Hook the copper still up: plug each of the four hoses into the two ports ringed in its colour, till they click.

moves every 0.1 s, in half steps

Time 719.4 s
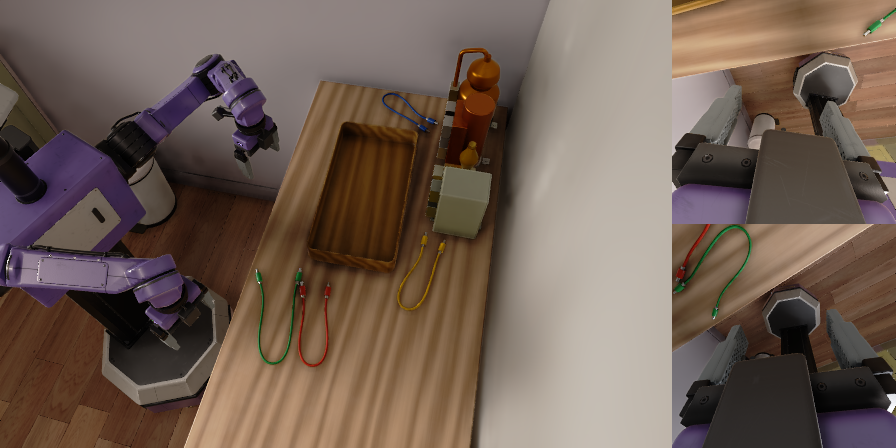C559 R414750350500600500443500418094e331688355 L441756459500600500443500418094e406742524

hold
B500500503
B500500512
B500500526
R500500503 L500500503 B500500540
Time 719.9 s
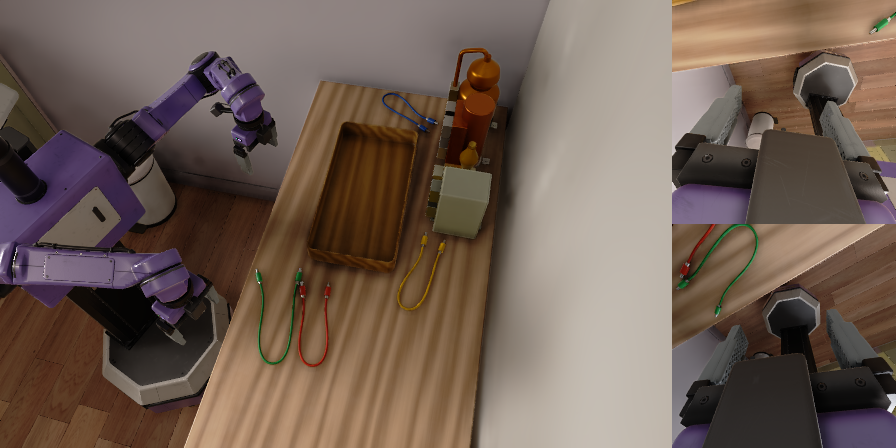C559 R418750354500600500447500415094e333688355 L439756465500600500447500415094e403742527

B500500551
R501500506 L499500504 B500500561
L497500503 B500500569
B500500576
R499498502 B500500580
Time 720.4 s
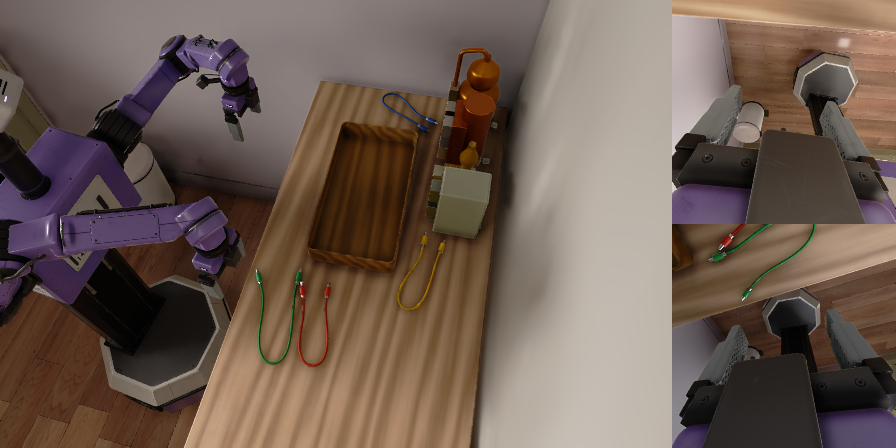C559 R432750382500600500468500405094e348688362 L427756494500600500467500405094e379742545

R500498503 B500500583
L499500502 B500500583
B500500581
B500500577
R500500497 B500500571
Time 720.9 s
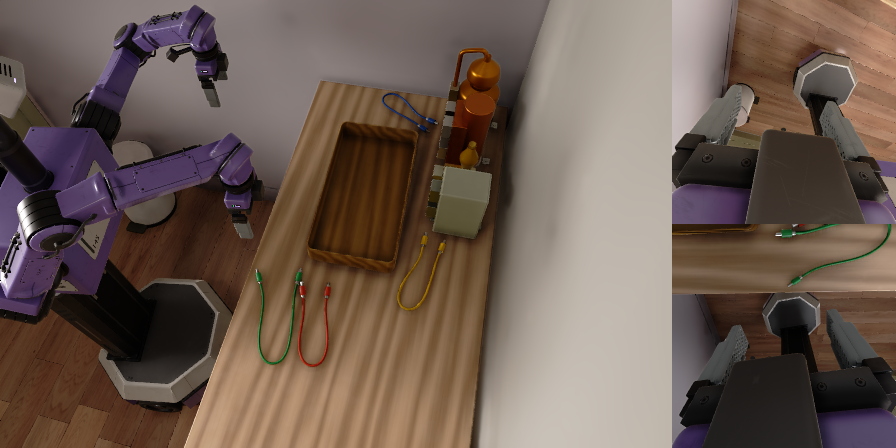C559 R440750418500600500495500400094e365688376 L404756525500600500495500400094e343742559

B500500562
B500500552
R501500496 L503498497 B500500540
B500500528
B500500515
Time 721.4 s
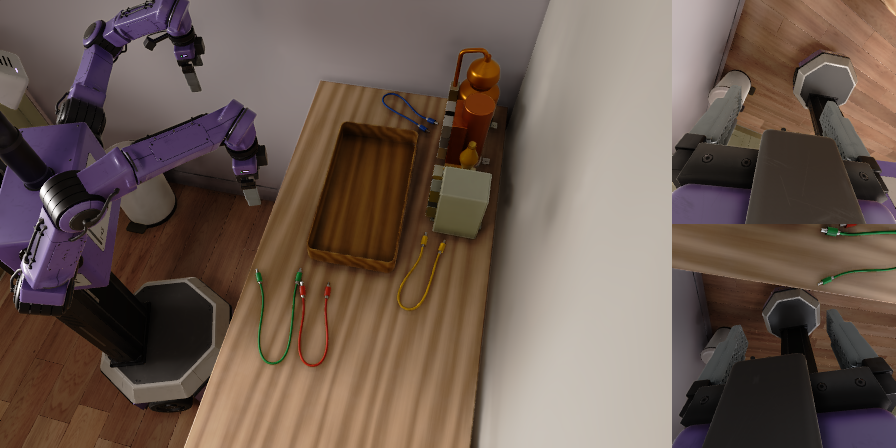C559 R440750437500600500510500401094e373688386 L388756538500600500510500401094e321742563

R499500494 L504500495 B503500505
L503500497 B512500500
B525500499
B539500499
R512506502 B550500500
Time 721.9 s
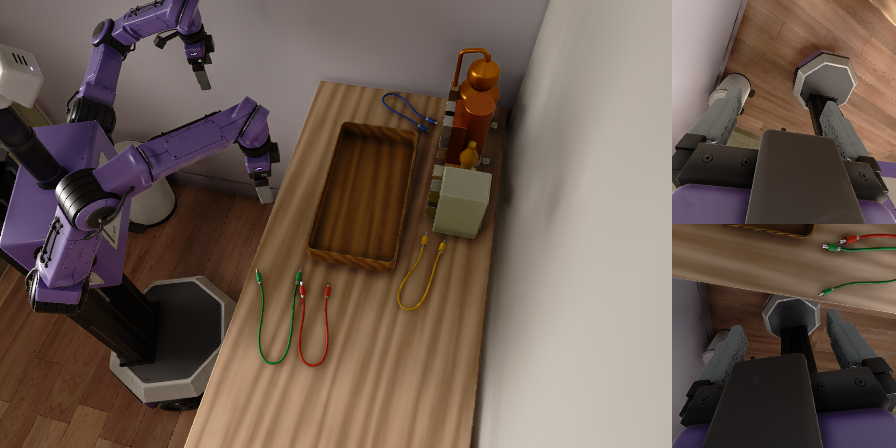C559 R450749438501600500511500401094e382688387 L398756539501600500511500401094e328742564

B559500500
B565500500
B569500500
B569500501
B567500501
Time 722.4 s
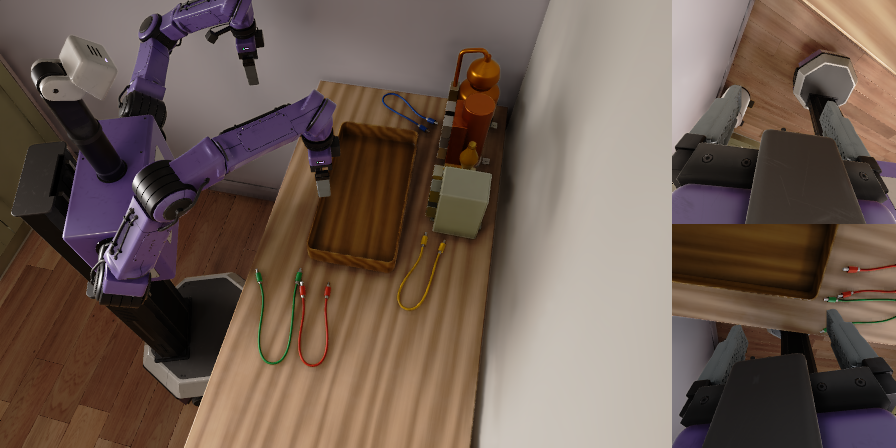C559 R484750442500600500511500401094e414688390 L432756542500600500511500401094e360742568

B563500500
B556500500
B546500500
B534500500
B522500500
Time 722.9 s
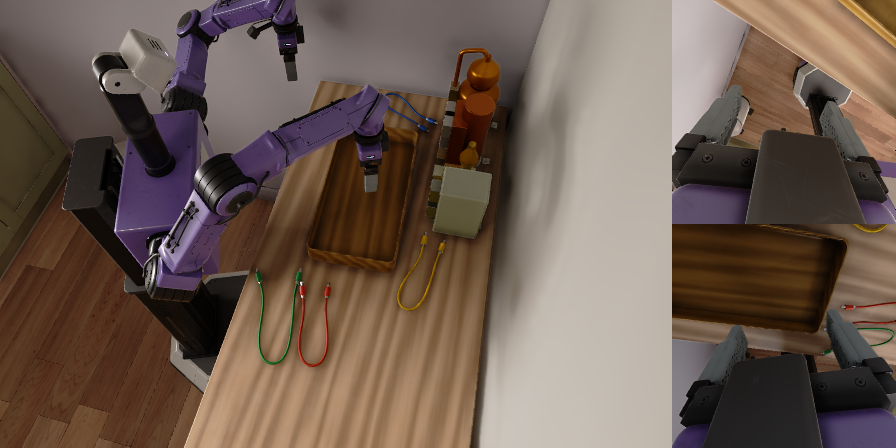C559 R508750445500600500511500401094e440688393 L457756545500600500511500401094e386742570

B509500499
B502500491
B499500477
L498498496 B500500459
R505502494 B500500444
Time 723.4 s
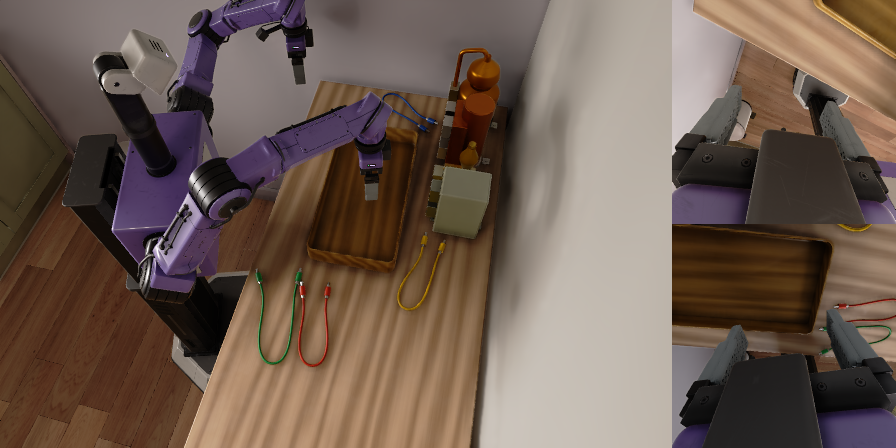C559 R508750436500600500503500400094e440688390 L465756539500600500503500400094e396742570

B500500433
L504500495 B500500427
R497498497 B500500424
B500500425
B500500430
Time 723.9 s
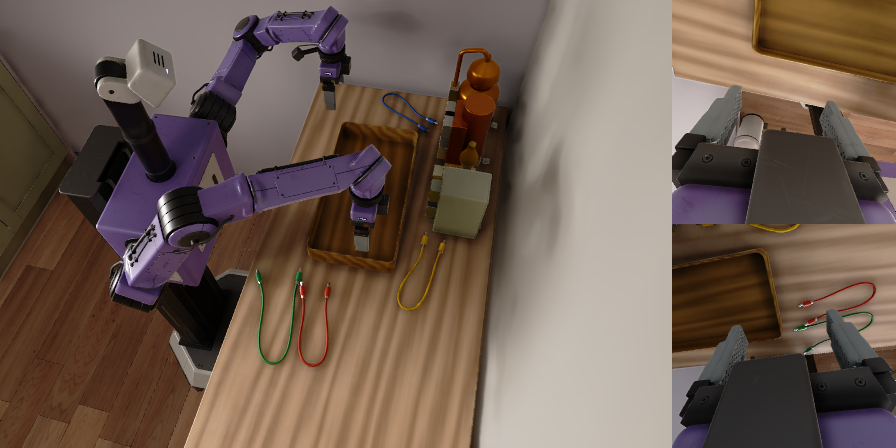C559 R505750405500600500480500402094e427688376 L487756516500600500480500402094e429742561

B500500440
B500500452
B500500467
R499498504 L496498505 B500500484
R501500506 L498500506
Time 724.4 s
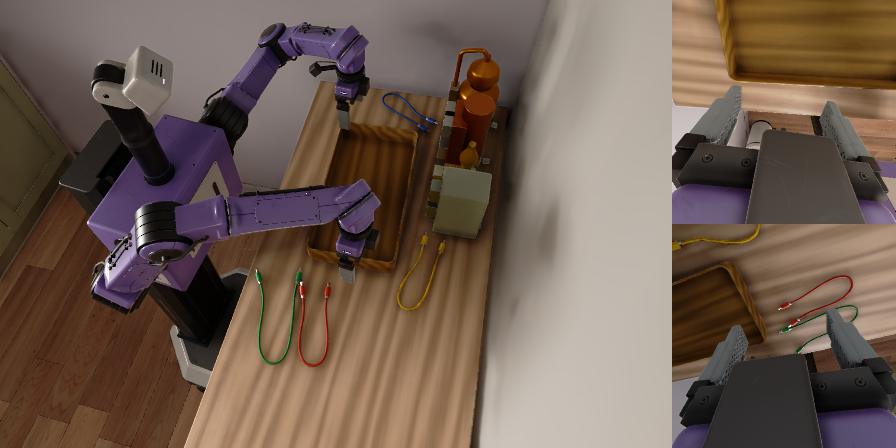C559 R500750386500600500466500406094e417688369 L498756498500600500465500406094e448742552

hold
hold
hold
hold
R476506460500500497500 L510518513500498497460
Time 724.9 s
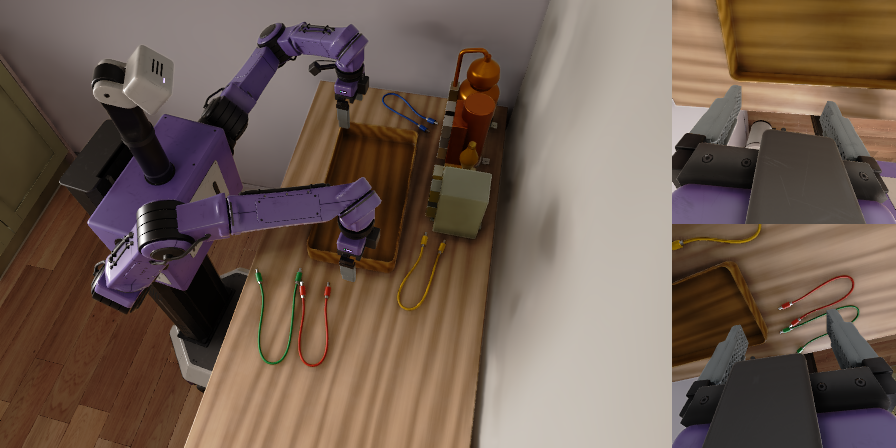C559 R500750387500600500466500406094e418688370 L498756499500600500466500406094e447742553

R452510422499500494500 L523540532498494493460
R431514388498500493500 L533560548496492492460
R423514379498500493500 L536566550496492492480
R423514376497500495500 L540568553499492492500
R425516377497500495500 L541570554499494492500
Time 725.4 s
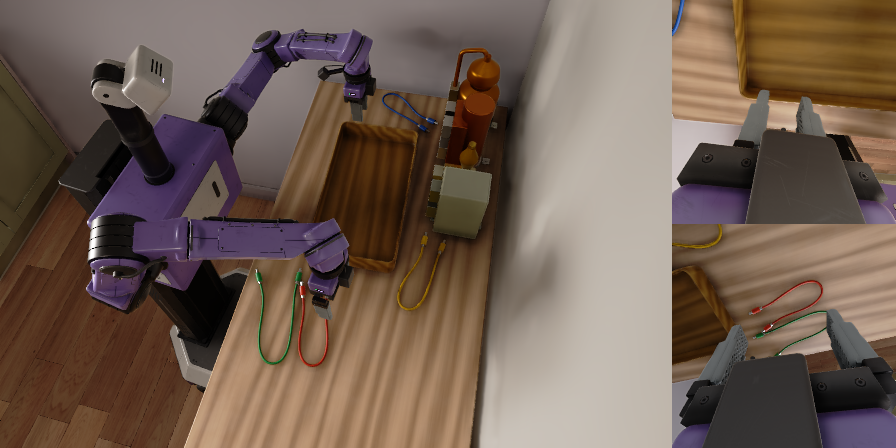C559 R486753364505600499466501406094e403681359 L505768509505600498471500404035e442749555

R426516378497500495500e419486434 L541572557499494492500
R423516379e419494434 L540574556498494493500
R423516379498500496500e420504427 L538574554498494493500
R423516376498500496500e414530387 L538574552499494492500
R426516375497500495500e407572339 L536574550499494492500
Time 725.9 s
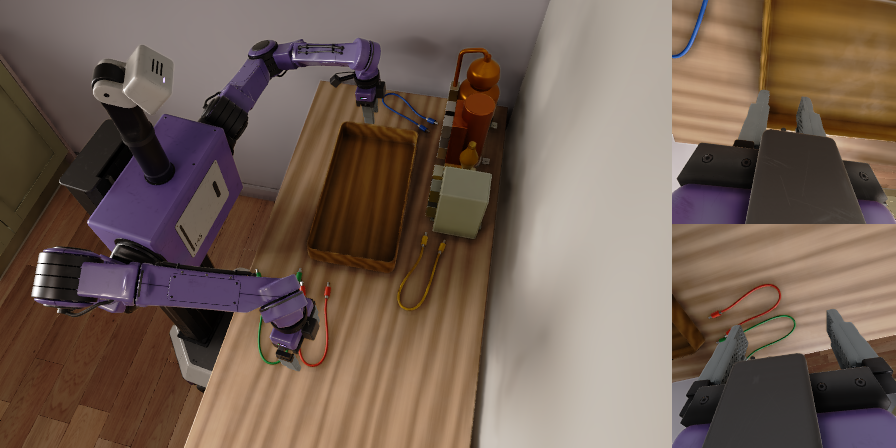C559 R470756339509600498466501406094e386680344 L513784520510599497475500403035e437758556

R426516375497500495500e401616311 L535574546501494493500
R429518378495500493500e405650322 L527570537499494494500
R436516386495502493500e418658356 L520560526
R455510419e447618410 L510540516
hold
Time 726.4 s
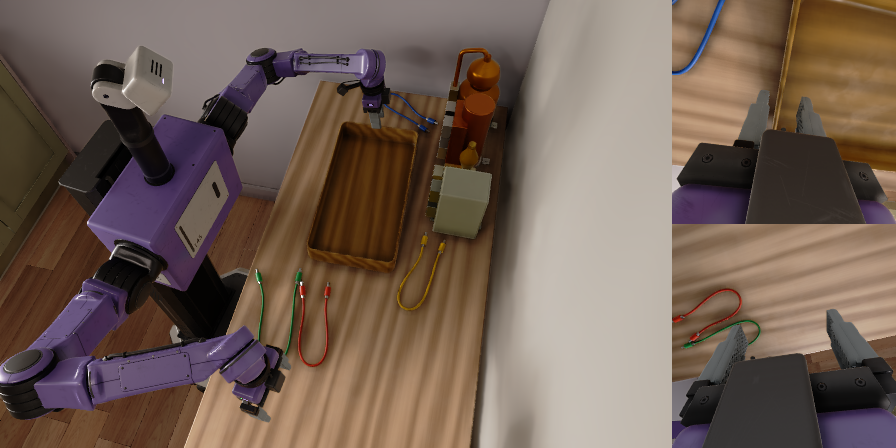C559 R458759318514599496467501406094e367707310 L518796526513599497478500403035e434764555

L502506504
R500500497
hold
hold
hold
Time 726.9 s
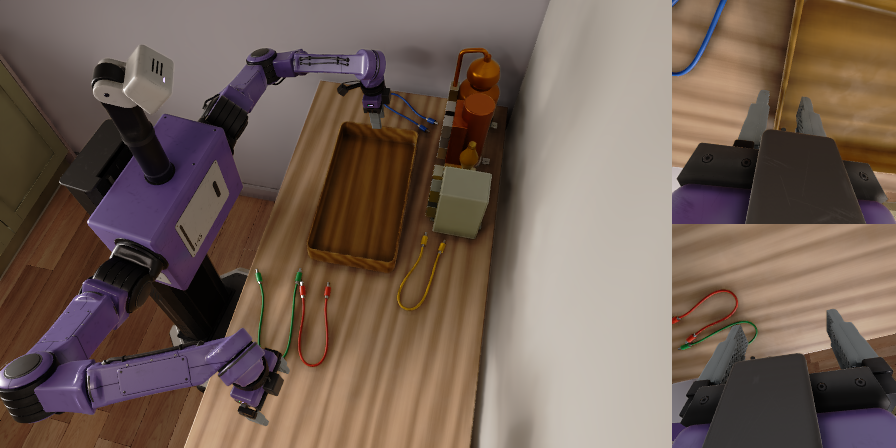C559 R457760316513599495466500406094e367709309 L518797527513599497478500403035e434764555

hold
R498498499 L500500500
hold
hold
L500498497
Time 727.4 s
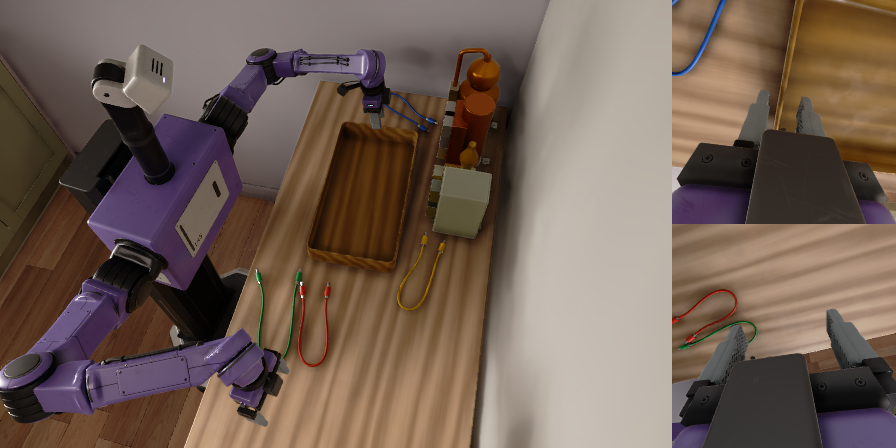C559 R457759316513599495466500406094e366709309 L518797527513599497478500403035e434764555

hold
hold
hold
L499526502
L500550503500500497500e488528496
L500564503e487532494
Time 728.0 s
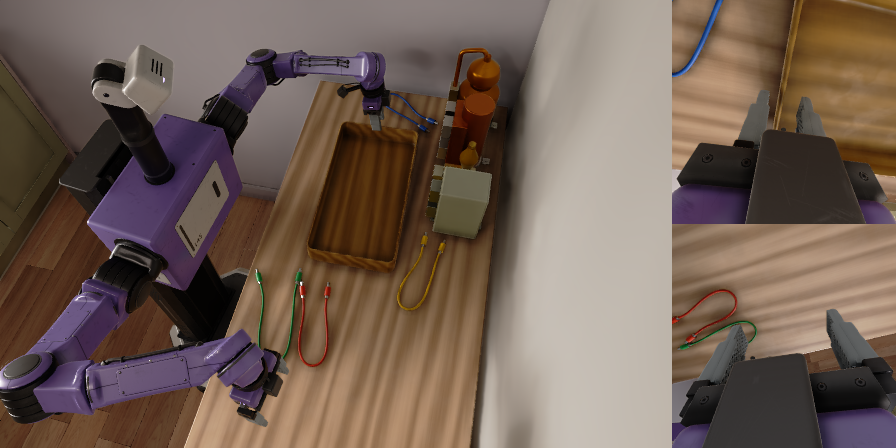C559 R457759316513599495466500406094e366709309 L518800527513599497478500402035e434765555

L500554503e489528494
L500534503
hold
hold
hold
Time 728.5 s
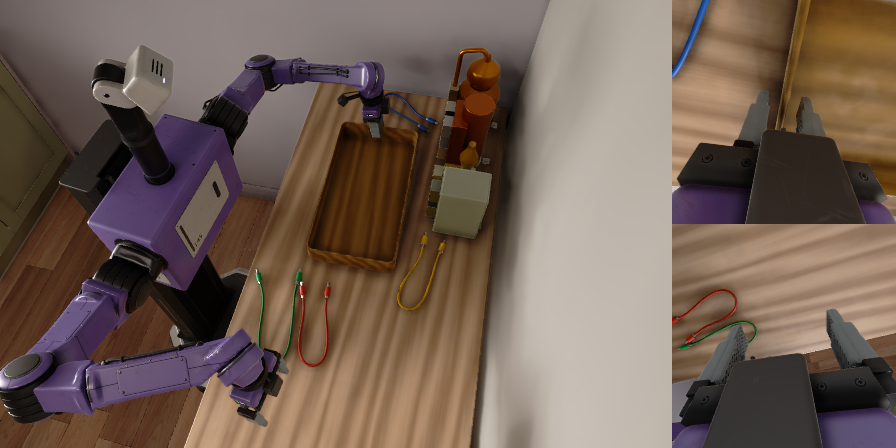C559 R457759316513599495466500406094e366709309 L518807527514599497478500403035e432769554

hold
hold
hold
L500500500
hold
hold
L502500501500498500466
hold
L500500500
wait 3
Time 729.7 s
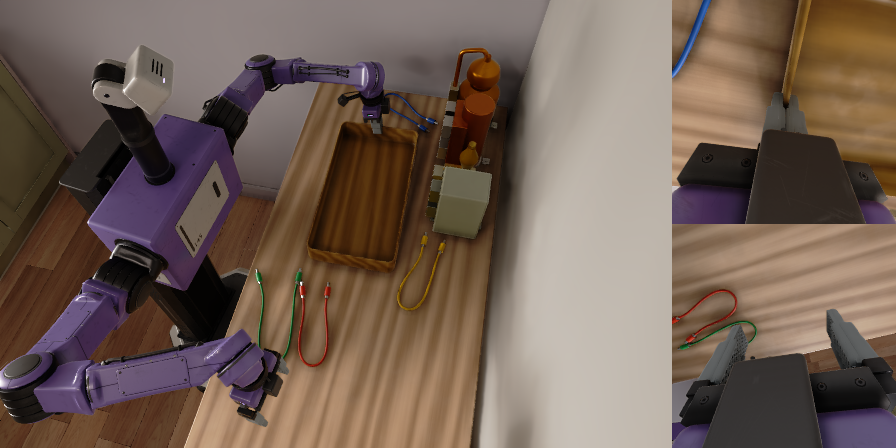C559 R457759316513599495466500406094e366710309 L518807527514599497478500402005e432769554

L494502501
L485502503500496500500
L469502506500492500500
R499500502 L450502511500488500500
L436502512500486500500e443536495
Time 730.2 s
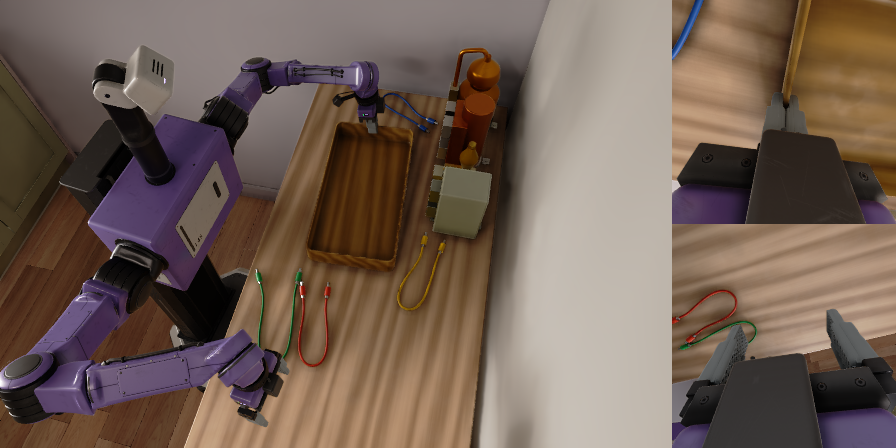C559 R457759316513599495466500406094e366710309 L513807528515599497482500402005e428771554

L427502513502482501500e435536494
L433502513502484501500
L446502510500486503500
L462502508
hold
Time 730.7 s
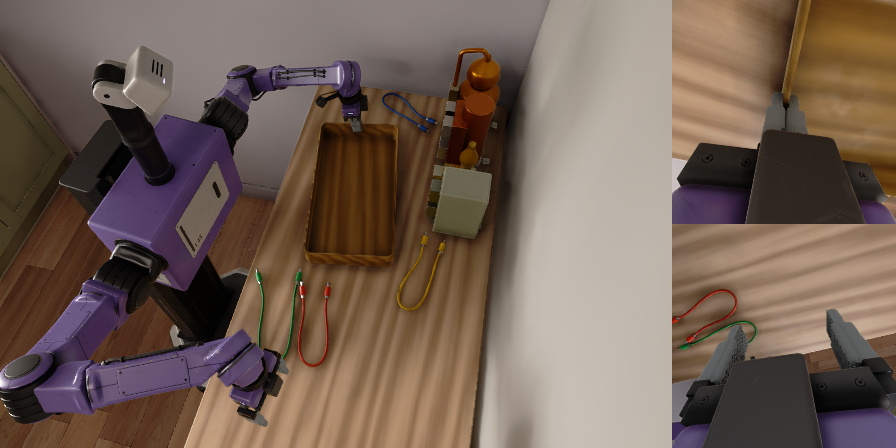C559 R457759316513599495466500406094e366710309 L502807530515599499491500400005e417777553

hold
hold
hold
L499502502500500500529
hold
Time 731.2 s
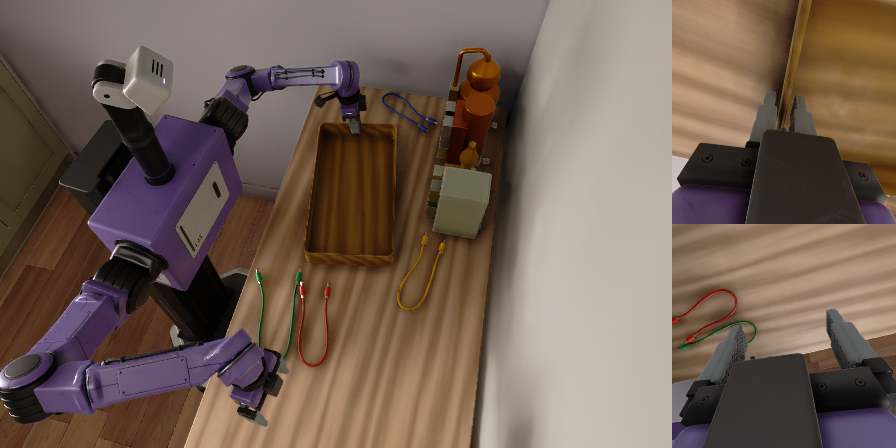C559 R457759316513599495466500406094e366710309 L501807531515599499492500400033e416777553

hold
hold
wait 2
L500498500
L500490500
L503476500
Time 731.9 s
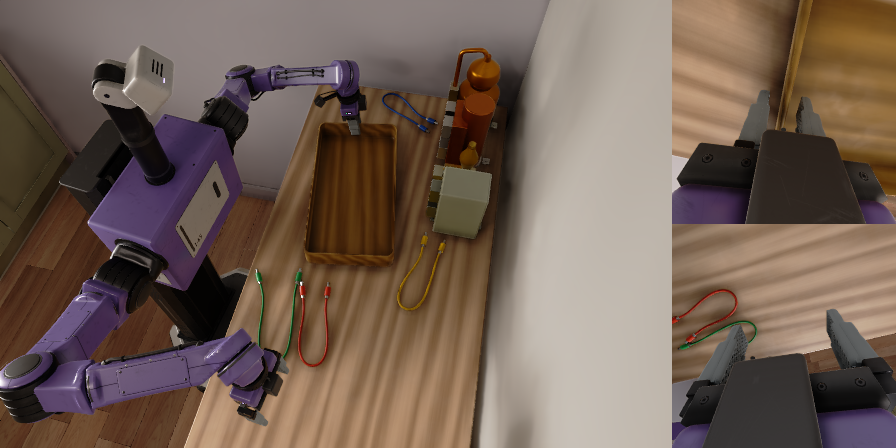C559 R457759316513599495466500406094e366710309 L501807531515599499492500400034e416777553

L507456501
L517438501501504498500
L540426504499514494500e545466511
L568422509499526492500e562468506
L594440512497536487500
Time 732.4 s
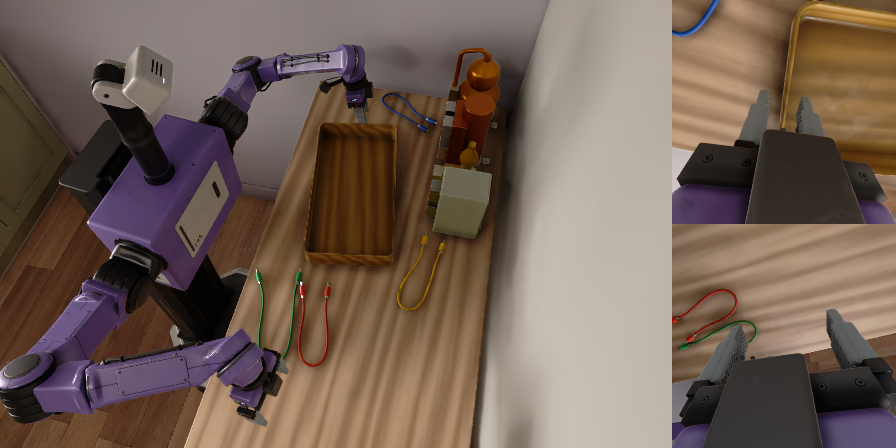C559 R457759316513599495466500406094e366710309 L507795531517599498486500401034e423771555

L607464515497542485500
L614492515495544483500
L615508514495544483500
L615522514493544484500e558442498
L614532512493544484500
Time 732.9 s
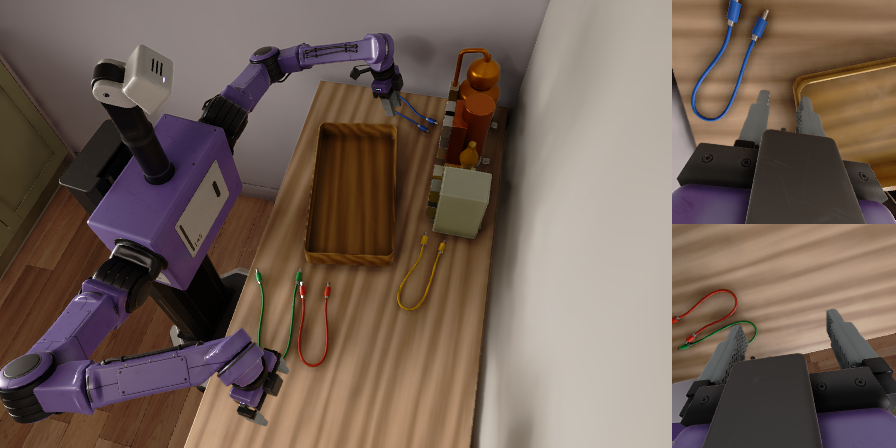C559 R457759316513599495466500406094e366709309 L532793534524596486454499411034e437762555

L611542513493544484500
L606548512493544484500
L592552513491540485500
L575554515493532487500e571414460
L550540512496520489500
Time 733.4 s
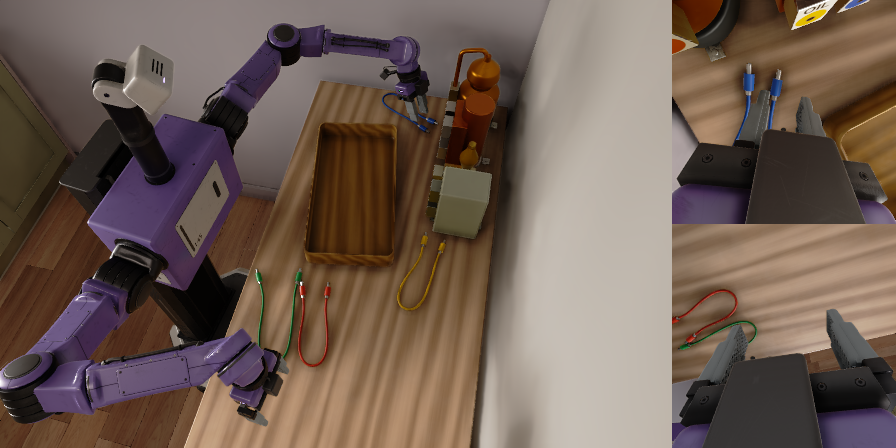C559 R457759316513599495466500406094e366709309 L551802536527593473430499428034e452741550

L526524506
hold
hold
hold
hold
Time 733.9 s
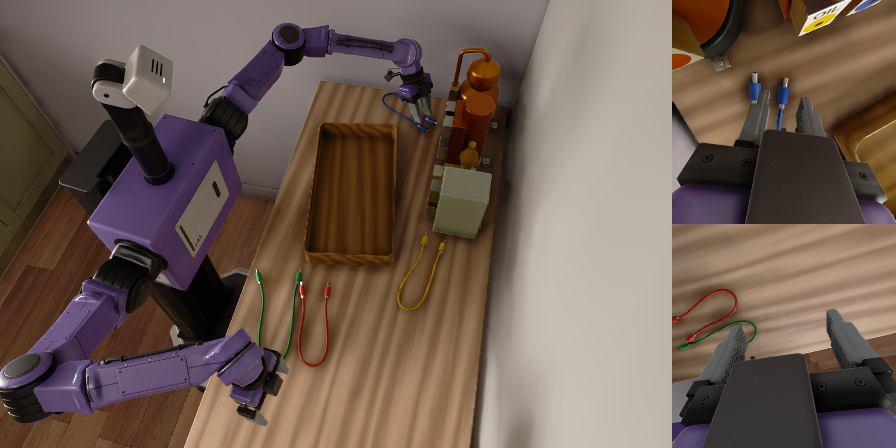C559 R457759316513599495466500406094e366710309 L553804537528592472428501430034e456739548

hold
L500528497502500501500
L501552496502498504500
L500562497
L500552497
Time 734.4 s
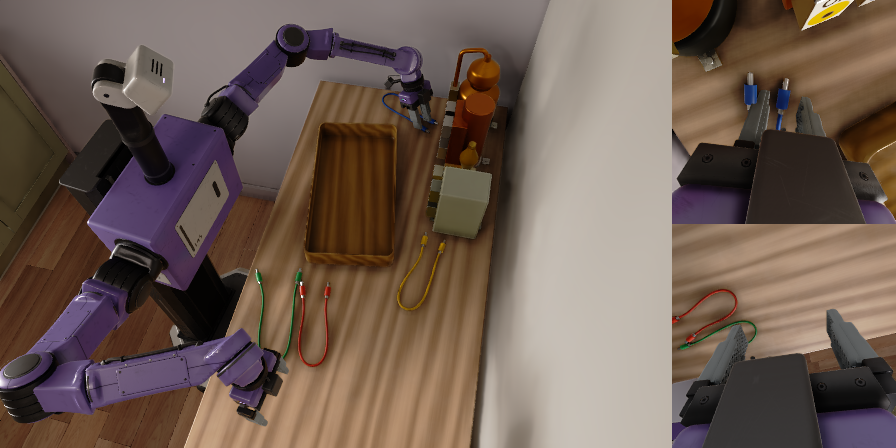C559 R457759316513599495466500406094e366710309 L554812536527593473429500430034e458739546

L500536500
L498524499
L500512500
hold
hold
hold
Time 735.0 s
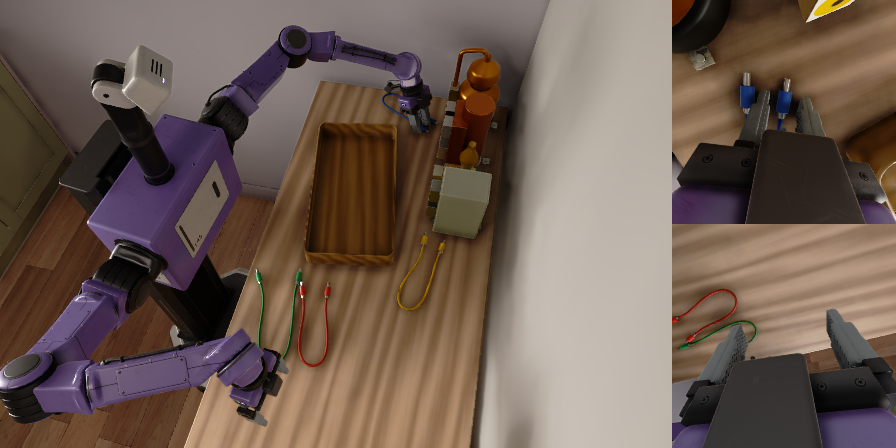C559 R457759316513599495466500406094e366710309 L554815536527592473429500430034e459739545

L500504500500500500466
hold
hold
hold
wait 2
L502500501
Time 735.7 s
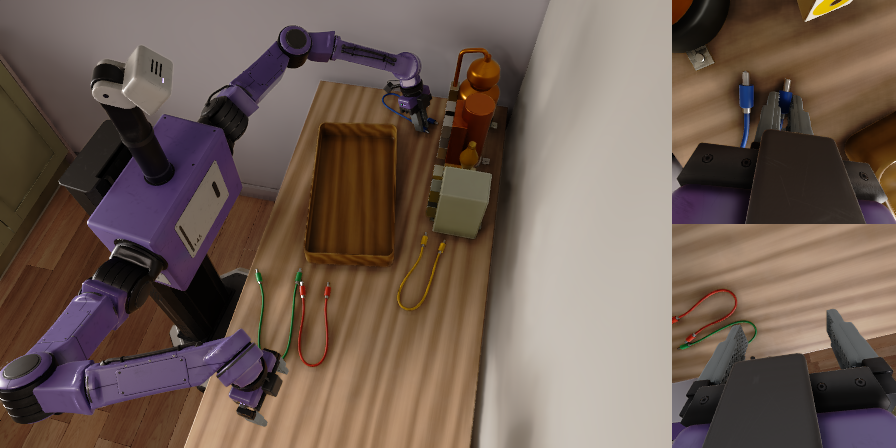C559 R456759316513599495466500406094e366710309 L553815536527592473429500430014e459739545

L501488498
L497470495
L488440483
L477416468
L468396448
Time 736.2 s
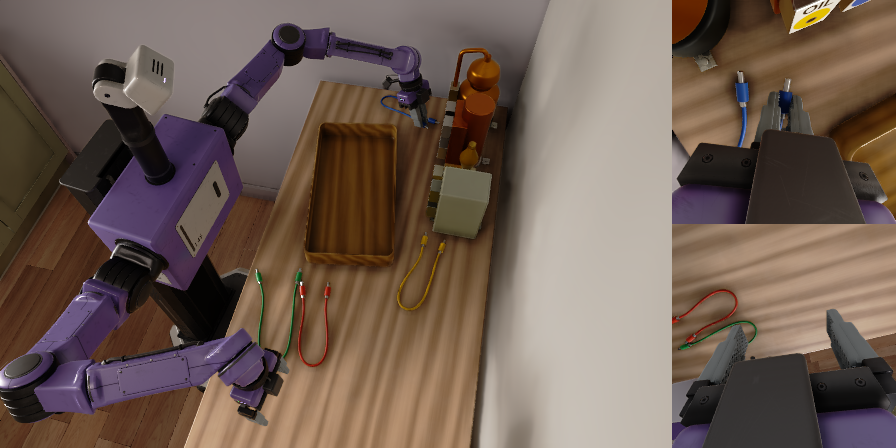C559 R457759316513599495466500406094e366710309 L551806533527592473429500429014e455739548

L461388434
L458390422
L454394414
L454402404499498502500
L452410397499492502500
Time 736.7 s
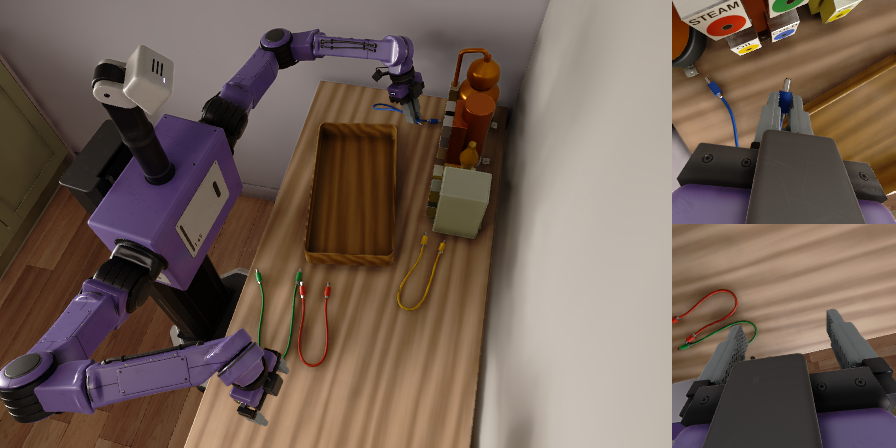C559 R457759316513599495466500406094e366709309 L543784516527592473430500429014e448746553

L454422388500486503500
L456434379502480501500
L461452370502474501500e519454490
L465470366499468502500e529448480
L472498364499464502500
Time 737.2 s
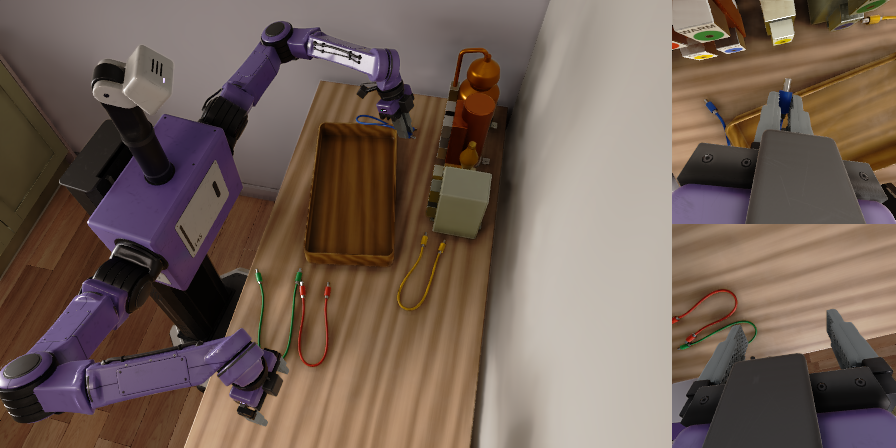C559 R457759316513599495466500406094e366709309 L534773491531593479443501418014e450739551

L480520363499462502500
L489546367499462502500
L497568377499464502500
L507590393497466500500
L516606410498470499500
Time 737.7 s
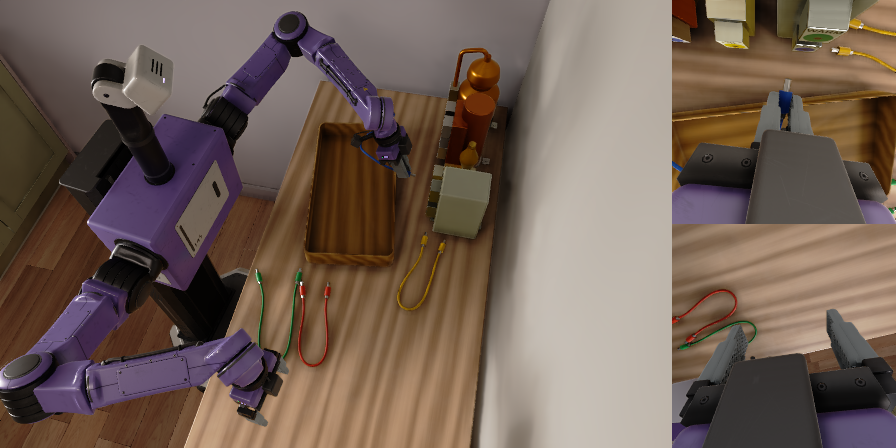C559 R457759316513599495466500406094e366709309 L533784465535593488467501406014e462724539

L521614432498478499500
L523610452499484502500
L521590471
L517568485
L511538493498500499500
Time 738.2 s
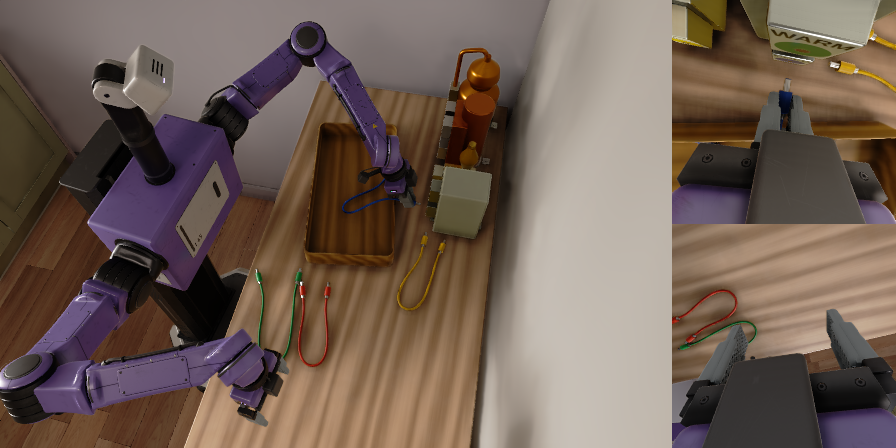C559 R457759316513599495466500406094e366709309 L538803457535593491476500403014e473721525

L506520499
hold
L502506501
hold
hold
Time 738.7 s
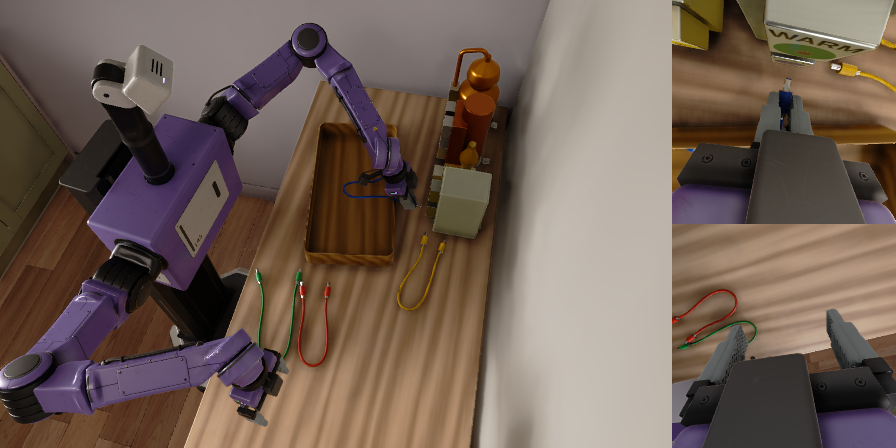C559 R457759316513599495466500406094e366709309 L538804456535593491476500403014e473722525

hold
hold
hold
hold
hold
L511504499500498500500
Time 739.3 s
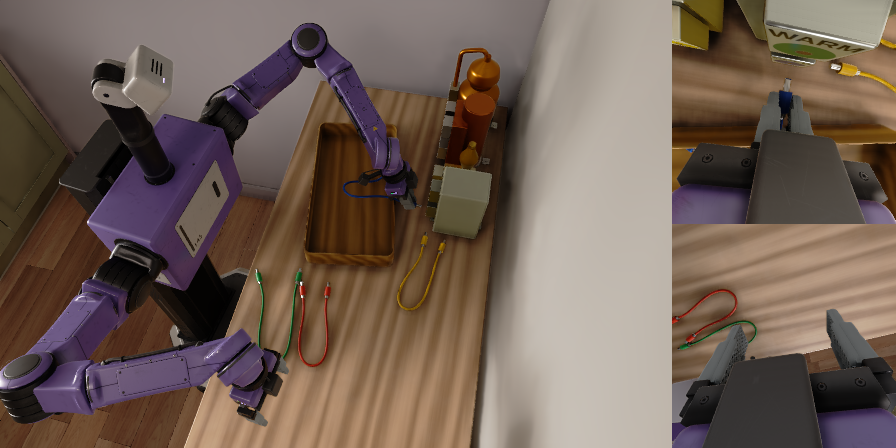C559 R457759316513599495466500406094e366709309 L538804456535593491476500403014e473722525

L520504498
L525504497501498498500
L524502496
L525502495
L525500495
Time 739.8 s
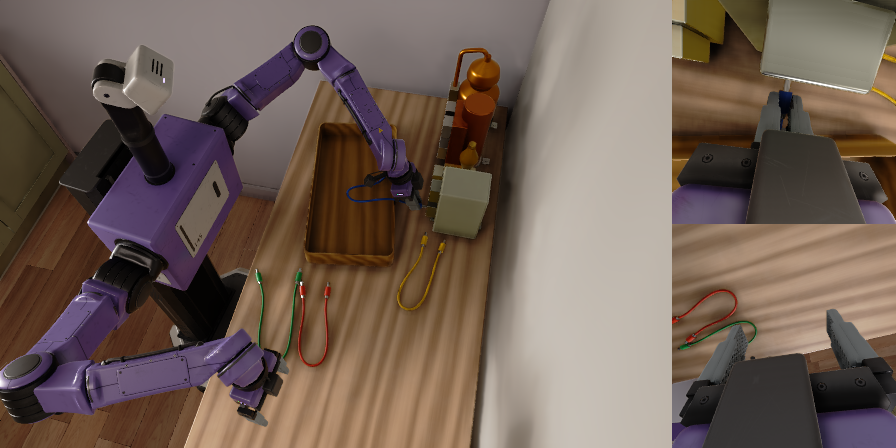C559 R457759316513599495466500406094e366709309 L542805456536593492477500403014e475721522

L521500496
hold
L514504499
hold
hold
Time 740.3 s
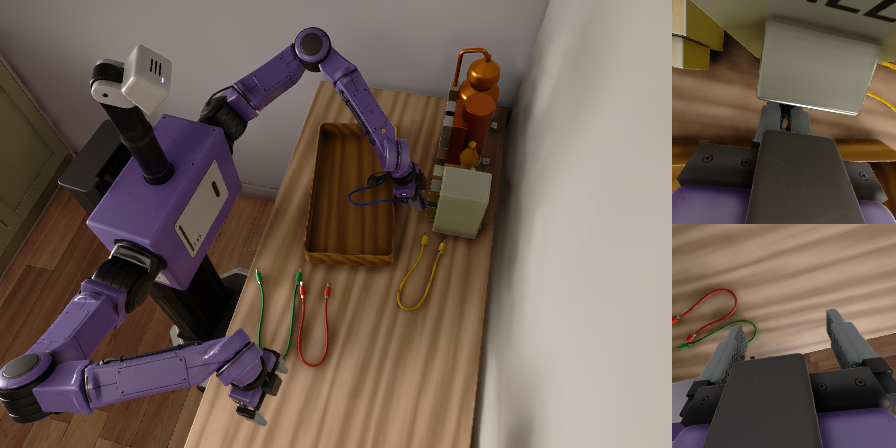C559 R456759316513599495466500406094e366709309 L544804455536593492477500403014e476721520

hold
hold
L518504497498500496500
L529506493498500493500e507510495
L536506491498500490500
L540506492498500490500
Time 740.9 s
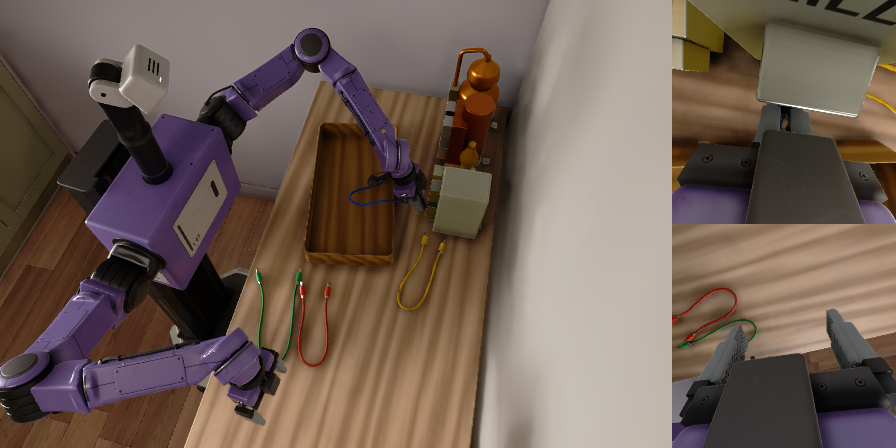C559 R455759317514599495466500406094e366709309 L544804455537593492477500403014e477722520

hold
L531506494
L513504497498500499500
L496502502500500503500
R508504496 L493502502
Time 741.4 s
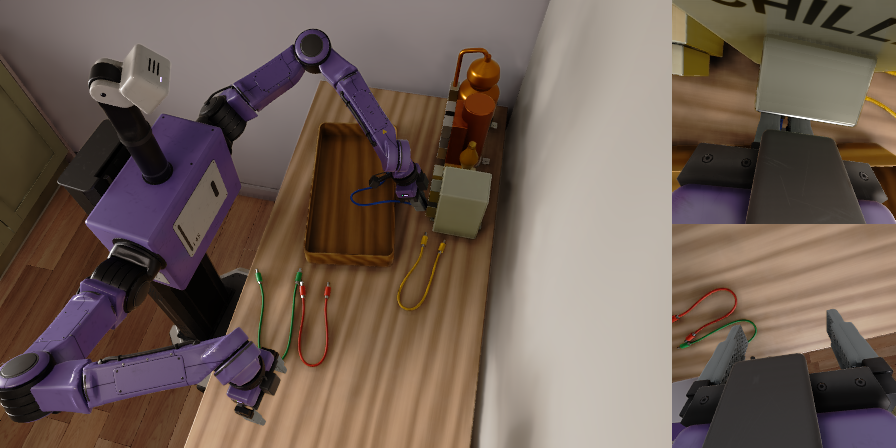C559 R456759317513599495466500406094e366709309 L545805455537592491477500403014e477722520

R504502498 L493502502500500503500
hold
hold
R500500500
R502500501 L494502501
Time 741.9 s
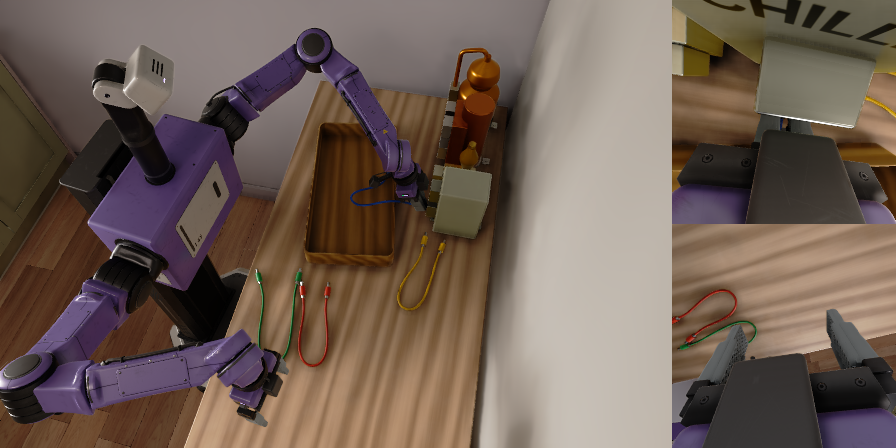C559 R457759316513599495466500406094e366709309 L545804455537593491477500403014e476722520

hold
hold
R497498500 L497502500500500503521
L500502500
L503500500
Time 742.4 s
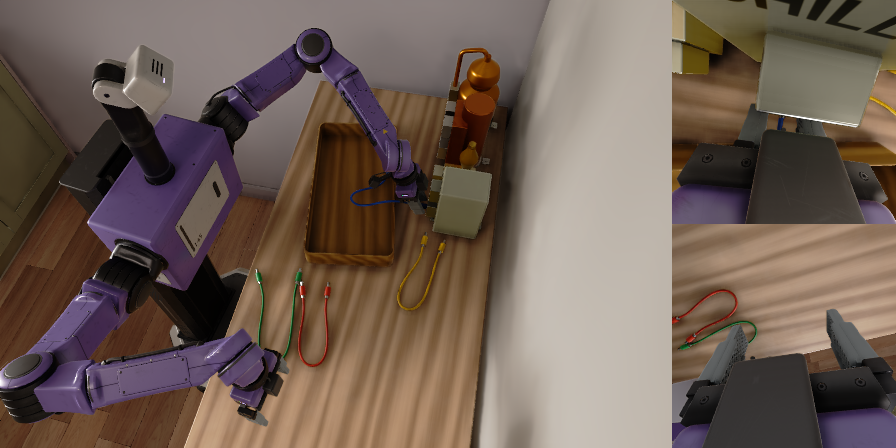C559 R457759316513599495466500406094e366709309 L545805455536593491477500403035e476722520

L501500498500500500500
L493494502
L482484506500498500500
L464470519500492500500
L448460532500482500500e465484543
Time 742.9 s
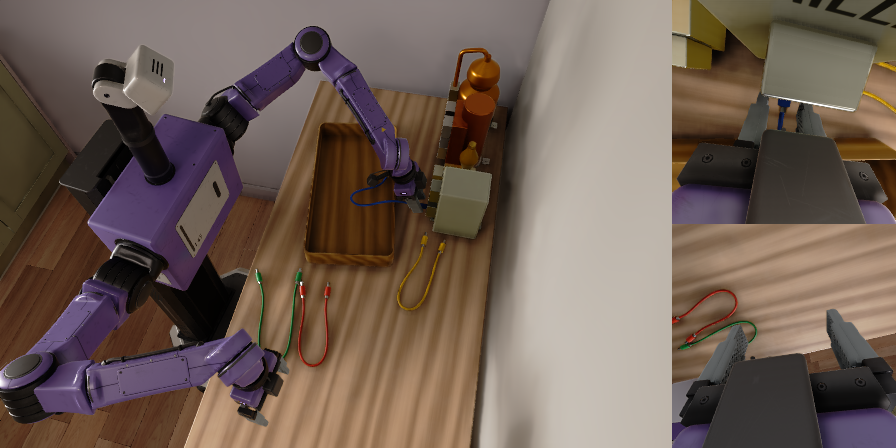C559 R457759316513599495466500406094e366709309 L544803456536593492477500403035e475721522

L435458545500468500500e456482552
L430460554500458500500e453486552
R500500500 L434466559500450500500e455486546
L441472560502448501500e460490540
L449478559502448501500e464488532
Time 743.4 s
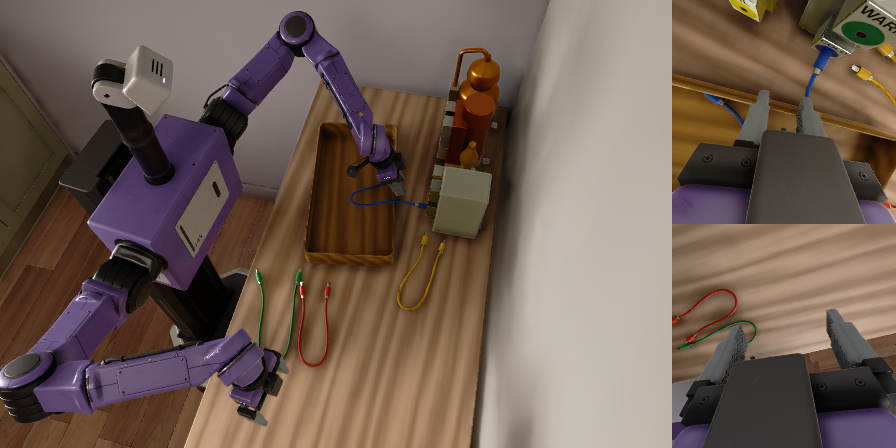C559 R457759316513599495466500406094e366709309 L530795467538593502506500400035e466718532

L456482557502448501500
L462484557500448500500
L469486554500448500500
L473488553502448501500
L478490552502448501500e484488507
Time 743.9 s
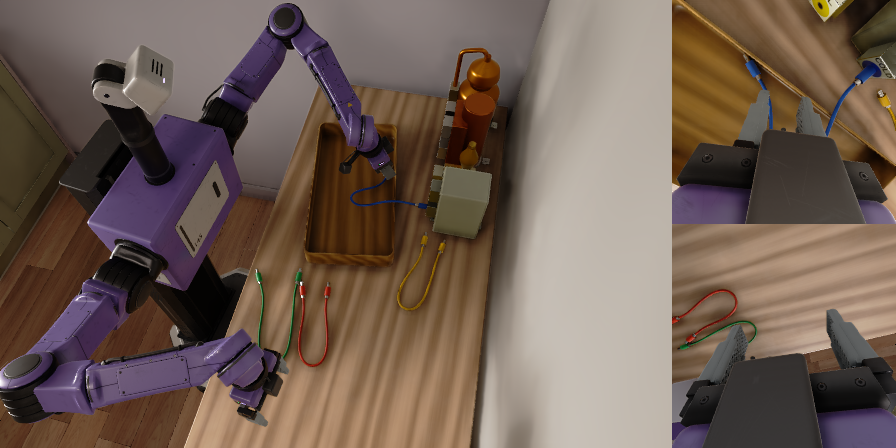C559 R457759316513599495466500406094e366709309 L522792477535593514538499407035e459715537

L485490550502448501500
L491492546500450500500
L496494546500450500500
L502498542500450500500
L507500539500448500500e504480483
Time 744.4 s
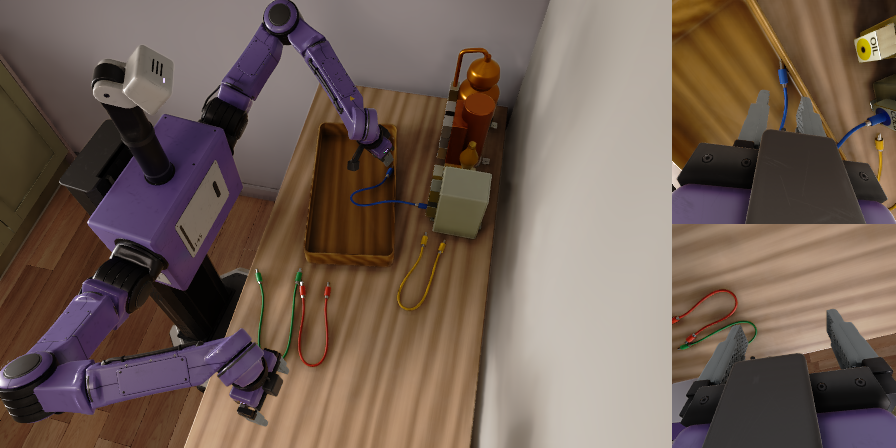C559 R457759316513599495466500406094e366709309 L520790487527593525569499427035e457712537

L509504536500450500500e510482478
L513514531500452500500e516488477
L514520527500458500500e520492475
L512520517500472500500
L507510508500486500500
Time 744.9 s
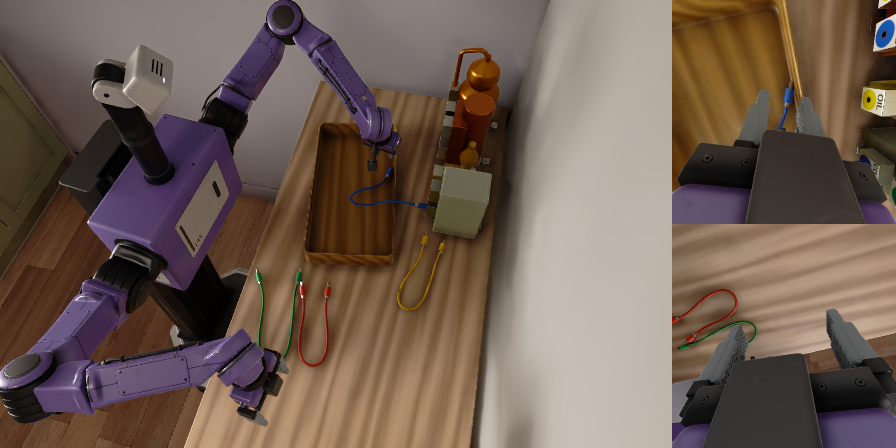C559 R457759316513599495466500406094e366709309 L522793494516593533590500457035e460710532

hold
hold
hold
L509508489500488500500
L519518477500474500500
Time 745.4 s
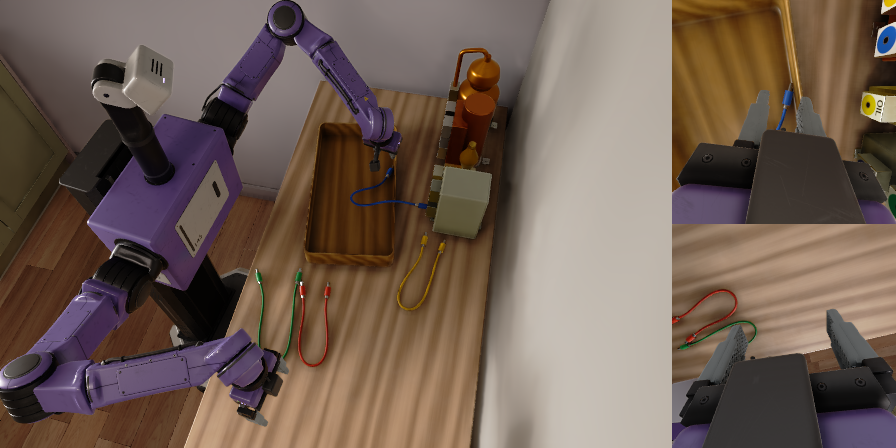C559 R457759316513599495466500406094e366709309 L523793494515593534591500459035e461709531

L526524467500464500500
L527526463500460500500
L527526463500460500500
L525532466500462500500
L519554474500474500500e538502425
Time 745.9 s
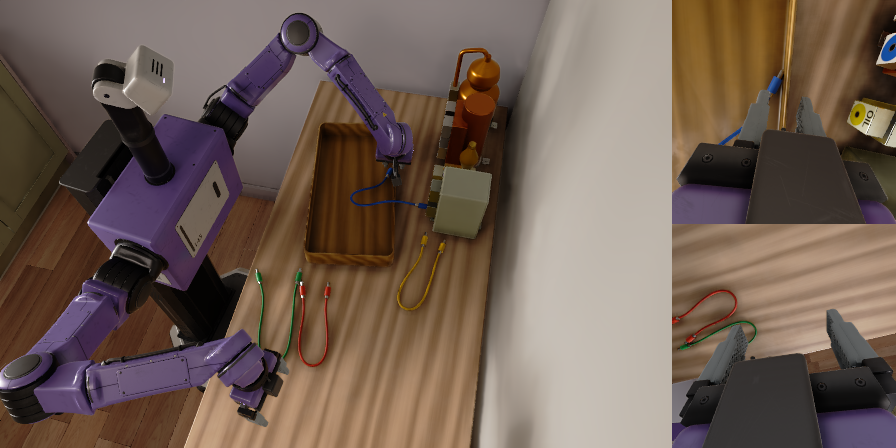C559 R457759316513599495466500406094e366709309 L528799487505593537599500486035e471707516

L514578486e534508432
L514576496498496499500e528514450
L516556500e523520472
L513536500e514518489
L504526501
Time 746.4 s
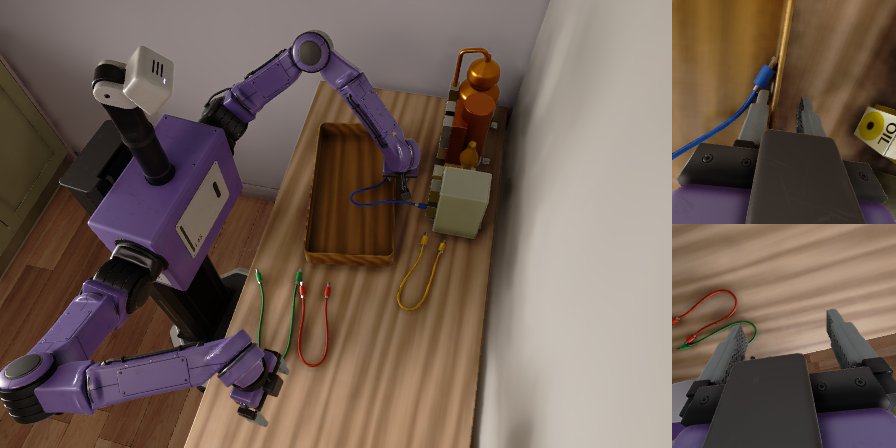C559 R457759316513599495466500406094e366710309 L532812485503593537600500492035e476710506

L492516501
L479508501
L470502502
L469496503e487478500
L479478504e482470493
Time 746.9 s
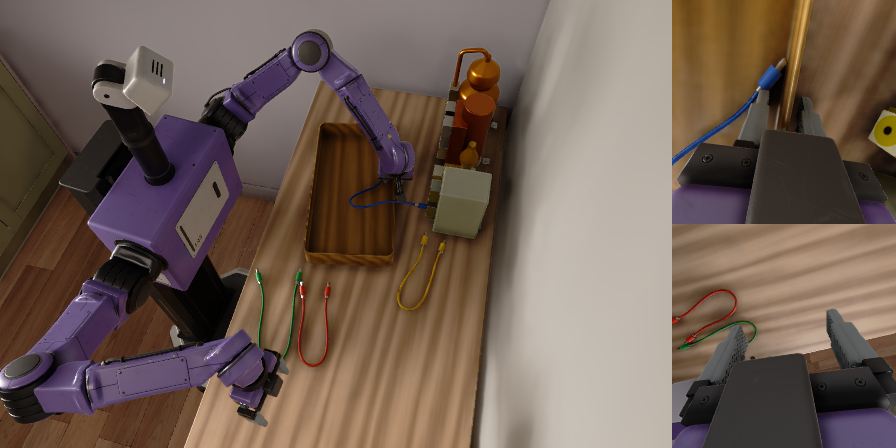C559 R457759316513599495466500406094e366710309 L528813485503593537600500492034e476709506

L490452502e478464495
L498418499e467456506
L499400502500502500500e459454518
L487418516499516502500e454464540
L478450531496532502500e451480563
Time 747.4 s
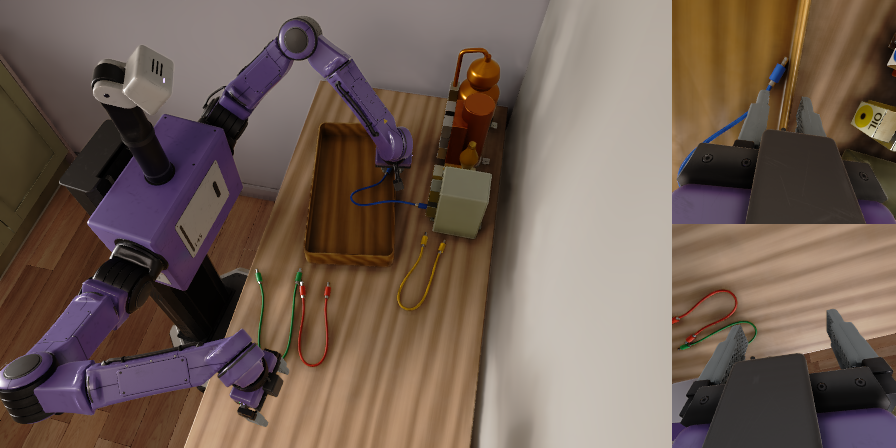C559 R457759316513599495466500406094e366709309 L527801486504593536600499491035e469700508

L469478542495544503500e449496582
L469490542495546503500e449504588
L476496529496534502500
hold
hold
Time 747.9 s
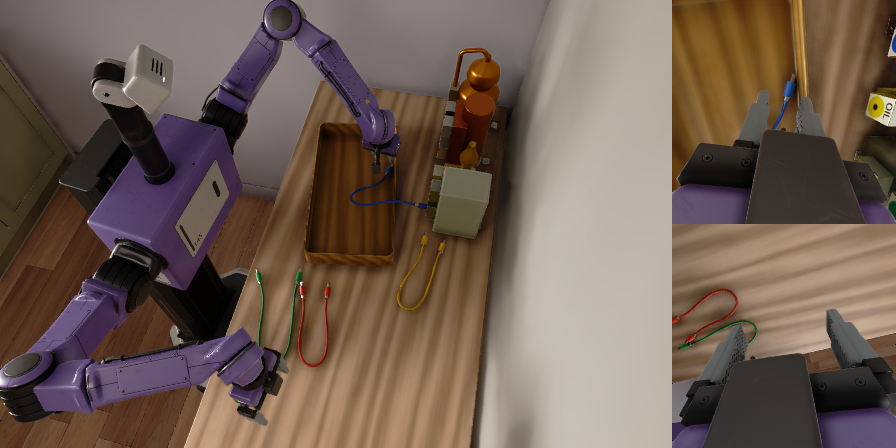C559 R457759317513599495466500406094e366709309 L521796493512594531594500465035e460700523

hold
L500500500
hold
L498508493503506500490
L496524479507518498500
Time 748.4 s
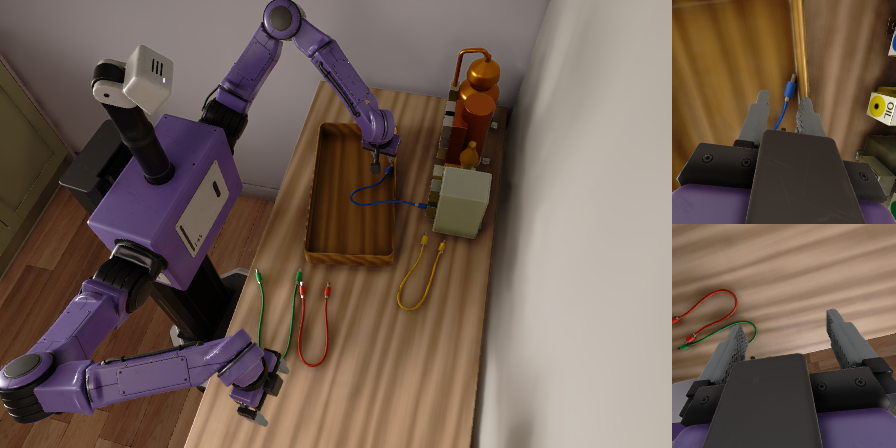C559 R457759316513599495466500406094e366709309 L521796493512594531593500463035e460700523

L497544469508522496500
L498562470e536516472
L501568483e536524478
L503568497e534530487
L506556505
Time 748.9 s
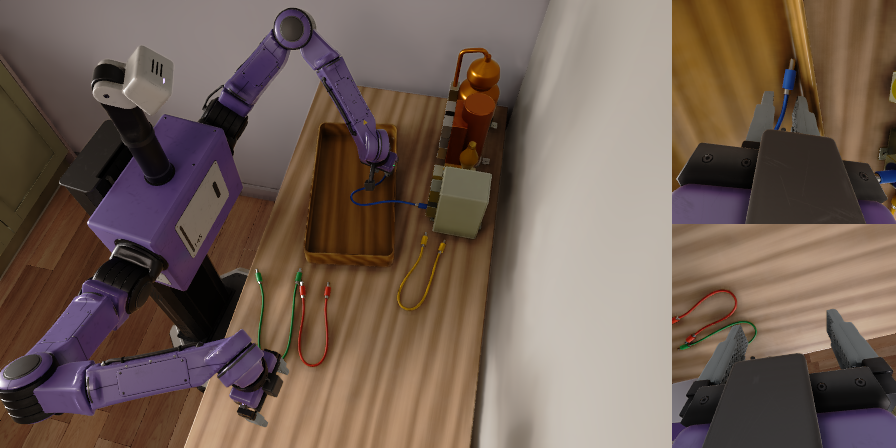C559 R457760316513599495466500406094e366709309 L521806488517593533589500454025e467703517

L505542509
L504528508
L502518507
L501508508
L497504513
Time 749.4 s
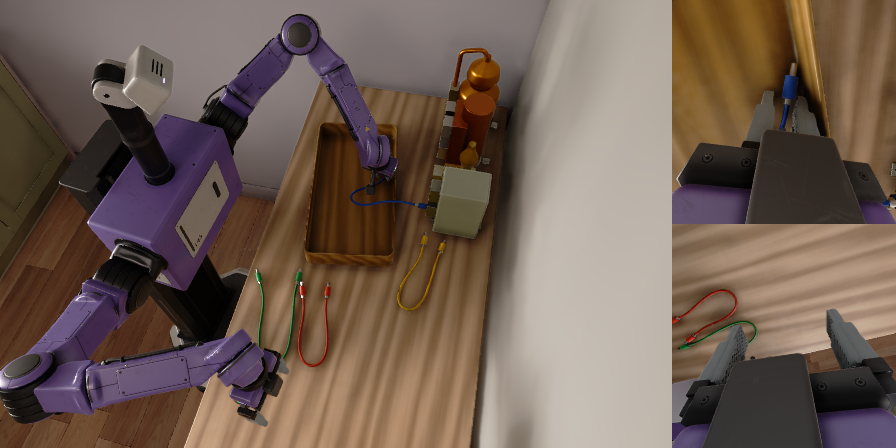C559 R457759316513599495466500406094e366709309 L522814490517593533589500454025e469706517

L495502519
L495500522
L498500522
L503500518
Le498506512
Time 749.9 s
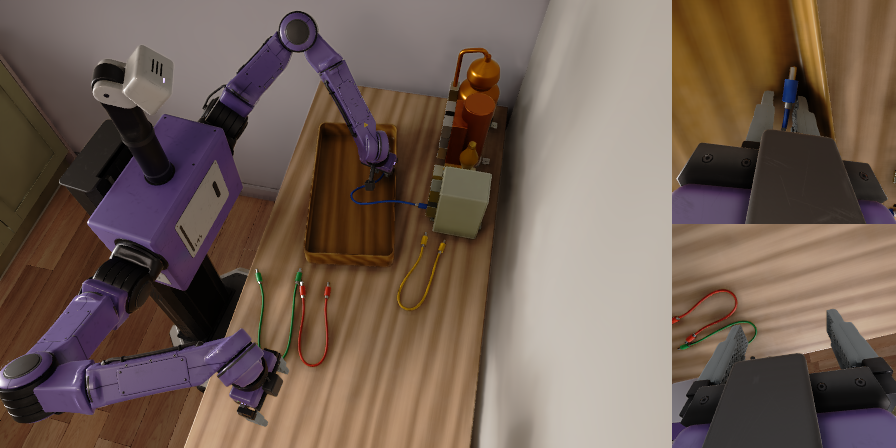C559 R457759316513599495466500406094e366709309 L521814494517593533589500454025e468706520

hold
L500500503
hold
hold
hold
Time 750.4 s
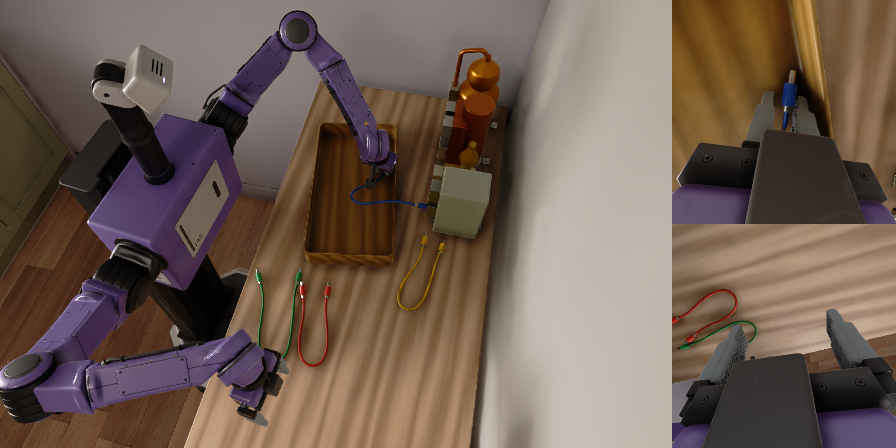C559 R457759316513599495466500406094e366709309 L521814495517593533589500454025e468707521

L503500505
L507500511
L509500515
L507500513
hold
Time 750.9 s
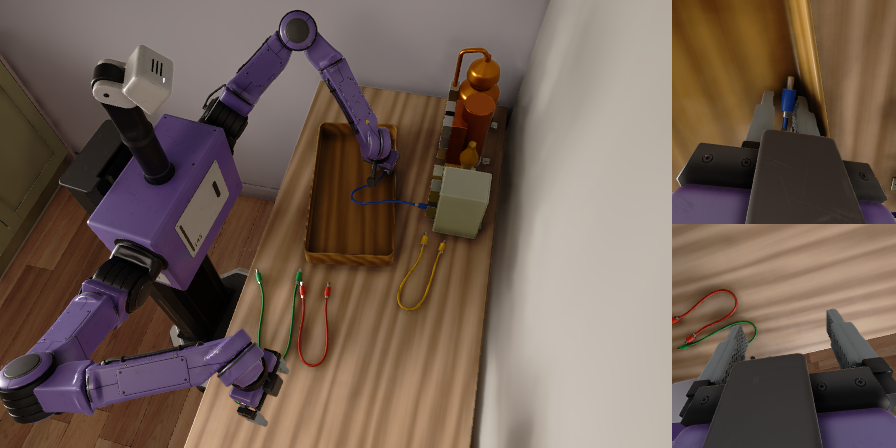C559 R457759316513599495466500406094e366709309 L522814497517593533589500454025e467707522

hold
hold
hold
L500500500500500500476
hold
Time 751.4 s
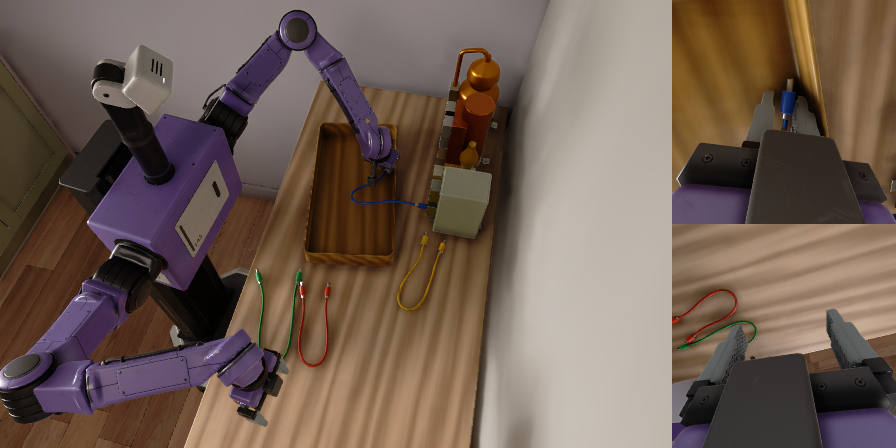C559 R457759316513599495466500406094e366709309 L523814497517593533589500454022e467707522

hold
hold
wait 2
L497492500
L493478502
L486454499500504500500e472480516
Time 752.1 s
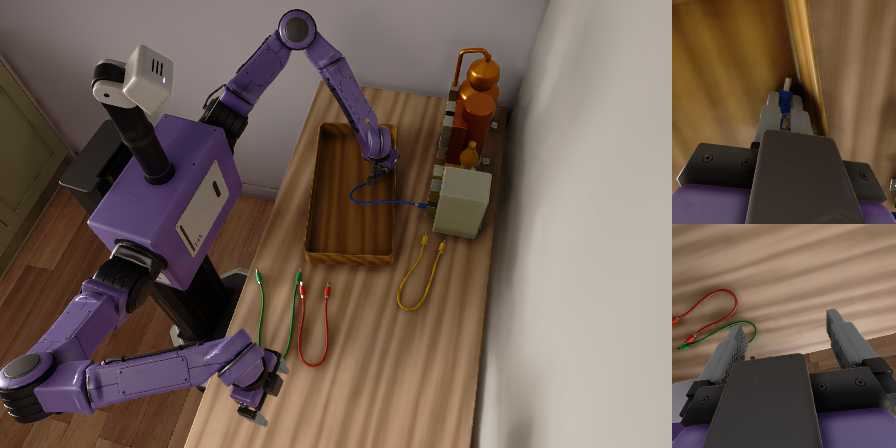C559 R457759316513599495466500406094e366709309 L522813497517593533589500454014e466707522

L478430492500510500500e457470522
L477416481502520501500e450468524
L484416472503532500500e451472522
L495428468503542500500e461486523
L508446468503548500500e471498526
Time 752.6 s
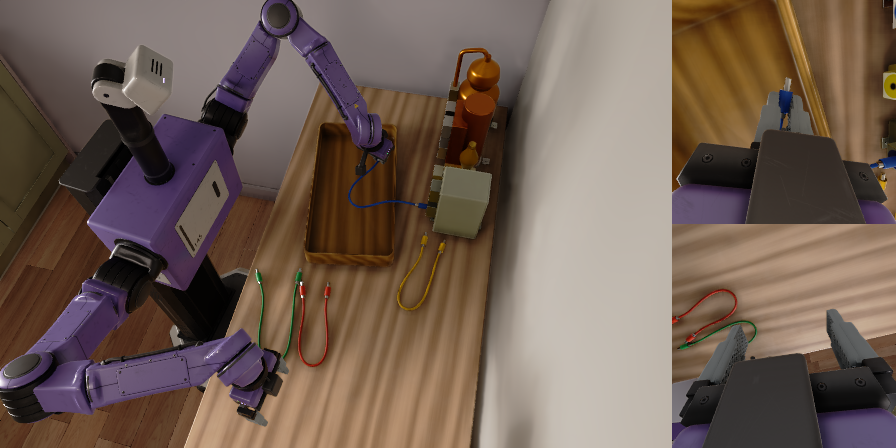C559 R457759316513599495466500406094e366709309 L519798493523593530580500441014e457701527

L516462474502548501500e482510529
L522474482500550500500
L526482490500550500500
L531488497501550498500
L535492505501548498500e492542542
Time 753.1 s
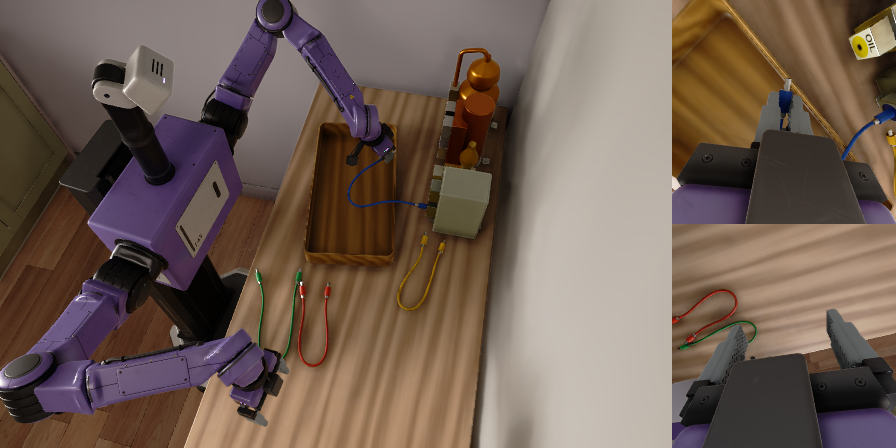C559 R457759316513599495466500406094e366709309 L523792490532593521554500416014e454705533

L538498510501548498500e493552546
L542502518500548497500
L547506525500550497500
L549510532500550497500
L551514539501550498500
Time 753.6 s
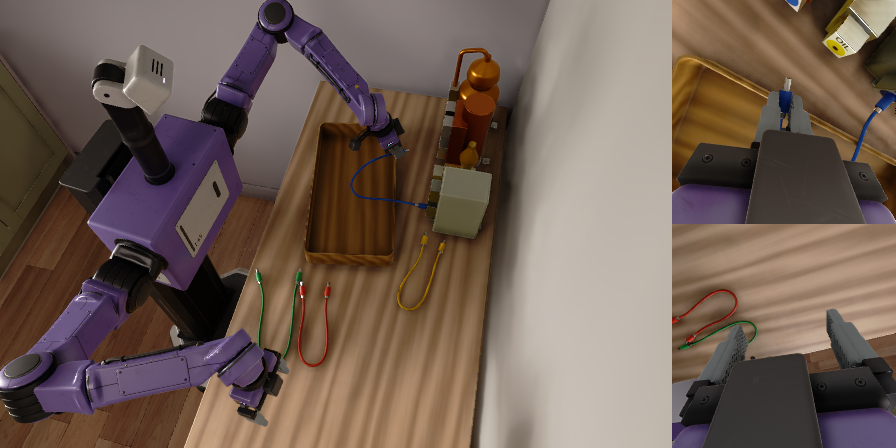C559 R457759316513599495466500406094e366709309 L532792493538592508521500402014e452717543

L556518545501550498500e494574536
L559524551501550498500e497574529
L562532553501548498500e505568519
L564540552501546498500
L558542542501538498500
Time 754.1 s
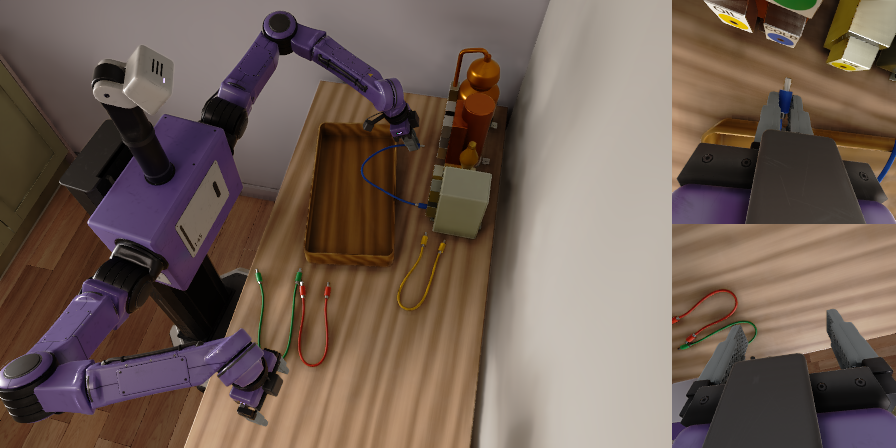C559 R457759316513599495466500406094e366709309 L543797502539592496490500401014e452730548

L548540526
L534530512500512497500
hold
hold
L501500498
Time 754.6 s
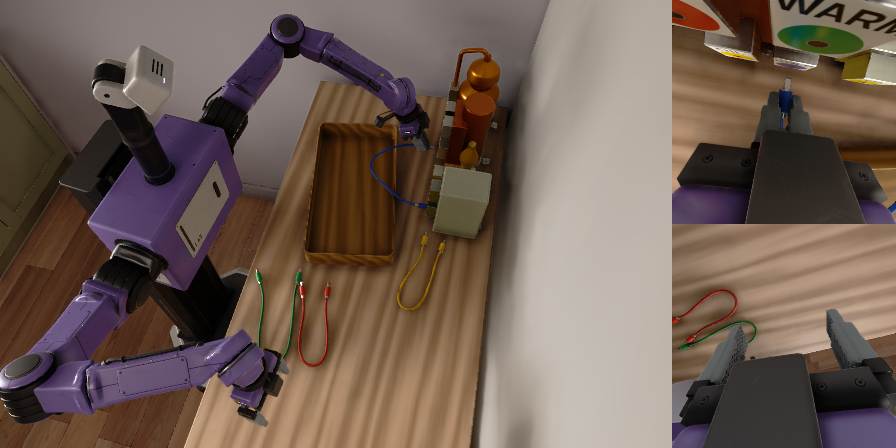C559 R457759316513599495466500406094e366709309 L551803507539591490476500403014e456730546

hold
hold
L507500498
L514500496500498503500
L518500494
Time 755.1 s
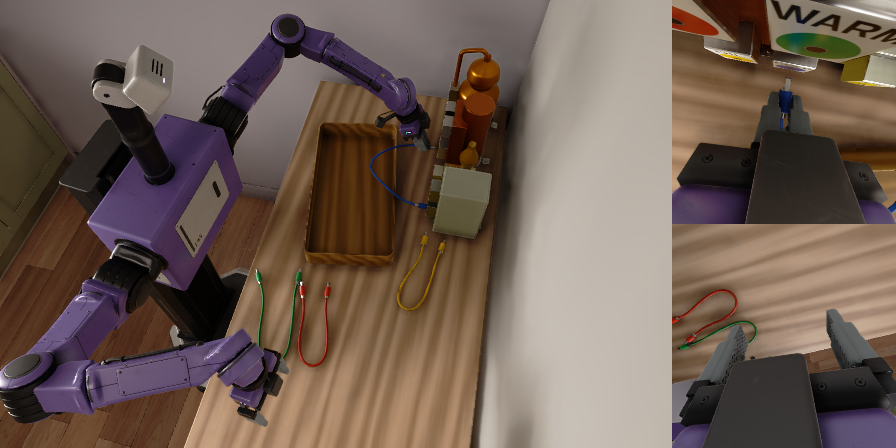C559 R457759316513599495466500406094e366709309 L552804507539592491476500403014e457729545

L519500492
L521500494
L523500493
hold
L515502497
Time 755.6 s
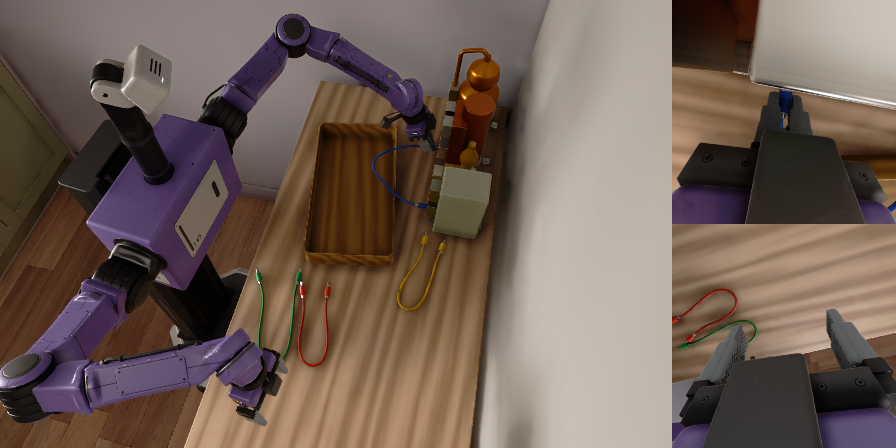C559 R456759316513599495466500406094e366709309 L555803506538592491477500403014e462726540

hold
hold
hold
L519502495499500494500
L529502493498500490500
L536504491
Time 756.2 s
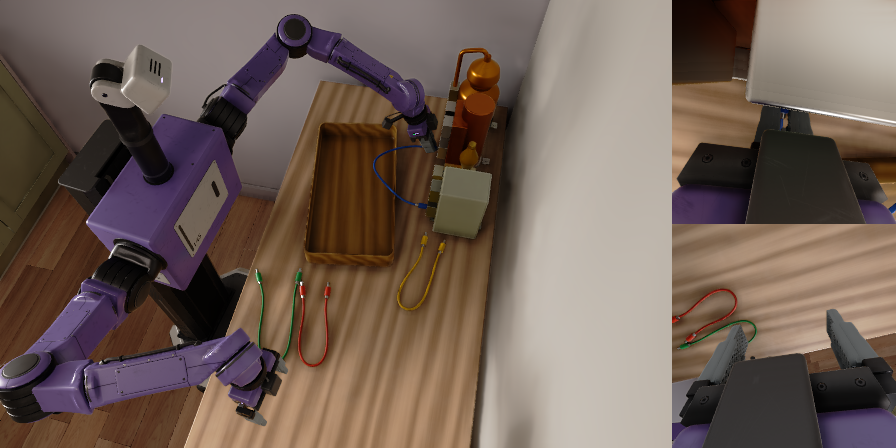C559 R456759316513599495466500406094e366709309 L557803505539592491477501403014e462726540

L539504490498500490500
hold
R510504498 L529504493
L514502496498500496500
L498500499499500502500
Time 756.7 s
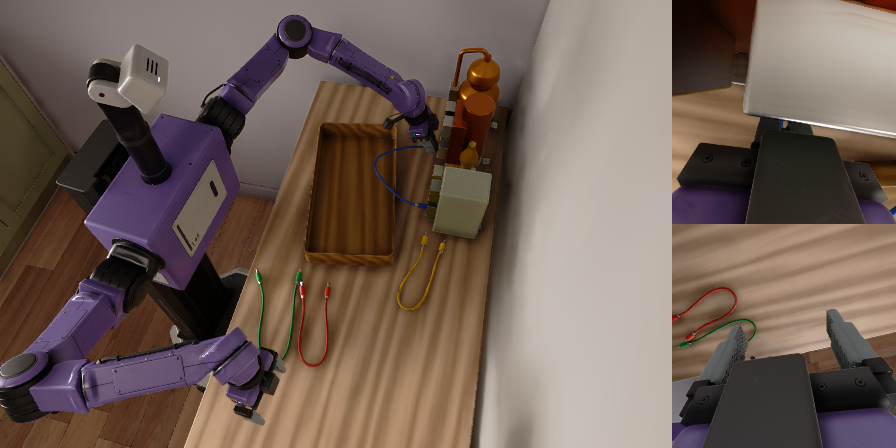C559 R456759317514599495466500406094e366709309 L558804505540591491477501403014e464726538

R510504498 L496500499
L496500499
R500500500 L496500499500500500500
R500500500
hold
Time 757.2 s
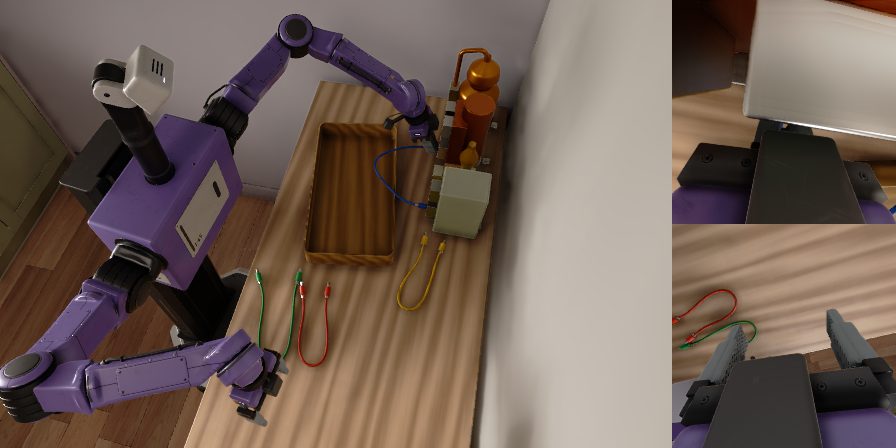C559 R457759316513599495466500406094e366709309 L558803505539592491477501403014e462726540

L496500499
R500500500
L496500499499500502500
hold
hold
hold
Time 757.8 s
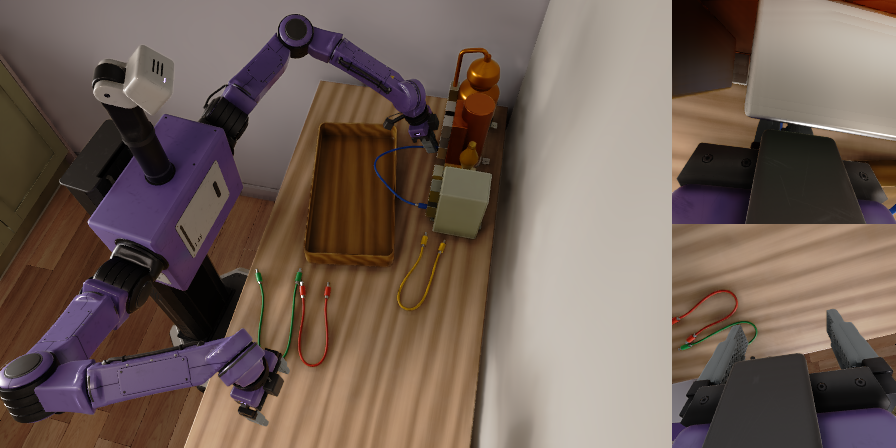C559 R457759316513599495466500406094e366709309 L558803505539592491477500403014e462726540

R496500499 L498500499500500500521
hold
hold
L500498500
L497490500e495506506
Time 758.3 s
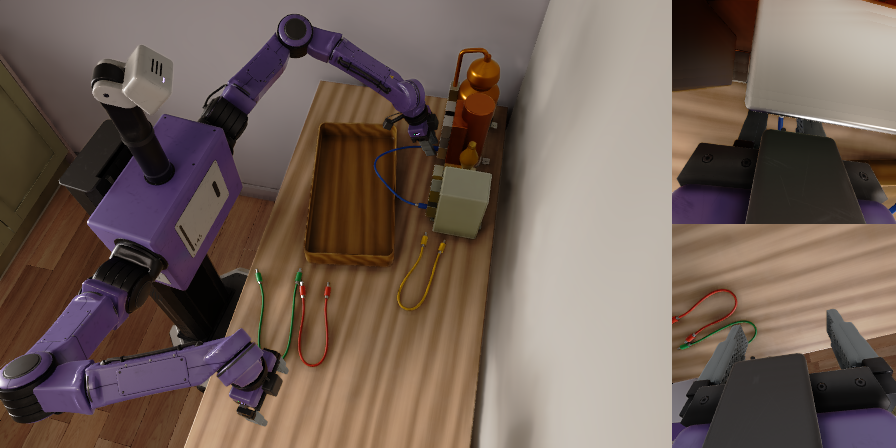C559 R457759316513599495466500406094e366709309 L557803505539592491477500403035e462726540

L492476501
R500498500 L478452498
R500498500 L469430493
L461406478500494500500
L455392463500488500500e467470512
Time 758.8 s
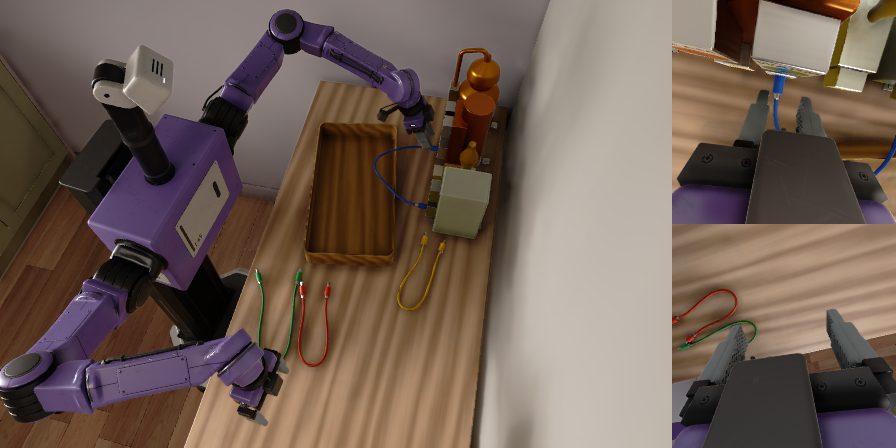C559 R457759316513599495466500406094e366709309 L552791503540591491478500402035e457725543

L454390442500478500500e478452495
L454396424500470500500e486430476
L459408408501462498500e500406449
L465420394501458498500e508394424
L471440386500454497500e517394403
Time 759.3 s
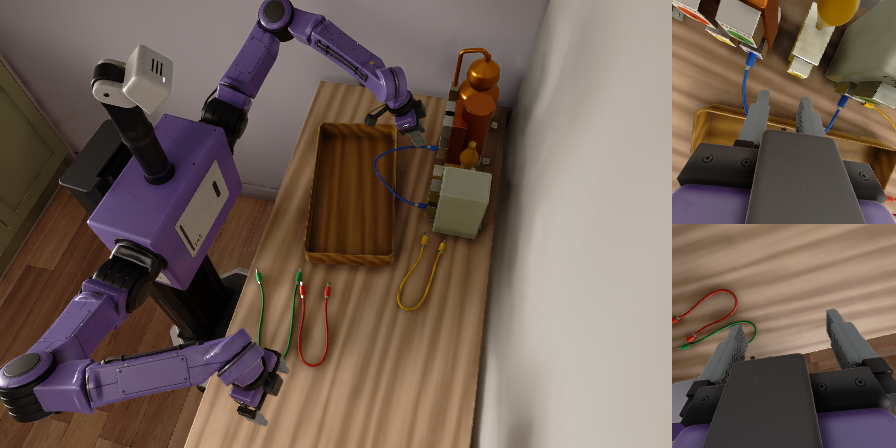C559 R457759316513599495466500406094e366709309 L544771486542591501502501400035e454710538

L478456384500452497500e520402387
L484474386500452497500e524416375
L489488390501452496500e525432368
L492502396501452496500e526450364
L494512400501452496500e526466364
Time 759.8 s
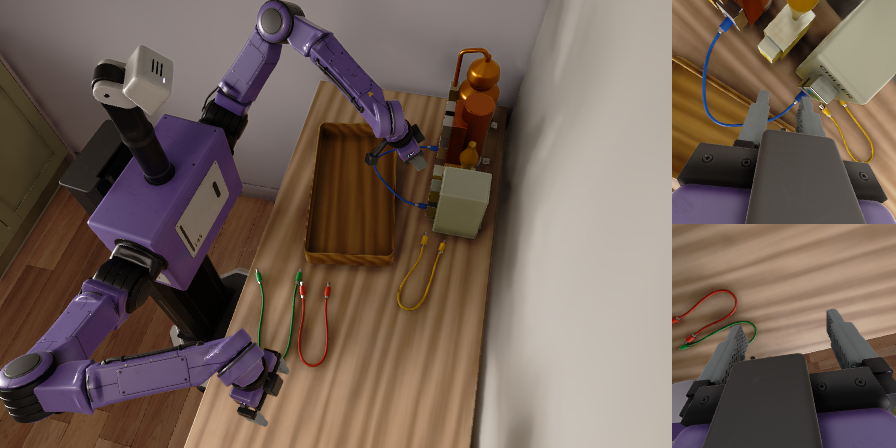C559 R457759316513599495466500406094e366709309 L541767463541590517537501407035e459693512

L499522406501450496500e527482365
L502532412501450496500
L504542419501450496500
L506550425501452496500
L507558431501452496500
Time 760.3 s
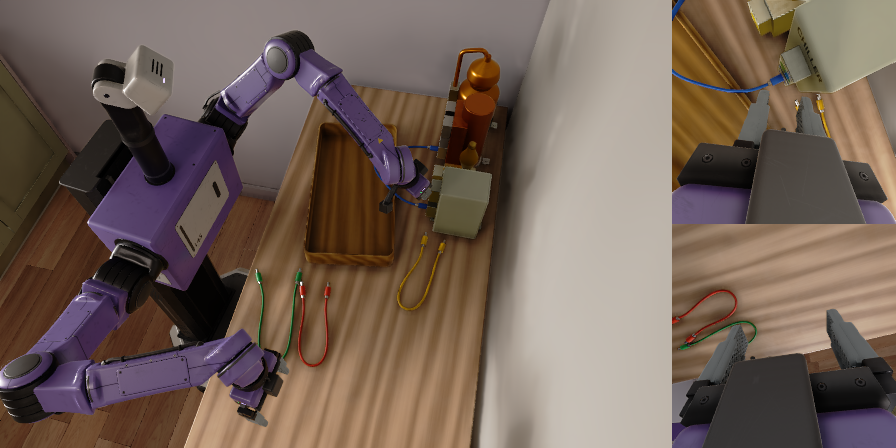C559 R457759316513599495466500406094e366709309 L541773447535588531565501424035e465693483

L509564438503452497500
L511572445503452497500e535570402
L512578450503452497500
L514586460503452497500
L514590467503452497500
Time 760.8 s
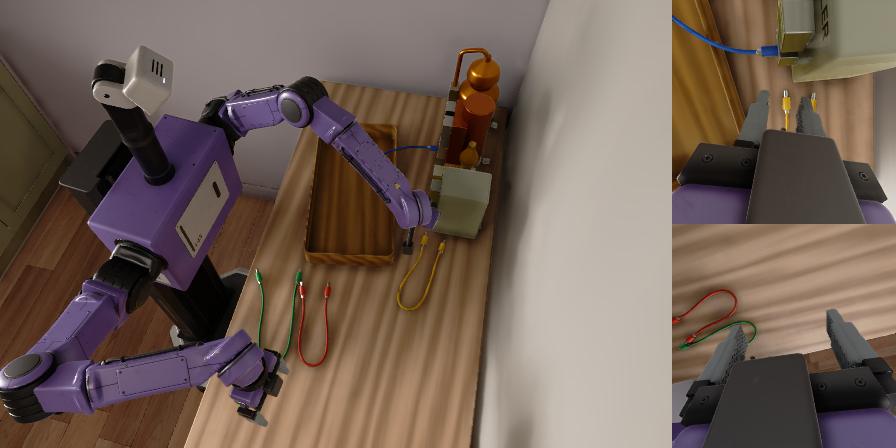C559 R457759316513599495466500406094e366709309 L544790435522587545589501455035e472707462

L512592476504458498500
L510588485504464498500
L506562492501478498500
hold
hold
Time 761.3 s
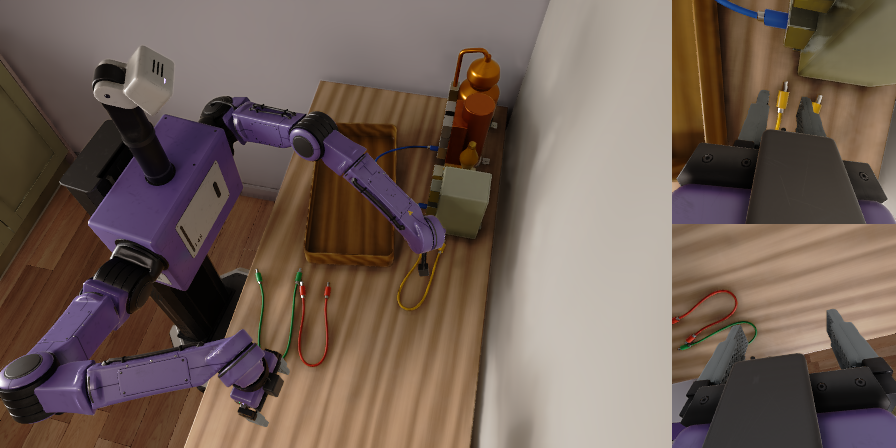C559 R457760316513599495466500406094e366709309 L546804432513586550596501474035e477725453

L499500502
L500500500500500500500
hold
hold
hold
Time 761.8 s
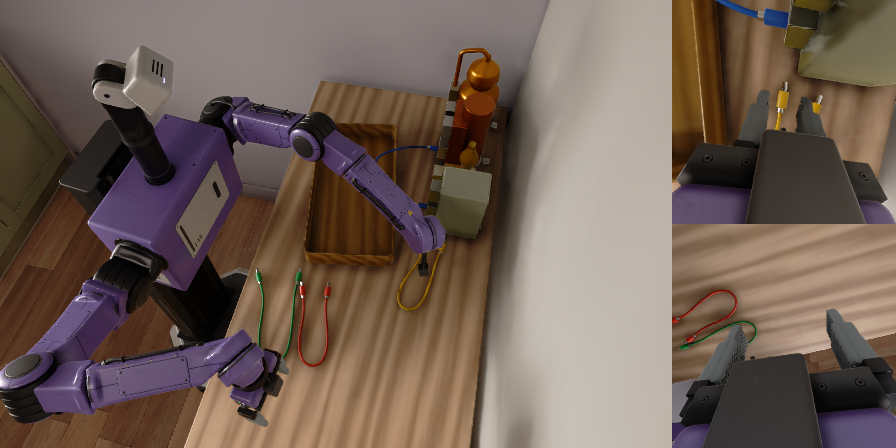C559 R457759316513599495466500406094e366709309 L546804432513586550596501474035e477725453

L502524501498500499500
L502546501496500499500
L503558503e512530504
L502550501
L502536501
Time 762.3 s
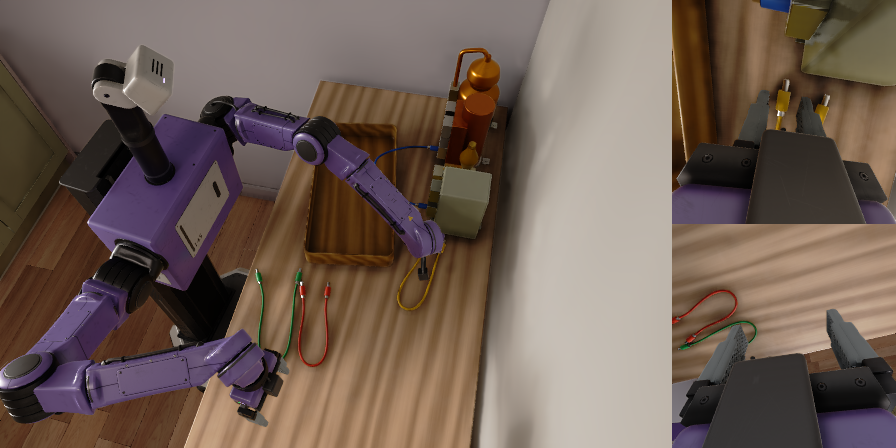C559 R457759316513599495466500406094e366709309 L546813432513587548596500474035e478729453

L500524500
hold
hold
hold
L500500500500500500466
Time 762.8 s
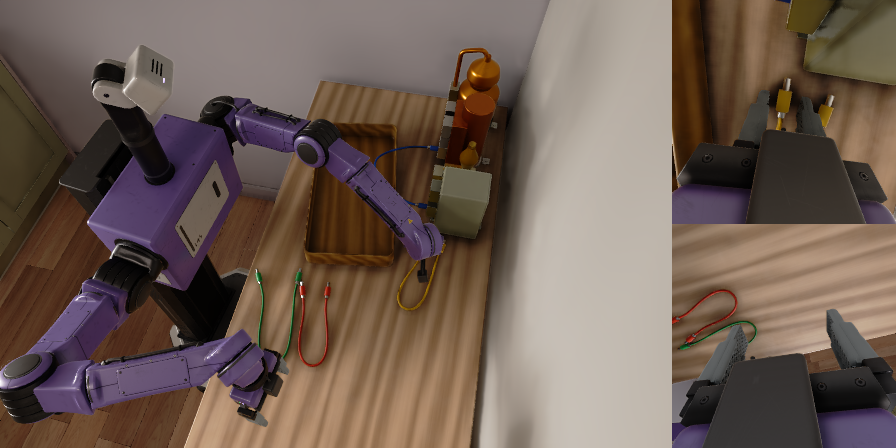C559 R457759316513599495466500406094e366709309 L546815432513587548596500474035e479731453

hold
hold
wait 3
L499498502
L496486502
L493468502
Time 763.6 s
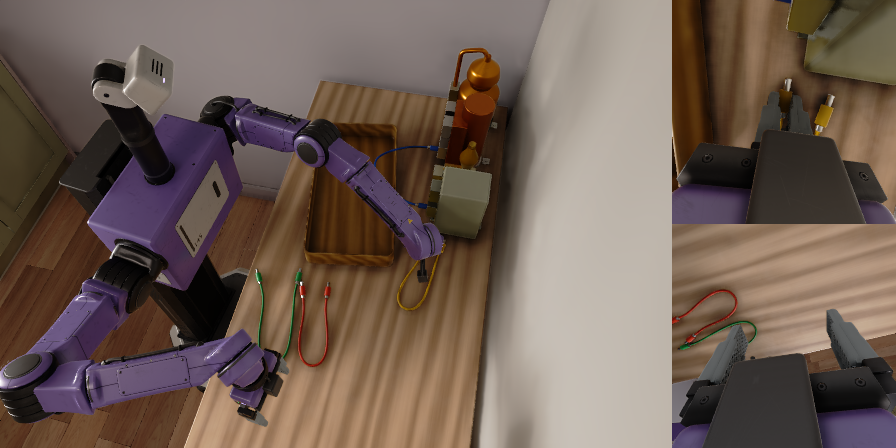C559 R457759316513599495466500406094e366709309 L546815432513587548596500474013e479731453

L486442504
L478418508
L469396513500502500500e474406528
L462384518499504502500
L454378525499512502500
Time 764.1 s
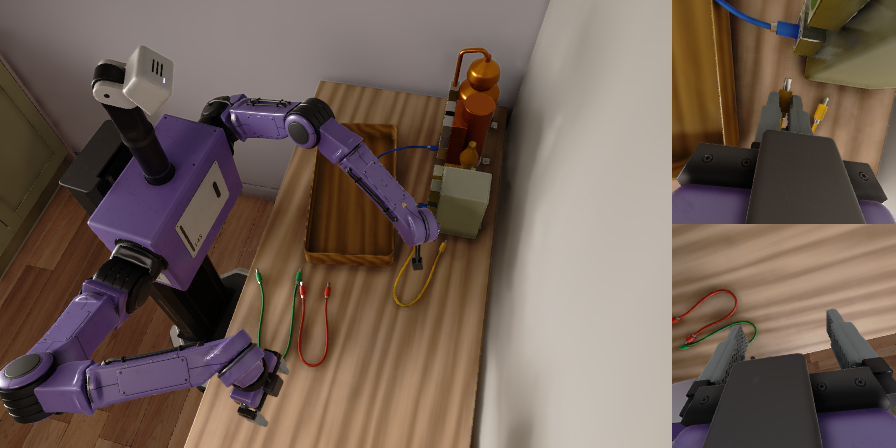C559 R457760316513599495466500406094e366709309 L542800434514587548596499473013e475715457

L452378531499518502500
L447380540499526502500e443388570
L447386547497532503500
L448392558497538503500
L450402565496542505500
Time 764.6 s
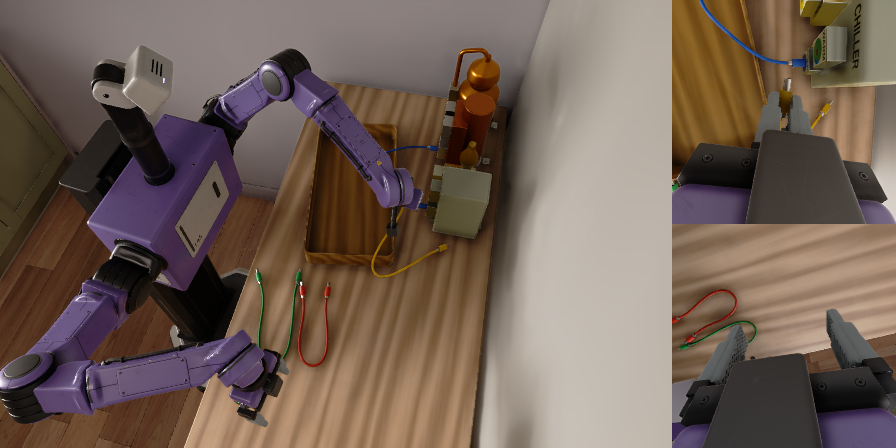C559 R457759316513599495466500406094e366709309 L532776441522588543590499457013e462692471

L454412573496544505500e438438624
L457424578496546505500e442456635
L465436585499546504500e446476642
L470448591499546504500
L477458595499546504500e455514647
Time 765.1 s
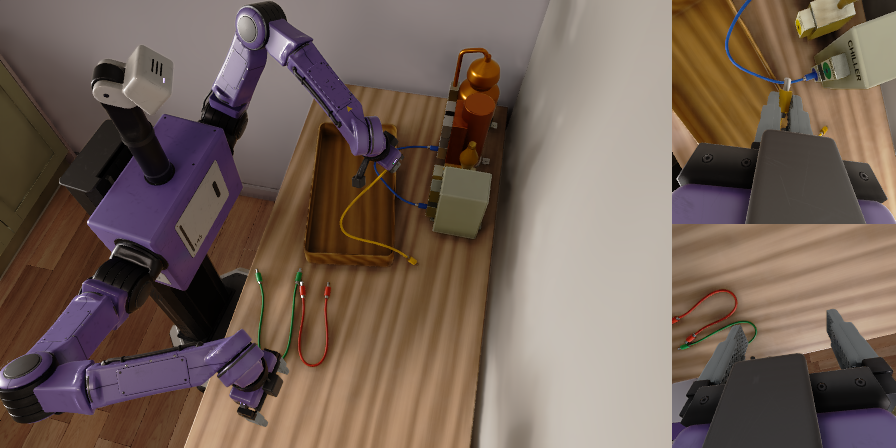C559 R457759316513599495466500406094e366709309 L523758459533589531570500428013e450683499

L483468597498544506500e481556673
L490476605498544506500e511616699
L499484615498544506500e527670705
L508492620499540504500e521688674
L516500616500534503500e512678625
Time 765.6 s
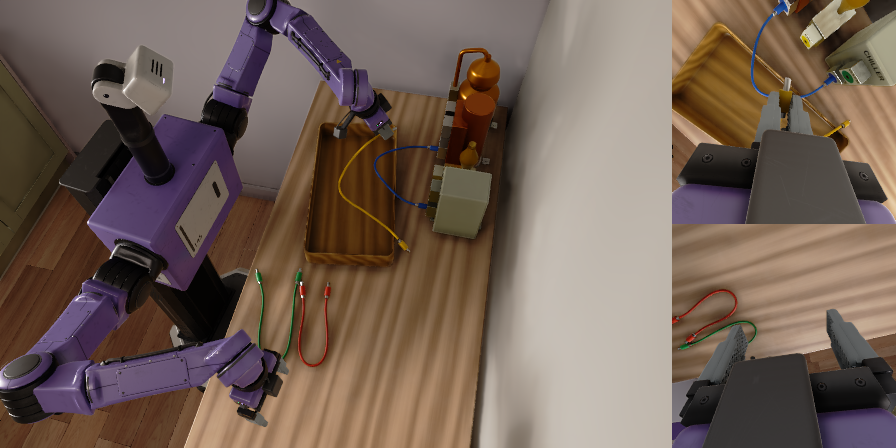C559 R457759316513599495466500406094e366709309 L520753477537591519546500411013e449706538

L513502585502522501500
L508502548
hold
hold
hold
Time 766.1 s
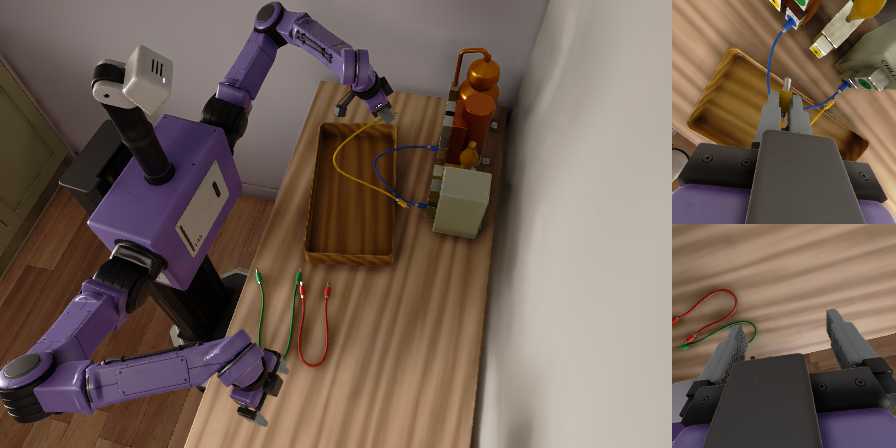C559 R457759316513599495466500406094e366709309 L522753491539591514534500406013e450722547

hold
hold
hold
L503462503e507496495
L509422508e513488487
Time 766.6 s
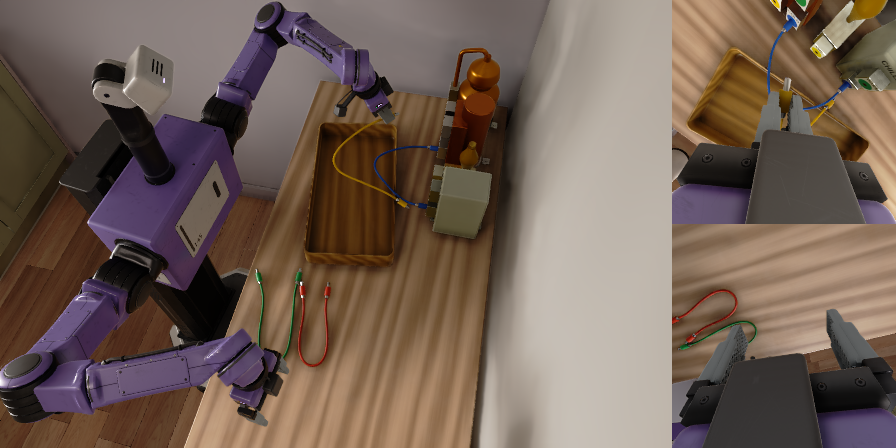C559 R457759316513599495466500406094e366709309 L522753491539591514534500406013e450721547

L520386516e519478480
L531376525e524470471
L548380536e531470466
L563392546e529466461
L582428561e531480466
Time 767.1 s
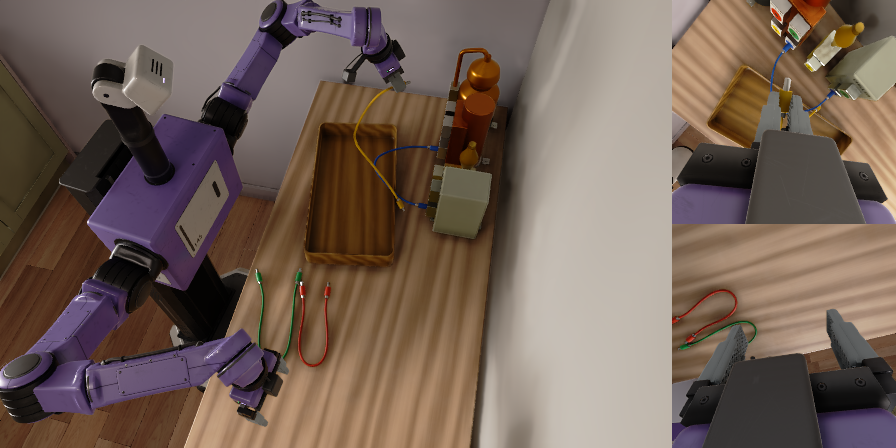C559 R457759316513599495466500406094e366709309 L530728497538591514534500406013e455716541

L593468573
L589522577501502498500
L579566574501504498500
L561602565500514500500
L547620553500526500500
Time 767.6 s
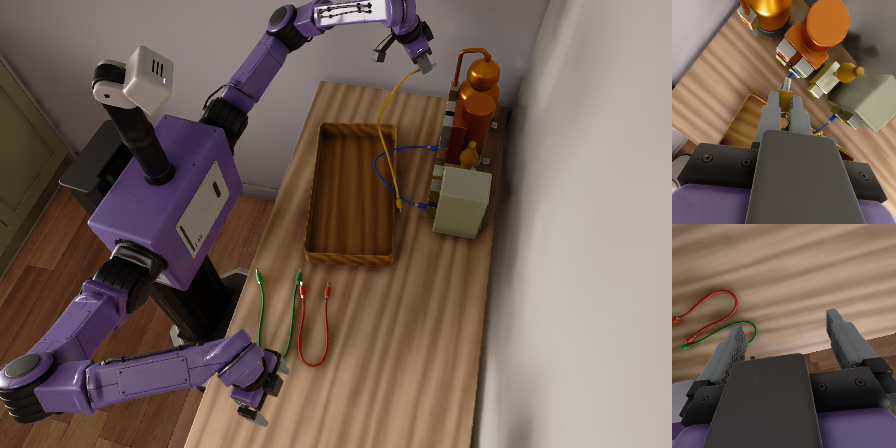C559 R457759316513599495466500406094e366709309 L547732511538592513532500405013e459719539

L534630543500536500500
L526636534500542500500
L519638528500544503500
L514638521500544503500
L509638518500540503500
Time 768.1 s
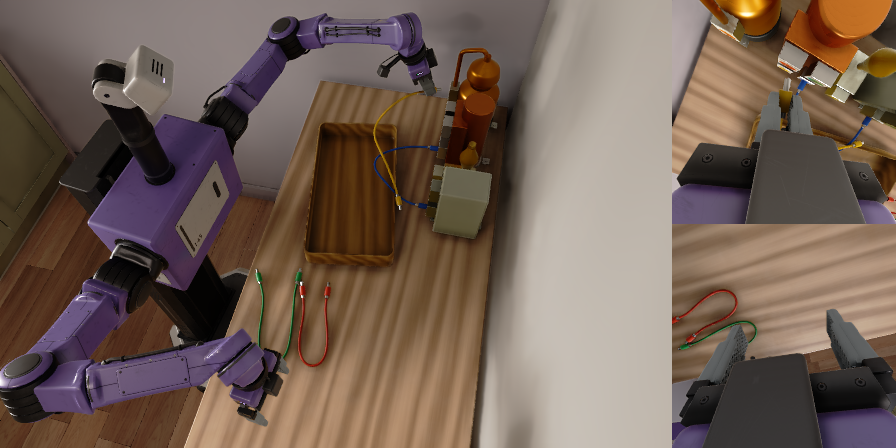C559 R457759316513599495466500406094e366709309 L552760518539592502504500400013e456733546

L509638515500538503500
L507640511500534503500
L507638508500530503500
L505630507500524500500
L505616504500518500500
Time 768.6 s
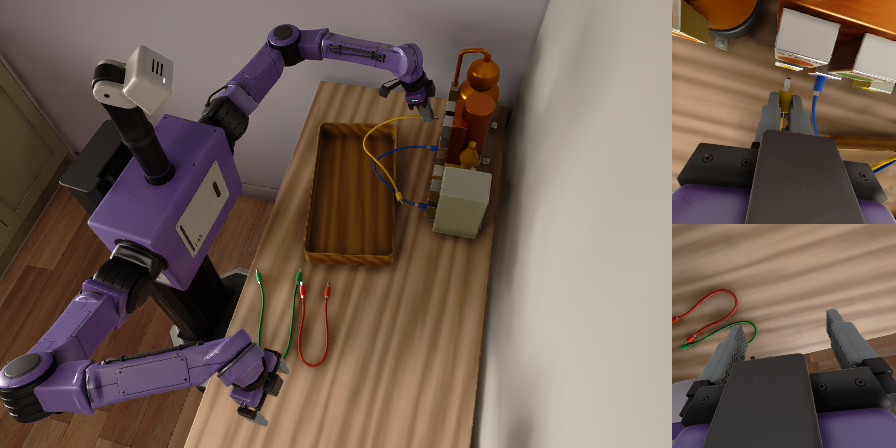C559 R457759316513599495466500406094e366709309 L554786520537593494482500402013e454741549

L504592501
L503568500
L501538498
hold
hold
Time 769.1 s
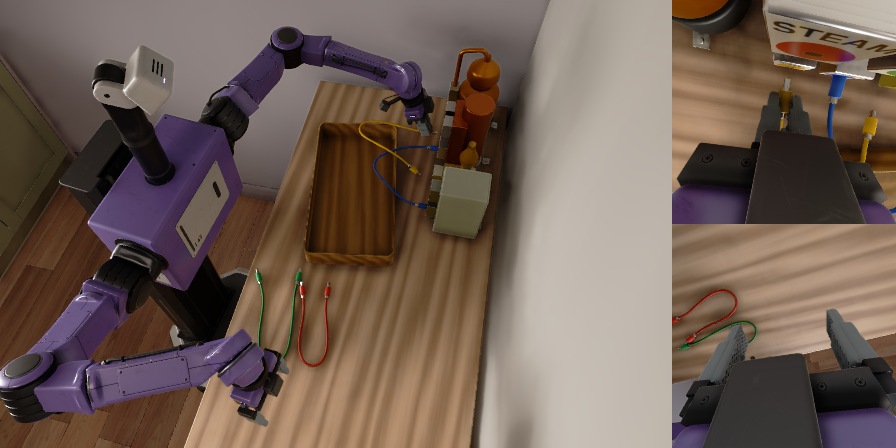C559 R457759316513599495466500406094e366709309 L555802521536593491476500403013e455742549

hold
hold
hold
L510502498
L515502494
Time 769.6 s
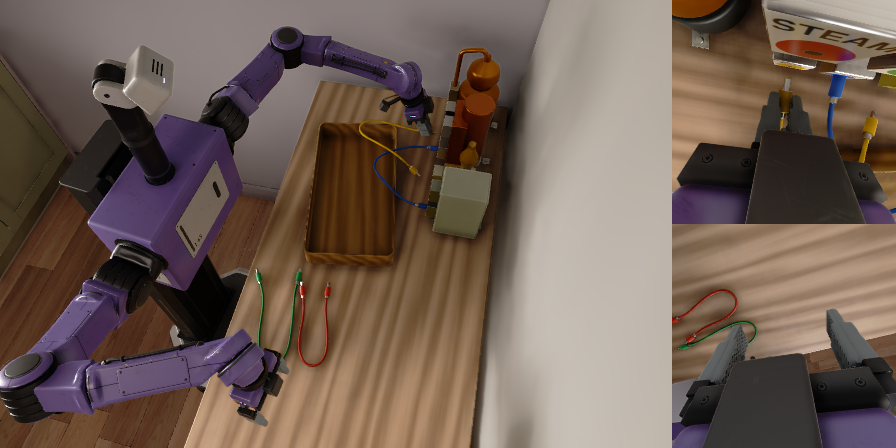C559 R457759316513599495466500406094e366709309 L555803521536593491476500403013e455742549

L521504494
L519502492
L522500495
L523500493
L519498495
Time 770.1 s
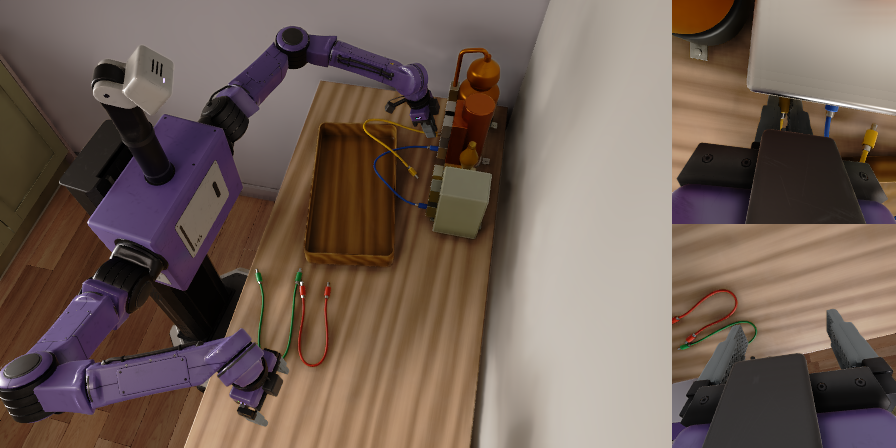C559 R457759316513599495466500406094e366709309 L559803519536593491476500403013e459740545

hold
hold
R504502498 L514500496498500496500
hold
R502500501 L507500498
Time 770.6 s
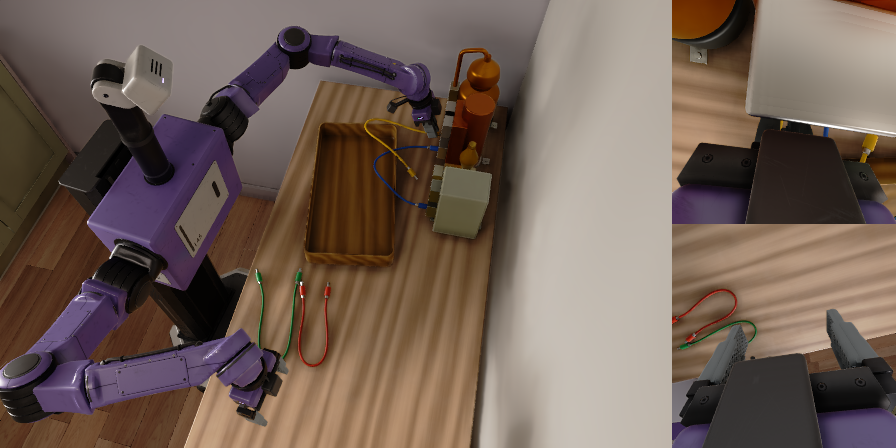C559 R456759316513599495466500406094e366710309 L560803519535593491476500403013e460739544

hold
L514500496498500496500
L525500495498500493500
L535502492498500490500
L540502492499500489500
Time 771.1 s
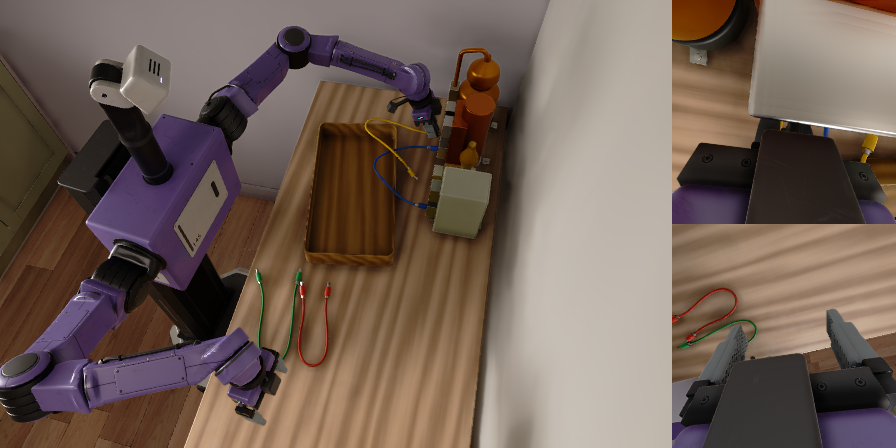C559 R456759317513599495466500406094e366709309 L560803519536593491475500403013e461739544

L542502490
R510504498 L539504490498498490500
R510504498 L522502495498500493500
L506500499498500499500
L496498502500500503500
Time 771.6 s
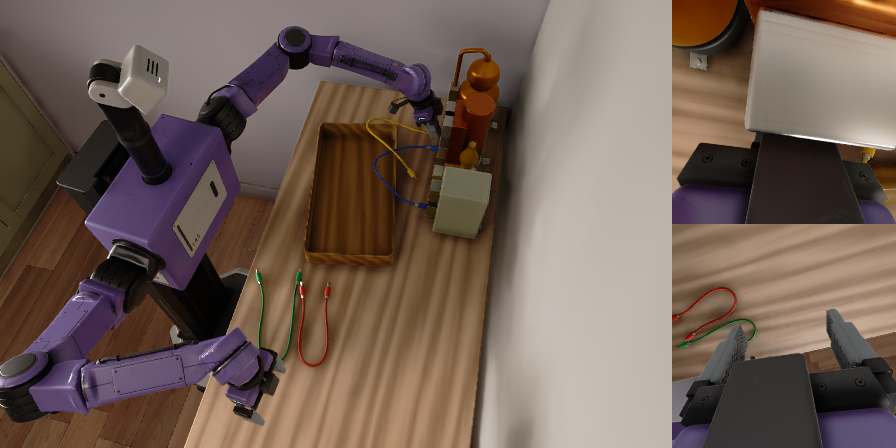C559 R456759316513599495466500406094e366710309 L561803519537592491476500403013e462739543

L494498501
L494498501
R498500499
R500500500 L497498500
R502500501 L497498500500500500500
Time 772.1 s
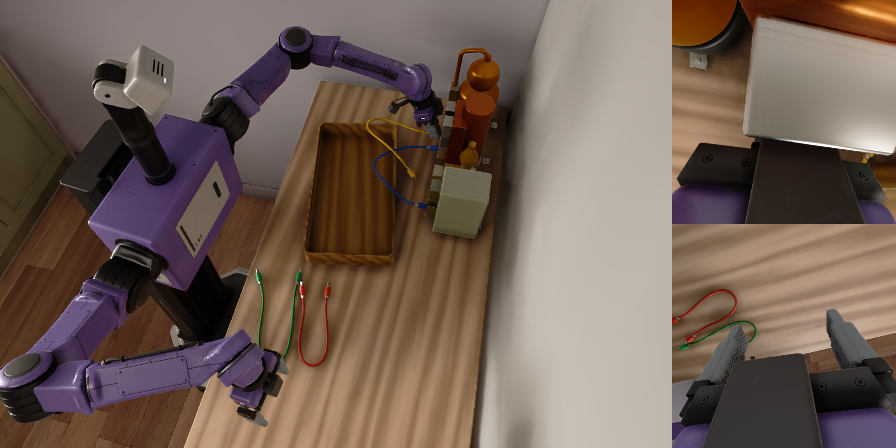C559 R457759316513599495466500406094e366709309 L561803519536593491476500403013e461739544

L496498502
hold
L496498502500500500521
L497498500
L501498498
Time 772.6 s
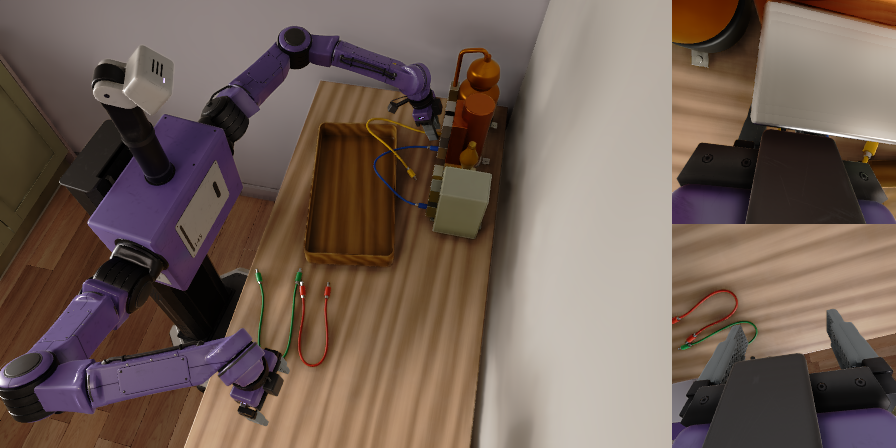C559 R457759316513599495466500406094e367709309 L561803519536593491476500403034e460739545

R498500499 L505500497
L505500497
L498492499
L489478501
L479458501
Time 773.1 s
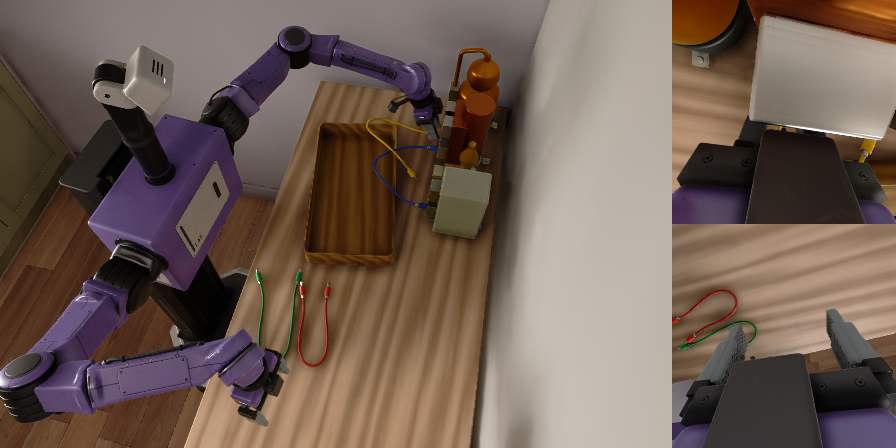C559 R457759316513599495466500406094e366709309 L561801519536593491476500403034e460739544

L470442496500504503500
L455430482504512511500
L444426465505522519500e493494505
L442440448510530526500e509486492
L447462439510534529500
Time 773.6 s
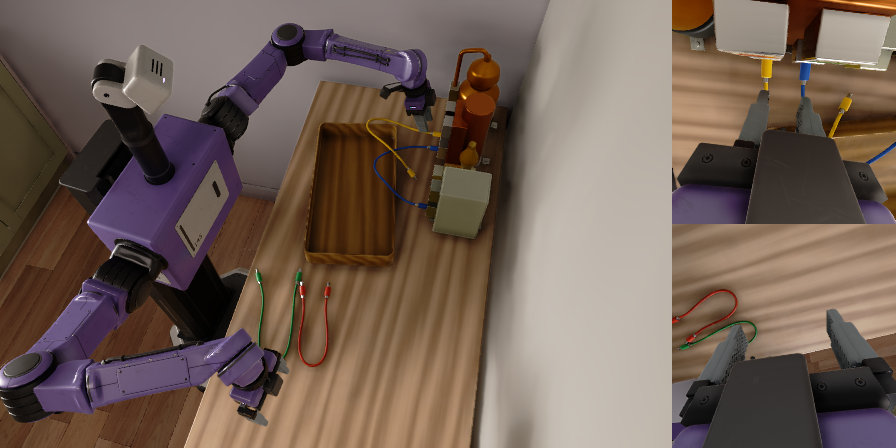C559 R457759316513599495466500406094e366709309 L551788513526596490464500407034e457738547

L456486431513536529500
L461502430514536530500
L467514429516536528500
L470522432516536528500
L473528432517536527500
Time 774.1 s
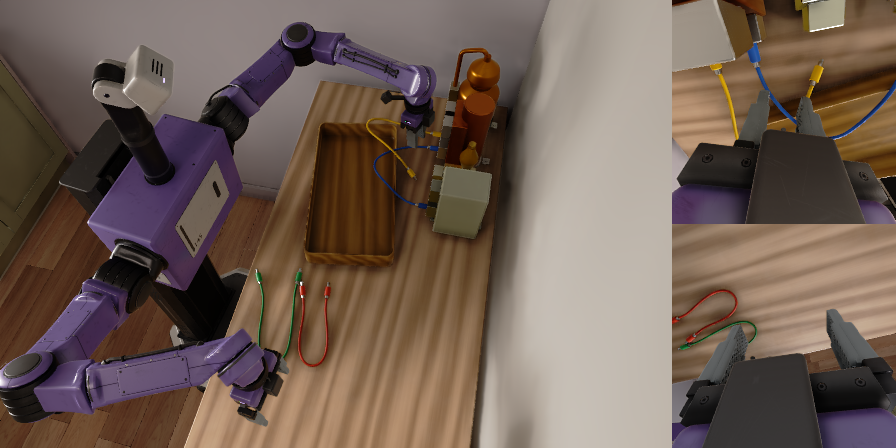C559 R457759316513599495466500406094e366709309 L543789499504600497441500419034e465732539

L475534436518534525500
L479544444519532521500
L484550453517528517500
L490538471511520512500
hold
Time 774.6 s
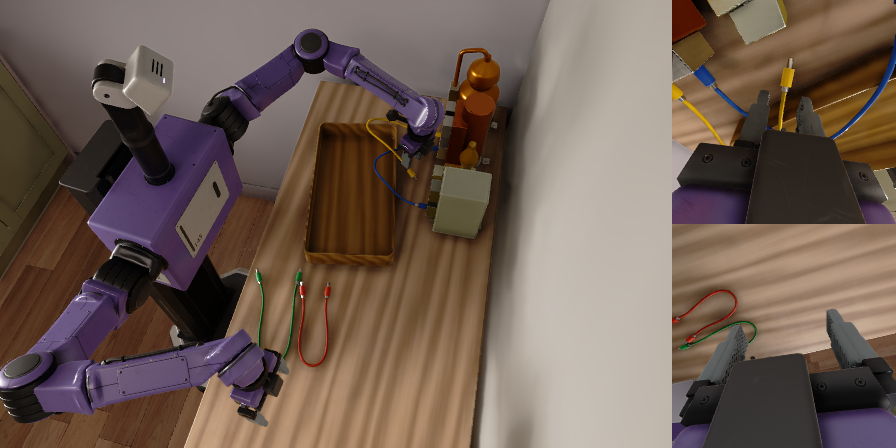C559 R457759316513599495466500406094e366709309 L540797489492599509427500432034e474729528

L498506496
L498502499500500500500
hold
L500500500
L500514500
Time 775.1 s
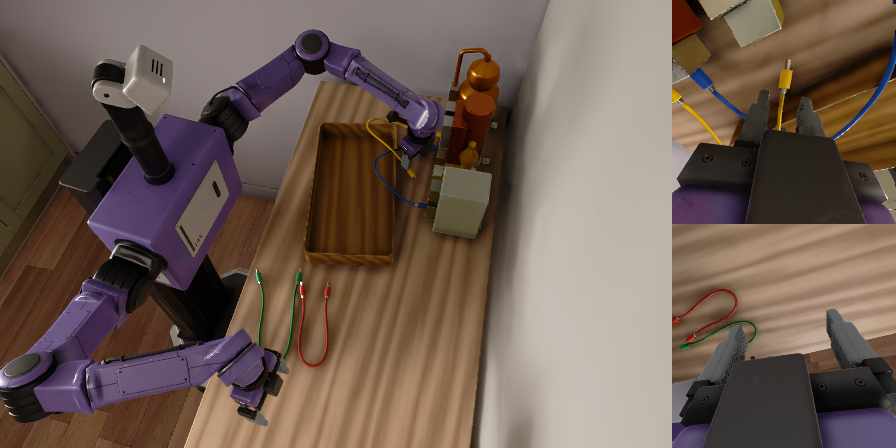C559 R457759316513599495466500406094e366709309 L540798488491599510426500433034e474729527

L500538500502500501500e508518496
L500556500
L503556500
R500500500 L503544500
L501530498
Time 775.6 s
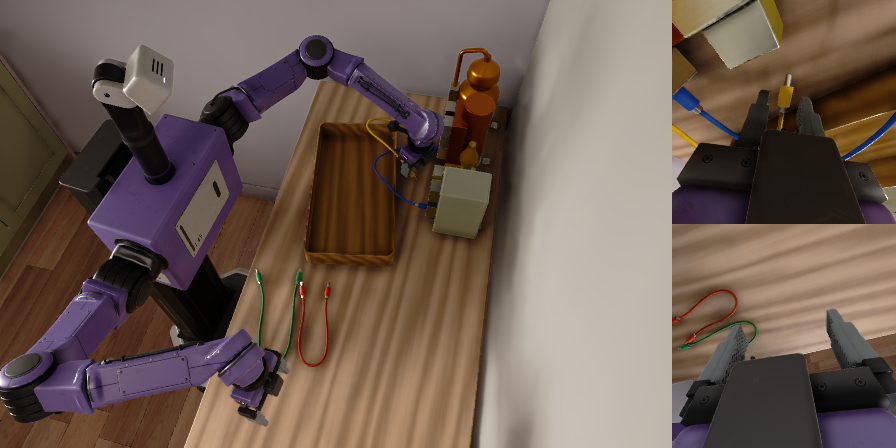C559 R457759316513599495466500406094e366709309 L540808488490599511426500433034e476732526

L498518499
hold
hold
hold
L502500501500500500466
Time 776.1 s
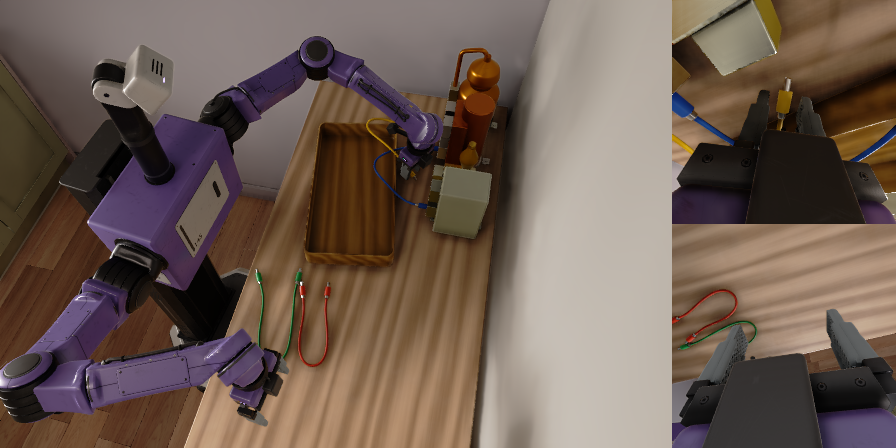C559 R457759316513599495466500406094e366709309 L540809488491599511426500433033e476733526

hold
hold
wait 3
L498498499498500499500
L500492497494490495500
L502484494487480487500
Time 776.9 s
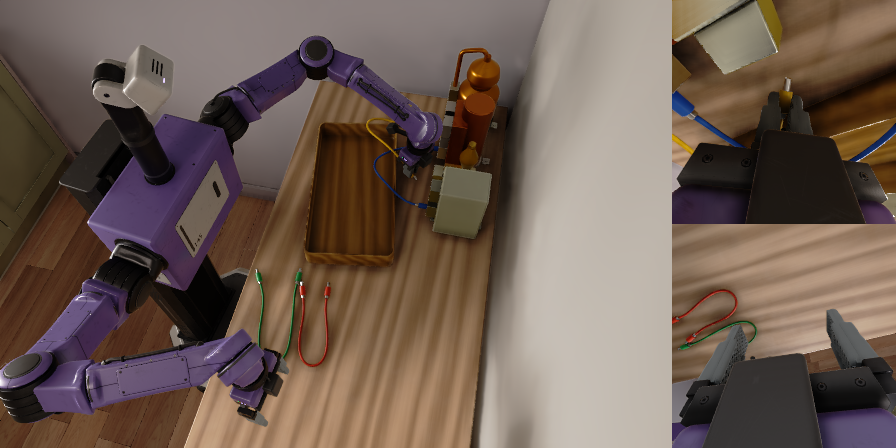C559 R457759316513599495466500406094e366709309 L540809488492599509428500431013e476733526

L505480494484470482500
L505484491481468479500
L506488492480466476500
L506492492482466475500
L509494492483466473500
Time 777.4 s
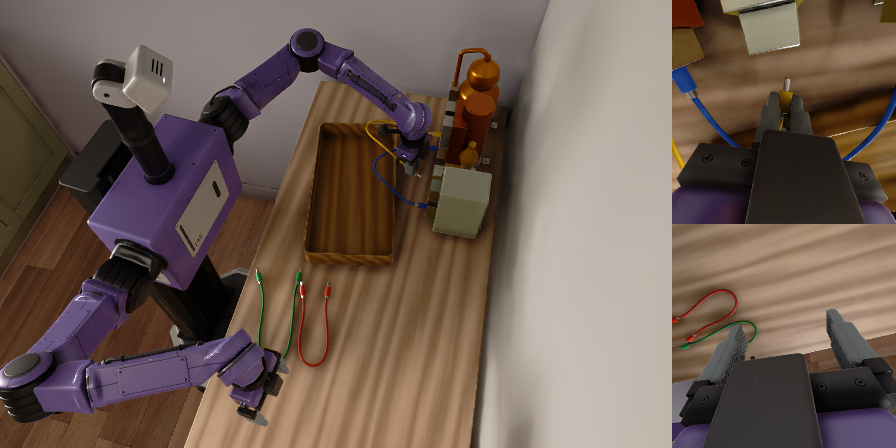C559 R457759316513599495466500406094e366709309 L541806487508600496446501416013e470733534

L509498492485466475500
L511502493486466473500e471520533
L512506494487466474500e473524530
L517508495489466473500e478520524
L518508494490468474500
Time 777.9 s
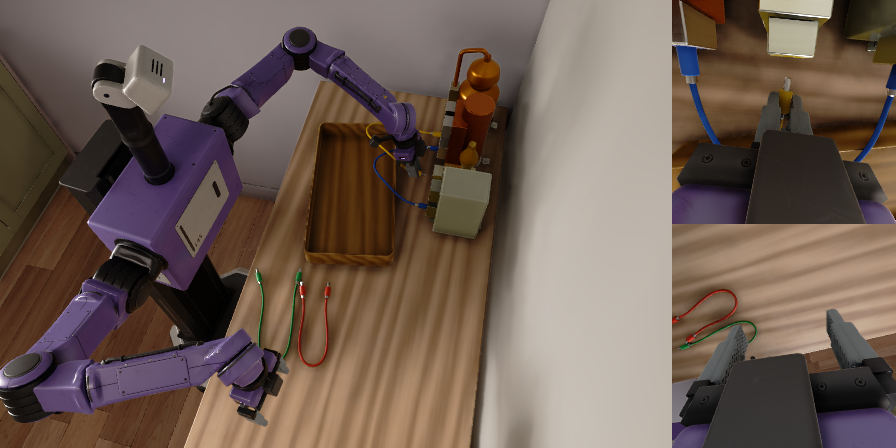C559 R457759316513599495466500406094e366709309 L544806485528596491468500405013e464737541

L514506496494476479500
hold
hold
hold
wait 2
L503502500
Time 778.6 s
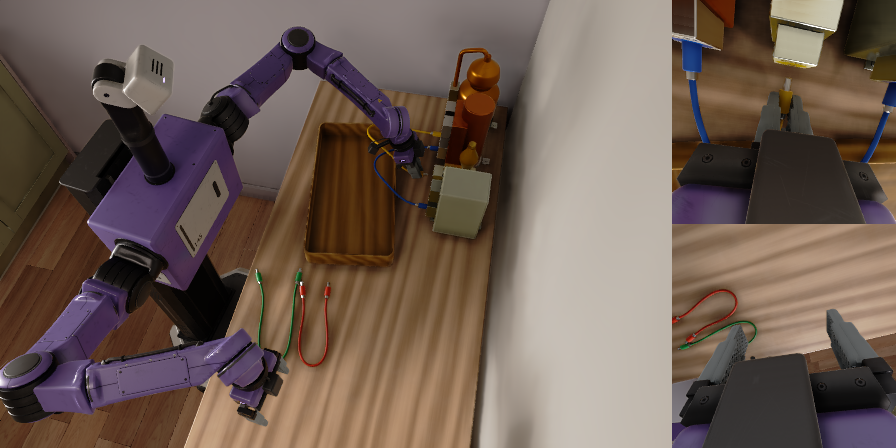C559 R457759316513599495466500406094e366709309 L545807485535593491476500403013e463738542

L510502498
L518504494498498499500
L521502494
L521502494
L522500495
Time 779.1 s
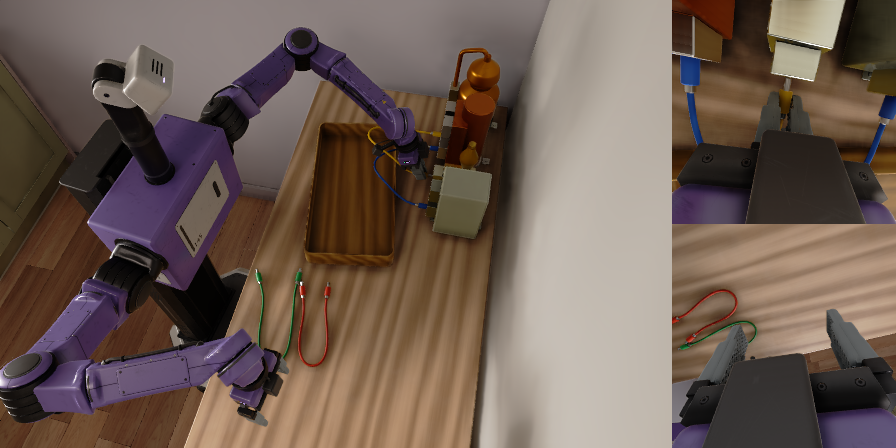C559 R457759316513599495466500406094e366709309 L549808484536593491477500403013e465737540

L523500493
L522500495
hold
L513502497
hold
hold
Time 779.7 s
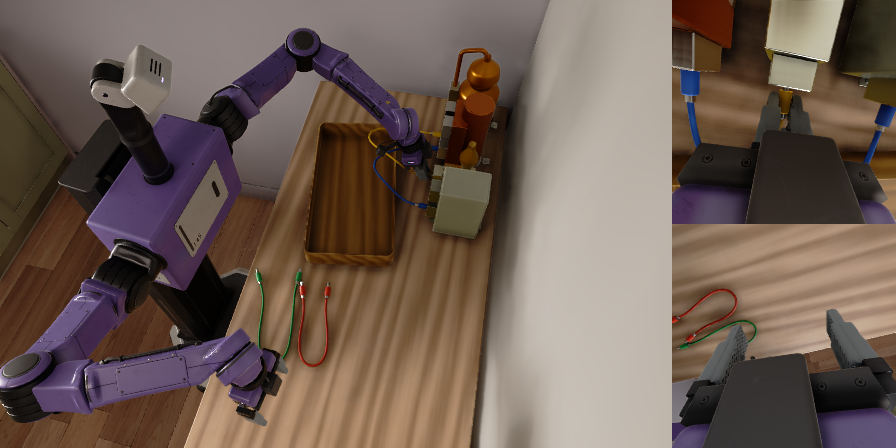C559 R456759316513599495466500406094e366709309 L551807483535593491477500403013e467736538

L519502495499500494500
L532504492499500492500
L538504492498500490500
L542504490498500490500
R510504498 L539504490498500490500
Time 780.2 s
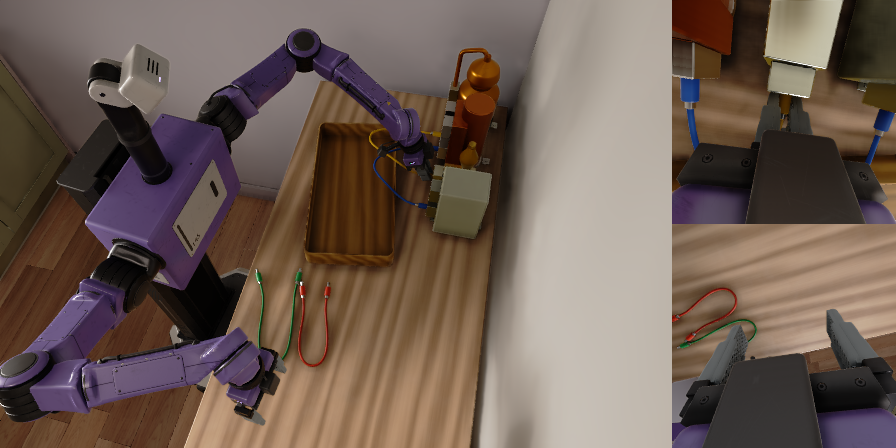C559 R456759317514599495466500406094e366709309 L552807483537593491476500403013e468736537

L529504493
L514502496500498497500
L497500500500498503500
L494500501
hold
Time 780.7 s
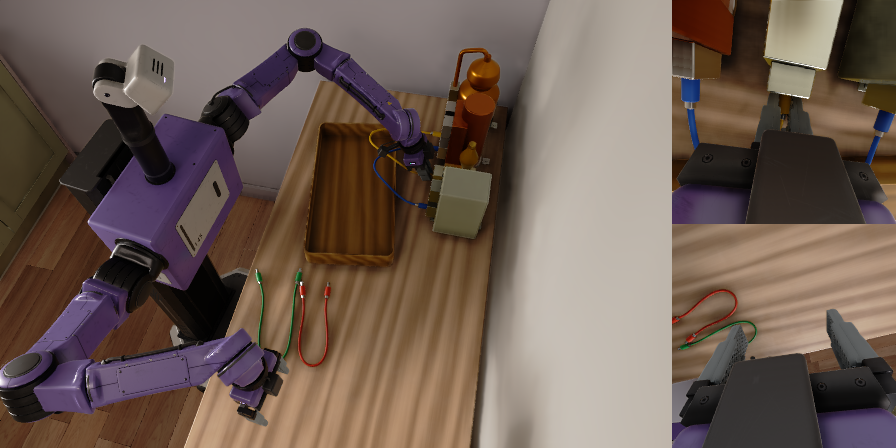C559 R457759316513599495466500406094e366709309 L552807483537593492476500403013e468736537

L496502499
hold
R502500501 L497502500
hold
hold
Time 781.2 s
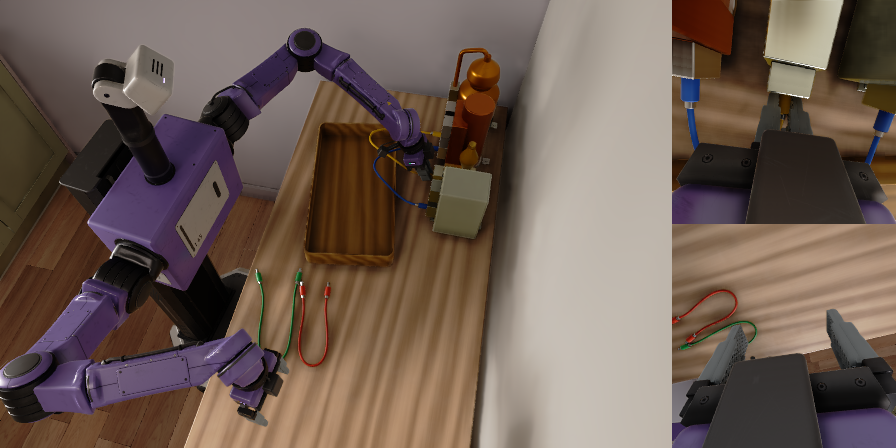C559 R457759316513599495466500406094e366709309 L552807483537593491477500403013e468736538

R500500500 L497502500500500503521
L500502500
hold
R498500499 L501498498
L496488499
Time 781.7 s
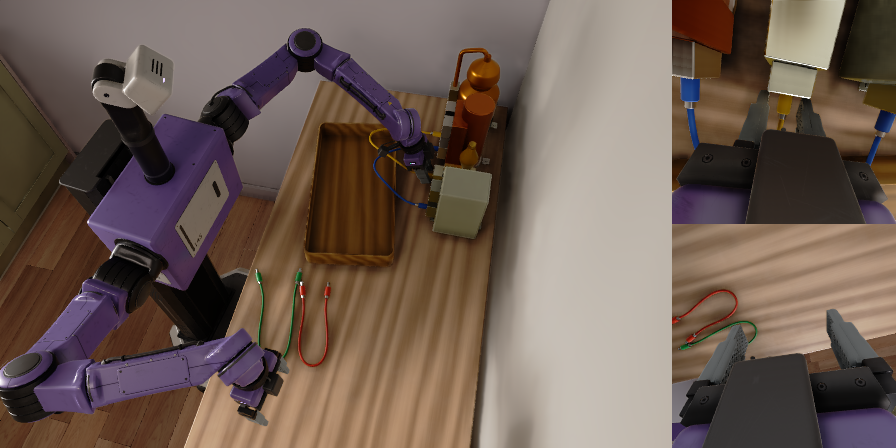C559 R457759316513599495466500406094e366709309 L552808483536593492477500403034e468735537

L487474500
L474452497
L459434493500502500500
L442422479500514500500
L431420467500526500500e462508534
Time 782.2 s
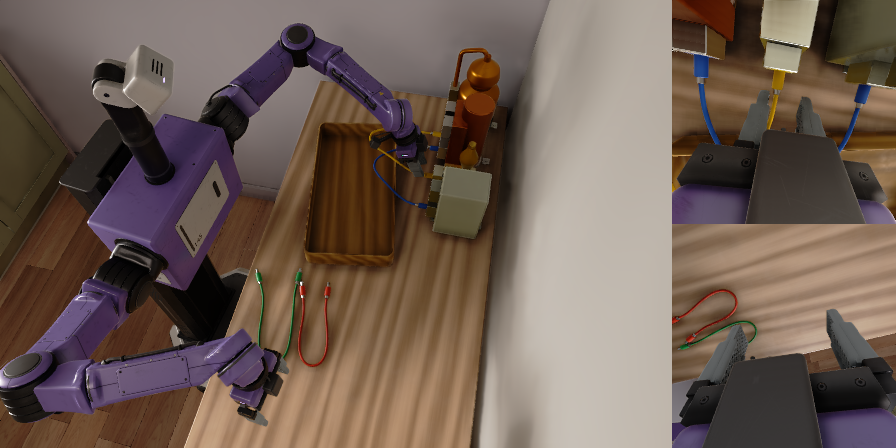C559 R457759316513599495466500406094e366709309 L546798482536593491475500403034e464734541

L426430455498538499500
L428442452498546499500
L431456449498550499500
L432464447500552500500
L435472444500552500500
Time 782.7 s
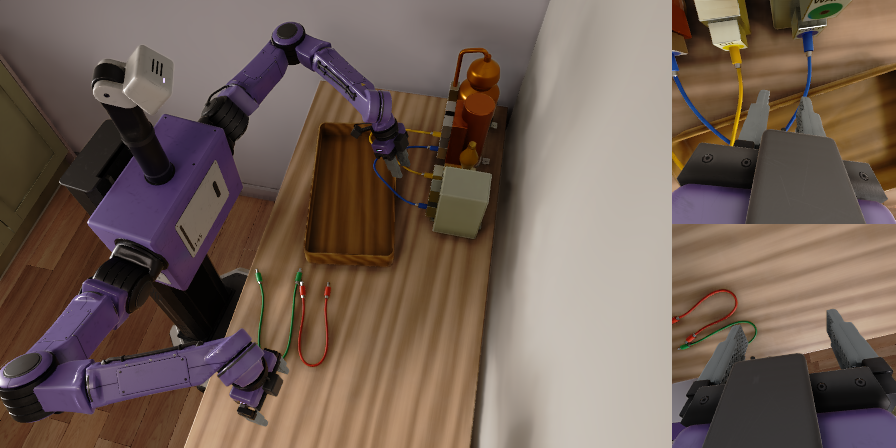C559 R457759316513599495466500406094e366709309 L530785471532592478443500418034e458737546

L436476445500550500500
L439482445498550499500
L439486448498550499500
L440488446498552499500
L439490448498552499500
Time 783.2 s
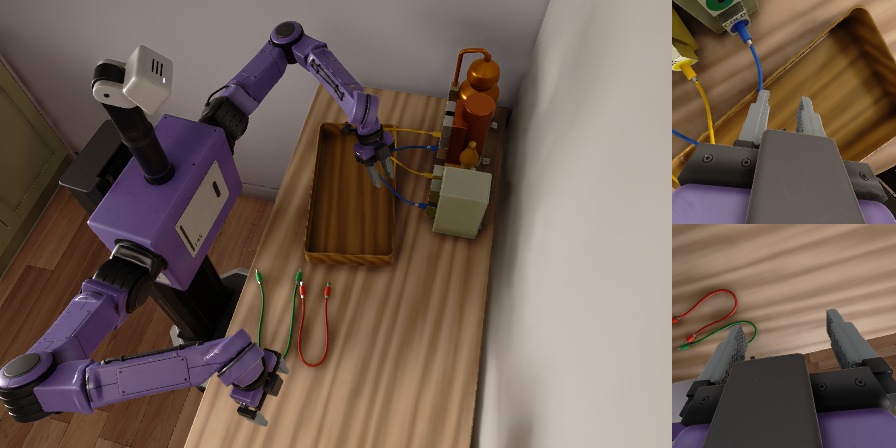C559 R457759316513599495466500406094e366709309 L517782460523592468418501443034e457736546

L442492448497550500500
L441494449497550500500
L442496451497550500500
L442498451497552500500
L444500452497550500500
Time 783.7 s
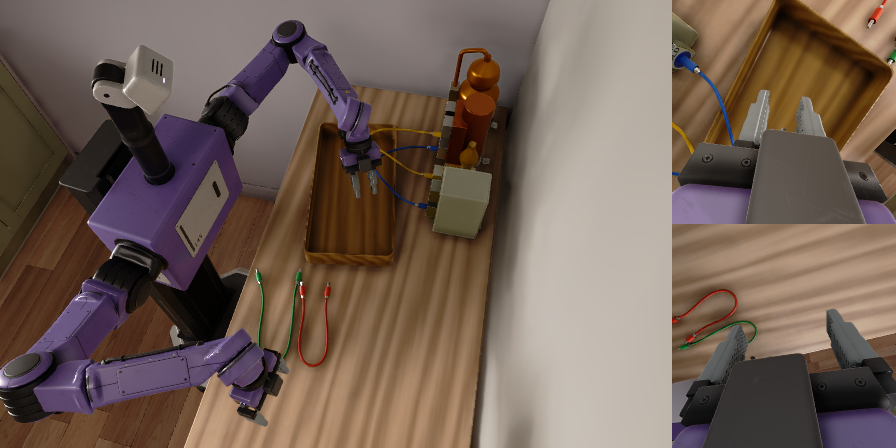C559 R457759316513599495466500406094e366709309 L506781450511591461404500473034e459734545

L444502455497550500500
L444502455500550500500
L446502456497550500500e523492478
L446502456497550500500e526492475
L446504459497550500500
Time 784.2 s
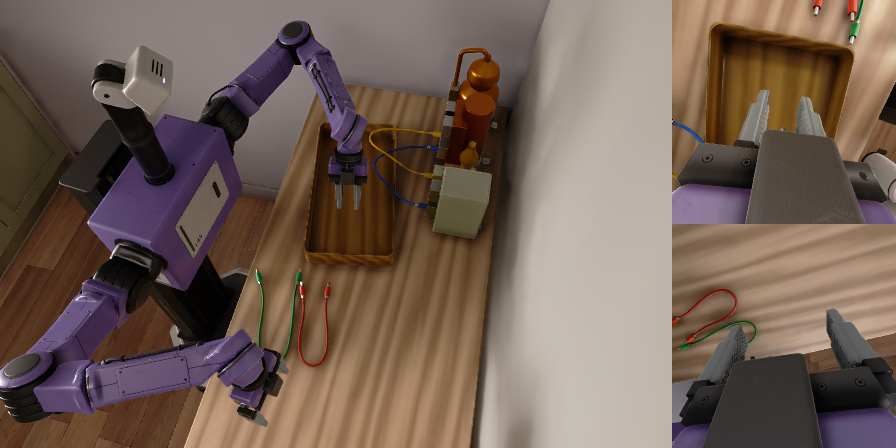C559 R457759316513599495466500406094e366709309 L494781440495591459401500513034e463732541

L448506460497552500500
L448506460499552502500
L448508460499550502500
L448508463499550502500
L449508464497550500500
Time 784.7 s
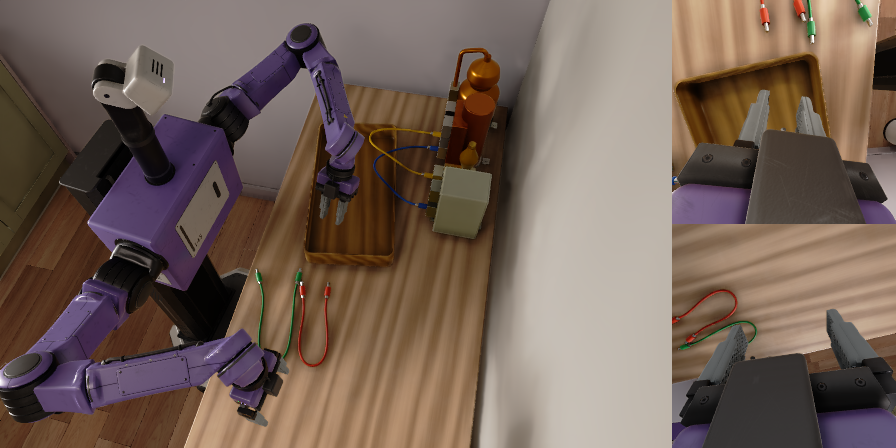C559 R457759316513599495466500406094e366709309 L483783432479591463412500548034e470729533

L450508467497550500500
L450508467499550502500
L450510467499550502500e533500452
L451510468499550502500
L453512469499550502500
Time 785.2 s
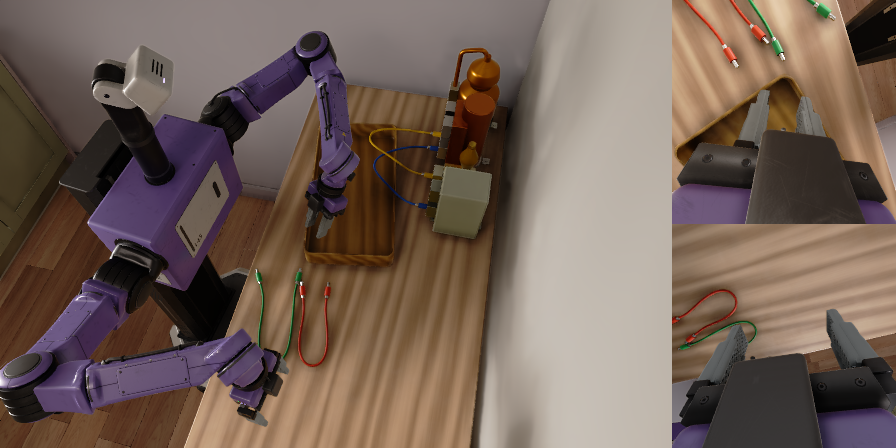C559 R457759316513599495466500406094e366709309 L472785425467590472436500576034e476727524

L453512472499550502500
L455512473499550502500
L455510473497550503500
L456512475499550502500
L456512475499550502500
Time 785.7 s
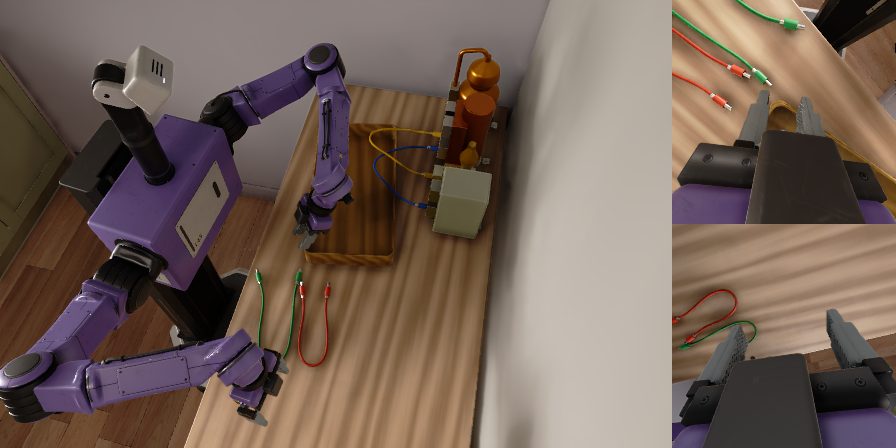C559 R457759316513599495466500406094e366709309 L464787420458589484464500593034e482727512

L458514476499550502500e523510434
L456514477500550503500e522514435
L460514480500550503500
L460514480500550503500
L461514481499550502500
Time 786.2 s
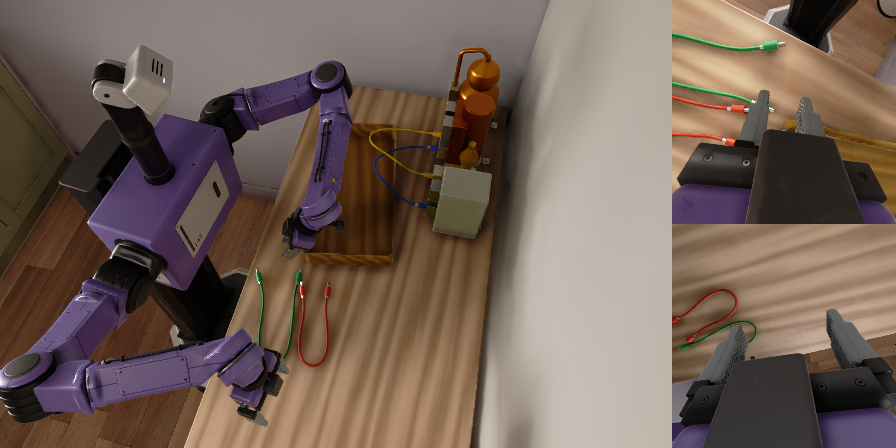C559 R457759316513599495466500406094e366709309 L454790414453588502504500600034e486729498

L461514481499550502500
L463516483499550502500
L464516484502550501500
L466516485502550501500
L467516486502550501500e499516432
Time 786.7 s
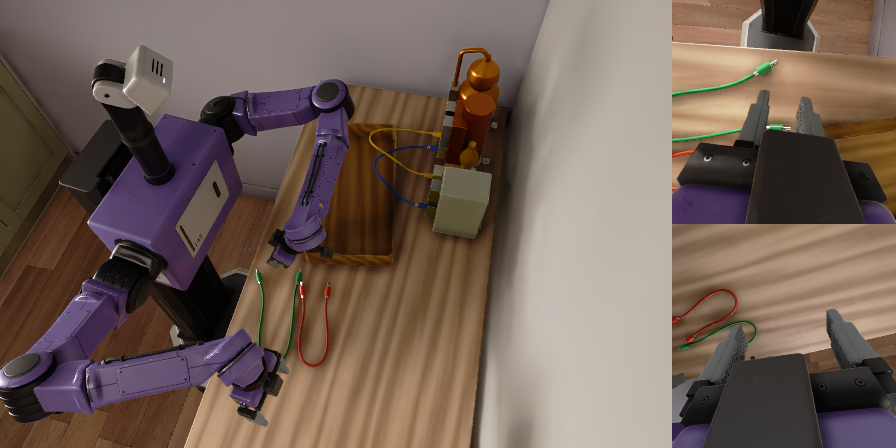C559 R457759316513599495466500406094e366709309 L447793411456588519539500592034e487730483

L467516486500550503500
L469516488500550503500
L468516489500550503500
L469518490500550500500
L472518490500550500500
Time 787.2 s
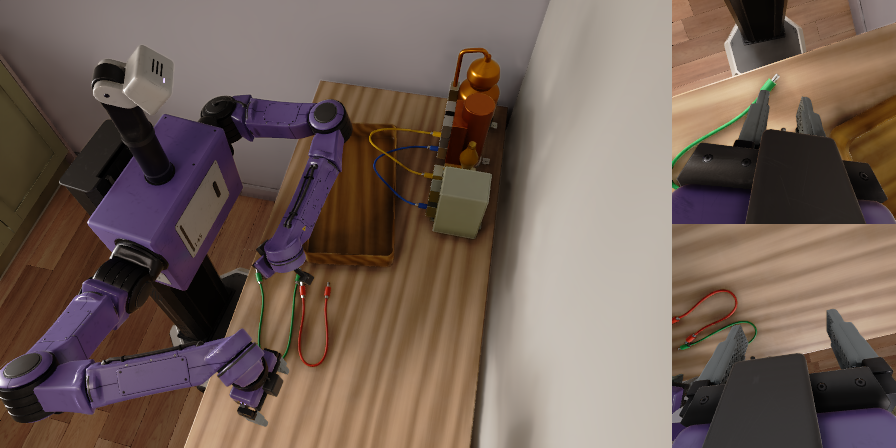C559 R457759316513599495466500406094e366709309 L440797408465587534570500572034e486733469

L474518491500550500500
L477518494502550501500
L478520495502550501500e482516446
L480520496502550501500e480518448
L481524495502546501500e483522455
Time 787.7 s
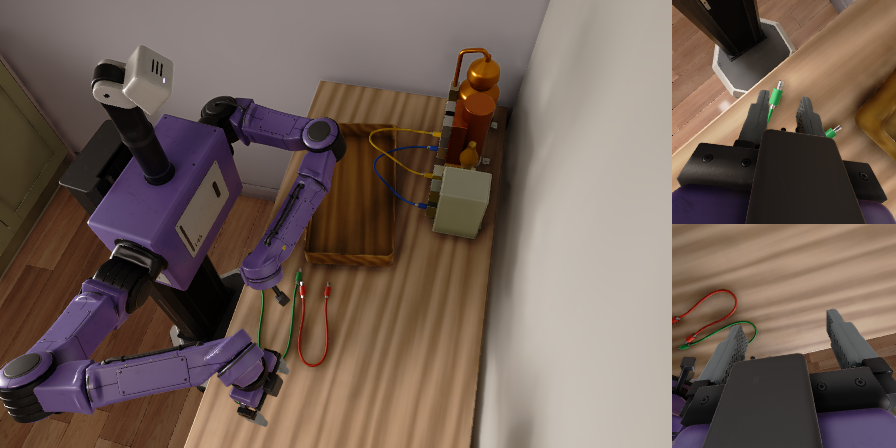C559 R457759316513599495466500406094e366709309 L435801407479587545591500542034e482736457

L483526496500540500500e485524462
L488520498500526500500
hold
L499504502
hold
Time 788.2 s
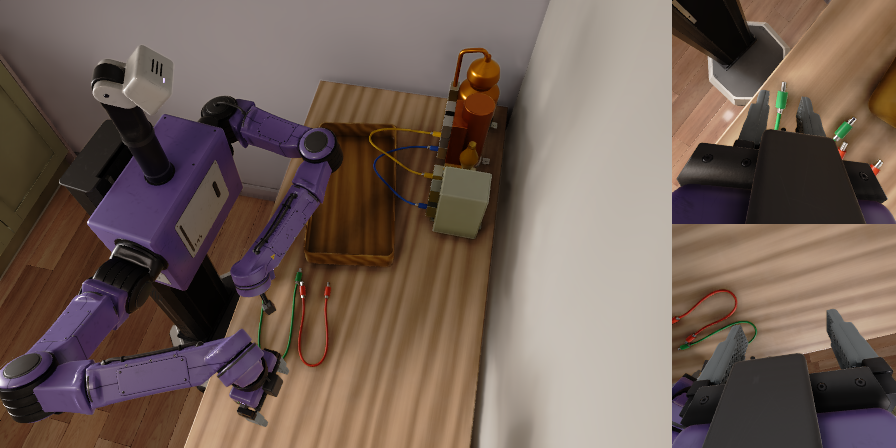C559 R457759316513599495466500406094e366709309 L433804407486586548596500528034e480739452

hold
hold
L500524500501500498500
L500546500
L500558500503500500500
L500548500
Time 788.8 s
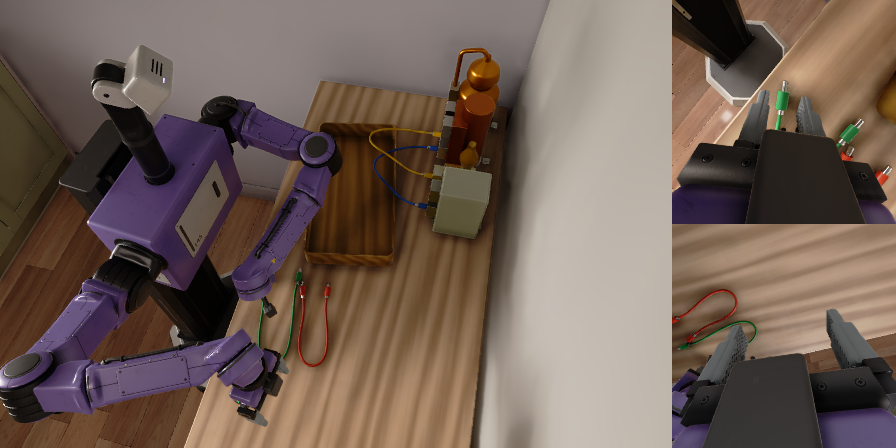C559 R457759316513599495466500406094e366709309 L433810407486586549596499528034e480742451

L500534500
L500522500
L500514500
hold
hold
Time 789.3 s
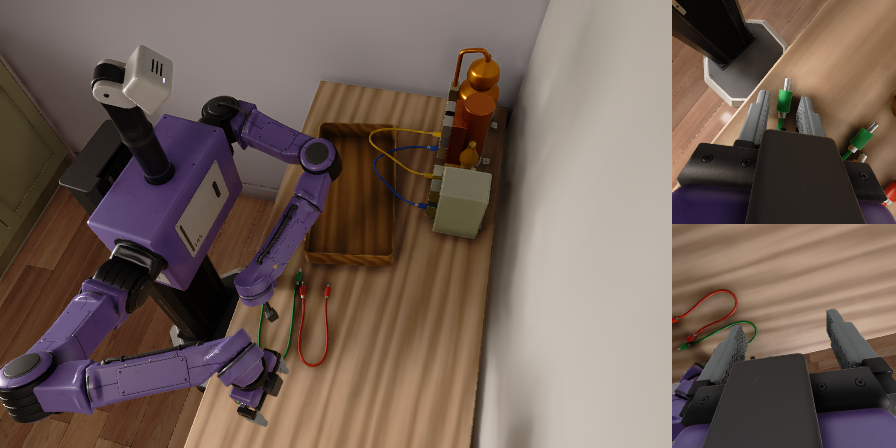C559 R457759316513599495466500406094e366709309 L433815407486586549596499528034e479746451

hold
hold
L500500500500500500466
hold
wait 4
L500490500
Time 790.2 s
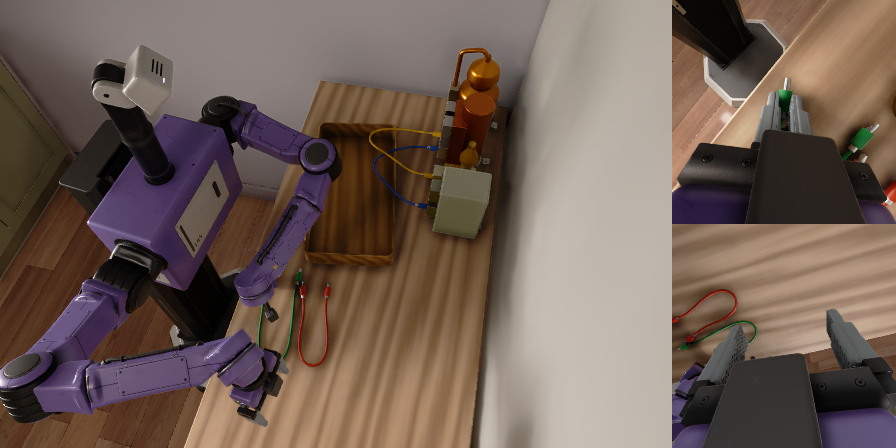C559 R457759316513599495466500406094e366709309 L433815406486586549596500528013e479746451

L502476501
L503450503
L507424503e504452514
L512398507500492500500
L516378515498482499500
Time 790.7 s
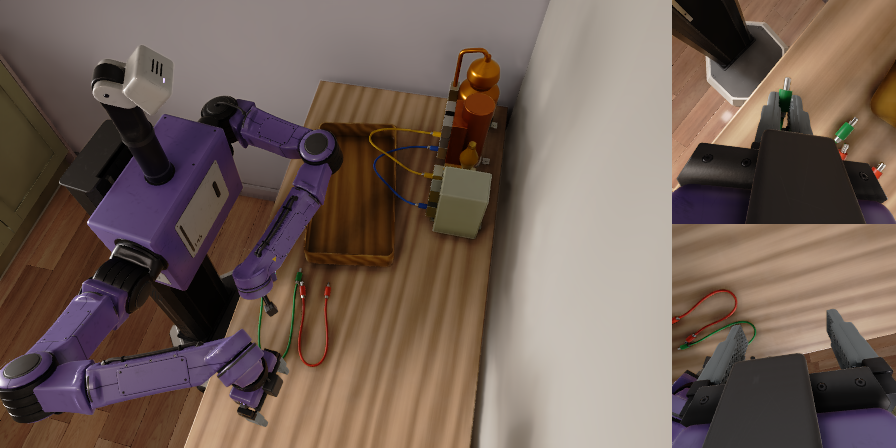C559 R457759316513599495466500406094e366709309 L434806407486586549596499528013e480738453

L520370524498468499500
L522372530500458500500
L523380535500454500500e504420583
L527390537500452500500
L530402540500450500500
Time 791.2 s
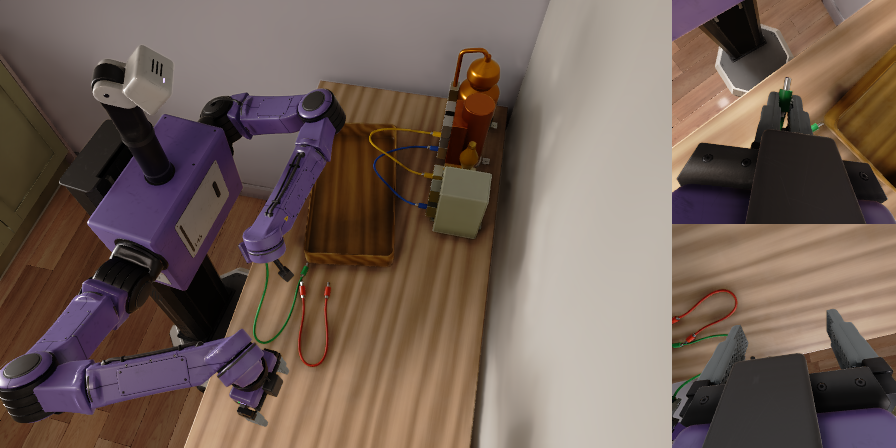C559 R457760316513599495466500406094e366709309 L439778413474587542584499554013e482720468

L531412541500450500500
L530420542500450500500
L532428544500450500500
L533434542500450497500
L534440543500452497500
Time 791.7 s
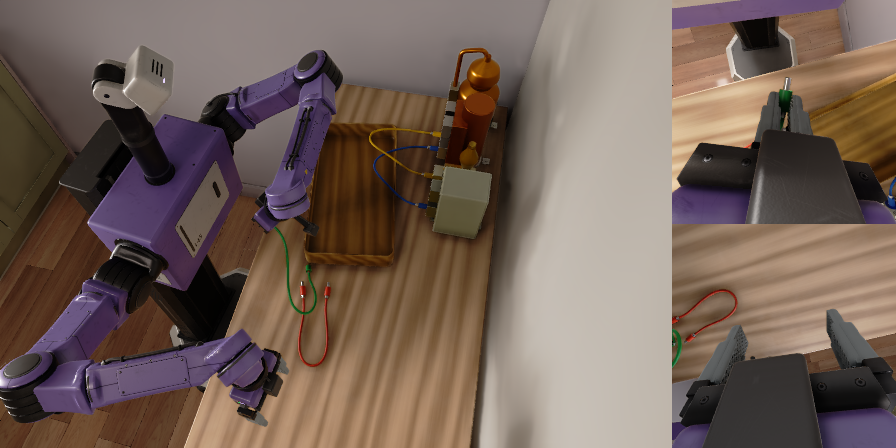C559 R457759316513599495466500406094e366709309 L445763421462587531562500578013e479710488

L534444543500452497500
L534450543500452500500e481492587
L534454543500452500500
L536458545501452498500
L539460544500452497500
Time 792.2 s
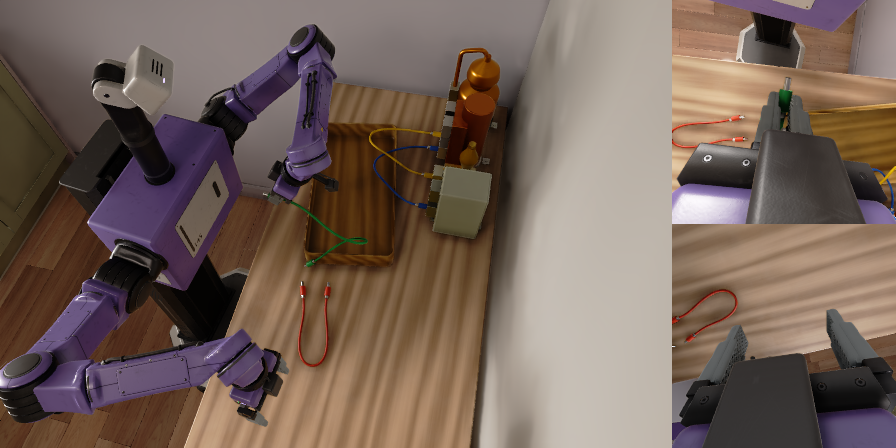C559 R457759316513599495466500406094e366709309 L452752429455588515531500595013e475708507

L539462544500450497500
L537466543500452497500
L539470544501452498500
L539472544501452498500
L542474544501452498500
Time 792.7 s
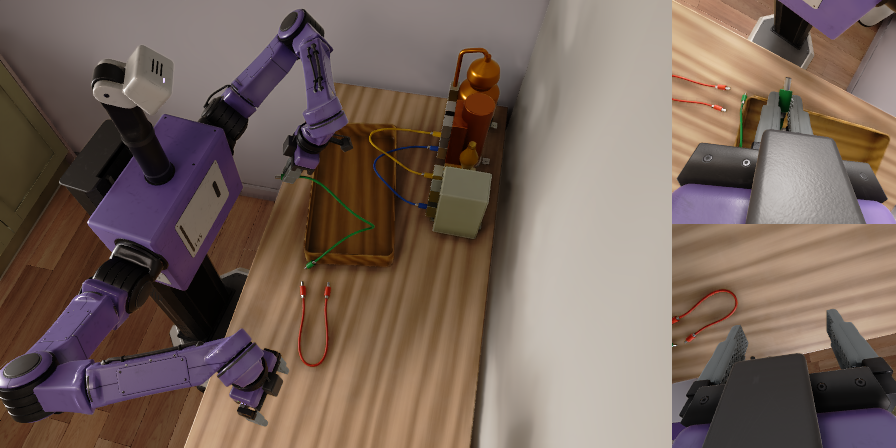C559 R457759316513599495466500406094e366709309 L461744440454589497493500600013e468709522

L542478544501452498500
L542480544501452498500
L542482544501450498500
L543484545501450496500
L543486545503452497500
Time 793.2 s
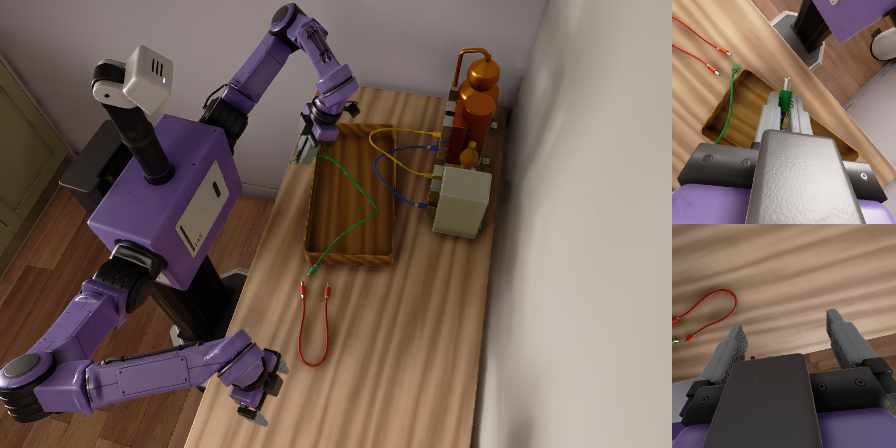C559 R457759316513599495466500406094e366709309 L470740449459589481458500591013e461714534

L544488544503452497500
L544490544501452498500
L547492543501450498500e479536535
L546494545501452498500
L547496546501452498500
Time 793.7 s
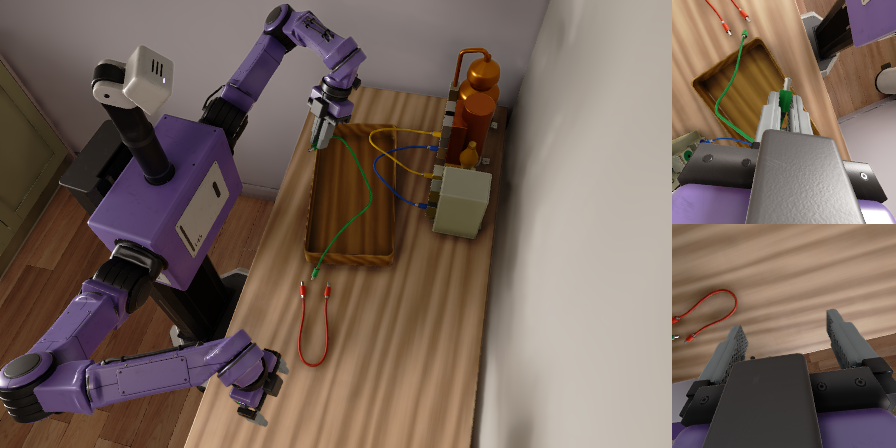C559 R457759316513599495466500406094e366709309 L478738457468590470431500573013e456720542

L546498545501452498500
L549500545501450498500
L549502545504450498500
L549504545504450498500e490536518
L549506545504452498500
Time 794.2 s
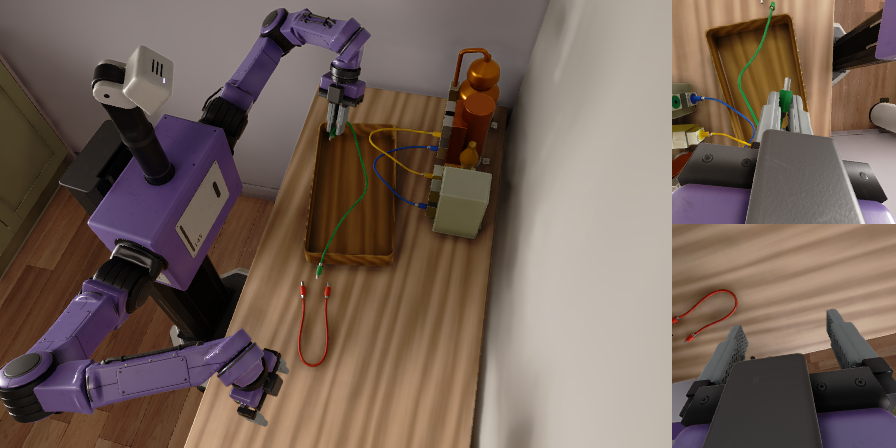C559 R457759316513599495466500406094e366709309 L489738468482590461409500541013e453727547

L549508545501452498500
L552508544501452498500
L552510544501452498500
L550512543503450500500
L550514543503450500500
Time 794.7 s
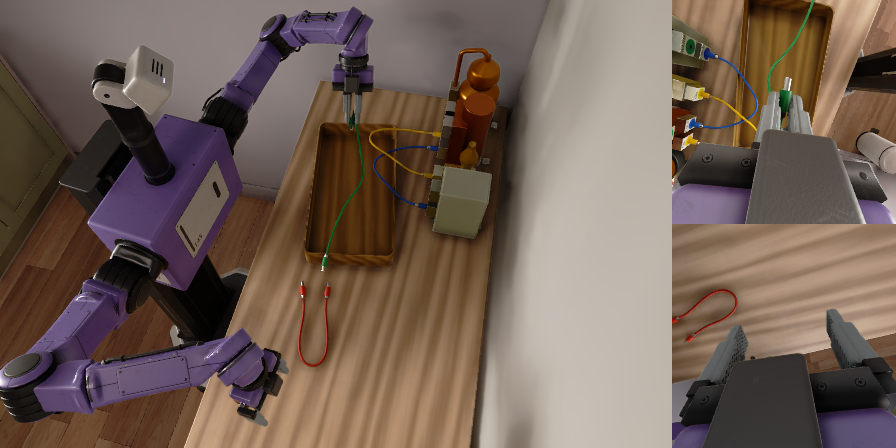C559 R457759316513599495466500406094e366709309 L500740477497591458400500507013e450734550

L552516544503450500500
L552518544503452500500
L552520544503452500500
L553522543503452500500
L553524543503450500500
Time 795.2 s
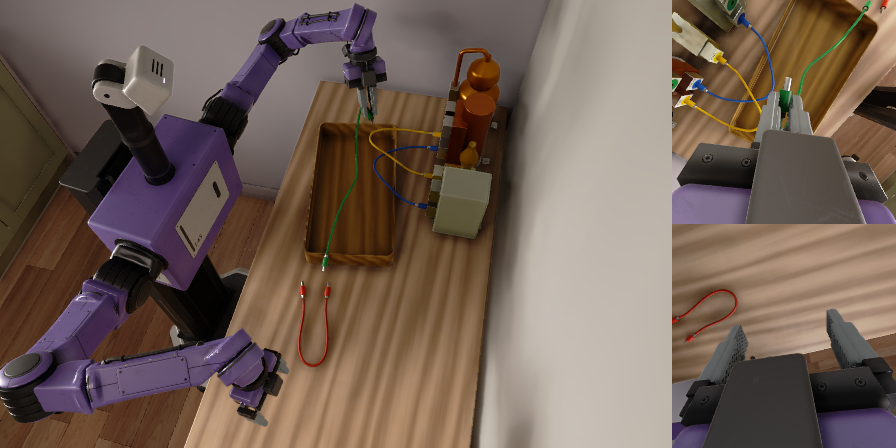C559 R457759316513599495466500406094e366709309 L511744486511592461404500471013e449738552

L553528543503450500500
L553530543503450500500
L554532541501452498500
L557534541501452498500
L555536540500452500500
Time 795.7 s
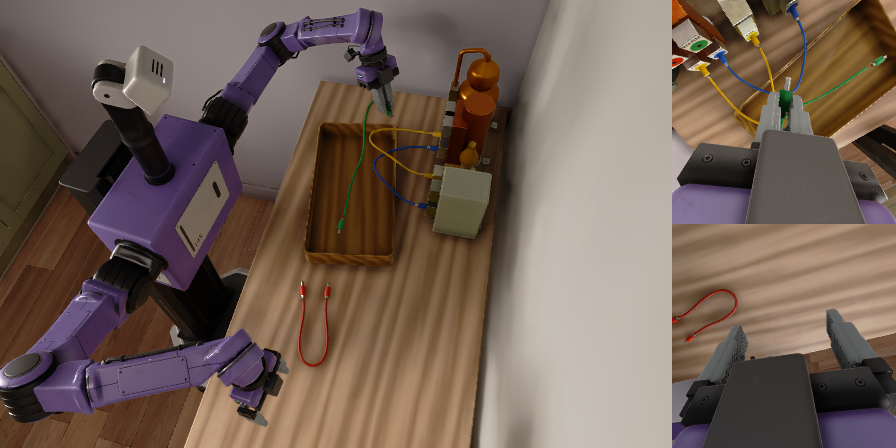C559 R457759316513599495466500406094e366709309 L522750495524592469420500440013e448741552

L557540538502452501500
L555544537502450501500
L558548534503450500500
L559550532503450500500
L561556529502452501500
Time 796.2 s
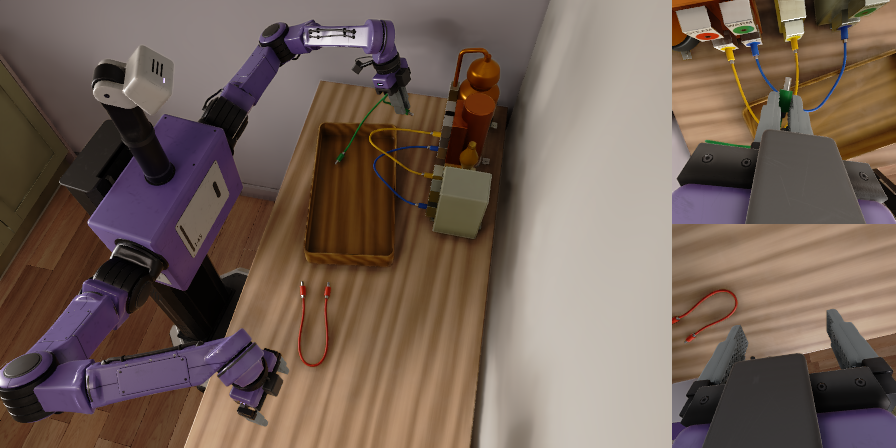C559 R457759316513599495466500406094e366709309 L534759502532593480447501415013e449741552

L564562529500452500500
L564570523500456500500
L564574516500464500500
L558570508500476500500
L546558501
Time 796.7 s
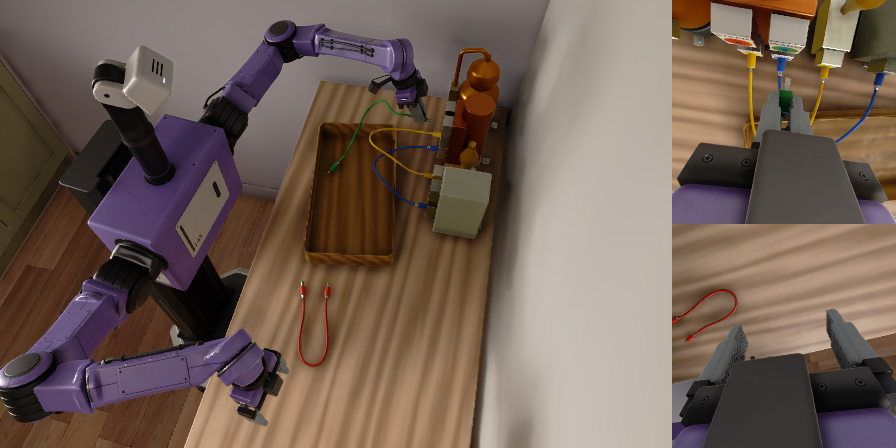C559 R457759316513599495466500406094e366709309 L546772507536593490472500404013e454737549

L530540498
hold
hold
hold
hold
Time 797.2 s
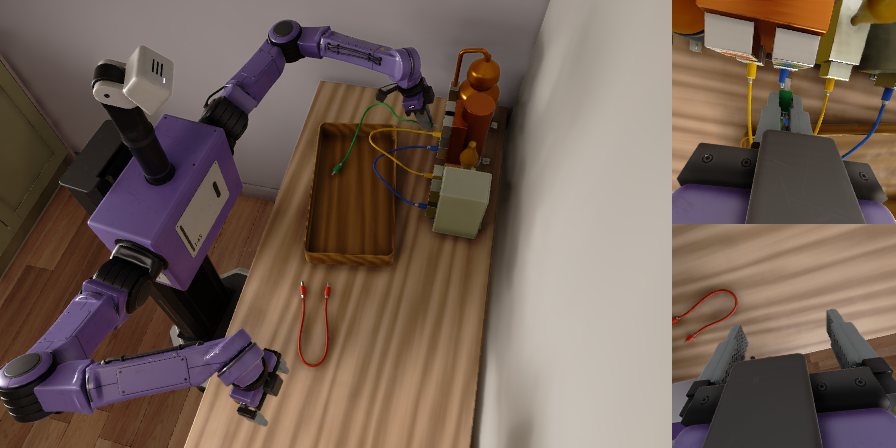C559 R457759316513599495466500406094e366709309 L551779507536593491475500403013e456736547

hold
L501500498500498500500
hold
L500500500
L500502500500498497500
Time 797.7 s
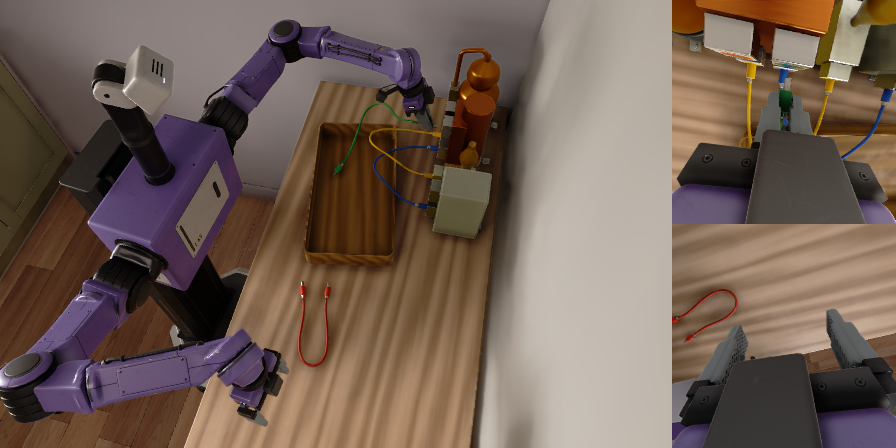C559 R457759316513599495466500406094e366709309 L551779507536593491476500403013e456736547

L506504499498498496500
L510506498499496494500
L513504497
L514502496500498497500
L514500496
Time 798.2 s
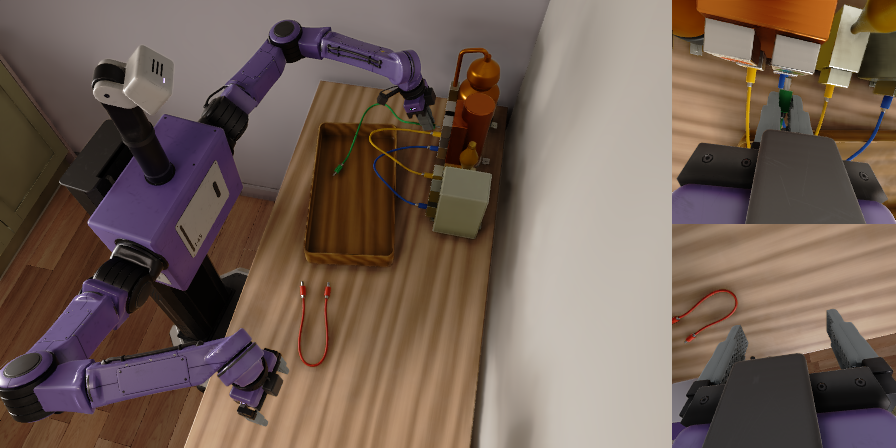C559 R457759316513599495466500406094e366709309 L553780506539592492478501403013e456735547

L517500495
L521500496
L521500496
hold
L514500496
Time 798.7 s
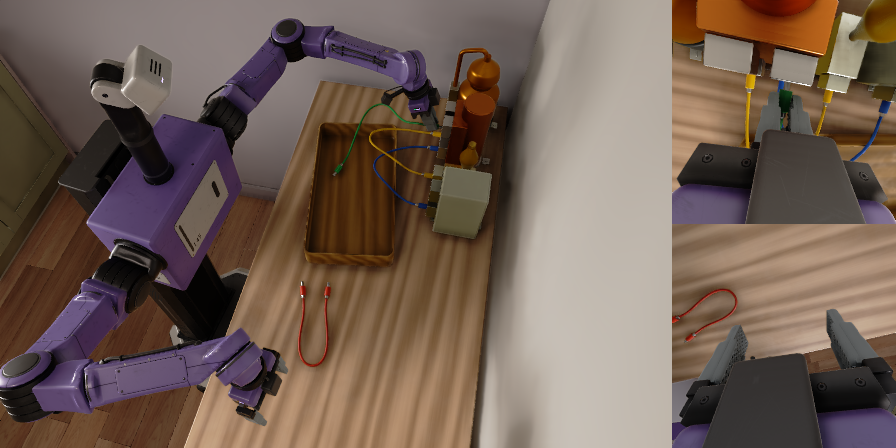C559 R456759316513599495466500406094e366709309 L555780506538592492477500403013e459733545

hold
hold
hold
L517500495499500494500
L529502493498500490500
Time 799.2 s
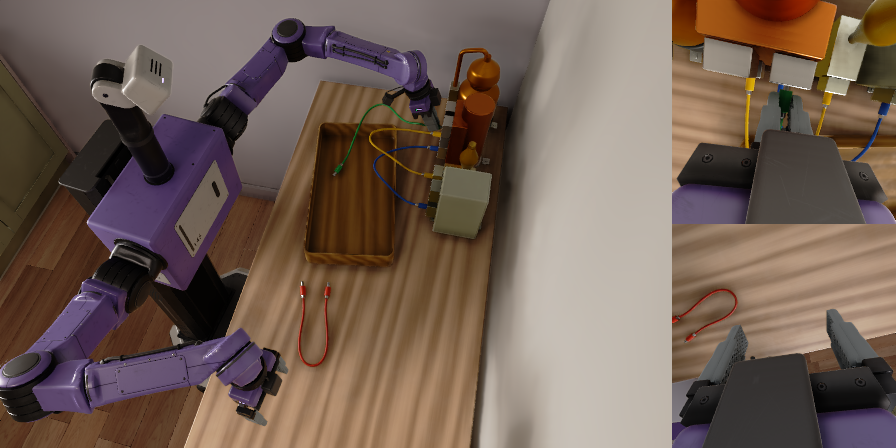C559 R456759316513599495466500406094e366709309 L556780506538592492478500403013e459733544

L536502491
L539504490496500489500
R510504498 L539504490
L529502493
L514502496500498497500
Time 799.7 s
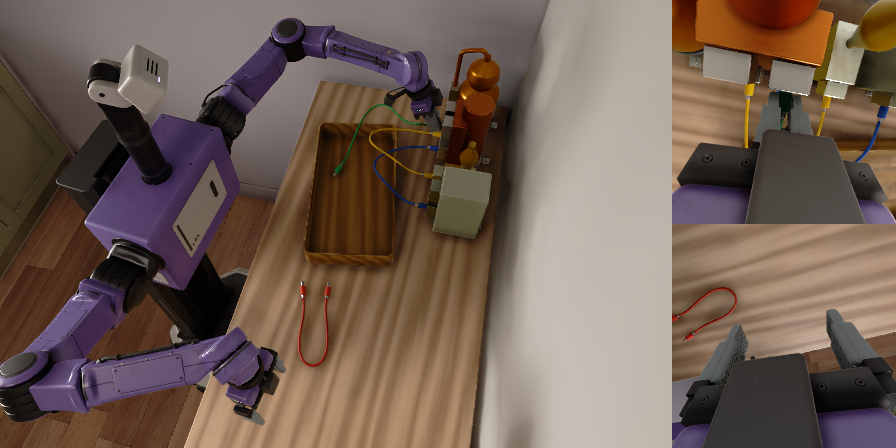C559 R455759317514599495466500406094e366709309 L558780505540591491477500403013e460732543

L497500500502498501500
L494500501500498503500
hold
L496500499
hold
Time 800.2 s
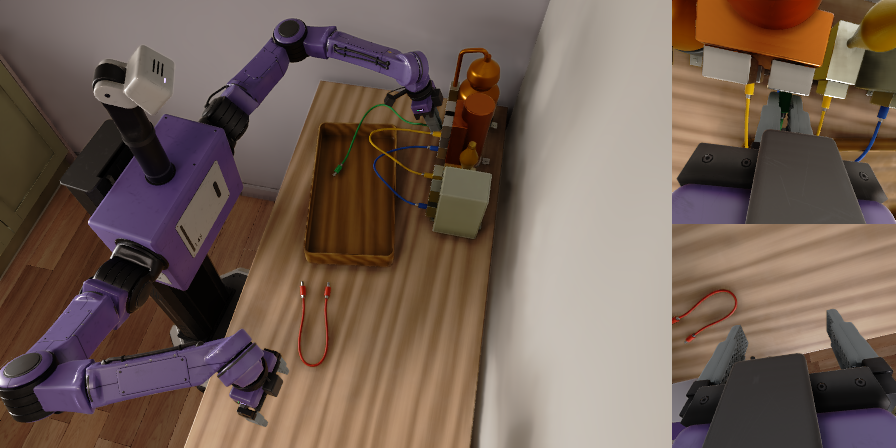C559 R457759316513599495466500406094e366709309 L558780505539592492477501403013e459733544

R503500500 L496500499
hold
hold
hold
L497500500499500502521
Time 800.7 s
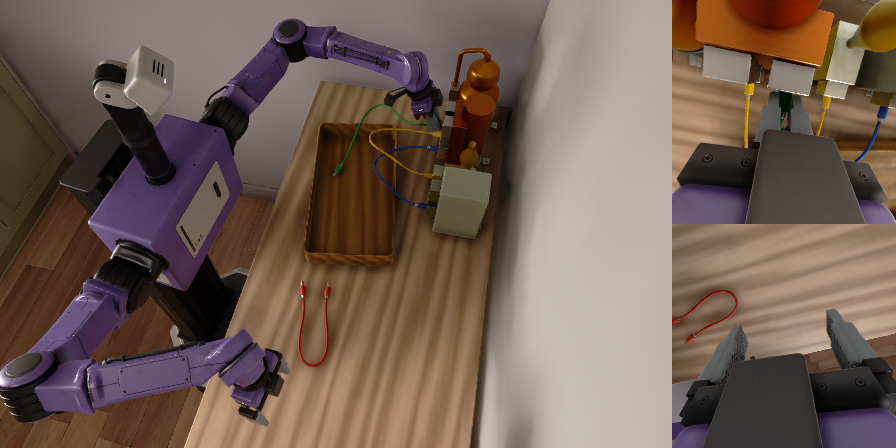C559 R457759316513599495466500406094e367709309 L558780505540591491478500403013e459733544

L498500499
hold
R497500500 L501498498
L496492502
R498500499 L488482506
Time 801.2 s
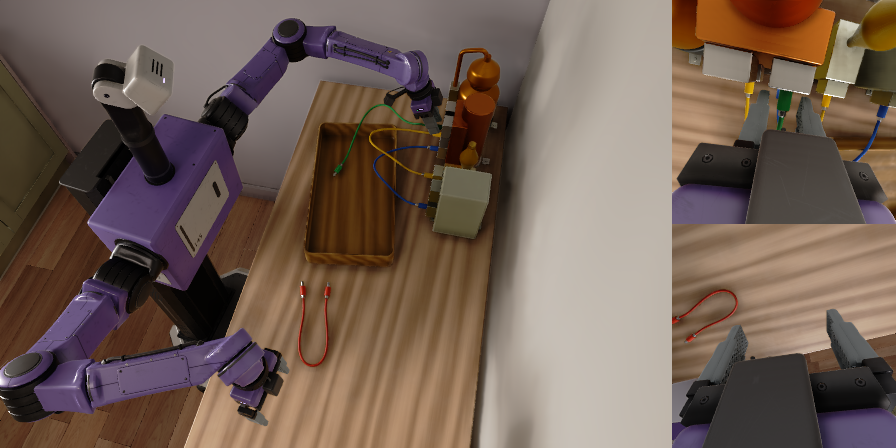C559 R457759316513599495466500406094e366709309 L557780505539592491478500403034e459732544

L470468514502508501500
L458458523502518501500
L448456530502530504500
L445460533502540507500
L444468531504546508500
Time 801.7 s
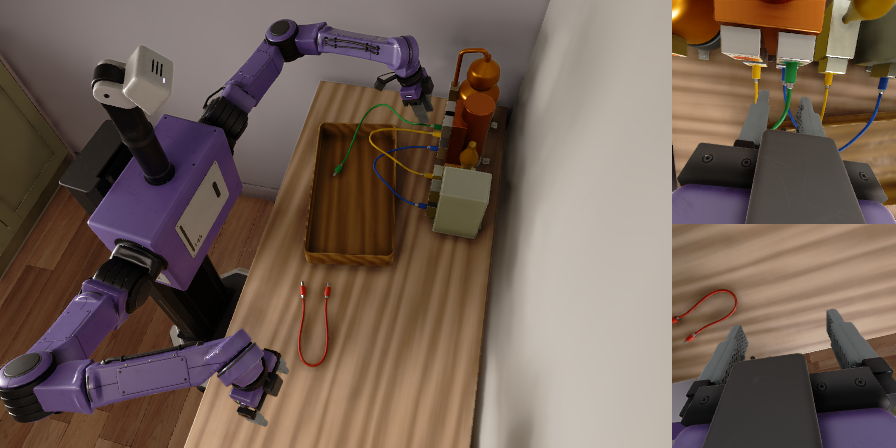C559 R457759316513599495466500406094e366709309 L550773509537592488467500405034e453737549

L445474527504548508500
L444482521505550507500
L442486517505550507500
L442494515505550507500
L443498513507548508500
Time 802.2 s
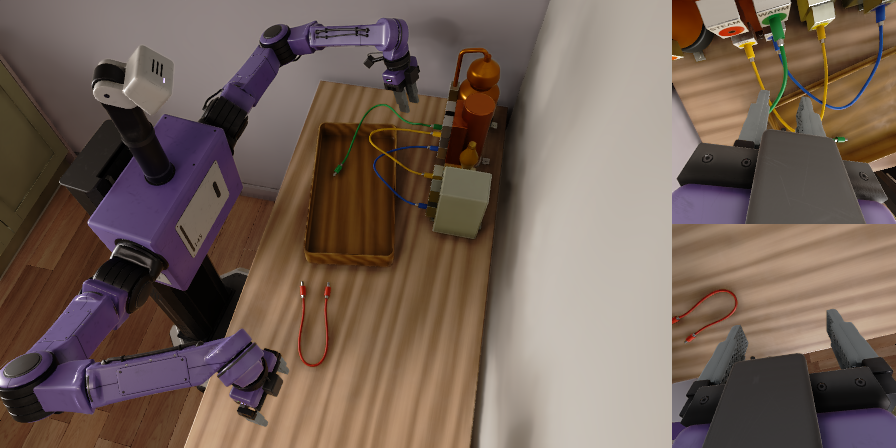C559 R457759316513599495466500406094e366709309 L539768514527594479437501422034e448743552

L444504509507548508500
L442506505508548506500
L442510502506550505500
L442516499506550505500
L443520495506550505500
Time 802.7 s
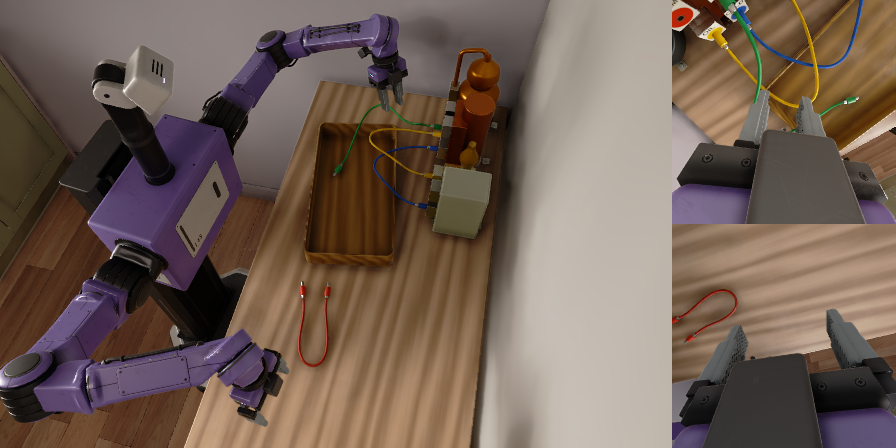C559 R457759316513599495466500406094e366709309 L526769515514596476413501451034e445749554

L442524492507548503500
L442526489507548503500
L442530486507548503500
L441534483507548503500
L442538479509548502500
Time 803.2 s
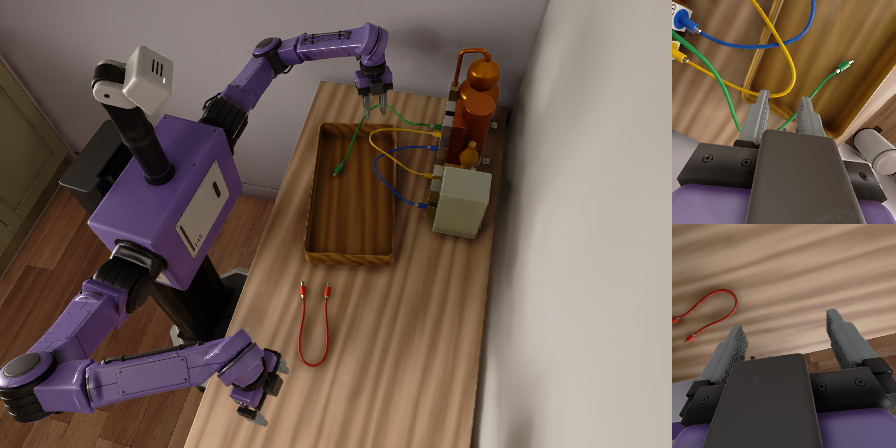C559 R457759316513599495466500406094e366709309 L515774514505597478402501481034e441756555

L444540477509548502500
L443542475507548501500
L443546472507548501500
L443552469507548501500
L444556465508548499500
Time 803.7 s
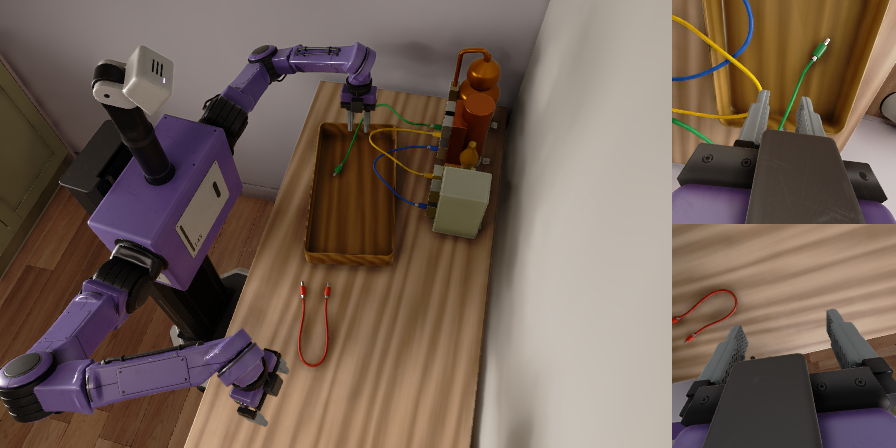C559 R457759316513599495466500406094e366709309 L502784508497599484402501519034e436762555

L445558463507548498500
L446560459507548498500
L449562458507548498500
L455564461505544497500
L464562465504536498500e481520498
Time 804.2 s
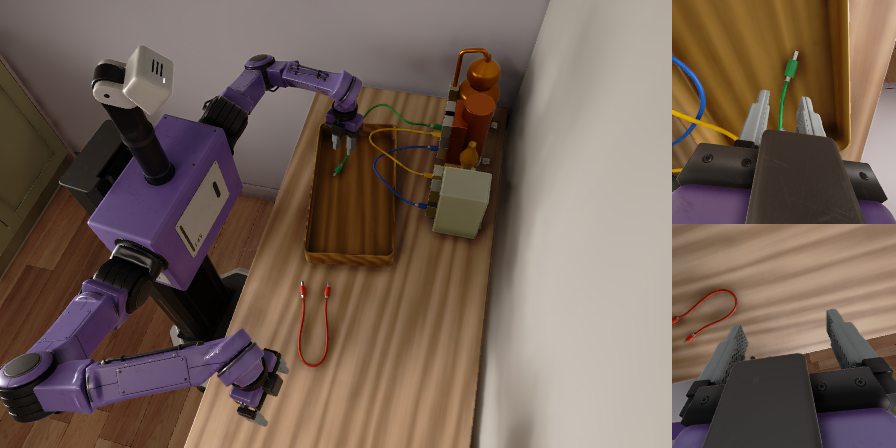C559 R457759316513599495466500406094e366709309 L491797500495599491414500552034e432770554

L475546477501524498500e486508499
hold
hold
hold
hold
L500524500497500503500
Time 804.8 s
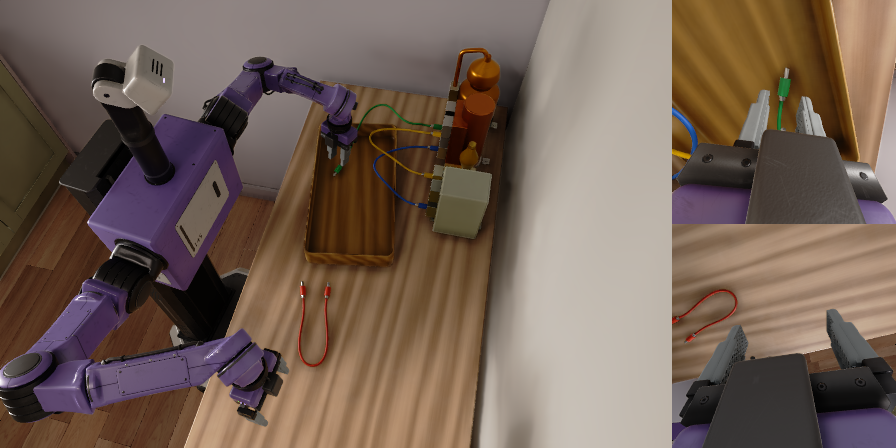C559 R457759316513599495466500406094e366709309 L487803497494600492420500561034e430771554

L500548500496500505500
L498558499
L501550498
L500534500e490526490
L500524500
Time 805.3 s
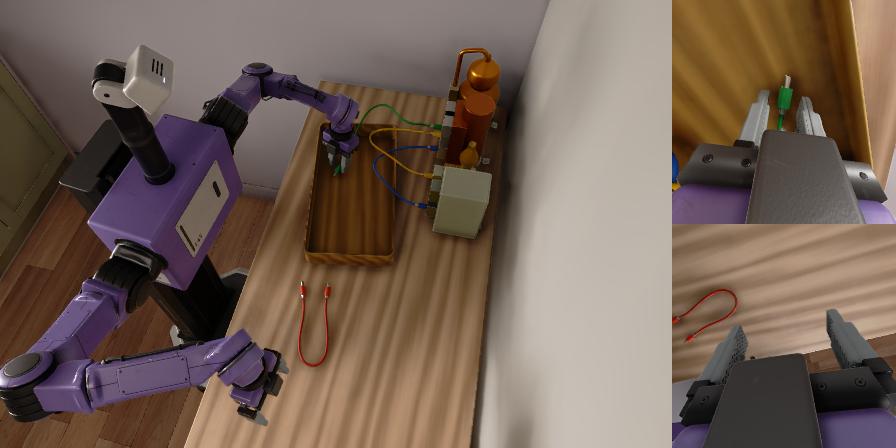C559 R457759316513599495466500406094e366709309 L488811497492599490420500561034e428776553

hold
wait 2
L500500500
hold
hold
L500500500500500500466
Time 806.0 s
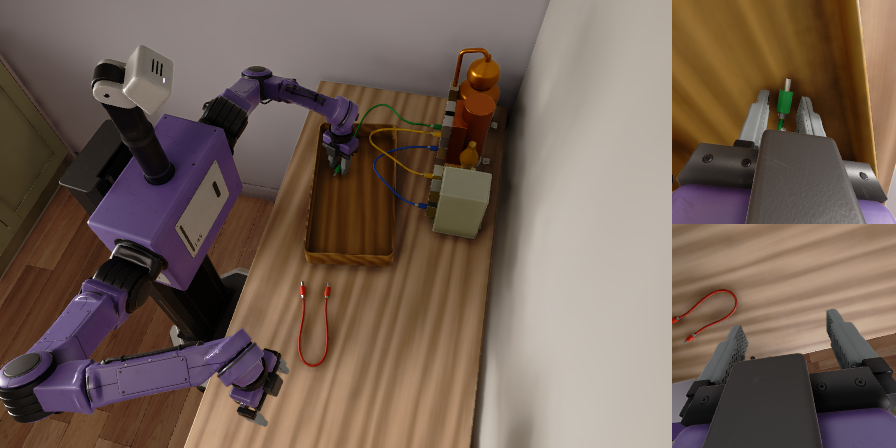C559 R457759316513599495466500406094e366709309 L488814496492599490420500561034e427777552

hold
hold
hold
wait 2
L500492500
L501478498
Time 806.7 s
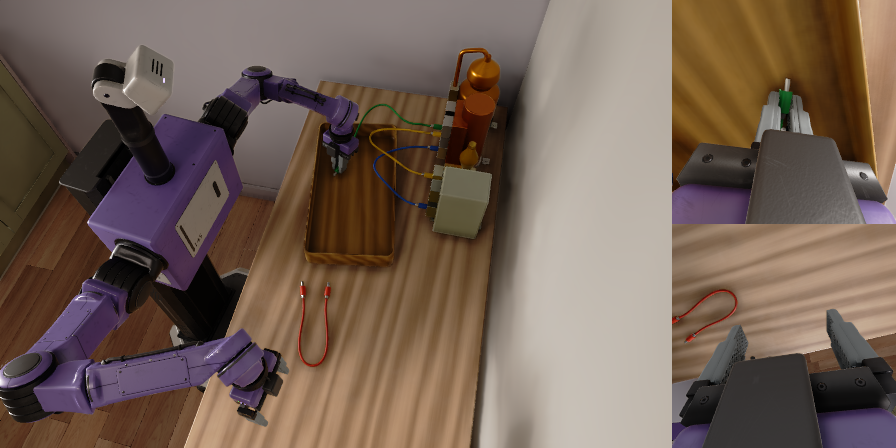C559 R457759316513599495466500406094e366709309 L488813497492599490420500561013e427777552

L506458492499494502500
L513440484497482503500
L519430477496470502500
L523430472496460502500
L525436469493454502500
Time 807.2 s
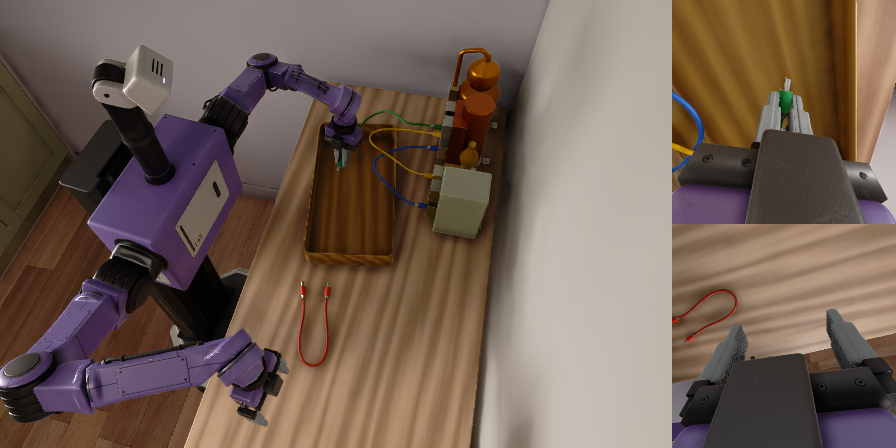C559 R457759316513599495466500406094e366709309 L491801493493599487411500546013e433768554

L526444467493450502500
L529450467493450502500
L531456466494450501500
L532460467494450501500
L532466467494452501500
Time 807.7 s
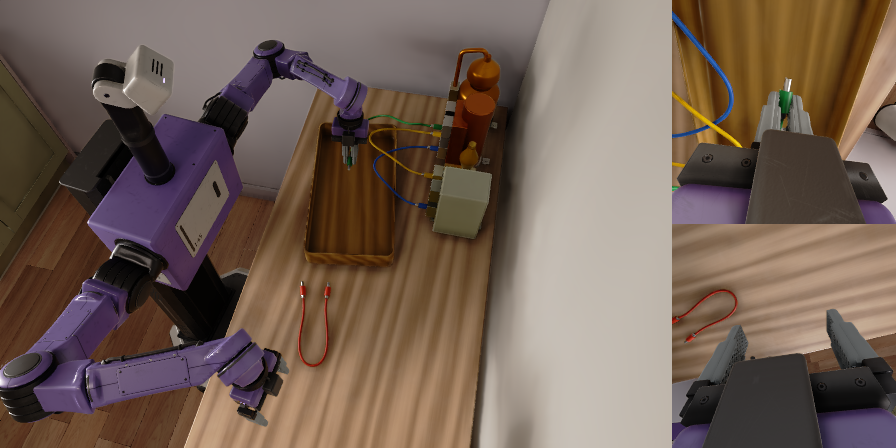C559 R457759316513599495466500406094e366709309 L497791486498598481401500511013e441757555

L532470467493452499500
L533474465493452499500
L533476465494450498500
L535478467494450498500
L535480467494450498500
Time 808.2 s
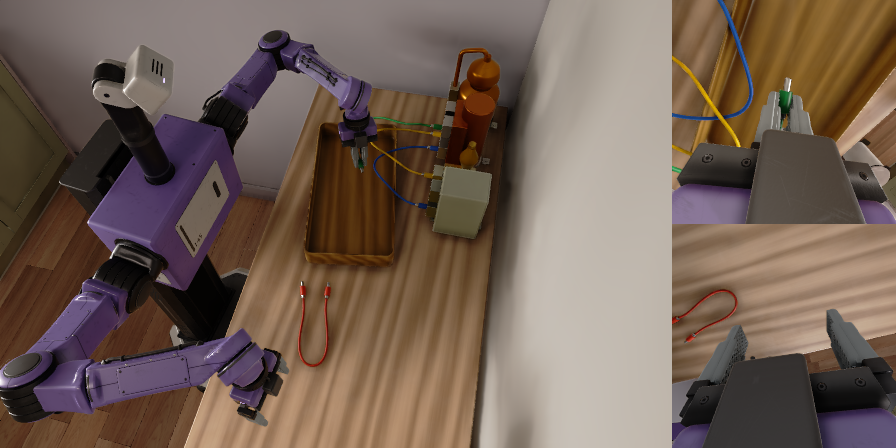C559 R457759316513599495466500406094e366709309 L503786479505597478402500479013e446748553

L538484466493450497500
L538488466494452498500
L538490466494452498500
L539492467495452496500
L539496467494450495500
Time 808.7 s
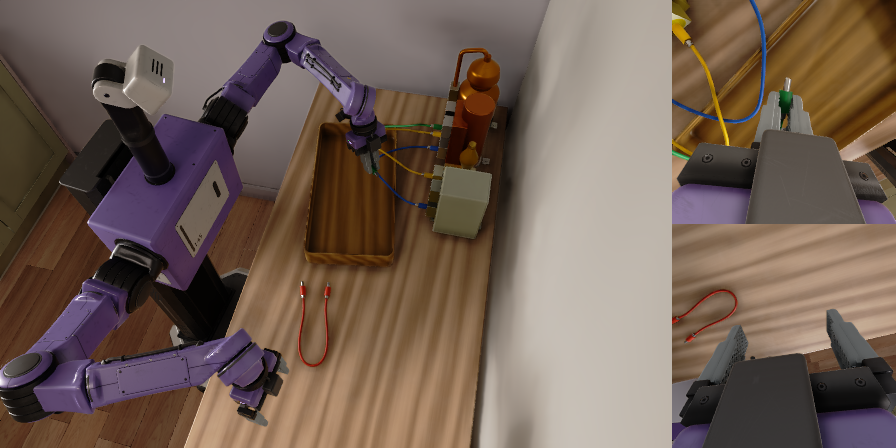C559 R457759316513599495466500406094e366709309 L512783472515596478418500443013e452739550

L542498467494450495500
L544500468494450495500
L546502468497452495500
L546504468497452495500
L549506468497452495500
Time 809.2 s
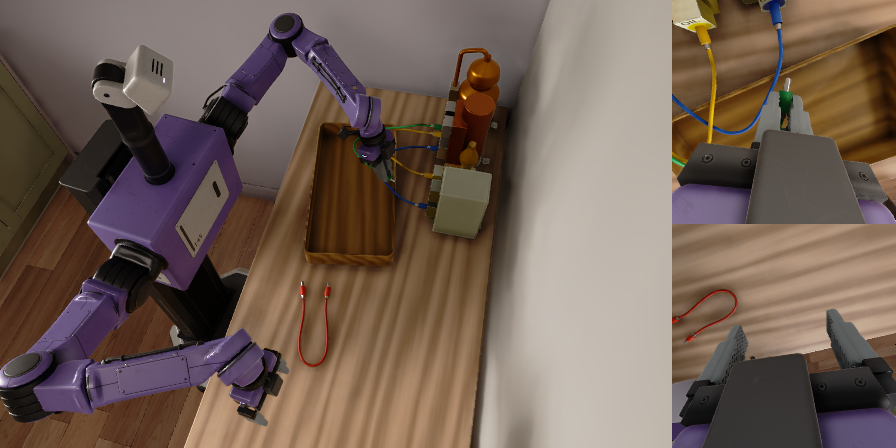C559 R457759316513599495466500406094e366709309 L520784466525595482440500420013e458728544

L552508468495450493500
L558510470498450493500
L565512470498452493500
L565512473499460494500
L560508477498474496500
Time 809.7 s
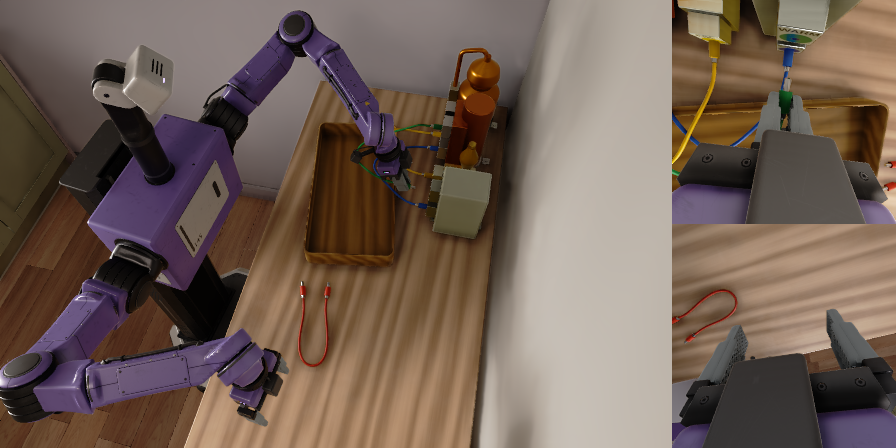C559 R457759316513599495466500406094e366709309 L534786459534594491473501404013e466718531

L544504484
hold
hold
hold
hold
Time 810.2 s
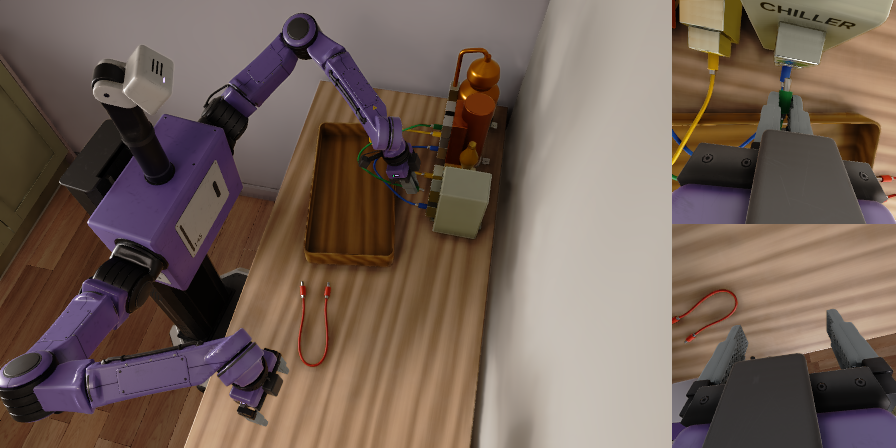C559 R457759316513599495466500406094e366709309 L538786457535593491476500403013e469716527

L500500500
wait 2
L510498498500500497500
L518498494499500494500
L522498492
L522500492
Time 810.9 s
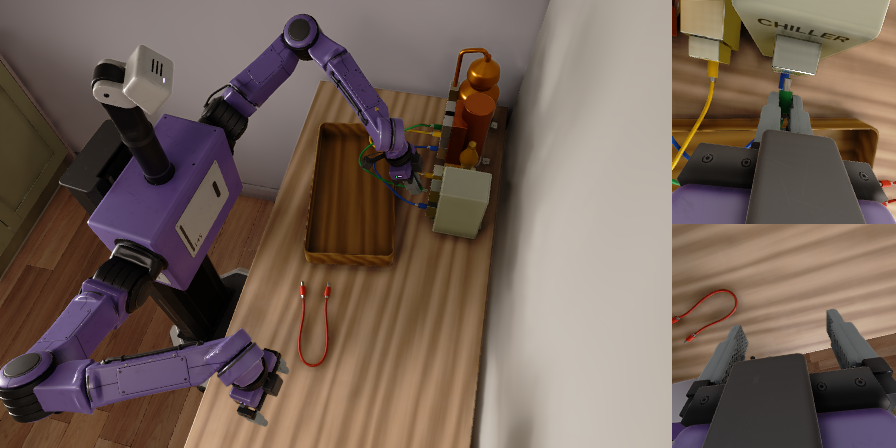C559 R457759316513599495466500406094e366709309 L540786456537593491476500403013e470716525

L522498492
L523498493
L518498494
L515500497
hold
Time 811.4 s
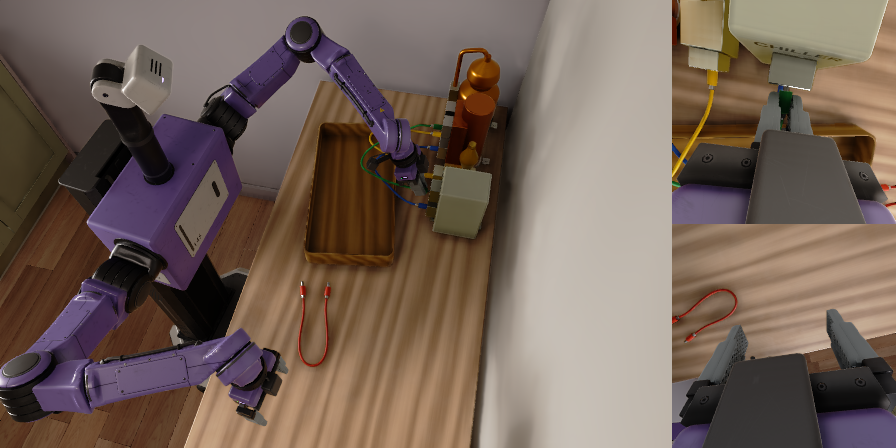C559 R457759316513599495466500406094e366709309 L544786455537593492476501403013e472715523

hold
L506500499
hold
L513500497498500496500
L525502495498500493500
L532502492496500492500
L538504492498498490500
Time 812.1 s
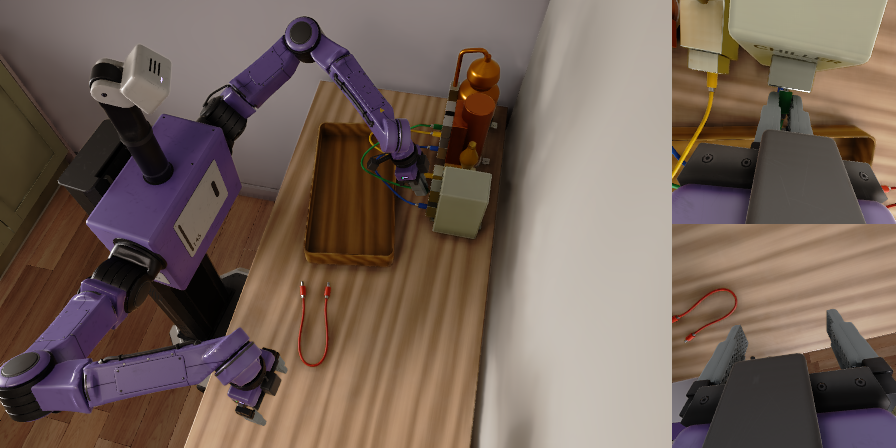C559 R456759317513599495466500406094e366709309 L544786455538592491476500403013e472716522

L539504493498498490500
L531504494
L521502496498500496500
L503500503500498500500
L493500502500500503500e493502512
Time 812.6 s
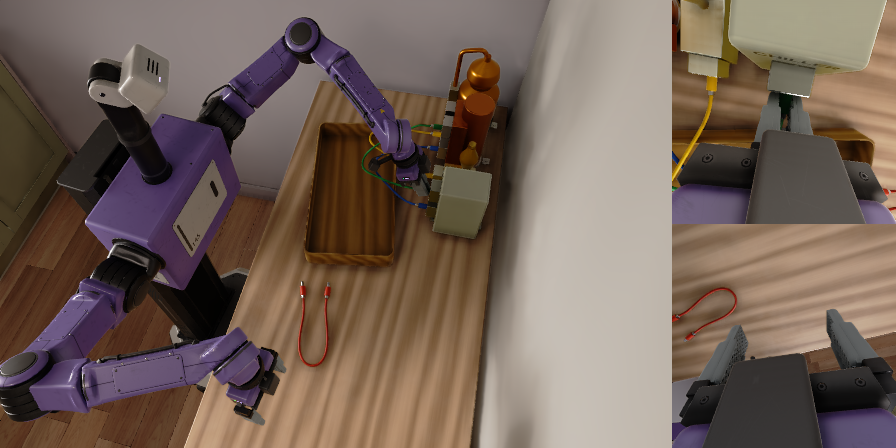C559 R456759317513599495466500406094e366709309 L545786455539592491476500403013e472715522

L493500502
L493500502500500503500
hold
hold
hold
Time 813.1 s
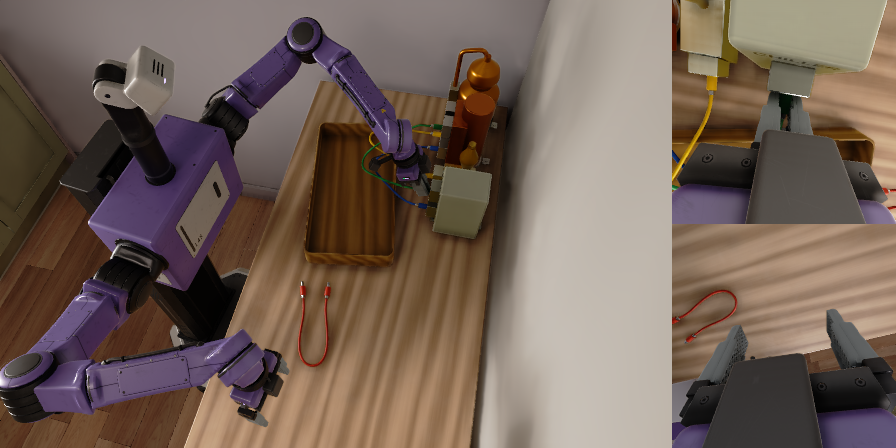C559 R457759316513599495466500406094e366709309 L545786455538592491476500403013e472716523

R499500502 L497500500500500503521
L500500500
hold
hold
L494492501
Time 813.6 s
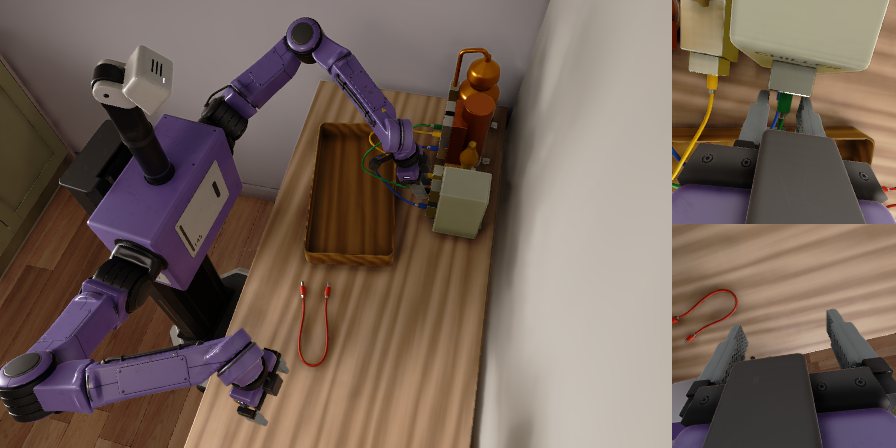C559 R457759316513599495466500406094e366709309 L545786455537592491476500403034e472716522

L486484501500502500500
L473470504498510499500
L466464503498520499500
L463464501500532500500
L464470497501542498500
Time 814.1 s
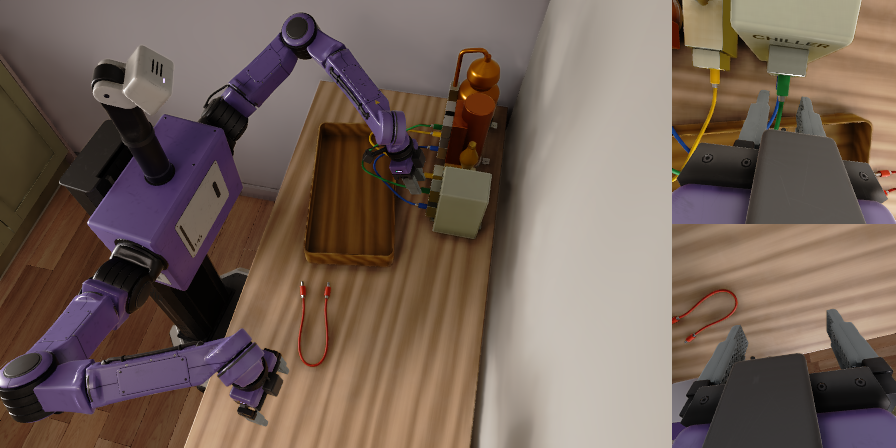C559 R457759316513599495466500406094e366709309 L541781456537592488470500405034e469716527

L465476495501548498500
L467480494498550499500e485530537
L468480492498550499500
L466482491498550499500
L468484489500550500500
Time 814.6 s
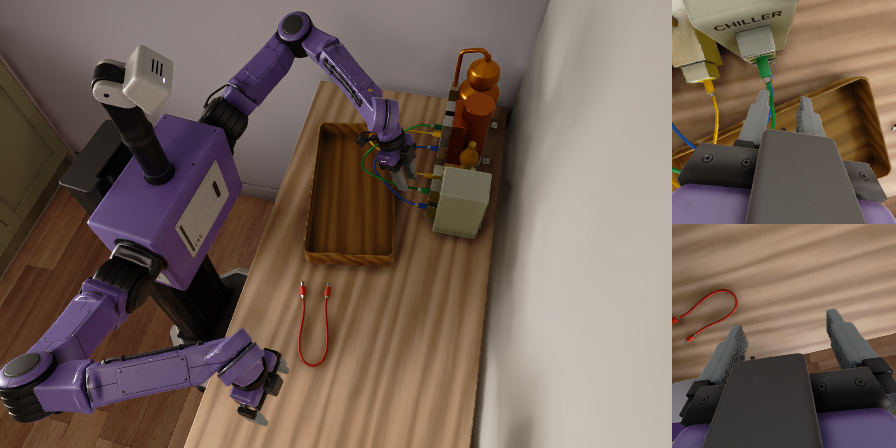C559 R457759316513599495466500406094e366709309 L533776454531592475436500423034e465720534

L466486488500550500500
L466490485500550500500
L466490485498550499500
L466492485497550500500
L466492485497550500500
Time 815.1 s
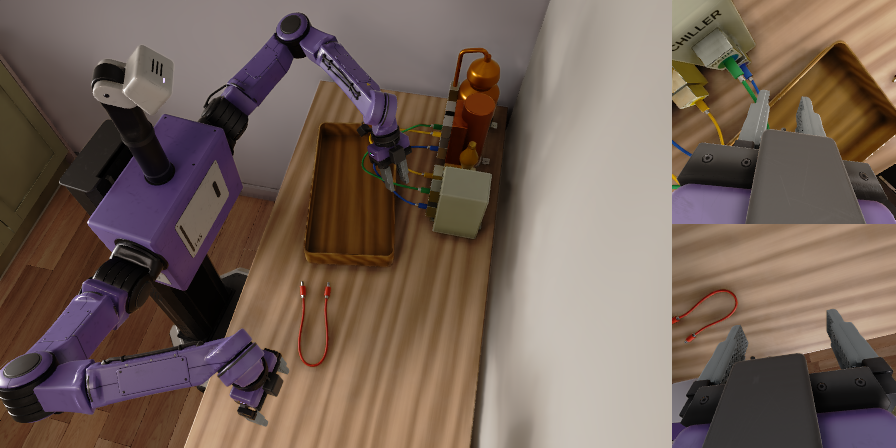C559 R457759316513599495466500406094e366709309 L526774451520591465413500451034e464723537

L465494482499550502500
L465496482500550500500
L465496482498548499500
L465496482498548499500e508510496
L464498481497550500500
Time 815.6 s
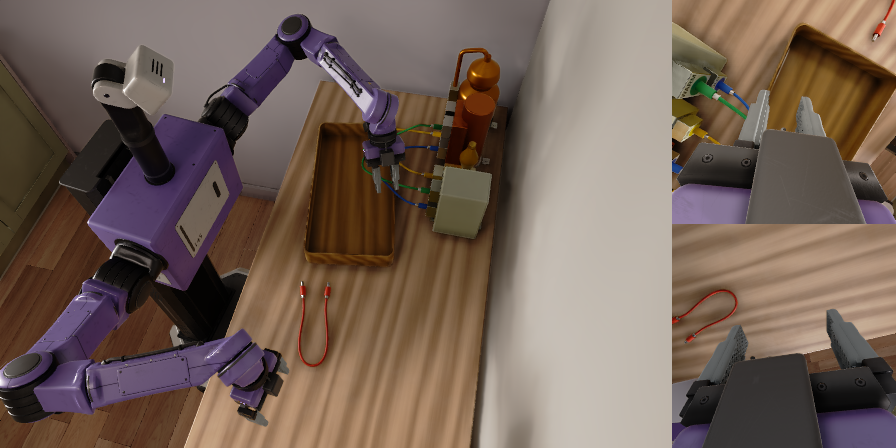C559 R457759316513599495466500406094e366709309 L520773448508591460402500481034e464725537

L464498481499550502500
L464500481499550502500
L465500479499550502500
R498500499 L464502478497550500500
L464504478497550500500
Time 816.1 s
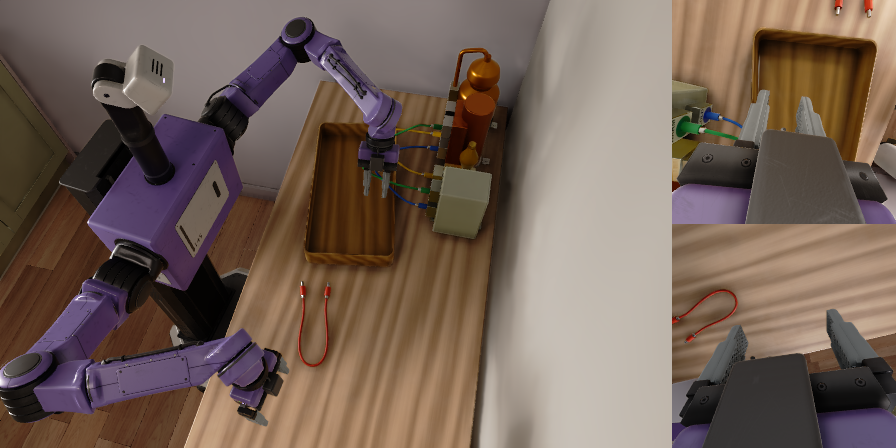C559 R457759316513599495466500406094e366709309 L512773444493591458402500517034e467725534

L464504478497550500500
L464506478499550502500
L464506478499550502500
L463506475499548502500
L463506475499548502500e524504471
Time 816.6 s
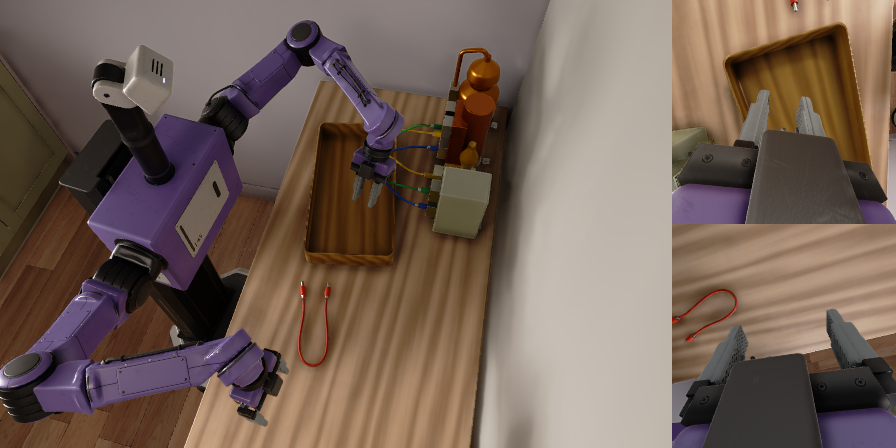C559 R457759316513599495466500406094e366709309 L504774439476590463416500554034e471724529

L463508475499550502500e524502468
L465510477499550502500e525500463
L465510477499550502500e523498462
L466512475500550500500
L465512474500550500500
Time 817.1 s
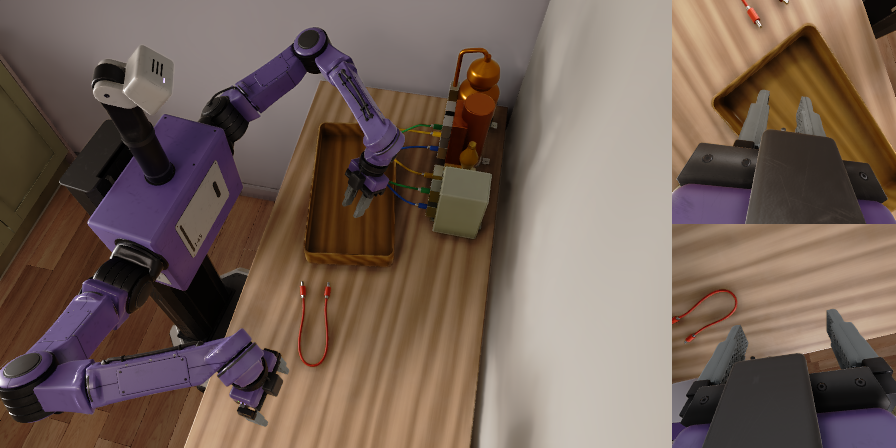C559 R457759316513599495466500406094e366709309 L497775434465589472438500578034e476724522

L465514474499550502500
L465514474499548502500
L466514472499548502500
L466514472499548502500
L466516472499550502500
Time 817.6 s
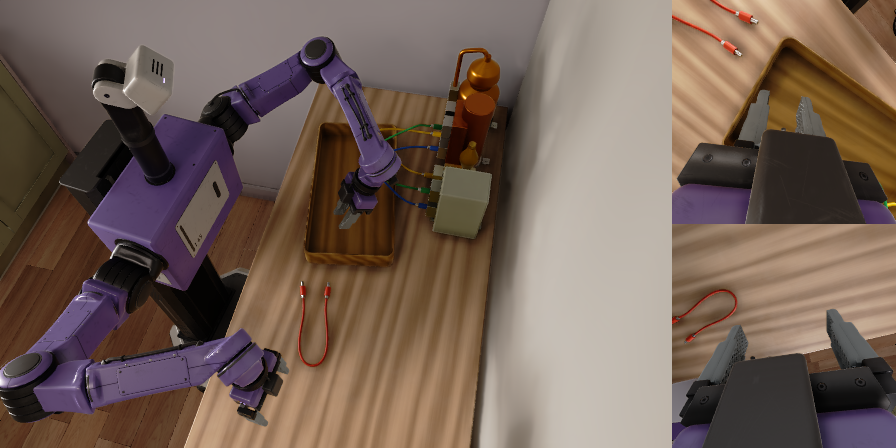C559 R457759316513599495466500406094e366709309 L490778429457589486469500595034e481723512

L466518472500550503500
L467518471499550502500
L468518469500550503500e518508440
L468518469500550500500e516510439
L468520469500548500500e515512437
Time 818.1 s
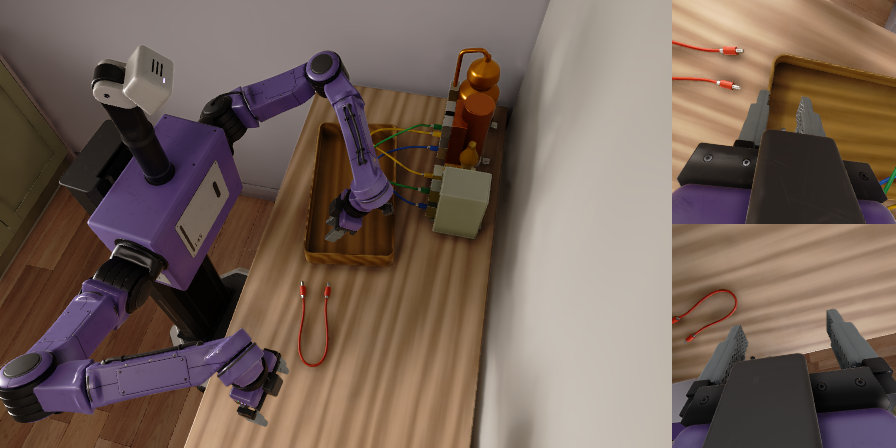C559 R457759316513599495466500406094e366709309 L482782422453588505509500600034e485724500

L468522469500548500500e512514438
L470522468500548503500
L471522469500550503500
L471524466500550503500
L471524466500550500500
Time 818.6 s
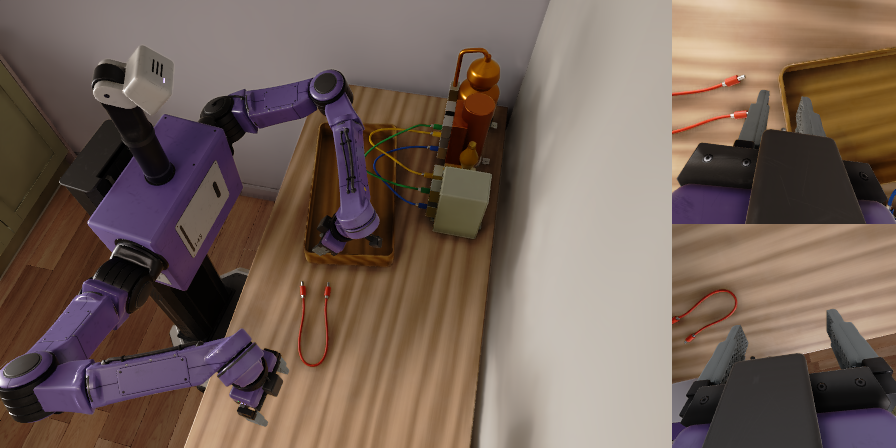C559 R457759316513599495466500406094e366709309 L477786416456588519540500591034e486727486

L471526466500550500500
L472526464500550500500
L472528464502550501500
L473528463502548501500
L475528464500548500500e490528433
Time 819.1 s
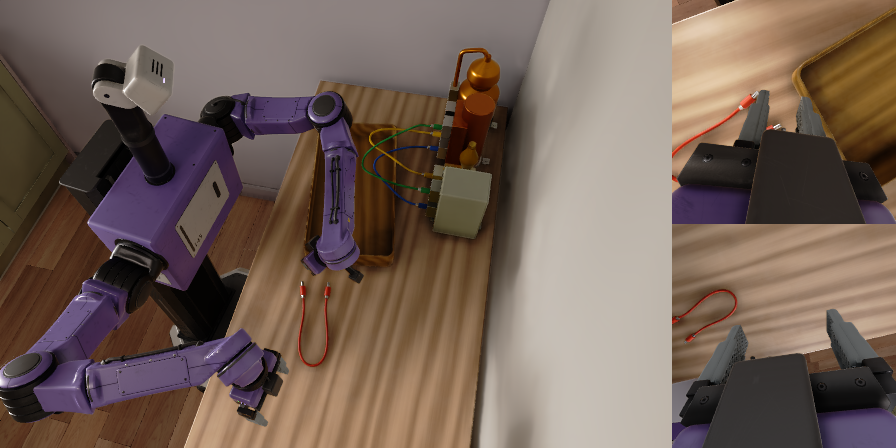C559 R457759316513599495466500406094e366709309 L470793408467587536573500568034e485730471

L475530464500550500500
L477530465500550500500
L477532465502550501500
L479532465502548501500
L481536466502544501500
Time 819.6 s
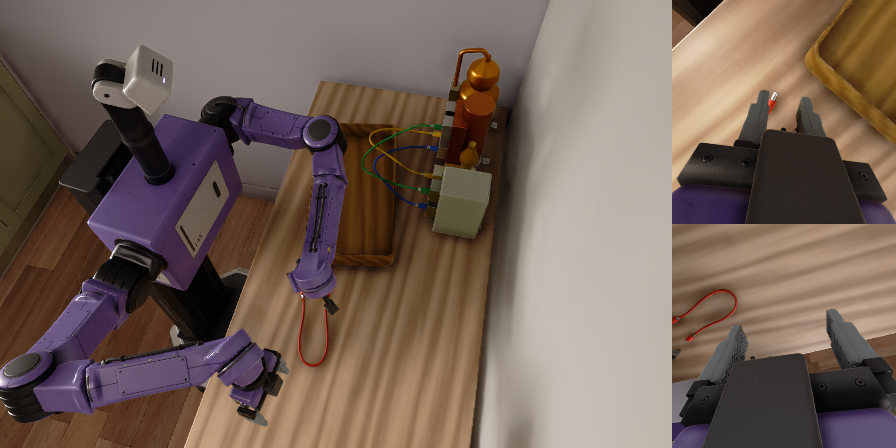C559 R457759316513599495466500406094e366709309 L466799400481587546592500538034e482736457

L483536471500536500500
L488526480500524500500
L493514489
hold
hold
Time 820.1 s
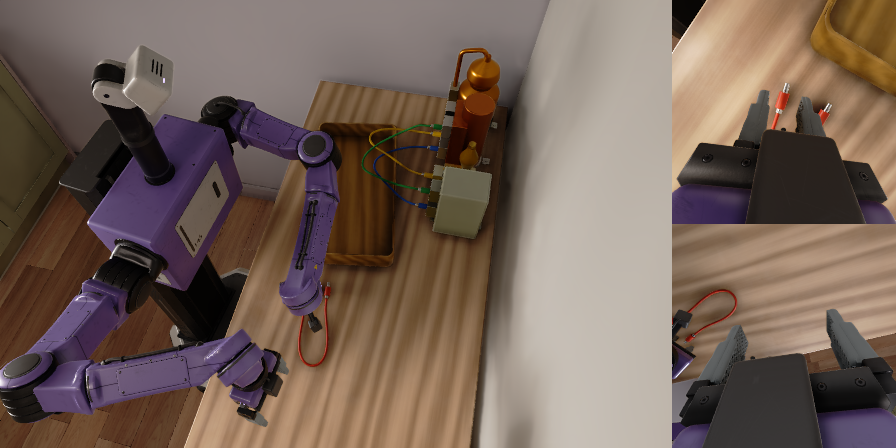C559 R457759316513599495466500406094e366709309 L463804396489586549598500522034e479739451

hold
L502524501502500501500
L503548500504500501500
L503558500
L503550500e499540494
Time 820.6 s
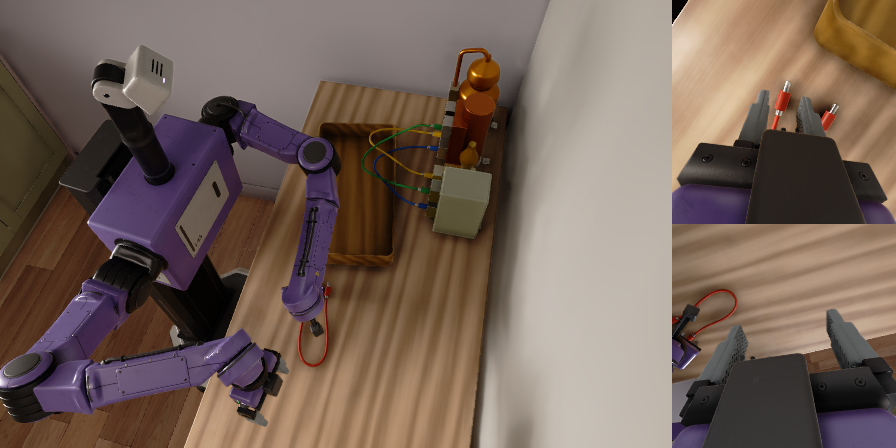C559 R457759316513599495466500406094e366709309 L464811396489585551598500522034e479743449

L500534500
L500524500
hold
L500506500
hold
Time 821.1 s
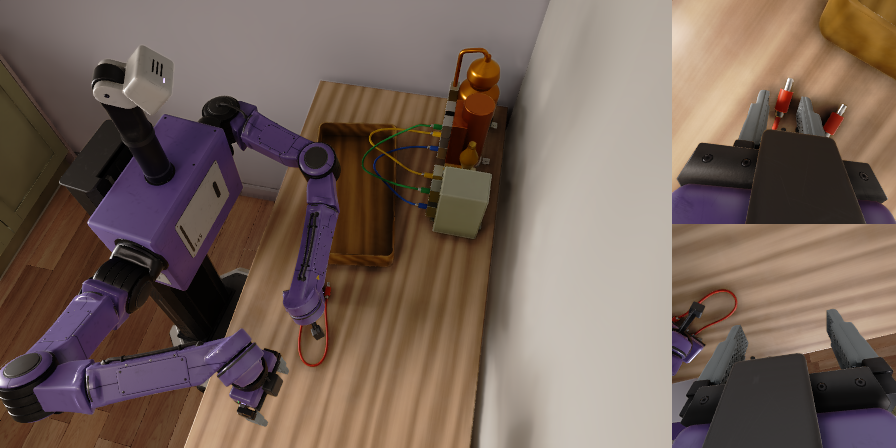C559 R457759316513599495466500406094e366709309 L464815396489585551598500522034e479748449

hold
hold
L499500502500500500466
hold
L500500500
hold
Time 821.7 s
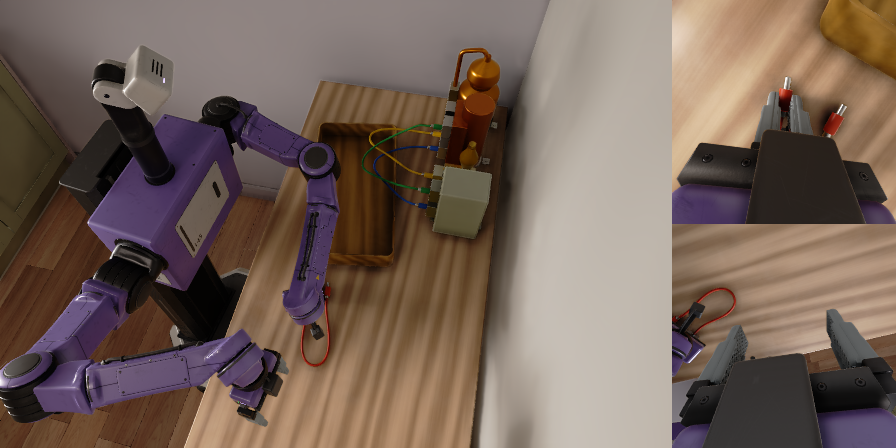C559 R457759316513599495466500406094e366709309 L464815396489585551598500522013e479748449

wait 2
L500492500
L499476502
L499450504
L498420512
L496394520500492500500
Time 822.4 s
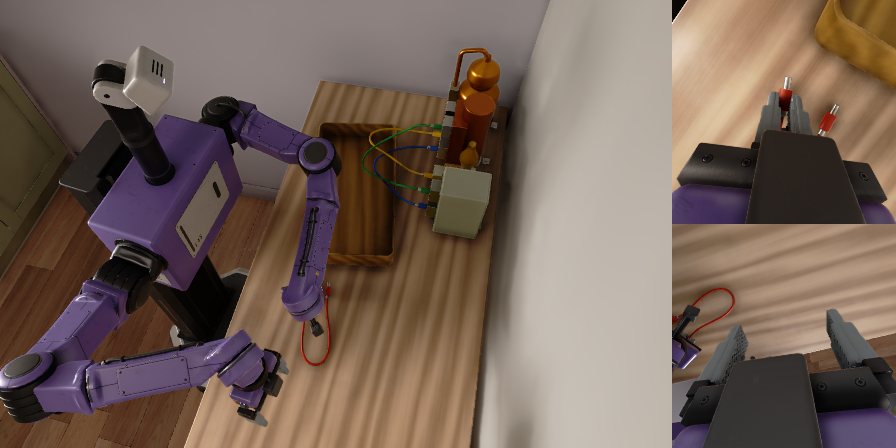C559 R457760316513599495466500406094e366709309 L464808397489585551598500522013e479742450

L493378531500480500500e509408543
L494374542500464500500e511406563
L494378552499456502500
L496386562499450502500
L498398566499450502500
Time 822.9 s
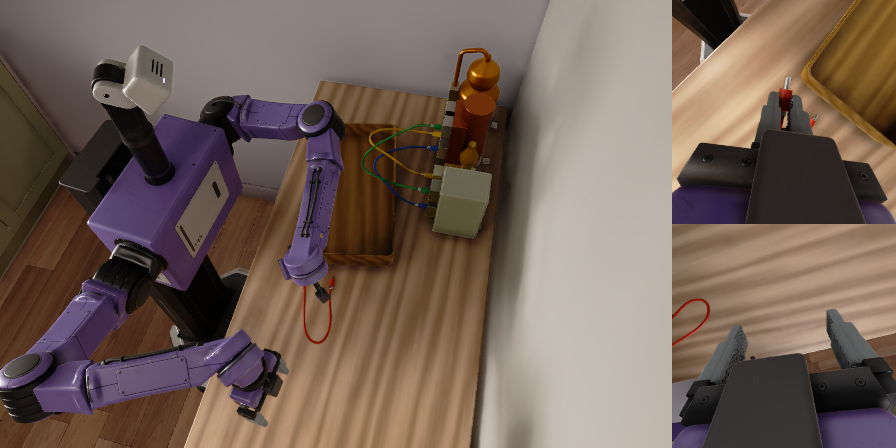C559 R457759316513599495466500406094e366709309 L462784405478586546590500543013e481723463

L499410568500448500500
L501422568500450500500
L503430569500448500500
L504438571500450500500e491466606
L506444572500448500500
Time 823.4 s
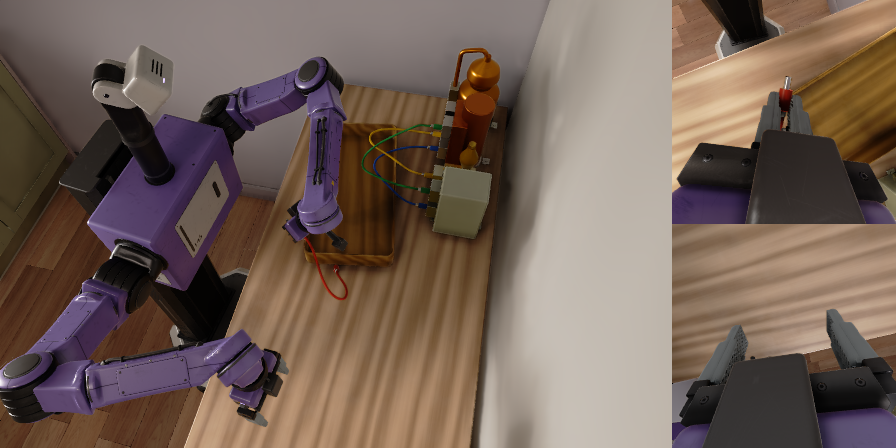C559 R457759316513599495466500406094e366709309 L463767419464587534569500572013e480711484

L509450572500450500500
L512454571498450499500
L512458571498450499500
L513462573501450498500
L516468572501448498500
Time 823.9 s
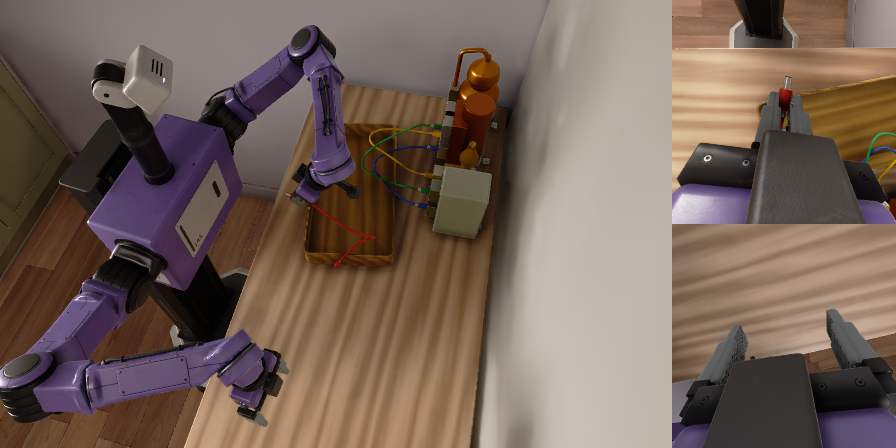C559 R457759316513599495466500406094e366709309 L464758433456588520542501591013e475708507

L516470572501450498500
L519474572500450500500
L519476572501450498500
L522480572501450498500
L523482570501450498500
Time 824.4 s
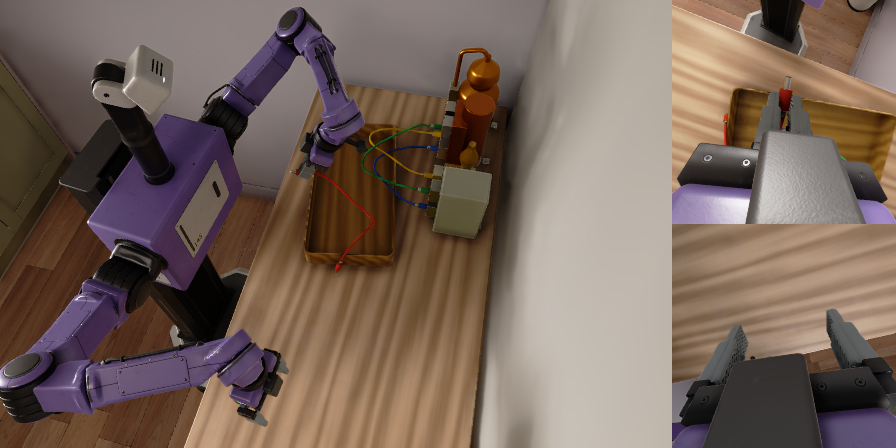C559 R457759316513599495466500406094e366709309 L468752449453588501504501600013e466711527

L524484571501450498500e457548578
L526486570501450498500
L527488571501450498500
L529490570501450498500
L530492571501450498500
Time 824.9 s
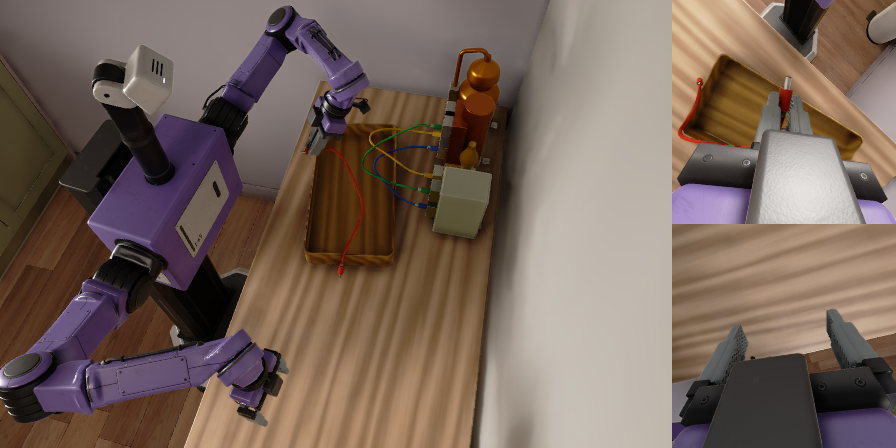C559 R457759316513599495466500406094e366709309 L474749464456589484468501595013e457722542

L531494569503450497500
L533496571504450498500
L534498569504450498500
L536500570503450500500
L537502569501450498500
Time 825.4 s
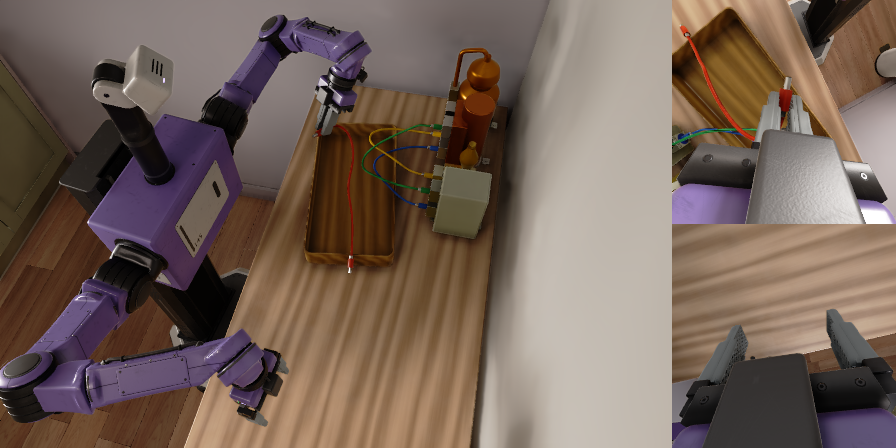C559 R457759316513599495466500406094e366709309 L480748478466589471436501577013e449735551

L537504569501450498500
Re500500500 L539506570504450498500e476556514
L540506568503450500500e477546512
L543508568503450500500e476538511
L543510568503450500500e473534511
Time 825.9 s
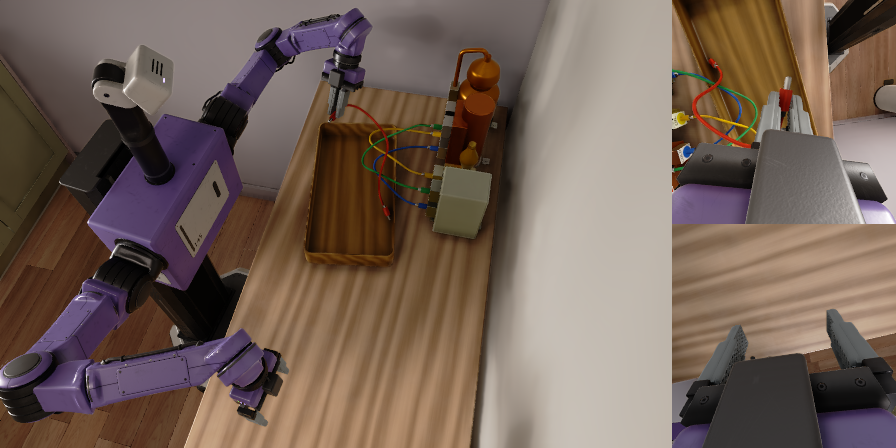C559 R457759316513599495466500406094e366709309 L488749491477590462415500552013e444747554

L543512568504450498500e475530508
L545514568504450498500e475522508
L547514566504450498500e481524505
L547516566503450500500e481520505
L548518565503450500500e485520503
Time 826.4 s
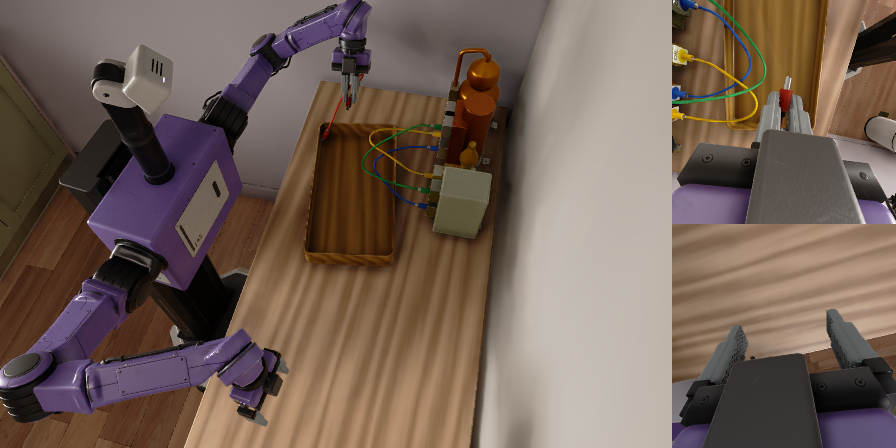C559 R457759316513599495466500406094e366709309 L498752506494590458401500515013e440753556

L549520566503450500500e492518501
L551520564503450500500e487512503
L552522563503450500500e494510501
L553524561503450500500
L555526563503450500500
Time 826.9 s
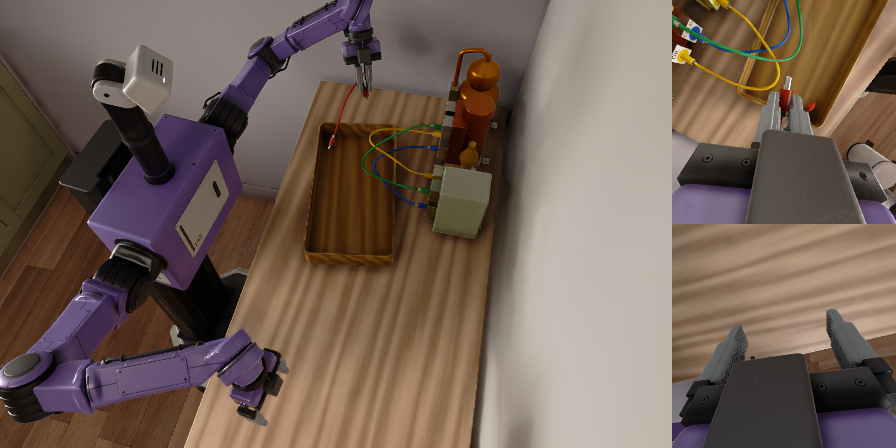C559 R457759316513599495466500406094e366709309 L508756519507591459402500482013e437756556

L556528561503450500500
L558528562503450500500
L559530561503450500500
L560532559502450501500
L563536556502450501500
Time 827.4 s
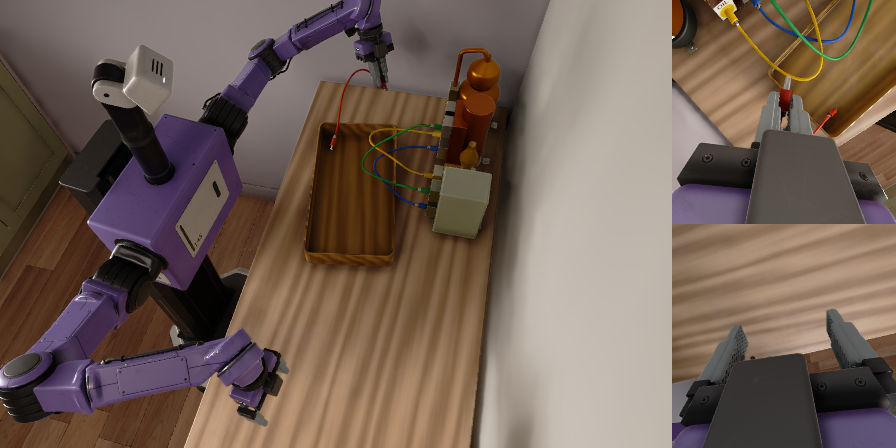C559 R457759316513599495466500406094e366709309 L521763533521592466416500445013e438757556

L565538553502450501500
L568540553504450501500
L571540550504450501500
L572544548503450500500
L576546543503450500500
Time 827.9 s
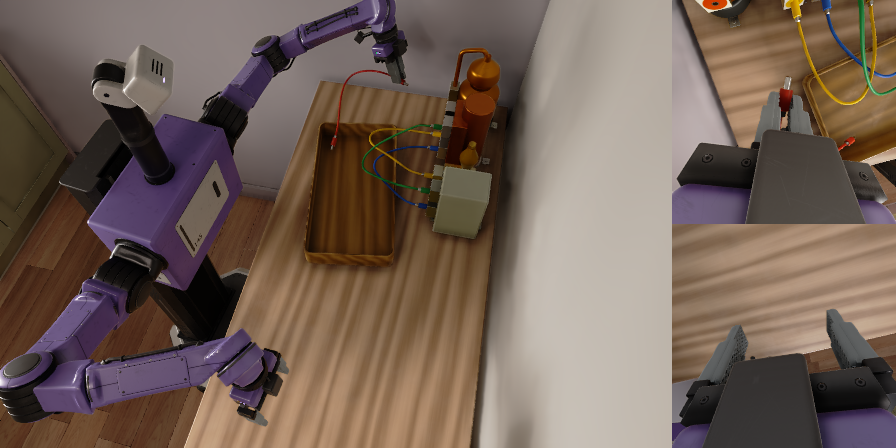C559 R457759316513599495466500406094e366709309 L535771544530593477441499419013e441753555

L581552540502450501500
L586556534502450501500
L589560526502456501500
L590562519501464498500
L581556509501476498500
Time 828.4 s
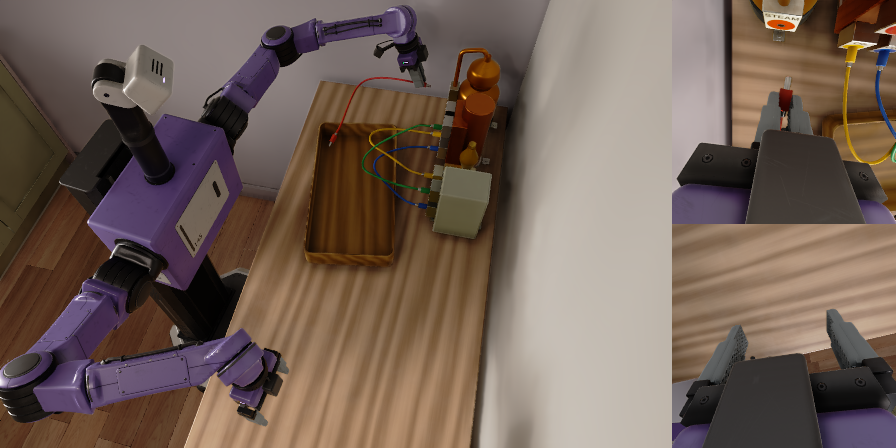C559 R457759316513599495466500406094e366709309 L552783551534593489471499404013e451742551

L567544500
L545528495
L525514495
hold
hold
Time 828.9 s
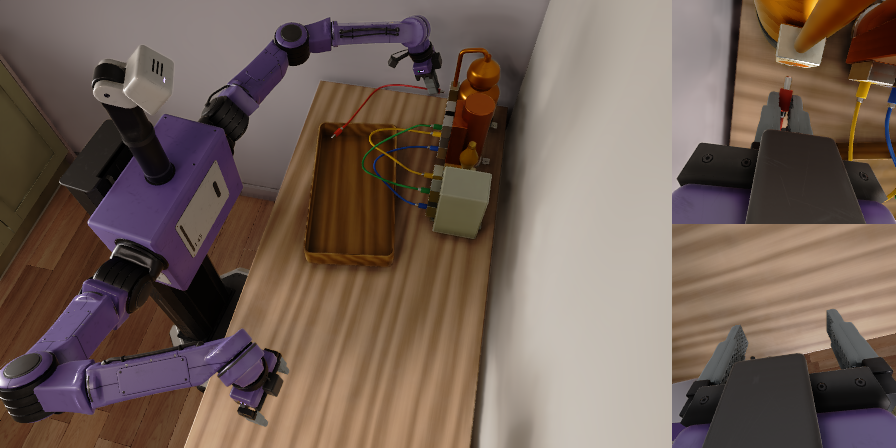C559 R457759316513599495466500406094e366709309 L562789551535593491476500403013e459737545

L498500499
hold
hold
hold
hold
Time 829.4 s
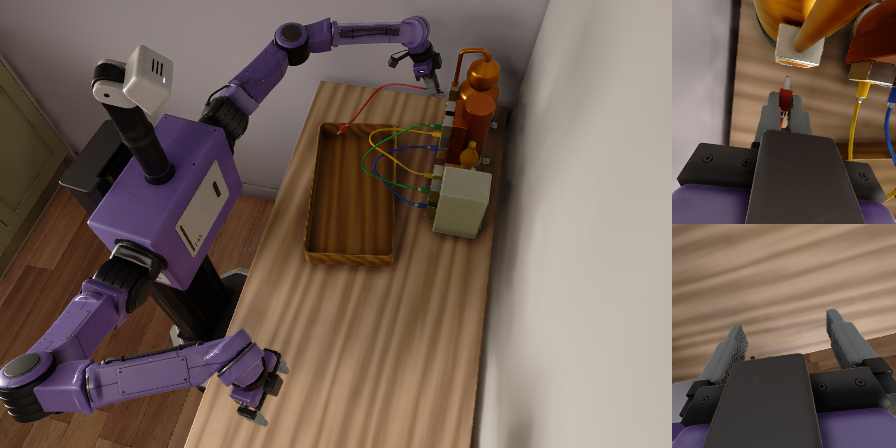C559 R457759316513599495466500406094e366709309 L562789551535593491476500403013e459737545

hold
hold
hold
hold
hold
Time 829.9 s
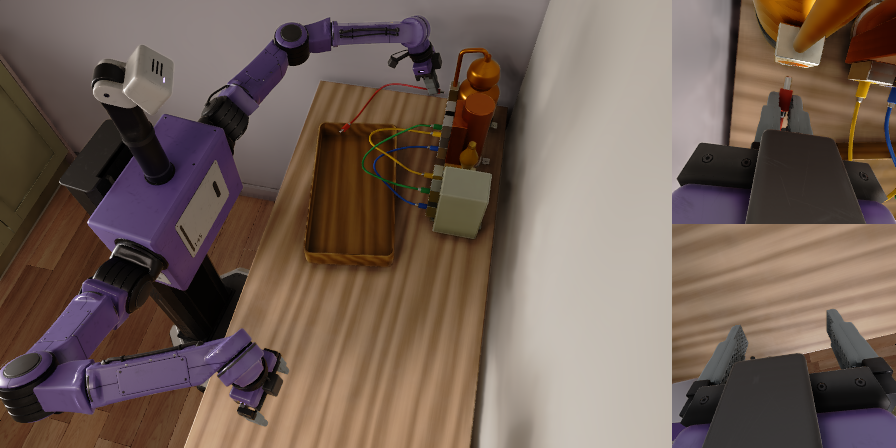C559 R457759316513599495466500406094e366709309 L562789551535593491476500403013e459737545

hold
hold
hold
hold
L504498498499498494500
L509496495498496490500
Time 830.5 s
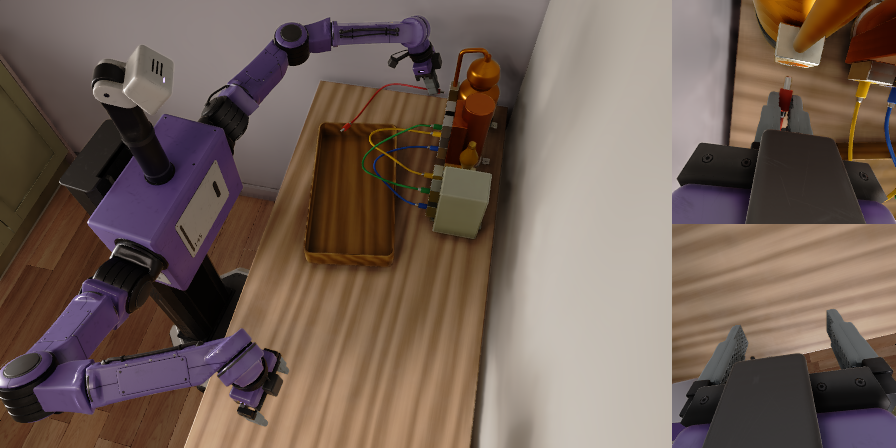C559 R457759316513599495466500406094e366709309 L562789551536593491476500403013e459737545

L513496493498496490500
L513498493499498494500
L515498494
L514500496
L519500495
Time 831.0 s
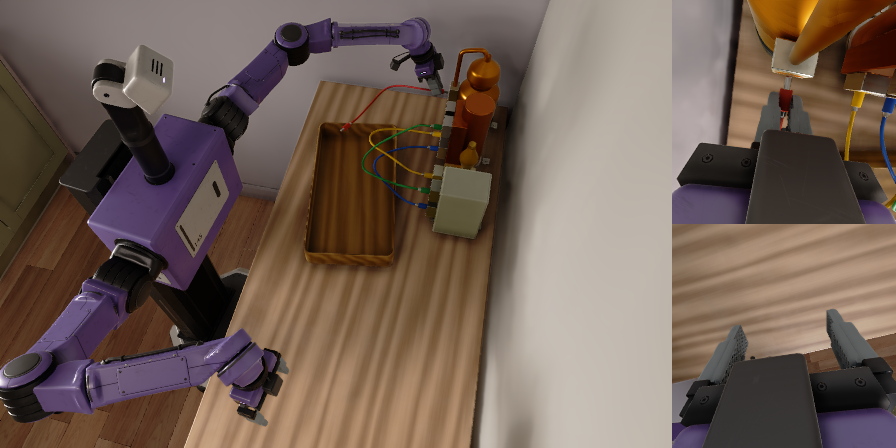C559 R457759316513599495466500406094e366709309 L565789549540591491478500403013e459736545

L522500495
L519498495
hold
hold
hold
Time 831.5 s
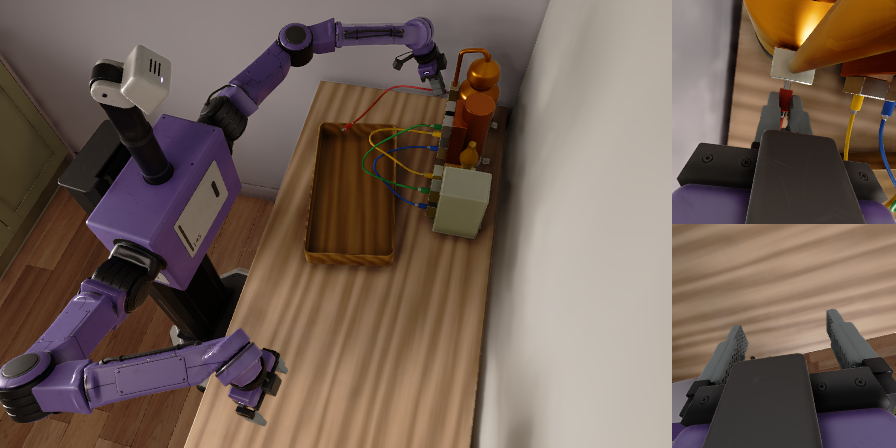C559 R456759316513599495466500406094e366709309 L566789549538592491477500403013e462735542

L514500496
hold
L518502494499498494500
L525502492499500492500
L532502492498500490500
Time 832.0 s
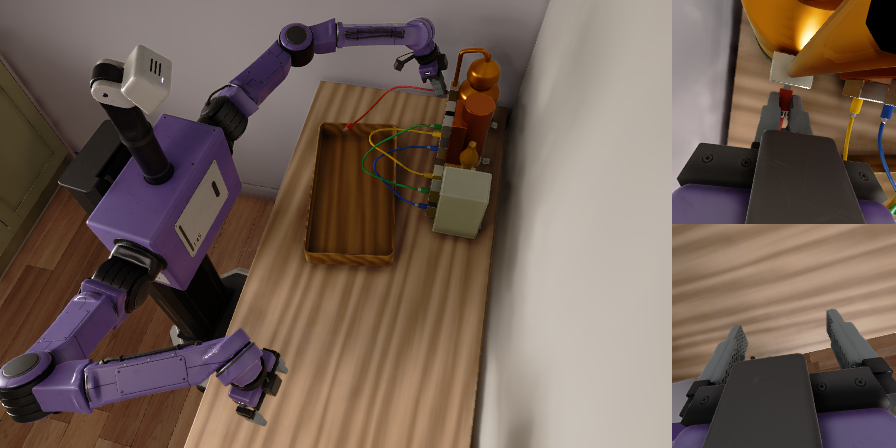C559 R456759316513599495466500406094e366709309 L567789549540591491478500402013e463735542

L539502490498500490500
L542502490498498490500
L540504489
R511504499 L526504493
L510500498500498497500
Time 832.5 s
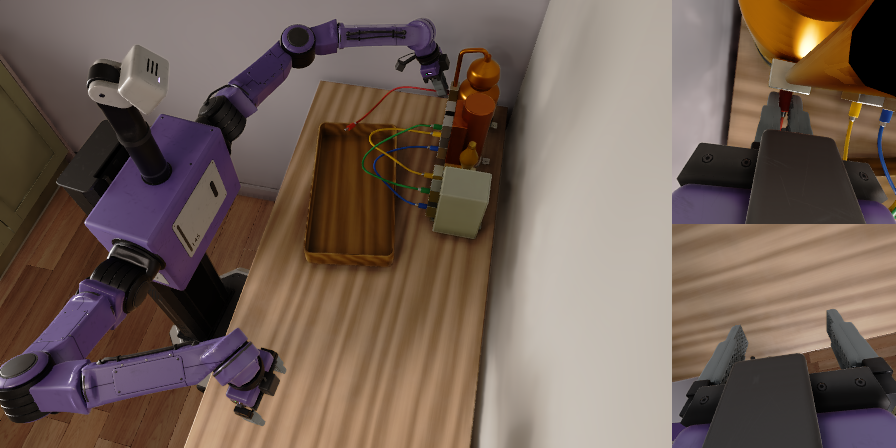C559 R455759316514599495466500406094e366709309 L568789548541591491477500403013e465735540

Re498508496 L497500500500498500500
L496500499
L494500501
R501500498
L497500497499500502500
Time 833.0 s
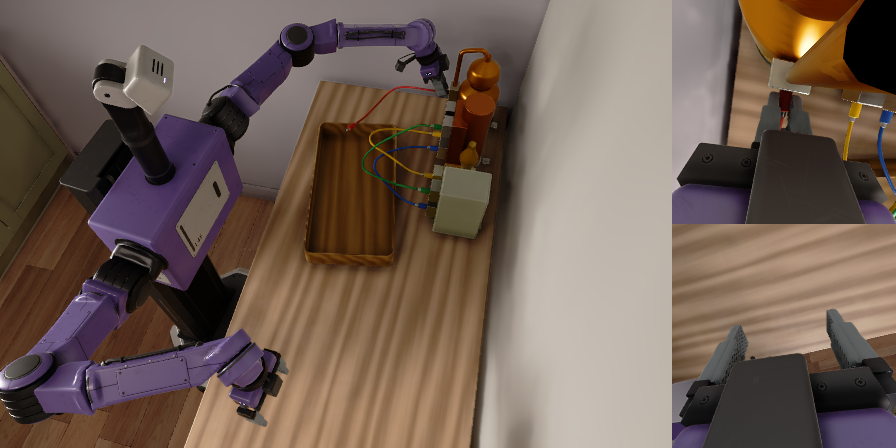C559 R457759316513599495466500406094e366710309 L568789548541591491478501402013e463735542

L497500500
R500500500
R500500500
L496500502502500501521
L497500500
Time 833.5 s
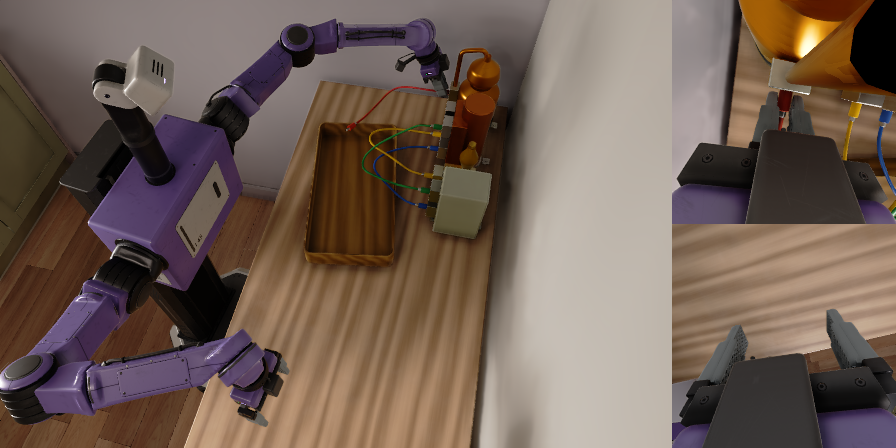C559 R457759316513599495466500406094e366710309 L568789548541591491478500402016e463735542

hold
L503500497
R500500497 L504500495
L497492497
R498500499 L486484499
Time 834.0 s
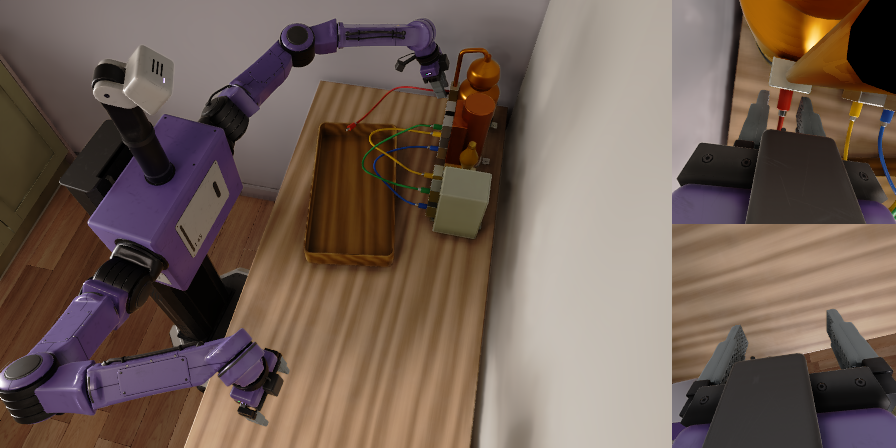C559 R457759316513599495466500406094e366710309 L568789548540591492478501402034e463735542

L467474499498510499500
L453470495498520499500
L442470492498534499500
L439476486500542500500
L437482482500548500500
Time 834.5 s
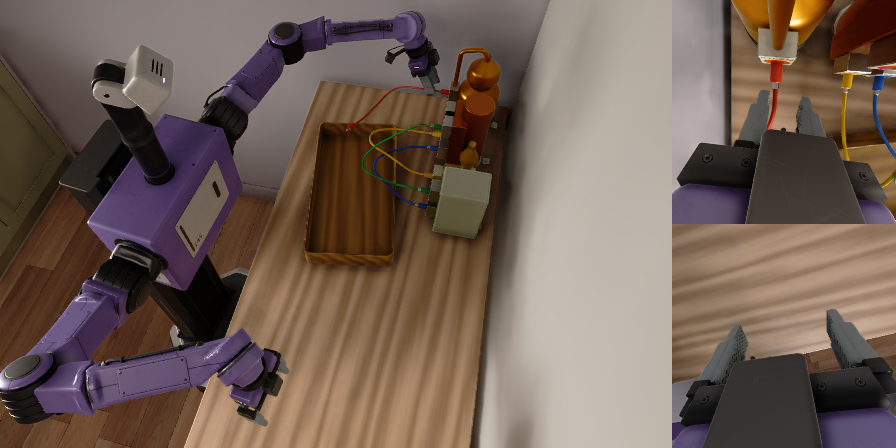C559 R457759316513599495466500406094e366710309 L559783547539591485464500407034e454739549

L440488479500552500500
L440490479498552499500
L440492479497552500500
L440496479497552500500
L441496478497552500500
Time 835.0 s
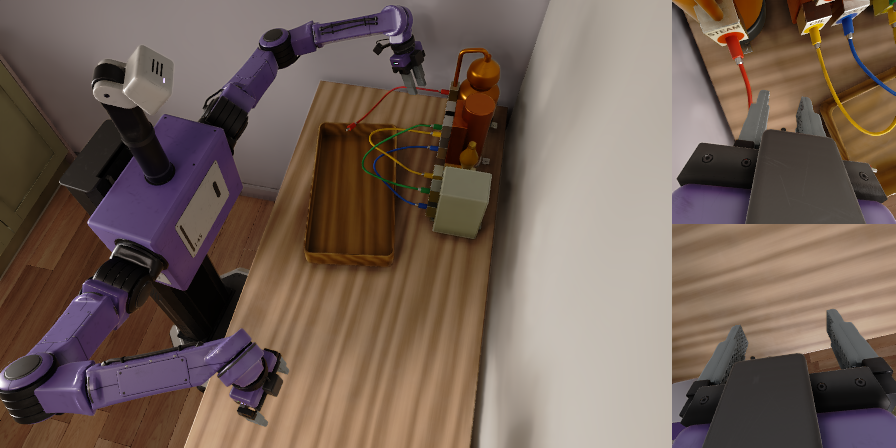C559 R457759316513599495466500406094e366710309 L546781543532590471433500426034e447747553

L442500479500552500500
L442498479500552500500
L442500479499552502500
L444500477497552500500
L442502479497552500500
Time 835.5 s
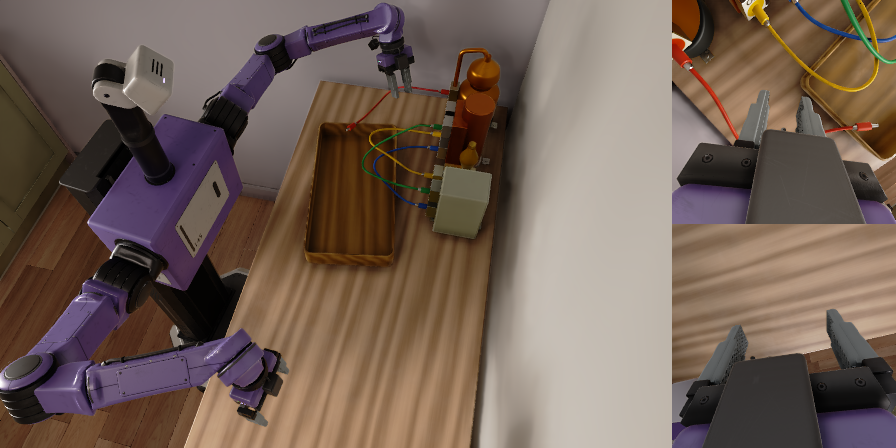C559 R457759316513599495466500406094e366710309 L535781539520590461411500455034e443753555

L442502479497552500500
L442504479497550500500
L442504479499550502500
L444506480499550502500
L445504481499552502500
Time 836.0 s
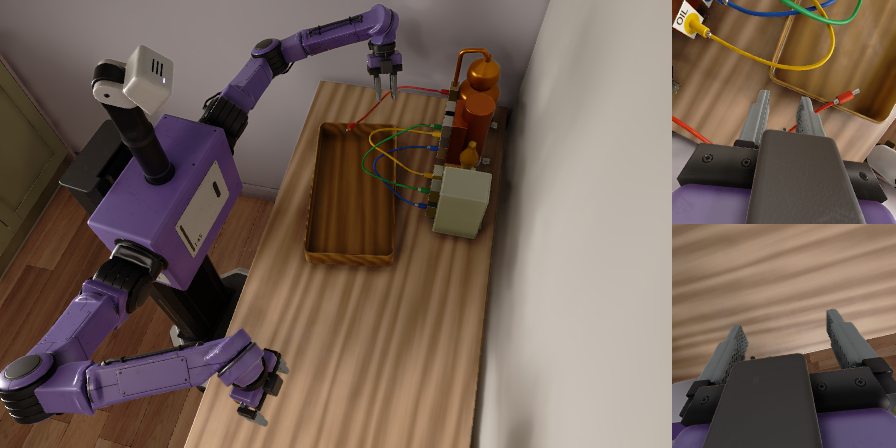C559 R457759316513599495466500406094e366710309 L523781534505590456401501490034e440756555

L445506481497552500500
L447506483497552500500
L447508483497550500500
L447508483499550502500
L449510484499550502500
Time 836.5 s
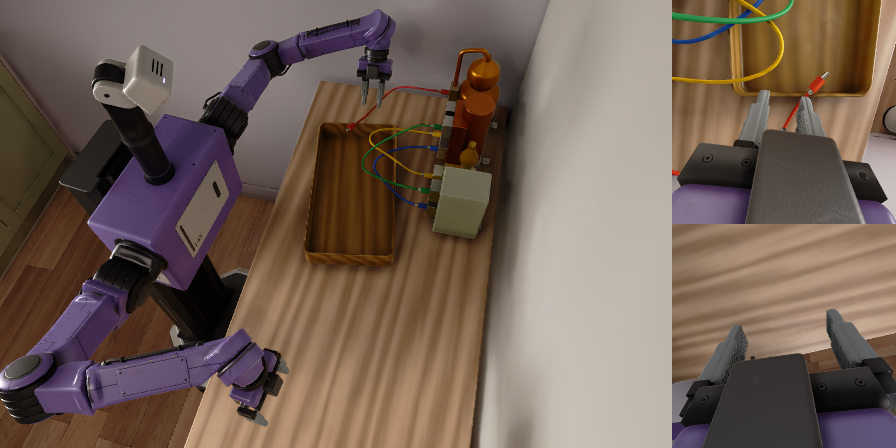C559 R457759316513599495466500406094e366710309 L511783531488589456404501527034e437758556

L450510485499550502500
L452512487499550502500
L453514488499550502500e491484505
L458518489499548502500
L464524491497544503500
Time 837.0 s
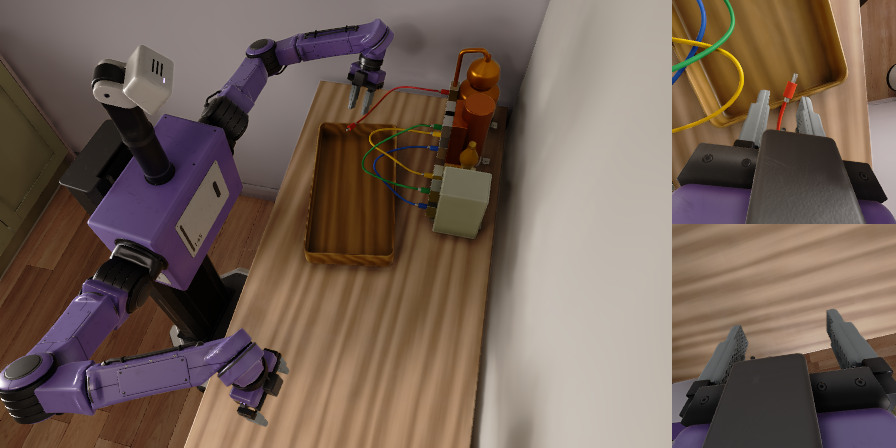C559 R457759316513599495466500406094e366710309 L501786528473588462419500559034e435757557

L474522494499532502500
hold
hold
hold
hold
L500524497499500504500
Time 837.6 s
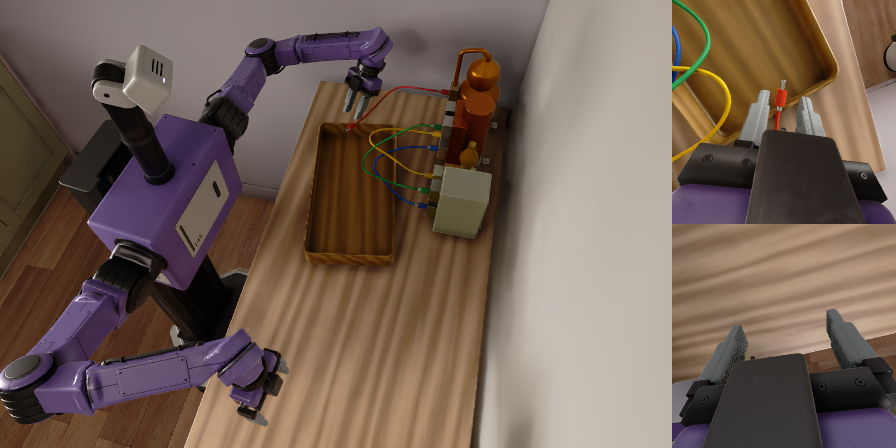C559 R457759316513599495466500406094e366710309 L498788527467588466429500570034e435757557

L501548496497500507500
L500560497495502506500
L501552498e501508498
L500536500e497504500
L498524499500500500500
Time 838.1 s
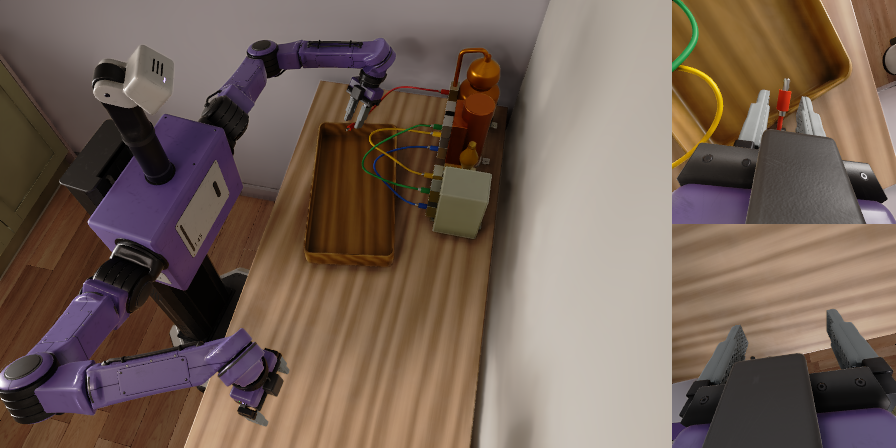C559 R457759316513599495466500406094e366710309 L498797527464586464429500571034e435758556

hold
L500506500
hold
hold
hold
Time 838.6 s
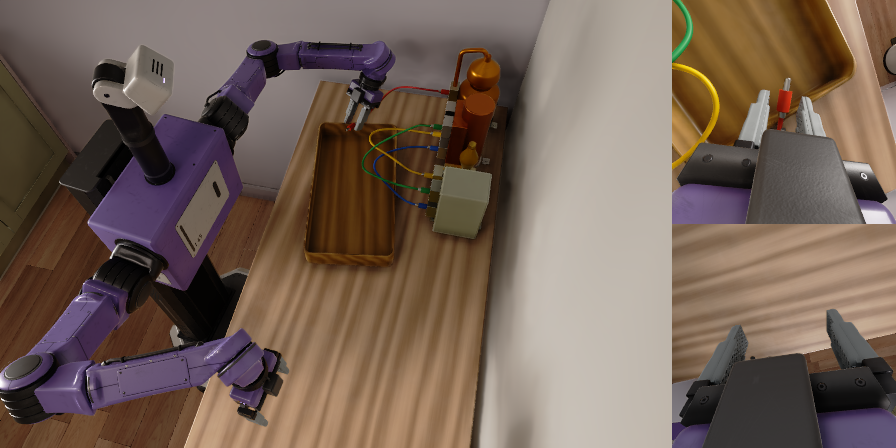C559 R457759316513599495466500406094e366710309 L498800527464586464429499571034e435758556

hold
L500500500507500495500
L498500499512500489500
L498500499512500489500
hold
hold
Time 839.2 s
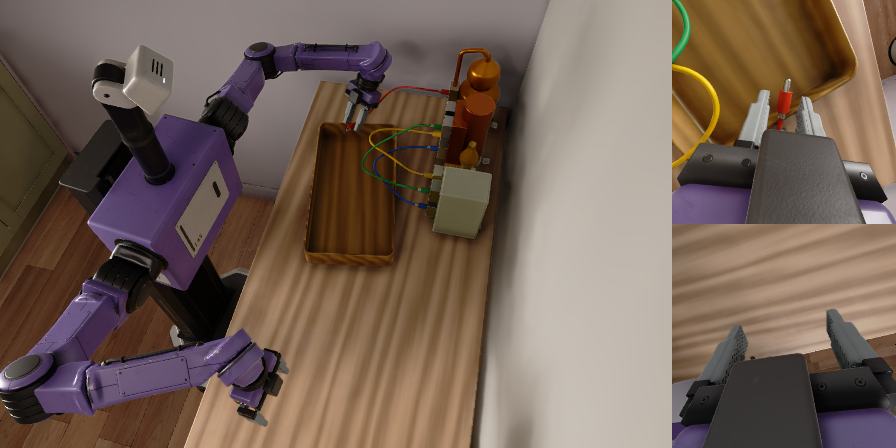C559 R457759316513599495466500406094e366710309 L498800527468590469429499570034e433760556

hold
L502500501500500500466
L500500500
hold
hold
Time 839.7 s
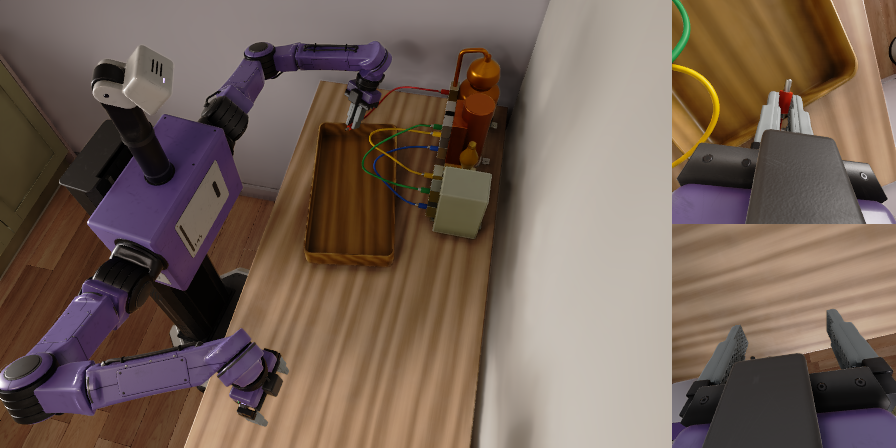C559 R457759316513599495466500406094e366710309 L498800527469590469429499570014e433760557

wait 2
L500498500
L502486501
L503470503500498500500
L509446505500488500500
L516428505501478498500
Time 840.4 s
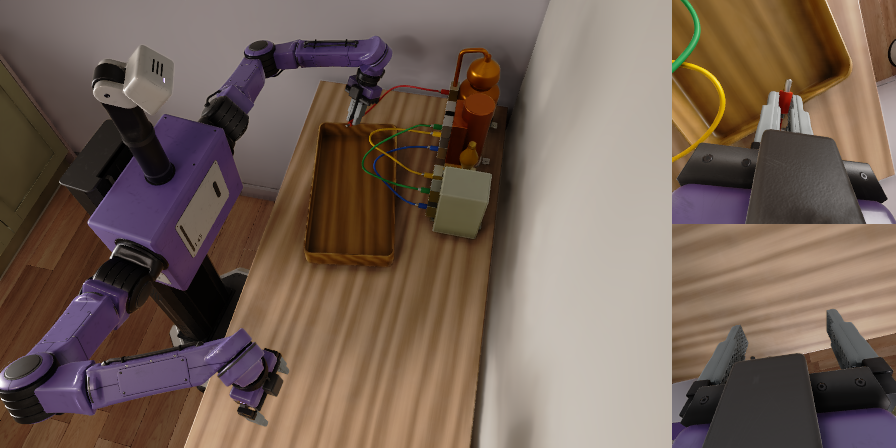C559 R457759316513599495466500406094e366710309 L499794527470590468427499568014e433759557

L522424508501466498500
L529430508504458498500
L532442508504452498500
L535452508504450498500
L535460508503450497500
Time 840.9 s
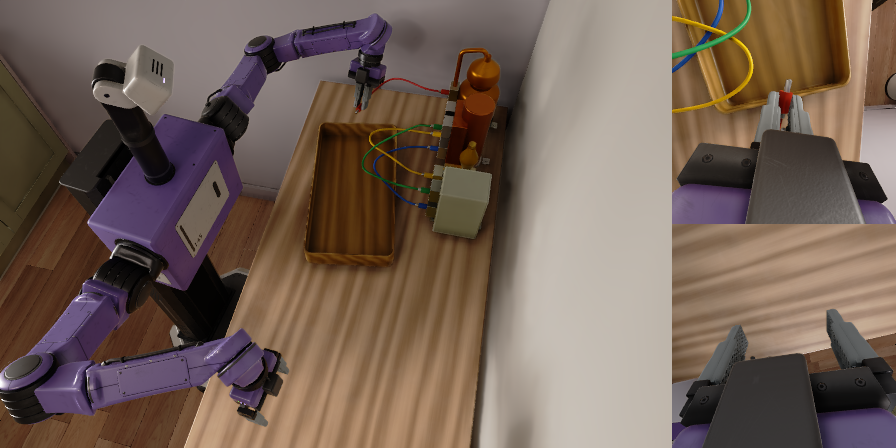C559 R457759316513599495466500406094e366710309 L505781529482591463409499542014e435755557

L535466505504450498500
L536472503504450498500
L536476503504450498500
L537478502504450498500
L537482502503450500500
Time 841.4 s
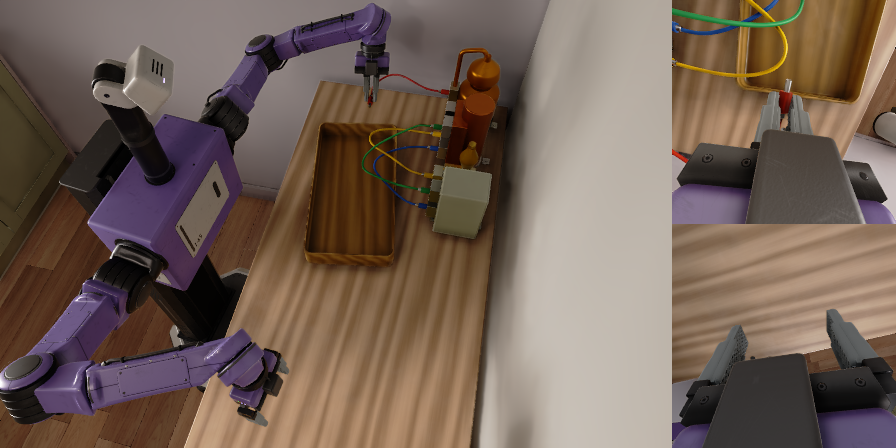C559 R457759316513599495466500406094e366710309 L513776530497592462400499507014e436754557

L538484500503450500500
L538488500503450500500
L538488500506452499500
L537492499506452499500
L538492497504452501500
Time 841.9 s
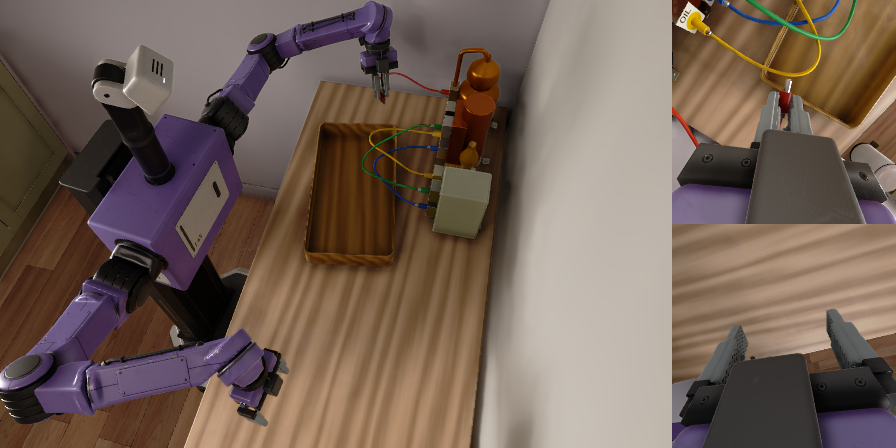C559 R457759316513599495466500406094e366710309 L521773530510593466404499472014e437753556

L538496495503450500500
L539498496503450500500
L539500493504450501500
L539500493504450501500
L540502492504450501500
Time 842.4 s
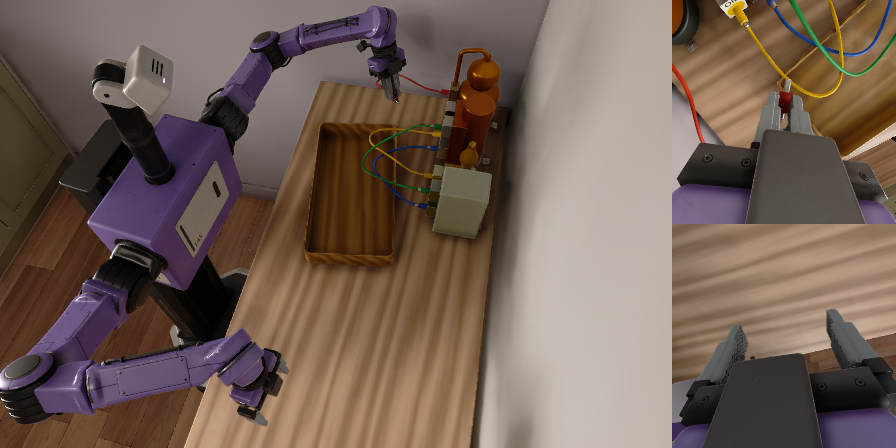C559 R457759316513599495466500406094e366710309 L529773528520594473421500439014e440750556

L542504490503450503500
L544506490503450503500
L546508488503450503500
L548510485502452501500
L552512483502452501500
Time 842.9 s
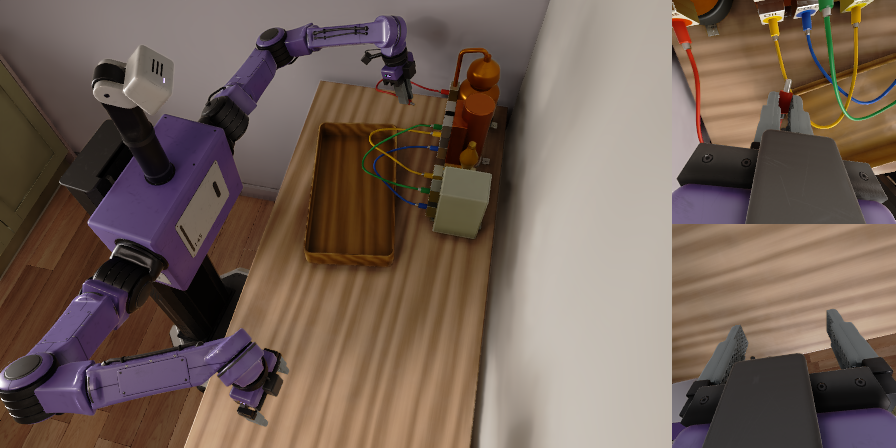C559 R457759316513599495466500406094e366710309 L539774526526595484447500415014e445746554

L556516481502452501500
L563520479503452503500
L567522477503456503500
L563520479502468501500
L554516484
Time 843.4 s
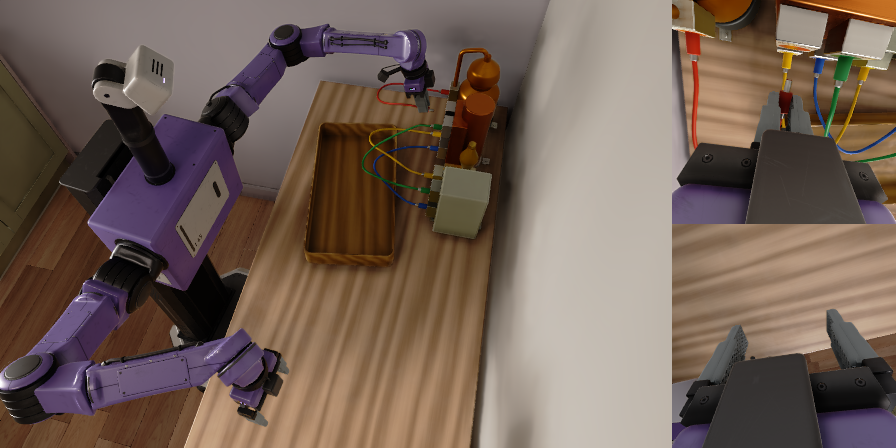C559 R457759316513599495466500406094e366710309 L552779522527596493475500403014e456740548

L533510491
hold
hold
hold
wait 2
L503496497499496494500
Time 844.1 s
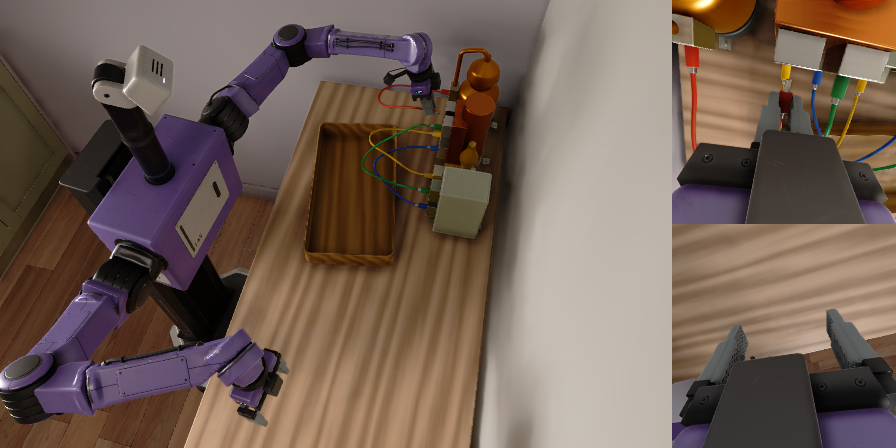C559 R457759316513599495466500406094e366710309 L555780521528596493476500403014e459738546

L508494493498494490500
L511494493498494490500
L513496493
L514498496
L517500495
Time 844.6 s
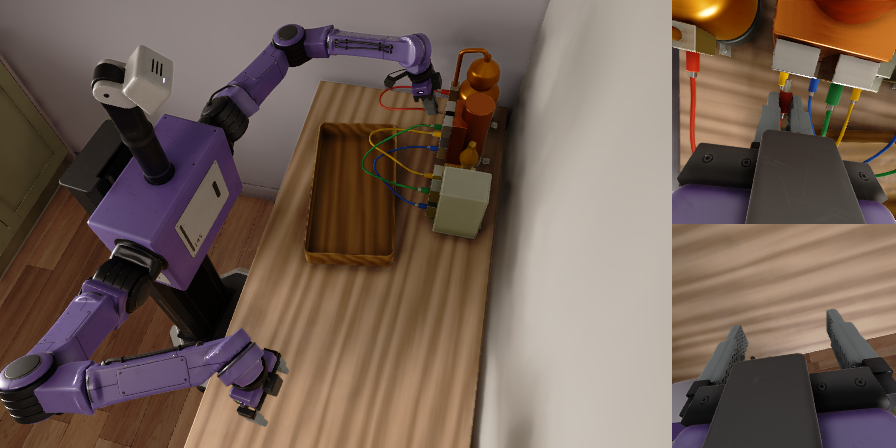C559 R457759316513599495466500406094e366710309 L557779520533594493479500402014e459738546

L519500495
L521500494
L518498494
L512498494
hold
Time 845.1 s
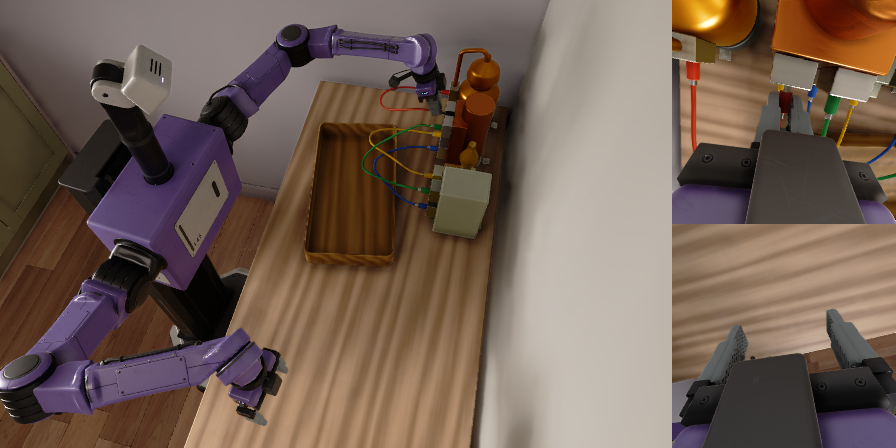C559 R456759317513599495466500406094e366710309 L559779519531595494479500402014e462736543

hold
L509498495498500496500
R501502498
L504498498
hold
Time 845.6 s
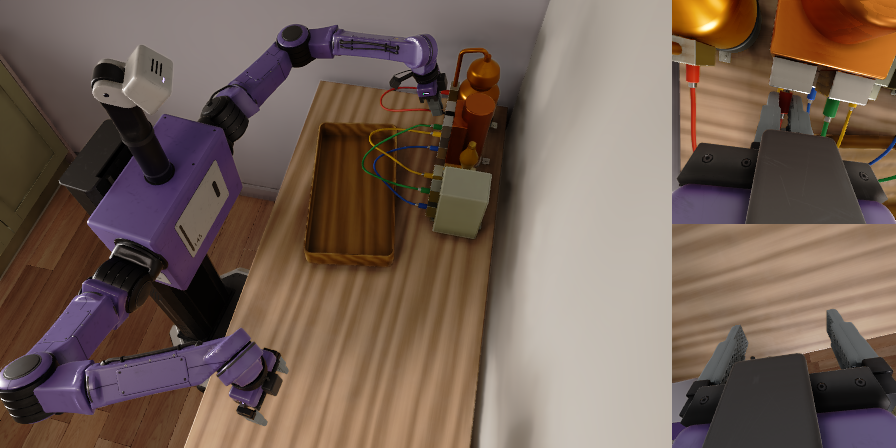C559 R456759316513599495466500406094e366710309 L560779519532594493479500402014e462736543

L511498496498500496500
R503500500 L523500493498500493500
R503500500 L532502492498500490500
L536502491499500489500
L538502492499498489500
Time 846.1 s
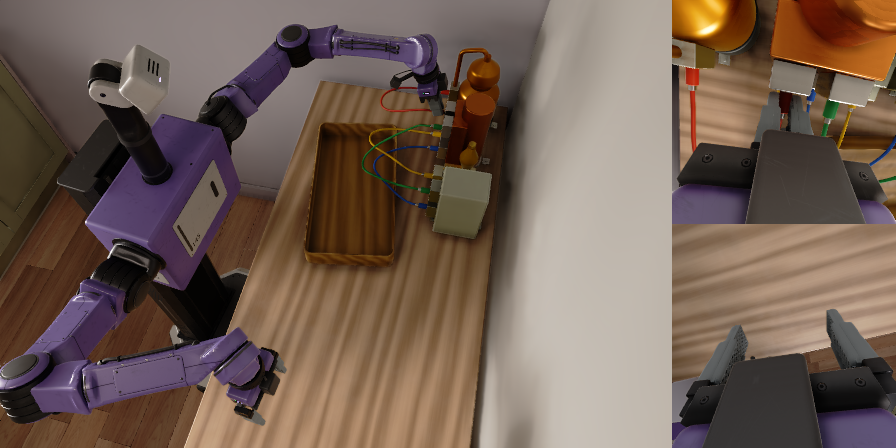C559 R455759317514599495466500406094e366710309 L561779519534594493478500402014e463736542

L532502492
L519502495497498495500
R510504498 L503500500498498499500
L494498501499498502500
R507504498 L493498499
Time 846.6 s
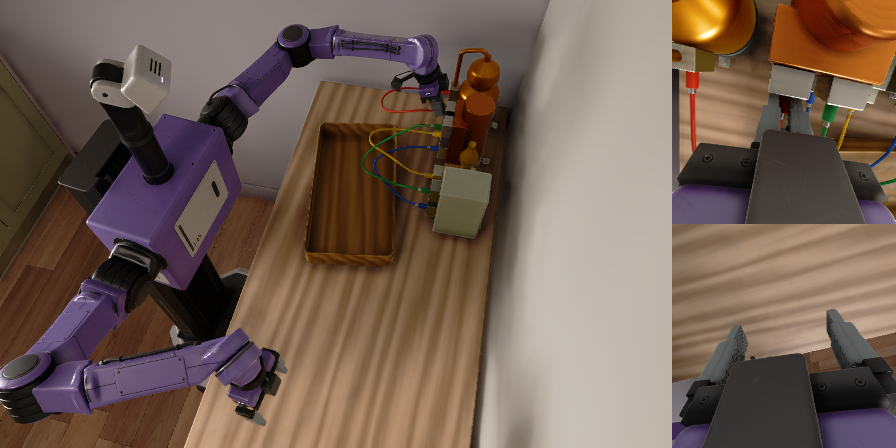C559 R456759316513599495466500406094e366710309 L561779519534594493478500402014e462736543

R503502500 L493498499
hold
hold
R500500500 L494498501
L494498501500500503521
L497498500
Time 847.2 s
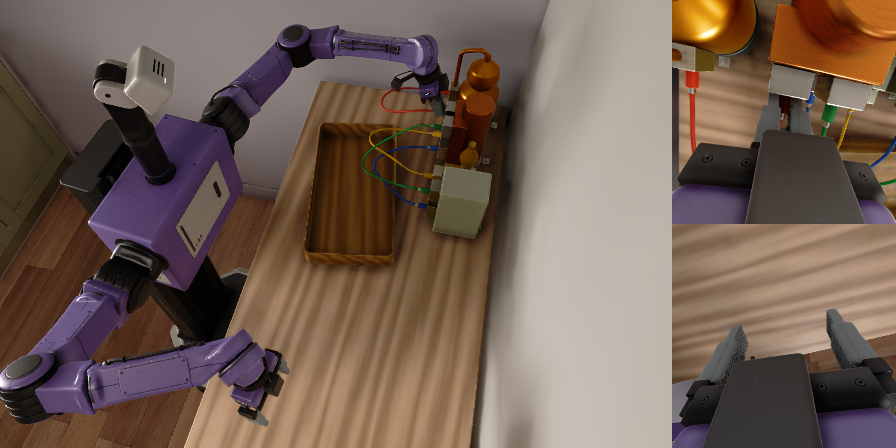C559 R457760316513599495466500406094e366710309 L561779519534594493479500402026e462736543

R497498500 L500498500
L504500498
R498500499 L503502497
L493496499
R498500499 L479486504
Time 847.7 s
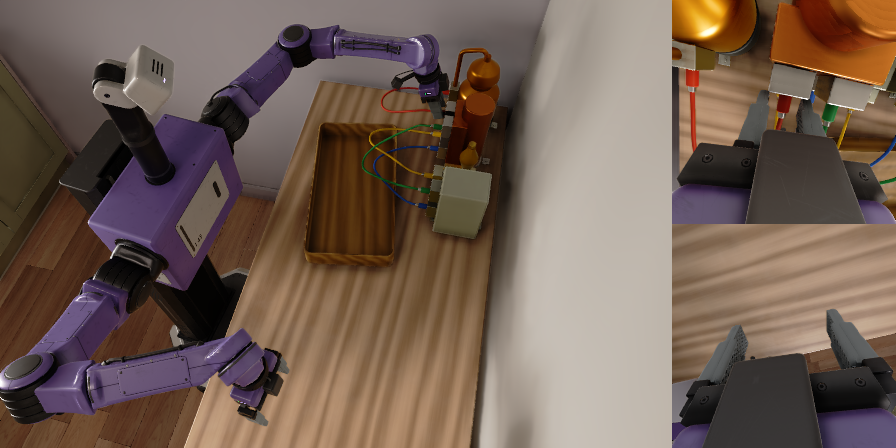C559 R457759316513599495466500406094e366710309 L561779519533594493479500402035e462736543

L458472510
L442462515
L420450520
L400442525
L386436529
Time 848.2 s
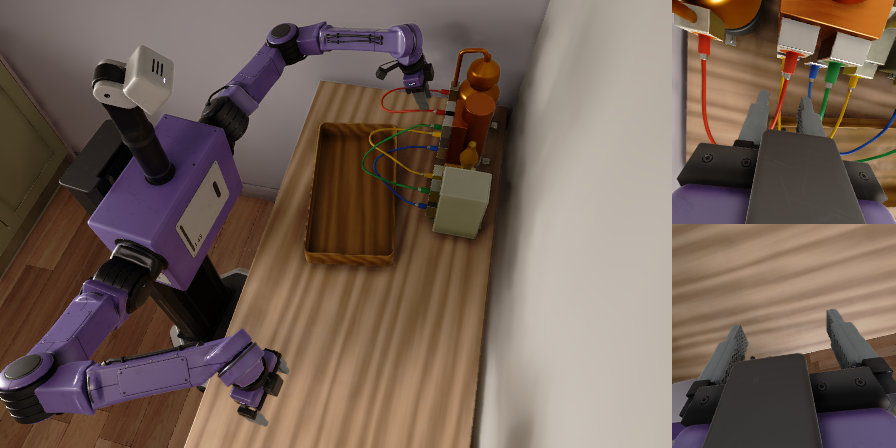C559 R457759316513599495466500406094e366710309 L549771522533594493479500402035e453740550

L381436529
L380440531
L380446531
L386456529
L399466526
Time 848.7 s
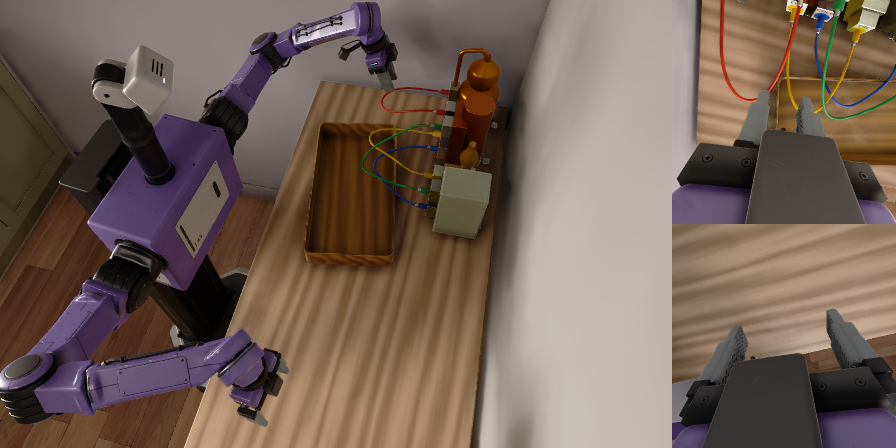C559 R457759316513599495466500406094e366710309 L524759528534594493479500402035e439752556

L432478517
hold
hold
hold
hold
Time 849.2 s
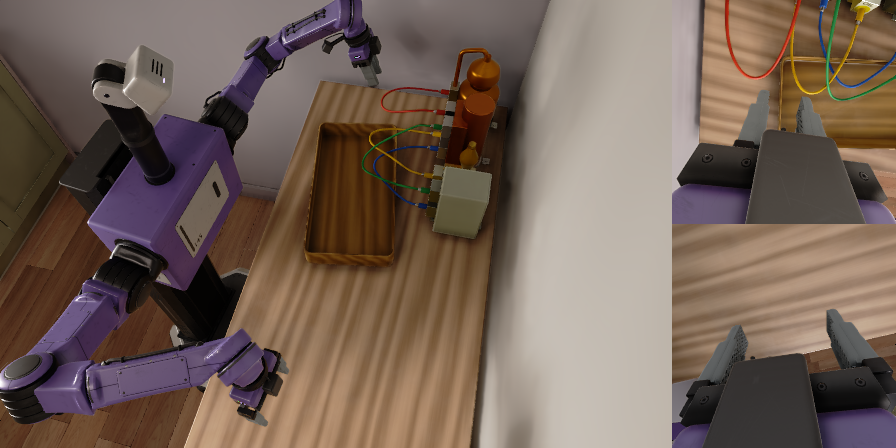C559 R457759316513599495466500406094e366710309 L515756530533594493479500402035e435756557

L499500502
hold
hold
hold
hold
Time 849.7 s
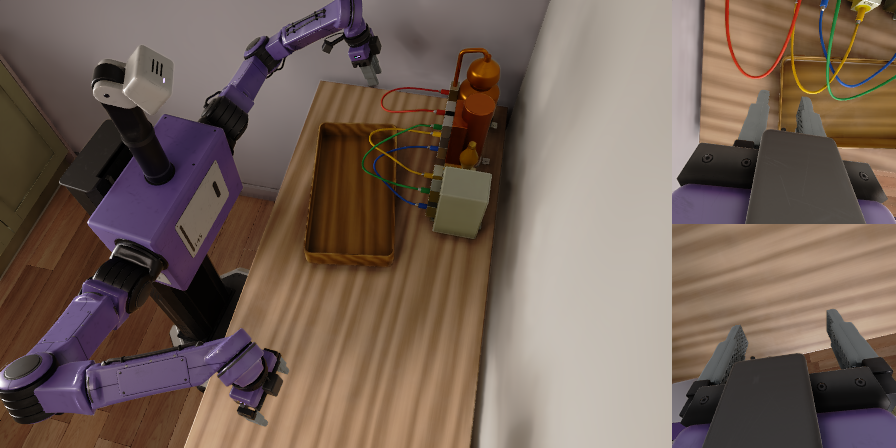C559 R457759316513599495466500406094e366710309 L515756530533594493479500402035e435756557

hold
hold
hold
hold
hold
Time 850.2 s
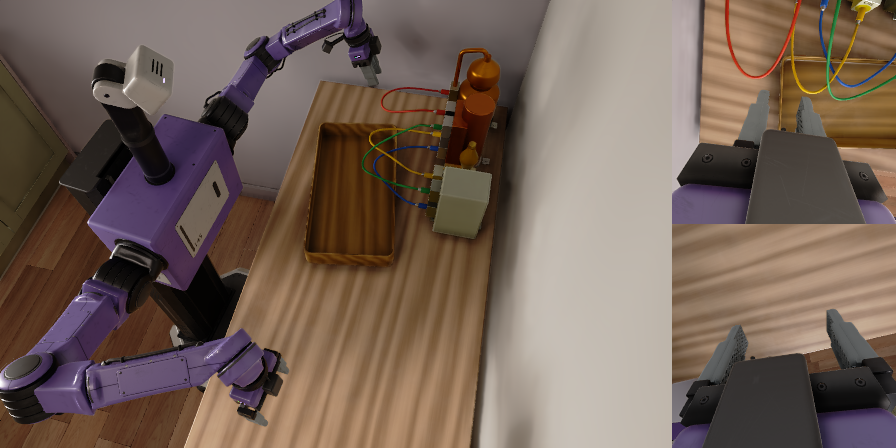C559 R457759316513599495466500406094e366710309 L515756530533594493479500402035e435756557

done
